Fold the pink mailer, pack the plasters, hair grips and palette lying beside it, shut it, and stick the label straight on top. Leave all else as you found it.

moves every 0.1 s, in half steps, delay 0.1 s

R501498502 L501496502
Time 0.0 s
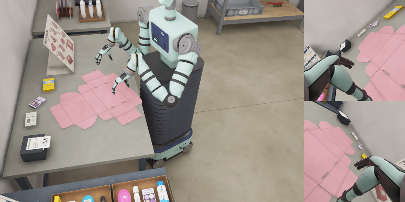C544 R430766616500600500415500447081t513490603i518589604m503590605e494776647 L463758538500600500585500553080t513510603i518411604m503410605e533749507

Re494502510
Re489504522
hold
hold
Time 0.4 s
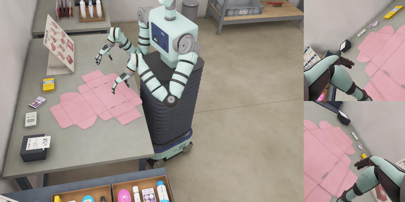C544 R430766616500600500415500447081t513490603i518589604m503590605e493776649 L463758538500600500585500553080t513510603i518411604m503410605e533749507

L503498501
hold
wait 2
B495497502
B484489505
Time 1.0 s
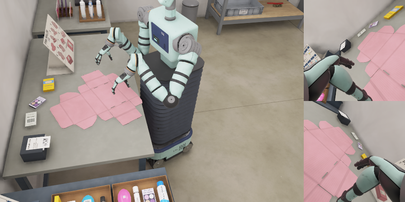C544 R430766616500600500415500447081t513490603i518589604m503590605e493776649 L463758538500600500585500553080t513510603i518411604m503410605e533749507

B472481508
B464476511
B463474511
R502496504 B468478510
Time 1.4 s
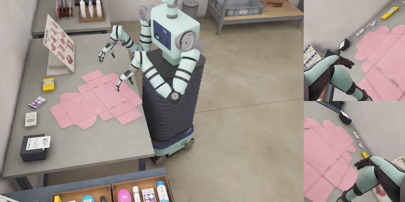C544 R435766626500600500416500445081t513490603i518589604m503590605e498776660 L470759548500600500584500555080t513510603i518411604m503410605e541749519

B480487506
hold
hold
hold
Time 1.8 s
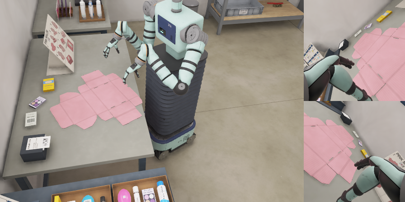C544 R440766636500600499417499444081t513490603i518589604m503590605e501776670 L477757559500600499583500556080t513510603i518411604m503410605e548749529

hold
hold
hold
hold
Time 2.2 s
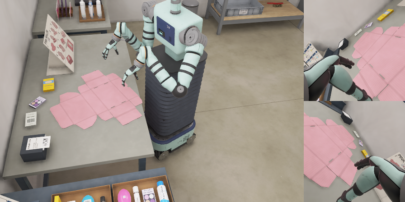C544 R440766634500600500417500444081t513490603i518589604m503590605e501776669 L476758557500600500583500556080t513510603i518411604m503410605e548749529

hold
hold
R500506500e487510522 L503506501e499498489
R502520504e467528550 L502520504e496500475
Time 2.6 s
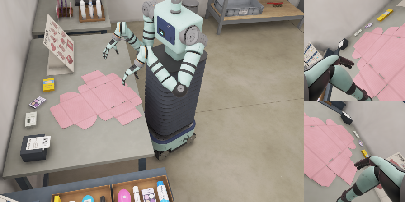C544 R439766634500600500417500444081t513490603i518589604m503590605e501776669 L476758557500600500583500556080t513510603i518411604m503410605e547749529

R502538504e454542564 L500536504e492506466
R501550502499500498500e451544567 L501548502502500499500e491512464
R497556499501500497500e461542556 L499552498e491512464
R496554497501500497500e479542524 L500544500e488508468
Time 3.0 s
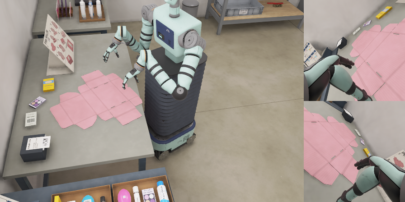C544 R439775634501600500417501444081t513490603i518589604m503590605e493784683 L476767557501600500583499556080t513510603i518411604m503410605e546750523

R499554498502500495500e494544505 L503536501e484504468
R500552500e498544496 L505532502e481494467
R501540502503500496500e495546482 L504520503e475484464
Re494530480 L501502502498500501500e479470472
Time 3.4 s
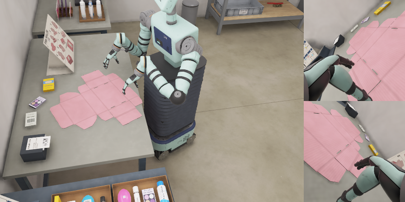C544 R439788633504600502417504444081t513490603i518589604m503590605e490793686 L476777557501600501583499556080t513510603i518411604m503410605e543751515

Le491476487
hold
R504498503
hold
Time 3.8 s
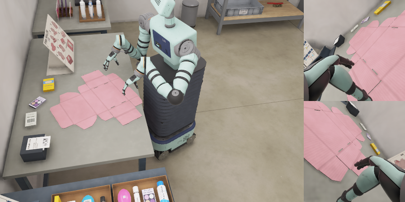C544 R439790634505600503417505444081t513490603i518589604m503590605e490797684 L476777557500600500583500556080t513510603i518411604m503410605e540746512

hold
Li499500500m500506500
L503498501i498500500m500528495
Li496500500m501547477
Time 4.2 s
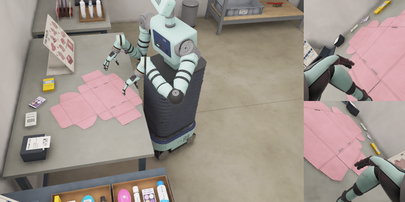C544 R439790634505600503417506444081t513490603i518589604m503590605e490797684 L476777557500600500583500556080t513510603i517411604m503414605e541746512

Li496500500m501544463
Lm503526466
hold
Lm500502493
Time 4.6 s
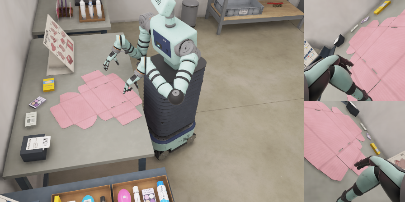C544 R439790634505600503417506444081t513490603i518589604m503590605e490797684 L476777557500600500583500556061t513510603i513412604m505462573e541746512

Lm500501495
Lm500500496
Ri499500500m500494500
Ri498500500m500472495
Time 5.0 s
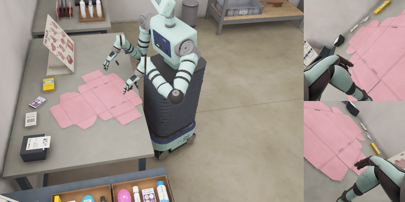C544 R439790634505600503417506444081t513490603i518589604m503590605e490797684 L476777557500600500583500556060t513511603i513412604m505464564e541746512

Ri496500500m501453477
Ri496500500m502456463
Rm502474466
hold
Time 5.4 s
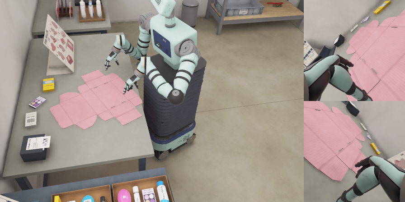C544 R439790634505600503417506444065t513490603i514589604m504545586e490797684 L476777557500600500583500556060t513511603i513412604m505463562e541746512

Rm500498493
Rm500499495
hold
R499500494500494500500m500500497
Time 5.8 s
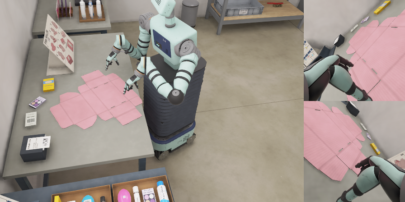C544 R439790634505600503417506444060t513489603i513588604m505537565e490797684 L476777557500600500583500556060t513511603i513412604m505463562e541746512

R494506474502478499500
R485514449504458498500
R478518430504440495500
R471520421505428493500e408474486
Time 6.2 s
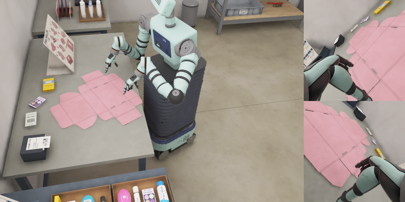C544 R437792627505600506428507431060t513489603i513588604m505537563e484796684 L476777557500600500583500556060t513511603i513412604m505463562e541746512

R462516416503422492500e393462487
R449508423495420491500e385446486
R501502502499500498500
hold
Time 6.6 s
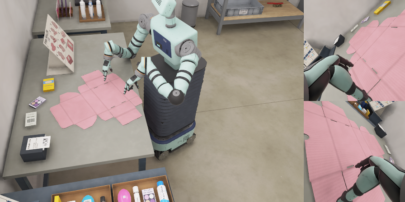C544 R433795615505599511459513410060t513489603i513588604m505537562e470792682 L477777557500600500583500556060t513511603i513412604m505463562e541746512

hold
hold
R501498502500500500500
R500498500500498500500t500501501i500498501 Lt500499501i500502501
R478498491494490501500t500507501i500493500 L488502490501512502500t500493501i500507500
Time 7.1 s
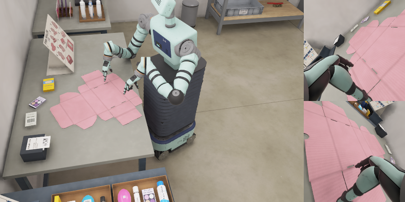C544 R433796615506599512460513409060t513489603i513588604m505537562e470792682 L476777557500600500583500556060t513511603i513412604m505463562e541747512

R448496477487478502500t500510499i500488494 L474510475500526504500t500490499i500512494
R433496469485472501500t500512494i500487489 L463516467499532507500t500488494i500513490
R433496469485470501500i500489487e465482471 L462516465500534509500i500511487
R436494472483470502500i500492491 L468514464500536509500i500508491
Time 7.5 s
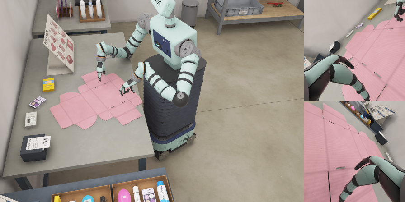C544 R421796609505600504476505403041t512501602i513573598m505537562e464789679 L470781551497600500592502540040t513499602i513427598m505463562e547750511

R440492470481470503500t497499492i500497496 L472512467500536509500t497501492i500503495
R438492471482470505500t499497490i500498499 L469512466500534509500i500502499
R435496470484470504500t499500488 L467514465500534509500t499500488
R433496469484470504500t499502493e456458453 L466516464500534509500t499498493i500501500
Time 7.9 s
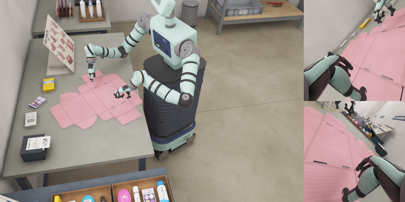C544 R405795601504600491502491400033t513506596i513567591m505537562e453781670 L462785543492600502599508511033t513494596i513433591m505463562e554751510

R433496469484470504500t500504495e455450447 L466514464500534509500t500496495
R435496470484470504500t500504497 L467514465500536509500t500496497
R438494471484472504500t500501500i500498500 L467514465500536509500t500499500i500502500
R461494480487482502500t500503500i501495499m500500498 L467514465500534509500t500496500i501505499m500500498
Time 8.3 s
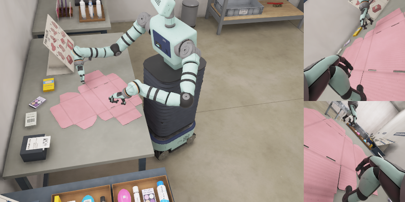C544 R392795595506598482522481404028t513511591i513567591m505537562e445772662 L455788535488599505598513487028t513490591i513434591m505463562e554750510

R487494493t500501500i500501500m501500500 L467514465500532509500t500498499i500499500m500500499
Ri500502500 L467512465500532509500i500498500m500500501
R502496504m500500501 L467512465500534509500t500500499m500500501
Rt500500499 L467514465499534507500
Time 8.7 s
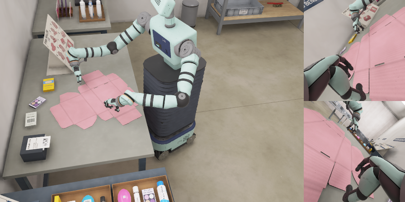C544 R389795593507597478527477406027t513512591i513566591m506536562e440765658 L447792527484598509591519463026t513487590i513434591m505463562e549750511

L468514467499534507500
L478506480499522507500
hold
L503496501498502501500
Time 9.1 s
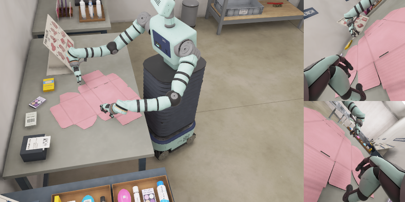C544 R388795593507597478527477406027t513512590i513567591m505537562e440765658 L441795521481597513581523446026t513488590i513433591m505463562e538753516

hold
hold
L501498502
hold
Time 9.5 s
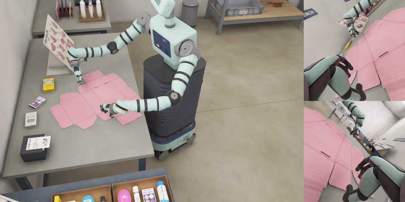C544 R389795593507597478527477406027t513512590i513567591m505537562e440765658 L441795522481597513581523445026t513488590i513433591m505463562e538753516

R504494503 L502496504
R505492504 L503494505
hold
hold
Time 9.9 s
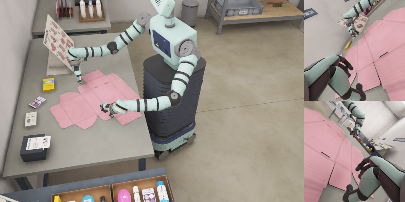C544 R389795593507597478527477406027t513512590i513567591m505537562e440766658 L441795522481597513581523445026t513488590i513433591m505463562e538753516

R504528498 L500530500500498500500
R504558495 L498558501
R504550498 L500550500
R503528501501500502500 L503528501
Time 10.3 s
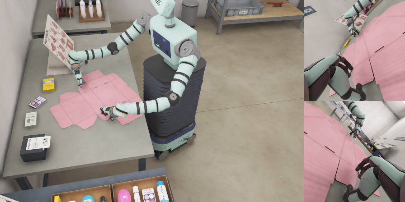C544 R389803592507597478527477406027t513512590i513567591m505537562e441766657 L440803522481597513581523446026t513488590i513433591m505463562e537756518

R504510503 L503510501
Rt501499500 L501506502
Rt502499501
Rt503498501 Lt502502501
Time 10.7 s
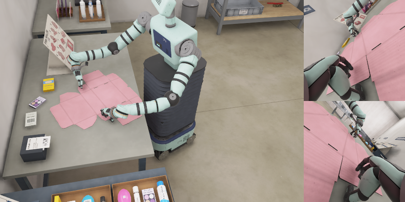C544 R389804593505598479527478406026t512513590i513567591m505537562e441766657 L441804522481597512581522446026t512487590i513433591m505463562e536758519

hold
R504506495 L497504504t502502501
R507504492 L495502507
R511502490 L493502513
R511502490 L493500513
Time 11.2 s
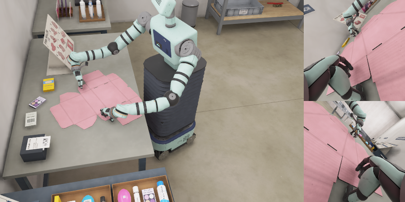C544 R389804592505598480527479406027t513512591i513567591m505537562e441766656 L440804522482598512581522446027t513488591i513433591m505463562e535757520

hold
R505500497 L498498505
R505492497 L498492505t502499500
R505484497t502501500 L499484507t502498500
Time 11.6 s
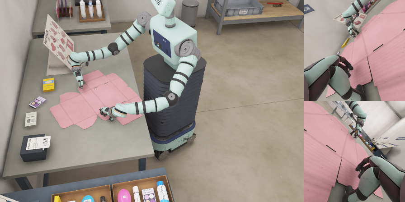C544 R390804591506598480527479406029t513511591i513567591m505537562e442767656 L439804523482598512581522446029t513490591i513433591m505463562e535757520

R507476496 L499476507
R509472495t502503499 L500472509t502497499
R509472495 L498470510t502496498
R510472493t502504498 L495470512t502495498
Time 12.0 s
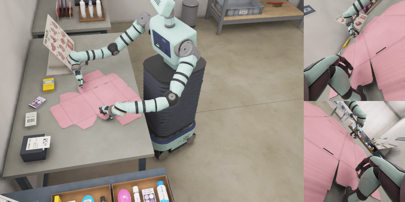C544 R391800590506598479527478406030t513509592i513567591m505537562e442767657 L439801524482598512581522446030t513491592i513433591m505463562e536756518

R510470488t502505498 L492470515t502495498
R512470485 L491470518t502495498
R516470483t502505498 L489472522
R519474479t501504498 L485476523
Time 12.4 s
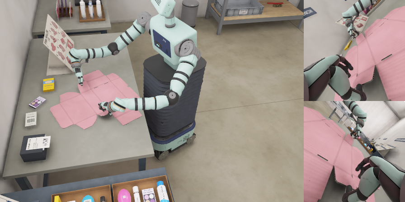C544 R392794589506598479528479406028t514511591i513567591m505537562e441766656 L438794526481598512581522446027t513488590i513433591m505463562e535753517

R520478474t501503499 L481476528
R521482471 L480480531
R525486469t501500500 L479484533
R526490467 L477488534
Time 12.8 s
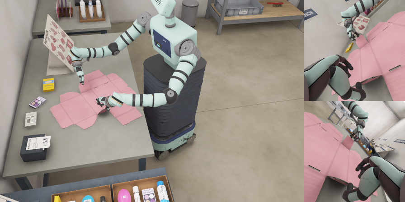C544 R395788584506598479527479406024t514515589i513567591m505537562e442766654 L434789530482598512581522446024t514485589i513433591m505463562e532751518

R524498468 L477496534t500502501
R525504469t500498501 L478502531e477496512
R522512473t499497501 L481510528t500503501
R519518475497502499500t499496502 L483518524500498500500t500504501
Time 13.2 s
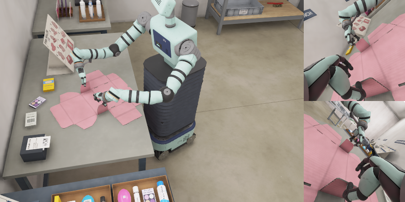C544 R401787577506598479527479406023t515516589i513567591m505537562e444766651 L429787537481597512581522446023t515484589i513433591m505463562e527749520

R517516476498512501500t499497501 L483520524500488500500t499503501
R517518476498522501500t499498501 L483520524500478500500t499502501
R516524478498528501500t499499500e521522505 L484524522499472503500
R512530480500530500500t499500500e515520512 L485528519499470503500t499501500
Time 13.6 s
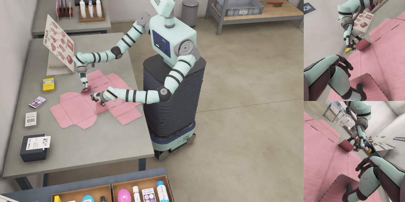C544 R404792571504598478519478404028t513511591i513567591m505537562e448770649 L425792542481598511586522453027t514488591i513433591m505463562e525751522

R508528485500526500500e511516512 L488528515500474500500
R504526491498518501500e509514509 L491526509500480500500
R505524493498516501500e508510507 L494522505498484501500t500499500
R505520493500516500500t500501500e506508504 L496520506498486501500
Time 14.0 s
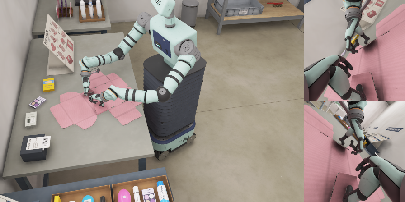C544 R405799567500598478501478402028t513511591i513567591m505537562e451775652 L421799545479598507593522471028t513489591i513433591m505463562e524753524

R504510495e503504501 L498510505501490502500t501499500
Lt501499500
L501498502
Rt501500500
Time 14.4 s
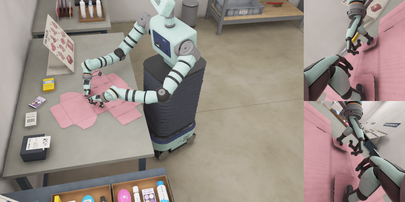C544 R406802566498598478494478403027t512512591i513567591m505537562e452776653 L420802545478597506595522477027t513488591i513433591m505463562e524755525

hold
hold
R497458517500494500500 L516458492500508500500
R493420535500486500500 L531418482500516500500
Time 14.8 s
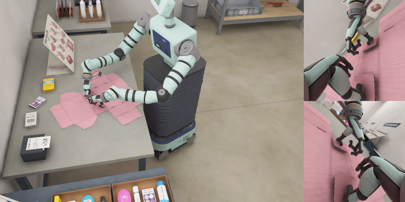C544 R406802566498598478494478403027t513512591i513567591m505537562e452776653 L420802546478597506595523477027t513488591i513433591m505463562e524756525

R490412550500480500500 L546410476500520500500
R488420564500476500500 L557420471500522500500
R486438579499478498500 L570440465500522500500
R487458590499480498500 L580460459502522499500
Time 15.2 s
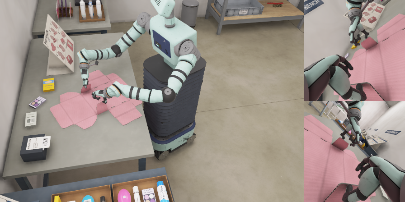C544 R403785576501598478507478403027t513512591i513567591m505537562e445772659 L429785540479597508591523465027t514488591i513433591m505463562e532747516

R488482596500482500500 L589482459502518499500
R491500601502486499500e497502560 L594498459502514499500
R492506603501488497500e501504560 L595506461501512497500
R491510601500488500500 L593512462499512498500
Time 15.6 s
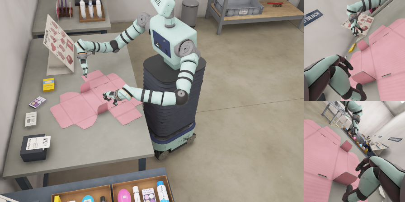C544 R401781597504597478519478404027t513512591i513567591m505537562e442771673 L448781531480597511585523453027t514488591i513433591m505463562e549745509

R492522598500490500500 L591522463500512500500
R492534594502492499500 L587534463502508499500
R493550584502494499500 L578550467
R493558571e523518527 L564560472
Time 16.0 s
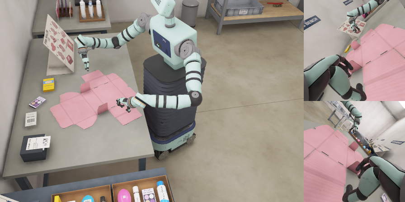C544 R399786618505597478526477406027t513512591i513567591m505537562e444772688 L468786523481597512582523447027t514488591i513433591m505463562e567745507

R497538542 L538538483499502498500
L513510495
hold
R501498502
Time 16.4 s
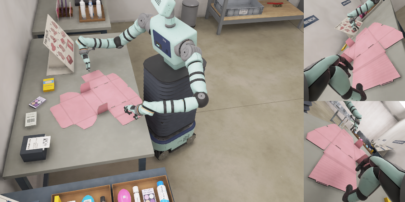C544 R398794627506597478527477406027t513512591i513567591m505537562e447775692 L477794519481597512581522446027t514488591i513433591m505463562e574748508

R503502501 L501502502
R504526500 L500526504
R504548500 L498548505503502501500
R503544501 L498544505
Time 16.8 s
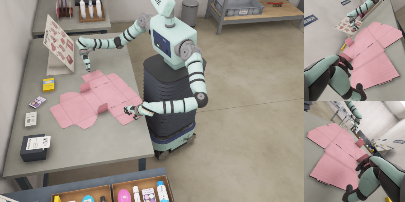C544 R398799627506597479527478406027t513512591i513567591m505537562e449777691 L476799519482597512581522446027t514488591i513433591m505463562e573752510

R503528501 L501528502
R503512501 L501512502
hold
R504502495 L496500506t500501500
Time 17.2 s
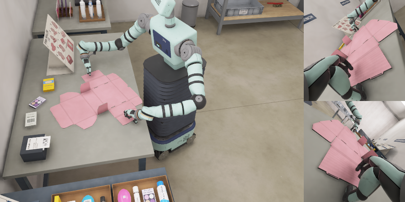C544 R398804627506598479527478406027t513512590i513567591m505537562e450778690 L476804520481597513581523446026t513487590i513433591m505463562e572754511

R504502491499500498500 L494500510
R506502490 L494500510500500500500
R507502492 L496500509
R506502495 L497500508
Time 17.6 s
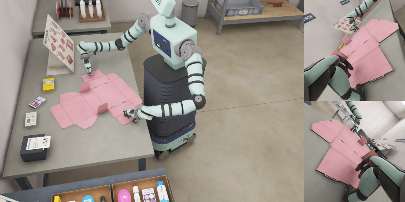C544 R399804626506598479527478406027t513512590i513567591m505537562e450778689 L475804521482597513581522446027t513488590i513433591m505463562e571754511

R504500495
R504492495t502501500 L498492505t502499500
R504484495 L499482507t502498500
R505476497 L497474508
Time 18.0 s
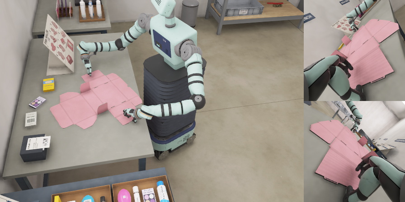C544 R399803626506598479527478406029t512510591i513567591m505537562e450778690 L475804521482598513581522445029t512490591i513433591m505463562e571753511

R507472496 L498472510t502497499
R510470493t503504498 L496470511t502496499
R511470490e496498493 L495470512
R511470486t503505498 L492470515t503495498
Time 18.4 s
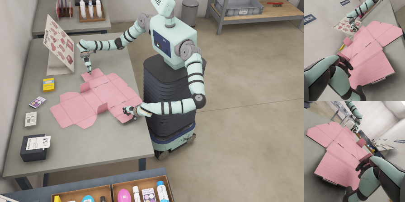C544 R400798625506598479527478406029t512510591i513567591m505537562e449777691 L474798522482597513581522445029t512490591i513433591m505463562e571750509

R513468482 L489470519e489482492
R517472480 L487470522t503494498
R517476476t503505498 L484472526
R521478471 L481476530
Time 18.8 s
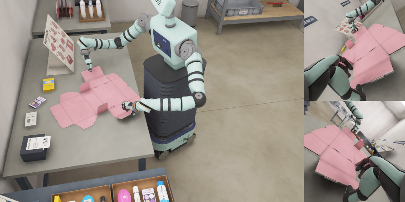C544 R402791622506598479527478406028t513511590i513567591m505537562e447775690 L472791525482598512581522445027t513488590i513433591m505463562e569746508

R524480468 L479480533t503497499
R527486464 L475484535
R527490464 L474490538
R527498464t501498501 L476496537t502501500
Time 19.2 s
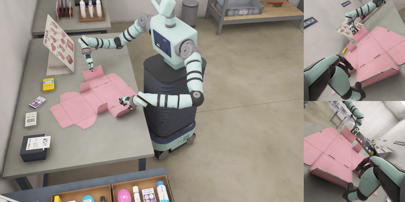C544 R406787617506598479527478406023t514516589i513567591m505537562e446775689 L468787530482598513581522445023t514484589i513433591m505463562e566745507

R525504465e512516476 L478504536t501502501
R523512470t500496502 L479512533t501503501
R518514478t500495502 L485514523t501505502
R500488500t499496501 L503492501t500506502
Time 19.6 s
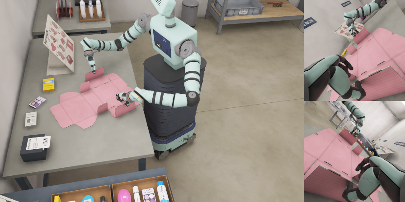C544 R411787610506598479527478406025t515515590i513567591m505537562e448778685 L463787537482598513581522445022t515483589i513433591m505463562e560746508

R483460529 L523460475
R469448554t498499500 L539448453t499502501
R460450563e472464530 L548450444t499501500
R473470543t499501500 L530470462t499500500
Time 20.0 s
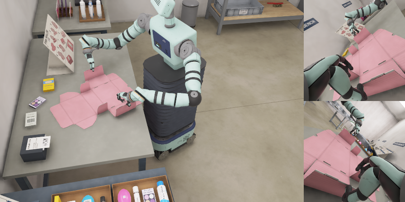C544 R406780616506597478527478406028t514511591i513567591m505537562e443772691 L468780531481597513581523446028t514489591i513433591m505463562e568740506

R491490513 L509490487t499499499
Rt500501500
hold
R507498501500504500500 L497496508497500499500t499502500i499497500
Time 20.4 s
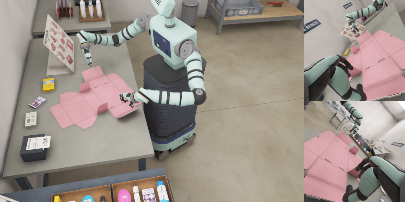C544 R403778620507597478527477406027t513512591i513567591m505537562e443771691 L470778527481597513581523446027t513489590i513433591m505463562e569740506

R537500497500516500500 L473494536492504493500t500508506i499491507
R566504493501528502500 L446492566487510484500t500511511i500486513
R577508492500534500500e559548519 L433490579486512480500t500515513i500484512
R578508490499536498500e563548513 L431492580486510482500t499515508i501487506
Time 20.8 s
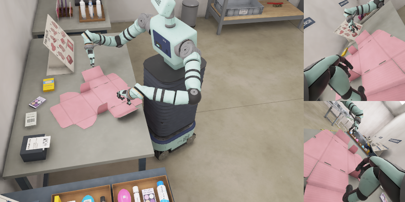C544 R411779619503598479516478404027t513512591i513567591m505537562e448776695 L464777534488599509580515442038t513495596i512424598m505463562e559739505

R579508487500536500500e561542509 L434502578488508486500t500510503
R582510485500534500500e564542501 L437516575491508491500
R583516478500534500500e569544490 L437530570494508496500t500503499
R582524472500534500500e576544477 L438538568498506501500i500498499
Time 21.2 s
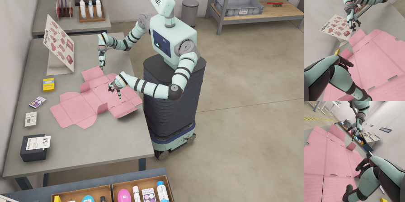C544 R428781616497598478489478403027t513512591i513567591m505537562e462786697 L449779551500600501576500435058t513509604i513413604m505463562e535738511

R581530465500534500500e587544465 L440542567501504502500
R579534462500534500500e599540456 L441544566501504502500
R579534462500536500500e589528468 L441544566499504503500
R581534461500536500500e559514488 L444540562499504503500
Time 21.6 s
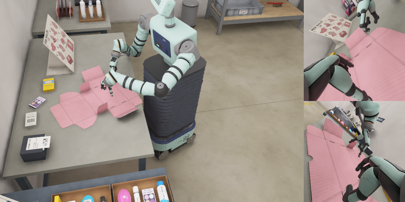C544 R445788609492598480463478410027t513512591i513567591m505537562e482795690 L435789566502600500573499432059t513511603i513414605m505463562e518743523

R581536461500534500500e535506493 L466524540
R574534465501532502500e522504491 L491508513
R546518476499520503500e509502491
R516502492e498500496
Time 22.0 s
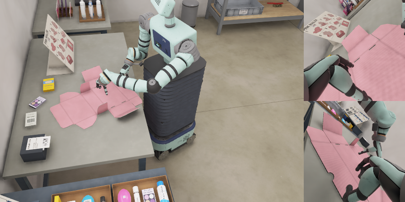C544 R462796600487598483440478423027t513512591i513567591m505537562e493797688 L427795575501600499572499430059t513511603i513414605m505463562e510746533

L502498499501500502500
hold
hold
hold
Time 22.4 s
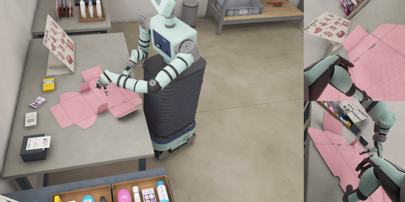C544 R464797599485597483438477424027t513512591i513567591m505537562e493797688 L427795574500600500572500430059t513511603i513414605m505463562e511747532

R503498501 L503496501
hold
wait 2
R500516500 L501520502
R500532500499500498500 L501542502
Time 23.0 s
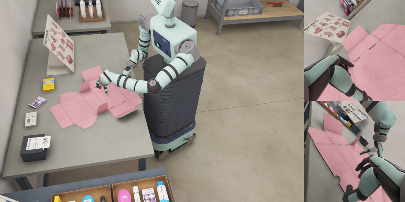C544 R464798599486597483439477424027t513512591i513567591m505537562e493797688 L427795574500600500572500430060t513511603i513414605m505463562e511747532

R500528500 L501536502
R503516501 L501522502
R503510501 L503516501
R501510502 L504514500
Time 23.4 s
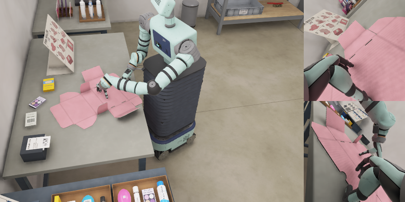C544 R464803599486597482438478425027t513512591i513567591m505537562e492797691 L427802575500600500572500430060t513511603i513413605m505463562e511751535

R500506500 Li500497499
R496504497 L502514499t501499501
R493504495 Li501497499
R490504494
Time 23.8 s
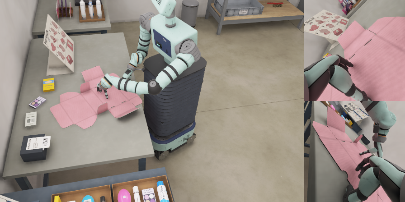C544 R464804599487598483438478424027t513512590i513567591m505537562e492797691 L427803575499600500572500430061t512511603i512412604m505463562e511751535

R487502493
R487502493 Lt502498501
Li501497499
Li502497499
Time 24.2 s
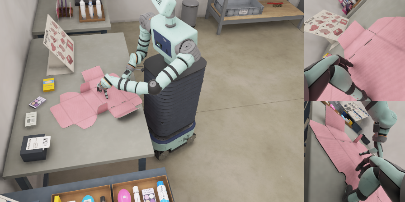C544 R463804598487598483438478424028t514511591i513567591m505537562e491797690 L427803575499600500572500430061t512511603i512412604m505463562e511751535

Lt503498501
Li502497499
R495500498
R494494496
R495492496t499502500
R496488497
R495484498t498504499 Li502496499
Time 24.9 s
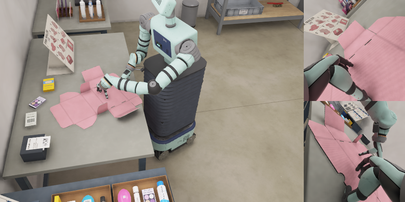C544 R462804598487598483438478424029t514510592i513567591m505537562e491797690 L427803575500600500572500430061t513511603i513412604m505463562e511751535

R494482496t498504498
R493478495t498505498e490500485
R490476494e486500482 L502514499502500499500
R492474493t500502499e486500480 Lt503497501
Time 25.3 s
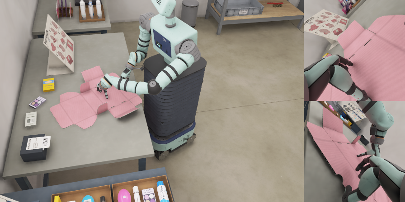C544 R462800597486597482438478425027t513512591i513567591m505537562e490797687 L427803575500600499572500430063t512512603i514408603m505463562e511751535

R492472493t501499500e478498480 L504512500i500501500
R489472492e471496479 Lt502496501
R486470489e472494476
R482470487e467492474 Lt503495502i499502501
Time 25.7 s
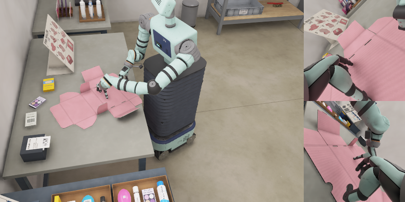C544 R459795595486597482438478425026t513513590i513567591m505537562e485797683 L427803575500600500572500430063t512512603i514408603m505463562e510751535

R479472486e458490474
R476474483e461490473 Li499503501
R471478479 Lt503494502
R468484476 Li500503501
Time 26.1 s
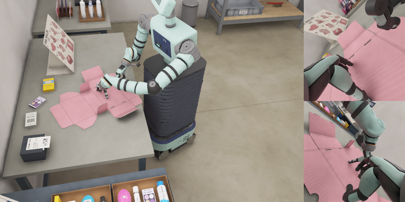C544 R455789592486597482438478424026t514513590i513567591m505537562e478795677 L427803575500600500572500430063t512512603i513409603m505463562e511751535

R468490476 Lt503494502
R466498477 Li500504502
R469508478499500503500
R472516481488500511500e486496521 Li500505501
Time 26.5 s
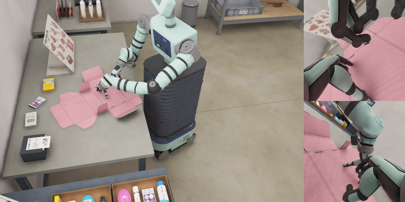C544 R447787587487598483438478424026t514513590i513567591m505537562e473793672 L427803575500600500572500430063t512512603i513409603m505463562e511751535

R473522482476500519500e492500547 Lt504493502
R475526486472500523500e493498557 Li499504501
R480528488472500523500
R487526491474500520500
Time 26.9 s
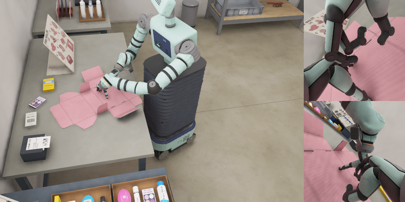C544 R441792582475592470442461429027t514513590i513567591m505537562e470792679 L427803575500600500572500430062t513512603i513411604m505463562e511751535

R491522496480498517500 Lt504492502
R496512497489498510500 Li500503501
Lt504491502
Lt504491503
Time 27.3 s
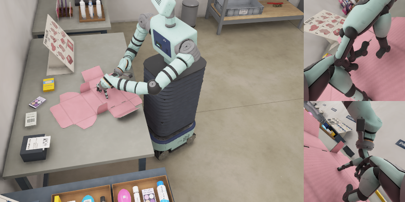C544 R438796580465583457448444435026t514513590i513567591m505537562e472792686 L427803575500600500572500430062t513512602i513411604m505463562e511751535

hold
Lt504491502
hold
Lt504490502
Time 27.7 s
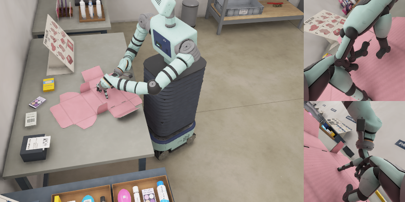C544 R438796580465583457448444435026t514513590i513567591m505537562e472792686 L427803575500600500572500430062t513512603i513411604m505463562e511751535

Ri499500500
R499500498 Lt503492501
Ri500500501 Lt503494501
R499500498i500500501 Lt503495500i500504501
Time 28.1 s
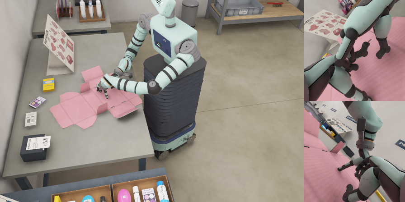C544 R438796580465583457448444435026t514513590i513567591m505537562e472792686 L427803574500600500572500430061t513511603i513411604m505463562e511751535

Ri500499500
Ri500500499 Lt503495500
Lt503495501i500505502
hold
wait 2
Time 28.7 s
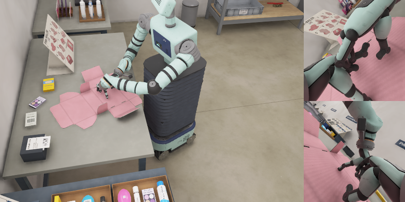C544 R438797580465583457448444435026t514513590i513566591m505537562e472792686 L427803575500600500572500430062t513512602i513411604m505463562e511751535

hold
hold
hold
Lt502494501
Ri500501501 Li499505502
hold
hold
Lt502495501
hold
Li500506502
hold
hold
hold
Ri500500499
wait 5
Ri500501501
hold
hold
Li500506501
hold
Li500506501
Li500505501
Li500505501
Li500504501
Li500503501
Li500503500
Ri500501500 Li500502500
Li500502500
Li500501500
R500498500 Li500501500
R523494515508500494500 Li500501500
R558488540519500484500i500500499 Li500500499
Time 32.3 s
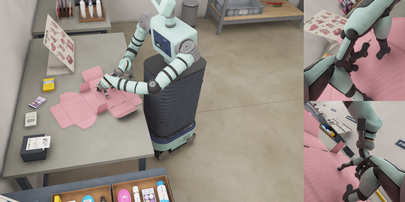C544 R438797580465583457448444435027t514513590i513567592m505537562e472792686 L427803575500600500572500430062t513512602i513411604m505463562e511751535

R580490556525500478500e543514510 Li500500499
R584500560528500479500i500499500e553516507 Lt501495501i500500499
R577518555526500480500e558514509 Li500499499
R569538548524500481500e556510517
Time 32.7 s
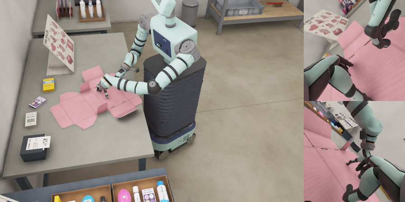C544 R454796591477593471442463428027t514513590i513567591m505537562e481795688 L427803575500600500572500430062t513511602i513411604m505463562e511751535

R546544533518500486500
R519536515 Li501499499
R504520503 Li501499499
Li501499499
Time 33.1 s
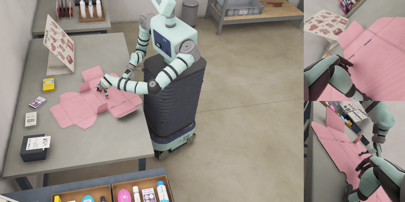C544 R464804599486597482439477424026t513513590i513566591m505537562e489796692 L427803575500600500572499430062t512511602i513410603m505463562e510751535

R497506499t500499501 Li500498499
R497506499
R497506499500500500500t501498501
Rt500498501 Lt502495500
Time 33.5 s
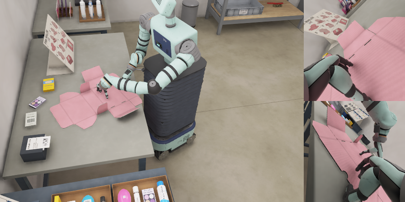C544 R464804599486598483439478424026t513513590i513566591m505537562e489796692 L427803574501600500572499430062t512511602i513410603m505463562e510751535

Li500498498
Rt500498501
hold
Rt500498501 Lt502495501
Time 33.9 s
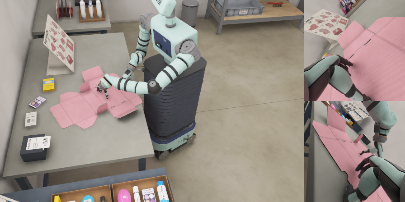C544 R464804599487598483439479424026t513513591i513566591m505537562e489796691 L427803574501600499572499430062t513511601i513409603m505463562e510751535

Rt500497501
Lt502494502
hold
Li501499499
Lt503493502i501499499
hold
Li500499499
Li500499499
Li500499499
Rt500497500 Li500499499
Li500499499
Li500499499
Rt501496501 Lt503494501i500499499
Li500499499
Li500499499
Li500499499
Lt503495501i500499499
Li500499499
Rt500496500 Li500499499
Li500499499
Li500499499
Rt501496500 Li500499499
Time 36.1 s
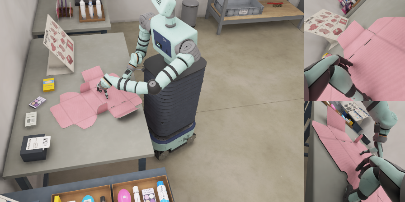C544 R464804599487598483439479424027t513512591i513566591m505537562e489796691 L427803574501600499572499430062t513511602i513409603m505463562e510751535

Lt503495501i500499499
R497508499 Li500499499
R494506496 Li500499499
R491506496500500500500 Lt504496500i500499498
R491508496
R491508496500500500500
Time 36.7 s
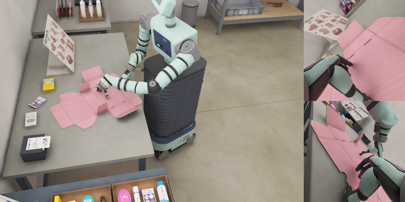C544 R463804598487598484438479424030t514509591i513566591m505537562e489796690 L427803574501600499572499430062t513511602i513409603m505463562e510751535

R490508494t500500499 Li500499499
Rt500501499 Lt504495501i500499499
R495506498 Li500499499
Rt500502499 Li500499499
Lt504494502i500499499
Rt500502499 Li500499499
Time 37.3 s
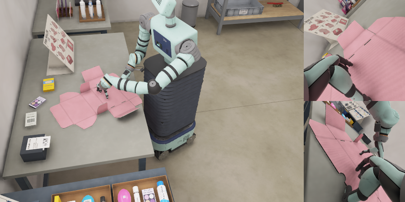C544 R462804597488598485438480424029t514510591i513566591m505537562e488796689 L427803574501600499572499430062t513511601i513409603m505463562e510751535

Rt500502499 Lt504493502i500499499
Rt500502499 Li500499499
Rt499502499 Li500498499
Rt499503499
hold
Li501499499
Li501499499
Rt500503499 Li501499499
hold
Li500499499
hold
Lt504494501
hold
Rt500503499
Li501499499
Rt501503499 Li501499499
Li501499499
hold
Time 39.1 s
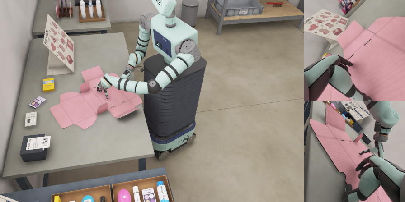C544 R462804598487598484439480424027t515512590i513566591m505537562e488796689 L427803574501600499572499430061t513510602i513409603m505463562e510751535

Li500499499
R495500494
R495498494
Lt504495501i501499499
R495494496 Li501498499
R495492496498500501500
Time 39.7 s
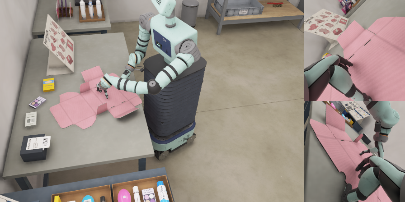C544 R462804597487598484439480424027t516512590i513566591m505537562e488796689 L427803574501600499572499430061t513510602i513409603m505463562e510751535

R495488496
R494484496496500502500t499503498
R493480495 Lt504496501
R492478493t498503498
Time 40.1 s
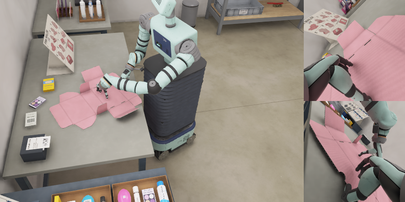C544 R462802597487598483439478424027t517512591i513566591m505537562e488796689 L427803574501600499572499430061t513510602i513409603m505463562e510751535

R492480493
Rt497503498
R496494497 Lt503497500
Li501498499
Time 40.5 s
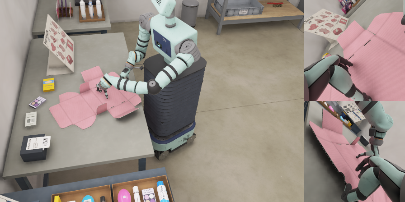C544 R461799597486597482439478424027t516512591i513566591m505537562e488797687 L427803574501600499572499430061t513510602i513409603m505463562e510751535

Lt504497500
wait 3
Li502499499
Lt504496501i502499499
Rt497503498 Li502499499
R493490495 Li502499499
R488478490500502500500 Li502499499
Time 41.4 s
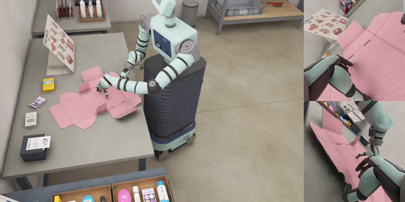C544 R461799597486597482439478424027t516512591i513566591m505537562e488797687 L427803574501600499572499430061t513510602i513409603m505463562e510751535

R485472488t498503497e481498472 Li502499499
R481472485e460494475 Lt504496501i502499499
R478472482t498502498e460492473 Li502499499
R474472480e462492470
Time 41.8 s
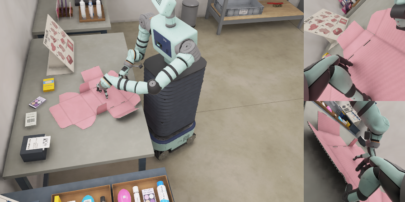C544 R459794595486597483438478425026t515512590i513566591m505537562e484796682 L427803574501600499572499430060t513509602i513409603m505463562e510751535

R469474478e462490470
R465480475t499502498e468490472 Li502499499
R464486473e471490474 Li502499499
R461494473t499500499e469488480 Li501499499
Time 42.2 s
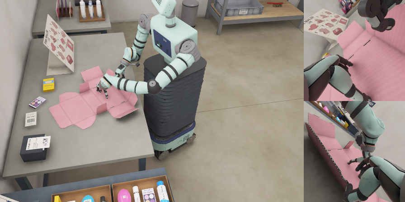C544 R452787590487598483438478424025t514514589i513566591m505537562e476794673 L427803574501600499572499430060t513509602i513409603m505463562e510751535

R462498474 Li501499499
R465502475 Li501499499
R467510479492500506500t500498499 Lt504497501i501499499
R470522481481500516500 Li501499499
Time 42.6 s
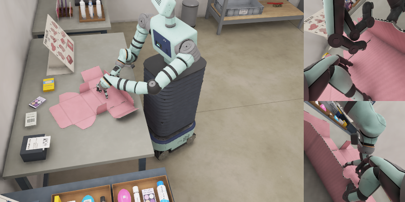C544 R445788585486598483438478424025t514514590i513566591m505537562e472792671 L427803574501600499572499430060t513509602i513409603m505463562e510751535

R474528484473500523500t500498500 Lt504497500i501499499
R477528485472500523500 Li501498499
R480528488473500523500t500498500
R487528493478498518500
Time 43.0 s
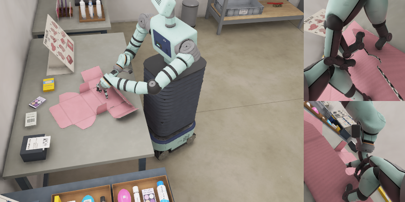C544 R439792581473591467442458430026t514513590i513566591m505537562e469791680 L427803574501600499572499430061t513510602i513409603m505463562e510751535

R490526494484498513500t501498500i500502500 Li501499499
Li501499499
Rt501495500 Li501499499
Rt501494501 Lt506497501i501499499
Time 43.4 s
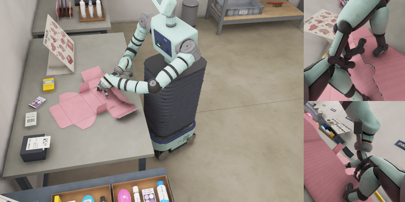C544 R438794580465583457448444435023t514515589i513565591m505537562e470792685 L427803575501600499572499430060t511509602i513409603m505463562e510751536

Rt502494501i500502500 Li501499499
Rt502493502 Li501499499
Ri499503501 Li501499499
Rt502492501 Li501499499
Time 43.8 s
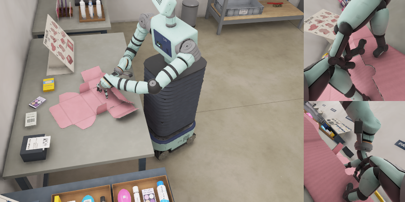C544 R438794580465583457448444435024t514515590i513566591m505537562e470792685 L427803574501600500572499430060t512509602i513409603m505463562e510751536

Lt505496501i501498499
Rt502491501
R492518493
Rt502490501
hold
Rt502489500 Lt505497501
Rt502489500
hold
R495514494502502499500t502488500
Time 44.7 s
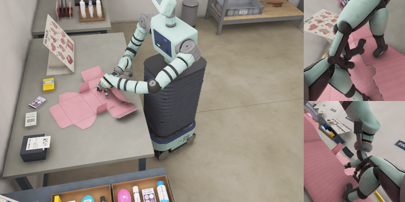C544 R438794580465583457448444435025t515514591i513566592m505537562e470791685 L427803574501600500572499430060t512509602i513409603m505463562e510751536

R498502496508502494500 Lt505497500
R503488501513502486500e487496480
R514474506520500481500t500492498
R531462518526500480500t500497498
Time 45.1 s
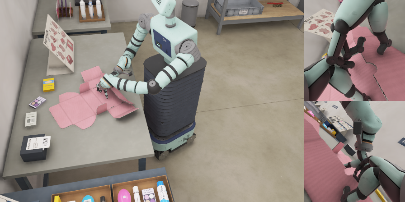C544 R438793580470588462444452433034t516505592i513566592m505537562e469791682 L427803574501600500572499430060t513509602i514409603m505463562e510751536

R548456532524500481500t500501498
R543460541520494486500t500503497i500499499 Li499499499
R522470547513486491500t498506498i500498499 Li499499499
R505478554509480495500t497507499
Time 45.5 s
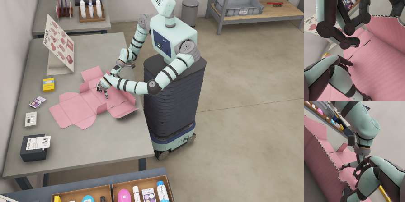C544 R447784588483596478441472424034t516506591i513568592m505537562e472793676 L427803574501600499572499430060t513509602i513409603m505463562e510751535

R497482555507478496500i500499500 Li499499498
R496486545504482495500 Lt504496501
R498492523503490496500
R501496506
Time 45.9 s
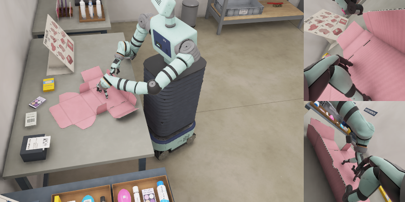C544 R447781598488597480451477416028t513512590i513567591m505537562e470792682 L427803574501600499571499430061t513510602i513409603m505463562e510751535

hold
Lt504495501
hold
Rt500500502i500502503m500500502 Li500498498
Rt501495508i500508510m499502514 Li500498498
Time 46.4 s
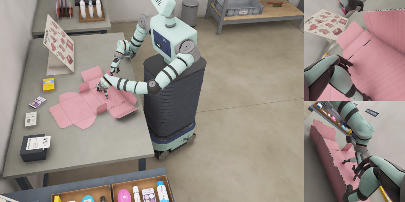C544 R447781599489597480452477415027t513512590i513567591m505537562e469791682 L427803574501600499571499430060t512509602i513409603m505463562e510751535

Rt502487513i502516513m498518534
Rt498481511i503516510m499538540
Rt501483506i505513504m499546529 Lt504495501
Rt499489500m500538511
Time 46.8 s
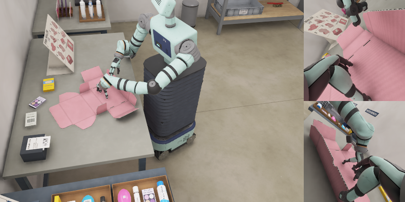C544 R447781599489597480452477415063t513497604i515585605m504559601e469791682 L427803574501600499571499430060t513509602i513409603m505463562e510751535

Ri502502499m500521500
Rm500510499
Rt499499500
hold
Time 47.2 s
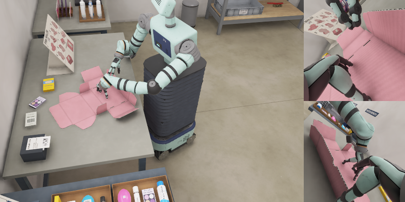C544 R447781599489597480452477415081t513489603i517585605m503589606e469791682 L427803574501600499571499430060t513509602i513409603m505463562e510751535

hold
hold
hold
Li500499498
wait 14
Lt504496501
hold
hold
hold
hold
Li499499499
Re480490510 Li499499499
Re441468530
Re413444544 Li500499499
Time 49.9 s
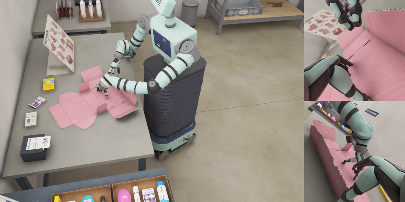C544 R447781599489597480452477415081t513489603i517585605m503590606e467791683 L427803574501600499571499430060t512509602i513410603m505463562e510751535

Re405428544 Li500499499
R500498500e409418537 Li500498499
Re417412527 Lt504496501
Re424408518
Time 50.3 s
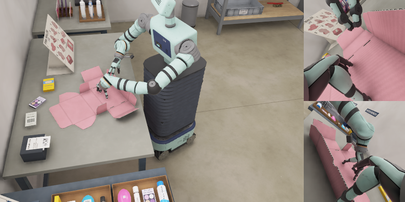C544 R447781599489597480452477415081t513489603i517585605m503590606e448776692 L427803574501600499571499430060t512510602i513410603m505463562e510751535

Re434406511 Li500498498
Re455430505
Lt504497500i500498498
R500498500 Li500498498
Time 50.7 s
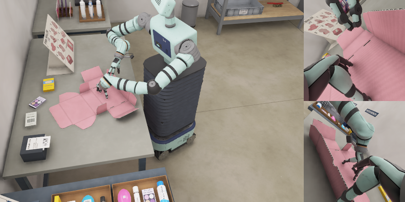C544 R447781599489597480452477415081t513489603i517585605m503590606e435758695 L427803575501600499571499430061t512510602i513410603m505463562e510751535

Li500498498
Li500498498
Li500498498
R499496503 Li500498498
R486488525491492505500 Lt505496501i500498498
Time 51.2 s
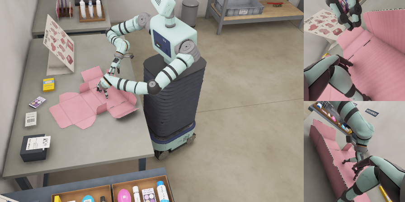C544 R447781599489597480452478415081t513489603i517585605m503590606e434757695 L427803575501600499571499430061t512510601i513410603m505463562e510751535

R469480549482482509500 Li500498498
R466478560477478512500 Lt504495501i500498498
R466480557472478512500 Li500498498
R473490548471482513500 Lt504495501
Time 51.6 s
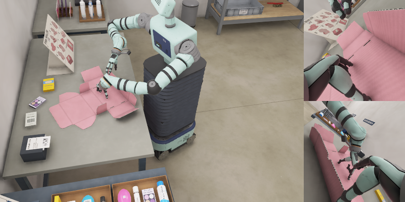C544 R441778607487594468463466414081t513489603i517585605m503590606e438749713 L427803574501600499571499430061t513510602i513410603m505463562e510751535

R479500538468488512500 Li500497498
R484514531467492510500 Li500497498
R489526526467494510500
R487554518475494508500 Li500498498
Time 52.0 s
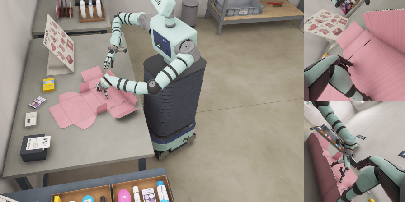C544 R436777615484582446476443421081t513489603i517585605m503590606e450746731 L427803574501600499571499430061t512510602i513409603m505463562e510751535

R481578507485492505500 Lt505495501i500498498
R463558485492482502500 Li500498498
R443522464497470499500 Li500498498
R447500457500464500500 Li500498498
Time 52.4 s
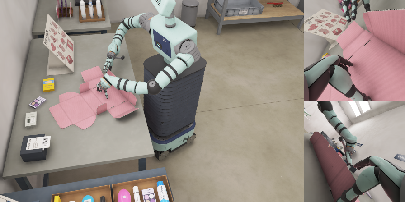C544 R431789616486573433485432428081t513489603i517585605m503590606e457757731 L427803574501600499571499430060t512509602i513409603m505463562e510751535

R467494456500464500500 Li500498498
R483490453500466500500
R493488447502464499500e447476431
R506488445503464501500t498502501e454484427
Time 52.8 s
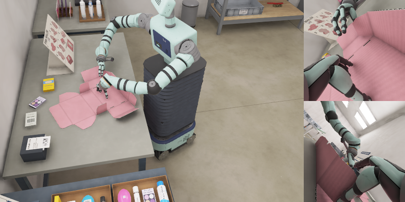C544 R424789606504573431505431428081t514488603i517585605m503590606e439748717 L427803574501600499571499430061t513510602i513409603m505463562e510751535

R518492446503464501500
R528496450500464500500
R539500453500464500500
R548508462500464500500t499502501
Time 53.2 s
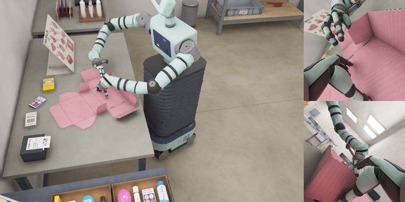C544 R428788595523573436526432432081t513489603i517585605m503590606e431746701 L427803574501600499571499430061t513510602i513409603m505463562e510751535

R555514472500464500500
R556512483500470500500
R552510492502476499500t501502501
R540506500502484499500 Li499498498
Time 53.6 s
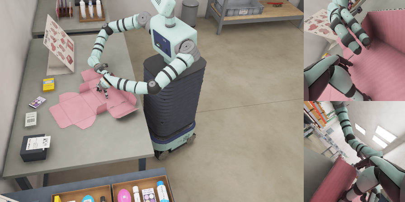C544 R440791589539573444542432441081t511489603i517585605m503590606e428747690 L427803574501600499571499430061t513510602i513409603m505463562e510751535

R526500503500490500500t502501501
R520498503500492500500 Lt504495501
R520498503500494500500 Li500498498
R513498503500496500500 Li500498498
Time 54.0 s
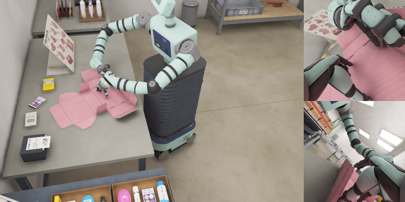C544 R447792589544573448548432445081t512490603i517585605m503590606e428748688 L427803574501600499571499430060t513509602i513409603m505463562e510751535

Rt502500500 Li500498498
Li500498498
Li500498498
Li500498498
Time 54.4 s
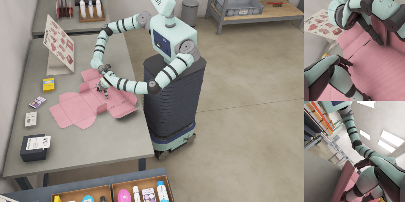C544 R448792589545573449549432446081t513490603i517585605m503590606e428747688 L427803574501600499571499430060t513509602i513409603m505463562e510751535

Li499498498
Rt502499500 Li499499498
R497498499
R474496497500508500500
R446494496500516500500 Li500498498
R434488507500518500500 Li500498498
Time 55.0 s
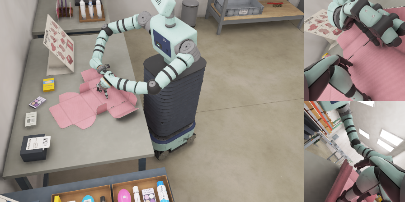C544 R444792589543573447547432444081t514489603i517586605m503590606e428747688 L427803574501600499571499430060t513509602i513409603m505463562e510751535

R433482523500518500500 Li500498498
R440484542500518500500t499500500 Li500498498
R451490554500518500500 Li500498498
R473494539500512500500 Li500498498
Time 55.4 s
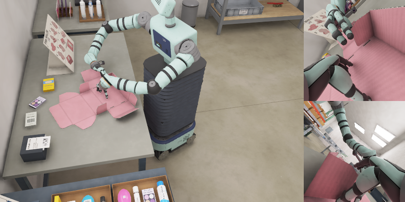C544 R430789595535573442539432438081t514489603i517586605m503590606e428745694 L427803574501600499571499430060t513509602i513409603m505463562e510751535

Li500498498
R499498498 Li500498498
Li500498498
Li500498498
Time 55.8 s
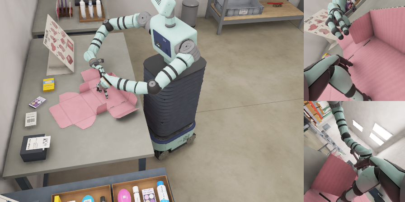C544 R427788599533573441536432436081t513489603i517586605m503590606e429744698 L427803574501600499571499430060t513510602i513409603m505463562e510751535

Li500498498
Lt504496501i500498498
Li500498498
Li500498499
hold
Li500498498
hold
hold
Li500498498
Li500498498
Li500498498
Li500498498
Lt504497500i500498498
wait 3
Lt504496501
hold
hold
Lt504495501i499498498
hold
hold
Li500498498
Lt504495501i500498498
Li500498498
Li500498498
Rt500501500i500501500m500499500 Li500498498
R492474502506500504500t499506501i500496500m500494500 Li500498498
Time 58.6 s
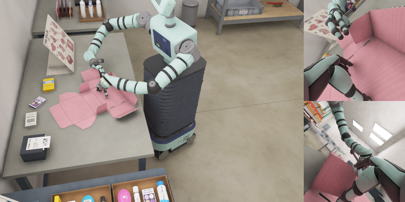C544 R427788599533573441536432436081t513489603i517586605m503590606e429744698 L427803574501600499571499430061t513510602i513409603m505463562e510751535

R479434506518500509500t499511501i500490500m500488500 Li500498498
R463432524522500511500t500515501i500490500m500489500 Li500498498
R448458544516500510500t500513500i500490499m500489499 Li500498498
R439484560513498507500t500512500i500490500m500489500 Li500498498
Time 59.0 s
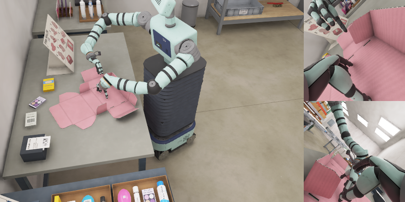C544 R421778603528582450541442429063t513502605i517576606m503579606e427732700 L427803574501600499571499430060t513509602i513409603m505463562e510751535

R436500568510498506500t500513500i500489500m500488500 Lt504495501i500498498
R435508571509498504500t500506500i500495500m500488500 Li500498498
R435510571509498504500t500505500i500495500m500495500 Li500498498
R442520563t500503500i500496500m500495500 Li500498498
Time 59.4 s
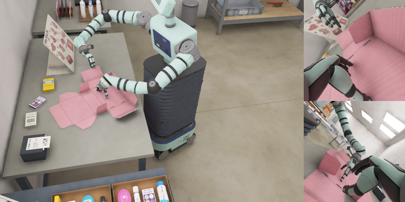C544 R404779620525587457544450425039t513514605i517565605m503564605e428727704 L427803574501600499571499430061t513510602i513409603m505463562e510751535

R452538556499498498500t500503500 Lt504495501i500498498
R479556524495498496500t500504499i500497499 Li500498498
R512566480495500498500t501513497i500491498m500494498 Li500498498
R523552466497502499500t500501500i501500500m500500499 Li500498498
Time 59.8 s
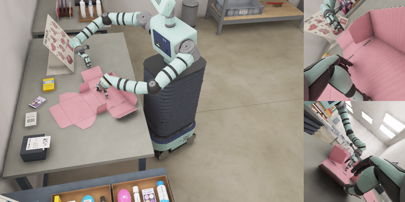C544 R398788626527585455544448427031t513517604i517561605m503562605e427732701 L427803574501600499571499430061t513510602i513409603m505463562e510751535

R513520482i500502501m500501500 Lt504495501i500498498
Li500498498
Li500498498
R502498499 Li500498498
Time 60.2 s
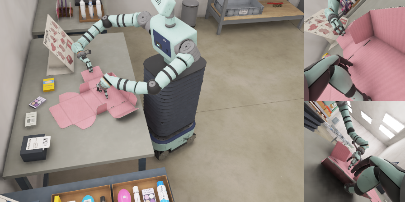C544 R401793623527585454543447427031t513518604i517561606m503561605e428737699 L427803574501600499571499430061t513510602i513409603m505463562e510751535

Rt500501500i500499500 Li500498498
R503496496503500501500t500505500i500494500m500495500 Li500498498
R504494495506498504500 Li500498498
R506492495507498505500i500494500 Li500498498
R506492495510500506500t500504500i500494500m500495500 Lt504496501i500498498
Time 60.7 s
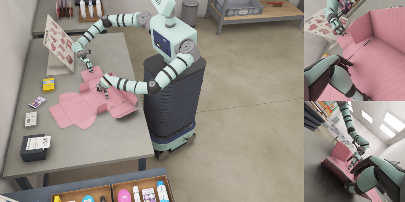C544 R401792622526586456544449426024t513521604i517557606m503558605e427736699 L427803574501600499571499430061t513510602i513409603m505463562e510751535

R505492493510500506500t500504500i500494500m500496500 Li500498498
R505492493509498504500t500504500i500494500m500495500 Li500498498
R505492493509498504500t500498500i500494500m500495500 Li500497498
R507490492510500506500i500494500m500495500 Li500497498
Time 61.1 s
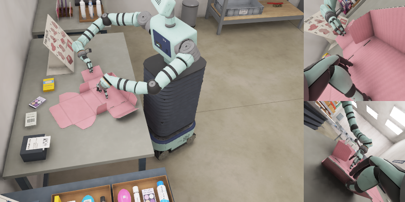C544 R402791622522590463547457423015t513524605i517551606m503553605e427732700 L427803575501600499571499430061t513510602i513410603m505463562e510751535

R506492495510500506500i500493500m500495500
R505492493507500505500t500499500i500494499m500495500
R505492493507498505500m500495500 Li500497498
R506492495510498506500m500495500
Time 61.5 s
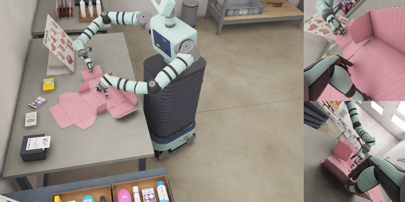C544 R403790620518593469549464420012t512521605i517544606m503547605e426729700 L427803575501600499571499430061t513510602i513409603m505463562e510751535

R506492495t500506499i500498499m500499499
R503496496503500501500t502517496i499491497m500497498 Lt504497500
Rt503528490i499484492m500494496
Rt504531485i498481489m501492495
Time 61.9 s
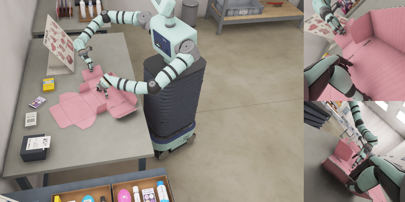C544 R404789620516595473550469419003t513525604i517539604m504543604e426727699 L427803574501600499571499430061t513510602i513409603m505463562e510751535

Ri498480488
Rt504529486i498478487m501493497 Lt504496501
hold
R502494499503500501500
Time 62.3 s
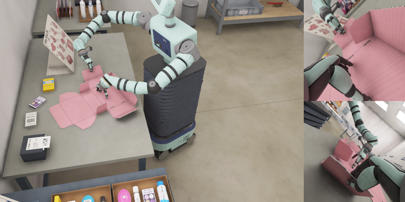C544 R404789620516595473550469419000t513530603i517539604m505541603e426727699 L427803574501600499571499430061t513510602i513409603m505463562e511751535

R506478495507500505500t504529485m498493496 Li499498498
R511458486513500509500 Lt504495501
R518446478520500512500
R524440468523500515500e494440479
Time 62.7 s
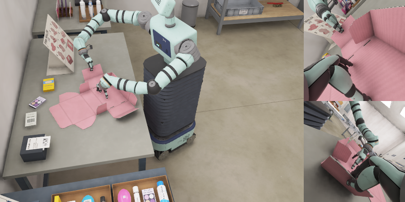C544 R405785618513597478551475418000t513529603i517538604m506540603e426723699 L427803575501600499571499430061t513510602i513409603m505463562e511751535

R533438454528500515500 Li500498498
R541442443531500516500 Li500498498
R548454431531500518500 Li500498498
R552466426530500519500 Li500498498
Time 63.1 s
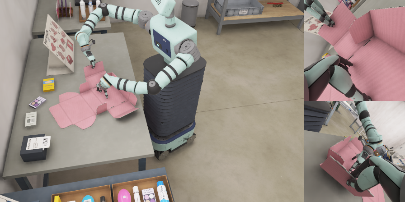C544 R412772608499600502553502415000t513529603i517538604m506540603e424707688 L427803575501600499571499430061t513510602i513409603m505463562e510751535

R551480429527500518500 Li500498498
R546490436523500515500 Li500498498
R535496453516500510500 Li500498498
R524498468509500504500t505529485m498492495 Li500498498
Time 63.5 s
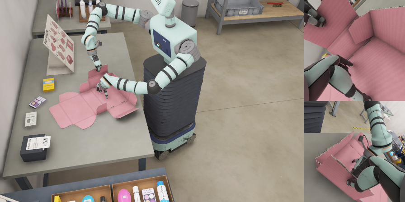C544 R421769595487597520551523417000t513530603i517539604m506540603e424701673 L427803574501600499571499430060t513509602i513409603m505463562e510750535

R512496485 Li500498498
R504494495
Rm500493496
hold
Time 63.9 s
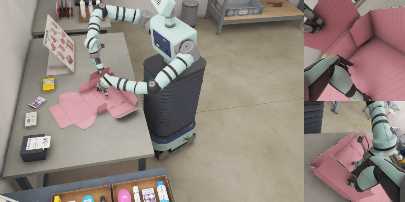C544 R424770591485596524551528418000t513530603i517539604m503540603e425700668 L427803575501600499571499430061t513510602i513409603m505463562e510751535

hold
Rm502494497
R502496499t504527488i497480489
R494482510491500496500t502512496i499491496m501498499
R481464525478502487500t500499500i500501500m499500500 Li499498498
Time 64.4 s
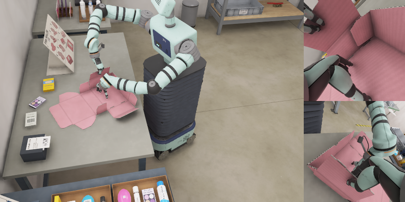C544 R424770591485596523551528418000t513530603i517539604m502540604e425700668 L427803574501600499571499430060t513509602i513409603m505463562e510750535

R487454518471508483500m499501499 Li499499499
R500460500473516487500t500499499i500501500m499501499 Li499499499
R520490469481522489500t500499499i500504501m500502499 L509484491t504496501i500499499
R537524441487526493500t500494500i501515501m499511501 L517442480i500499499
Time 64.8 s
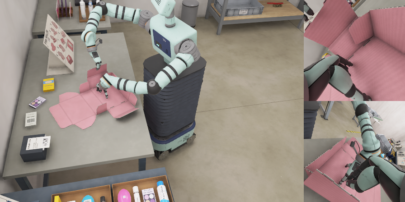C544 R423762593496600506547507412000t513527604i517537604m502541603e424702680 L427803575501600499571499430060t513509602i512409603m505463562e511751535

R538556438494524496500t500489501i501521502m500514501e496516453 L525410469505498504500t499502501i500499499
R531580455497520499500t500484501i500521501m500516501e496526453 L536404464506494508500t497504501i501500500
R523594475498514501500t500482501i500520500m501519501 L547412460512488514500t496504500
R520608490500506500500t500481500i500521499m500526504 L551414463517482520500
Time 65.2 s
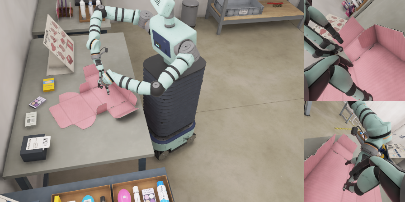C544 R428773581499600500530500405021t513518604i518555606m502547601e423705672 L432789568498600501573502432058t515509604i513412604m505463562e517745525

R515618495t500483500i500523499m502534503 L553418467517480520500
R511614499t500483498i500525498m503538498 L554430461517480520500i499483495
R505588502i500514499m505531496 L557450462515478521500
R504556503t500493499i500507499m502511499 L562462471514476522500i499495498
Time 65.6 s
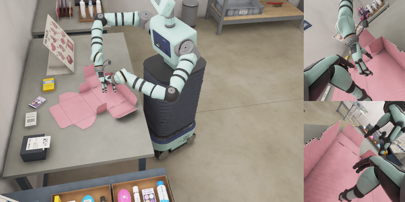C544 R430798580500600500527500404080t513494604i518586605m503587604e423721666 L444771558478597513581526447059t513510603i513414605m505463562e542743510

R502528504501500502500m500498502 L565476483514476522500
Ri500501500m499493503 L566492493512476523500i500499500
Rm499491503 L564504503510476524500
Rt501499500m500490503 L563508509508476525500
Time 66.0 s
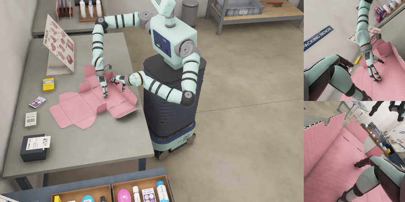C544 R431802579499600499527499404081t512490603i517588604m503597603e423723665 L458767555458590515583544465060t512510603i513412604m505463562e563750509

Ri501501500m500489503 L561510509507474523500
Ri500502499m499488503 L564512510507474523500
Rt501500500m499487503 L564512510507474523500
Rm499486503 L564510510507472523500
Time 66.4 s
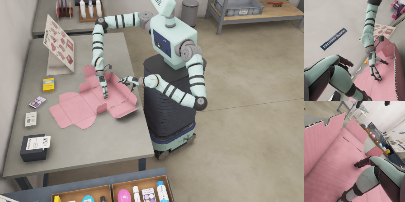C544 R431802579499600498528498404081t512489603i518589604m504596604e423723665 L470769557442581511579559481060t512510603i513411604m505463562e578763517

R499514507t502501500m499485503 L544506507505480518500
Ri501503499m500484503
Rm500483504 L501500502
Ri501503499m500482504
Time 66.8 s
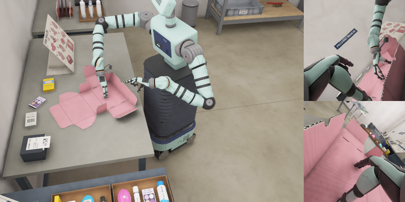C544 R431802579499600498528498404081t512488603i517588605m503595604e423723665 L479771558432573505573568494060t512510603i513411604m505463562e592775531

Rt502502501i501503499m500481503 L499498503500498500500
Ri500501500
Rt502503501i500499500m500480503
Rt502504501m500479503 L498514501
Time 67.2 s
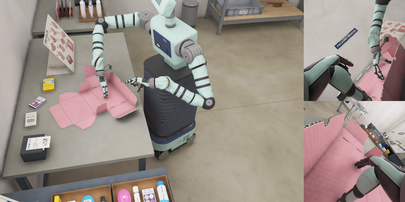C544 R431802579499600497528498404081t513488602i518591604m504594604e423723666 L479771558432573505573568495060t512510603i513411604m505463562e592776532

Rt502505501 L499548503500496500500
Rm499478502 L496574502500494500500
Rt502506502m499477503 L493582499500500500500
Rt502506502m500477502 L480566488500510500500
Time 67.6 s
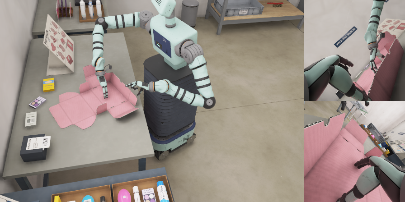C544 R431802579499600497528498404081t513489603i518589604m503592605e423723666 L478783558431573504573569496060t512510603i513411604m505463562e596780539

Rt502507502 L459534467501524497500
L445506463501534497500
Rt502507502m501479502 L444492474500536500500
Rm500479502 L449486492500536500500
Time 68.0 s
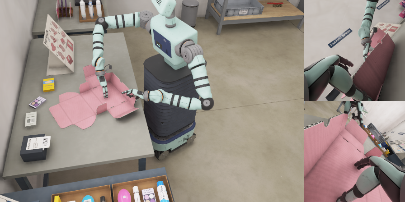C544 R431802579499600497528498404081t513491603i518589604m503590605e423723666 L471790553433573515571568485061t513511603i513411604m505463562e587770524

Rt501506501 L449484506499538498500
Rt501505500m500480502 L447482516499538498500
Rt501504500 L451484527499536498500
Rt501503499 L457490540499536498500t499498501
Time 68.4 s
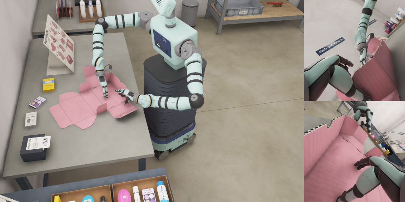C544 R431802579499600497528498404081t514491603i518589604m503589605e423723666 L460788553439573532564569466062t513512603i513411604m505463562e565748508

Rt500502500 L466496549499538498500
Rm500481502 L474504556499538498500
Rt500503501 L483514560499536498500t500497501
L495518561499534498500
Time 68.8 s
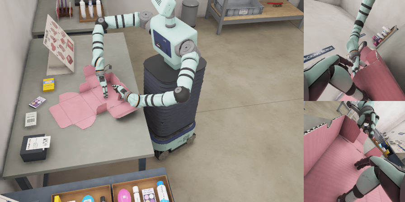C544 R431802579499600497528497404081t514492603i518589604m503588605e423723666 L453788564451573548552569449062t512512603i513411604m505463562e544738508

L505516558500528500500
Rt499503501m500482503 L508510547500520500500
L509502531500512500500
Rm500483502 L509500522500508500500t501498500
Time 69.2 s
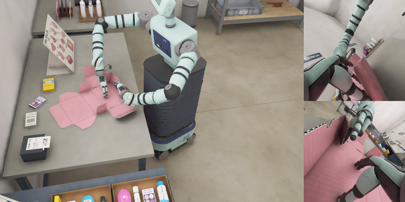C544 R431802579499600497528498404081t514492603i518589604m503588605e423723666 L453792576462573557540568439060t512510603i513411604m505463562e534738512

L509500518500508500500
Rt499502500 L507498514t501499500
L505498509499502498500
Rm500484501 Lt502500500
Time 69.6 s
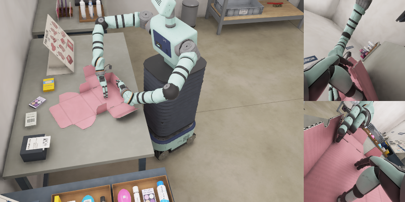C544 R431802579499600497528497404081t514493603i518589604m503588606e423723666 L456792580465573559537568437059t512509603i513411604m505463562e532737512

Rt498502500 Lt503500499
hold
Rm500484502 Lt504499500
Lt506497501
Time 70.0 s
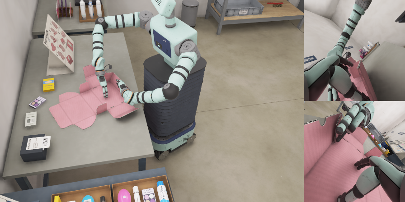C544 R431802579499600497528498404081t514493603i518589604m503589605e423723666 L456792580466573559537568436059t511509602i513411604m505463562e532737512

Rm500485502 Lt506496502
L493498490502496499500
L482496464502488499500
L480488443500484500500t503498500
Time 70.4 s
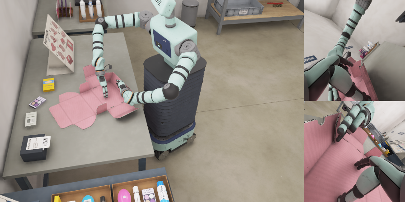C544 R431802579499600497528498404081t514493603i518589604m503589605e423723666 L455792579465573559537568437058t514508603i513411604m505463562e532737512

L491480433500482500500
Rt498502501m501485502 L509478430500482500500t499503500
L529482434500482500500t497504500
Rm501486502 L532488448500484500500t497504500
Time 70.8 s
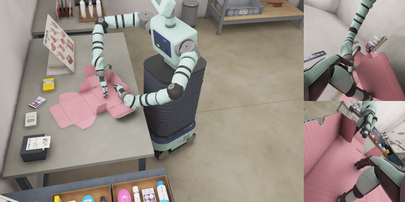C544 R431802579499600497528498404081t514493603i518589604m503589605e423723666 L454789564458573554545568443056t516506604i513411604m505463562e540734509

Rt497502500 L517496476
hold
Lt499501500
hold
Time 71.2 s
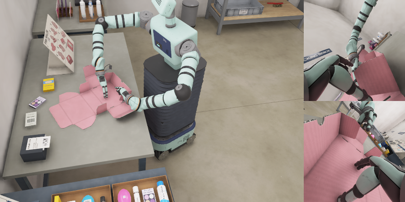C544 R431802579499600497527498404081t513493603i518589604m504589605e423723666 L458787557454573551549568446060t514510603i513411604m505463562e547733506

Rt497502500
Rm500487501
L498498501
hold
Rm500487502
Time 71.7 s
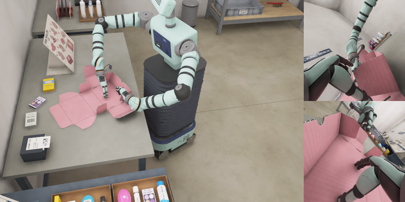C544 R431802579499600498527498404081t513493603i518589604m503589605e423723665 L458787557454573551549568446061t513511603i513411604m505463562e547733506

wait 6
Rm501487503
hold
L507494505496490497500
Rm500488502 L522486511491474491500
Rm500488502 L532482515489466488500
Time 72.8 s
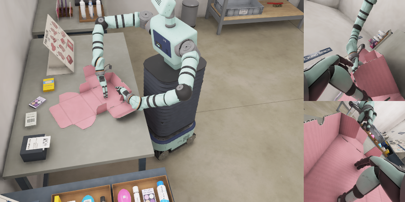C544 R431802579500600497527498404081t513493603i518589604m504589605e423723666 L459787558453575546554566448061t513511603i513411604m505463562e549733506

L536482518491466487500
L534486523494466488500
L533492530493466490500
L532494533493466490500
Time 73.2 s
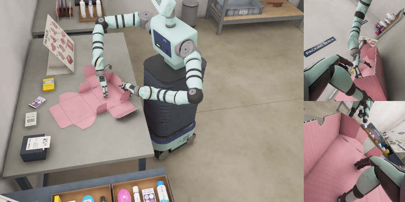C544 R431802579499600497527498404081t513493603i518589604m503589605e423723666 L468784563451583526574556462061t513511603i513411604m505463562e568744507

L531494534495464489500
L507496544495462489500
L478500554495462489500
L457498531496474493500
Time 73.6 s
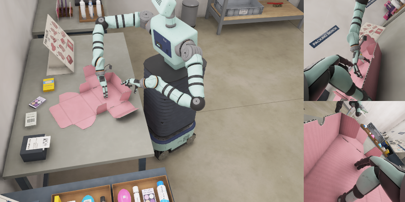C544 R431802579499600497527498404081t513493603i518589604m503589605e423723666 L471783570453587512585549480061t513511603i513411604m505463562e572760514

L448494495
L456494480
Rm501488502 L470496481
L478498484
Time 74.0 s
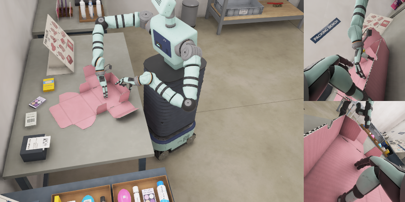C544 R431802579499600497527498404081t513493603i518589604m503589605e423723665 L462783569454588507587547486061t513511603i513411604m505463562e561767519

L480498488
Rm500489502 L503480492504498495500t499499500
L534456496508498489500
L533446490517498485500
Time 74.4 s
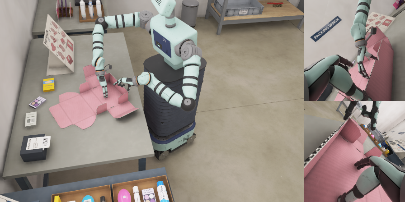C544 R431802579499600497527498404081t513493603i518589604m504589605e423723666 L462780566456589509589545488061t513511603i513411604m505463562e560764517

L511450477524498481500
L490462467528496479500
Rt499502501m501489502 L479476463529494483500
L474488466531492486500
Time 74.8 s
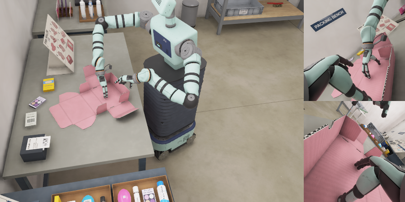C544 R431802579499600498527498404081t513493603i518589604m503589605e423723666 L464771561468591525594534498060t513510603i513411604m505463562e560752510

L470496468532492488500
Rt498502500 L468502467531492491500
L468504467531490491500
L468506469533490490500
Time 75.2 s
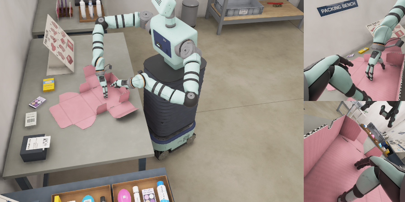C544 R431802579499600498527498404081t513493603i518589604m504589605e423723665 L457770554473585545596524511060t513510603i513411604m505463562e559747508

L467506470531490491500
L466506468531490491500
L468506469531490491500
L468506469531490491500
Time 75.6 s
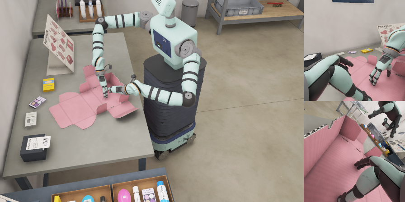C544 R431802579499600498527498404081t513493603i518589604m504589605e423723666 L450771547475573563596513523060t513510603i513411604m505463562e556748509

Rm500490501 L468508469530490489500
L468508472531490491500
L467506470531490491500
Rm500490502 L468508469531490491500
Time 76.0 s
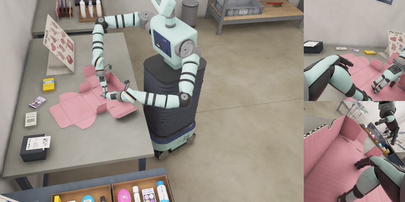C544 R431802579499600498527498404081t513493603i518589604m504589605e423723665 L444773541475558578595499531060t513510603i513411604m505463562e551751511

L469508471531490491500
L468508472530490489500
L468508472530490489500
Rm500490503 L478504480521492494500
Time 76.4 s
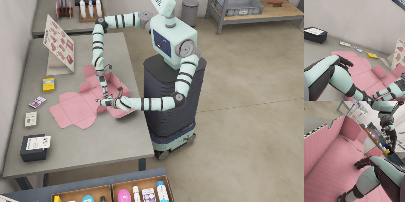C544 R431802579499600498527498404081t513493603i518589604m503590605e423723665 L437774534473539588592483535060t513510603i513411604m505463562e544754514

hold
L498500501
Rt499502500
hold
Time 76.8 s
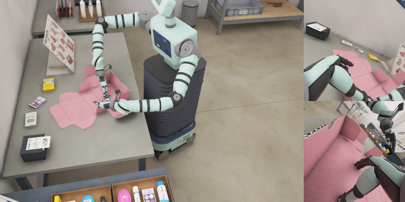C544 R431802579499600498527498404081t513494603i518589604m503590605e423723666 L435775532472534590591479536060t513510603i513411604m505463562e540755516

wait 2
Lt500502499i500497499m500500502
Lt500508497i501491496m499493517
Lt498515492i503484490m498468533
Rm500489502 Lt500518488i504484489m498441529
Lt500514489i504487489m499432511
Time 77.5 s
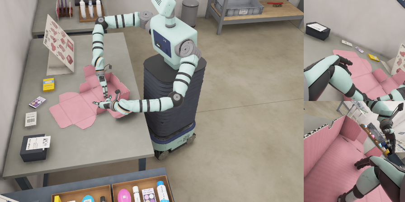C544 R431802579499600498527498404081t513494603i518589604m503590605e423723666 L435775532472534590591479537074t512517600i514403601m504457579e541755516

Rt499501501 Lt501507493i502492493
Lt500503496
hold
hold
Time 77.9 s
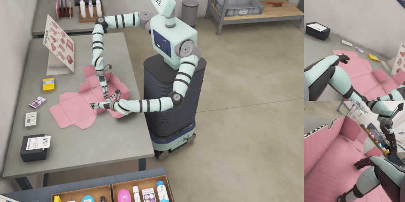C544 R431802579499600498527498404081t513493603i518589604m503589605e423723666 L435775532472534590591479537080t513531590i518391590m503391592e541755516

L493524508
L487552514
L486560516502500499500
Rm500490502 L490558516
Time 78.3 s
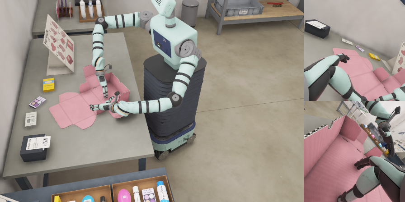C544 R431802579499600498527498404081t513493604i518589604m503589605e423723665 L433780533472534590591479536080t512531589i518390590m503389591e539758518

Rt499501500 L505554522
L520546526
L523524524
L523502520498500501500
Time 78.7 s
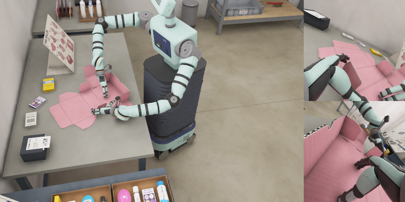C544 R431802579499600498527498404081t513494603i518589604m503589605e423723665 L434793538472533590591479536080t512531589i518390590m503389591e539765523

L520486517496500506500e526498489
L517478516496500511500
L523470520496500513500
L529470526495502516500i499503503
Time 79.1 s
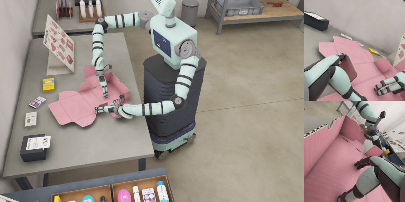C544 R431802579499600498528498404081t513493603i518589604m504589605e423723666 L439791541470534589591484537080t512531589i518388588m503389590e546765521

Rm499491502 L533474530495502516500i499503503
L536480531495500516500m501503503
L540488531495500516500i500502501m501505504
Rt500502500 L542496535495502516500i500500499m500506505
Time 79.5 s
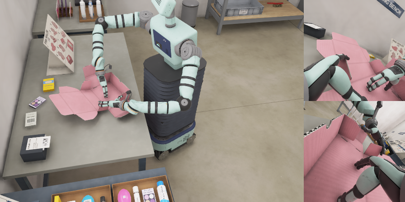C544 R431802579499600498528498404081t513492603i518589604m505589605e423723666 L446786546466534587593497538080t512531589i517390591m504385588e555768520

Rm497492503 L543504536495502516500m499508505
L544514538495500516500m497509506
L544524538495498516500m497509506
Rm497492502 L538532535496496513500m496509506
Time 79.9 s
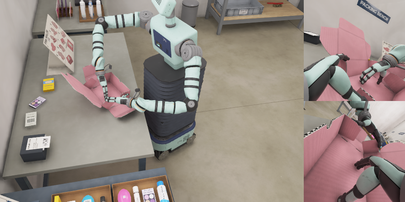C544 R431802579499600497528498404081t512493603i518589604m504589606e423723666 L456786555460535585592514537080t512531589i518391590m508386589e569776526

L519524524498490505500m495509505
Rt501501500 L500512513502486499500m492509504
hold
Rt502501500 L496506502m491505503
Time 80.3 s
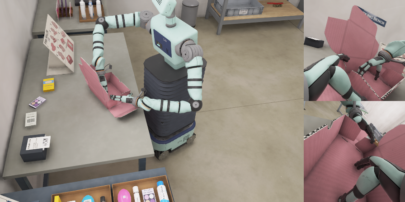C544 R431802580499600497528498404081t512493603i518589604m504589606e423723666 L460789559452534581588521543080t512531589i518391590m509391592e573778530

L498506501m491504502
Rm497493501 Lm490503502
Lm491502501
Li500499500
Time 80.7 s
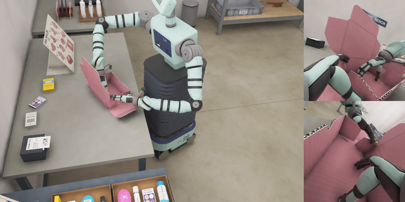C544 R431802579499600497528497404081t512493603i518589604m504589605e423723666 L459789559452534580587521544080t512531589i518391590m507393592e573778530

Rt503501500 Lm490501501
hold
Rm498493502 Lm489501500
Lm489501500
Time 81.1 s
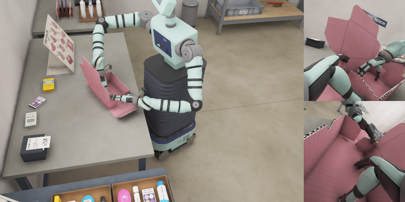C544 R431802580499600498529498404081t512493602i518589604m503589605e423723665 L459789559452534580587521544080t512531589i518390590m506391592e573778529

Rm498493503 Lm488501500
Rt504501501
Rm497493503 L498506501504498495500t500497503i500504503m499504503
L497506504504494495500t500496503m502502501
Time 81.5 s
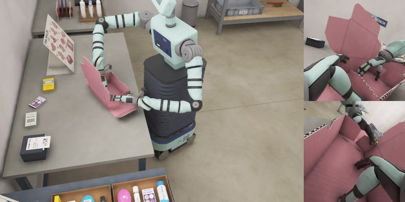C544 R431802579499600497528498404081t513493602i518589604m504589605e423723666 L459789559452535580588521544080t512531589i518390590m500390591e573778529

Rm497494502 L496506505504490495500t500488508i499510505m503505502
L496506506504490498500t500488508i499509505m500505502
L497504508504492498500t501492506i500505502m499503502e501498497
L495504507504494498500t501497502i500498499m499500500
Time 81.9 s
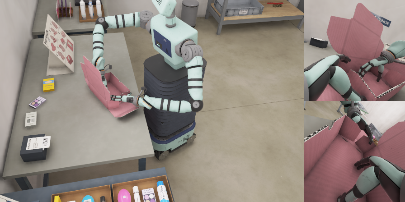C544 R431802579499600497528497404081t514492603i518589604m503588606e423723666 L459790560447534578585520549080t512528591i517398595m505393592e574776527

Rm498496502 Lt501499501i500496498
hold
Rt501501500
Rt501501500m498497501 Lm498500501
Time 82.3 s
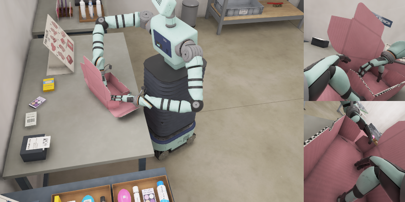C544 R431802579499600497528497404081t514493603i518589604m503588606e423723666 L459790560446534577584519550080t511528592i517397594m505392592e574776526

hold
Rt501501500
Rm498497502
hold
Rt500501500
Rm498497502
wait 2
Rm499498501
hold
L494504501
L493504499
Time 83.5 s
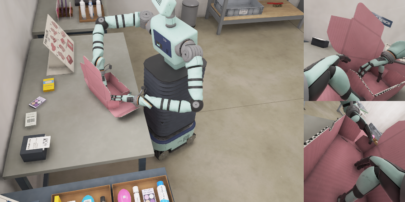C544 R431802579499600498528498404081t514493603i518589604m503589605e423723666 L459790560446534577584519550080t511528592i517396594m505391592e574776527

L493504499
Rt499501500m499498502 L493504499
L490504498
hold
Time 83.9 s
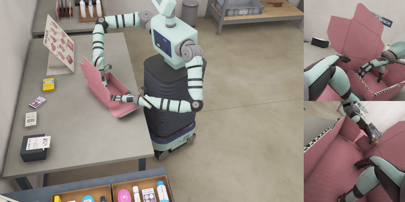C544 R431802579499600498528498404081t514493603i518589604m503589605e423723666 L459790560446534577584519550080t511529592i517396594m506391592e573775526

hold
hold
Rm499499502
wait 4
Rt498501500
hold
hold
hold
Rm498499501
hold
hold
hold
Rm499500501
hold
hold
hold
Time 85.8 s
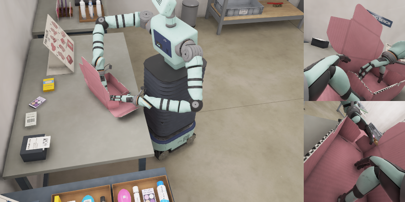C544 R431802580499600497527498404081t514493602i518589604m503590605e423723666 L458790560446534577584520550080t511529592i517396594m506391592e573775526

Rt498501500
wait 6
R497470504506498499500t498512503i499490501m500495500
R496422506506496499500t499511502i499485501m500490500
R498390505503494501500i500484501m501489499 L498502501t501497502i500501501m497503502
R501386511500494500500t501504500i500493501m500489500
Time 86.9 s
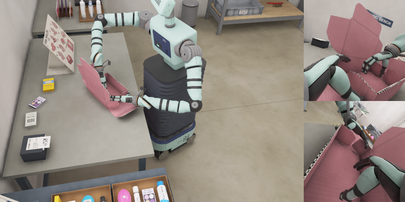C544 R430791580500600499529499404066t512502605i517578605m503583605e422718668 L457790559446534577584520551080t512527593i517396594m508391592e573776527

R493390522497490499500t500504500i500494500m500489500
R481400537494486496500t500504500m500495500 Lt500497502
R465418558490484494500i500497500m500495500
R454442577487486491500t501513499i500493500m500496500 Lm496502502
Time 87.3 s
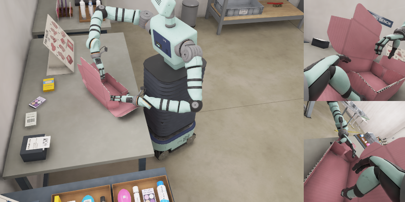C544 R427768586501600495537495407052t512507605i518570605m503572605e423707677 L458790559445534577584520551080t513525594i517397595m507393593e573776527

R444470589484490490500t500501500i500500501m500498500 Li500501501
R437492593482494491500i500501500 Lm496503502
R435504593482498491500
R436508595482498491500 Lt500498502
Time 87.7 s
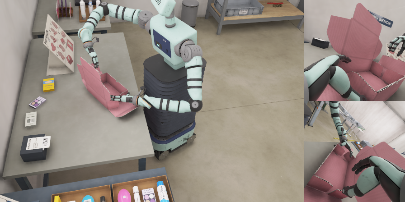C544 R414763605508598482542481411047t513510605i518569606m503570605e425710696 L458790560445534576584520551080t512524595i517398596m507393594e573776527

R437514593479498490500 Li500501500
R441524586476498488500
R446536575472498485500 Lt500497501m497503502
R456544558470498486500 Li500501501
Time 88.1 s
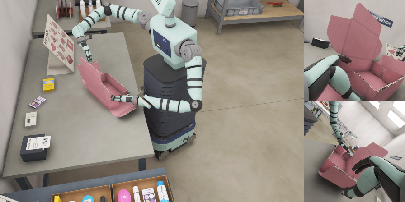C544 R401767624516592465541462417049t512509605i518570605m503570605e429717708 L458790560445534576584520551080t512524596i517399596m507394594e573776527

R476530532480500492500
hold
R504500498
R504498498502500499500
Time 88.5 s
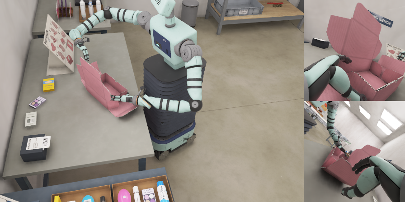C544 R396772630521586454538450423049t512509605i518570605m503570605e430724709 L457790560445534576584520551080t512522596i517400597m507395595e573776527

Lt500499501
R502498499
hold
Lt500498501
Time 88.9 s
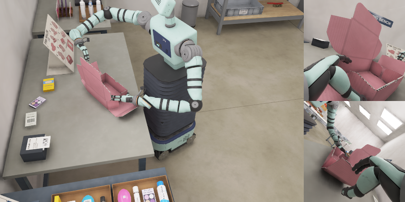C544 R396772629522587455538450422049t512509605i518570605m503570605e429724709 L458790560445534576584520551080t513522596i517400597m507395595e573776527

R504498498 Li500501500m496503502
Lt500497502i500501501
Li500501501
Li500501501m496503502
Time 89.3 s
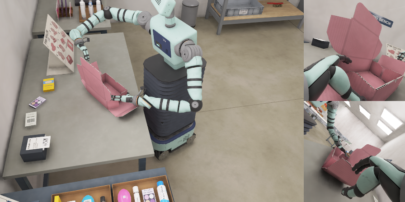C544 R397772629522587455538450422049t512509605i518570605m503570605e429724709 L458790560445534576584520551080t513521597i517401597m507396596e573776527

hold
Lt500499500
R495512491494496496500 Lt500500499i500499500
R482542478481492489500 Lt500501499m496501501
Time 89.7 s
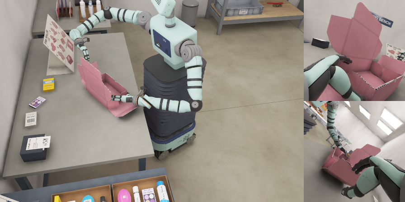C544 R396773629522586454538449423049t512509605i518570605m503570605e429724709 L458790560445534576584520551080t513521597i517402598m507397596e573776527

R483558462475490486500
R500558451476492488500 Lm497501502
R521544444478494489500
R543524440482498491500
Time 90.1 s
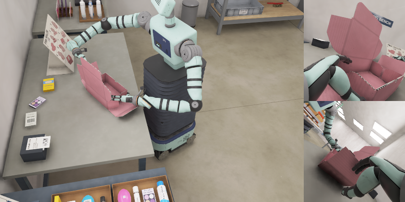C544 R395784620534574442537433436049t512509605i518570605m503570605e427738694 L457790559445534576584520551080t513522596i517401598m507397597e573776527

R554508439485500492500 Lm496502501
R557500440485500492500e505520493
R554494439490494494500
R548488440500484500500 Lm496502501
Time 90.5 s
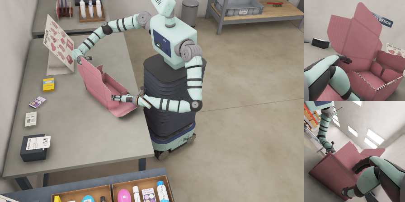C544 R406786606539565435533424445049t512509605i518570605m503570605e428745690 L458790560445534576584520551080t513522596i518401598m507397597e573776527

R541486448510482506500
R536488457518490513500
R529490469525498519500
R519494484526500520500
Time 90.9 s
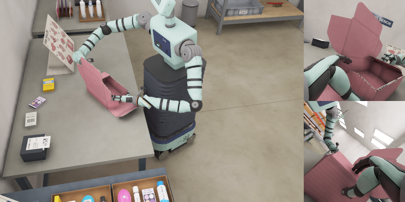C544 R416784595539575447545434440049t512509605i518570605m503570605e426741685 L458790560445534576584520551080t513522596i518401598m507397597e573776527

R512496489525500519500
R511498490525500519500
R509502491525500519500
R507508492527500518500
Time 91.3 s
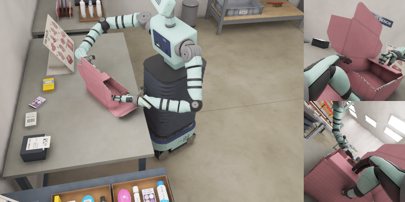C544 R417785594529587461552451430049t512508605i518570605m503570605e424734685 L458790560445534576584520551080t513522596i518401598m507397597e573776527

R506512495527500518500
R504512495526500520500
R504514495523500520500
R505518497521500514500
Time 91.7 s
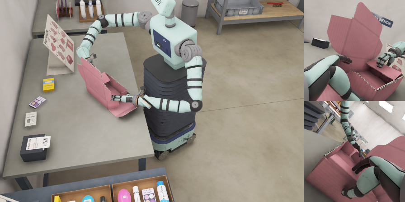C544 R418788593515596479557474422050t512508605i518570605m503571605e423727681 L458790560445534576584520551080t513522596i518401598m507397597e573776527

R504520498517500512500m500499501
R503520496517500512500
R504516498514500511500
R502506499
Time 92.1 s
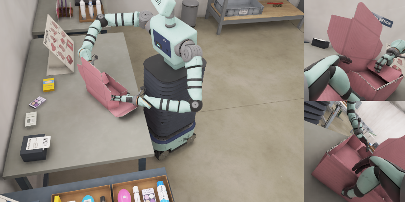C544 R418793593506599492559489420050t512508605i518570605m503571606e422723677 L458790560445534576584520551080t513522596i518401598m507397597e573776527

hold
Rm500499500
Rt501501500
R496504497503492501500t501500500i500495500m500499499
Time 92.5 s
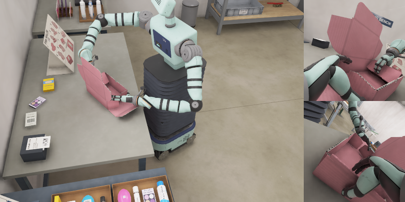C544 R418793593505600493559491420050t512508605i518570605m503570606e422722675 L458790560445534576584520551080t513522596i518401598m507397597e573776527

R487514493505480504500
R485518492505480506500i500495500
R490514498507490505500t500508500m500498500 Lt500502499i500497497m496500499
R496512505507498505500m500498500 Lt500500501i500499499m496502501
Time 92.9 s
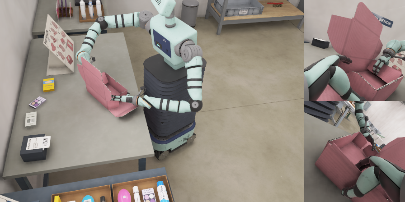C544 R416796592503600497568496427048t513508605i518567605m503569605e422724670 L458790559445534576584520551080t513522596i518401598m507397597e573776527

R496510506505500504500t500508500i500497500m500497500 Lt500502499i500497498m496500500
R496506506502500504500t500506499i500495499m500496499 Lm497500501
R498504505t500505499i500494499m500495500 Li500498499
R498502505t500504499 Lm496501500
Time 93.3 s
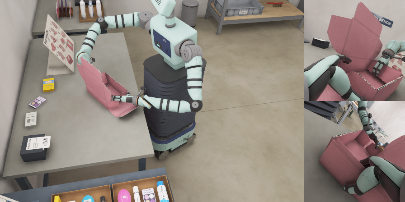C544 R415798593500600500569499427036t513517604i518565605m503566605e423724668 L458790559445534576584520551080t513524596i518398596m507396596e573776527

R496502506i500495500m500497500
Rt500503500i500494500m500497500 Lm495502501
R497500504t500505499i500493499m500496499 Lm495502501
Rt500506499i500492499m500495499 Lm494502502
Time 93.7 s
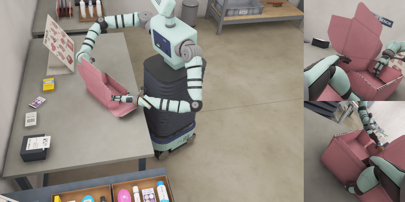C544 R415799593500600500569500427031t513520604i518563605m503564605e423724669 L458790559445534576584520551080t513524595i518398596m507396596e573776527

R499500503t500508499i500492499m500495499
R499498503t500508499i500492499 Lm493502502
Rt501509498i500491498m500495499 Lm493503501
Rt501510497i499489498m500494499 Lm493503501
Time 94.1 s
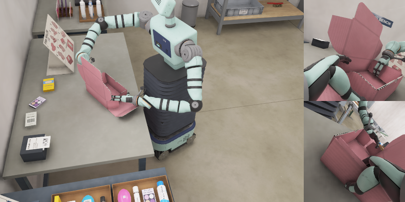C544 R414799593500600500569500427027t513522604i518561605m503562605e423724669 L458790559445534576584520551080t513524595i518398596m505395597e573776527

R501498502t501511497 Lm493503501
Rt501512497i499488498m500494499
Rt501514497m500494499
Rt501515496i500488497
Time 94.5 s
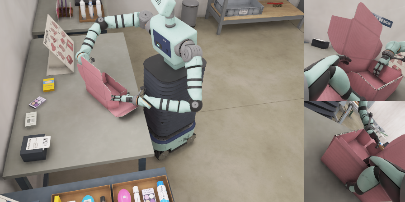C544 R414799593500600500569500427023t513523603i517559605m503559605e423724669 L457790559445534576584521551080t513524595i518398596m504396597e573776527

Rt502516495i500487496m500494498 Lm494503501
Rt502518494i500486496m500493498
hold
Rt502519494i499486496m501493498 Lm494502501
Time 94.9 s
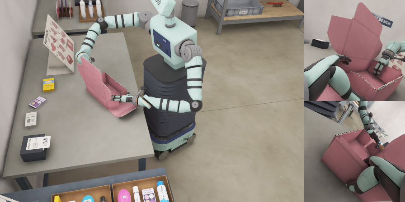C544 R414799594500600500568500427020t513524603i518556605m503557605e423724669 L457790559445534576584521551080t513524595i518398596m504397597e573776527

Rt502520493
Rt502522492i499485495m501493498
hold
Rt503524491i500485495m500494498
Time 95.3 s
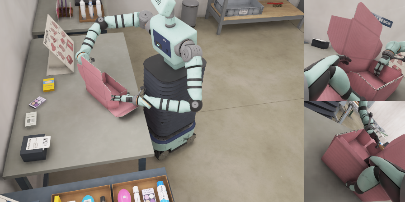C544 R414799594500600500568500427017t513525603i517554605m504555604e423724669 L457790560445534576584521551080t513524595i518398596m503396597e573776527

hold
Rt503525490i500485495m500494498
Rt503526489i499482493m500492497
Lt500504497i500496497m494499498
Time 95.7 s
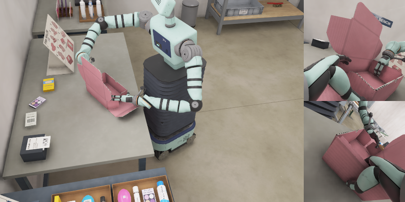C544 R414799594500600500568500427014t513527603i518553605m504554604e423724669 L457790560445534576584521551080t513524595i518398596m503396597e573776527

Rt503526488i499480492m500490497 L502502499t500507494i500492493m493494494
Rt503526487i500480491 L504500498t500506495i500493494m494493493
Rt503527487i499479491m500490496 L504498498m495494495
L509490495t500502498m496497497
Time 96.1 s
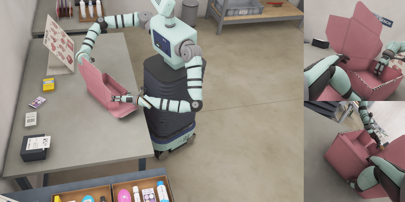C544 R414799593500600500568500427004t515533602i524549604m504549604e422724669 L458790559445534576584520551080t513530590i518390590m500389589e574776526

Ri492481491m500492496 L525470483m497499499
L538448474502502499500m498500500
L537430484495504498500m502500501
L527424500485506497500m505501502
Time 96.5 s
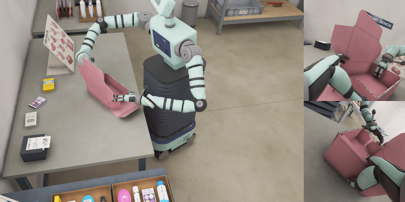C544 R414799593500600500568500427003t514533602i521549605m503550604e422724669 L464782555446535577584519550080t513531589i518390590m497388589e578771523

L512442510475508495500m506502502
L498466514470510493500
Rt503524487i495480490m501491496 L492476515467510492500
L492480515465510493500
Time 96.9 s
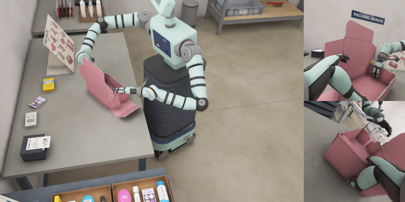C544 R414799593500600500568500427003t514534602i521549605m503550604e423724669 L465773556453552571588524541080t513531589i518390589m503389591e579766519

L492484515465512493500
L490486516464512491500
L490486516464512491500
L491488518465512493500
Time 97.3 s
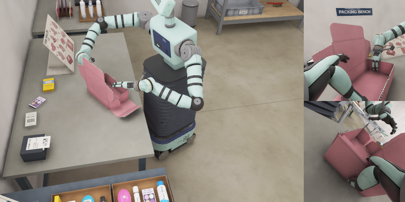C544 R414799593500600500568500427003t514534602i521549605m504550604e422724669 L463770559462572558593527526080t513531589i518390589m504390591e571761515

L489488519465512493500
L489488519465512493500
Ri496479489 L489490519465512493500
L489492519465514493500
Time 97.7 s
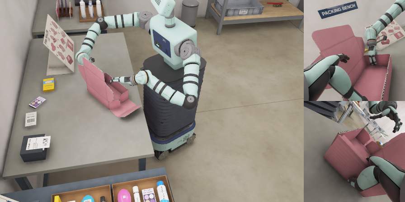C544 R414799593500600500568500427003t514534602i520549605m504550604e422724669 L461769562471587539596527510080t513531589i518390589m504390591e560755511

L488492520465514493500
L489492522468516494500
L487494522468518494500
L487494522468518494500
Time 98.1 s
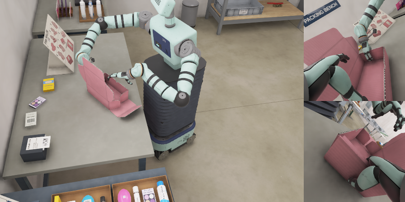C544 R414799593500600500569500427003t513534602i518549605m504550604e422724669 L458769565479596518597522492080t513531589i518390589m504390591e548749511

Rt505523488 L485496523470520495500
L483498524470522495500
L484502526473526496500
L482502527476528497500
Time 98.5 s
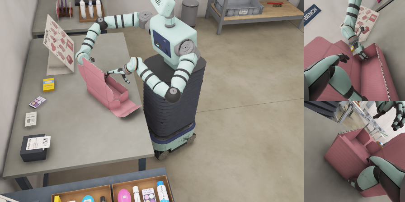C544 R414799593500600500569500427003t513534602i518549605m504550604e422724669 L454769570485599498595514472080t513531589i518390589m504390591e536743512

L481504530478530496500
L481506528480530497500
L481508528482532496500e462500522
L483506524485528497500
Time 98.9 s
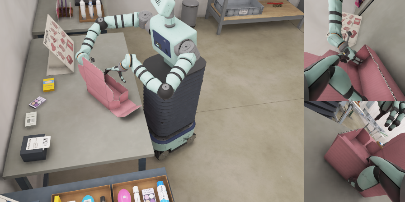C544 R414799593500600500569500427003t513534602i518549605m504550604e422724669 L450771575486598485586504449080t513531589i518390589m504390591e526740516

L492502515490516498500
hold
L503496501
hold
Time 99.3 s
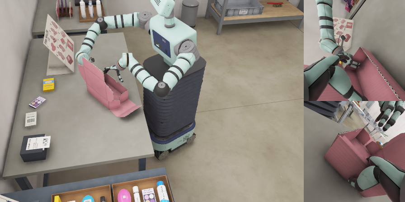C544 R414799593500600500569500427003t513534602i518549605m504550604e422724669 L448772578486597480580499440080t513531589i518390589m504390591e522740519

hold
hold
L504496500
L506496499
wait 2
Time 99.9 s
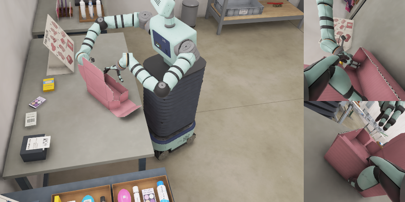C544 R414799593500600500569500427003t513534602i518549605m504550604e422724669 L448772578486597481580500440080t513531589i518390589m504390591e522740519

hold
Lt505496503i500499500m500499500
Lt531476509i501496498m500498501
Lt552448503i503495497m500489499
Lt551421486i504494495m500486497
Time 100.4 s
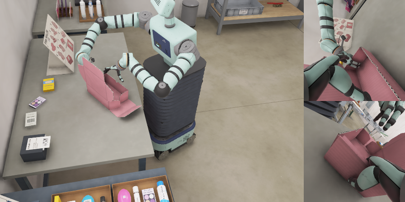C544 R414799593500600500569500427003t513534602i518549605m504550604e422724669 L448772578486597481580500440080t529521595i518387588m504388591e522740519

Lt520410469i504494494m500488496
Lt489426468i502495495m500494498
Lt479456479m500497498
Rt505522489m500490495 Lt487482490i500502502m500499500
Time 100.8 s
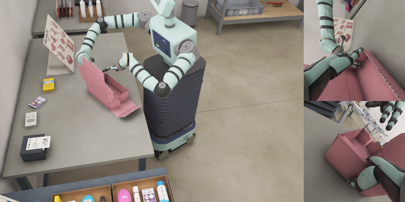C544 R414799593500600500569500427003t513534602i518549605m504550604e422724669 L448772578486597481580500440036t563426567i522381582m503373587e522740519

Lt493494497i499516511m500509507
Lt498500502i498537512m500530514
Lt500503504i497545504m501548509
Li498536496m501546499
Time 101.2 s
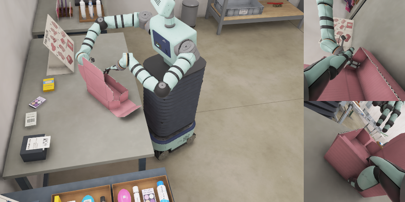C544 R414799593500600500569500427003t514533602i518549605m504550604e422724669 L448772578486597481580500440005t553416563i521406594m503391598e522740519

Lt502503502
hold
Lt500501501m500503498
hold
L488502515
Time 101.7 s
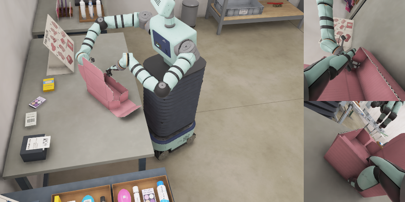C544 R414799593500600500569500427003t514533602i518549605m504550604e422724669 L448772578486597481580500440000t555419566i519432589m504429594e522740519

L468510539
L456518554
L453524558501498502500
L456528554
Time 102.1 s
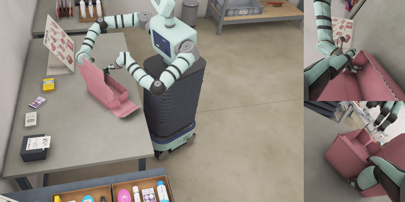C544 R414799593500600500569500427003t514533602i518549605m504550604e422724669 L442774585486597481580499440000t554419567i519432589m504429593e515741525

L458534550
L471526535
L489510514
L500500504
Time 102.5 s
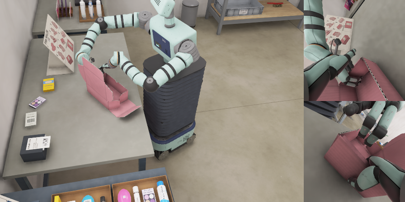C544 R414799594500600500569500427003t514533602i518549605m504550604e422724669 L432781595486597481581500441000t554419567i519432589m504429593e507745536

L503498501
hold
L502504499
L502516499498502501500
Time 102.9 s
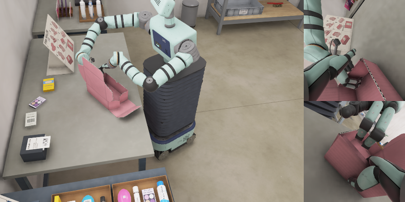C544 R414799594500600500569500427003t514533602i518549605m504550604e422724669 L432782595486597481581500441000t554419567i519432589m504429593e507746536

L503520501
L503518501
L504516498
L504518498
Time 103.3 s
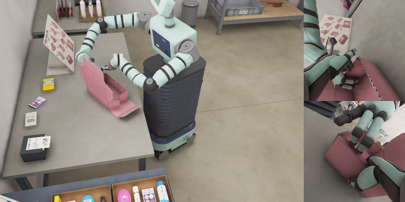C544 R414799594500600500569500427004t514533602i518549605m504549604e422724669 L432786596485597480580501440000t554419567i519432588m504429592e508748537

L504520498
Li501500500m501500502
Lm501501503
hold
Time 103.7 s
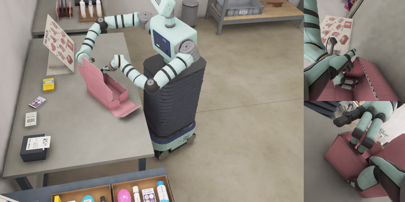C544 R414799594500600500569500427004t513533602i518548604m504549604e422725669 L432786596483597482580503440000t554419567i519432588m503429591e508749537

Rt505522490
Rt502511496i499490496m500496498 L504518498m501501504
Rt500500499i500501500m500501500 L504520498
Rt500499500 L504522498
Rt500499500i500502500m500502500 L503524496i501501501m502502504
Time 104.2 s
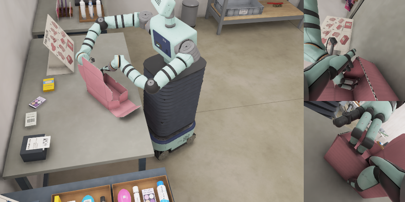C544 R414799593500600500569500427006t513531603i517549605m504550604e422724669 L432787596482597482580504440000t554419567i519432588m503429592e509750537

Rt501499500i500502500m500502500
R502498499t501498499i500503500m500504500
Rt500491500i500509500m500508500
R501498497t500489501m500507501 Lm503502503
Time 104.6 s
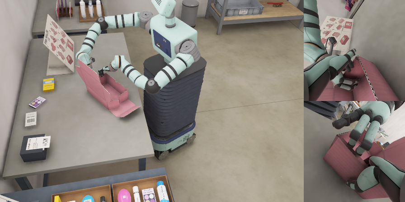C544 R414799593500600500569500427011t513528603i517551605m504552604e422724669 L432787595481597482580504440000t554419567i520433588m503429593e509750537

R501498497i500506501m500506501 Li500500501
R502498499t500496501
L502522499
Lm503502503
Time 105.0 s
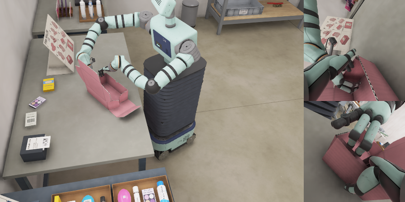C544 R415799593500600500569500427029t513518604i517560605m504559605e423724668 L432787595481597482580505440000t554419567i520433589m504429594e509750537

Li500499500
Ri500501500
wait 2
Li499500500
R496498502
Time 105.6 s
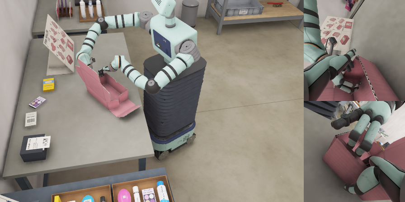C544 R415799593500600500569500427029t513518604i517560606m504560605e422724668 L432787595481597482580505440000t554419567i520433588m504429594e509750537

Lm503503502
hold
hold
R500500500t500503500i500495500m500497500 L506478495497500490500
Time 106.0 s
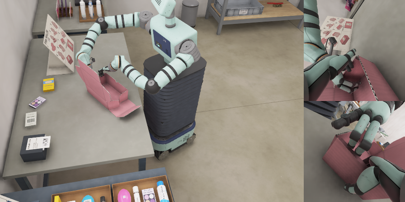C544 R415799593500600500568500427029t513518604i517560606m504560605e422724669 L432787595481597482580505440000t554419567i519433588m504430593e509750537

R498502501t500504500i500494500m500495500 L513438486500500491500
Rt500504500i500494500 L529424465511496495500m500501500
R503498501501498502500t500504500i500500499m500502500 L551436441521492496500m498498498
L563450425525490501500
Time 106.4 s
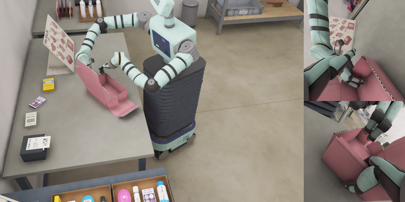C544 R414800593500600500569499427022t513522604i517556606m504556605e422725669 L435777591485598486581504442000t554419567i519433588m506432596e511745531

R504500498t500505499i500494498m500498499 L567462419528490502500
Rt501517495i500484496m500491498 L565474415525492501500
Rt503528488i499476492m500487496 L561484413521498503500e608510447
R503498501t503529486i499479491m500489496 L558496412517506507500
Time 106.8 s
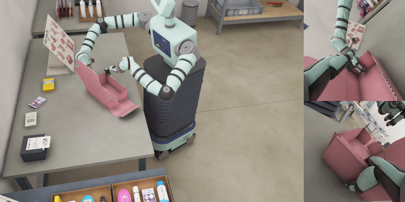C544 R414800593500600500569500428016t513525604i518553604m504555604e423725668 L448769575483598504585516449000t554419567i519433588m504430594e530745516

Rt503523489i499482492m500492497 L558506410513510509500
Ri500481492 L557510408511512512500
Rt503523488i498481491m500493497 L556512407509512513500
Rt502525487i496480491m500492497 L554514407508512512500e587514499
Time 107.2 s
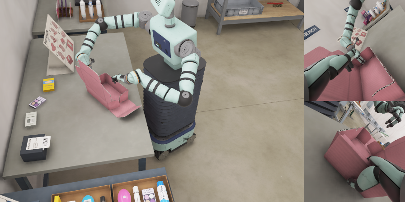C544 R414800593500600500569500428004t514532602i520547604m504548603e423725668 L460770556476596516579528446000t554419567i519433588m504430594e555746508

Rt502526486 L550512416508512512500
L532506448506508508500
hold
hold
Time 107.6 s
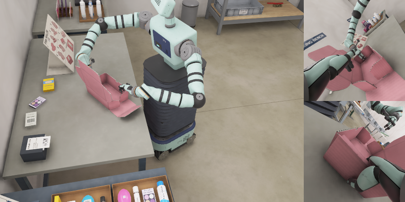C544 R414800593500600500569500428003t514531603i519547605m503548603e423725668 L470772539470592524572538442000t554419567i519433588m504430594e570749509

L501498502
hold
hold
R504496503
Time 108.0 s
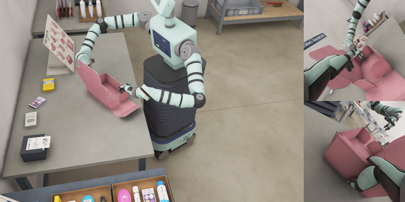C544 R414800593500600500569500428003t513531603i519547605m503548603e423725668 L470772539470592524572538442000t554419567i519433588m504430594e571749509

hold
R504496503
Ri498480489m501491496
hold
hold
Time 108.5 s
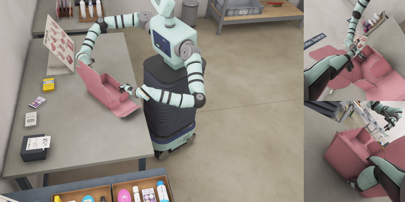C544 R414800593500600500569500428003t513531603i518547605m504548603e423725668 L470772539470592524572538442000t554419567i519433588m504430594e571749509

Lt502502502i500499502
Lt510519512i500495509m500497502
Lt505545528i499487515m499493506
Lt482569535i499484513m499488509
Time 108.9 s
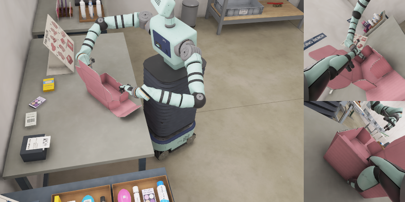C544 R414800593500600500569500428003t513531603i517547604m505547604e423725668 L470772539470592524572538442000t559428573i519429594m504428595e571749509

Lt456571527i499487507m499484509
hold
Lt467530500i500497500
Lt486514497i500498500m500498501
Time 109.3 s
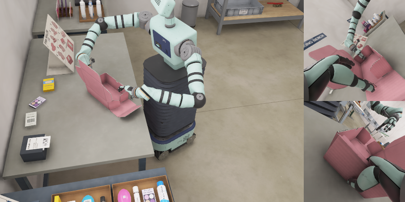C544 R414800593500600500569500428003t513531603i517547604m505547604e423725668 L470772539470592524572538442075t523500606i518413605m503411605e571749509

Lt493507498
Lt497503499i500499500
hold
hold
L497524499t500495501i500506501m500506500
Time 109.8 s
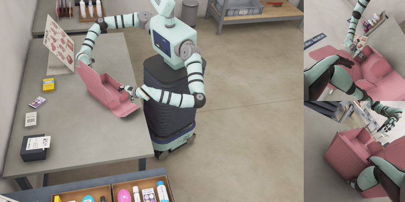C544 R414800593500600500569500428003t513531603i517547604m505547604e423725668 L470772539470592524572538442080t513510603i518411604m503410605e571749509

Rt503526487i500481490m499491495 L488566495t500489501i500511501m500512500
L484594490499498498500t500489501i500512501
L482598491t500488500i500511500m500511500
L479570504497498499500t500489500i500511500m500512500
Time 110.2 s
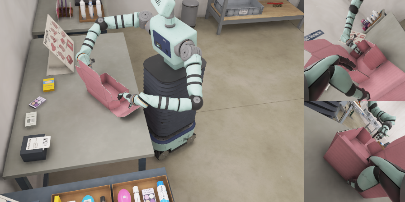C544 R414800593500600500569500428003t513531603i517546604m502547603e423725668 L467791537471593524573538443063t513499605i518424606m503422605e568759513

L473528523t500488500i500511500m500512500
L470502533t500488500i500511500m500512500
L469496536t500495500i500502500m500501500
L469496536t501484497i500510498m500505498
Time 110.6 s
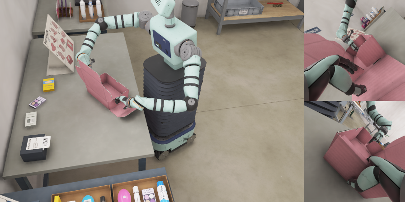C544 R414800593500600500569500428003t513531603i517546604m502547603e423725668 L461795542471593523573537443039t513487605i518436606m503435606e563762515

L469496536t502472492i499518495m500509497
Rm502490495 L497492508t503467488i499522493m500513496
L542488463t502479492i499515496m500510498
L560466447t498520506i501487504m500495503
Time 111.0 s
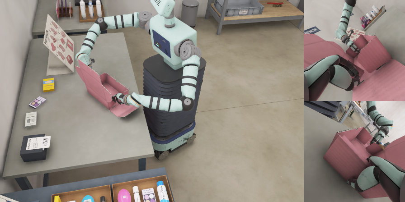C544 R414800593500600500569500428003t513531603i517546604m503547603e423725668 L458794545471593522573537443000t515460598i517453601m503445602e558763516

L551432459m500492503
L530436476
L512468492
Lt500503500
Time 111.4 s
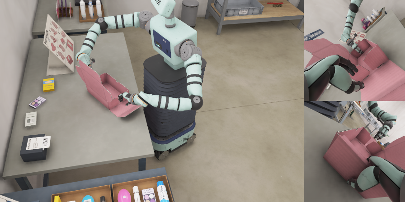C544 R414800593500600500569500428003t513531603i517546604m505547603e423725668 L467784537471593522573537443030t513481605i518439605m503439605e568756511

hold
hold
L523494484502502504500
L554490457506504508500
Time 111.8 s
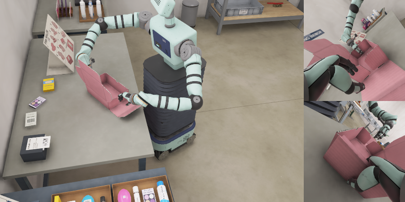C544 R414800593500600500569500428003t513531603i517546604m505547603e423725668 L468783536471593523573537443031t513483605i518438606m503438605e568755511

Ri499482491m499490494 L572498443511506512500
L570512444515508517500
L536534473513506516500
L488556517507502510500
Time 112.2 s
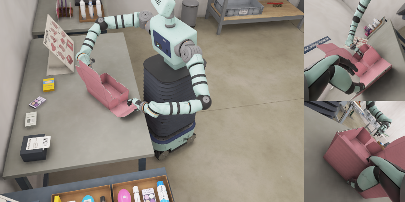C544 R414800593500600500569500428003t513531603i519546604m502547603e423725668 L481785525462587532566549443032t513483605i518438606m503438605e581757514

L472548532504500503500
L485518519
L498500505
hold
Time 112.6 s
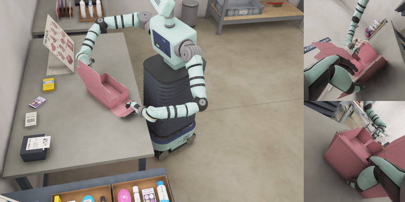C544 R414800593500600500569500428003t513531603i519546604m502547603e423725668 L477793529460585534564553444032t513483605i518438606m503438605e578765518

Rm503490493 Lt500499500i500501500
L500496504499500498500t500494500i500506500m500504500
L498492505495500496500
L496490506492500493500t500495500i500506500m500504500
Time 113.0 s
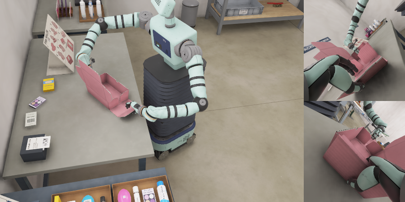C544 R414800593500600500569500428003t514530603i519546604m506547602e423725668 L477793529462586533565551444025t513479605i518442606m503441605e578764517

L497490508492502493500t500495500i500506500m500504500
L497490508494502492500i500506500m500504500
L497490508494500492500t500496500i500506500m500504500
L495490507494500492500t500501500i500506500m500504501
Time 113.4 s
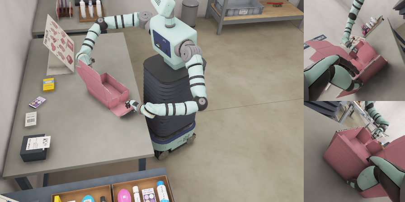C544 R414800593500600500569500428003t514530603i519546604m506547602e423725668 L476792530467590529567544441016t513475605i518448606m503445605e577761516

L495492507494502492500i500506500m500504501
L496490506492502493500i500507500m500505500
L497490508492500493500i500506499m500506499
L497490508492500493500m500506499
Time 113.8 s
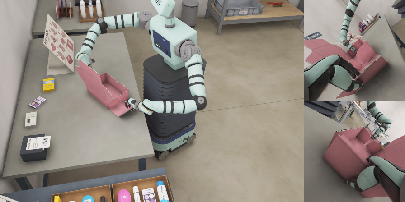C544 R414800593500600500569500428003t514530603i519546604m506547602e423725668 L475790531472593524569537438012t513477605i518455606m503450606e574758513

L497490508494500492500m500505500
L496492506495500494500m500505500
Lt500496499m500499500
Lt501487497i499505498m500501499
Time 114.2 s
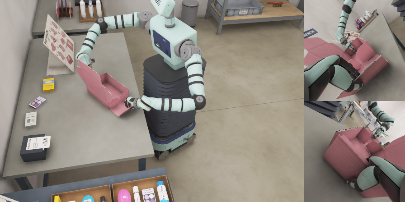C544 R414800593500600500569500428003t514530603i519546604m506547602e423725668 L475789532477595520571530436007t513477605i518459605m503456605e572755511

Lt502476492i498513494m500504497
Lt504468484i498519489m501509494
Li498520488m501508495
L502496504t504472485i497522487m500508496
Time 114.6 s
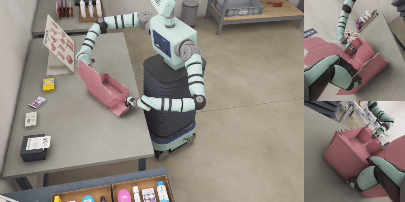C544 R414800593500600500569500428003t514530603i519546604m506547602e423725668 L475789532477595520571530437000t513469603i518460604m504458603e572755511

Rt503527486m498490494 L500496504
hold
hold
L501494502499500498500
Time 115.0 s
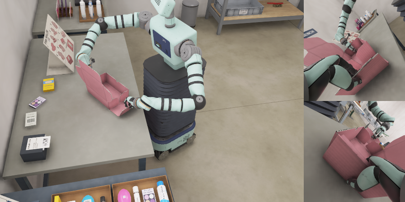C544 R414800593500600500569500428003t514530603i519546604m506547602e423725668 L474789533477595520571531437000t513470603i517461604m502459603e572755511

L496478506495500494500
L491460513490500489500
L484446522486500485500
L474440529481500480500
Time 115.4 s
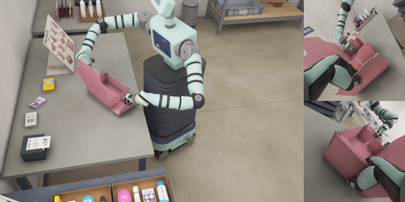C544 R414800593500600500569500428003t514530603i519546604m506547602e423725668 L473784534483597515573523435000t513470603i517461604m502459603e569751509

L463440541479500477500
L455444552477502473500
L445454559476500474500
L438464568476500474500
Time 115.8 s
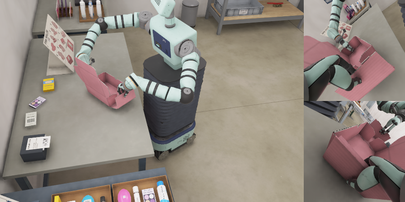C544 R414800593500600500569500428003t514530603i519546604m506546602e423725668 L463772544504600496574494433000t512469603i518460605m502458604e546735507

L440478567479500477500
L448490560482500482500
L463498546487500488500
L475502531494500492500
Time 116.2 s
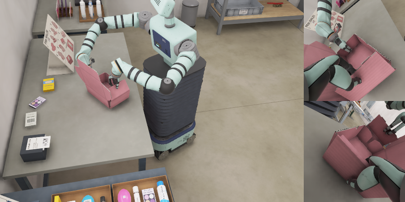C544 R414800593500600500569500428003t514530603i519546604m506546602e423725668 L452769555519597483572475435000t512469603i518460605m502458604e527729513

Rt504528486i497483492 L488500515
hold
Lt504473486i497523486m503508495
hold
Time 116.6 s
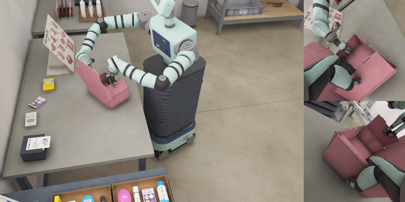C544 R414800593500600500569500428003t514530603i519546605m506546602e423725668 L450770558521596481571472436000t512469603i518460605m503458604e521727517

L504494500502500504500t502480491i498518490m501507496
L516478487511498512500t501493498i499506498m497503499
L529462474520498521500t500501500i500499500m496500500
L542460463522496525500t500501500i500499500m498499500
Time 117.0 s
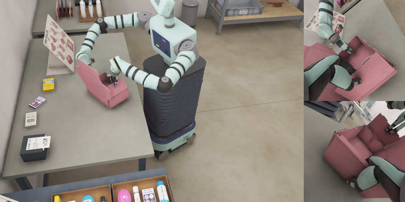C544 R414800593500600500569500428003t514530603i519546605m506546602e423725668 L452767556515598486573480435000t512470603i517459605m503458604e524728515

L548466458523492527500t500501500i500498500m499498500
L559484448523490527500t500501499i500498499m499497499
L567500441523490527500t501505500i500492500m499492500
L572508439523490527500t501512500i500484500m500486500
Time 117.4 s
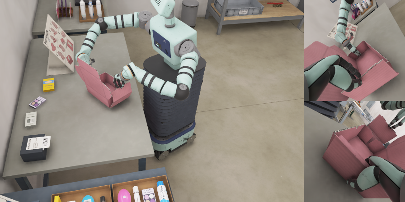C544 R414800593500600500569500428003t515530603i519546605m506546602e423725668 L462762546494600503579506439003t512472603i517457604m501455604e546732506

L573512436520492526500t501516501i500481501m501484501
L568522440520494526500t500518501i500479501m501485501
L560530445521496528500t500512501m502486501
L552538449521498528500t500506501
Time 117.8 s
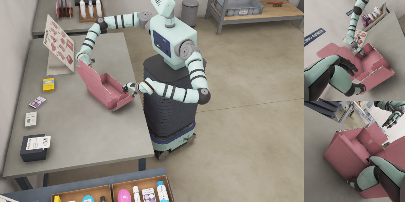C544 R414800593500600500569500428003t515530603i519546605m506546602e423725668 L477765534473595518578532446040t513489604i518436606m502437605e574738506

L544542455520498526500t500501500
L527528473513498516500
L510510493
hold
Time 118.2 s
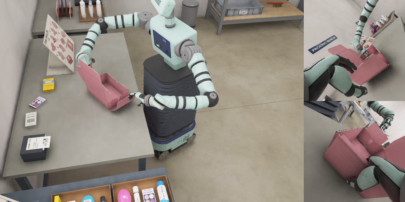C544 R414800593500600500569500428003t515530603i519546605m506546602e423725668 L484772526459587528572550452049t513492604i518431606m503430605e589750513

hold
L496530505509502513500
L488560508517502525500
L475562522517500525500
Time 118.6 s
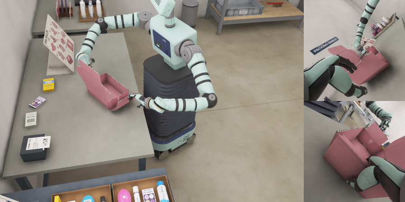C544 R414800593500600500569500428003t515530603i519546605m506546602e423725668 L482779527451580534566559454049t513492604i518431606m503430605e588761518

L463550537514500522500
L454530550512500519500
L449512558510500515500
L446502561509500513500
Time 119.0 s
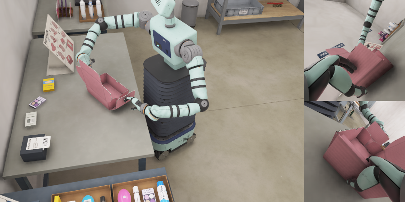C544 R414800593500600500569500428003t515530603i519546605m506546602e423725668 L473786535441570541557572460049t513492604i518431606m503430605e582773525

L446496561509502513500
L449492555503510505500i500499499
L450488548495520496500
L458486541488516486500
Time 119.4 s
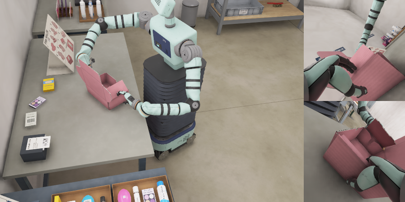C544 R414800593500600500569500428003t515530603i519546605m506546602e423725668 L461786548440564547551576460049t513492604i517430605m503430605e571780531

L467486537482504478500e459452454
L480490526478500475500
L491494513479500477500
L494496510479500477500
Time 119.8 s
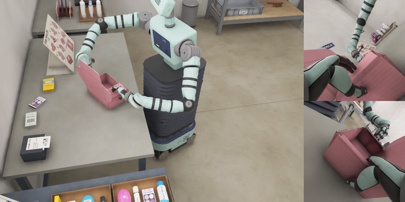C544 R414800593500600500569500428003t515530603i519546605m506546602e423725668 L455784554454579540560561448049t513492604i517430605m503430605e560771522

L492498511478500475500m501500500
L496504509478500475500
L496508506479500477500
L496512506479500477500
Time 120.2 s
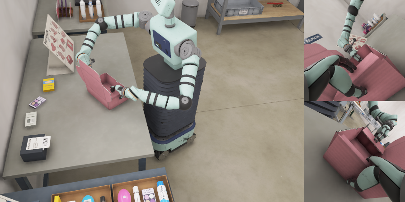C544 R414800593500600500569500428003t515530603i519546605m506546602e423725668 L454786556469591527569540440050t512492604i517430605m504429605e554760515

L498512505479500477500m500501500
L500516504483500480500t500499500
L499518503485500483500
L497520504485500483500
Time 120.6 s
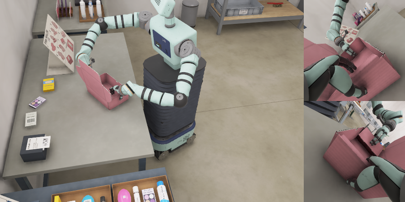C544 R414800593500600500569500428003t515530603i519546605m506546602e423725668 L453790556485598513574520436050t512492604i517430605m504429605e547753513

L498520505487500484500
L500510504m499502500
L501500502496500497500
hold
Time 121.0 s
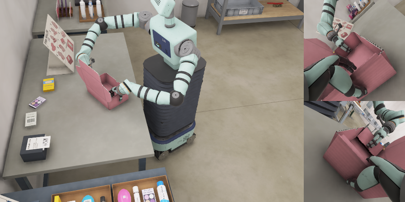C544 R414800593500600500569500428003t515530603i519546605m506546602e423725668 L453794556493600506576509435050t512492604i517430605m504430605e541751513

hold
hold
L496508493497512499500i500506500m500500501
L492516484495524496500
L495516487495518494500
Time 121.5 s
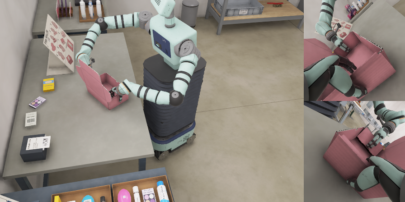C544 R414800593500600500569500428003t515530603i519546605m506546602e423725668 L453794555494600505573508432049t512492604i517430605m503430605e540751514

L502512495493506495500t501492500m500503499
L505510497493500495500
L507508496t500492500i500503500m500503499
L507506496t500494500i500505500m500503500
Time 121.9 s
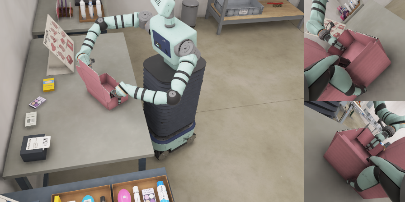C544 R414800593500600500569500428003t515531603i519546605m506546602e423725668 L452798553499600501568501426041t513487604i518434605m503432605e537750515

L507504496499500498500m500503500
L505502497
L505502497
L505500497
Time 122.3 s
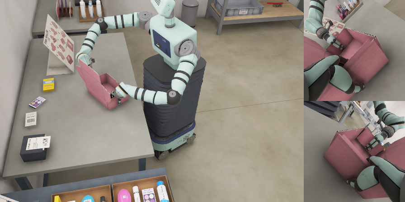C544 R414800593500600500569500428003t515531603i519546605m506547602e423725668 L453799553500600501568500426035t513482604i518435605m503433605e537750515

L505500497
hold
hold
hold
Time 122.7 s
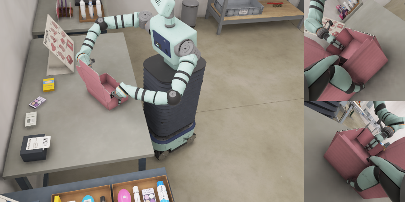C544 R414800593500600500569500428003t515531603i519546605m506547602e423725668 L453799552500600501568500426034t513481604i518434605m503433605e538750515

hold
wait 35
Rt502520491i498486493m498491495
Rt501507498i499495498m499497499
Rt500499500i500501500m501500500
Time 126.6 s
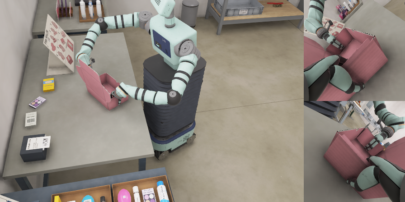C544 R414800593500600500569500428004t515531603i519547605m505547603e423725668 L453799552500600500568500426034t513481604i518435605m503434605e538750515

Rt500499500i500501500m501501500
Rt500498500i500501500m501502500
Rt500498500i500501500
Rt500494500i500506500m501506500 Lt500497499i500507499m500505499
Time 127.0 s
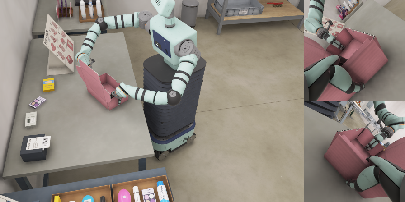C544 R414800593500600500569500428008t515529603i519550606m506550604e423725668 L453799552500600500568500426034t513481604i518435605m503434605e538750515

Rt499489501i500514499m500513501
Ri500514499m498516501 Lt500495499
Rt498493500i499512498m498510501 Lt500494499i500506500
Rt499497500i498507499m497503501 Lt500492499i500506500m500503500
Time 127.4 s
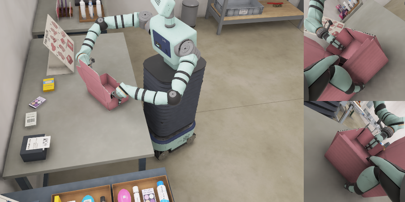C544 R414800593500600500569500428031t514519604i519563605m506563605e423725668 L453799552500600500568500426031t513481604i518438605m503437605e538750515

Ri497503499 Lt500491498i500507499
Ri499498501 Lt501490498i500508499m500504500
Ri500495501m499498500 L503498501t501489497i500509498m500505499
Ri501495501 Lt501488497i500510498
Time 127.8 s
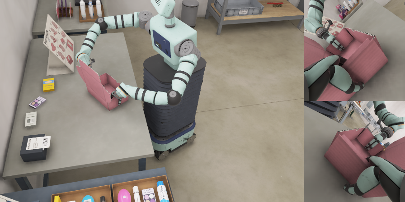C544 R414800593500600500569500428036t513517604i517566604m503565605e423725668 L454799552500600500568500426028t513479604i518439605m503438605e538750515

Rm500498500 Lt501486497i499510498m501505499
R503490501i500497500 Lt501486497i499511498m501505499
R503456501i500497500 Lt501485496i499511498m500506499
R501420502 Lt501485496i500513497m500507499
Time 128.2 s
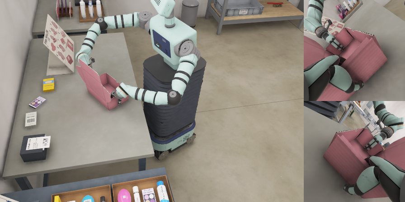C544 R414798593500600500569500428033t513517604i518563605m503563605e423724668 L454799552500600500568500426024t513477604i517441605m504440605e538750514

R503404501 Lt501484495i500514496m500507498
R505402502m500499500 Lt502483495i500515496m500508498
R517406498498502501500 Lt502481494i499515496
R533416494496506505500i500501500m500499500
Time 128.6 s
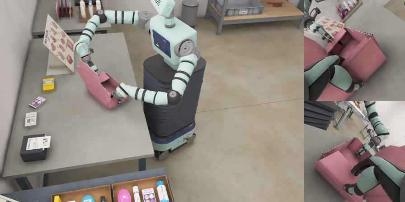C544 R415778593499600500569500427032t513517604i518561605m503563605e422713672 L454799552500600500568500426020t513475604i518443605m503443605e538750514

R563450491491512513500 Lt502480493i499515495m500507498
R591486485485516519500e508458525 Lt502480492i500517494m501508497
R603500481483520520500e511450504 Lt502479492i500518494m501509497
R598502481483518520500e512442480
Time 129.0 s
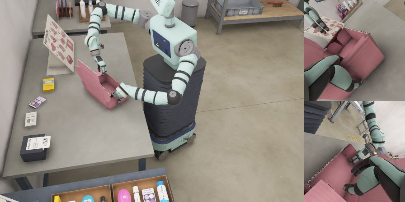C544 R429770590487599492561502421032t513517604i518562605m503562605e424702678 L454799552500600500568500426013t514471603i518445605m503445605e538750515

R564500490489510510500 Lt502480492i499518493m500508497
R526496498 Lt502480492i499519493m500509497
R505500502 Lt502479491i499520492m500510497
hold
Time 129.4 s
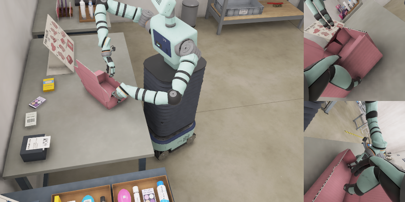C544 R440770588480597487555501417032t513517604i518562605m503562605e426693676 L454799552500600500568500426004t514466602i519449605m504448604e538750515

Lt502480490i497519491m500509496
Rt505502501i500504500m500501500 L503496501t503478490i496520491m500510496
Rt526515498i501519499m500512503 Lt503477488i495520490
Rt541532487i503538492m500534500 Lt503475487i493519491
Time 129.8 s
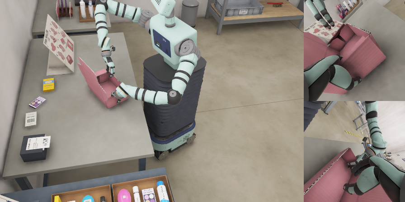C544 R440770588480597487555500417033t516518605i518564605m503563605e426693676 L454799552500600500568500426003t513467602i522452604m503449605e538750515

Rt539548472i504551479m500552490 Lt505475487m501511495
Rt516554462i504540478m500549483
R503498501498500501500t493545466i502520486
Rt490525481i501508492m501516488
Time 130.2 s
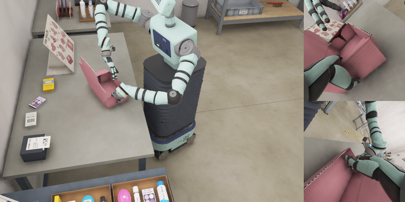C544 R440770588480597487555500417030t557576570i522617585m503620594e426693676 L454799552500600500568500426003t512466602i518451605m504449605e538750515

Rt496509492i500500499
Rt498502499i499485508m500494503
Rt501498502i498464511m500471512
Rt501497503i498456504m500453507
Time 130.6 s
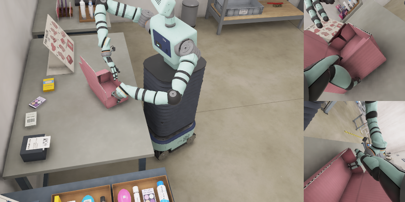C544 R440770588480597487555500417018t551585563i521610589m504621592e426693676 L454799552500600500568500426003t512466602i518451605m504449605e538750515

Rt503496503i498465496m500456498 Lt507476487m500512494
Rt503497501m500473493
hold
Rt501498501i500498499m500496498
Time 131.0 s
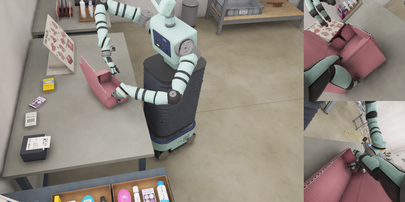C544 R440770588480597487555500417000t553582566i519569589m504573594e426693676 L454799552500600500568500426003t512466602i518451605m504449605e538750515

hold
R511500495500502500500
R525506483500508500500t500500501
R533508477500510500500
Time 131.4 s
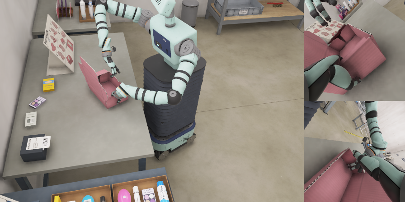C544 R441771587480597487554500416000t554580567i519568588m504570593e426693675 L454799552500600500568500426003t512466602i518451605m504449605e538750515

R541510475502508499500e486552480 Lt507476487i499520489e496502500
R545516468500510500500e467638497
R545524457498514501500e474674484
R543530449498512501500e497652459
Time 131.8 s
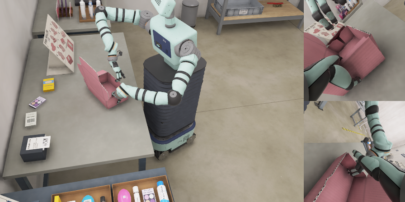C544 R450775579479597490547501412000t554580567i519568588m504570593e423705670 L454800552500600500568500426003t513466602i517451605m504450604e538750514

R546536445498508501500e512612444
R537528459e515568454
R518512482
hold
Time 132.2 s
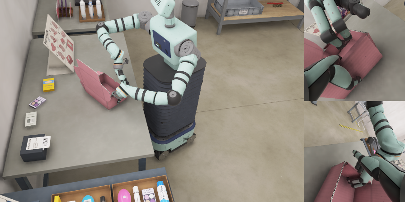C544 R458781569479597491543501410000t554580567i519568588m504570593e424730660 L454799552500600500568500426003t514467602i517451605m504451604e538750514

R502498504
Lt504476488m500508496
R498500501498492501500
R492506502498480501500e502522513
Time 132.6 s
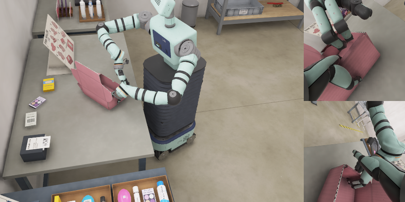C544 R458782569478597490544500410000t554580567i519568588m504570593e425730660 L454799552500600500568500426003t515467603i516451605m504452604e538750514

R487510505498474501500e501526515
R486512507500472500500
R491512505500478500500
R496514502
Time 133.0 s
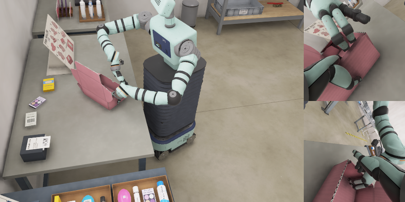C544 R455785570481597485560500420000t554580567i519568588m504570593e425733662 L454799552500600500568500426003t515467603i516451605m503452604e538750514

R501518502
R502520504
R500522504m501501502 Lt503476488i500522489
R500520504
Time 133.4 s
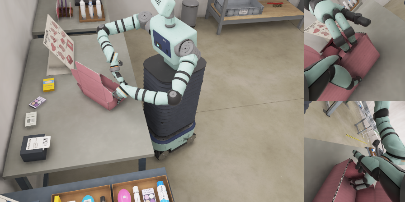C544 R455786570482597483562498421000t554580567i518567587m503570591e425735663 L454800552500600500568500426003t515467603i516451605m503452604e538750515

hold
Ri501500502m502500503
Ri502500502m502500504 Lt502477489i499520490
R500520504 Lt501488495i499510496m500503498
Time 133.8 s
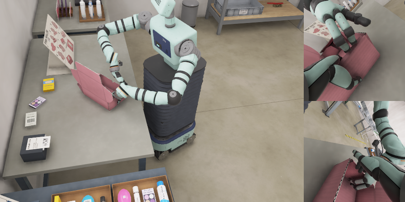C544 R455786570482597482562496421000t554580567i519568587m503571592e425736664 L454800552500600500568500427003t515467603i518451605m503452604e538751515

R500522504m502500504 Lt500500499i501500500m500499500
R500524504m502500503 Lt500501500i501499500
Ri501499502 Lt500501500i501498500m500498500
R502524504m503499503 Lt501501500i500498500m500498500
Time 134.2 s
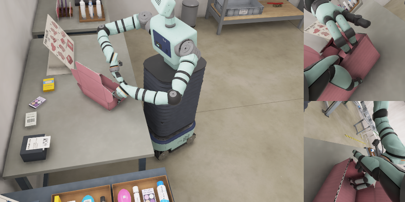C544 R455786570482597481562496421000t554580567i519568588m503571593e425736664 L454799552500600500568500426007t514470603i518449605m503451604e538750515

Ri501498501 L498496501t501502500i500497500m500496500
Lt500510500i500491500m500491501
L498498501t499512500i500493500
Rm503499503 L496498502t498510501m500494501
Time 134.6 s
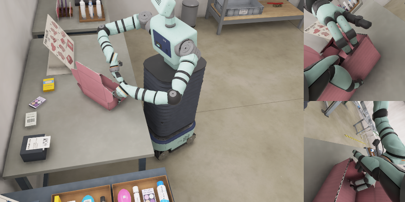C544 R455786570483597481561495421000t554580567i520568588m504571593e425736664 L454799552500600500568500426019t514475604i518443605m503445604e537750515

Lt499504500
L498498501t499501500i500499500m500498500
Lt500499500m500499500
hold
hold
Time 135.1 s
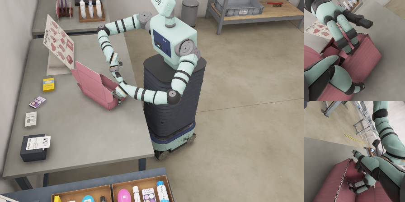C544 R455786570483597481561495421000t554580567i520567588m504571593e425737664 L453799553500600500568500426029t513481604i518440605m503440605e537750515

hold
Rm503499503
L501498497
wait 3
Ri500499500
hold
R500522504
hold
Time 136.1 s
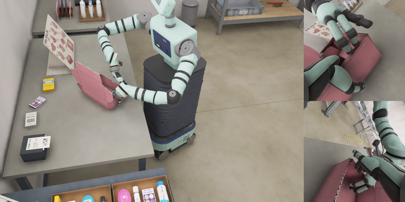C544 R455786570483597481561495421000t554580567i520567588m504570593e425736664 L453799552500600500568500426029t513481604i518440605m503440605e537750515

hold
hold
hold
Rm502499503
Ri500501500
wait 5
R502514504m502498503 Lt500496500i500504500m500505500
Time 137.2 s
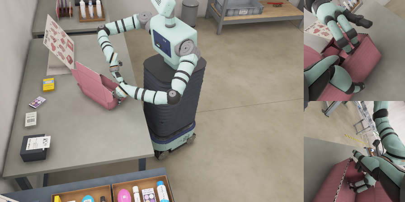C544 R455786570482597481562496421000t554580567i520567588m504571593e425736664 L453799552500600500568500426029t513481604i518440605m503440605e537750515

R502508504
Li500504500
Lt499497500i500504500m500505500
R502510504m502498502 Lt499497500i500504500m500505500
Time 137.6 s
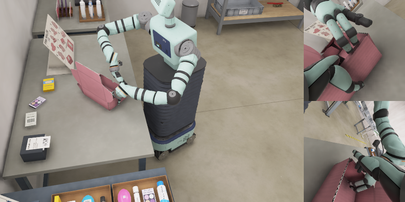C544 R455786570482597482562497421000t554580567i520568588m504570594e425736663 L453799552500600500568500426020t513477604i518444605m503445605e537750515

Lt500497500i500504500
Lt500497500i500504500m500505500
Rm502499501 Lt500497500i500504500m500505500
Lt500497500i500505500m500505500
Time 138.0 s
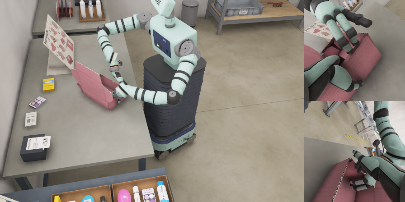C544 R455786570482597483562497421000t554580567i520568588m504570595e425735663 L453799552500600500568500426011t513474604i518449605m503451605e537750515

R502512504 Lt500496500i500505500m500505500
R502514504 Lt500501500i500505500m500505500
R502516504m501499501 Lt500498499i499501499m500501499
R502518504m501500501 Lt501491498i499504498m500501499
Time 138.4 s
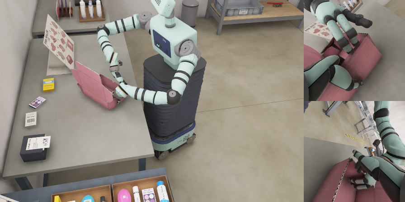C544 R455786570482597482562497421000t554580567i520568588m505570594e425736663 L453799552500600500568500426007t513474605i518453606m503455606e537750515

R502518504 Lt502485495i499507496m501503497
R502520504 Lt502483495i499509497m501504498
R502522504 Lm500505498
Lt501485495i500509497m500505498
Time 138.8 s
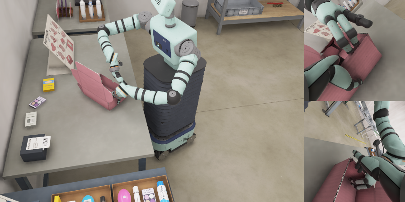C544 R455786570482597482562497421000t554580567i519567588m504570593e425736663 L453799552500600500568500426004t513472604i517454605m504455605e537750515

hold
hold
R500524504 Lt500492498i499505498m500502499
R500526504m502500503 Lt500499500i499500500m499500500
Ri500500501 Lt500501500i499499500m500499500
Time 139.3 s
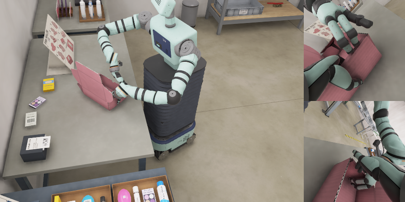C544 R455787570482597481562496421000t554580567i519568588m504570592e425737664 L453799552500600500568500426005t513472604i518454605m503455605e537750515

R501526502m502500503 Lt500501500i500498500m500498500
Lt500502500i500498500m500497500
Rm502500504 Lt500502500i500497500m500497500
Lt501504499i500496500m500496500
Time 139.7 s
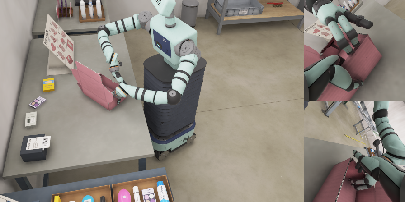C544 R455787570483597481562495421000t554580567i519568588m504570592e425737664 L453799552500600500568500426009t513475605i517452605m503453605e537750515

Lt501503499
Ri501499501 Lt500501500i500496500m500495500
Lt500498500m500496500
hold
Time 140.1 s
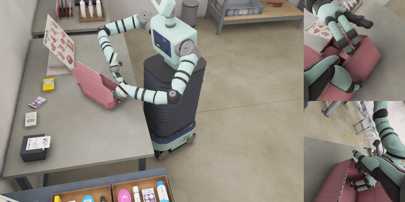C544 R455787570483597480562495421000t554580567i519568588m504571593e425737664 L453799553500600500568500426016t513478604i517448605m503449605e537750515

hold
Ri501498502m502500504 L501462497
L501426497
L500416500
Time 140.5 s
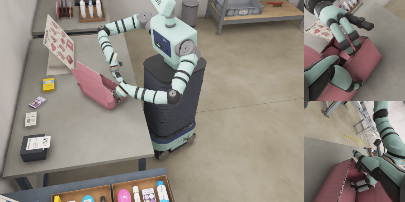C544 R455787570483597480562495421000t554580567i519568588m504571593e425737664 L453796552500600500568500426016t513475604i517446605m503446605e537749514

L503420496
L518438478506498504500
Ri500499500 L534462456514496506500
L543492440522494507500
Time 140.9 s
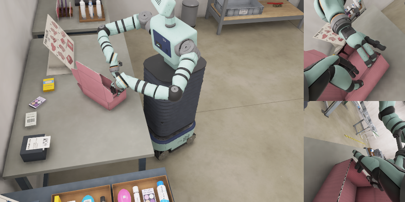C544 R455787570483597480562495421000t554580567i519567589m504570594e425737664 L456778549498600503569504427016t513475604i517446605m503446605e542740509

L543516431527494509500
L530532426531496509500
L512540427531498509500
L490542427529500508500
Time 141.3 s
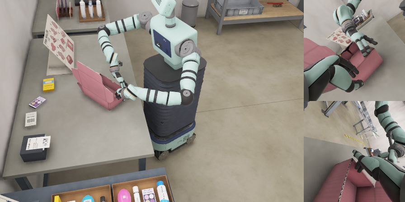C544 R455787569483596480562495421000t554580567i519567589m504571594e425737664 L463782535491597524570523433016t513475604i517446605m503446605e554748509

L472538431523500506500
Rm502499503 L454528445515500503500
Ri501500500 L439518464509500500500
L433510500
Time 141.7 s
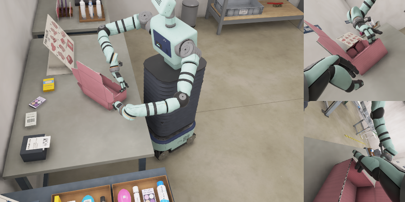C544 R455787569483596480562495422000t554580567i519567589m504571594e425737664 L458789523487591538569536437016t513475604i517446605m503446605e545752513

Ri500500499m502498503 L432504534500498500500
Rm502498503 L433502550
L440502549
L464500530
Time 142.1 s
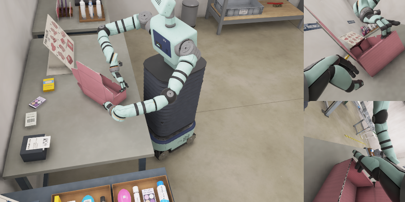C544 R455787570483596480562495422000t554580567i519567588m504571593e425737664 L443790528487590541569538438016t513475604i517446605m503446605e530752519

L488498511
hold
hold
Rm502498503
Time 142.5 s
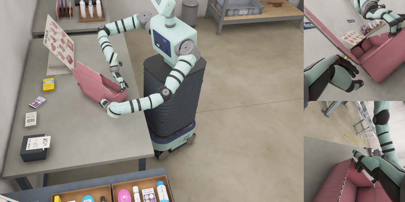C544 R455787570483596480562495422000t554580567i519567588m504571593e425737664 L438790532487591540569538438016t513475604i517446605m503446605e526752522

hold
hold
Ri500501501m503497504 L499500498
hold
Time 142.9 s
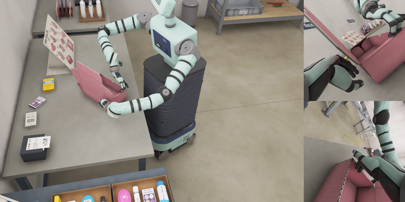C544 R455787570483596480562495422000t554580567i519567588m504571593e425737664 L438790532487591540569538438016t513475604i517446605m503446605e526752522

L502500499
hold
Ri500501500
L503498505
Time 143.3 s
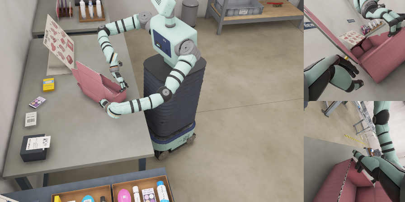C544 R455787570483596480562495422000t554580567i519567588m504570593e425737664 L438791531487591540569538438016t513475604i517446605m503446605e526752522

L509498513500502500500
Ri500501500 L512498514
L510498511
Rm502498503 L506500508e506498495
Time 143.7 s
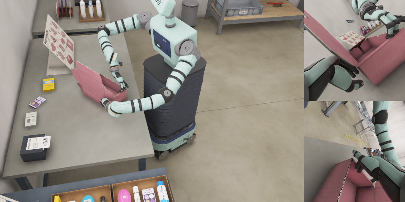C544 R455787570483596480562495421000t554580567i519567588m504570593e425737664 L440790534487591540569537438016t513475604i517446605m503446605e528753521

L505500506i501500500
L505498504
hold
hold
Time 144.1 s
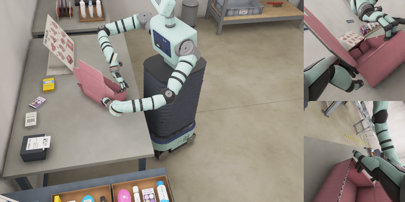C544 R455787569483596480562495421000t554580567i519568588m504570594e425737664 L441791535487591540569537438016t513475604i517446605m503446605e530753520

Rm502499503
hold
hold
R500496504i500500501 L511498472t499506500i501493500m500493500
R496464506 L525498443i501491500
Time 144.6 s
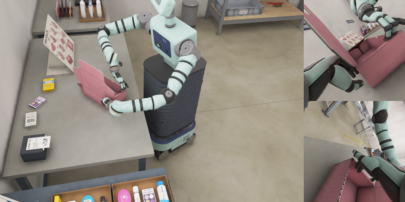C544 R455787570482597481562496421000t554580567i519568588m504570594e425737664 L441791534487591540569538438017t513475604i518446605m503446605e530753519

R483432515m501499501e489446510 L544496437i500494500
R469416536502502499500i500499499m499501498e488440538 L563494448i499498500
R452434560498506492500m498502497 L573488476496500500500i499501500e562512480
R437464579497510486500 L572484506493500499500
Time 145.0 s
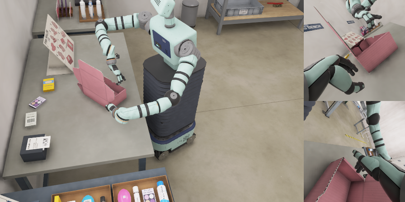C544 R449773575483597483561497421000t554580567i519568588m506569595e423728668 L452790521487591540569538438029t512481604i518439605m503440605e537752516

R427482586497510481500 L564478537489500496500
R426488585497512481500 L549470560486498494500
R427492586495512482500 L528462569478494491500
R427492586495512482500 L507458571472492489500
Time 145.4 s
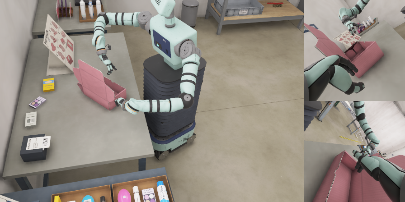C544 R432769595495598481552486416000t554580567i519567588m504571593e425726695 L464784532490596526572526435029t512481604i518440605m503439605e556750509

R427492586497512481500 L484462573472490489500
R427492586497512481500 L466470574472492489500
R427492586495512482500 L452482569476494488500
R433492581495512482500 L447488563481496489500
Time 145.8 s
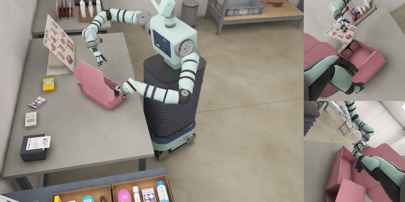C544 R418767612506597478543477412000t554580567i519567588m504571593e429725707 L459778545496600507577507436029t512481604i518440605m503439605e550743508

R462494549 L465492538488498495500
R489496514 L491496513
R503496501500500500500
hold
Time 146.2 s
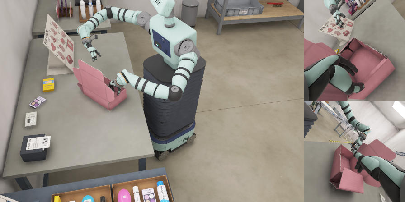C544 R411767620511596476538473411000t554580567i519567588m504571593e432724713 L453777551500600499578499437029t512481604i518440605m503439605e538740510

hold
hold
hold
R504500498
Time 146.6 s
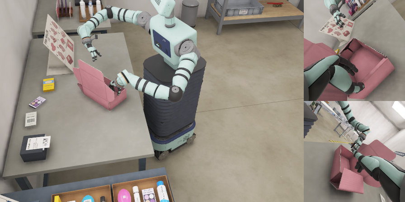C544 R411767620511596475538473411000t554580567i519567588m504571593e432724713 L453777551500600500578500437029t512481604i518440605m503439605e538740510

R503500496 L504496500
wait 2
L503498501
hold
Rt502498501i500501502
Rt510483511i500505510m500502503
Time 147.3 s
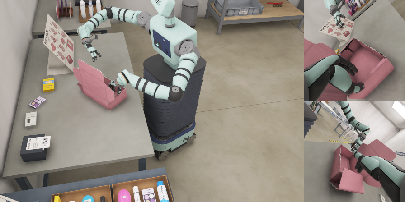C544 R411767620511596475538473411000t554580567i519567588m504571593e431725713 L453777551500600500578500437029t512481604i518440605m503439605e538740510

Rt506457527i499513516m500506507
Rt484433535i499517514m499512509
Rt453426527m499516509
Rt457446513i499506502
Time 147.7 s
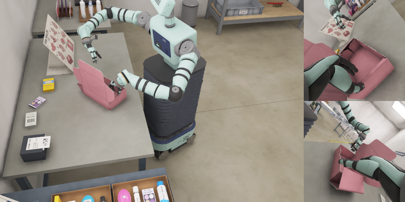C544 R411767620511596475538473411036t555533598i519584604m504580602e432725713 L453777551500600500578500437029t512481604i518440605m503439605e538740510

Rt468469500i499504499
Rt487486497
Rt493494498
Ri500501500
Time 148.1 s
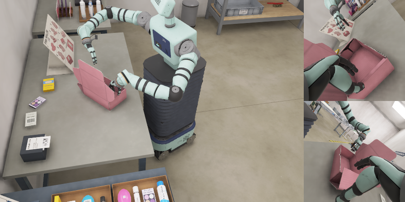C544 R411767620511596475538473411081t516491604i518589604m503589606e431725713 L453777551500600500578500437029t512481604i518440605m503439605e538740510

hold
hold
hold
L501542502
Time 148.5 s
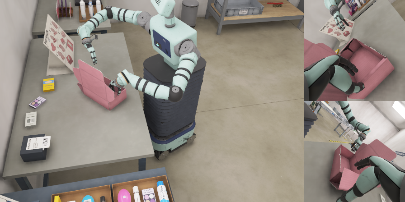C544 R411767620511596475538473411081t513490603i518589604m503590606e431725713 L453777551500600500578500437029t512481604i518440605m503439605e538740510

L501584502
L502590499
L502576499
L503544501
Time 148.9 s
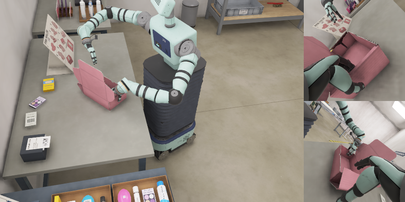C544 R411767620511596475538473411081t513490603i518589604m503590606e431725713 L453794551500600500578500437029t512481604i518440605m503439605e539748513

L503512501
hold
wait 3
L504496498
hold
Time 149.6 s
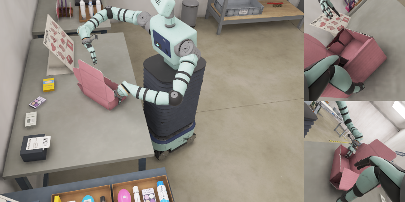C544 R411767620511596475538473411081t513490603i518589604m503590606e431725713 L453798551500600500578500437029t512481604i518440605m503439605e540751514

L503496501
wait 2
Lt500498500i500502500m500503500
Lt500496500i500504500m500505500
Li500505500
Lt500496500i500505500m500505500
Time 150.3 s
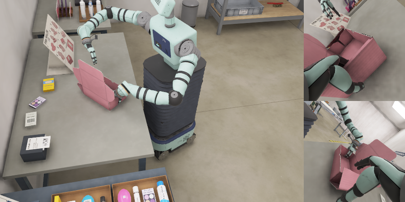C544 R411767620511596475538473411081t513490603i518589604m503590606e431725713 L453798551500600500578500437026t512480604i518441605m503442605e540751514

Li500505500m500505500
Lt500497500i500505500m500505500
Lt500497500i500505500m500505500
Lt500497500i500505500m500505500
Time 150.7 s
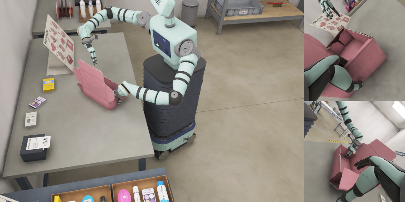C544 R411767620511596475538473411081t513490603i518589604m503590606e431725713 L453798551500600500578500437016t512476604i517447605m503448605e540751514

Lt500497500i500505500m500505500
Lt500496500i500505500m500505500
Li500506500m501500500
Lt501495499i500504499m501502499
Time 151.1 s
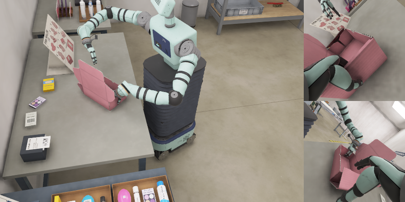C544 R411767620511596475538473411081t513490603i518589604m503590606e431725713 L453798551500600500578500437008t513473604i518453606m503453606e540751514

Lt502482493i499511494m501506496
Lt504471485i499519489m500510494
Lt504469483i499520488m500511494
Li499521489
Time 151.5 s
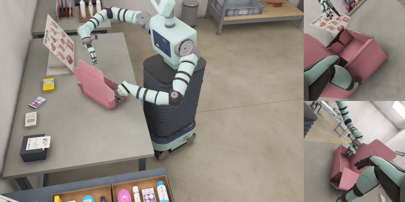C544 R411767620512596475538473411081t513490603i518589604m503590606e431725713 L453798551500600500578500437003t513471604i517455605m503454604e540751514

Lt504470484m501511495
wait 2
L506496495500508500500
L512496487500516500500
L512498485500518500500
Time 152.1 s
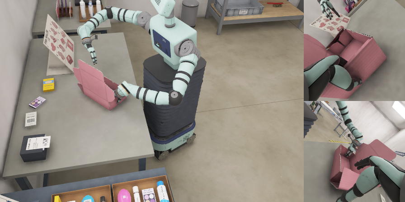C544 R411767620511596475538473411081t513490603i518589604m503590606e431725713 L453798551500600500576500435003t513470603i518455605m503454605e540751514

L512498485500520500500
L513496486500520500500
L513496486500520500500
L513498486500520500500
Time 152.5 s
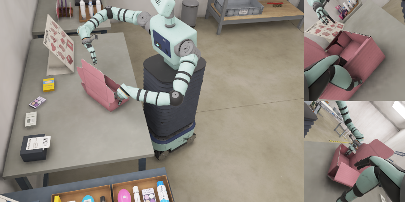C544 R411767620511596475538473411081t513490603i518589604m503590606e432725713 L456798547500600500564500423003t513470604i518454605m503455605e541751514

L512498487500518500500
L507496492
L503496496499504498500
hold
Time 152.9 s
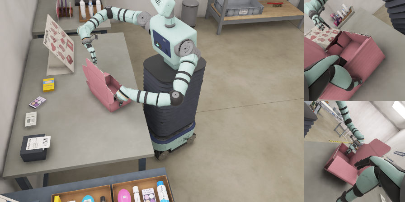C544 R411767620511596475538473411081t513490603i518589604m503590606e432725713 L458798545500600500556501417003t513470604i518454605m503455605e541750513

L503496501500500500500
R502498499t500507501i500497501m500497500
R500512491488498495500t500513501i500492501m500492499
R495526482474496489500t500516501i500489501m500489500
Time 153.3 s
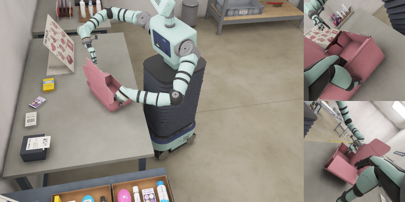C544 R411767620511596475538473411081t513491603i518589604m503589606e431725712 L458798545500600500556500417003t513470604i518454605m503455605e540750514

R494534479469496487500t499513500i500488500m500488500
R494536480469496487500t499505500i500489500m500488500
R498536479469498487500t500505500i500498500m500499500
R504536478469498487500t501516499i500491500m500495500
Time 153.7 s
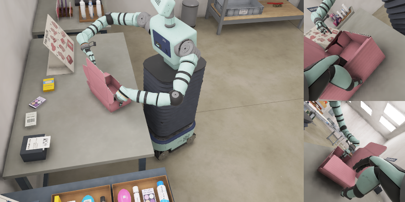C544 R409774615522587456537451421056t513507604i517575605m503575605e432737709 L458798545500600500556500417003t513470604i518455605m503455605e540750513

R512540476469498487500t500502500i500497500
R521542471469500487500t500508500i500494500
R533534459471500488500t500493500i500501500 Lt502470484
R544522446479498490500t500495500
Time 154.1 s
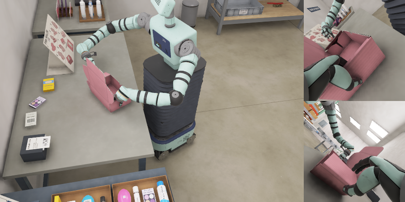C544 R412783609531571437531430436044t513514604i517569605m503571605e435753703 L458798545500600500556500417003t513470604i518455605m503455605e540750513

R544504442494490496500
R539490444506480504500
R534484451516486510500
R532486461523496515500
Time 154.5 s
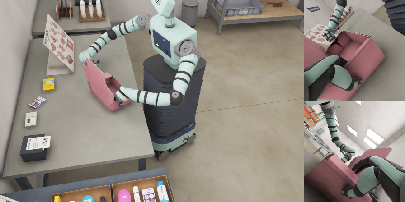C544 R420785596539566436533425444049t513508604i517570605m503571605e434758694 L458798545500600500556500417003t513470604i518455605m503455605e540750513

R524490477527500518500
R516494487527500518500
R511496490526500516500
R509496491526500516500
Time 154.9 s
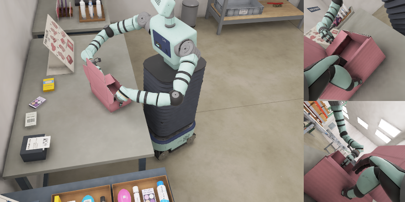C544 R425784590531581450543441431050t513507604i517570605m503571605e430750691 L458798545500600500556500417003t513471604i518455605m503455605e541750513

R507502492527500518500t500502500
R506508495527500518500
R506510495527500518500t500503500
R507512496526500516500
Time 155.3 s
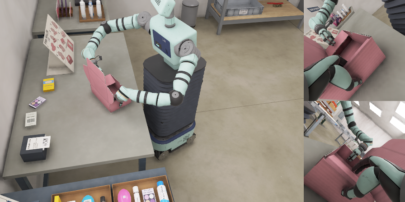C544 R426786589520593468549462421050t513507604i517570605m503570605e426741688 L458798545500600500556500417003t513471604i518455605m503455605e541750513

R505514497522500513500t500503500
R504516498520500512500
R505520497517500512500
R505518497516500510500
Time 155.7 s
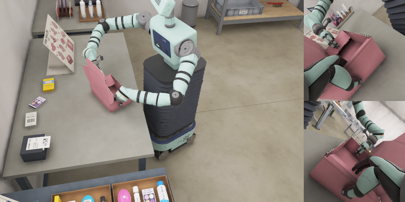C544 R426790589509598485552482416049t513509604i517570605m503570605e424735683 L458798545500600500556500417003t513471604i518455605m503455605e540750513

R504510498510500506500
hold
hold
hold
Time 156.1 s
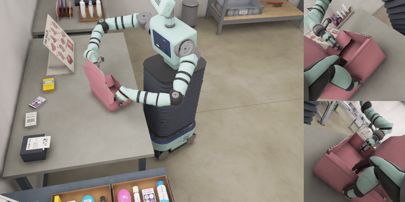C544 R427793588505600493553491415049t512509604i517570605m503570605e423733679 L458798545500600500556500417003t513471604i518455605m503455605e541750513

R492506497504486503500t500501500i500495500m500495500 Lt501470484i498521488
R484516495507476505500
R487516496507484505500m500500499
R494512501507494505500t500507500i500497500m500499500
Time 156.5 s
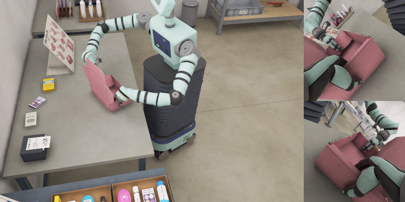C544 R424796588503600496562495421045t513509604i518567606m503567605e423734675 L458798545500600500556500417003t513471604i518455605m503455605e540750513

R499508507505500506500t500508500m500499500
R499506507505502504500t501508500i500497500m500497500
R499504507t501506499i500496499m500496499
R498500505t500505499i500495499m500496499
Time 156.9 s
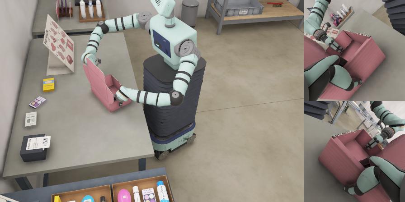C544 R423798589500600500562500422036t513517604i517564606m503566605e423734673 L458798545500600500556500417003t513471604i518455605m503455605e541750513

R498500505t500504499i500495499m500496500
R498500505t500504499i500495499m500497500
R498498505t500505499i500495499m500497500
R500496504t500505500i500494500m500497500
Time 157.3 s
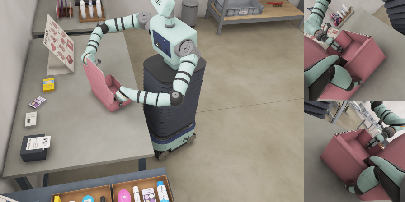C544 R423799589500600500562500422027t513522603i518560605m503561605e423734673 L458798545500600500556500417003t513471604i518455605m503455605e541750513

R500496504t500505500i500494500m500497500
R500496504t500506499i500493499m500496499
R500496504t500508498i500492498m500495499
Rt501508498i500492498m500495499
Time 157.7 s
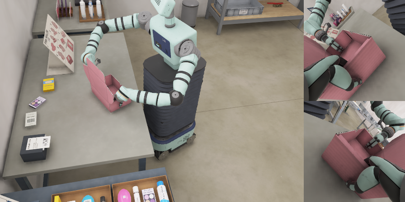C544 R422799590500600500562500422017t513527603i518555605m503557604e423734674 L458798545500600500556500417003t513471604i518455605m503455605e541750513

R499498503t501508498m500496500
Rt501508498i500494499m500497500
R501496502t500509497i500494499m500496500
Rt500510496i499493498m500496499
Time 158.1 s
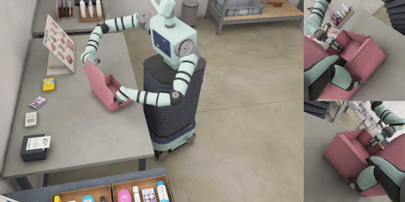C544 R422799591500600500562500422007t514531602i518550604m503553604e423734674 L458798545500600500556500417003t513471604i518455605m503455605e541750513

Rt501511496i499492497m500496499
Rt501512496i499491497m500496499
Rt501513495i500490497 Lt500477490i498517492m501508496
Rt501515494i500489497m500496499 Lt500492498i499506498m501503499
Rt502517493i500488496m500495498 Lt500501500i500499500m500499500
Rt502518493i499487495m500494498 Lt500501500i500499500
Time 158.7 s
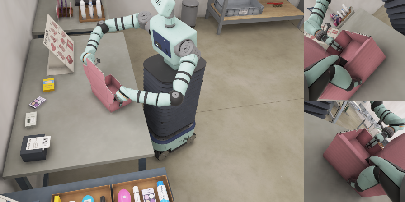C544 R422799591500600500562500422005t513532602i518549604m503550604e423734674 L458798545500600500556500417004t512471604i518455605m503455605e541750513

Rt502519492i499486494m501493498 Lt500501500i500498500m499498500
Rt502520491i499485494 Lt500501500i500498500m500497500
Rt502522490i499484493m501492497 Lt500504500i500493500m500492500
Rt502523489i498483493m500491496 Lt500511499i500486499m500487500
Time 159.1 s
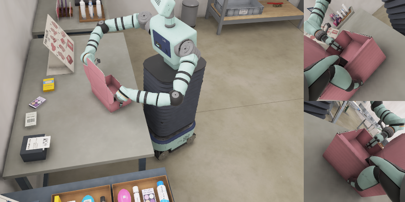C544 R422799591500600500562500422004t514533603i519549605m504549604e423734674 L458798545500600500556500417010t513474604i518452605m503452605e541750513

Rt502524488i497483492 Lt500511500i500487500m500488500
Lt500506500
Rt503526486i500481491m500490495 Lm501496500
hold
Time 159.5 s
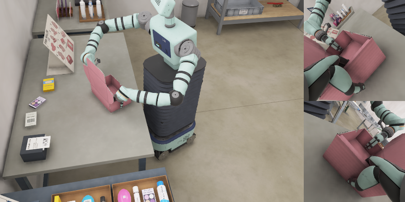C544 R422799591500600500562500422003t512533603i514549604m503549604e423734674 L458798545500600500556500417032t513484604i518439605m503440605e540750513

Rt505527485i502480491
hold
hold
hold
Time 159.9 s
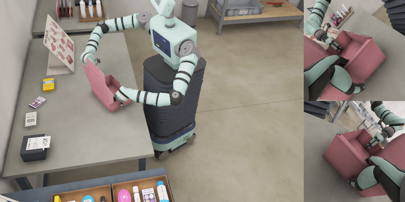C544 R422799591500600500562500422003t513533603i516548605m502549604e423734674 L458798545500600500556500417033t513483604i518438605m504438605e540750513

L503492501
L503458501
L501424502
L501410502
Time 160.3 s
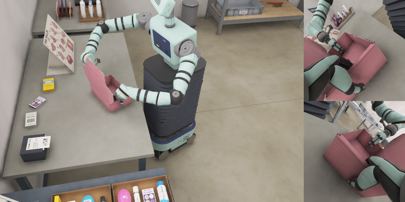C544 R422799591500600500562500422003t513533603i515548605m502549604e423734674 L458792545500600500556500417033t513483604i518438605m504438605e541748513

L502408504
L502410517497496504500
L500418536495490507500
L500452563490484512500
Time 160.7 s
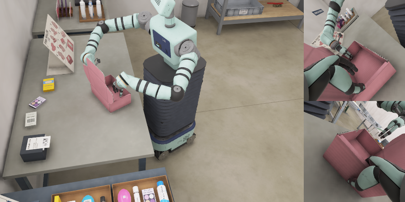C544 R422799591500600500562500422003t513533603i515548605m502549604e423734674 L458772547498600498558500418033t513483604i518438605m504438605e540738509

L500490588486478516500
L499506599483476520500
L499506595485478519500
L501502560491486513500
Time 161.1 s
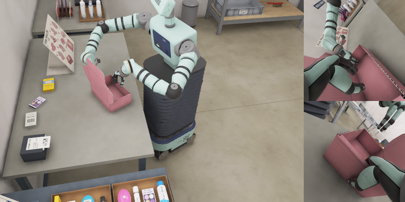C544 R422799591500600500562500422003t513533603i515548605m502549604e423734674 L457770566487598485571499429033t513483604i518438605m504438605e536735510

Rt504527485i501480490m502489494 L502496521
hold
hold
hold
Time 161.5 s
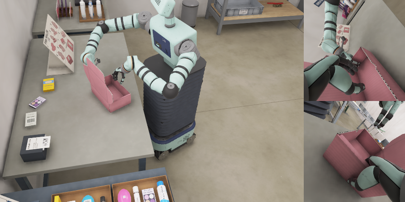C544 R422799591500600500562500422003t513533603i517548605m504549604e423734674 L456770570484597482574500432033t513483604i518438605m504438605e532735512

Lt513493501i500491500m500496501
Lt533478495i501473497m500482503
Lt543461482i503454486m500454496
Lt533448467i504455481m500442483
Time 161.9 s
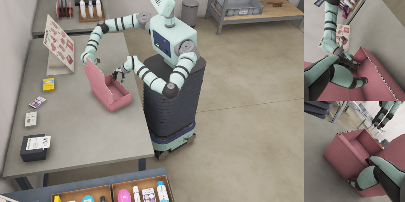C544 R422799591500600500562500422003t513533603i517548605m504549604e423734674 L456770570484597482573500432036t534473604i519422605m504428608e532735512

Lt504446461i503468480m500453479
Lt490462472
Lt490483488i501496496m500496497
Lt495496498i500507505m500505504
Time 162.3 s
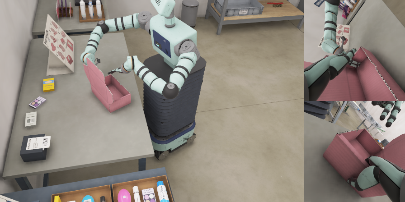C544 R422799591500600500562500422003t513533603i517548605m504549604e423734674 L456770570484597482573500432026t552416564i522382584m503373588e532735512

Lt501501501i498525512m500520511
Lt503503502i497541507m500538510
Lt503504503i498539499m501546501
Lt503503502i499527493m501536494
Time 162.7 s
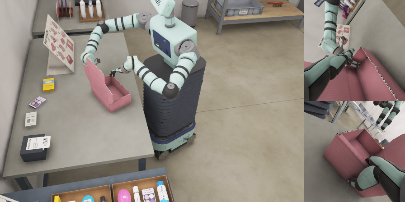C544 R422799591500600500562500422003t513533603i517548605m504549604e423734674 L456770570484597482573500432000t552417565i520414595m504402601e532735512

Lt502502500
Lt501501500m500506496
Li500501499
L498500505
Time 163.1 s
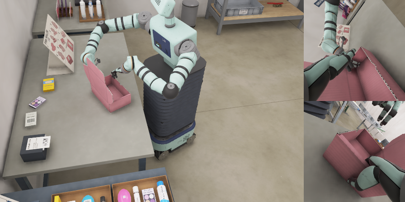C544 R422799591500600500562500422003t513533603i517548605m504549604e423734674 L456770570484597482573500432000t554419566i519433588m504429593e532735512

L480508531
L461518556
L452526565
L453530567
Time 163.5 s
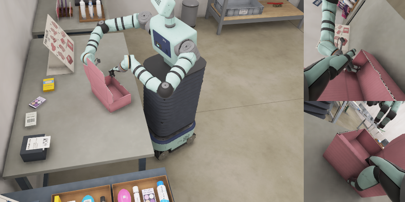C544 R422799591500600500562500422003t513533603i517548605m504549604e423734674 L450774578484597482573500432000t554419567i519433588m504429593e526738516

L457534565501502502500
L461536556e457538553
L477522534
hold
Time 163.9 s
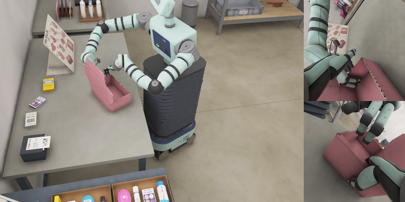C544 R421799591500600500562500422003t513533603i517548605m504549604e423734674 L441782591484597483573499432000t554419567i519433588m504429593e514744527

hold
L504498500
Rt502524488i499483492 L503500501
Rt501520491i499486494m499491496 L501508502
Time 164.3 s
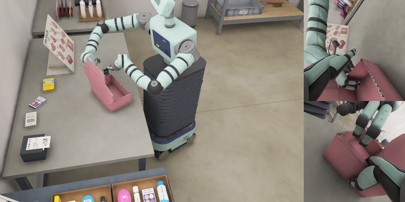C544 R422799591500600500562500422003t513533603i518548605m504549604e423734675 L440782592484597483573500432000t554419567i519433588m504429593e513745529

Rt501516493i499489495m499493496 L501518502498500501500
Rt500514494i498491496m500494497 L502520499
Rt500512496i500492497m501495498 L502518499
Rt500511496i499493497 L503518501
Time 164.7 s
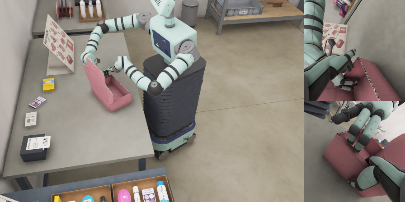C544 R421799591500600500562500422004t513532603i518549605m503549604e423734674 L440786592483597482573500432000t554419567i519433588m504430593e513747530

Rt500510497i499493498 L504522500
Ri499494498 L504522498499500498500m500499502
Rt501510497m500495498 Lm501499503
Rm500496498 Li501500501
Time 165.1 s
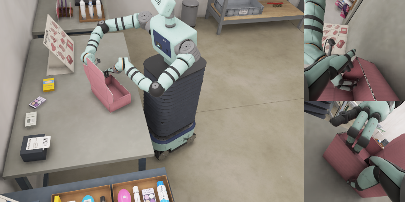C544 R422799591500600500562500422005t513531604i518549605m504549605e423734674 L440787592481597484573503432000t554419567i519432587m503430591e515749530

Lm501499504
hold
Ri500495498 Li501500502
Lm502500504
Rt501505498i500497499m500498499 L502518499m502500504
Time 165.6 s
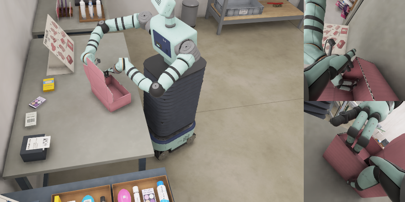C544 R422799591500600500562500422005t513531604i518549605m504549605e423734674 L440787592480597484573504432000t554419567i519432588m503429592e515750529

Rt500501500i500499500m500499500 L502522499i501501501m502500504
Rt500499500i500501500m500501500 L502526499
Rt500499500i500502500m500502500 Lm502500504
Rt500499500i500503500m500503500 Li501501500
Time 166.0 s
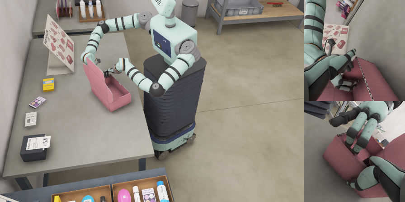C544 R422799591500600500562500422008t513529604i518549605m504549605e423734674 L440787592480597485573505432000t554419567i519432589m503429593e515750529

R500498500t500498500i500503500m500503500 L501524497
Rt500492500i500508500m500508500
Rt500489500i500508500m500508500 L501526497i501500500
Rt500491500 Lm503501504
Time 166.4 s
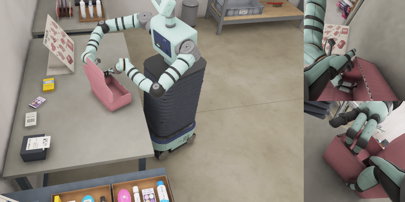C544 R422799591500600500562500422018t512524604i518555605m503555605e423734674 L440787592479597485573505432000t554419567i520433588m504429593e516751529

Rt500496500
hold
Ri500501500m500501500
hold
Li500499500
hold
R496498502 Li499499500m503502504
hold
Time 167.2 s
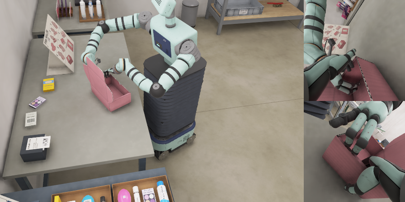C544 R422799591500600500562500422029t512518604i518560605m503560605e423734674 L440787592479597485573505432000t554419567i520433588m504429593e516751529

hold
hold
Rt500495500i500505500m500506500 L503484496495498489500
Rt500489500i500511500m500511500 L503446492496494488500m503503505
R500496500t500484500i500516500m500516500 L501434479503484492500m500501501
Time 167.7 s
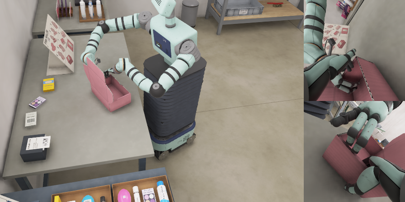C544 R421799591500600500562500422034t512516604i518563605m503563605e423734674 L440784591482597484574503433000t554419567i519432588m506430597e514747528

R504488500t500482500i500518500m500517500 L506448468510476493500m498499497
R507452501t501482499i500515500m500518500 L509466460512472492500
R504416500t501485498i500511499m500514500 L508482458512470492500m498499497
R503402501i500507499m500509500 L505490457514470493500
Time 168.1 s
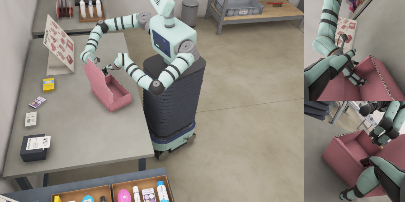C544 R421795591500600500562500422070t512499605i518581606m503581605e423731675 L441775585489599488584503445000t554419567i519432588m505430595e516742525

R498406505499500498500i500505499 L503492458515470495500
R485436532490508494500 L503492458514470493500
R473466561480516488500 L503492462512472494500
R467480577477520485500 L503494479507482496500m500499500
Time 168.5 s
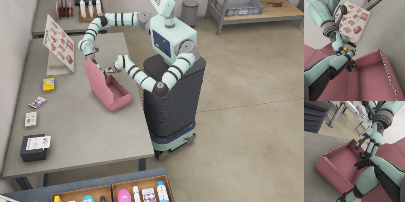C544 R420776593501600497560497420081t513489603i518589604m503589605e422722682 L442774576496600498594503466000t554419567i519432588m504430593e520741521

R467484580477520485500
R466484578477520485500
R468486570479520486500
R482492543487512491500
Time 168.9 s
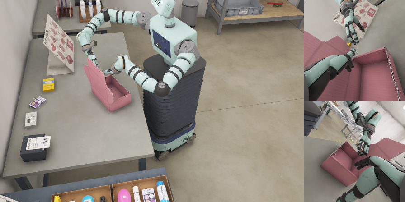C544 R412772610510597478546476414081t513489603i518589604m503590605e427724702 L442773573497600501597503474000t554419567i519432588m504429593e522741519

R496498513496504497500
hold
R502498499
hold
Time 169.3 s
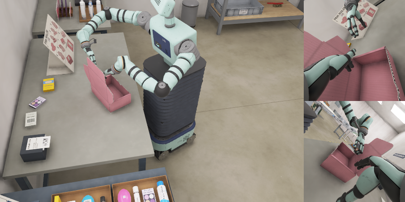C544 R410771615513595472540470413081t513489603i518589604m503590605e429724708 L442773573497600500597503474000t554419567i519432588m504429593e522741519

Lt503503502i500500502
Lt510520513i500495510m500497503
Lt505546529i499487516m500491508
Lt481569535i499482513m500486510
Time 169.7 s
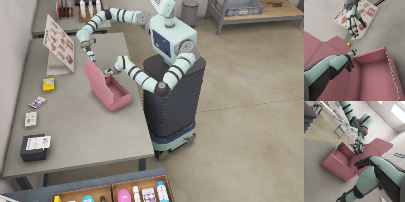C544 R409771615513595472540470413081t513489603i518589604m503590605e429724708 L442773573497600500597503474000t557423570i519431592m504429594e522740519

Lt456573526i499486506m500487508
Lt457549513
Lt473529500i499498500m500495502
Lt490513497
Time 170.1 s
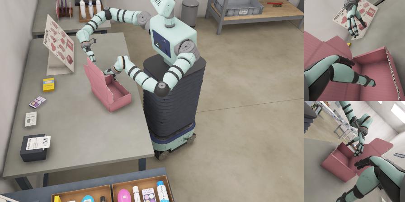C544 R409771615513595472540470413081t513489603i518589604m503590605e429724708 L442773573497600500597503474073t528498606i518412604m504413605e522741519

Lt492507498
hold
hold
hold
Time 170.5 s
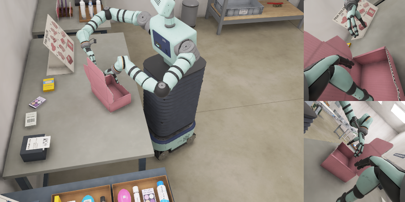C544 R409771615513595472540470413081t513489603i518589604m503590605e429724708 L442773573497600500597503474080t514511603i518411604m504411605e522741519

hold
R479500511488508495500 L502532499
R452502520478516491500 L502568499
R432502508475516490500 L503578501
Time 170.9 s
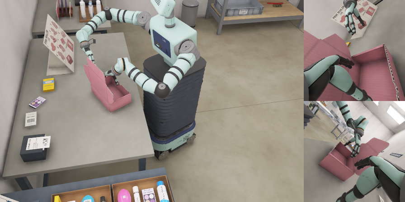C544 R406772617514593466535463414081t513489603i518589604m503590605e430726709 L442779573498600500597502474080t513511603i517411604m504411605e522742520

R421502486478510493500 L502578499
R423502458487500497500 L503578496
R439500432497492499500 L503574496
R488498419501492502500 L504556498
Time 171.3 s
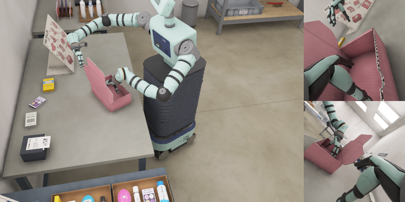C544 R388773609519587454531451419081t513489603i518589604m503590605e425734692 L441799573498600500597502474080t513511603i517411604m504411605e526755524

R534494422 L504532500
R535492455 L505512502
R516496487
R504500498500500500500 Lm500501500
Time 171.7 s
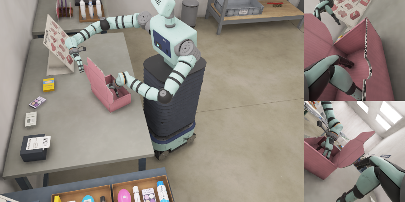C544 R393772598518587455533452419081t513489603i518589604m503590605e424735688 L442802573497600500597503474080t512510603i517411604m503409605e527758525

R499498498
hold
Lt502499500m501501501
hold
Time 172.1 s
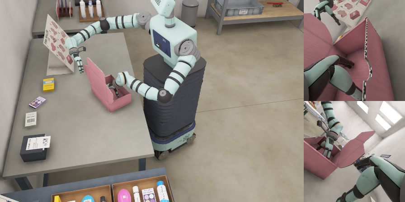C544 R392772598518587455533451419081t513489603i518589604m503590605e424735687 L442802573497600500597503474080t512511603i517411604m503410604e526758525

R504496498
R505496497 Lt502499501
hold
Lm501502502
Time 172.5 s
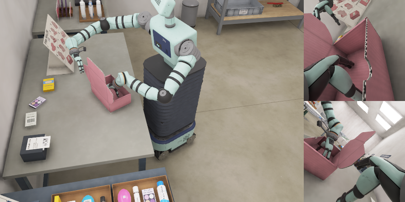C544 R393772598518587455533451419081t513489603i518589604m503590605e424735687 L442802573497600500597503474080t512511603i517411604m503410605e526758525

Lt503498501
hold
hold
Lm501502501
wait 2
R507496510
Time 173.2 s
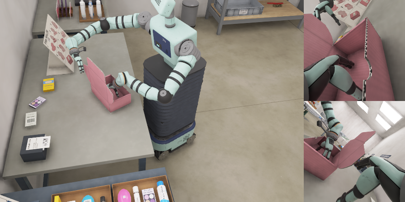C544 R393772598518587455533451419081t513489603i518589604m503590605e424735687 L442802573496600500597504474080t513511603i517411604m503410606e527758525

R520496521
R543500536500506500500
R565504543500512500500 Lm501502500
R577508537500520500500
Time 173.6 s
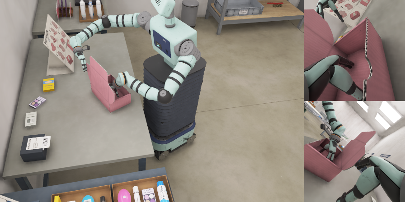C544 R399773604516588455530452418081t513489603i518590604m503590605e426735696 L442802573496600500597504474080t513511603i517411604m504410606e527758525

R578508521500526500500
R566502502499526498500 Lm500502501
R551498490499522498500i502499500
R546498484500522500500
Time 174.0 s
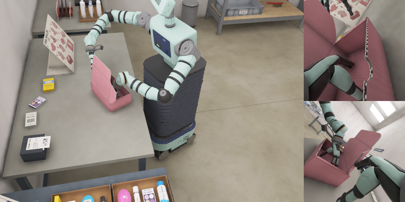C544 R413774607507588452513452413081t513489603i516589604m503590605e432731712 L442802573497600500597503474080t513511603i517411604m504410605e527758525

R543498483500522500500i503500500
R534494478500520500500
R530490471499518498500 Lt502497501
R528486468497518499500i502501500
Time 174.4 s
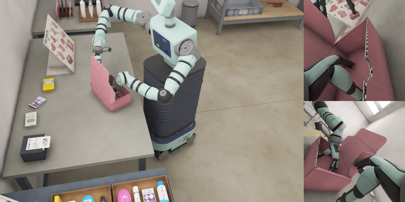C544 R421774603499588452498452412081t513489603i518588604m503590605e431721712 L442802573497600500596503474080t513511603i517411604m504410605e527758525

R527484469498524501500
R522488469503530501500 Lm499502501
R518494464503532501500i501503499
R518498460503530501500
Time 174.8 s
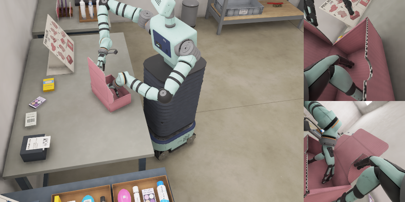C544 R426771596490587451480450415081t513489603i519588605m503590605e427702698 L442802573497600500596503474080t513511603i517411604m504410605e527758525

R519500459503530501500 L502508499
R518500460503532501500i500502499
R511500461503530501500i500502499
R505500462501530502500e496506426
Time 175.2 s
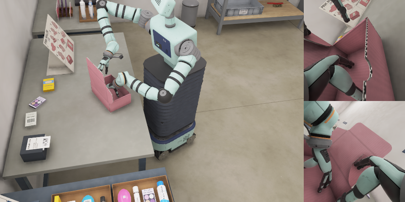C544 R429771588479587456461451422081t513489603i519589604m503590605e425700682 L442802573497600500596503474080t513511603i517411604m504410605e526758525

R503500462501530502500i500502499
R502500465502526499500i499502499 Lt503496501
R501500475502514499500
R496500484i499501499
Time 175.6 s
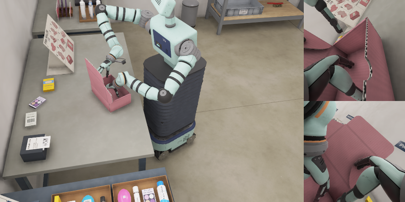C544 R429771581471588462446452431081t513489603i518590604m503590605e424701668 L442802573497600500596503474080t513511603i517411604m504410605e526757525

R496500493i500499500 Lm499503502
Lt503495501
Ri500499501
Ri500500501 Lt503495501
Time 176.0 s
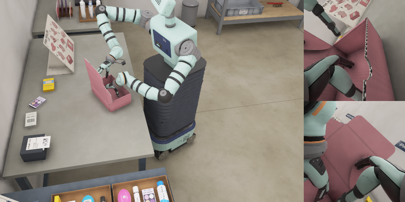C544 R428772579470588462446452431081t513489603i518589603m503589605e424702666 L442802573496600500596504474080t513511603i517411604m503410606e527757525

Lt503494501m499504501
hold
Rm501502500 Lt502496500m499505500
R500498509500496500500 Lt502497500
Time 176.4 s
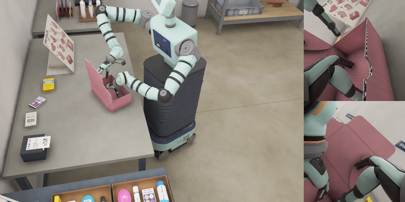C544 R428772579470588462446452431081t513489603i518589604m503589605e424702666 L442802573497600500596503473080t513509603i517411604m503409606e527757525

R505498536500484500500
R507498557500472500500e500488579
R500500565500468500500e504486592 Lm499505501
R490500564499468498500m499499500e510490591
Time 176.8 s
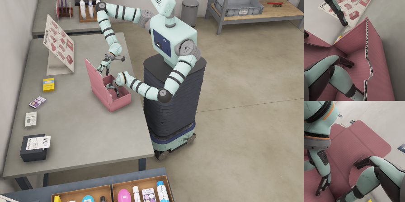C544 R429771588475587458457451424081t513489603i518589604m504591605e424701676 L442802573497600500596503473080t513510602i517411604m504410605e526757525

R478498558499468498500
R471494557500468500500
R471490562500466500500 Lm500506502
R475490562502470499500
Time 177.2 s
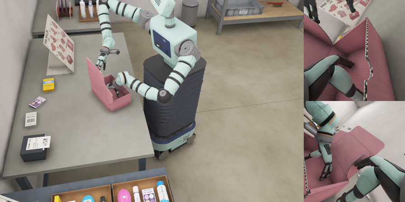C544 R425771600486587452476450416081t513489603i518589604m503590605e427700697 L442802573497600500596503474080t513510602i517411604m503410605e526758525

R482490549502480499500
R490492530502488499500 Lt501496501
R497492520499490498500
R495492516500492500500
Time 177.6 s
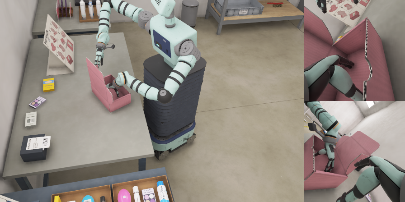C544 R421769610494587451489451414081t513489603i518589604m503590605e434707715 L442802573497600500596503474080t513510602i517411604m503410605e526758525

R493496517503494501500
R497492520500494500500
R496490522500492500500 Lm500506501
R495490521498492501500
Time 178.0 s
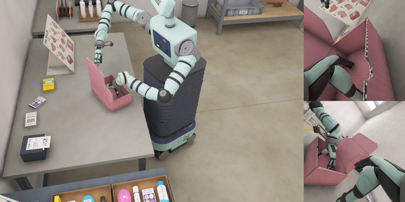C544 R420768615496588452493452412081t513489603i518589604m503590605e437715721 L442802573497600500596503474080t513510602i517411604m503410605e526758525

R498492510
hold
hold
hold
hold
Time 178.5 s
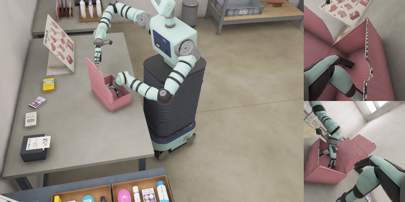C544 R419767617497587451495451413081t513489603i518589604m503590605e440720725 L442802573497600500596503474080t513510602i517411604m503410605e526758525

hold
R501498497
hold
hold
hold
Lt501496501
hold
hold
Lt500496501
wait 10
L505462502t500495501m500505501
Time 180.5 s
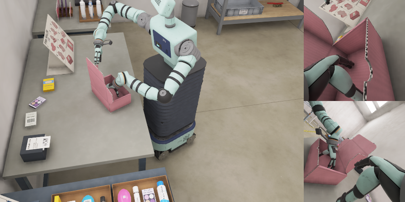C544 R419767617497587451495451413081t513489603i518589604m503590605e440720725 L442802573497600500596503474080t513510603i517411604m503410605e526758525

L509416504
L517392507501500502500t500501501m500498500
L530392507503502505500t500504500m500496499
L557412507504502512500m500496499
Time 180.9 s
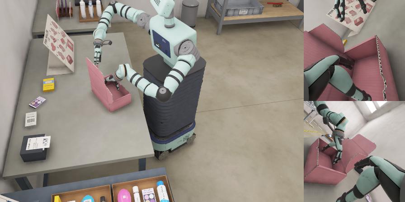C544 R419768616497587451495451413081t513489603i518589604m503590605e440720725 L444785574496600501596504474080t513508604i517411604m503414606e525751521

R504498500 L579436505505500515500
Re495486494 L557466502504500512500
Re492472488
Re492470488
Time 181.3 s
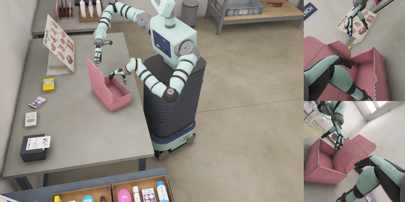C544 R420768616497587451495451413081t513489603i518589604m503590605e439717724 L455774575486599503596514474080t513510603i517411604m503411605e533747514

Re493474490
Re492482488
Re492482488
Re494482488 Le503498501
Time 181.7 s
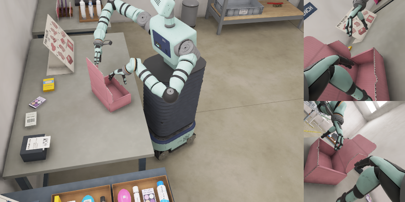C544 R419768616497587451495451413081t513489603i518589604m503590605e438713723 L455774575487599503596513474080t513510603i517411604m503411605e533746514

L504498500
Re494484488 Le498502496
Re495476485
Re495478485
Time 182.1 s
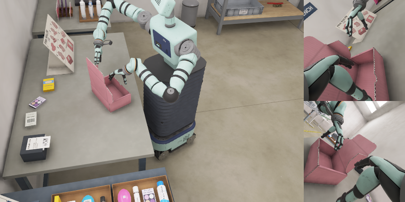C544 R419768616497587451495451413081t513489603i518589604m503590605e438709721 L455774575487599503596513474080t513510603i517411604m503411605e534746514

Re494476483
R515496495508500498500 L517494485502502504500
R537496484523502497500 L544490450504504512500
R556496474532504497500 L565488420505504515500
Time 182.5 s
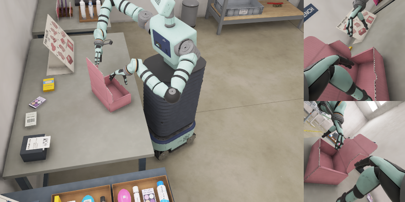C544 R421768616498590456495455411081t513489603i518589604m503590605e437703718 L457773573485599504595516473080t513510603i517411604m503411605e536746513

R564494467535504498500e481450440 L567490407505504515500
R563496457535504498500e474458423 L565492407505506515500e634472477
R563504439530500498500e465474396 L561494408505506515500
R557510422521498498500e464486381 L553496406505510515500
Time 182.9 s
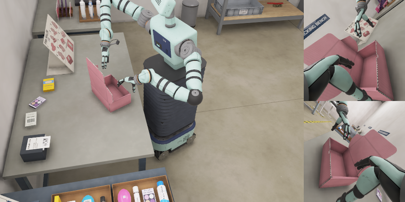C544 R434768608499598480491480402081t513489603i518589604m503590605e433693706 L471772553473596509591528470080t513510603i517411604m503411605e564741506

R551510411513496500500 L536498399505516515500
R547512407509494500500 L518500390507518514500
R544514406509494500500 L507502386508522516500
R536520408507496501500 L497500392506526517500
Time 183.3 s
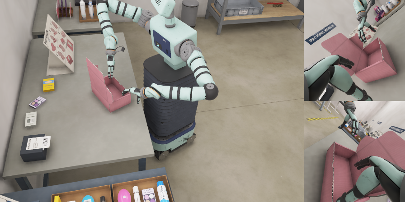C544 R445771589500600492495492401081t513489603i518589604m503590605e427691679 L478772530465592517583539461080t513510603i517411604m503411605e583731506

R520532411506496499500 L480500398505524513500
R499552427505498497500 L454502414505522509500
R483574453502498499500e502554434 L426500434502518504500
R478590475 L414498476498514501500e381528509
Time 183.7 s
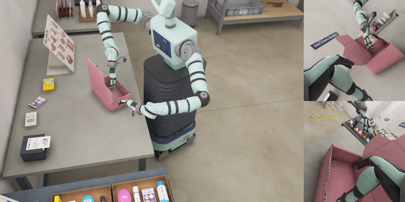C544 R448781571501600498497498400081t513489603i518589604m503590605e429695655 L471772508460587529571549450080t513510603i517411604m503411605e574745507

R484598490498500501500 L420496536497508499500
R493586499 L441496561
R499554503 L475494540
R502528504
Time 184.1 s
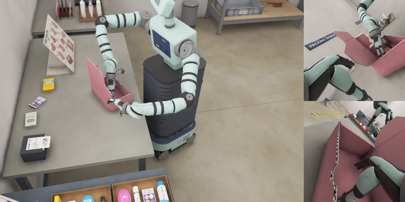C544 R445802568500600498498498400081t513489603i518589604m503589605e427714649 L456772513462587530569549446080t513510603i517411604m503411605e556749509

R502512504
hold
Rm501500501
Rt500501501 L496498502
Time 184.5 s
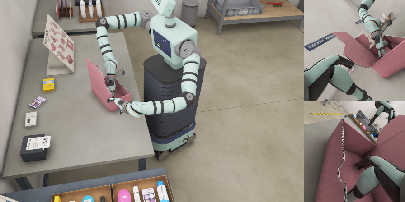C544 R446802568500600497497497400081t513489603i518589604m503589605e427716649 L456772514462587530569549446080t513510603i517411604m503411605e556749509

Rm501501501
R500510504m501501501
Rt500502500
L504498503
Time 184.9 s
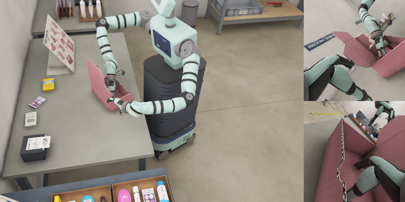C544 R446802568500600497497497400081t513489603i518589604m503589605e427716650 L456772514462587530569549446080t513510603i517411604m503411605e555749509

L510496511500502500500
Rm501501501 L523498524500500500500
Rt500503501 L548502541500494500500
Rt500504501m501501501 L561504554500486500500
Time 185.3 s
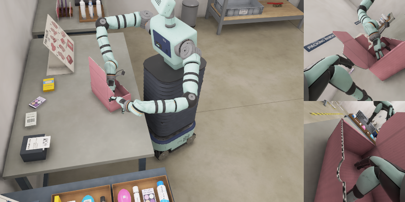C544 R445802568500600497497497400081t513489602i518589604m504589605e427716650 L460773517462587530569549446080t513510603i517411604m503411605e559750509

Rt500505501 L552508563499476498500i501499500
Rt500506501 L535508565500472500500
Rt500506501 L516502557500476500500i503500500e535468493
Rt500506501 L502498548502478499500e510460488
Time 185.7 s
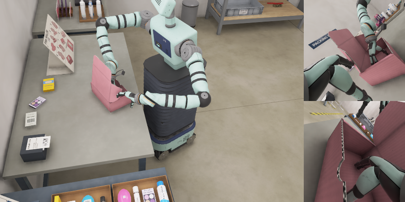C544 R446802568500600497497497400081t513490603i518589604m504590605e427715649 L470774532457588520579548462080t513510603i516411604m503411605e578745508

Rt500506501 L496498545502480499500
Rt500505501 L494496546500480500500i503498499
Rt500504501 L485492546500476500500i503497499
Rt500504500 L476488541501472502500i503495499
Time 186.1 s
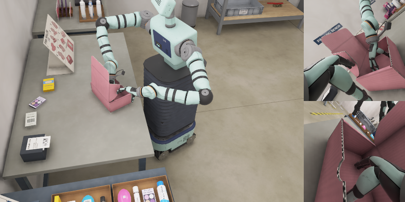C544 R446802568500600497497497400081t513490603i518589604m504590605e427715649 L468774541454588513585548476080t513510603i518414605m503411605e577745508

L473488534499470503500
L471490531498470501500i501495498
L467492528500468500500i500495498
Rm501499501 L464494527500466500500
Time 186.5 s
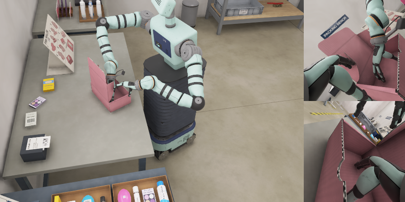C544 R446802568500600497497497400081t513491602i518589604m504591605e427715649 L462772548452587503587549496080t513511603i519411604m503411605e568763516

L463496528499466498500
L464496525497468499500i500498499
L464498518497470499500
L466500513499470498500
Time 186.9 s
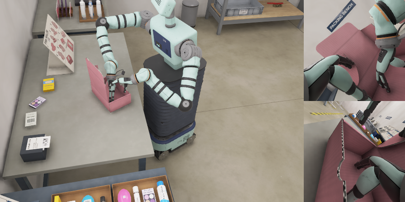C544 R446802568500600497497497400081t513491602i518589604m504591605e427715649 L455771553452587492586549515080t513511603i519409603m503411605e557773524

Rm501498501 L465500511500470500500i499499500
L469500509500474500500
Rt499503501 L477500503499486498500i499500500
Rm501497501 L485500497
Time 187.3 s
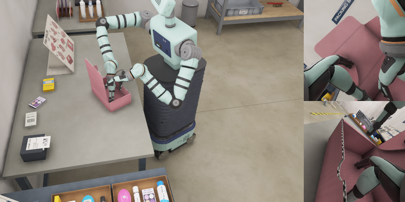C544 R446802568500600497497497400081t513491602i518589604m504591605e427715649 L448772554455588483582548532080t513510603i518409604m503411605e543780536

hold
Li500500499
hold
Rm501497500 Li500501500m500499500
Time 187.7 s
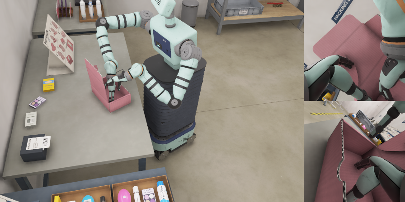C544 R446802568500600497497497400081t513491603i518589604m504590605e427715649 L447772554455588483582548532080t513510603i518410603m503411605e543780536

Li500501501
hold
Li500500501
L511500499500504500500
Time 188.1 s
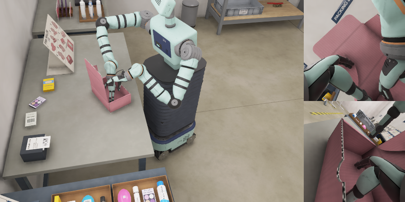C544 R446802568500600498497498400081t513491603i518589604m503590604e427715649 L447772554455588483582548532080t513510603i518411604m504411605e543780536

Rm501496502 L538500494500518500500e547484460
L559498488500528500500m500499500e578470438
L562498480500532500500
L554498470500532500500
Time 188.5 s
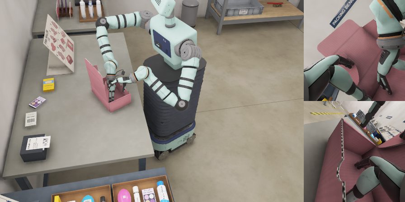C544 R446802568500600498497498400081t513491603i518589604m503590605e427715649 L458772552452587490586549516080t513510603i518411604m503410605e558774525

Rm501495502 L550498461502532499500
L547496456502534499500m500501500
L551492454500534500500
L559484452500532500500
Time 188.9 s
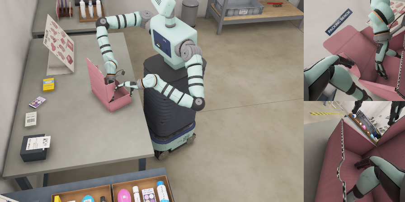C544 R446802568500600497497497400081t513491603i518589604m503590605e427715649 L467772544452587501587548497080t513510603i518411604m503410605e573762516

L569478454502534499500
L561476460502528499500
L530482476
L507492492
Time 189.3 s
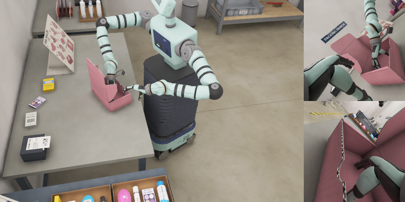C544 R446802568499600497497497400081t513491603i518589604m503590605e427715649 L480768535453588511585548479080t513510603i518411604m503411605e590732508

hold
hold
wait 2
L497498504
hold
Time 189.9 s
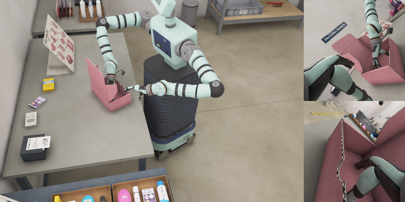C544 R446802568500600497497497400081t513491603i518589604m503590605e427715649 L481768535453588511585548479080t513510603i518411604m503411605e590728508

Rm501495501
hold
hold
hold
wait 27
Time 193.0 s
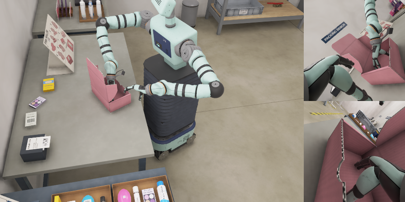C544 R446802568500600497497497400081t513490603i518589604m503590605e427715649 L480768535453588511585548479080t513510603i518411604m503411605e590728508

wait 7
L475460499497504495500t500498501i500503501m500503500
L451420496496506488500t500492501i500508501m500508500
Rm501495501 L444406495495506487500t500488501i500513501m500512500
L445406497495508487500t500488501i500513500m500512500
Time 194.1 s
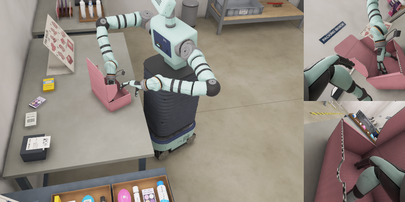C544 R446802568500600497497497400081t513490603i518589604m503590605e427715649 L473757534459590511587543476078t513507604i517416605m504416605e584724506

L446404500496504488500i500511500m500512500
L449404506497496490500t500494499i500512500m500512500
L454408516499482494500t500497498i500512500m500512500
L459414525499470498500t499493499i500505500m500505500
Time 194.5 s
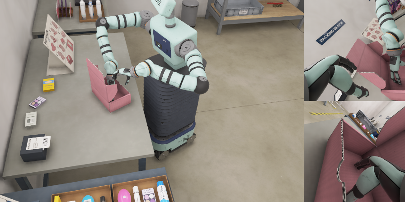C544 R446802568500600497497497400081t513490603i518589604m503590605e427715649 L462736534467594509591534476051t513495605i517432605m504431605e568718503

L462422526500464500500t500490500i500505500m500505500
Rm501495502 L464430525499462503500t500498500m500501500
L461444520498462505500t501488499i500511498m500506499
L457462513498464505500t500497500i500501500m500502500
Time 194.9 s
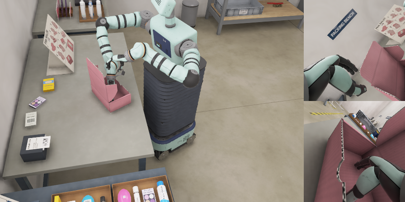C544 R446802568500600497497497400081t513491603i518589604m503590605e427715649 L454720539466594499594534501039t513489605i517438605m504436605e554708504

L456478507498464505500t500495500
L454486503499462507500
L453490501499462507500
L453492501496464506500
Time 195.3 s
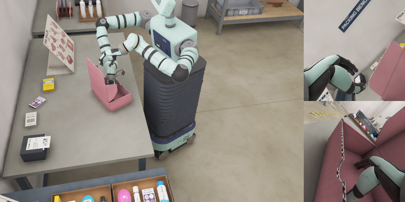C544 R446802568500600497497497400081t513491603i518589604m503590605e427715649 L443716540463592489588538527032t513483605i517439605m504438605e541703508

L453494501496464506500
L459502503496464506500
L477526512498470505500
L496556518500478504500
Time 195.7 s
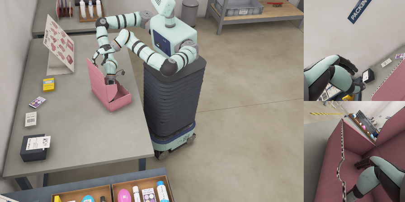C544 R446802568500600497497497400081t513491603i518589604m504590605e427715649 L434715540464590477577543548032t513483605i517439605m504438605e527700515

L507582514
L509590509
L506558504
L503520501
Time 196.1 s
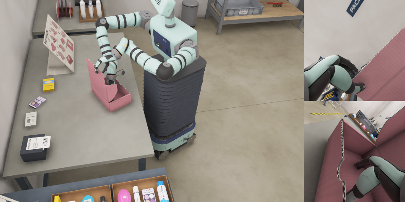C544 R446802568500600497497497400081t513491603i518589604m504590605e427715649 L435732543464590474572544553032t513483605i517439605m504438605e523707516

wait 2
Rm500494501
hold
L501498497
Rt499504500
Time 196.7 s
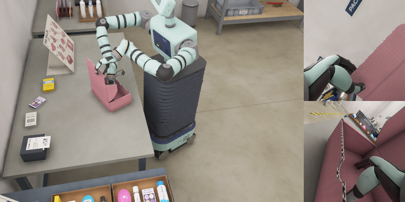C544 R446802568500600497497497400081t513491603i518589604m503590605e427715649 L435733543465590474573544553032t513483605i517439605m504438605e523708516

hold
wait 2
Lt500495500i500505500m500505500
hold
Li500506500m500505500
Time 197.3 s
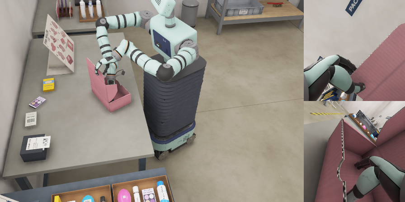C544 R446802568500600497497497400081t513491602i518589604m503590605e427715649 L435733543465590474573544553028t513481605i517441606m504440605e523708516

Rt499503501 Lt500495500i500506500m500505500
Lt499495500i500506500m500505500
Rm501493502 Li500506500m500505500
Lt500495500i500506500m500505500
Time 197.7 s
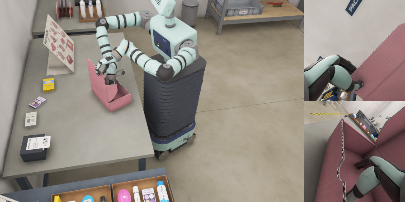C544 R446802568500600497497497400081t513490602i518589604m503590605e427715649 L435733543465590474573544553017t513476605i517447606m504446605e523708516

Lt500495500i500506500m500505500
Lt500495500i500506500m500505500
Lt500495500i500506500m500505500
Lt500498500i500503500m500505500
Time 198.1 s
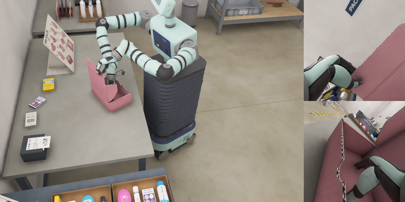C544 R446802568500600497497497400081t513491603i518589604m503590605e427715649 L435733543465590474573544553006t513471605i517454606m504452605e523708516

Lt500500499i500502499m500505500
Lt501485495i499512496m500503498
Rm501493501 Lt503473488i498520491m500506496
Lt505463480i498524487m501508494
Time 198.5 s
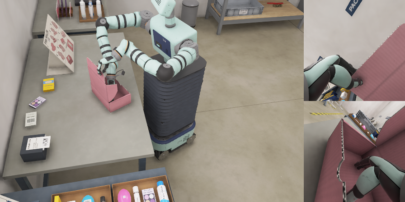C544 R446802568500600497497497400081t513491603i518589604m503590605e427715649 L435733543465590474573544553003t513472605i518456606m504457605e523708516

Li498521488
L500498500498500501500m500508495
Lt505466481
hold
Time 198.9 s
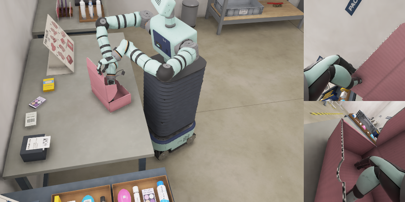C544 R446802568500600497497497400081t513491603i518589604m503590605e427715649 L435734543465590474573543553000t513468604i517459605m505458604e523708516

hold
hold
L520500512492498511500
L537504524486498521500
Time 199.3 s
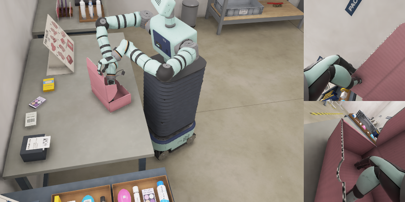C544 R446802568500600497497497400081t513491603i518589604m504590605e427715649 L436733543464590474572545553000t512469604i517459605m501458604e523708516

L539512527481500525500
L535520525478500527500
L533530521477500530500e494540501
L527540518479500529500t504469482i498522488m503510494
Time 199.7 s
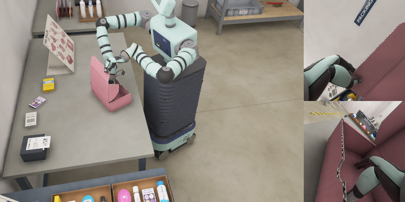C544 R446802568500600497497497400081t513491603i518589604m503590605e427715649 L444735549448576461561565545000t513467604i517457605m501457604e524713515

L521550514479500529500t505469482i498523487m503509495
L514556511480500526500
Rt500502500 L507558505481500525500
L504554503484500522500e503564510
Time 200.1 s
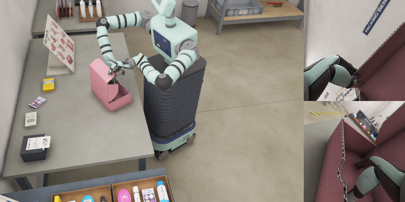C544 R446802568500600497497497400081t512491603i518589604m503589605e427715649 L448743552433555450544584533000t513465603i518456606m503455604e522725516

Rt500503500 L500548500487500518500e505556509
L496544497490500512500e502542508
Rt501503501 L493540495493500508500e502534508
Rm501493502 L493536495493500508500e504528507
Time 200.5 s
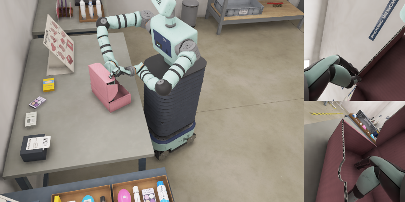C544 R446802568500600497497497400081t512492602i518589604m503590605e427715649 L448749552426537444530593522000t514465603i518453607m503451605e523736518

L494528496e502516504
L496520497503502496500
L496516497
hold
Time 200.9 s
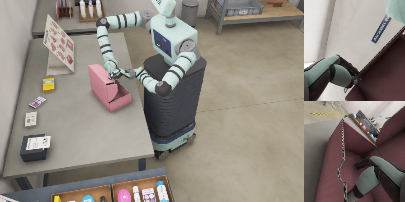C544 R446802568500600497497497400081t512491603i518589604m504589605e427715649 L448751552423529443524596517001t514465603i518452607m503450606e523740519

hold
Rt502503500m501494501
Lt502481491i498518493m500510496
Lt500497499i500503499m500502499
Lt500501500i499499500m500499500
Rm500494502 Lt499501500m500499500
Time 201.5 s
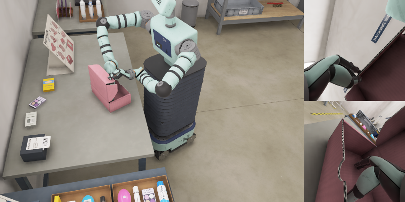C544 R446802568500600497497497400081t513491602i518589604m504589605e427715649 L448752551424530443525595518005t514467604i522450607m503449606e523740518

Lt500501499i497500499m500499499
Lt500502499i498500499m500499499
Lt500508500i498494498m500495499
Rm500495501 Lt499514501i499487498m501488499
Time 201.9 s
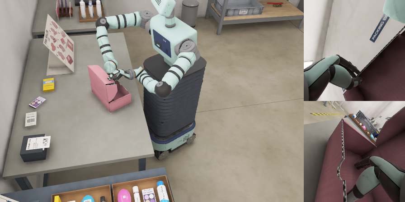C544 R446802568500600497497497400081t513491602i518589604m504589606e427715649 L447753552424533444527594519010t514469603i518446607m503446606e523740518

Lt499513501i499489496m501487499
Li499492497m501490499
Rm499495501 Li499498497m500495499
Li500501499
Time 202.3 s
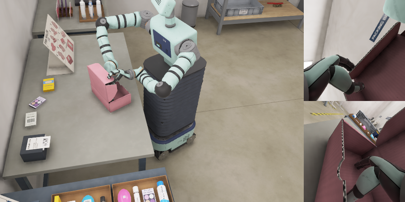C544 R446802568500600497497497400081t513491602i518589604m504589605e427715649 L447753552424533444527594520037t513482604i517432604m504432605e523740518

Li500503500m500501500
Li500505501m500502501
Li500506501m500503500
Li500507501m500504500
Li501507501m500504500
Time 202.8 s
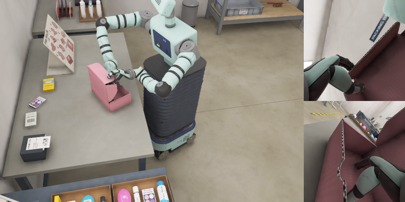C544 R446802568500600497498497400081t513491602i518589604m504589605e427715649 L447753552424533444527594520038t513483604i517433604m504432605e523740518

Li500507501m500504501
Li500507500
Lm499503500
Li500506500
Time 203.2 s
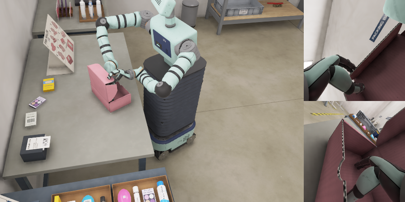C544 R446802568500600497498497400081t513491602i518589604m504589605e427715649 L447753552424533444527594520034t513483604i518437605m504436605e523740518

Lm500501500
hold
Lm500499500
L500494500504500494500i500504499m500501500
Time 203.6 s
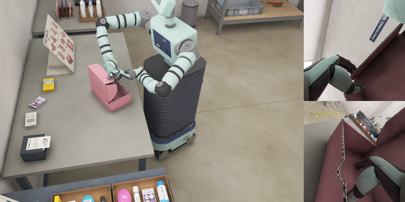C544 R446802568500600497498497400081t513491602i518589604m504589605e427715649 L447753552424533444527594520032t513483604i518439606m503437605e523740518

Rm499496502 L505474504513498482500e508496494
L510458506519498475500e512496492
L511454508520500474500i500502499
Rm499496501 L511454508521500471500i500501499
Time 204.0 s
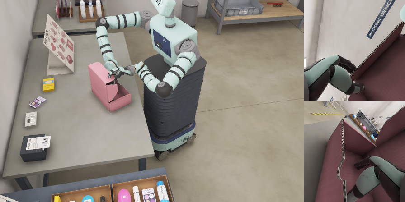C544 R446802568500600497498497400081t513492602i518589604m503589606e427715649 L449748552429546447537589528031t513483604i518441605m503438605e524739517

L510454506521500471500i500499500
L509454504520502474500i500497501e493484499
L510452502519504472500e491476500
L509452495518508473500i500498500
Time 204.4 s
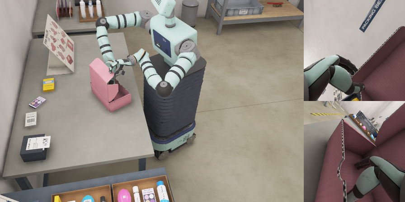C544 R446802568500600497498497400081t513492602i518589604m503589605e427715649 L451739554441568457555573541031t513483604i518441605m503438605e524737517

L509458482512518480500i500499500
Rm499497501 L508466467507526487500i500499500
L506472459504532494500
L504476455504536498500
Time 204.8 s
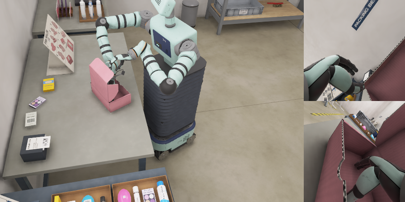C544 R446802568500600497498497400081t513492602i518589604m503589605e427715649 L453731551449581471571559539032t513483604i518439605m503438605e531728511

L504478455502536499500
L505482453500536500500
L506490450500536500500
L510502441500536500500
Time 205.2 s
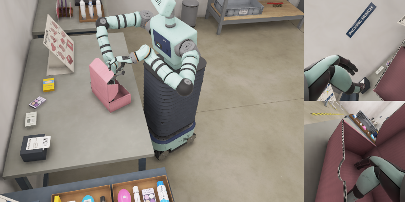C544 R446802568500600497498497400081t513492602i518589604m503589605e427715649 L454726540444582488580557516032t513483604i518439605m503438605e556722504

L520524429500534500500
L528540423500532500500
L528544427502528499500
L525540434503524501500
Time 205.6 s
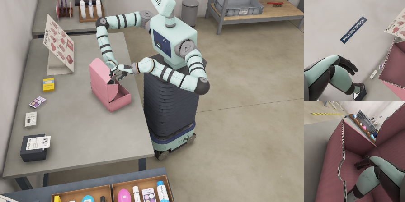C544 R446802568500600497498497400081t513492602i518589604m503589605e427715649 L459732526443582503582557495032t513483604i518439605m503438605e575717504

L514526452501516502500
Rm500498501 L505510479
hold
hold
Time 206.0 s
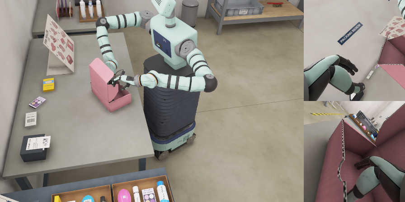C544 R446802568500600497498497400081t513492602i518589604m503589605e427715649 L462737518443582509581558488032t513483604i518439605m503438605e578715505

hold
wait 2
Rm500498500 L497498504
hold
hold
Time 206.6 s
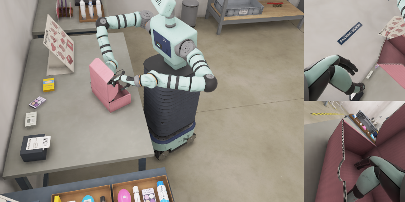C544 R446802568500600497498497400081t513492602i518589604m503589605e427715649 L462737518443582508581557488032t513483604i518439605m503438605e578715504

Rm500499501
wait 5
Rt502502501
Rm500499502
hold
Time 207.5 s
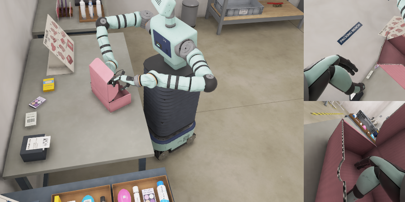C544 R446802568500600498497498400081t513492602i518589604m504590605e427715649 L462737518443582508581557488032t513483604i518439605m503438605e578715504

hold
hold
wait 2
Rm499500500
hold
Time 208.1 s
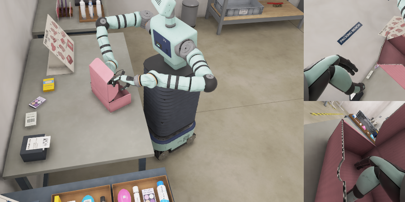C544 R446802568500600497497497400081t513492603i518589604m504589606e427715649 L462737518443582508581557488032t513483604i518439605m503438605e578715504

hold
Rm499501500
Rt502502500
hold
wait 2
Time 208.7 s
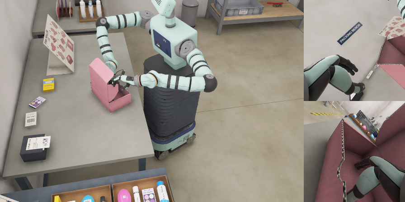C544 R446802568500600498498498400081t513492603i518589604m503590605e427715649 L462737518443582508581557488032t513483604i518439605m503438605e578715504

hold
hold
Rm500500501
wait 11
Rm499501501
hold
hold
hold
hold
hold
hold
hold
R502466504 L532510484501488493500
R505422506 L564522467503476483500
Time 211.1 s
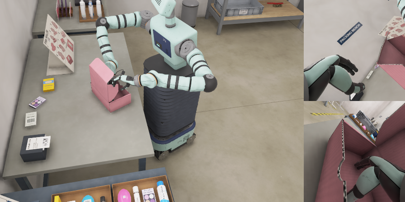C544 R446801569500600498498498400081t514493603i518589604m503590606e427715649 L463737518444582508582557489032t513483604i518439605m503438605e578715504

R513396512t499498501m500499500 L579522466505472479500
R517396525497500499500t498496500m501499499e512412523 L582520467505472479500
R521414550493502499500e500440554 L578522467503472479500
R522436574491502500500 L574524465504472478500
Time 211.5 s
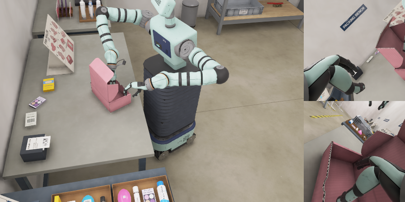C544 R449778574499600495497495400081t513490603i518589604m503589605e428696657 L483744508457590499590542512032t513483604i518439605m503438605e594702512

R498458589493504499500 L571526464504472478500
R470474596495506498500 L573526463504472478500
R455484597495508498500 L575524462504472478500
R449488593496508500500 L570522466503474480500
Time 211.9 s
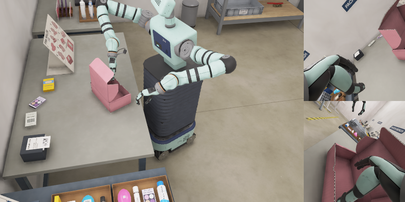C544 R446772591499599490493490401081t513490603i518589604m504590605e426694675 L497749500471596496591529530032t513483604i518439605m503438605e600694518

R446488593497508499500 L544512480503484487500
R443488592497510499500
R442486590497516499500e539484590
R444484589499524498500e544490586
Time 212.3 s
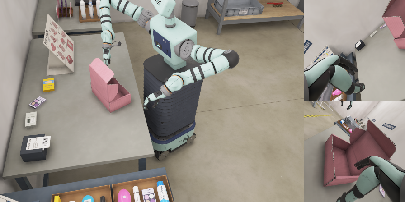C544 R433770610498599487485487402081t513489603i518589604m504590605e431692699 L505752496479598495589522540032t513483604i518439605m503438605e603689522

R444480589501530497500e547508588
R444480589503534496500e550522589
R446478588504536498500
R445478586504538498500 L503498501
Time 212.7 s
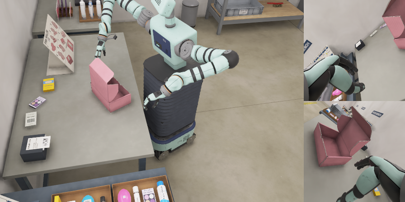C544 R421766629498599488463488408081t513489603i518589604m504590605e441693719 L505752496479598495589522539032t513483604i518439605m503438605e603690522

R444478584501538497500
R443478587501538497500
R445478586504538498500
R445476586504538498500
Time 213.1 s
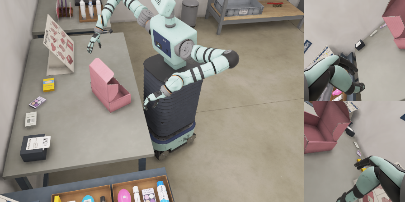C544 R408762647497599490438490422081t513489603i518589604m504590605e453698733 L505752496479598495589521539032t513483604i518439605m503438605e603690522

R445476586503538496500
R445478586501536497500
R445478586502536499500
R443476587504538498500
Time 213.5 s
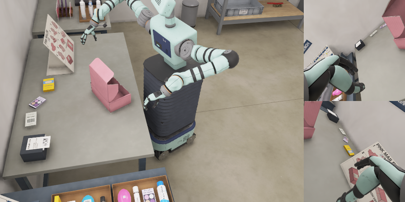C544 R396757666497600492419493442081t513489603i518589604m504590605e461701739 L505752496479598495589521539032t513483604i518439605m503438605e603690522

R445476586504538498500
R445476586502538499500e507506505
R445478586502538499500e501506502
R445478586504538498500e494498496
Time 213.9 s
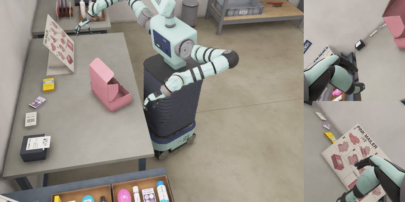C544 R384753684497600494406495467081t513489603i518589604m504590605e464702741 L505752496479598495589521539032t513483604i518439605m503438605e603690522

R445476586504538498500e487494491
R449476580502536499500
R469486549503522501500
R491492518
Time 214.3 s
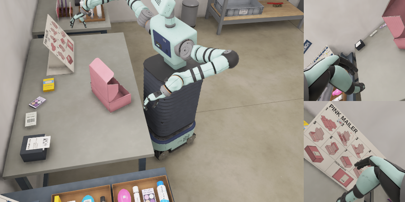C544 R372749702498600496400498493081t513489603i518589604m504590605e462700740 L505752496479598495589521539032t513483604i518439605m503438605e603690522

hold
hold
hold
hold
R501498502
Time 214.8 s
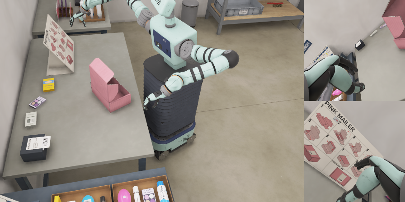C544 R372748702498600497400497493081t513489603i518589604m504590605e462700740 L505752496479598495589521539032t513483604i518439605m503438605e603690522

R502498504 L504496498
hold
L503498501
hold
hold
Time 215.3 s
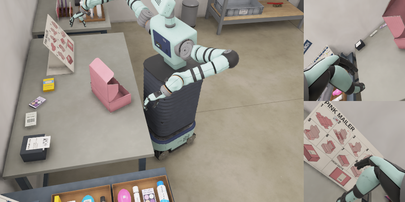C544 R372749703497600497400497493081t513489603i518589604m504590605e462700740 L505752496479598495589521540032t513483604i518439605m503438605e603690522

hold
B500500503
B500500513
B501500525
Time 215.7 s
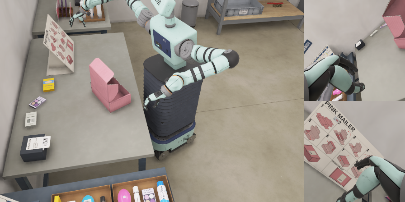C544 R371749701498600497400497492081t513489603i518589604m504590605e462700739 L506752496479598495589521540032t513483604i518439605m503438605e604690522

B501500537
B501499549
B501499558
B501500566
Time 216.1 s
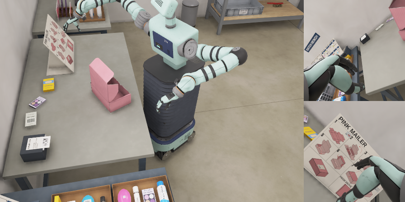C544 R364749678498600497402497480081t513489603i518589604m504590605e451700729 L524752491480598492583521551032t513483604i518439605m503438605e616690529

B501500571
B501500573
B502499574
B502499573
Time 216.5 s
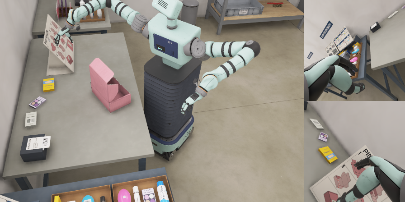C544 R360748631499600496410497456081t513489603i518589604m504590605e430700700 L561752490482598487568522570032t513483604i518439605m503438605e642690551

B501500569
R501496502 B501500562
B501500553
B501500544
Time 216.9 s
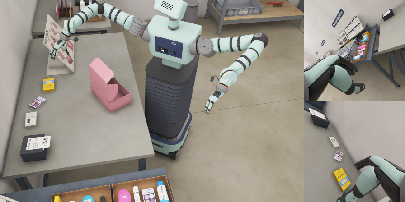C544 R364748598499600496419497441081t513489603i518589604m504590605e421700680 L586752494485598484555522581032t513483604i518439605m503438605e654689566

B501500532
B500499520
hold
hold
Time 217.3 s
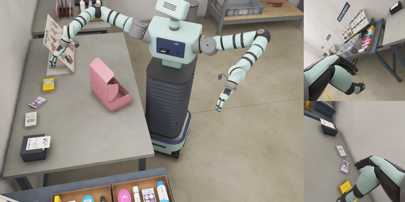C544 R368748582500600496425497434081t513489603i518589604m504590605e417700667 L599752498486598483547521585032t513483604i518439605m503438605e661690577

hold
hold
hold
hold
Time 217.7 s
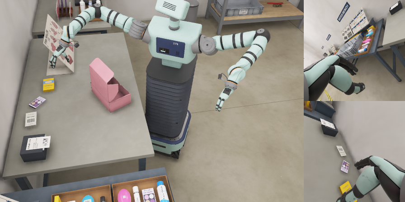C544 R368748583500600496424497434081t513489603i518589604m504590605e417700667 L598752498486598483548521585032t513483604i518439605m503438605e661690578

hold
hold
hold
R476524510500510500500
R449552519502520499500
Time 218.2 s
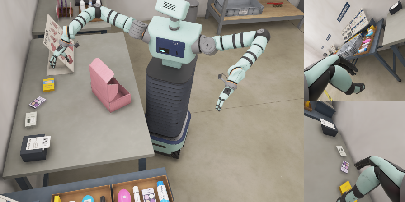C544 R367749583500600496424497435081t513489603i518589604m504590605e417700667 L598752498486598483548521585032t513483604i518439605m503438605e661690578

R439562522502522499500
R438564523503524501500
R440562524503524501500
R440560524501524502500
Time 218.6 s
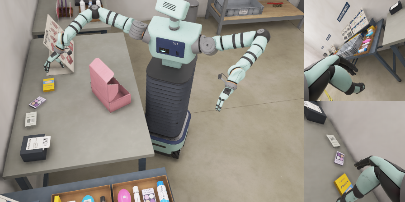C544 R353764587500600498414499450081t513489603i518589604m504590605e415699660 L598752498486598483548521585032t513483604i518439605m503438605e661690578

R440560524501524502500
R440562524501524502500
R440562524503524501500
R444558522503522501500e483544437
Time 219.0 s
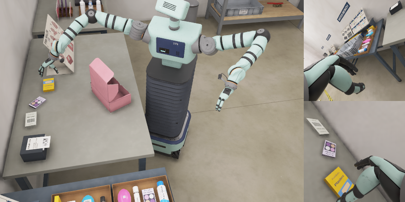C544 R340778592500600499406500466081t513489603i518589604m504590605e412700647 L598752498486598483548521585032t513483604i518439605m503438605e661690578

R464534514501514502500e491532460
R488510506e497512481
Re499504494
hold
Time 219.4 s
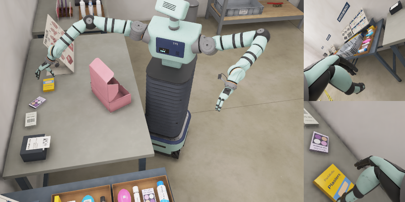C544 R333785594500600500403500474081t513489603i518589604m504590605e410706639 L598752498486598483548521585032t513483604i518439605m503438605e661689578

hold
hold
hold
R503496501
R504496500
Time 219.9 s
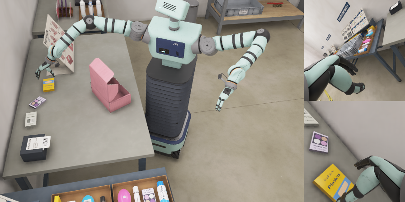C544 R333784594500600500403500474081t513489603i518589604m504590605e410706639 L598752498486598483548521585032t513483604i518439605m503438605e661690578

hold
hold
hold
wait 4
R501522502
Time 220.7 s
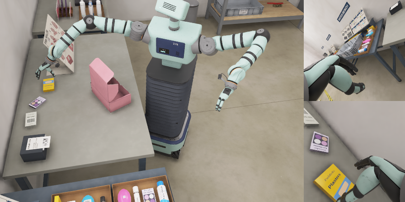C544 R334784594500600500403500474081t513489603i518589604m504590605e410706639 L598752498486598483548521585032t513483604i518439605m503438605e661690578

R501548502
R501556502
R503554501
R504546503
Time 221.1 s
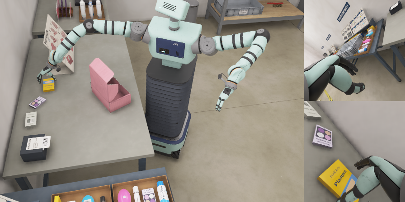C544 R333795594500600500403500474081t513489603i518589604m504590605e409711635 L598752498486598483548521585032t513483604i518439605m503438605e661690578

R504536503
R501518502
R501504502
hold
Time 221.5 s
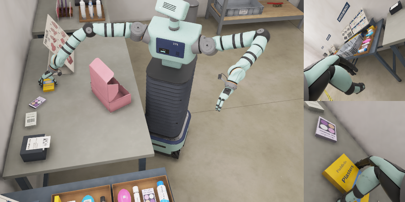C544 R334802594500600500403500474081t513489603i518589604m504590605e409716632 L598752498486598483548521585032t513483604i518439605m503438605e661690578

hold
Rt500509502i500497501m500497500
Rt500511502i500495501m500494500
hold
Rt500506500i500495500m500494500
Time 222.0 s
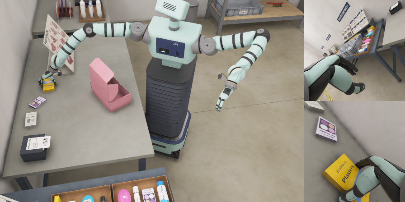C544 R334802594500600500403500474076t513497604i518585605m504586605e409717632 L598752498486598483548521585032t513483604i518439605m503438605e661690578

Rt500504500i500495500m500494500
Rt500504500i500495500m500494500
Rt499500500i501500500m500494500
Rt500502500i500499500m500499500
Rt500510501i500495501m500498501
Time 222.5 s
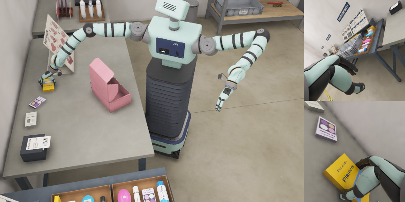C544 R334802594500600500403500474068t513500604i518581605m504580605e409717632 L598752498486598483548521585032t513483604i518439605m503438605e661690578

Rt501519500i499489501m500496501
Rt501523499i500486501m500493500
Rt501521499
Rm500492500
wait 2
R503450501 L524504508504492495500
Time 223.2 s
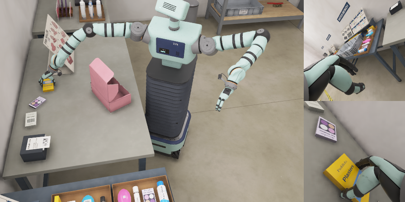C544 R334802594500600500403500474064t513503605i518580605m504580605e409717632 L598752498486598483548521585032t513483604i518439605m503438605e661690578

R506406499500498500500 L548512514508484494500
R523394493500490500500 L556514517510482493500
R541402484500482500500 L553514516509484491500
R562424471499474498500 L533508508506490495500
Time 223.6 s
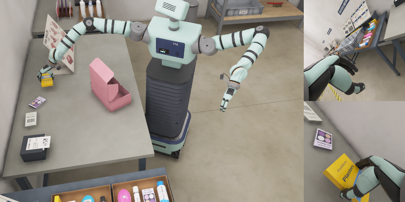C544 R335787593499600500404500471064t513503605i518580605m504580605e410707639 L606754500491599487540515590032t513483604i518439605m503438605e660686581

R576444459499466498500
R581454457500462500500 L503498501
R584456457499462498500
R584456457501462497500
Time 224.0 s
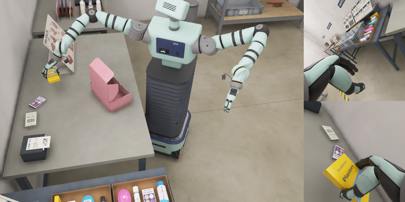C544 R350774585499600500414499449064t513503605i518580605m504580605e412700651 L610756501494599490536512592032t513483604i518439605m503438605e660685583

R582456458501462497500
R584456457499462498500
R584458457499460498500
R584458457499460498500
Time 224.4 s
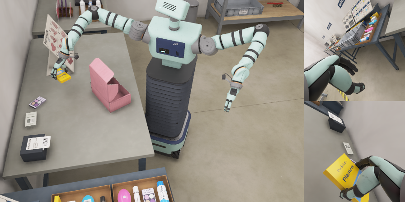C544 R368765576499600500432499427064t513503605i518580605m504580605e414699657 L610756501494599490536512592032t513483604i518439605m503438605e660685583

R584458457499462498500
R584456457499462498500
R577458461499464498500
R549474477501478497500
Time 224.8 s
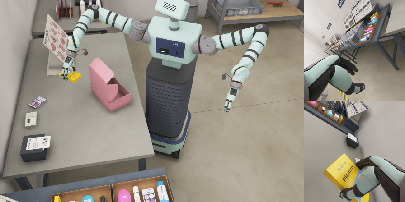C544 R386756566499600500456499410064t513503605i518580605m504580605e415698657 L610756501494599490536512592032t513483604i518439605m503438605e660685583

R519490493
R503496501500498500500
hold
R501496502
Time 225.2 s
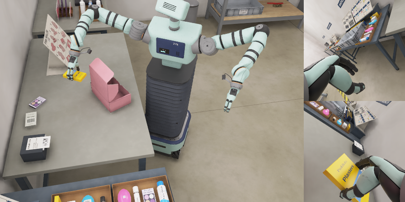C544 R392754563500600500465500406064t513503605i518580605m504580605e414697656 L610756501494599490537512592032t513483604i518439605m503438605e660685583

hold
hold
L503498501
hold
hold
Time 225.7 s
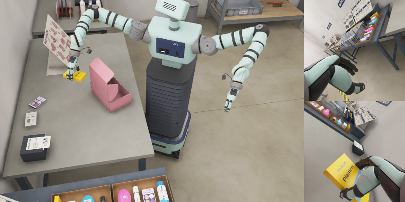C544 R392754563500600500465500406064t513503605i518580605m504580605e414697656 L610756501494599490536512592032t513483604i518439605m503438605e660685583

hold
B501501495
B502504487
B503507478
B505510469
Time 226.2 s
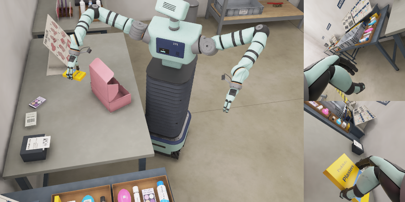C544 R391754565500600500463500407064t513503605i518580605m504580605e415697658 L608756500494599490538512592032t513483604i518439605m503438605e659685580

B507512460
B508514453
B509517445
B510519438
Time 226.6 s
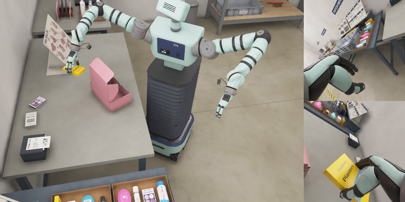C544 R388754580500600500453500412064t513503605i518580605m504580605e422697669 L596756489493599491549512587032t513483604i518439605m503438605e656685563

B511520433
B512521429
B513522425
B513523422
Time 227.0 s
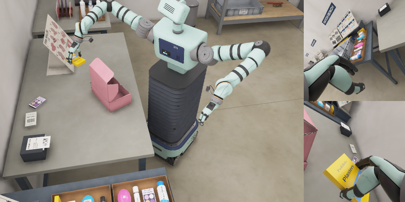C544 R386753609500600500434500425064t513503605i518580605m504580605e443697690 L567756473491599492567512573032t513483604i518439605m503438605e640685526

B513523421
B514524420
B514524421
B513523423
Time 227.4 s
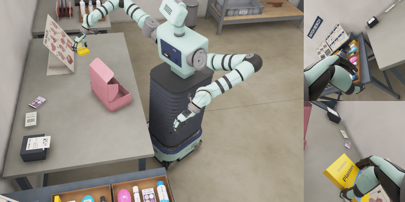C544 R390754636500600500419500441064t513503605i518580605m504580605e460697701 L538756464490599495581512557032t513483604i518439605m503438605e624685504

B512522426
B512521430
B511519435
B510517440
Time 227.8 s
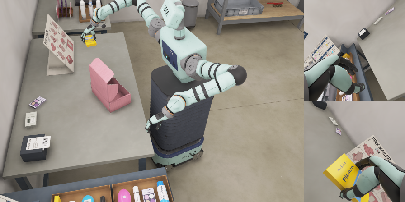C544 R400753663500600500408500461064t513503605i518580605m504580605e484697711 L505756462489599497592512537032t513483604i518439605m503438605e598685481

B509516447
B508514455
B506511463
B504508471
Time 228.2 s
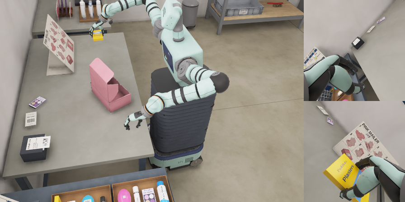C544 R412754681500600500403500477064t513503605i518580605m504580605e502697714 L481756465488599499597512521032t513483604i518439605m503438605e577685469

B503506480
B502503490
hold
hold
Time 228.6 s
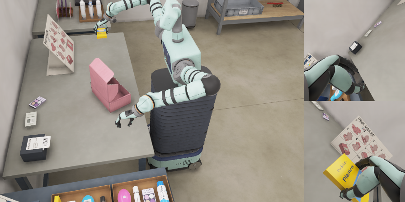C544 R417753687500600500401500483064t513503605i518580605m504580605e509697715 L472756467488599500598512514032t513483604i518439605m503438605e568685465

hold
hold
hold
R515506459500492500500
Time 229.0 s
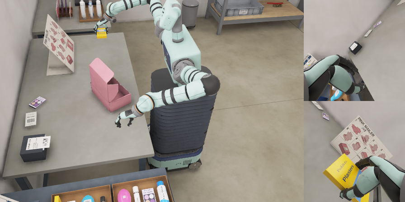C544 R417754687500600500401500483064t513503605i518580605m504580605e509697715 L472756467488599500598512514032t513483604i518439605m503438605e568685465

R528514418500484500500
R534516404500480500500
R534516404500480500500
R532518405500482500500
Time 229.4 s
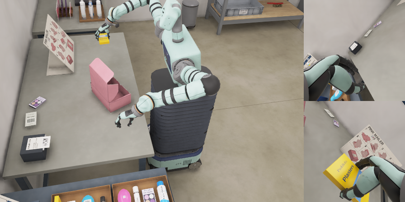C544 R423758668500600501405500470064t513503605i518580605m504580605e506697714 L472756467488599500598512515032t513483604i518439605m503438605e568685465

R532518405497482499500
R534518404497480499500
R535518406500480500500
R533516407500480500500
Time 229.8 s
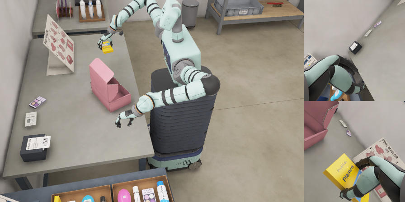C544 R430762649500600500409500459064t513503605i518580605m504580605e501698712 L472756467488599500598512515032t513483604i518439605m503438605e568685465

R532516405498480501500e443498473
R533518407498480501500
R533518407499480498500
R533518407499482498500
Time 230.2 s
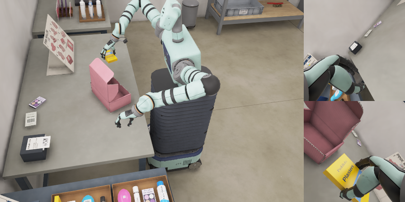C544 R437766628500600500416500445064t513503605i518580605m504580605e488698706 L472756467488599500598512515032t513483604i518439605m503438605e568685465

R533516407500482500500i499486501
R533516407498480501500
R533516407498480501500
R533518407498482501500e436514423
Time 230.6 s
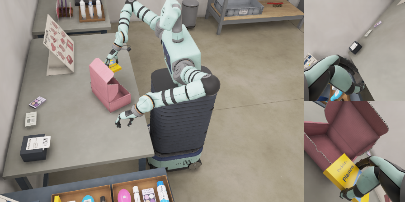C544 R444771607500600501425500434064t513503605i518579606m504580605e473701694 L472756467488599500598512515032t513483604i518439605m503438605e568685465

R533518407498482501500e440516418
R533516407500480500500
R531516415499482498500
R518508448497488499500
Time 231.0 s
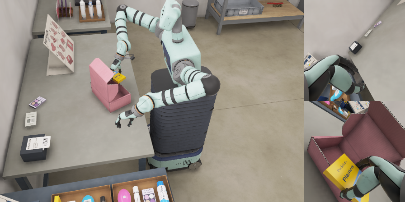C544 R451776584500600501437501423064t513503605i518579606m504580605e457706672 L472756467488599500598512515032t513483604i518439605m503438605e568685466

R508500485498496501500
hold
hold
hold
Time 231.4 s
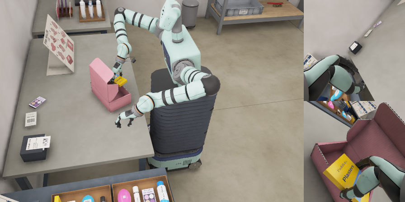C544 R452776582500600500438500422064t513503605i518579606m504580605e457707670 L473756467488599500598512515032t513483604i518439605m503438605e568685466

hold
R499498503
R498498505
hold
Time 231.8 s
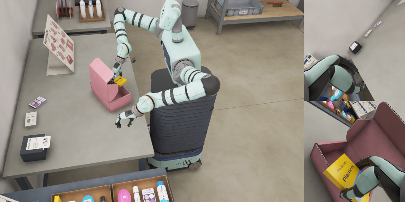C544 R452776582500600500438500422064t513503605i518579606m504580605e457707670 L472756467488599500598512515032t513483604i518439605m503438605e568685466

hold
hold
R481506467
R460518435
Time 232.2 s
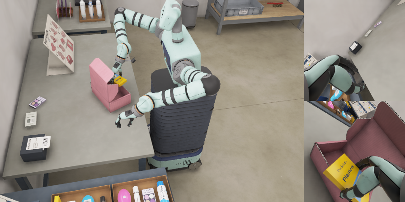C544 R451777581500600500438500422064t513503605i518579606m504580605e457707670 L473756467488599500598512515032t513483604i518439605m503438605e568685466

R459544438
R466568459
R480582479
R493584495e497566481
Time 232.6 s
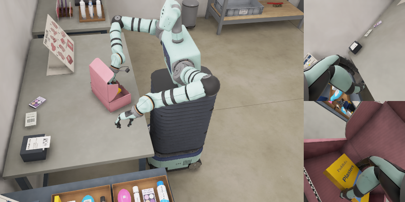C544 R443789569501600501438501422064t513503605i518579606m504580605e452715658 L472756467488599500598512515032t513483604i518439605m503438605e568685465

R498564501e501548488
R501536502
R503514501
hold
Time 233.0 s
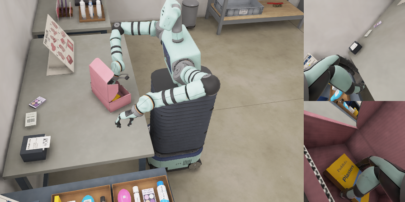C544 R442801569500600500438501422064t513503605i518579606m504580605e452726655 L472756467488599500598512514032t513483604i518439605m503438605e568684465

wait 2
Rt500510500i500493501m500497500
Rt500499500i500499500m500499500
Ri500501500m500501500
Rt500499500i500502500m500502500
Rt500499500i500503500m500503500
Rt500498500i500503500m500503500
Rt500491499i500506499m500507500
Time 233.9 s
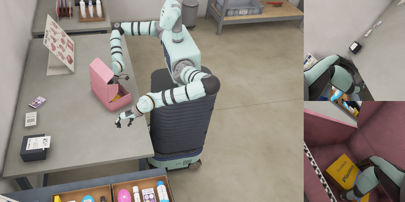C544 R442801569500600500438500422071t513499605i518583605m504583605e452726655 L472756467488599500598512515032t513483604i518439605m503438605e568685465

Rm500505500
Ri500503500
hold
hold
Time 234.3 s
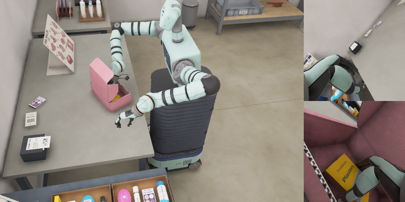C544 R442801569500600500438500422081t513491604i518588605m504588605e452726655 L472756467488599500598512515032t513483604i518439605m503438605e568685465

hold
hold
hold
R501476502
R502440504
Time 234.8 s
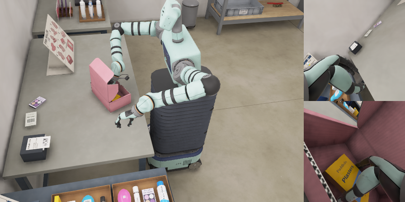C544 R442801569500600500438500422081t513491603i518586605m504588605e452726655 L472756467488599500598512515032t513483604i518439605m503438605e568685465

R508416507
R517412512
R526420525500496500500
R535434543500492500500
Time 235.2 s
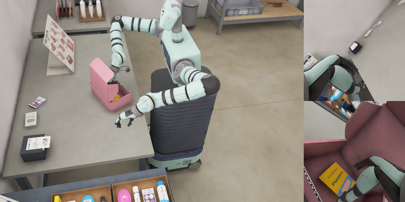C544 R444783570500600500438500421081t513491604i518586605m504588605e453715658 L472756467488599500598512515032t513483604i518439605m503438605e568685465

R542452560500486500500
R545470571501480497500e530466572
R535482561501482497500e528472560
R517492529e514490527
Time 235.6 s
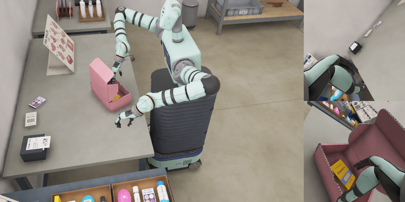C544 R453774583499600500448499415081t513491604i518586605m504588605e457706672 L472756467488599500598512514032t513483604i518439605m503438605e568685465

hold
hold
hold
R496472536500508500500 L493480459502484499500t500506500i500494500m500495500
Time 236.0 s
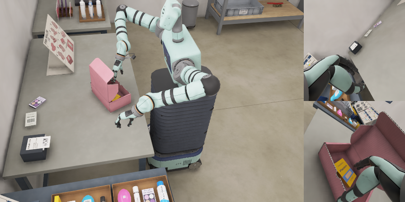C544 R454774585500600500449500414081t513491604i518586605m504588605e459705675 L472756467488599500598512515032t513483604i518439605m503438605e568685465

R491446570499518503500 L482462417501468497500t500512500i500489500m500489500
R487438581499520503500 L480456407501462497500t500516500i500484500m500484500
R486440579498520501500 L478458404501462497500t500518500i500482500m500482500
R485440577498522501500 L477458402501462497500t500517499i500483499m500483500
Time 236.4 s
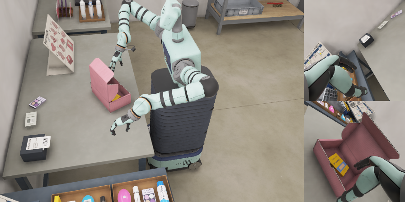C544 R451762601498600499438498422081t513491604i518586605m504588605e471697691 L468748447491600499591509540062t512498604i518422606m503423606e565687463

R484438578501522502500 L476458400501460497500t500512499
R484438580501520502500 L476458400501460497500
R486440579500520500500 L476456400499462498500
R486440579500522500500 L479458401498462496500
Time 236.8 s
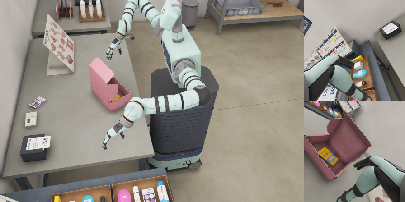C544 R447751616497600498428497431081t513491604i518586605m504588605e484693701 L463741428493600499578506562080t512510603i518412604m503412606e559695459

R484438580499522503500 L479458401500460496500
R484438580501520502500 L477458402499460498500
R484438580500520500500 L477462411499464498500
R484438580498522501500 L486478446498478496500
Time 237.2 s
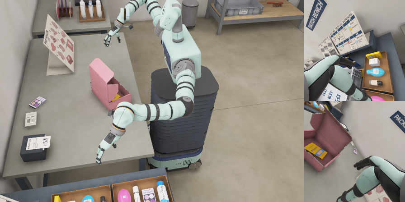C544 R443736634496600498417495445081t513491604i518586605m504588605e504693712 L458731403496600500555502583080t512510603i518412604m503412606e535709456

R486440579499522503500
R489438580501520502500 L503494501496498500500
R489442575501520502500
R492464547
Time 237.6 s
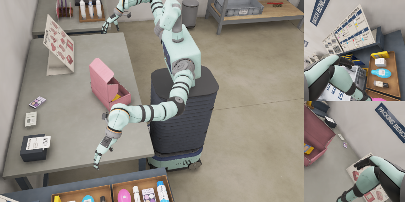C544 R440725649494600498410494457081t513491604i518586605m504588605e512695715 L457731401497600499553502585080t512510603i518412604m503412606e532710457

hold
hold
R500498500500502500500
R503496501
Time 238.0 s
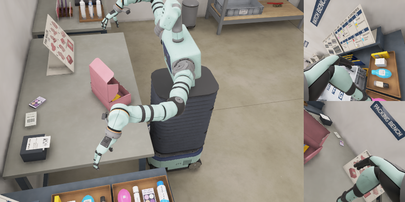C544 R439722653494600498408494460081t513491604i518586605m504588605e514695715 L457731401497600499552502585080t512510603i518412604m503412606e532710457

R505496502500500500500
hold
hold
R501498502
L502496504
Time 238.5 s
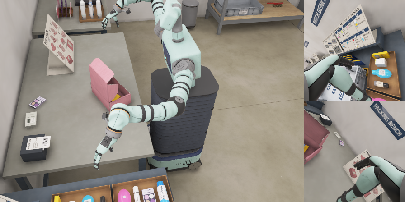C544 R439722653494600498408494461081t513491604i518586605m504588605e514695715 L457731401497600499552502585080t512510603i518412604m503412606e532710457

hold
L502496504
hold
hold
hold
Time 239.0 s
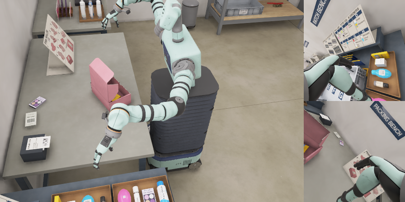C544 R439722653494600498408494461081t513491604i518586605m504588605e514695715 L457731401497600499552502585080t512510603i518412604m503412606e532710457

B500501498
B499504491
L503496501 B497507482
B495511473
B494515465
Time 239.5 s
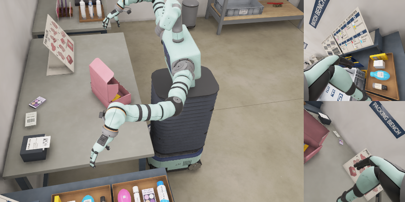C544 R442722655494600498407494463081t513491604i518586605m504588605e518695715 L452730403497600499555502584080t512510603i518412604m503412606e529710456

B493518456
B491521448
B490524442
B490527436
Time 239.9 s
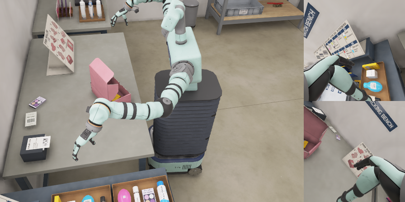C544 R456722663494600499403494476081t513491604i518586605m504588605e540695712 L433730412497600499565502576080t512510603i518412604m503412606e516710454

B490530430
B489531426
B488532424
B488533422
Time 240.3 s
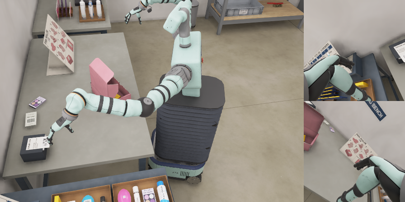C544 R480722671494600500400494497081t513491604i518586605m504588605e572695702 L404730430497600500580502560080t512510603i518412604m503412606e494710454

B488533420
B488533421
B488533422
B489532425
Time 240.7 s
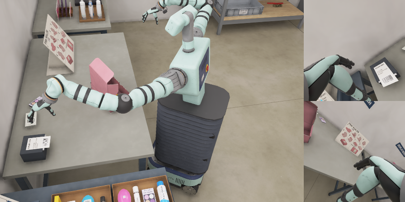C544 R509722674494600502402494521081t513491604i518586605m504588605e606695682 L377730459497600501592502539080t512510603i518412604m503412606e471710460

B489530428
B490528433
B490526439
B491523445
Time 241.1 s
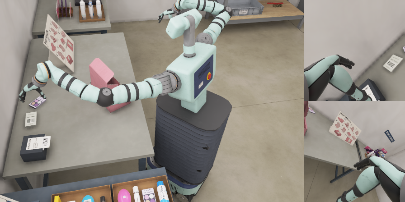C544 R535722671495600503410494542081t513491604i518586605m504588605e631695657 L359731490497600501598502518080t512510603i518412604m503412606e450710471

B492520452
B494516460
B495513469
B496509478
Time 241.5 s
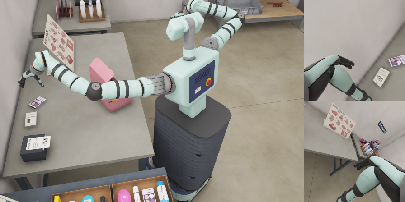C544 R552722665495600504417494555081t513491604i518586605m504588605e645695637 L351731513498600502600502503080t512510603i518412604m503412606e438710480

B498505487
hold
hold
hold
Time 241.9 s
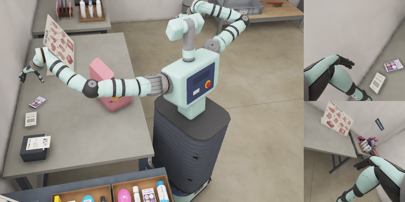C544 R557722663495600504419494559081t513491604i518586605m504588605e649695630 L349731520498600502600502498080t512510603i518412604m503412606e435710483

hold
hold
R501498497 L504498498
R502508499e496506502 L502508499e496514506
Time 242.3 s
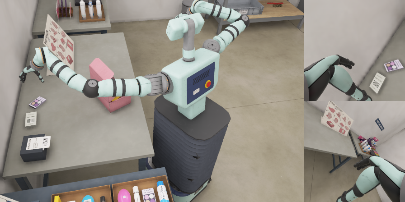C544 R557722663495600504419494559081t513491604i518586605m504588605e649695630 L349730520498600502600502498080t512510603i518412604m503412606e435710483

R501520502e495516503 L501520502e495528507
R499530503e495530503 L501532502e492540506
R499540503499500498500e494536501 L500540500499500498500e492548502
R501548502e495542498 L500548500e491552500
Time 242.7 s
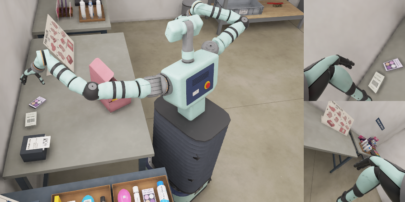C544 R557727663495600504419494559081t513491604i518586605m504588605e649699630 L349736520498600502600502498080t512510603i518412604m503412606e435715483

R502554499e497544495 L501554502e494554496
R502548499e496544497 L502546499500500500500e494552496
R502538499498500501500e495540498 L503538496e493546499
R504536498e494538496 L504536498e495542498
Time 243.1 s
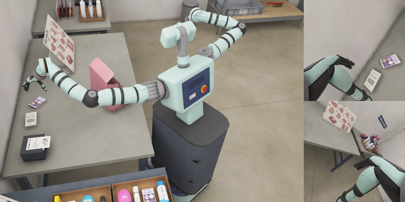C544 R556739664496600504419495559081t513491604i518586605m504588605e648708629 L349748521499600501600502498080t512510603i518412604m503412606e433727482

R504540498e495538494 L504538498500500500500e495540498
R502538499e493538495 L502536499e496540500
R502538499e492536493 L502536499e496538502
R503536501e491536491 L504534498e498534501
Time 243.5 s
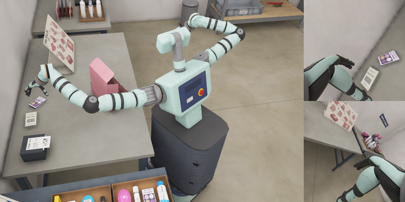C544 R556748664496600503419495559081t513491604i518586605m504588605e647717627 L349757521498600501600502498080t512510603i518412604m503412606e433735481

R503534501e491538491 L504534498e498532501
R502536499e490538489 L504536498e499530503
R504538498e490536485 L503536496e503522501
R504536498e490538485 L503534496e506514504
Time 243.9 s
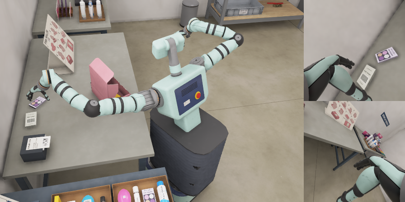C544 R556758664496600503419495559081t513491604i518586605m504588605e646727622 L349767521499600501600501498080t512510603i518412604m503412606e433742480

R504532498e488540486 L505532497e511506508
R504536498e487542484 L506532499e514498513
R504534498e487544484 L506532499e515498517
R505528497e491552491 L507524496e515508517
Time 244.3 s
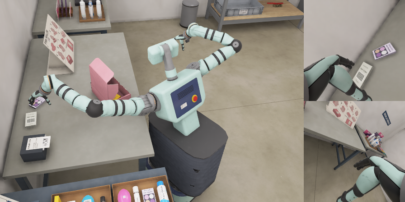C544 R556766664496600503419495559081t513491604i518586605m504588605e644734619 L349775521498600500600502498080t512510603i518412604m503412606e436741482

R504518495501500502500e492562502 L506512495503500501500e512518514
R504506495e497546508 L506502495e506514508
R505496497e500516509 L506494495501500502500
hold
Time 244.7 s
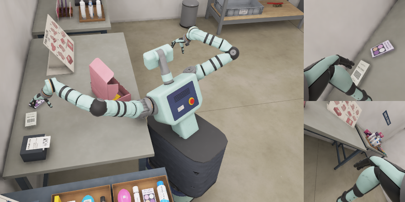C544 R557770663495600504420494559081t513491604i518586605m504588605e643746617 L349778521498600502600502498080t512510603i518412604m503412606e440742484

R504500498500500500500
L500504500
hold
L490504498499496498500
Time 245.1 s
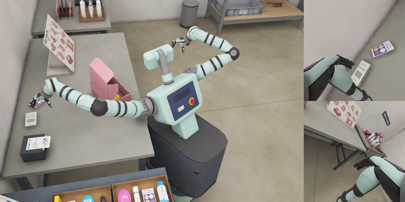C544 R557769663495600504420494559081t513491604i518586605m504588605e643746617 L350778520497600502600503498080t512510603i518412604m503412606e440742484

L470506495499488498500
L454512494497484499500e426610518
L446518482498478501500e411662532
Re496496506 L437526474500472500500e419638579
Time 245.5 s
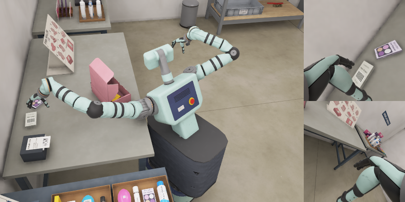C544 R558770663495600504420494559081t513491604i518586605m504588605e643745617 L343779520499600501600501505080t512510603i518412604m503412606e431754487

L429528484498470496500e437570624
R504500500 L441520499495474498500e457510623
L474504506494486501500
hold
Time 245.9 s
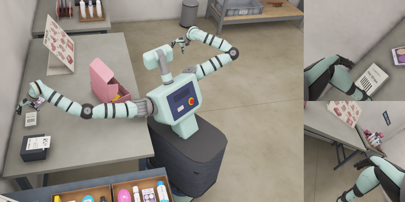C544 R557770663495600504420494559081t513491604i518586605m504588605e643746617 L329786515502600502597498525080t512510603i518412604m503412606e418771507

hold
hold
L500522500
L502546499
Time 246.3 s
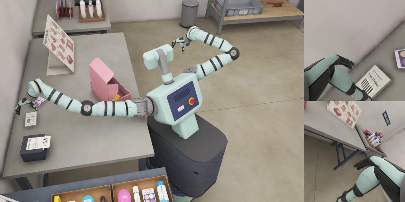C544 R557770663495600504420494559081t513491604i518586605m504588605e643746617 L328785516501600500596499527080t512510603i518412604m503412606e417770509

L503554496501502502500
L504550495
L505544497
L504538498
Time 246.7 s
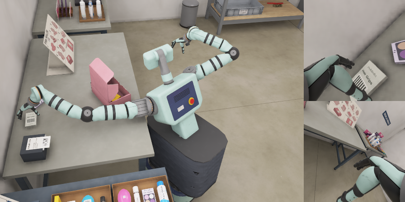C544 R557770663495600504420494559081t513491604i518586605m504588605e643746617 L328797515500600500596500526080t512510603i518412604m503412606e418777502

L503520501500500500500
L504504500
hold
hold
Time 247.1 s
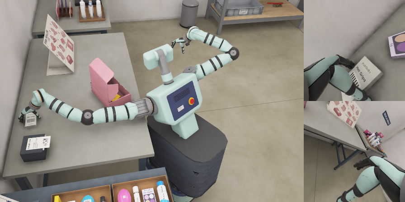C544 R557770663495600504420494559081t513491604i518586605m504588605e643746617 L328802515500600500596500526080t512510603i518412604m504411605e419780500

Lt500494501i500503501m500502500
Lt500492501i500505501m500505500
hold
Lt500495500i500504500m500505500
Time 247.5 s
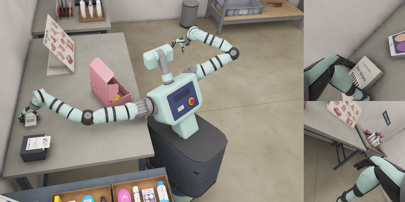C544 R557770663495600504420494559081t513491604i518586605m504588605e643746617 L328802515500600500596500526075t513503605i518416606m504414605e419780500

Lt500496500i500504500m500505500
Lt500495500i500504500m500505500
Lt500495500i500504500m500505500
Lt500495500i500504500m500505500
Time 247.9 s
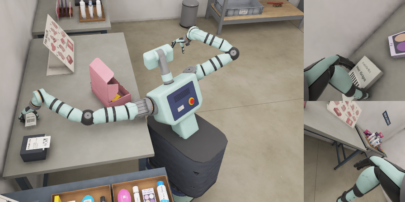C544 R557770663495600504420494559081t513491604i518586605m504588605e643746617 L328802515500600500596500526066t513498605i518421606m504418605e419780500

Lt500495500i500504500m500505500
Lt500495500i500504500m500505500
Lt500501500i500499500m500505500
Lt500501500m500505500
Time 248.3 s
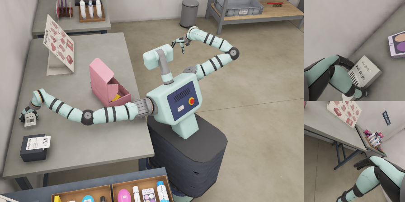C544 R557770663495600504420494559081t513491604i518586605m504588605e643746617 L328802515500600500596500526059t513495604i518423605m504423605e419780500

Lt500495500i500502500m500501500
Lt501486500i500508500m500502500
Lt501478498i500513500m500505500
Lt501479498i500512500m500506500
Li499513500m500508500
Lt501480498i499514500
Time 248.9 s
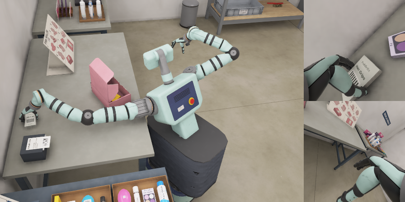C544 R557770663495600504420494559081t513491604i518586605m504588605e643746617 L328802515500600500596500526056t513493605i518424605m504424605e419780500

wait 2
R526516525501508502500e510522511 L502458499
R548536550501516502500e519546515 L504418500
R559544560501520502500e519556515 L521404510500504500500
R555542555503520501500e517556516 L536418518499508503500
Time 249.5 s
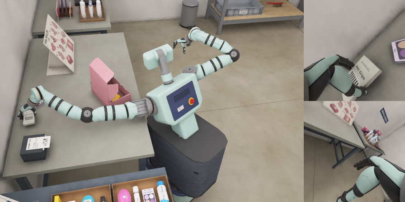C544 R562774668494600504423493564081t513491604i518586605m504588605e646751618 L328794515500600500597500526056t513493605i517425606m503424605e418776504

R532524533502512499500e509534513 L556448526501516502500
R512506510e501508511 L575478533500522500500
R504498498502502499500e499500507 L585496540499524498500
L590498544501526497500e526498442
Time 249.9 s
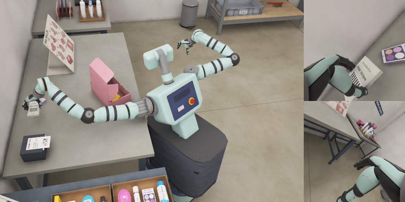C544 R569780676494600505429492570081t513491604i518586605m504588605e648759619 L339782521498600499599502515056t513493605i517425606m503424605e422773495

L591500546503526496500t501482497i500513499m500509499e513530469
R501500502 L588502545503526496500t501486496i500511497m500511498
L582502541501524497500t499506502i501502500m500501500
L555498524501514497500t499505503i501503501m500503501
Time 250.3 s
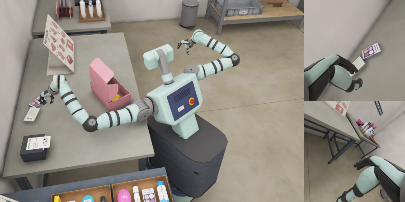C544 R569780676495600506430492571081t513491604i518586605m504588605e648760619 L357782532498600500600502496019t514470602i517442605m504436604e426778485

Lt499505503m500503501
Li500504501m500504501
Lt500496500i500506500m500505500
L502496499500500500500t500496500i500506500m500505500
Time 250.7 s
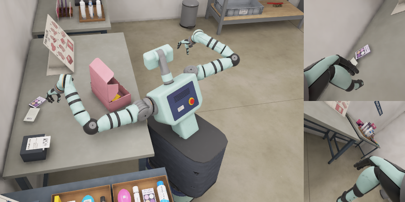C544 R569780676494600506430492571081t513491604i518586605m504588605e648759619 L364782535499600500599501490020t513475605i518445606m504440605e426780484

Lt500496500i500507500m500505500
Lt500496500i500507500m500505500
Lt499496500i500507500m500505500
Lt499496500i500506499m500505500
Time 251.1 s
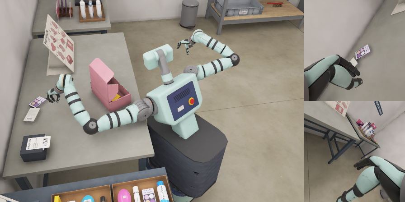C544 R569780676494600506430492571081t513491604i518586605m504588605e648759619 L364782535499600500599501490009t513470605i518452606m504445605e426779484

L501498497t500501500i500501500
L476498492t500509500i500488500m500496500
L444498483t500515500i500482500m500489500
L429500480t500519500i500476500m500486500
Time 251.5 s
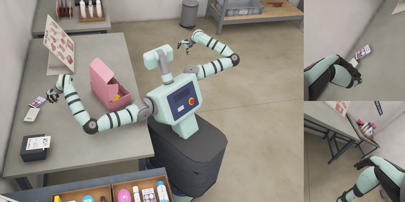C544 R569780676494600506430492571081t513491604i518586605m504588605e648759619 L361782535499600500600501490005t513470605i518454606m504449605e426779484

L427500479500498500500t500520500i500480499m500484500e489466530
L425498475t500520500i500481499m500482500e482480543
L424496474502498504500t500519500i500483500m500480500
L425498475t500517499i500484500m500481500
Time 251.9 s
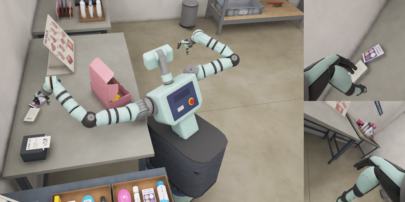C544 R569780676494600506430492571081t513491604i518586605m504588605e648760619 L345783530501600500600499491050t513492605i518429606m504430606e423772491

L427506481499498503500
L443524489i500496499
L463544494
L481534494i500498499
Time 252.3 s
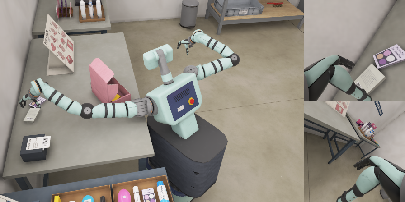C544 R569780676495600506430492571081t513491604i518586605m504588605e648760619 L330786525501600501600499492080t513508604i518414605m503412606e417772507

L495512496
hold
hold
hold
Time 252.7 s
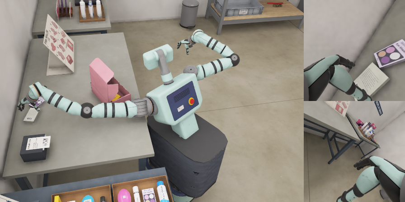C544 R569780676494600506430492571081t513491604i518586605m504588605e648760619 L327791525500600500600500492080t512509604i518415606m503412606e417774508

hold
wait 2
L505524497499500498500
L505548497
L504542498
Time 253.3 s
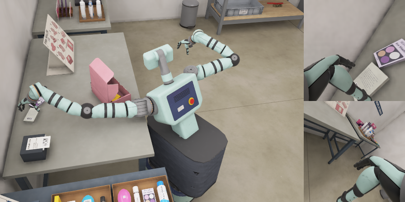C544 R569780676494600506430492571081t513491604i518586605m504588605e648759619 L327793525500600500600500492080t513509604i518416606m503412606e417775507

L504524498
L504516500
L504514500
L504508500
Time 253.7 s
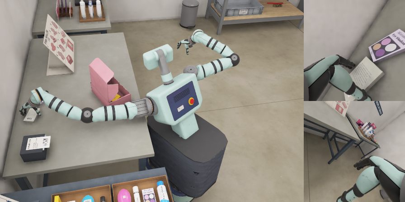C544 R569780676494600506430492571081t513491604i518586605m504588605e648760619 L327801524500600500600500492080t513509604i518416606m503412606e418780503

hold
hold
Lt500495501i500499500m500502500
Lt500493501i500502500m500504500
hold
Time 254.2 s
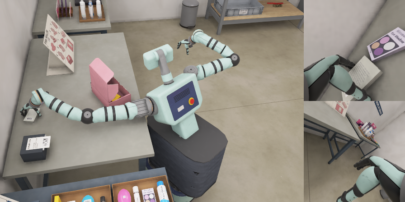C544 R569780676494600506430492571081t513491604i518586605m504588605e648760619 L327802525500600500600500492080t513507604i518416606m503411605e418780503

Lt500495500m500505500
Lt500497500i500503499m500505500
Lt500497499m500505500
Lt500496499i500503499m500505500
Lt500496500i500505500m500506500
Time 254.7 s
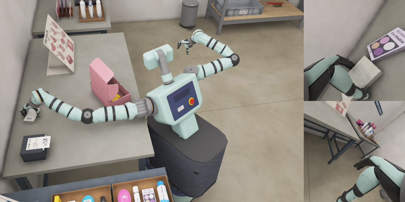C544 R569780676494600506430492571081t513491604i518586605m504588605e648760619 L327802525500600500600500492069t513500605i518421605m503416605e418780503

Lt500494500i500506500m500506500
Lt500494500i500506500m500506500
Lt500499500i500501500m500506500
Lm500506500
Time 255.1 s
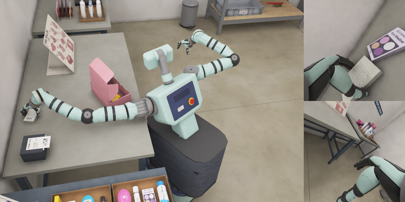C544 R569780676494600506430492571081t513491604i518586605m504588605e648760619 L327802525500600500600500492060t513496604i518424605m503422605e418780503

hold
Lt500493500i500505500m500501500
Lt501484499i500510500m500503500
Lt501476498i499515500m500506500
Lt501475498i499516500m500507500
Lt501475497i499517499m500509500
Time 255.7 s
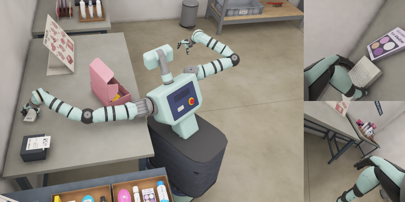C544 R569780676494600506430492571081t513491604i518586605m504588605e648760619 L327802525500600500600500492056t513494605i518425605m503425605e418780503

Lt501476497
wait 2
R514506511500504500500e501516511 L504458498
R524514521501508502500e504534516 L504418500
R520510517501506502500e503524514 L519406506500502500500
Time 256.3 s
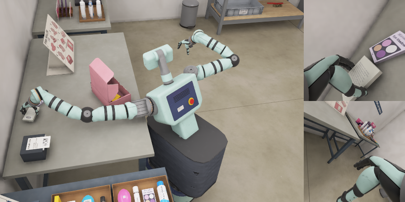C544 R571782679494600507432491572081t513491604i518586605m504588605e649764620 L327794525501600500600499492056t512494605i517426605m503425605e417776507

L534416514500506500500
L554448522500512500500
L574478530500516500500
L585494535500518500500
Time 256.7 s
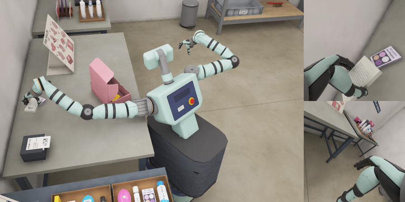C544 R572782680494600507432491573081t513491604i518586605m504588605e649765621 L336782529500600500599500486056t512494605i517426605m503425605e418773504

R502498499 L589496538502520499500
L592498541501522497500
L592500541500522496500
L590502540502520495500
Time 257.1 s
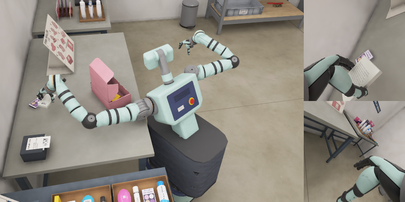C544 R572783680494600507432491573081t513491604i518586605m504588605e649764621 L357782539499600499595501469056t512494605i517426605m503425605e425774487

L583500534503518496500
L553498520501512497500
hold
hold
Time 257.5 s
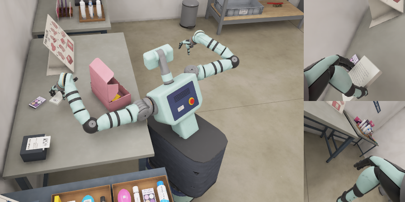C544 R572783680494600507432491573081t513491604i518586605m504588605e649765621 L368782544499600499592500461056t512494605i517426605m503425605e426778484

hold
hold
hold
R504496498
R503496496e497506508
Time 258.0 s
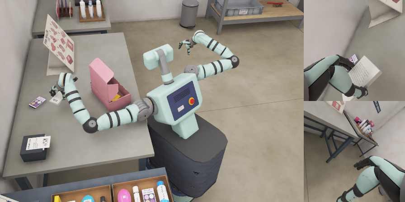C544 R572783680494600507432491573081t513491604i518586605m504588605e649765621 L368782544500600499592499461056t512494605i517426605m503425605e426778484

R503496496
hold
L504496498
hold
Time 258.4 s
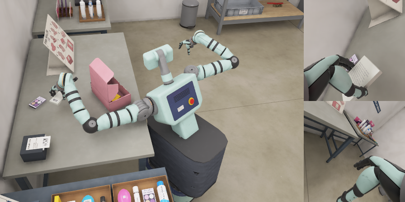C544 R572782679494600507432491573081t513491604i518586605m504588605e649766621 L368782544500600500592499461056t512494605i517426605m503425605e426778484

R502494499 L504494498
R504486498e501486506 L504484498e502486499
R505474497e505472504 L505472497501500502500e504470495
R504464495501502502500e506456504 L506460495e509452491
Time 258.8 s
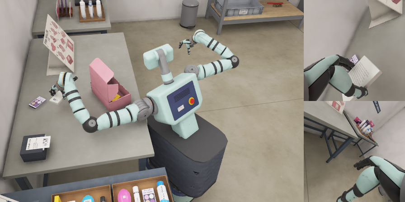C544 R573779679494600507432491573081t513491604i518586605m504588605e650763621 L368779544500600500592500461056t512494605i517426605m503425605e426775484

R504458495e507448505 L504456495503500501500e511440490
R503450496501500502500e506442508 L503448496e512430492
R502448499e507440510 L504446498e512426494
R502450499e506438508 L504450498e511432495
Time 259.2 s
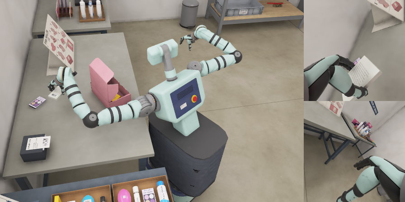C544 R573770679493599507433490574081t513491604i518586605m504588605e651754621 L368769544500600501592501461056t512494605i517426605m503425605e429764482

R502456499e505440506 L503456496e509444495
R502458499e505446506 L503458496e506454499
R502460499e505448506 L501460497e504462503
R502462499e505448506 L502462499e502466504
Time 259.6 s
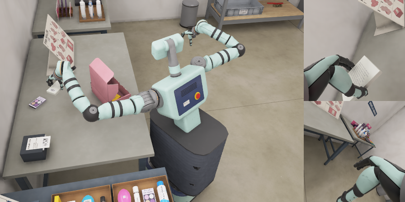C544 R573760679493599507433490573081t513491604i518586605m504588605e653742622 L369760543500600501592501461056t512494605i517426605m503425605e431750481

R501460497e505444506 L502460499e501468506
R502456499e505440504 L504456498e502466508
R502458499e503442505 L504458498e502468508
R502458499e503446505 L502460499e501468511
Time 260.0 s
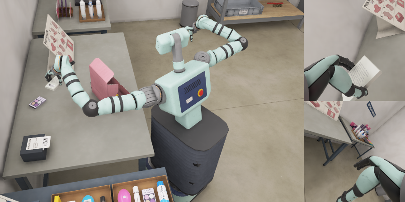C544 R573752679493599507433490573081t513491604i518586605m504588605e654729622 L369751543500600501592501461056t512494605i517426605m503425605e431742482

R500460500e503446505 L500460500e503466510
R500462500e503446505 L502462499e504466507
R502460499e502446504 L502460499e505466509
R502458499e500446504 L502458499e504466512
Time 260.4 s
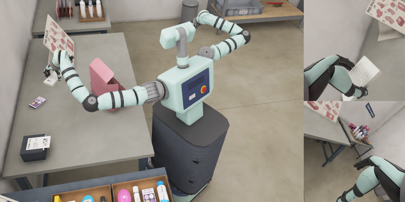C544 R573743679493599507433490573081t513491604i518586605m504588605e655718623 L368743543500600501592501461056t512494605i517426605m503425605e432734483

R502462499e500448504 L502460499e504466512
R502460499e500446504 L501460502e505464511
R500456500e498444505 L501458502e505460511
R500458500e498444505 L502458499e505460511
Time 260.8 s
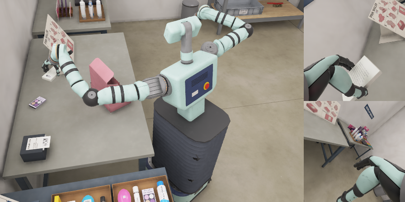C544 R573735679493599507433490573081t513491604i518586605m504588605e656706623 L368734544500600501592501461056t512494605i517426605m503425605e433726485

R501460497499500498500e498444505 L502458499e505460511
R502456499e497444504 L502458499498500501500e505456511
R500460500e497448504 L500462500e505460511
R500470500e497452504 L500470500e505466511
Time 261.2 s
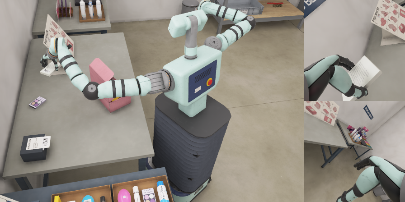C544 R573726679494600507433491574081t513491604i518586605m504588605e656694623 L368726544500600500592500461056t512494605i517426605m503425605e435716486

R500478500e499458503 L500478500500500500500e505472506
R502486499e497474504 L502488499e502484504
R502494499500500500500 L502494499500500500500
hold
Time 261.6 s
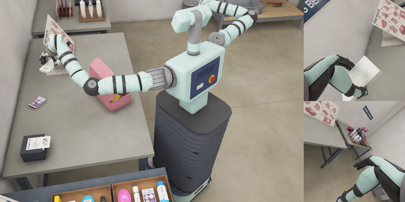C544 R573723679494600507433491574081t513491604i518586605m504588605e656685624 L368723544500600500592500461056t512494605i517426605m503425605e436710487

hold
R502494499
hold
B500500501
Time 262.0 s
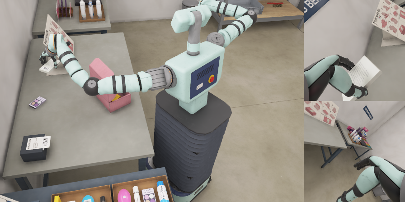C544 R572723679494600506433491574081t513491604i518586605m504588605e656685624 L368723544500600500592500461056t512494605i517426605m503425605e436710487

B500498505
L502496499 B501495512
B501493519
B501490525
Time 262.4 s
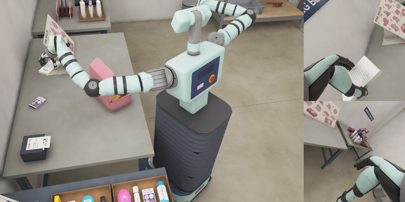C544 R569722680494600507431491572081t513491604i518586605m504588605e655685626 L368723540500600500593500463056t512494605i517426605m503425605e437710486

B502487532
B502485539
B502483545
B503481550
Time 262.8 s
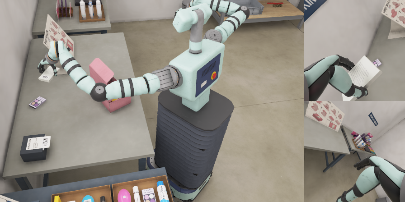C544 R555722685493600506422491563081t513491604i518586605m504588605e646685643 L373722521500600500597500475056t512494605i517426605m503425605e449710475

B504479556
B504477561
B504475566
B504474570
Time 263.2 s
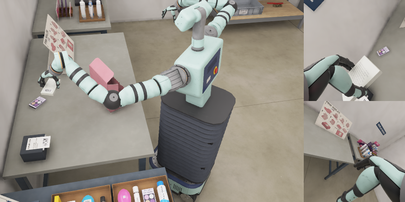C544 R535722689492600504414491549081t513491604i518586605m504588605e634685658 L382723497500600500600500491056t512494605i517426605m503425605e461710465

B505472573
B505471576
B505470578
B506470580
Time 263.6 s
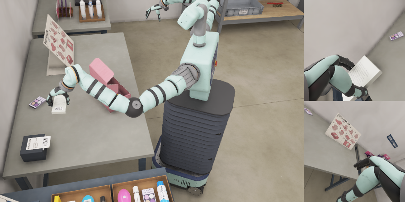C544 R507722688491600503404491528081t513491604i518586605m504588605e610685681 L401722466500600500599500514056t512494605i517426605m503425605e485710454

B506469582
B506469583
B506469582
B506469582
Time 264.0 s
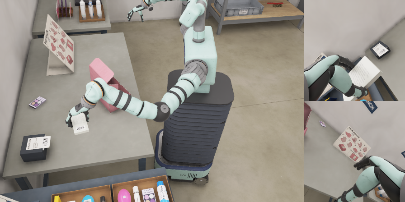C544 R476722679491600500400491503081t513491604i518586605m504588605e578685698 L430722439500600500592500539056t512494605i517426605m503425605e514710448

B505469581
B505470579
B505471577
B505472574
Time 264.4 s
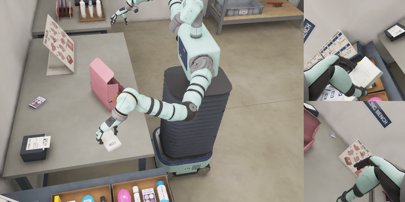C544 R450722664491600498403491479081t513491604i518586605m504588605e544685708 L464722420500600500580500560056t512494605i517426605m503425605e544710449

B505473571
B505474567
B504476563
B503478558
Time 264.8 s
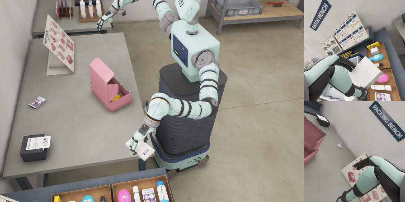C544 R428723643492600496411491456081t513491604i518586605m504588605e505685708 L500722409500600500563500577056t512494605i517426605m503425605e574710458

B503480552
B503482547
B502485541
B502487535
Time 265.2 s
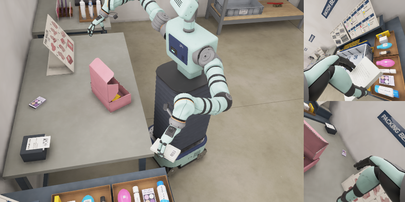C544 R419722630493600495417491445081t513491604i518586605m504588605e488685705 L522722408500600500552500585056t512494605i517426605m503425605e587710465

B502489528
B501492521
B500494515
B500497508
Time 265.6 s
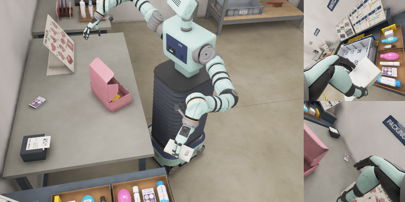C544 R413723621493600494422491438081t513491604i518586605m504588605e476685701 L534722408500600500545500589056t512494605i517426605m503425605e595710471

hold
hold
hold
hold
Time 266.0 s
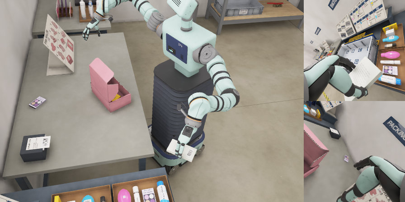C544 R413722620493600494422491437081t513491604i518586605m504588605e474685700 L536722408500600500545500589056t512494605i517426605m503425605e597710472

hold
hold
hold
hold
L485514541500504500500
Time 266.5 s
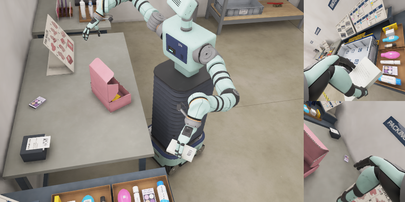C544 R413722620493600494422491437081t513491604i518586605m504588605e474685700 L536722408500600500545500589056t512494605i517426605m503425605e597710472

L468532583500506500500
L465538599500508500500
L465538599501508502500
L464540597503508501500
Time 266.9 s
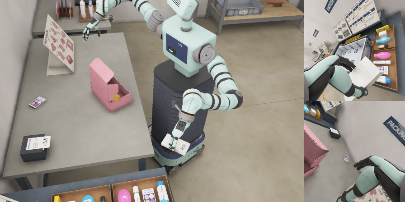C544 R413722620493600494422491437081t513491604i518586605m504588605e474685700 L529730424500600499549501587056t512494605i517426605m503425605e604714474

L464540597502508499500
L464540597502508499500
L462538598503510501500
L463534600503510501500e479526499
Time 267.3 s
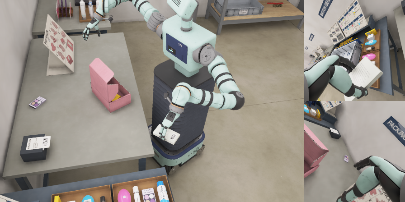C544 R413722620493600494422491437081t513491604i518586605m504588605e474685700 L522738443501600499553501585056t512494605i517426605m503425605e605716474

L465528603503510501500e468526498
L467526602503512501500
L467526602502512499500
L467524602502512499500i501517499m500508498
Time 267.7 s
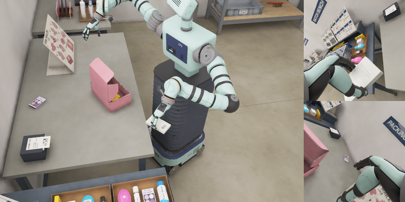C544 R413722620493600494422491437081t513491604i518586605m504588605e474685700 L513745465500600499559501580056t512494605i517426605m503425605e599721474

L464524601503512501500
L466524600503512501500e436528506
L468524600500512500500e429530509
L468524600500512500500e424526514
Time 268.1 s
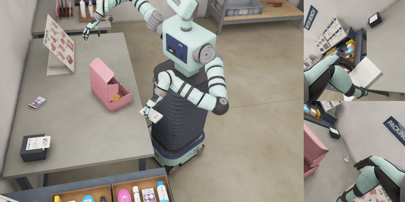C544 R413722620493600494422491438081t513491604i518586605m504588605e474685700 L505751487500600500566500575056t512494605i519426605m503425605e587726474

L469524601503512501500e422524519
L469526603503514501500e422526524
L470528600500516500500e423528530
L472528599500518500500e427530537
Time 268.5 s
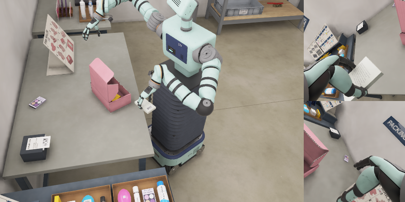C544 R413722620493600494422491438081t513491604i518586605m504588605e474685700 L497758510500600500573500568056t512494605i519426605m503425605e569731478

L472528599503518501500e431532544
L472528599503518501500e433532550
L472528599501518502500e434532556
L467528598501516502500e437530561
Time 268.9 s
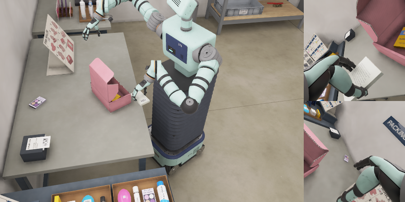C544 R413722621493600494422491438081t513491604i518586605m504588605e474685700 L490765532500600500582500558056t512494605i519426605m503425605e553737487

L460526594501516502500e439526565
L446520588500514500500e441518568
L433516581502514499500
L429512577503512501500
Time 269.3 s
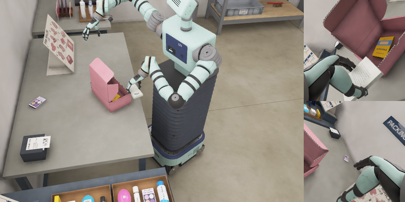C544 R413723621493600494422491438081t513491604i518586605m504588605e474685700 L480771553501600499588500548056t512494605i519426605m503425605e538743502

L428514575502512504500
L425512574502512504500
L429510568502512504500
L457506540
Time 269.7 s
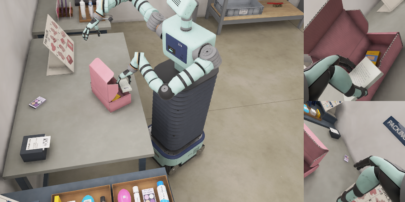C544 R413722621493600494422491438081t513491604i518586605m504588605e474685700 L463775570501600499592499540056t512494605i519426605m503425605e527742518

L488498511
hold
hold
Lt503476497i499516499
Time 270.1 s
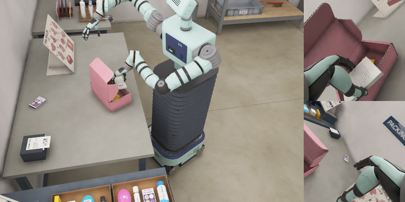C544 R413722621493600494422491437081t513491604i518586605m504588605e474685700 L457776576500600500593500537056t512494605i519426605m503425605e524740524

hold
L502498499
L503498496
hold
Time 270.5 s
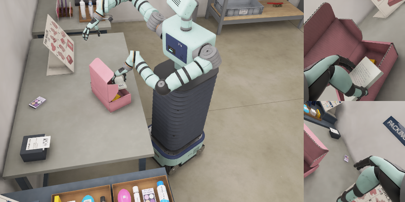C544 R413723621493600494422491438081t513491604i518586605m504588605e474685700 L457776575500600500593500537056t513494605i518426605m503425605e524741524

hold
hold
hold
L469504491
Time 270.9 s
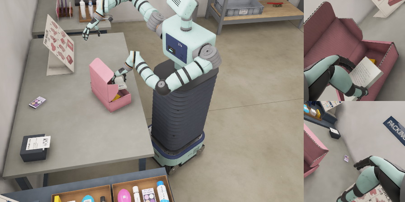C544 R413722620493600494422491437081t513491604i518586605m504588605e474685700 L457776575500600500593500537056t513494605i518426605m503425605e524741523

L435514483
L434532480500500500500e480476522
L449550479e481472516
L469566484e485474514
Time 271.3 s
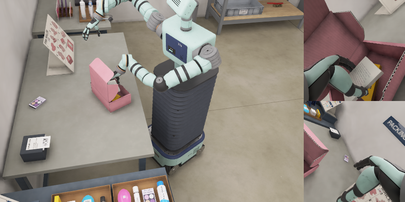C544 R413723621493600494422491438081t513491604i518586605m504588605e474685700 L445783571501600500593499537056t514494605i518426605m503426605e521737527

L486570489t500475497e488480515
L496552493e491490513
L501530497e496496511
L502512499
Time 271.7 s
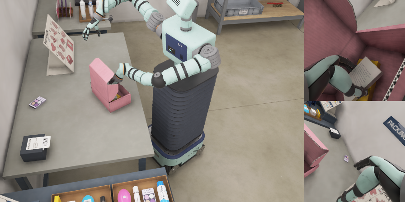C544 R413722621493600494422491438081t513491604i518586605m504588605e474685700 L441796569500600500593500537056t512494605i518426605m503426604e518733530

hold
hold
hold
Lt501487499i500508500m500504500
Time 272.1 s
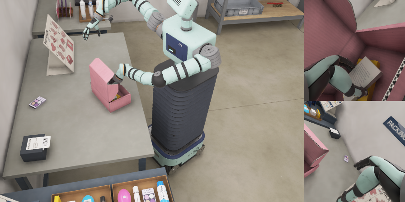C544 R413722621493600494422491438081t513491604i518586605m504588605e474685700 L441796569500600500593500537056t512494605i518426605m503426604e518733530

Lt500499500i500499500m500500501
Lt500501500m500499500
Lt500501500i500498500m500498500
Lt500501500i500498500m500498499
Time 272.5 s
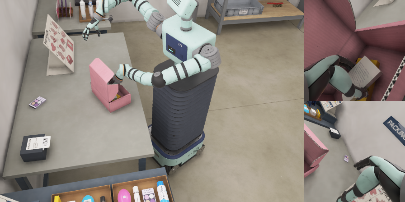C544 R413723621493600494422491437081t513491604i518586605m504588605e474685700 L441797569500600500593500537060t512497604i518424605m503424605e518733530

Lt500502500i500497500m500497500
Lt500509500i500491500m500491500
Lt501510500m500493501
Lt501507500i500492500
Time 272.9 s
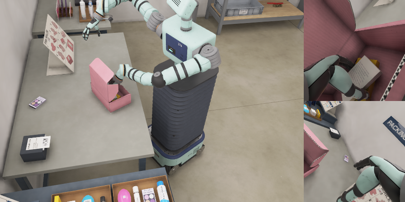C544 R413722621493600494422491437081t513491604i518586605m504588605e474685700 L441797569500600500593500537071t512502605i518418605m503418605e518733530

Lt500501500i500498500
Lt500499500
Li499502500
L505472502e492476493
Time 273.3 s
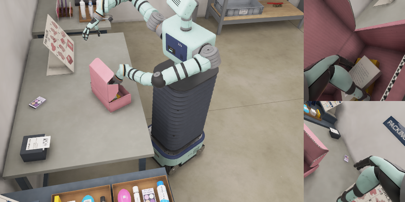C544 R413722621493600494422491437081t513491604i518586605m504588605e474685700 L441797569500600500593500537078t513505605i518415606m503416605e518733530

L509428504e486444480
L523404511500502500500i500499499e490436471
L546408519500506500500e498446465
L571428525499512498500e504460460
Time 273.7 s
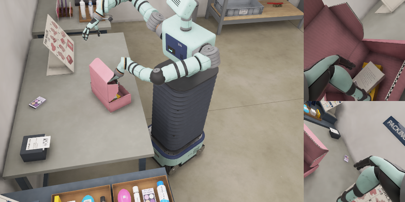C544 R413722621493600494422491437081t513491604i518586605m504588605e474685700 L445782571499600500593501535076t513506604i517419607m503416605e516724526

L591454524501520497500e512474453
L578474516501520497500
L539488507
L512496501
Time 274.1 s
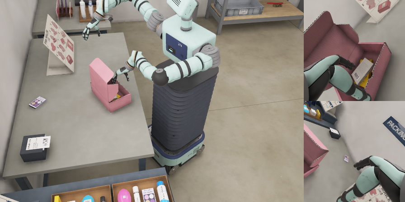C544 R413722620493600494422491437081t513491604i518586605m504588605e474685700 L461774576499600500597501524075t513506604i517420607m503416605e519717516

hold
L502496499500500500500
hold
hold
hold
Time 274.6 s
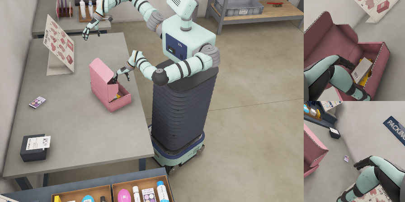C544 R413723621493600494422491437081t513491604i518586605m504588605e474685700 L461774576500600500597500524075t513506604i517420607m503416605e519717516

R483500515496516500500t500502501i500501500m500498500 L520468474500498500500
R462504531494532501500 L539440449498496501500
R455504534494536501500 L545430439499494503500
R455504534492538502500 L546430436500494500500
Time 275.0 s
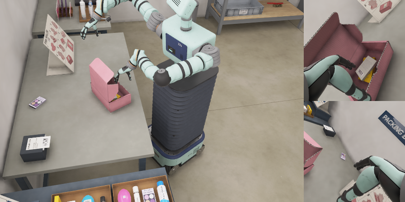C544 R409723624493599492416490447081t513492604i518586605m504586605e474685700 L465768570499600500597501525075t513506604i517420607m503416605e521713510

R456506536492538502500 L546428436500494500500
R456506536492538502500 L545428439498494501500
R455504534492538502500 L545428439497492499500
R455504534492538502500 L545428439499492498500
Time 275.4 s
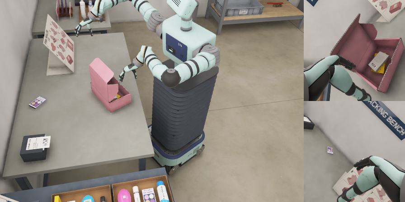C544 R398725632490599489404487474081t513493604i518586605m504586605e474684700 L474753557498600500596502529075t513506604i517420607m503416605e531701496

R455504534494538501500 L544430437499494498500
R455504534494536501500 L544430437497494499500
R455506534492536502500 L547428438498494501500
R455504534493538504500 L547428438500494500500
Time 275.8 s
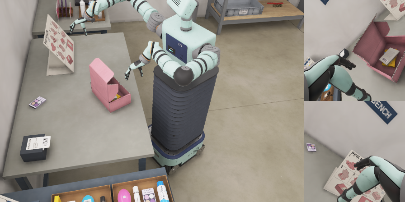C544 R387727639486598486401487503081t513493604i518586605m504586605e470684697 L483738543497600499594503534075t513506604i517420607m503416605e544690486

R456504536493538504500 L544428437500494500500
R455504534492538502500 L544428437497494499500
R455506534492538502500 L547430438497492499500
R455504534494538501500 L547430438500492500500
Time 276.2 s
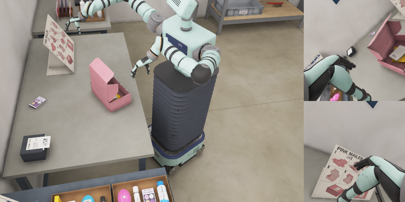C544 R375729648481597484407487535081t513493604i518586605m504586605e464683691 L494721528497600498592504539075t513506604i517420607m503416605e567679479

R455504534494538501500 L544428437500494500500
R455504532492538502500 L542432441498494501500
R455504532493538504500e466500459 L529458465
R458504532495536503500e467498456 L512484487
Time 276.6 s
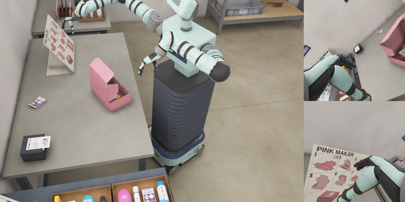C544 R365731655477596484419490557081t513493604i518586605m504586605e459684686 L502708516496600498590505543075t513506604i517420607m503416605e581676478

R474500520496522502500
R492498506
hold
hold
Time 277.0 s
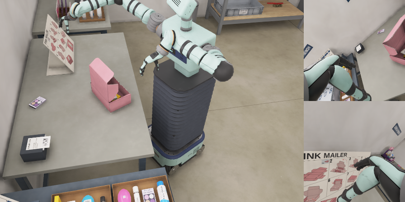C544 R358732659474596486430492570081t513493604i518586605m504586605e455683681 L503706514496600498590505543075t513506604i517420607m503416605e583675478

hold
hold
R503496496
R502496495
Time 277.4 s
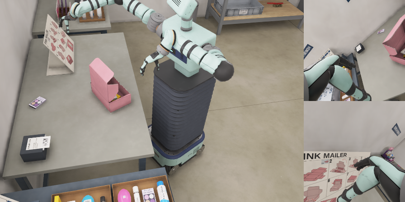C544 R359732659474595486430491570081t513493604i518586605m504586605e455683681 L503706515496600498590505543075t513506604i517420607m503416605e583675478

hold
hold
hold
R504496500 B499499502
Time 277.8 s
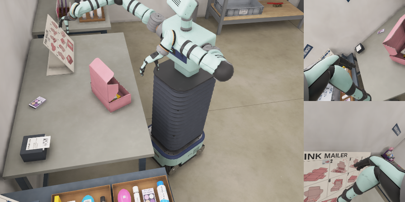C544 R359732659474595486430491570081t513493604i518586605m504586605e455683680 L503706515496600498590505543075t513506604i517420607m503416605e583675478

R504496500 B497495510
B494490521
B491484533
B488479544
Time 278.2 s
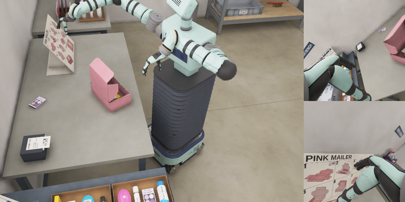C544 R356731652474596485426491567081t513493604i518586605m504586605e452683680 L507706515496600498588504547075t513506604i517420607m503416605e587675481

B485474553
B483470561
B482466567
B481464572
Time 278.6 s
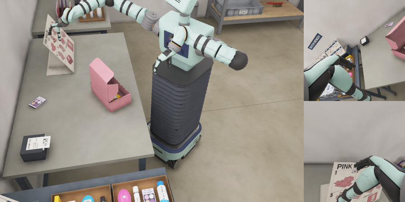C544 R348731626478595480415491551081t513493604i518586605m504586605e435683671 L523706522497600497577505564075t513506604i517420607m503416605e609675505

B480463575
L501498502 B479462576
B480462575
B481464572
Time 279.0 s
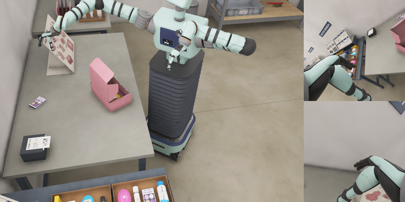C544 R344732598483596476406491533081t513493604i518586605m504586605e422683661 L537706531497600496562505578075t513506604i517420607m503416605e622675529

B482467567
B483471561
B486475552
B488479542
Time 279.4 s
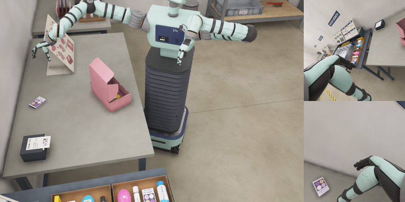C544 R346732568488596473401491512081t513493604i518586605m504586605e408683644 L549706544498600496544505590075t513506604i517420607m503416605e635675565

B491484532
B494490521
B498496509
hold
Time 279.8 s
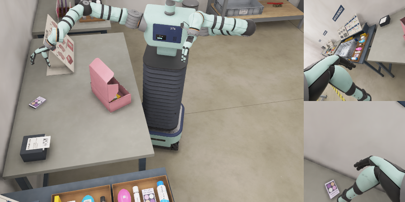C544 R348732558490596472400491505081t513493604i518586605m504586605e405683639 L552706549499600495538505593075t513506604i517420607m503416605e636675575

hold
hold
hold
hold
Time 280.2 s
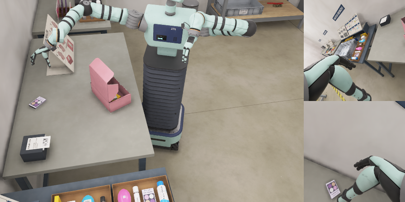C544 R349732558490596472401491505081t513493604i518586605m504586605e405683639 L553706548499600496538505593075t513506604i517420607m503416605e636675575

hold
hold
hold
hold
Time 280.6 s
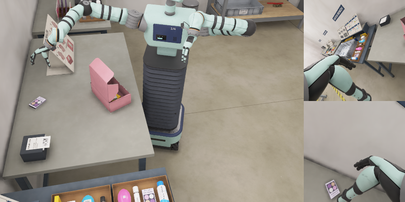C544 R349732558490596472401491505081t513493604i518586605m504586605e405683639 L552706549499600496538505593075t513506604i517420607m503416605e636675575

hold
R501504502e498512496 L501504502
R501516502e495530496 L501518502e498514496
R503530501e494546496 L502530499e500526496
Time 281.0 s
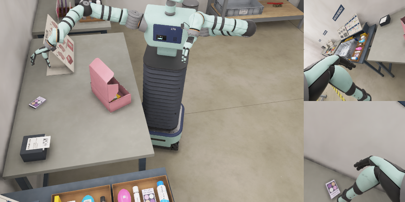C544 R349733558490595472401491505081t513493604i518586605m504586605e405684639 L552708549499600496538505593075t513506604i517420607m503416605e636675575

R504540498502500499500e492558497 L503540496502500499500e500540491
R504548498e492562497 L504550498e500546487
R500552500e493556499 L503554501e500546487
R501542502e496546497 L502542504e501540488
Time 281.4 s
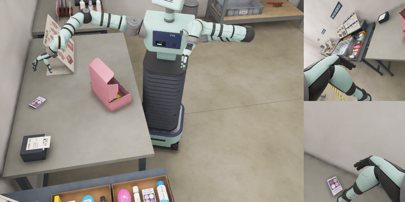C544 R349744558491596473400492505081t513493604i518586605m504586605e403696639 L552718548499600496538504593075t513506604i517420607m503416605e636683573

R504536503e496546497 L502538504e499542489
R504536503e496550497 L504538503501500502500e500546487
R501538502e496548497 L503538501e499546485
R503534501e498542496 L503534501e497540486
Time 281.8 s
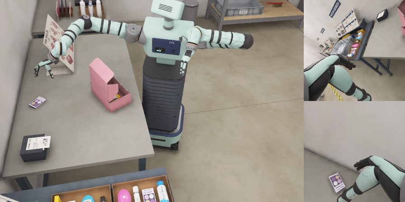C544 R348754558491596473400492505081t513493604i518586605m504586605e402707639 L552728548499600497537504593075t513506604i517420607m503416605e636693570

R504532503e498540496 L503534501e498538487
R504532503e500540496 L502534504e497540486
R502532504e500540496 L502536504e497542486
R501532502e500540496 L504534503e497542486
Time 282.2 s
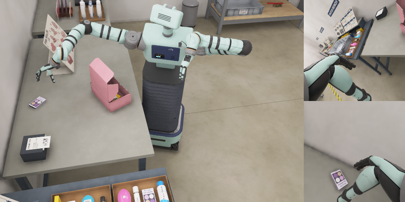C544 R349763558491596473400492505081t513493604i518586605m504586605e402715639 L552737548499600497538504593075t513506604i517420607m503416605e636701568

R503532501e502538495 L504532503e497542486
R502528504e503534496 L502530504e497540486
R503520505e505528497 L503524505e495538487
R503508505498500501500e508520498 L504512507497500499500e495530491
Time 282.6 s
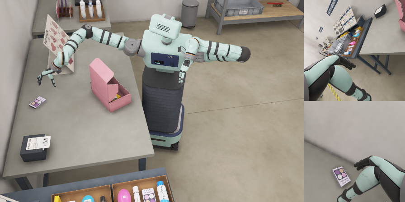C544 R349770558491596473400492505081t513493604i518586605m504586605e403723639 L552744548499600497538504593075t513506604i517420607m503416605e636710565

R505496504 L504500507
hold
hold
hold
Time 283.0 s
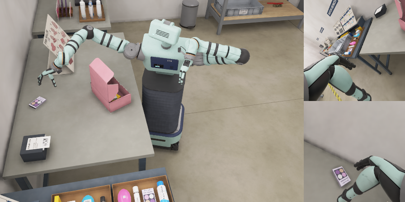C544 R349770558490595472401491505081t513493604i518586605m504586605e404725640 L552745549499600495538505593075t513506604i517420607m503416605e636713565

hold
R481518494497512499500
R461534489496526497500
R455540487495530496500
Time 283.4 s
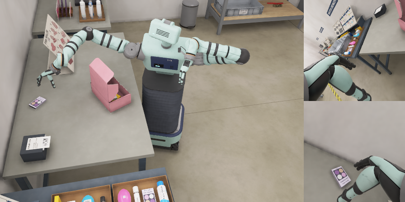C544 R346773557489595472401492511081t513493604i518586605m504586605e403726638 L553745549499600495538505593075t513506604i517420607m503416605e636714565

R455540487494530496500
R453538488495530498500
R455538487495530498500
R455540487495530498500
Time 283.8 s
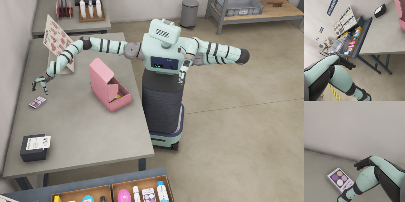C544 R335783554486595471406497534081t513493604i518586605m504586605e400737627 L552745549499600495538505593075t513506604i517420607m503416605e636714565

R459536490495528498500
R477522494497518499500
hold
R502496504499502503500
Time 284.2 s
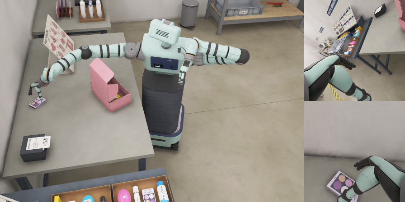C544 R327789552484594471413500549081t513493604i518586605m504586605e400747614 L552745548499600495538505593075t513506604i517420607m503416605e636714565

hold
R503502501
R503528501
R501554502498500501500
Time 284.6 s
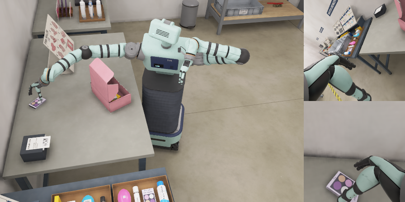C544 R327792552483594471413500549081t513493604i518586605m504586605e400748614 L552745549499600495538505593075t513506604i517420607m503416605e636714565

R501552502
R502538504
R504518503
hold
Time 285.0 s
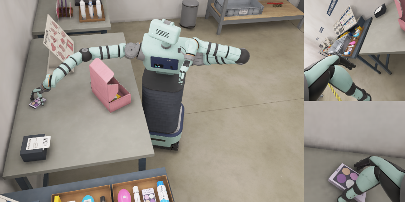C544 R327801552483594470413500549081t513493604i518586605m504586605e400751614 L552745549499600495538505593075t513506604i517420607m503416605e636714565

hold
hold
R501498502t500503500i500498500m499497500
Rt500505500i500496500m499495500
Ri500495500m499494500
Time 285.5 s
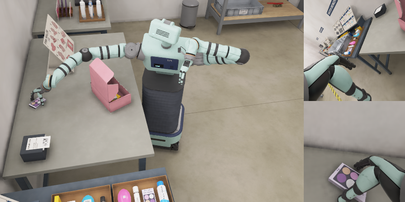C544 R327801552482594470413499549078t513495605i518585605m504586605e400752614 L552745549499600495538505593075t513506604i517420607m503416605e636714564

Rt500504500i500495500
Rt500504500i500495500m500494501
Rt500505500i500495500m500494501
Ri500495500m500494501
Rt500505500i500495500
Rt500505500i500495500m499495500
Rt500505500i500495500m499495500
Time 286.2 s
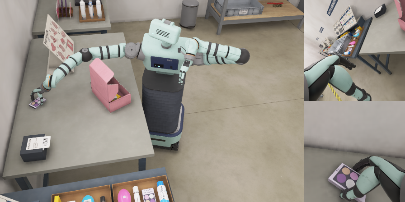C544 R327801552482594470413499549061t513504605i518574605m504580605e400752614 L552745549499600495538505593075t513506604i517420607m503416605e636714564

Rt500499500i501500500m499495500
Rt500499500m500495500
Rm500495500
Ri499500500m500495500
Rm499495500
Rm499495501
Rm499495501
Rm500495501
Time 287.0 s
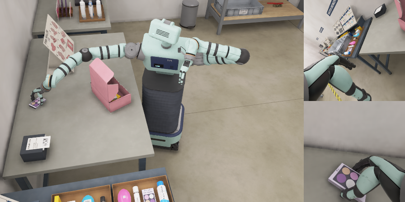C544 R327801552482594470413499549057t513504604i517574605m504574605e400752614 L552745549499600495538505593075t513506604i517420607m503416605e636714564

hold
Rm500495500
Rt500505500i500497500m499499500
Rt500514500i500492500m499496499
Rt501521498i500487499m499494499
Rt501521498i500487499m500492499
Rt501521498i500485499m500490499
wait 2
R503456501t501521497 L537516493500496500500
R504416500500498500500 L569532485498494501500
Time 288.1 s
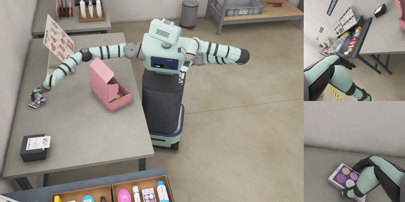C544 R327801552483594470413499549052t513506605i518571605m504572605e400752614 L553746548499600495537505593075t513506604i517420607m503416605e636714564

R514416502500494500500t501522497m500488498 L569528490499496503500
R520440503500492500500 L551520494500496500500e536546518
R518458504500492500500 L537516493e519568484
R516466501500490500500 L533518490500498500500e515584477
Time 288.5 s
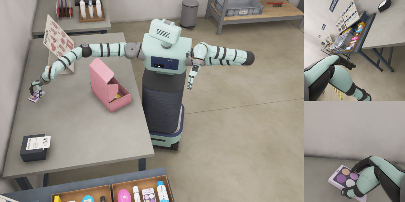C544 R330785552484594470411499545050t513508605i518568605m503573605e400745617 L566752546499600495534506594075t513506604i517420607m503416605e648723573

R521468501499488498500 L537518493500496500500e511590474
R528476502499486498500 L540518495e497606463
R530484502498484501500 L544518493500494500500e506588486
R531488500500484500500 L543518492e540504561
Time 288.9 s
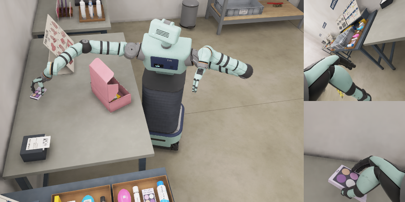C544 R334780552487594468407500536050t513508605i518568605m503573605e400740622 L574756544498600495532506594075t513506604i517420607m503416605e650742568

R532486502500484500500 L541518493499496498500e547480579
R545484504499476498500 L554524491497496499500e532546549
R559488501499468498500 L573538485498494501500e523612531
R566484498500464500500 L587542481498492501500e513630534
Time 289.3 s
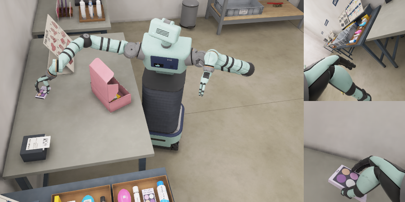C544 R343778552493594466402500521050t513508605i518568605m503573605e400734630 L584762541498600494529507595075t513506604i517420607m503416605e658748580

R568484497502464499500 L587544481500492500500e503622537
R567482500499464498500 L585542482499492498500e493608539
R564484501499464498500 L578538485499492498500e489594539
R563484500499464498500 L548524493e489554522
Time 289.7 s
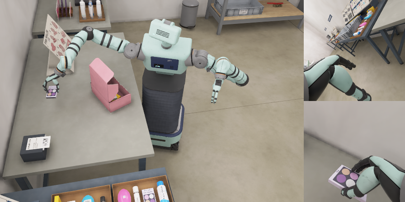C544 R358776551501594465400499493050t513508605i518568605m503573605e404726638 L603772537497600493524508597075t513506604i517420607m503416605e659776589

R564484499499462498500 Le493518504
R564486499502462499500
R564484499502464499500
R564484499499464498500 L501498502
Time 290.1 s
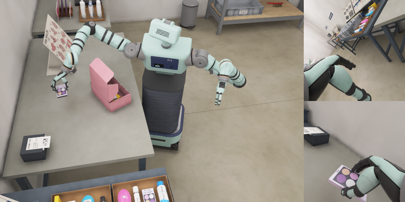C544 R373773551511594468406499466050t513508605i518568605m503573605e407719644 L607774536498600493522507597075t513506604i517420607m503416605e658783592

R563484497499464498500t500521497i499489498m502488498e505500518
R563484497499464498500
R560484499499466498500
R538488499499478498500
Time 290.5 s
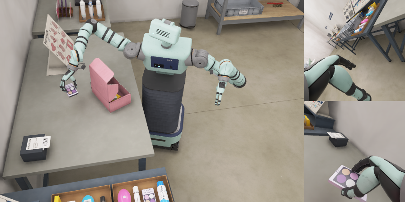C544 R387770550519594471418499442050t513508605i518568605m504573605e409718649 L607774536498600493522507597075t513506604i517420607m503416605e658783592

hold
R501496502500498500500
hold
hold
R501496502
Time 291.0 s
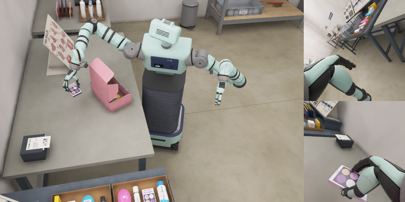C544 R390770550521594473422499437050t512508605i518568605m504573605e410717650 L607774536498600493522507597075t513506604i517420607m503416605e658783592

hold
R499498503
L499496503
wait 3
R501490502 L502492504e507484510
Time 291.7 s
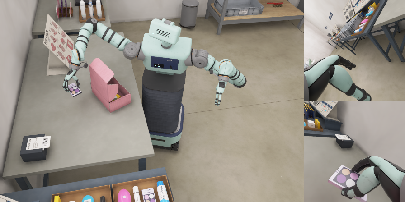C544 R390770550521594473422499437050t512508605i518568605m504573605e410717650 L607774536498600493522507597075t513506604i517420607m503416605e658782592

R502476504e501478497 L503480505498500501500e524440535
R501460506498500501500e502456499 L503462505e533404551
R502450508e497450499 L503450505497500499500e526388547
R501442506e495452498 L501444506e521386541
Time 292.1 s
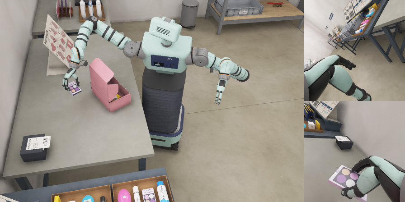C544 R390765550521594472422499437050t512508605i518568605m504573605e410712651 L607769536498600492522508597075t513506604i517420607m503416605e663770598

R499446503e492460497 L500446504e515396530
R500454500e490468498 L500454500e509414522
R502464499e488474499 L502462499e506430520
R502462499e488476499 L502460499e505430518
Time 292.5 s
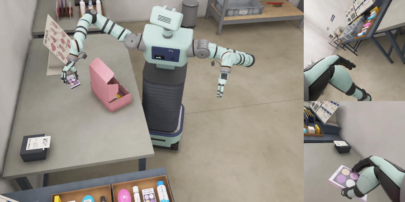C544 R390753551521594472422499437050t512508605i518568605m504573605e409702651 L607758537499600492522508597075t513506604i517420607m503416605e666747606

R501458502e488476499 L501460502e504428516
R499460503e487478500 L501460502e504426516
R499460503t502522497e487482500 L501460502e503420514
R500462500e487486497 L501462502e502422513
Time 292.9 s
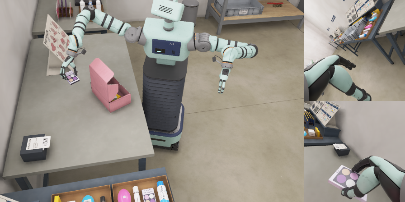C544 R390745550521594472422499437050t512508605i518568605m504573605e407696652 L607749537499600492522508597075t513506604i517420607m503416605e667731609

R502472499e487490496 L500470500e501428511
R501482497e488494495 L499480498501500502500e500434509
R502494499500500500500 L500494500e497460504
R501500502 L503500501500500500500
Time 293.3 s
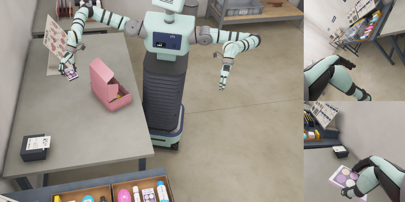C544 R390739550521594472422499437050t513508605i518568605m504573605e404693652 L607743536498600492522508597075t513506604i517420607m503416605e667714612

hold
R501494502500500500500
hold
B500500499
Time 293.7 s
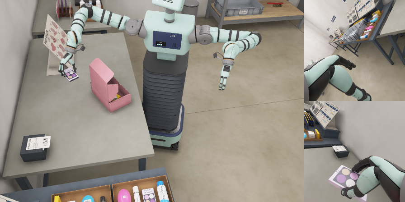C544 R390740550522594473422500437050t513508605i518568605m504573605e404693651 L607744536498600492522508597075t513506604i517420607m503416605e667713612

B500502492
B500504481
B501506470
B502508459
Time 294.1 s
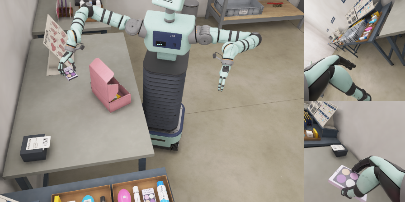C544 R388740554521594472421500439050t513508605i518568605m504573605e405693655 L604744534498600492525508597075t513506604i517420607m503416605e667713609

B502511449
B502513441
B502513434
B502514429
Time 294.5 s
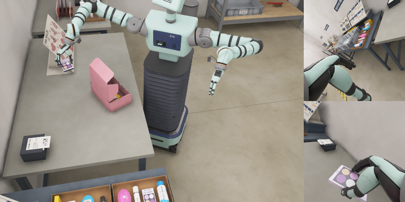C544 R378740576516594469412500452050t513508605i518568605m504573605e411693673 L590744524497600493539508592075t513506604i517420607m503416605e663713588

B503516425
R501496502 B503516423
B503515424
B503515427
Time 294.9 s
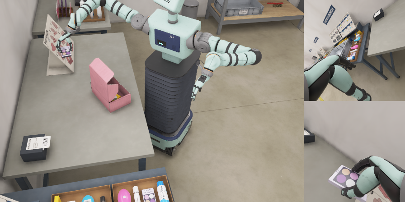C544 R371740612509594466404500473050t513508605i518568605m504573605e424693699 L565744513495600494559508580075t513506604i517420607m503416605e650713559

B502514431
B502513436
B502512444
B502510453
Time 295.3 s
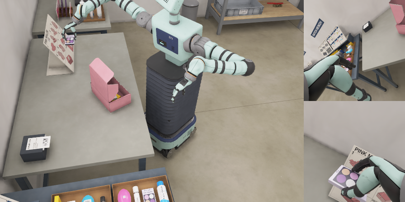C544 R372740649501594465400500496050t513508605i518568605m504573605e446693723 L537744508494600495576508564075t513506604i517420607m503416605e629713530

B501508463
B501505474
B500503486
hold
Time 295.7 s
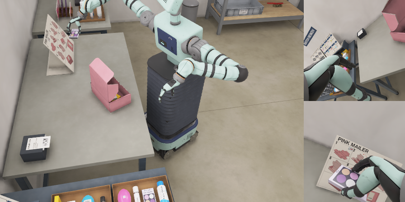C544 R375740664497594465400500506050t513508605i518568605m504573605e454693729 L526744507494600496582508557075t513506604i517420607m503416605e621713523

hold
hold
hold
R537506472500492500500
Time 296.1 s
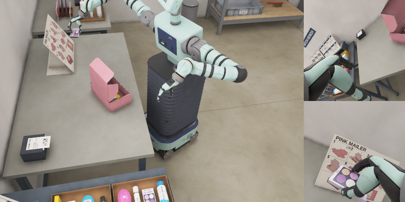C544 R375740665497594465400500507050t513508605i518568605m504573605e455693730 L525744507493600496583508556075t513506604i517420607m503416605e621713522

R573516445500482500500
R586518436500478500500
R585520434500478500500
R579524431500478500500
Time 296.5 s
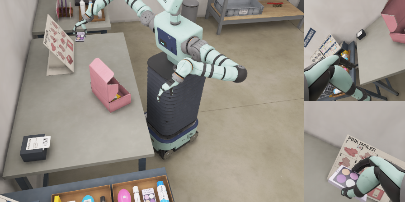C544 R387743656501594466400499496050t513508605i518568605m504573605e456691730 L525744507494600496582508556075t513506604i517420607m503416605e621713522

R574528429499476498500
R570532426499474498500
R567532424499476498500
R567532425499476498500
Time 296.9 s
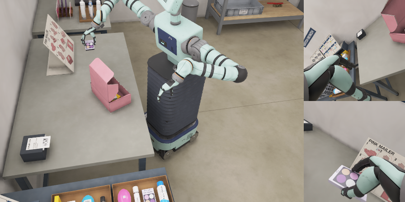C544 R404750640507594467402499478050t513508605i518568605m504573605e452697728 L525744507494600496582508556075t513506604i517420607m503416605e621713522

R571532428500476500500
R576530430500478500500
R577526431498480501500
R579526435497480499500
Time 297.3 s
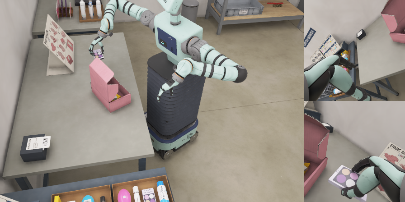C544 R420758623513594469408500462050t513508605i518568605m504573605e442712721 L525744507493600496582508556075t513506604i517420607m503416605e621713522

R579526435499478498500e466556437
R575528431500476500500
R569530424500474500500
R557532417500470500500
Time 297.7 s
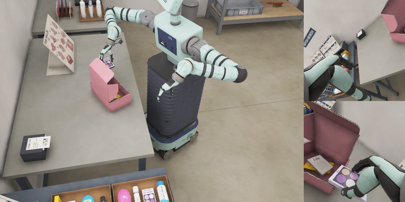C544 R437765608518594471415500447050t513508605i518568605m504573605e434725707 L525744507493600495582508556075t513506604i517420607m503416605e621713522

R548534413500466500500
R542534411499464498500
R539532417499468498500
R525518452498480501500
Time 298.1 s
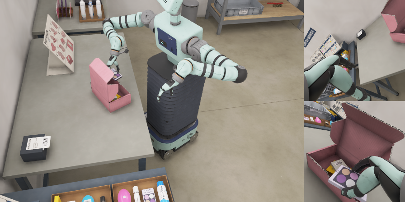C544 R449773589525594477431501427050t513508605i518568605m504573605e431738687 L525744507493600496582508556075t513506604i517420607m503416605e621713522

R507504487
R499498503
hold
hold
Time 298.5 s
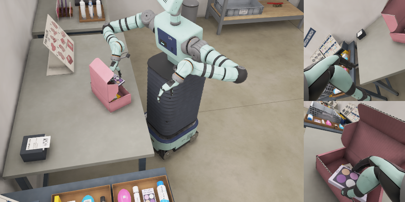C544 R452776582526594479438500422050t513508605i518568605m504573605e432741681 L525744507493600496582508556075t513506604i517420607m503416605e621714522

hold
R499498503
R497498504
hold
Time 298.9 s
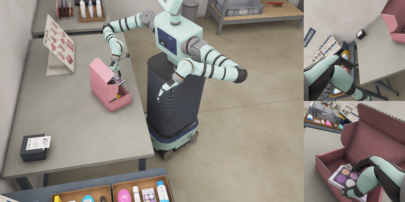C544 R452776582526594479438500422050t513508605i518568605m504573605e432741681 L525744507493600496582508556075t513506604i517420607m503416605e621714522

hold
hold
R486502476
R468510451
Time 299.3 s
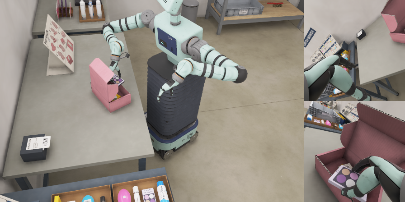C544 R450776580526594479438500422050t513508605i518568605m504573605e432742679 L525744507493600496582508556075t513506604i517420607m503416605e621714522

R464524447
R466538455
R474552471
R481560485
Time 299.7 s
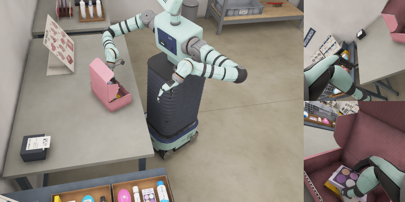C544 R443783571527594479438500422050t513508605i518568605m504573605e433745673 L525744507493600496582508556075t513506604i517420607m503416605e621714522

R489548496
R496530502
R499514503
hold
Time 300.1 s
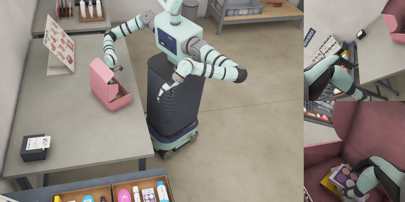C544 R442792569526594478438499422050t513508605i518568605m504573605e435750671 L525744507493600496582508556075t513506604i517420607m503416605e621714522

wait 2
Rt501516499i499492500m500491499
R502506504t500506500i499497500m500497500
Rt500499500i500501500m500501500
Rt500499500i500502500m500501500
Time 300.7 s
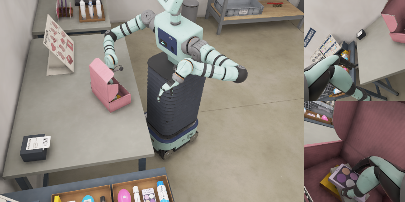C544 R442792569526594478438499422051t513507605i518568605m504573606e436751672 L525744507493600496582508556075t513506604i517420607m503416605e621713522

Rt500498500i500503500m500502500
Rt500498500i500504500m500502500
Rt500495500i500509501m500506500
Rt500491500i499515501m500509500
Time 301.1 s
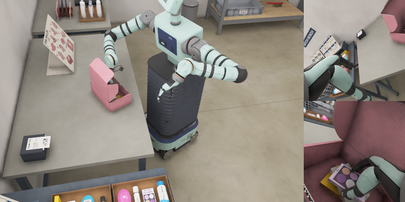C544 R442792569526594478438499422055t513505605i518568605m505575606e436751672 L525744507493600496582508556075t513506604i517420607m503416605e621713522

Rt500493500i499516500m499507500
Ri499514498m499502500
Ri500502500
Ri500498501
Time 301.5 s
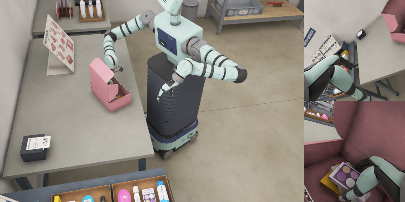C544 R441793569526594479438500422075t513497605i517585605m504583606e436751671 L525744507493600496582508556075t513506604i517420607m503416605e621714522

R502490504i500495501
R506456508
R514424515
R527420531500494500500
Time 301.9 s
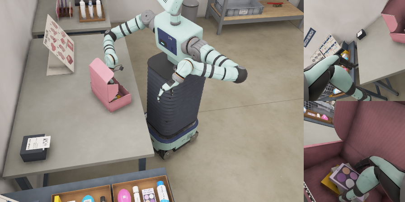C544 R442789570526594479438500422073t513497605i517582606m504582606e435749672 L525744507493600496582508556075t513506604i517420607m503416605e621714522

R541432549499488498500
R545452567501482497500
R544472574502480499500
R527486549502486499500
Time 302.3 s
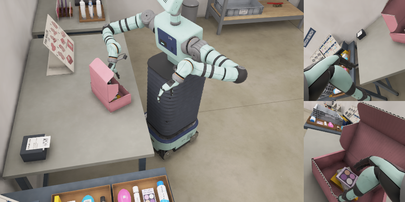C544 R451774581528594481445499416073t513497605i517582605m504582606e431740683 L525744507493600496582508556075t513506604i517420607m503416605e621714522

R509496518
R502498504
hold
Rt500502500i500498500m500498500 L500498504501502502500t500497500i501495499m500503500
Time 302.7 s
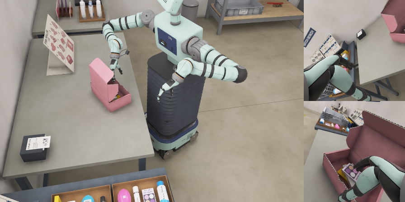C544 R453774586529594483449500414073t513497605i517582605m504582606e431739685 L525744507493600496582508556075t513506604i517420607m503416605e621714522

Rt500507500i500492500m500493500 L488506515500512509500t500491500i501501498m500509500
Rt500511500i500489500m500489500 L473514523500524518500t500488500i500505499m500512500
R501498502t500502500i500499500m500500499 L466518526502530521500t500489500i500508499m500512500
Rt500513500i500492500m500496499 L466520526502532521500t500489500i500509499m500512500
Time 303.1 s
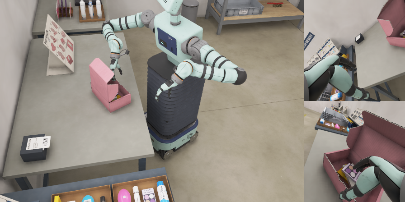C544 R453773586529594483449500414061t513503605i517575606m504576606e431739685 L521746509486599497587513548063t513498605i518421606m503423605e621718522

Rt500502500i500497500m500496500 L466520526502530521500t500489500i500510500m500512500
R504494503499502503500i500497500m500495500 L466520526502530521500t500489500i500512500m500507500
R511474504503510510500t500502500i500498500 L464520527503532523500t500497500i500510500m500505500
R520450503509522518500t501516498i500490499m500495499 L464520525503530523500t500497500i500505500m500503500
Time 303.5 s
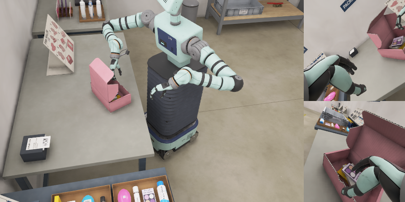C544 R453773586528594483448500414050t513508605i517571606m504571605e431739685 L513751515471596503592527527038t513486605i518433606m503437605e619731522

R524440503511528521500t500501500i500499500m500499500 L465520524502530521500m500502500
R524440503509528522500t500497500 L467520523502530521500t501487498i500507499m500505499e469574509
R524440503509528522500 L467520523502530521500t500498500i500502500m500501500
R522436504510526524500 L466520526500530522500t500490498i500508499m500504499
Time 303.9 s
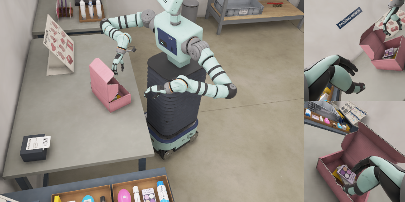C544 R458761586509599486432495427045t513511605i517569606m504570605e428725670 L503756521456589515590544504025t513478604i518441605m503441605e612749524

R517422498510526524500 L464520527501530524500t499504500i500498500m500498500
R512408492510522520500 L464520525502530521500
R498400483505514511500 L464520523501530520500m500498501
R483400475502506504500 L465520524502530521500t500503501
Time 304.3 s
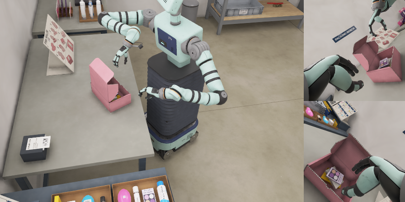C544 R460746585492599491422489439048t513509605i517570606m504570605e430708658 L496761526448581526581557486024t513478604i518442605m503441605e604760526

R464418460 L463520528502530521500
R447444444502500499500 L462520526502530521500
R436476432503500496500e504534464 L461522524502528521500
R431500425e505552457 L462526526501528520500
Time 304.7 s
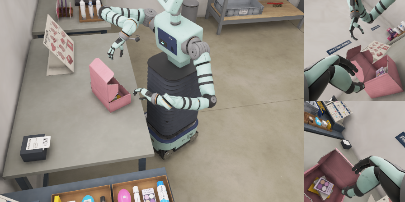C544 R453729576491599493420489441048t513509605i517570606m504570605e433698654 L487766531443571540566569470029t512481605i518440605m503440605e591771530

R428508424500500500500e510550454 L456534536500528518500
R431514430499500498500 L450544548500524518500
R446528442499500498500 L451556558499514512500
R463540458500500500500 L458558559499506503500
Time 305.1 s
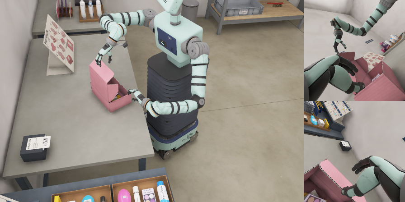C544 R437730559495600496420493441048t513509605i517570606m504570605e435707644 L477774539442562553547578459029t512481605i518440605m503440605e576777535

R483528480 L476534537
R495508496 L493510513
hold
hold
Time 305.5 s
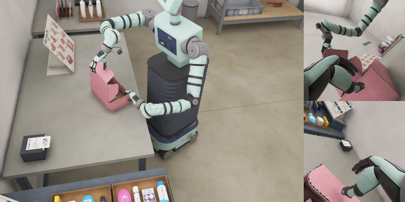C544 R432735553495600496420494441048t513509605i517570606m504570605e437711640 L471783547443561555544579458029t512481605i518440605m503440605e570780541

L501496502
hold
L499496503
L499496503
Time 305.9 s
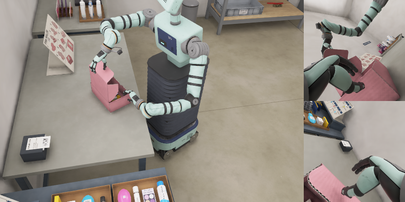C544 R432736553495600496420493441048t513509605i517570606m504570605e437712640 L471782547443562555545579458029t512481605i518440605m503440605e570780541

hold
hold
L500510504
R505500506 L497522508
R523514520 L498522505
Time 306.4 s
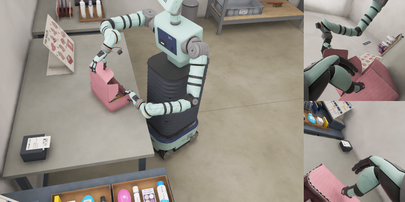C544 R432736553495600496420493441048t513509605i517570606m504570605e437712640 L471784547443562555545579458029t512481605i518440605m503440605e570781541

R542528535 L501516502
R546536537 L502508504
R540540531
R532542524
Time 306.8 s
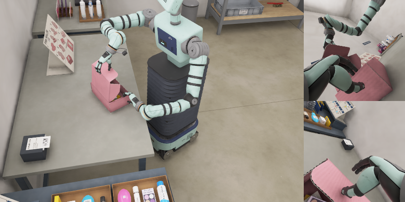C544 R439741558494600495420493441048t513509605i517570606m504570605e435714644 L471787548443561555544579458030t512481605i518439605m503438606e569782543

R526544520t499499499 Lm501503499
R522546518t500498499 Li500502500
R519546515500500500500 Lm501504499
R514542513497500504500t500498500 Li500503500
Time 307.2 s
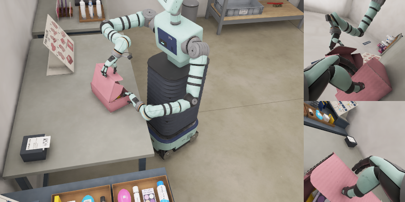C544 R446751563494600496420493441048t513509604i517570606m504570605e434719646 L470787548443561555544579458031t512481605i518438605m503437605e569782543

R510538511495500507500 Lm500505499
R505536506
R502534504 Li500503500m500506499
R498520501t500503501 Li500503500
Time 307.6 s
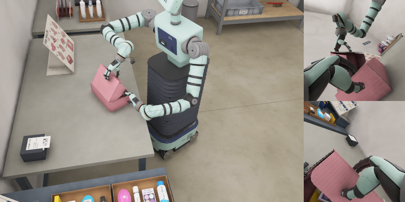C544 R448761565491599494420489441052t513505604i517570606m504570605e434726647 L471787548443561555544579458030t512481605i518439605m503438605e569782543

R498508501
Rt500505501 Li500503500m500506499
Rt500506500
Rt500506500 Li500504500m500507499
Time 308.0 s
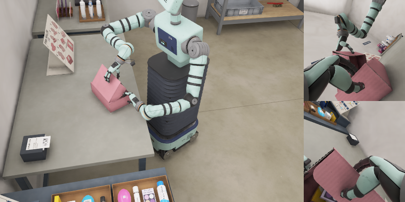C544 R448763565492599494420489441052t513505605i517570606m504570605e434726647 L470787548443561555544579458030t512481605i518439606m503438606e569782543

Rt500507500 Li500504499
Lm501507498
Rt500506500
hold
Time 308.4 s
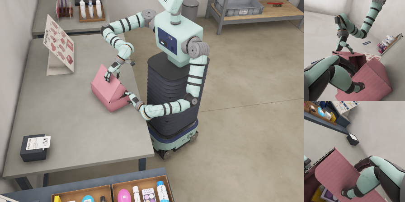C544 R448763565492599494420489441050t513508605i517570606m504570605e434726647 L471787548443561555544579458029t512481605i518440605m503439606e569782543

Lm500507498
hold
hold
R505506504494500510500
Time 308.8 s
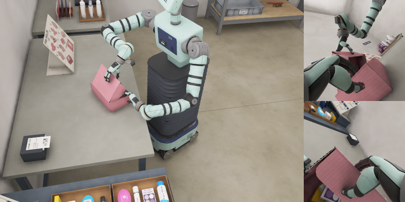C544 R448763565492599493420489441048t513509605i517570606m504570605e434726647 L470787548442561555544579458029t512481605i518440605m503439605e569782543

R512516510487500518500 Li501502500
R515520512484500522500
R515520512484500522500t500503500
R514520511486500521500i501500499 Lm500508498
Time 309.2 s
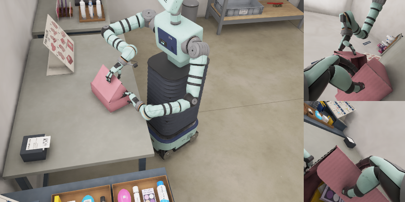C544 R450766566481597486422476442048t513510605i517570606m504571605e434730648 L470787548443561555544579458029t512481605i518440605m503439605e569782543

R512522510488500520500t500502500
R511522508485500519500
R511522508485500519500i500499500 Li499502499
R511522508488500520500t500501500m500499500
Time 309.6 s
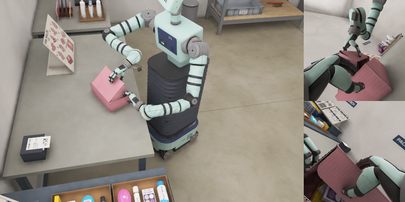C544 R453770568467591475427459446049t512510605i518571605m504571605e436736649 L470787548443561555544579458029t512481605i518440606m503439605e569782543

R508524507488500520500
R507524505485500519500
R507522505486500516500i500498501m499498500
R505512504500500500500 Li500502500m501508497
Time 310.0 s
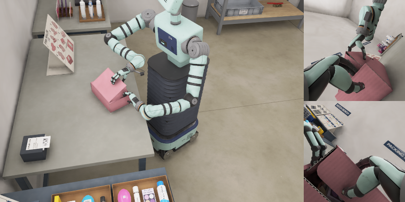C544 R454775569455583466434444451049t512509604i518571605m504571605e438744649 L470787548443561555544579458029t512481605i517440605m503439605e569782543

R501498502514500484500t501502500i500498500e492484497 L500500500
R501492502520500474500 L504484495
R501492502521500471500t501505500i500499500m501498500 L512464487m500508498
R504496503519500472500t500509500i500497500m501497500 L523448470i500499500m500501500
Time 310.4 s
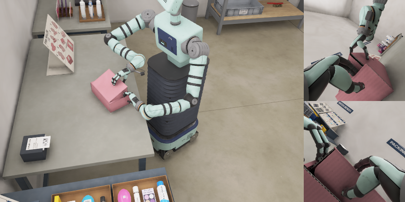C544 R455776570462588472429453447052t513507604i518571605m503571605e438743649 L471786548443561555545579458026t512481605i517441605m504444603e570782542

R507500505517500476500e495480498 L535444455m500495502
R507500505516500478500 L542446450m500493502
R506502504516500478500i500496500m500494499 L541448448
R505510506517500476500i500496500 L527466469
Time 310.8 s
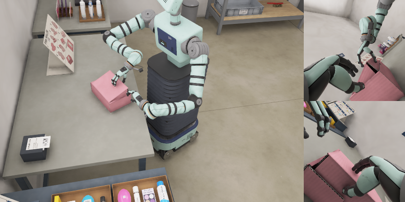C544 R457777571480597485422475442047t513512605i518570605m504572606e436739649 L478775538443562554545579458027t512481605i517440605m504443604e575777535

R505516506519500475500t500504500 L509486491
R503516505512500480500t500499500i500499500m500499500
R503514505507500487500t500497500i500501500
R503512505t500495500m500500501
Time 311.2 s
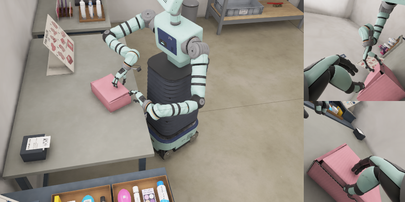C544 R458780572496600497420495440039t513516605i518567605m504567605e436738650 L481771534443562554545579458028t512481605i517440605m504440605e577774532

R504508503t500494500i500503500m500502501
R504484503499500503500i499503500m500502500
R501456506496500506500i500502500m500503500
R494448523491500513500m500501500
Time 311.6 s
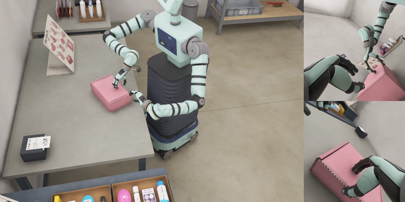C544 R459781572498600498420497440047t512510605i518570605m503569606e436739649 L481771534443562554545579458028t512481605i517440605m504440605e577774532

R487456545485500519500
R481462555484500522500
R482466554486500521500
R489478535491500513500
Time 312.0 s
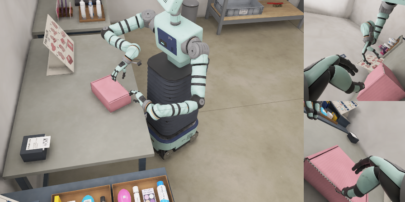C544 R455770581483598487422479441049t512509605i518570605m503571606e432734659 L481771534443562555545579458028t512481605i517440605m504440605e577774532

L501498502
hold
hold
hold
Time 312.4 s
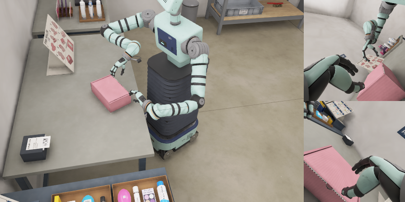C544 R454768584480597484423474442049t512509605i518570605m503571606e431734660 L481771534443562554545579458028t512481605i517440605m504440605e577774532

hold
R502496504
L502498504
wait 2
R468498534496510506500t500502500i500498500m500497500 L519488488498486492500t500496499i500501500m500502500
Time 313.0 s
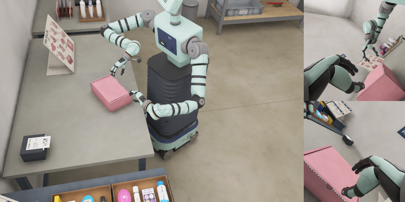C544 R454768584480597485423475442049t512509605i518570605m503571606e431734660 L481771534443562554545579458028t512481605i517440605m504440605e577774532

R434498565495518512500t500508500i500492500m500492500e485488573 L535480476499474485500t500493499i500504500m500504500
R425496577496520513500t500504500i500494500m500494500e487482585 L541476475500472482500t500494500
R424496575497520513500t501510499i499494499m500497499e493484584 L541476475499472480500i500504500m500504500
R423498573498520514500t500501500i500498500m500498500e500482583 L540478473499472480500t500497500i500504500m500504500
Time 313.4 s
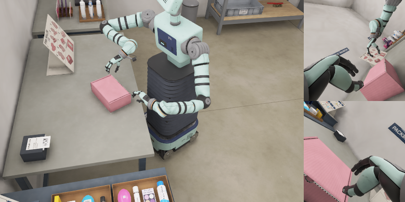C544 R442768595472595484419468451039t513513605i518565605m504565606e429731673 L487768529442567545558574465020t513476604i517443605m504443605e587772531

R423500573498520514500t500504500i500495500m500495500e505480580 L541480470500472482500t500496500i500504500m500504500
R423498573496520513500t500503500e509478576 L541480470498472483500t500496500i500504500m500504500
R423498573496520513500t500506499m500498499e511476571 L540478473497472481500t500496500i500504500m500504500
R423498573498520514500t501520495i499488497m500494498e514474563 L537478472499472480500t500496500i500504500m500504500
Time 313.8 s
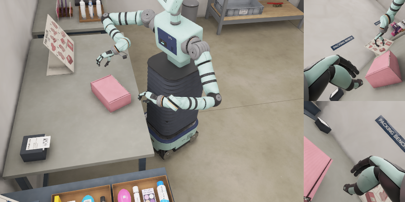C544 R422768613459590487416457466029t513518604i518560605m504560605e430725696 L497764521444577530576562481011t513472605i517448605m504448605e605762528

R422496571497520513500t500502500i500498500m500498500 L539478471500472482500i500504500m500504500
R424496570496520513500t501509498i500493498m500495499 L539478471500472482500t500496499m500501500
R424498572497520515500t499491502i500506501m500502501 L539478471499472480500t501487495i500508497m500504498
R423498573497520515500 L539478471499472480500t500498500i500501500m499500500
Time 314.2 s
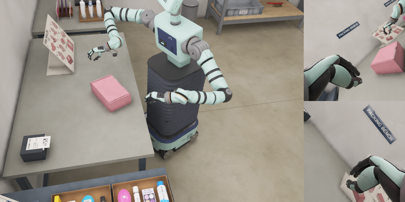C544 R404768628449585492417448480014t513528603i518553604m504556604e435720709 L506760514451585518587550499003t513468604i517452605m504452605e616749526

R429498568497518513500e514480527 L537478472497472481500t501493497i500505498m500503499
R458498541497512508500i500502501 L537480472497472481500t501494497i500505498
R487496514499504503500 L539480471499472480500t500504502i500499501m500500501
L539478471499472480500t500502501i500499500
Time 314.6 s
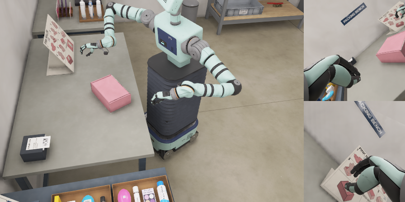C544 R392768639442581496419442490026t512521604i517559605m504559605e437717713 L513756508460591509591539516000t513463602i518455604m504454604e622737525

L536480473498474483500m500499501
L521486485499484489500t500503500i500499500
R503498501 L509494495t500503501i500499501
hold
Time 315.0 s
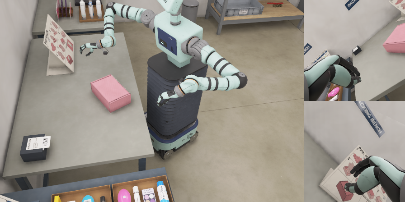C544 R391768640442581497419442490026t512520604i517559606m504559605e437717713 L520753502470595502591528532000t513465603i518454604m504453605e626726526

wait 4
R503496501
L501496502
hold
R501498502
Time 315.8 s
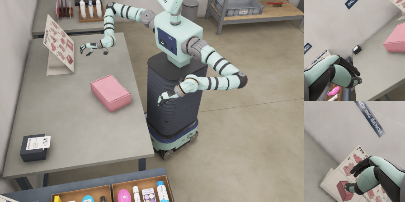C544 R392768639442581497419442490026t512520604i517559606m504559605e437717713 L521753502470595502591527532002t513468605i518453605m504453605e626726526

hold
B501501500
B504506501
B508512503
B511518505
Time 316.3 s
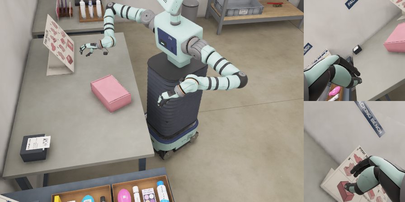C544 R391768638442581496419442490026t512520604i517559606m504559605e437717711 L521752501470596501591528532002t513468605i518453605m504453605e626726524

B515523506
B519529508
B523535509
B526540510
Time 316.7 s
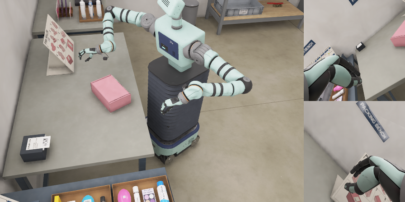C544 R393768620442581495419442488026t512520604i517559606m504559605e436717697 L525753486470596501590527534002t513468605i518453605m504453605e629726514

B528544512
B531548513
B533551514
B535554515
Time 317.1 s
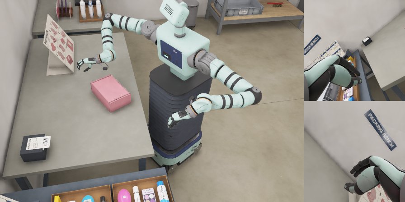C544 R396768590442581493420442485026t512520604i517559606m504559605e436717670 L533753461470596500589527537002t513468605i518453605m504453605e635726494

B536557515
B537558515
B538559516
B538559516
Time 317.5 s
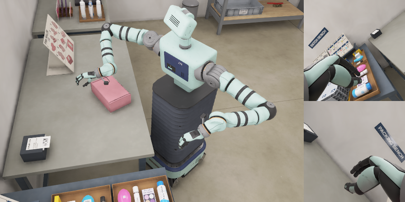C544 R401768553443581490421442481026t512520604i517559606m504559605e438717635 L544753430470595499587527542002t513468605i518453605m504453605e645726468

B538559516
B537558516
B536556515
B535554514
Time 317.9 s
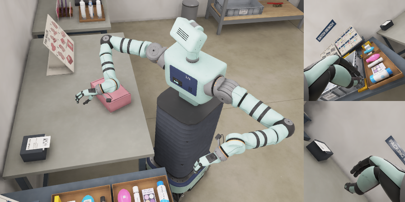C544 R409768514443581488422442477026t512520604i517559606m504559605e441717598 L558753399470595497585527546002t513468605i518453605m504453605e656726442

B533551514
B530547513
B528543512
B525539510
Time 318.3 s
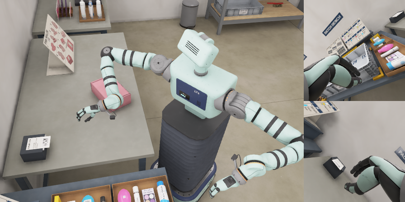C544 R416768482444581486423442474026t512520604i517559606m504559605e445717566 L570753373470595496583527549002t513468605i518453605m504453605e667726420

B522534509
B519529508
B515523506
B511517504
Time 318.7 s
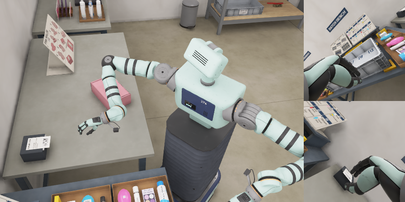C544 R422768461444581484424442472026t512520604i517559606m504559605e449717545 L579753356471595495581527552002t513468605i518453605m504453605e675726404

B507511503
B503505502
hold
hold
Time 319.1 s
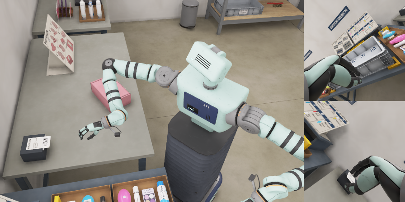C544 R424768455444581483424442471026t512520604i517559606m504559605e451717538 L582753352471595495581528552002t513468605i518453605m504453605e678726399

hold
hold
R471498513497506504500
R440498528495512507500
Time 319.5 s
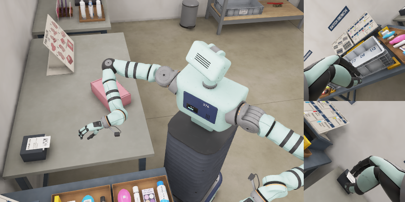C544 R423768456444581483424442472026t512520604i517559606m504559605e451717537 L581753352471595495581527552002t513468605i518453605m504453605e678726399

R430496534496514509500
R428496534496514509500
R428498534496514509500
R435496531496514509500
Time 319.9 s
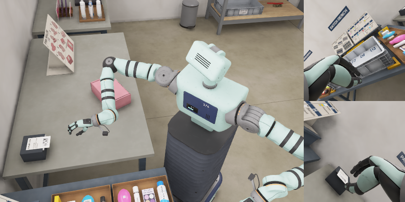C544 R407768463437577487425436483026t512520604i517559606m504559605e451717540 L581753352471595495581528552002t513468605i518453605m504453605e678726399

R463496519496508506500e499496498
R490496507
R501496502
hold
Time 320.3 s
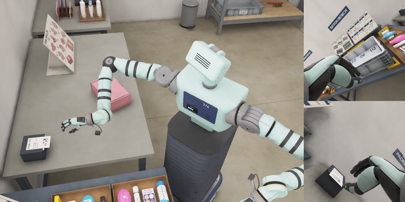C544 R399768466434574489427433487026t512520604i517559606m504559605e452716541 L581753352471595495581527552002t513468605i518453605m504453605e678726399

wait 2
L503498501
R502498499
L503496501
hold
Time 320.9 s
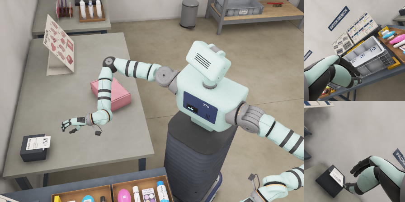C544 R399768466434574489427433487026t512520604i517559606m504559605e452716540 L581753352471595495581527552002t513468605i518453605m504453605e678726399

hold
R476522497497500513500
R450548494496500522500
R440560492495500525500
R440560492496500527500
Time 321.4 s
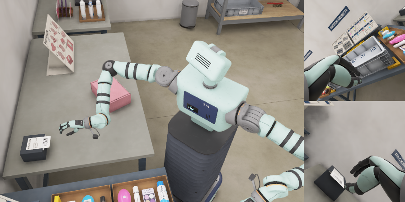C544 R394773465428568488433427488026t512520604i517559606m504559605e451722537 L582753352471595495581528552002t513468605i518453605m504453605e678726399

R439552491497500529500
R439542491496498527500
R454524494497498517500e505538453
R470506498498500505500
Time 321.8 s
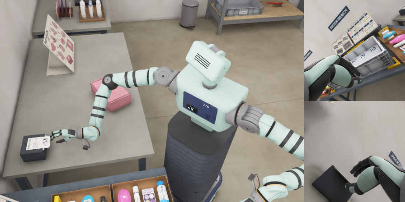C544 R379785462416552486448415491026t512520604i517559606m504559605e451737526 L581753352471595495581527552002t513468605i518453605m504453605e678726399

R477496498
R480496497
R487496500
R496496502
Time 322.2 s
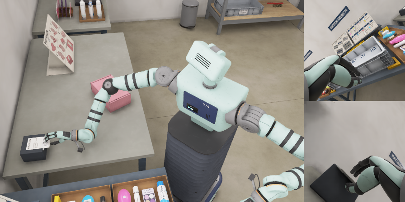C544 R373786461415550485450414491026t512520604i517559606m504559605e451739521 L582753352471595495581528552002t513468605i518453605m504453605e678726400

hold
hold
Rt501505500i500494500m500495500
hold
Rt500505500i500494500m500495500
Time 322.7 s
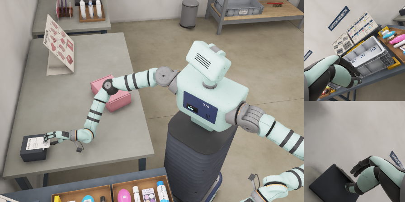C544 R372786461415550485450414491022t512522604i517556606m504557605e451739521 L582753352471595495581527552002t513468605i518453605m504453605e678726400

Rt500504500i500494500m500495500
Rt500503500i500494500m500495500
Rt500504500i500494500m500495500
Rt500504500i500493500m500495500
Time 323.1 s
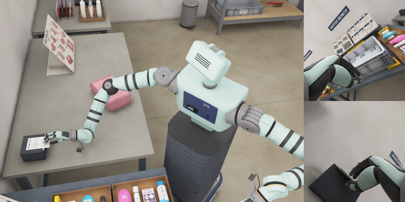C544 R372786461415550485450414491012t513526604i517550606m504552605e451739521 L581753352471595495581527552002t513468605i518453605m504453605e678726400

Rt500504500i500493499m500495500
Rt500504500i500497499m500495500
Rt500504500i500499499m500495500
Rt500504500m500496500
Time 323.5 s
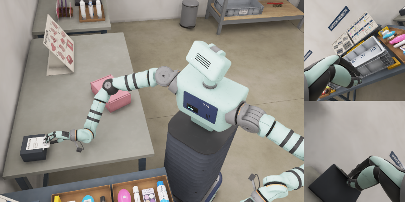C544 R372786461415550485450414491003t513530604i518545606m504546606e451739521 L582753352471595495581528552002t513468605i518453605m504453605e678726400

Rt500506498i500493498m500497498
Rt502518492i499485494m500493496
Rt504529484i498478489m501489493
Rt504531482i497478487m501487492
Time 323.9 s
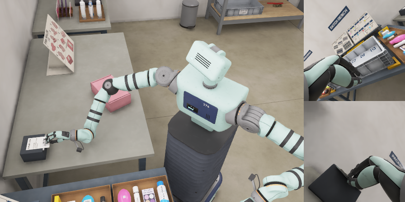C544 R372785462415550486451413491000t513533604i520543605m503545606e451739521 L582753352471595495581528552002t513468605i518453605m504453605e678726399

R500498500500500500500t504529483
R497496499499500503500t503527484i497478487
R496492500499500503500t504527484
R494488501499500503500i498478488
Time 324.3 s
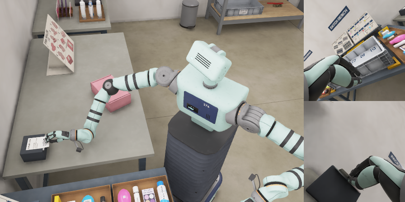C544 R372784461414548485452412492000t513535603i517543605m504544605e452739521 L582753352471595495581528552002t513468605i518453605m504453605e678726399

R501472502500500504500
R511448504499500507500
R521430505497500508500e492462529
R526428507499500507500e494458528
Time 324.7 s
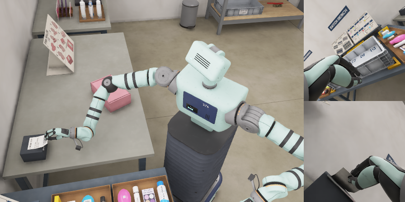C544 R373777461412545485456411492000t512536602i518542605m504543604e451737524 L581753352471596495581527552002t513468605i518453605m504453605e678726399

R525432505498500505500e497462524
R522434504498500505500
R516450505
R508476503
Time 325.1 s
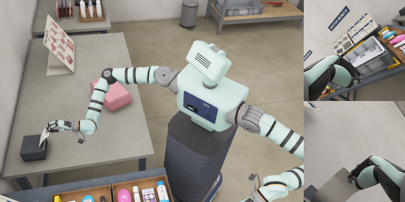C544 R378762462410541485459409493000t512536602i518542605m504543604e450728530 L582753352471595495581528552002t513468605i518453605m504453605e678726400

R503492501t505525486i498478487
hold
hold
R537488488501484502500 L471504531500502496500
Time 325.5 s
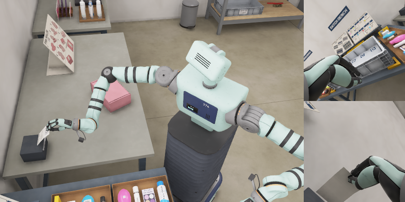C544 R379761462410541485459409493000t513536602i518542605m504543604e450726531 L581753352471595495581527552002t513468605i518453605m504453605e678726399

R573480472500468500500 L440510558501502493500
R585478468498462501500e502486517 L431512567502504490500e459452454
R585480468498462501500e504472525 L432512568502504490500e448478450
R584478466500462500500e504470521 L432512566502502490500e438520444
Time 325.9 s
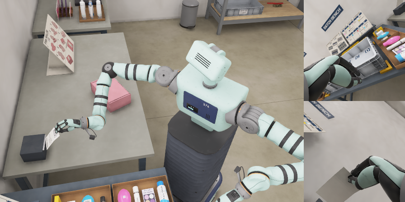C544 R396757455417541462463409483000t513536602i517542605m504543604e451721538 L567756365478597496584521551002t513468605i518453605m504453605e670718390

R584478466500462500500 L432510564503502492500e424558442
R586478465500460500500 L428510566501504493500
R586478465500460500500 L429510568500506491500
R584476466500462500500 L430510569502504490500
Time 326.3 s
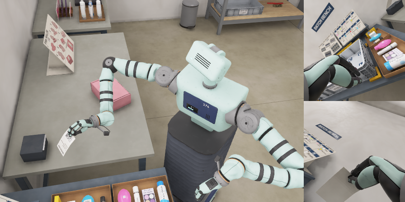C544 R413753447429541443468409474000t513536602i517542605m504543604e452717541 L553759377484599498586515549002t513468605i518453605m504453605e657728381

R583476465500462500500 L431510567502504490500
R583478465498460501500 L431510567500504491500
R583478465498460501500e499488494 L435510562501504493500
R585476464500460500500 L463506537
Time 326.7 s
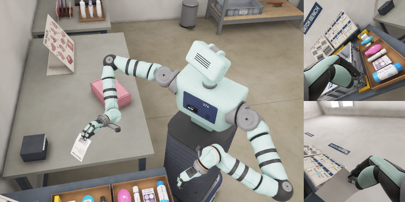C544 R431749439448541425477409467000t513536602i517542605m504543604e452714543 L538762392491600498588508547002t513468605i518453605m504453605e631737372

R580478468500462500500 L491500513
R553484480500476500500 L504496503500500500500
hold
R506496499
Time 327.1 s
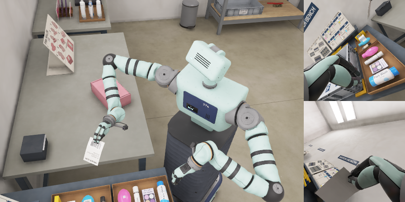C544 R445746433464541416484409462000t513536602i517542605m504543604e452712542 L535763395493600499588507546002t513468605i518453605m504453605e622738371

hold
hold
hold
hold
R503496501 L504498500
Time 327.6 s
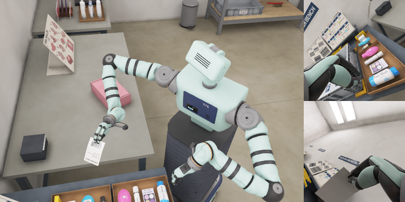C544 R445746433465541416484409462000t513536602i517542605m504543604e452712542 L534763395493600499588507546002t513468605i518453605m504453605e622738371

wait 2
R503496501
Rt506524486i498477486
B500499498
B499497490
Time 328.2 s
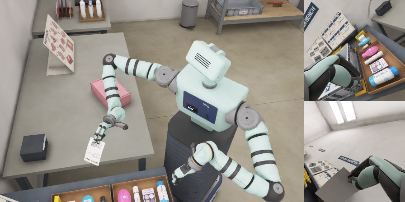C544 R445746433465541416484409462000t513536602i517542605m504543604e452712542 L535763395493600499588507546002t513468605i518453605m504453605e623738371

B498494480
B498490470
L498496505500500500500 B497487460
L497496504 B495484450
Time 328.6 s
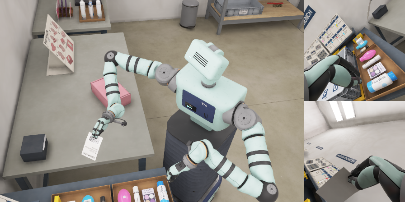C544 R441745443460541418482409463000t513536602i517542605m504543604e453712551 L528763399493600499591507541002t513468605i518453605m504453605e614738371

B494481442
B494479436
B493477430
B492476426
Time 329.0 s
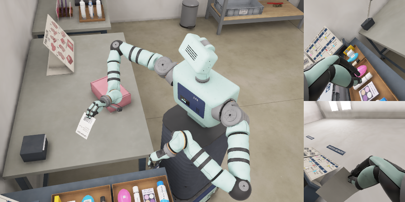C544 R429746475446541426476409467000t513536602i517542605m504543604e460712580 L507763417493600501597507525002t513468605i518453605m504453605e587738375

B492475424
B492475422
B492475422
B493476424
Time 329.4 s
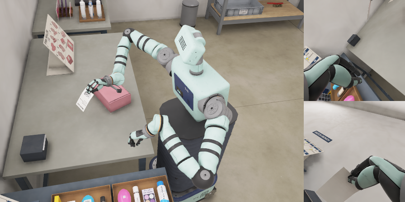C544 R422746528429541443468409475000t513536602i517542605m504543604e483712624 L483763451493600503600507499002t513468605i518453605m504453605e545738391

B493477428
B493478433
B494480438
B495482445
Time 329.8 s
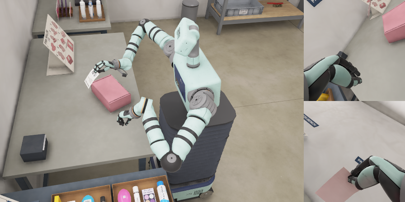C544 R426746566419541458464409481000t513536602i517542605m504543604e501712645 L471763480494600504598507479002t513468605i518453605m504453605e524738405

B496485454
Rt506524487 B497488464
B497491474
B498495484
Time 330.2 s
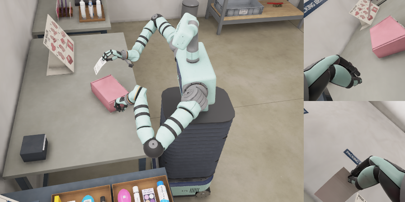C544 R434746594414541470461409487000t513536602i517542605m504543604e519712662 L466763502494600504594507465002t513468605i518453605m504453605e508738421

hold
hold
hold
hold
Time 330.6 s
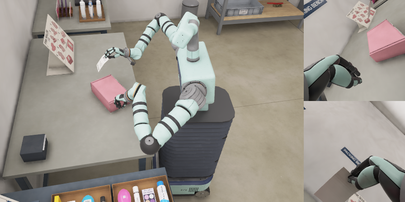C544 R436746599413541472461409488000t513536603i517542605m504543604e524712664 L465763506495600505593507463002t513468605i518453605m504453605e505738424

hold
hold
hold
hold
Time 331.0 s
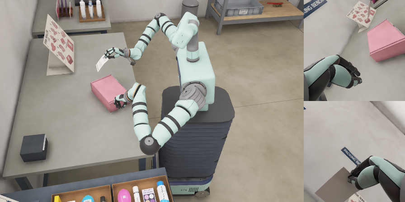C544 R436746599413541472461409488000t513536603i517542605m504543604e524712664 L465763506495600505593507463002t513468605i518453605m504453605e505738424

R510514463500486500500 L488508542499506498500
R522530428497470499500 L477520588495510496500
R522538419497466499500 L472524604493512495500
R521542422497466499500e461536480 L470522605495512496500
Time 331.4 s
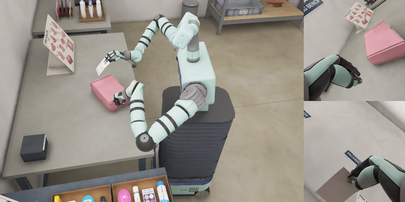C544 R439749591417541463462409484000t513536603i517542605m504543604e521716663 L463766515497600504591504459002t513468605i518453605m504453605e498741433

R519552432499470498500 L464520601496508497500
R515558445500478500500 L457518596497506499500
R511548468500488500500 L450516591
R506532490 L447514581
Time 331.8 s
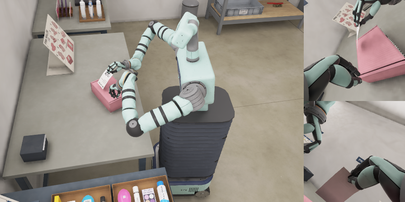C544 R442761576426541446466409478000t513536603i517542605m504543604e513725659 L454771538501600499588499453002t513468605i518453605m504453605e487743455

R514526506502498499500 L466508549
R522526513503498496500 L492500515
R524530512505500493500t505523488
R521532510508500489500e504496503
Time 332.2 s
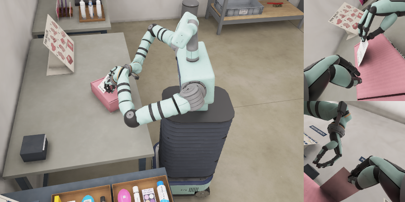C544 R445769577428542444465409476000t513536603i517542605m504543604e514729658 L446773549500600499588499453002t513468605i518453605m504453605e485743467

R514532506509500487500e498494501
R509530504511500486500e497496499
R504524503512500487500
R502514499508500489500
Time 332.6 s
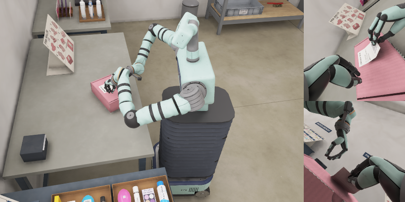C544 R448777578433552447457415471000t513536603i517542605m504543604e514728659 L446774549500600500588500453002t513468605i518453605m504453605e485744467

hold
hold
R501498497502500499500
hold
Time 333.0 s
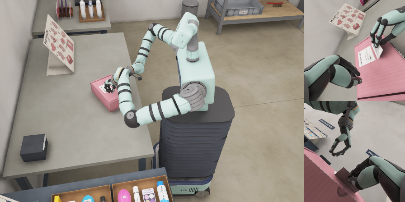C544 R448779579435557449453418468000t513536603i517542605m504543604e514727659 L446773549500600500588500453002t513468605i518453605m504453605e485744467

hold
L483502524
L463506550
L458506559
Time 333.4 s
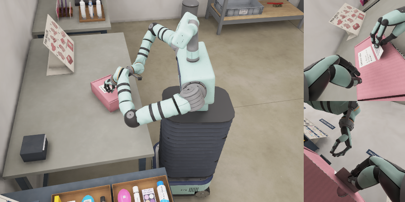C544 R448779579435557450453418467000t513536603i517542605m504543604e514727659 L444774551500600500588500453002t513468605i518453605m504453605e484743469

L460508558
L463518555
L467530546
L482532527
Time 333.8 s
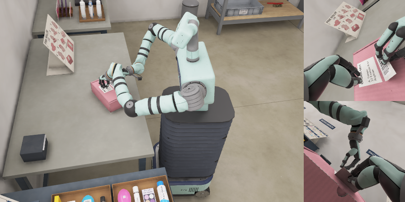C544 R448779579435557450453418467000t513536603i517542605m504543604e514727659 L435777564501600499588499453002t513468605i518453605m504453605e484741484

L495526507
L502514499
L503504496
L501492497
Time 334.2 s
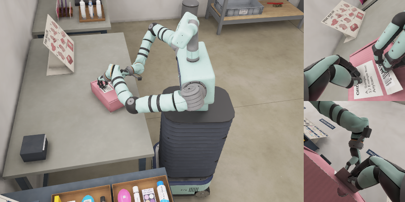C544 R448779579435557450453418467000t513535603i517542605m504543604e514727659 L432782568500600500588500453002t513468605i518453605m504454605e485742489

L502478499
L506472499
L513478503
L526488516
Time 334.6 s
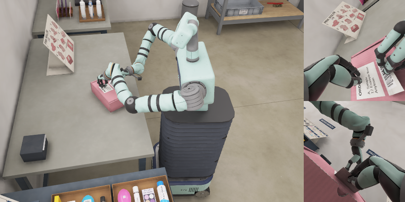C544 R448779579436557450453418467000t513535603i517542605m504543604e514727659 L432779568500600500588500453002t513468605i518453605m504453605e484741489

L537498524
L529508517
L515514508
L505520502
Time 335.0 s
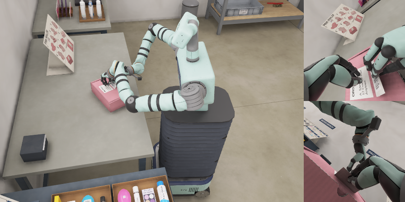C544 R448779579435557450453418467000t513535603i517542605m504543604e514727659 L438779572500600500588500453002t513468605i518453605m504453605e485742491

L504524498
L503514496
L503510496
hold
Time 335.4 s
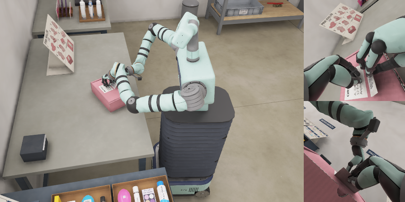C544 R448779579435557450453418467000t513535603i517542605m504543604e514727659 L439782572499600500588501453002t513468604i518453605m504454605e486744491

hold
R502494499t503513495i499488494m500494497 Lm499499500
Rt500499500i500499500m500499500 Lt500501500
R501492497i500501500m500501500 Lm499499501
Rt500499500i501502500m500502500
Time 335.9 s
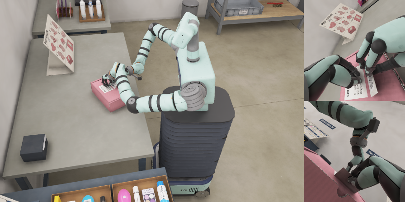C544 R448779579435557450453418467000t512534603i517543605m504543605e514727659 L439782572500600500588501453002t513468604i518453605m503453605e486744491

R502492499t500499500i500502500m500503500 Lm500500501
Rt501498500i500503500m500503500
R502492499t501491500i500511500m500510500 Lm501500501
Rt501484500i500515500m500513500
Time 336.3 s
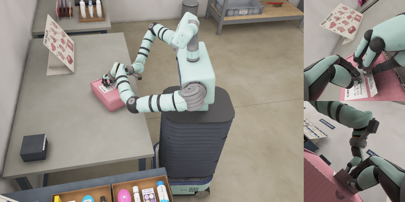C544 R448778579435557450453418467003t512530604i517545605m504546605e514727659 L439782573499600500588501453002t513468604i518453605m503454605e486744491

Rt501483499m500512500 Lm501499501
Rt501486499i500508500
Rt501491499 Lt500501501
R502496499t501495500 Lm500498501
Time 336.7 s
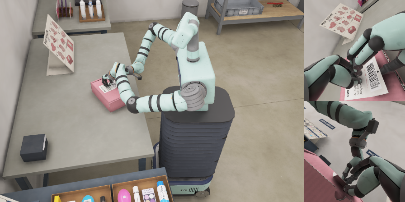C544 R448778579435557450453418467034t512513603i517559605m504559605e514727659 L439782572499600500588501453002t513468604i518453605m504454605e486744491

Rt501498501m500501501
R505496502t501499501 Li500501500m499498501
R508496503t501501501 L501510497m499498501
R510496506t501502501
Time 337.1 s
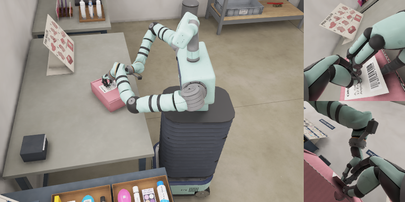C544 R449778579435557450453418467036t513512604i518560605m504560606e514726659 L439782572500600500588500453001t513467605i518453606m504454605e486744491

R511496508t500503500
R513498507t500506500 Lm500497501
R513498509
R517496512
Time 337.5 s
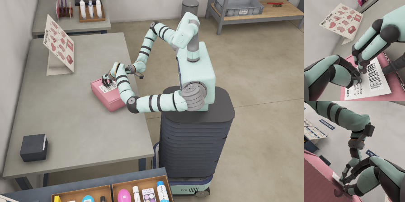C544 R451777581435557450453418467032t513515604i518560605m504560606e516725661 L439782572500600500588500453001t513467605i518454606m503454605e486744492

R521496514 Lt500503500
R513496509t499501500
hold
hold
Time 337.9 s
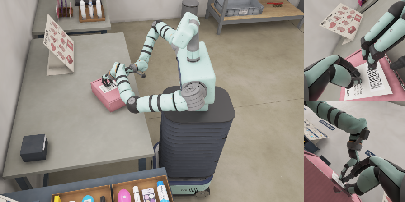C544 R454777583435557450453418467030t513518604i518560605m504560606e519724662 L439782573499600500588501453002t512468604i518454605m503453605e486744492

hold
Li500499500
hold
R500498500
Lt501502501
Lt501501501m500498501
Lt501496499i500503499m500501500
Lt501492497i499506498m500503499
R500496504t500497500i500504500m500503499 Li500505498
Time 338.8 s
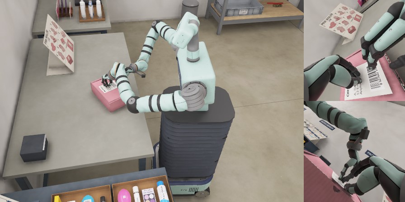C544 R454777583435557450453418467030t512518604i518560605m504560606e519724662 L439782572500600500588501453002t513468604i518454605m503453605e486744491

R491480531502508504500t500492500i500509500m500509499 Lt501494498
R480464562503518505500t500487500i500514500m500513500 Lt501496499
R471458575502520504500m500511500e530456514
R463460577502518499500e522458507 Lt501495499
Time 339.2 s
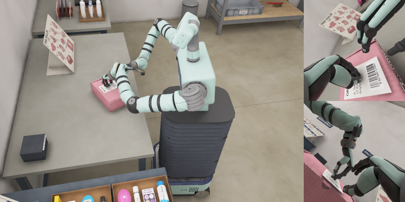C544 R452773591431557455452418470044t512512604i518568605m504568605e523720664 L439783572500600500588500453000t513465603i518457604m503456604e486744491

R454464573503516496500 Lt500503501i500496501m500497501
R451466572503516496500 L499506498
R449466571503516496500e522490507 L499492498t500504502i500497501e501500502
R449466571503516496500e524504508 L501478497t500504502m500498501e495490498
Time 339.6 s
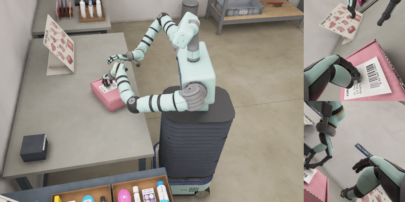C544 R442766608427559464447419474057t512505604i518574605m504574605e528711666 L439783572500600500588500453000t512466603i518455604m503455604e486744492

R451466572503516496500e522510507 L505474502t500502501e496490497
R459466566501514497500e513512504 L516480505t500499500e498492505
R477476539502510499500e505508502 L539488523
R495490512 L557494536
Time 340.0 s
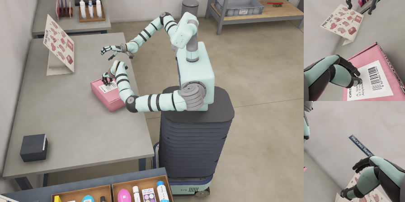C544 R431759624426561473442421480057t512505604i518574605m504574605e533712668 L440779573500600500588500453003t512469605i518453605m503453605e485742492

L544504529
L520514512
L505520502
L503522496
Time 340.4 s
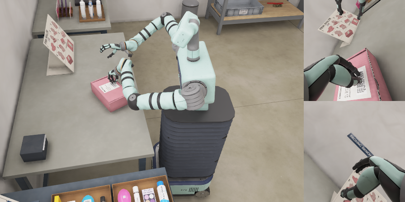C544 R430758626425562475442421480057t512505604i518574605m504574605e533712668 L448781580500600500588500453002t512468605i518453605m503453605e487744496

L503512496
L503498496
L502466490
R499498498 L503430480t500502500
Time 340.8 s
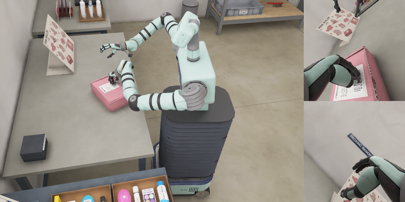C544 R430758626425561475442421480057t512505604i518574605m504574605e533712668 L448783579500600500588500453001t512467605i518453605m503453605e488744496

L518430455501496502500
L532448430502494504500
L539462417502492504500
L542470416501492502500
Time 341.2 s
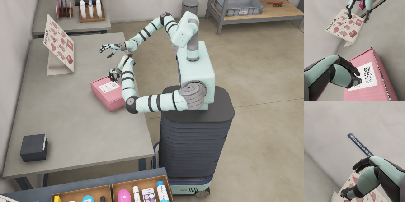C544 R430758626425562475442421480057t512505604i518574605m504574605e533712668 L452769568497600501590503456003t512469605i518453605m503453605e485743482

L544474415500492500500e494502427
L544476415500492500500
L541476414499492503500
L541474414499492503500t500499500
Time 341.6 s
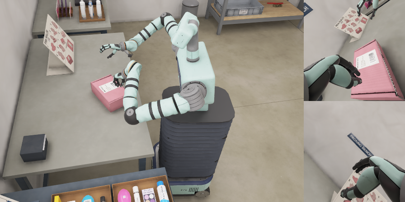C544 R430759626425562475442421480057t512505604i518574605m504574605e533713668 L461765552496600503592505460003t512469605i518453605m503453605e484744470

L545474412499492503500
L543474413501492502500
L542476416500492500500
L541478421498494501500
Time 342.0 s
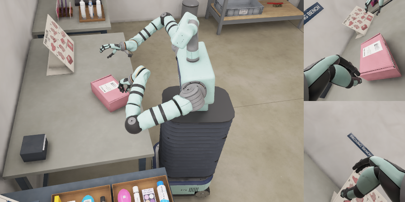C544 R430758626425561475442421480057t512505604i518574605m504574605e533713668 L469759533492600504594509466002t512468605i518453605m503453605e487740453

L526484449498496501500
hold
hold
hold
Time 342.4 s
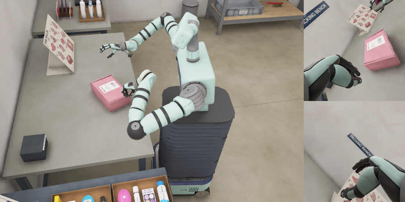C544 R430758626425561475442421480057t512505604i518574605m504574605e533713668 L475756522491600503595510469002t512468605i518453605m503453605e490735443

L504498498
hold
R504494495
hold
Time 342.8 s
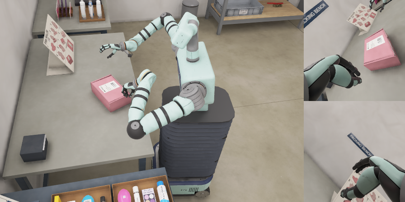C544 R430758626425562475442421480057t512505604i518574605m504574605e533713668 L475756523491600503595509469002t512468605i518453605m503453605e489735443

hold
hold
Rt500495500i500504500m500505500 Lt500506500i500494500m500494500
Rt500489500i500510500m500510500 Lt500512500i500489500m500489500
Rt500485499i500511500m500515500 Lt500517500i500484500m500486500
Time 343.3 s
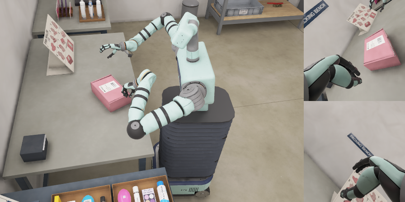C544 R430758626425562475442421480061t512503604i518576605m504576605e533713668 L475756523491600503595509469007t512470605i518451605m503450605e489735443

Lt500519500i500482500m500485500
Ri500506499 Lt500519500i500481500m500483500
Rm500502500 Lt500519500i500482500m500481500
Lt500518500i500482500m500480500
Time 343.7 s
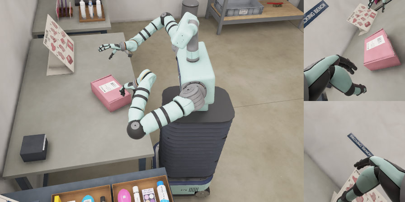C544 R430758626425562475442421480081t512490603i518588605m504590605e533713668 L475756523491600503595509469048t512491605i518429605m503431605e489735443

Lt501517498i500485499m500482500
hold
hold
hold
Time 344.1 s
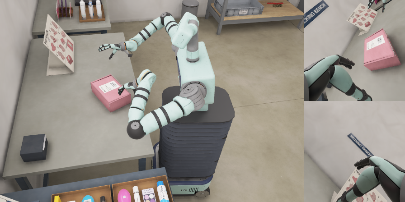C544 R430758626425562475442421480081t512489603i518589604m504590605e533713668 L475756523491600503595509469080t513509603i518411604m503411605e489735443

hold
hold
hold
hold
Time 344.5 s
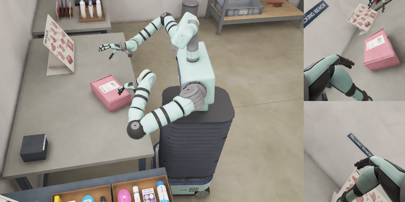C544 R430758626425562475442421480081t512489603i518589604m504590605e533713668 L475756523491600503595509469080t513511603i518411604m503411605e489735443

hold
hold
hold
hold
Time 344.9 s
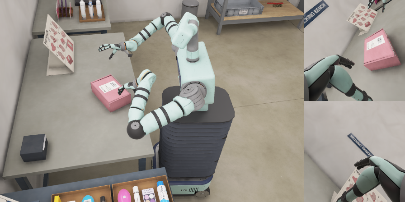C544 R430758626425562475442421480081t512489603i518589604m504590605e533713668 L475756523491600503595509469080t513511603i518411604m503411605e489735443

done
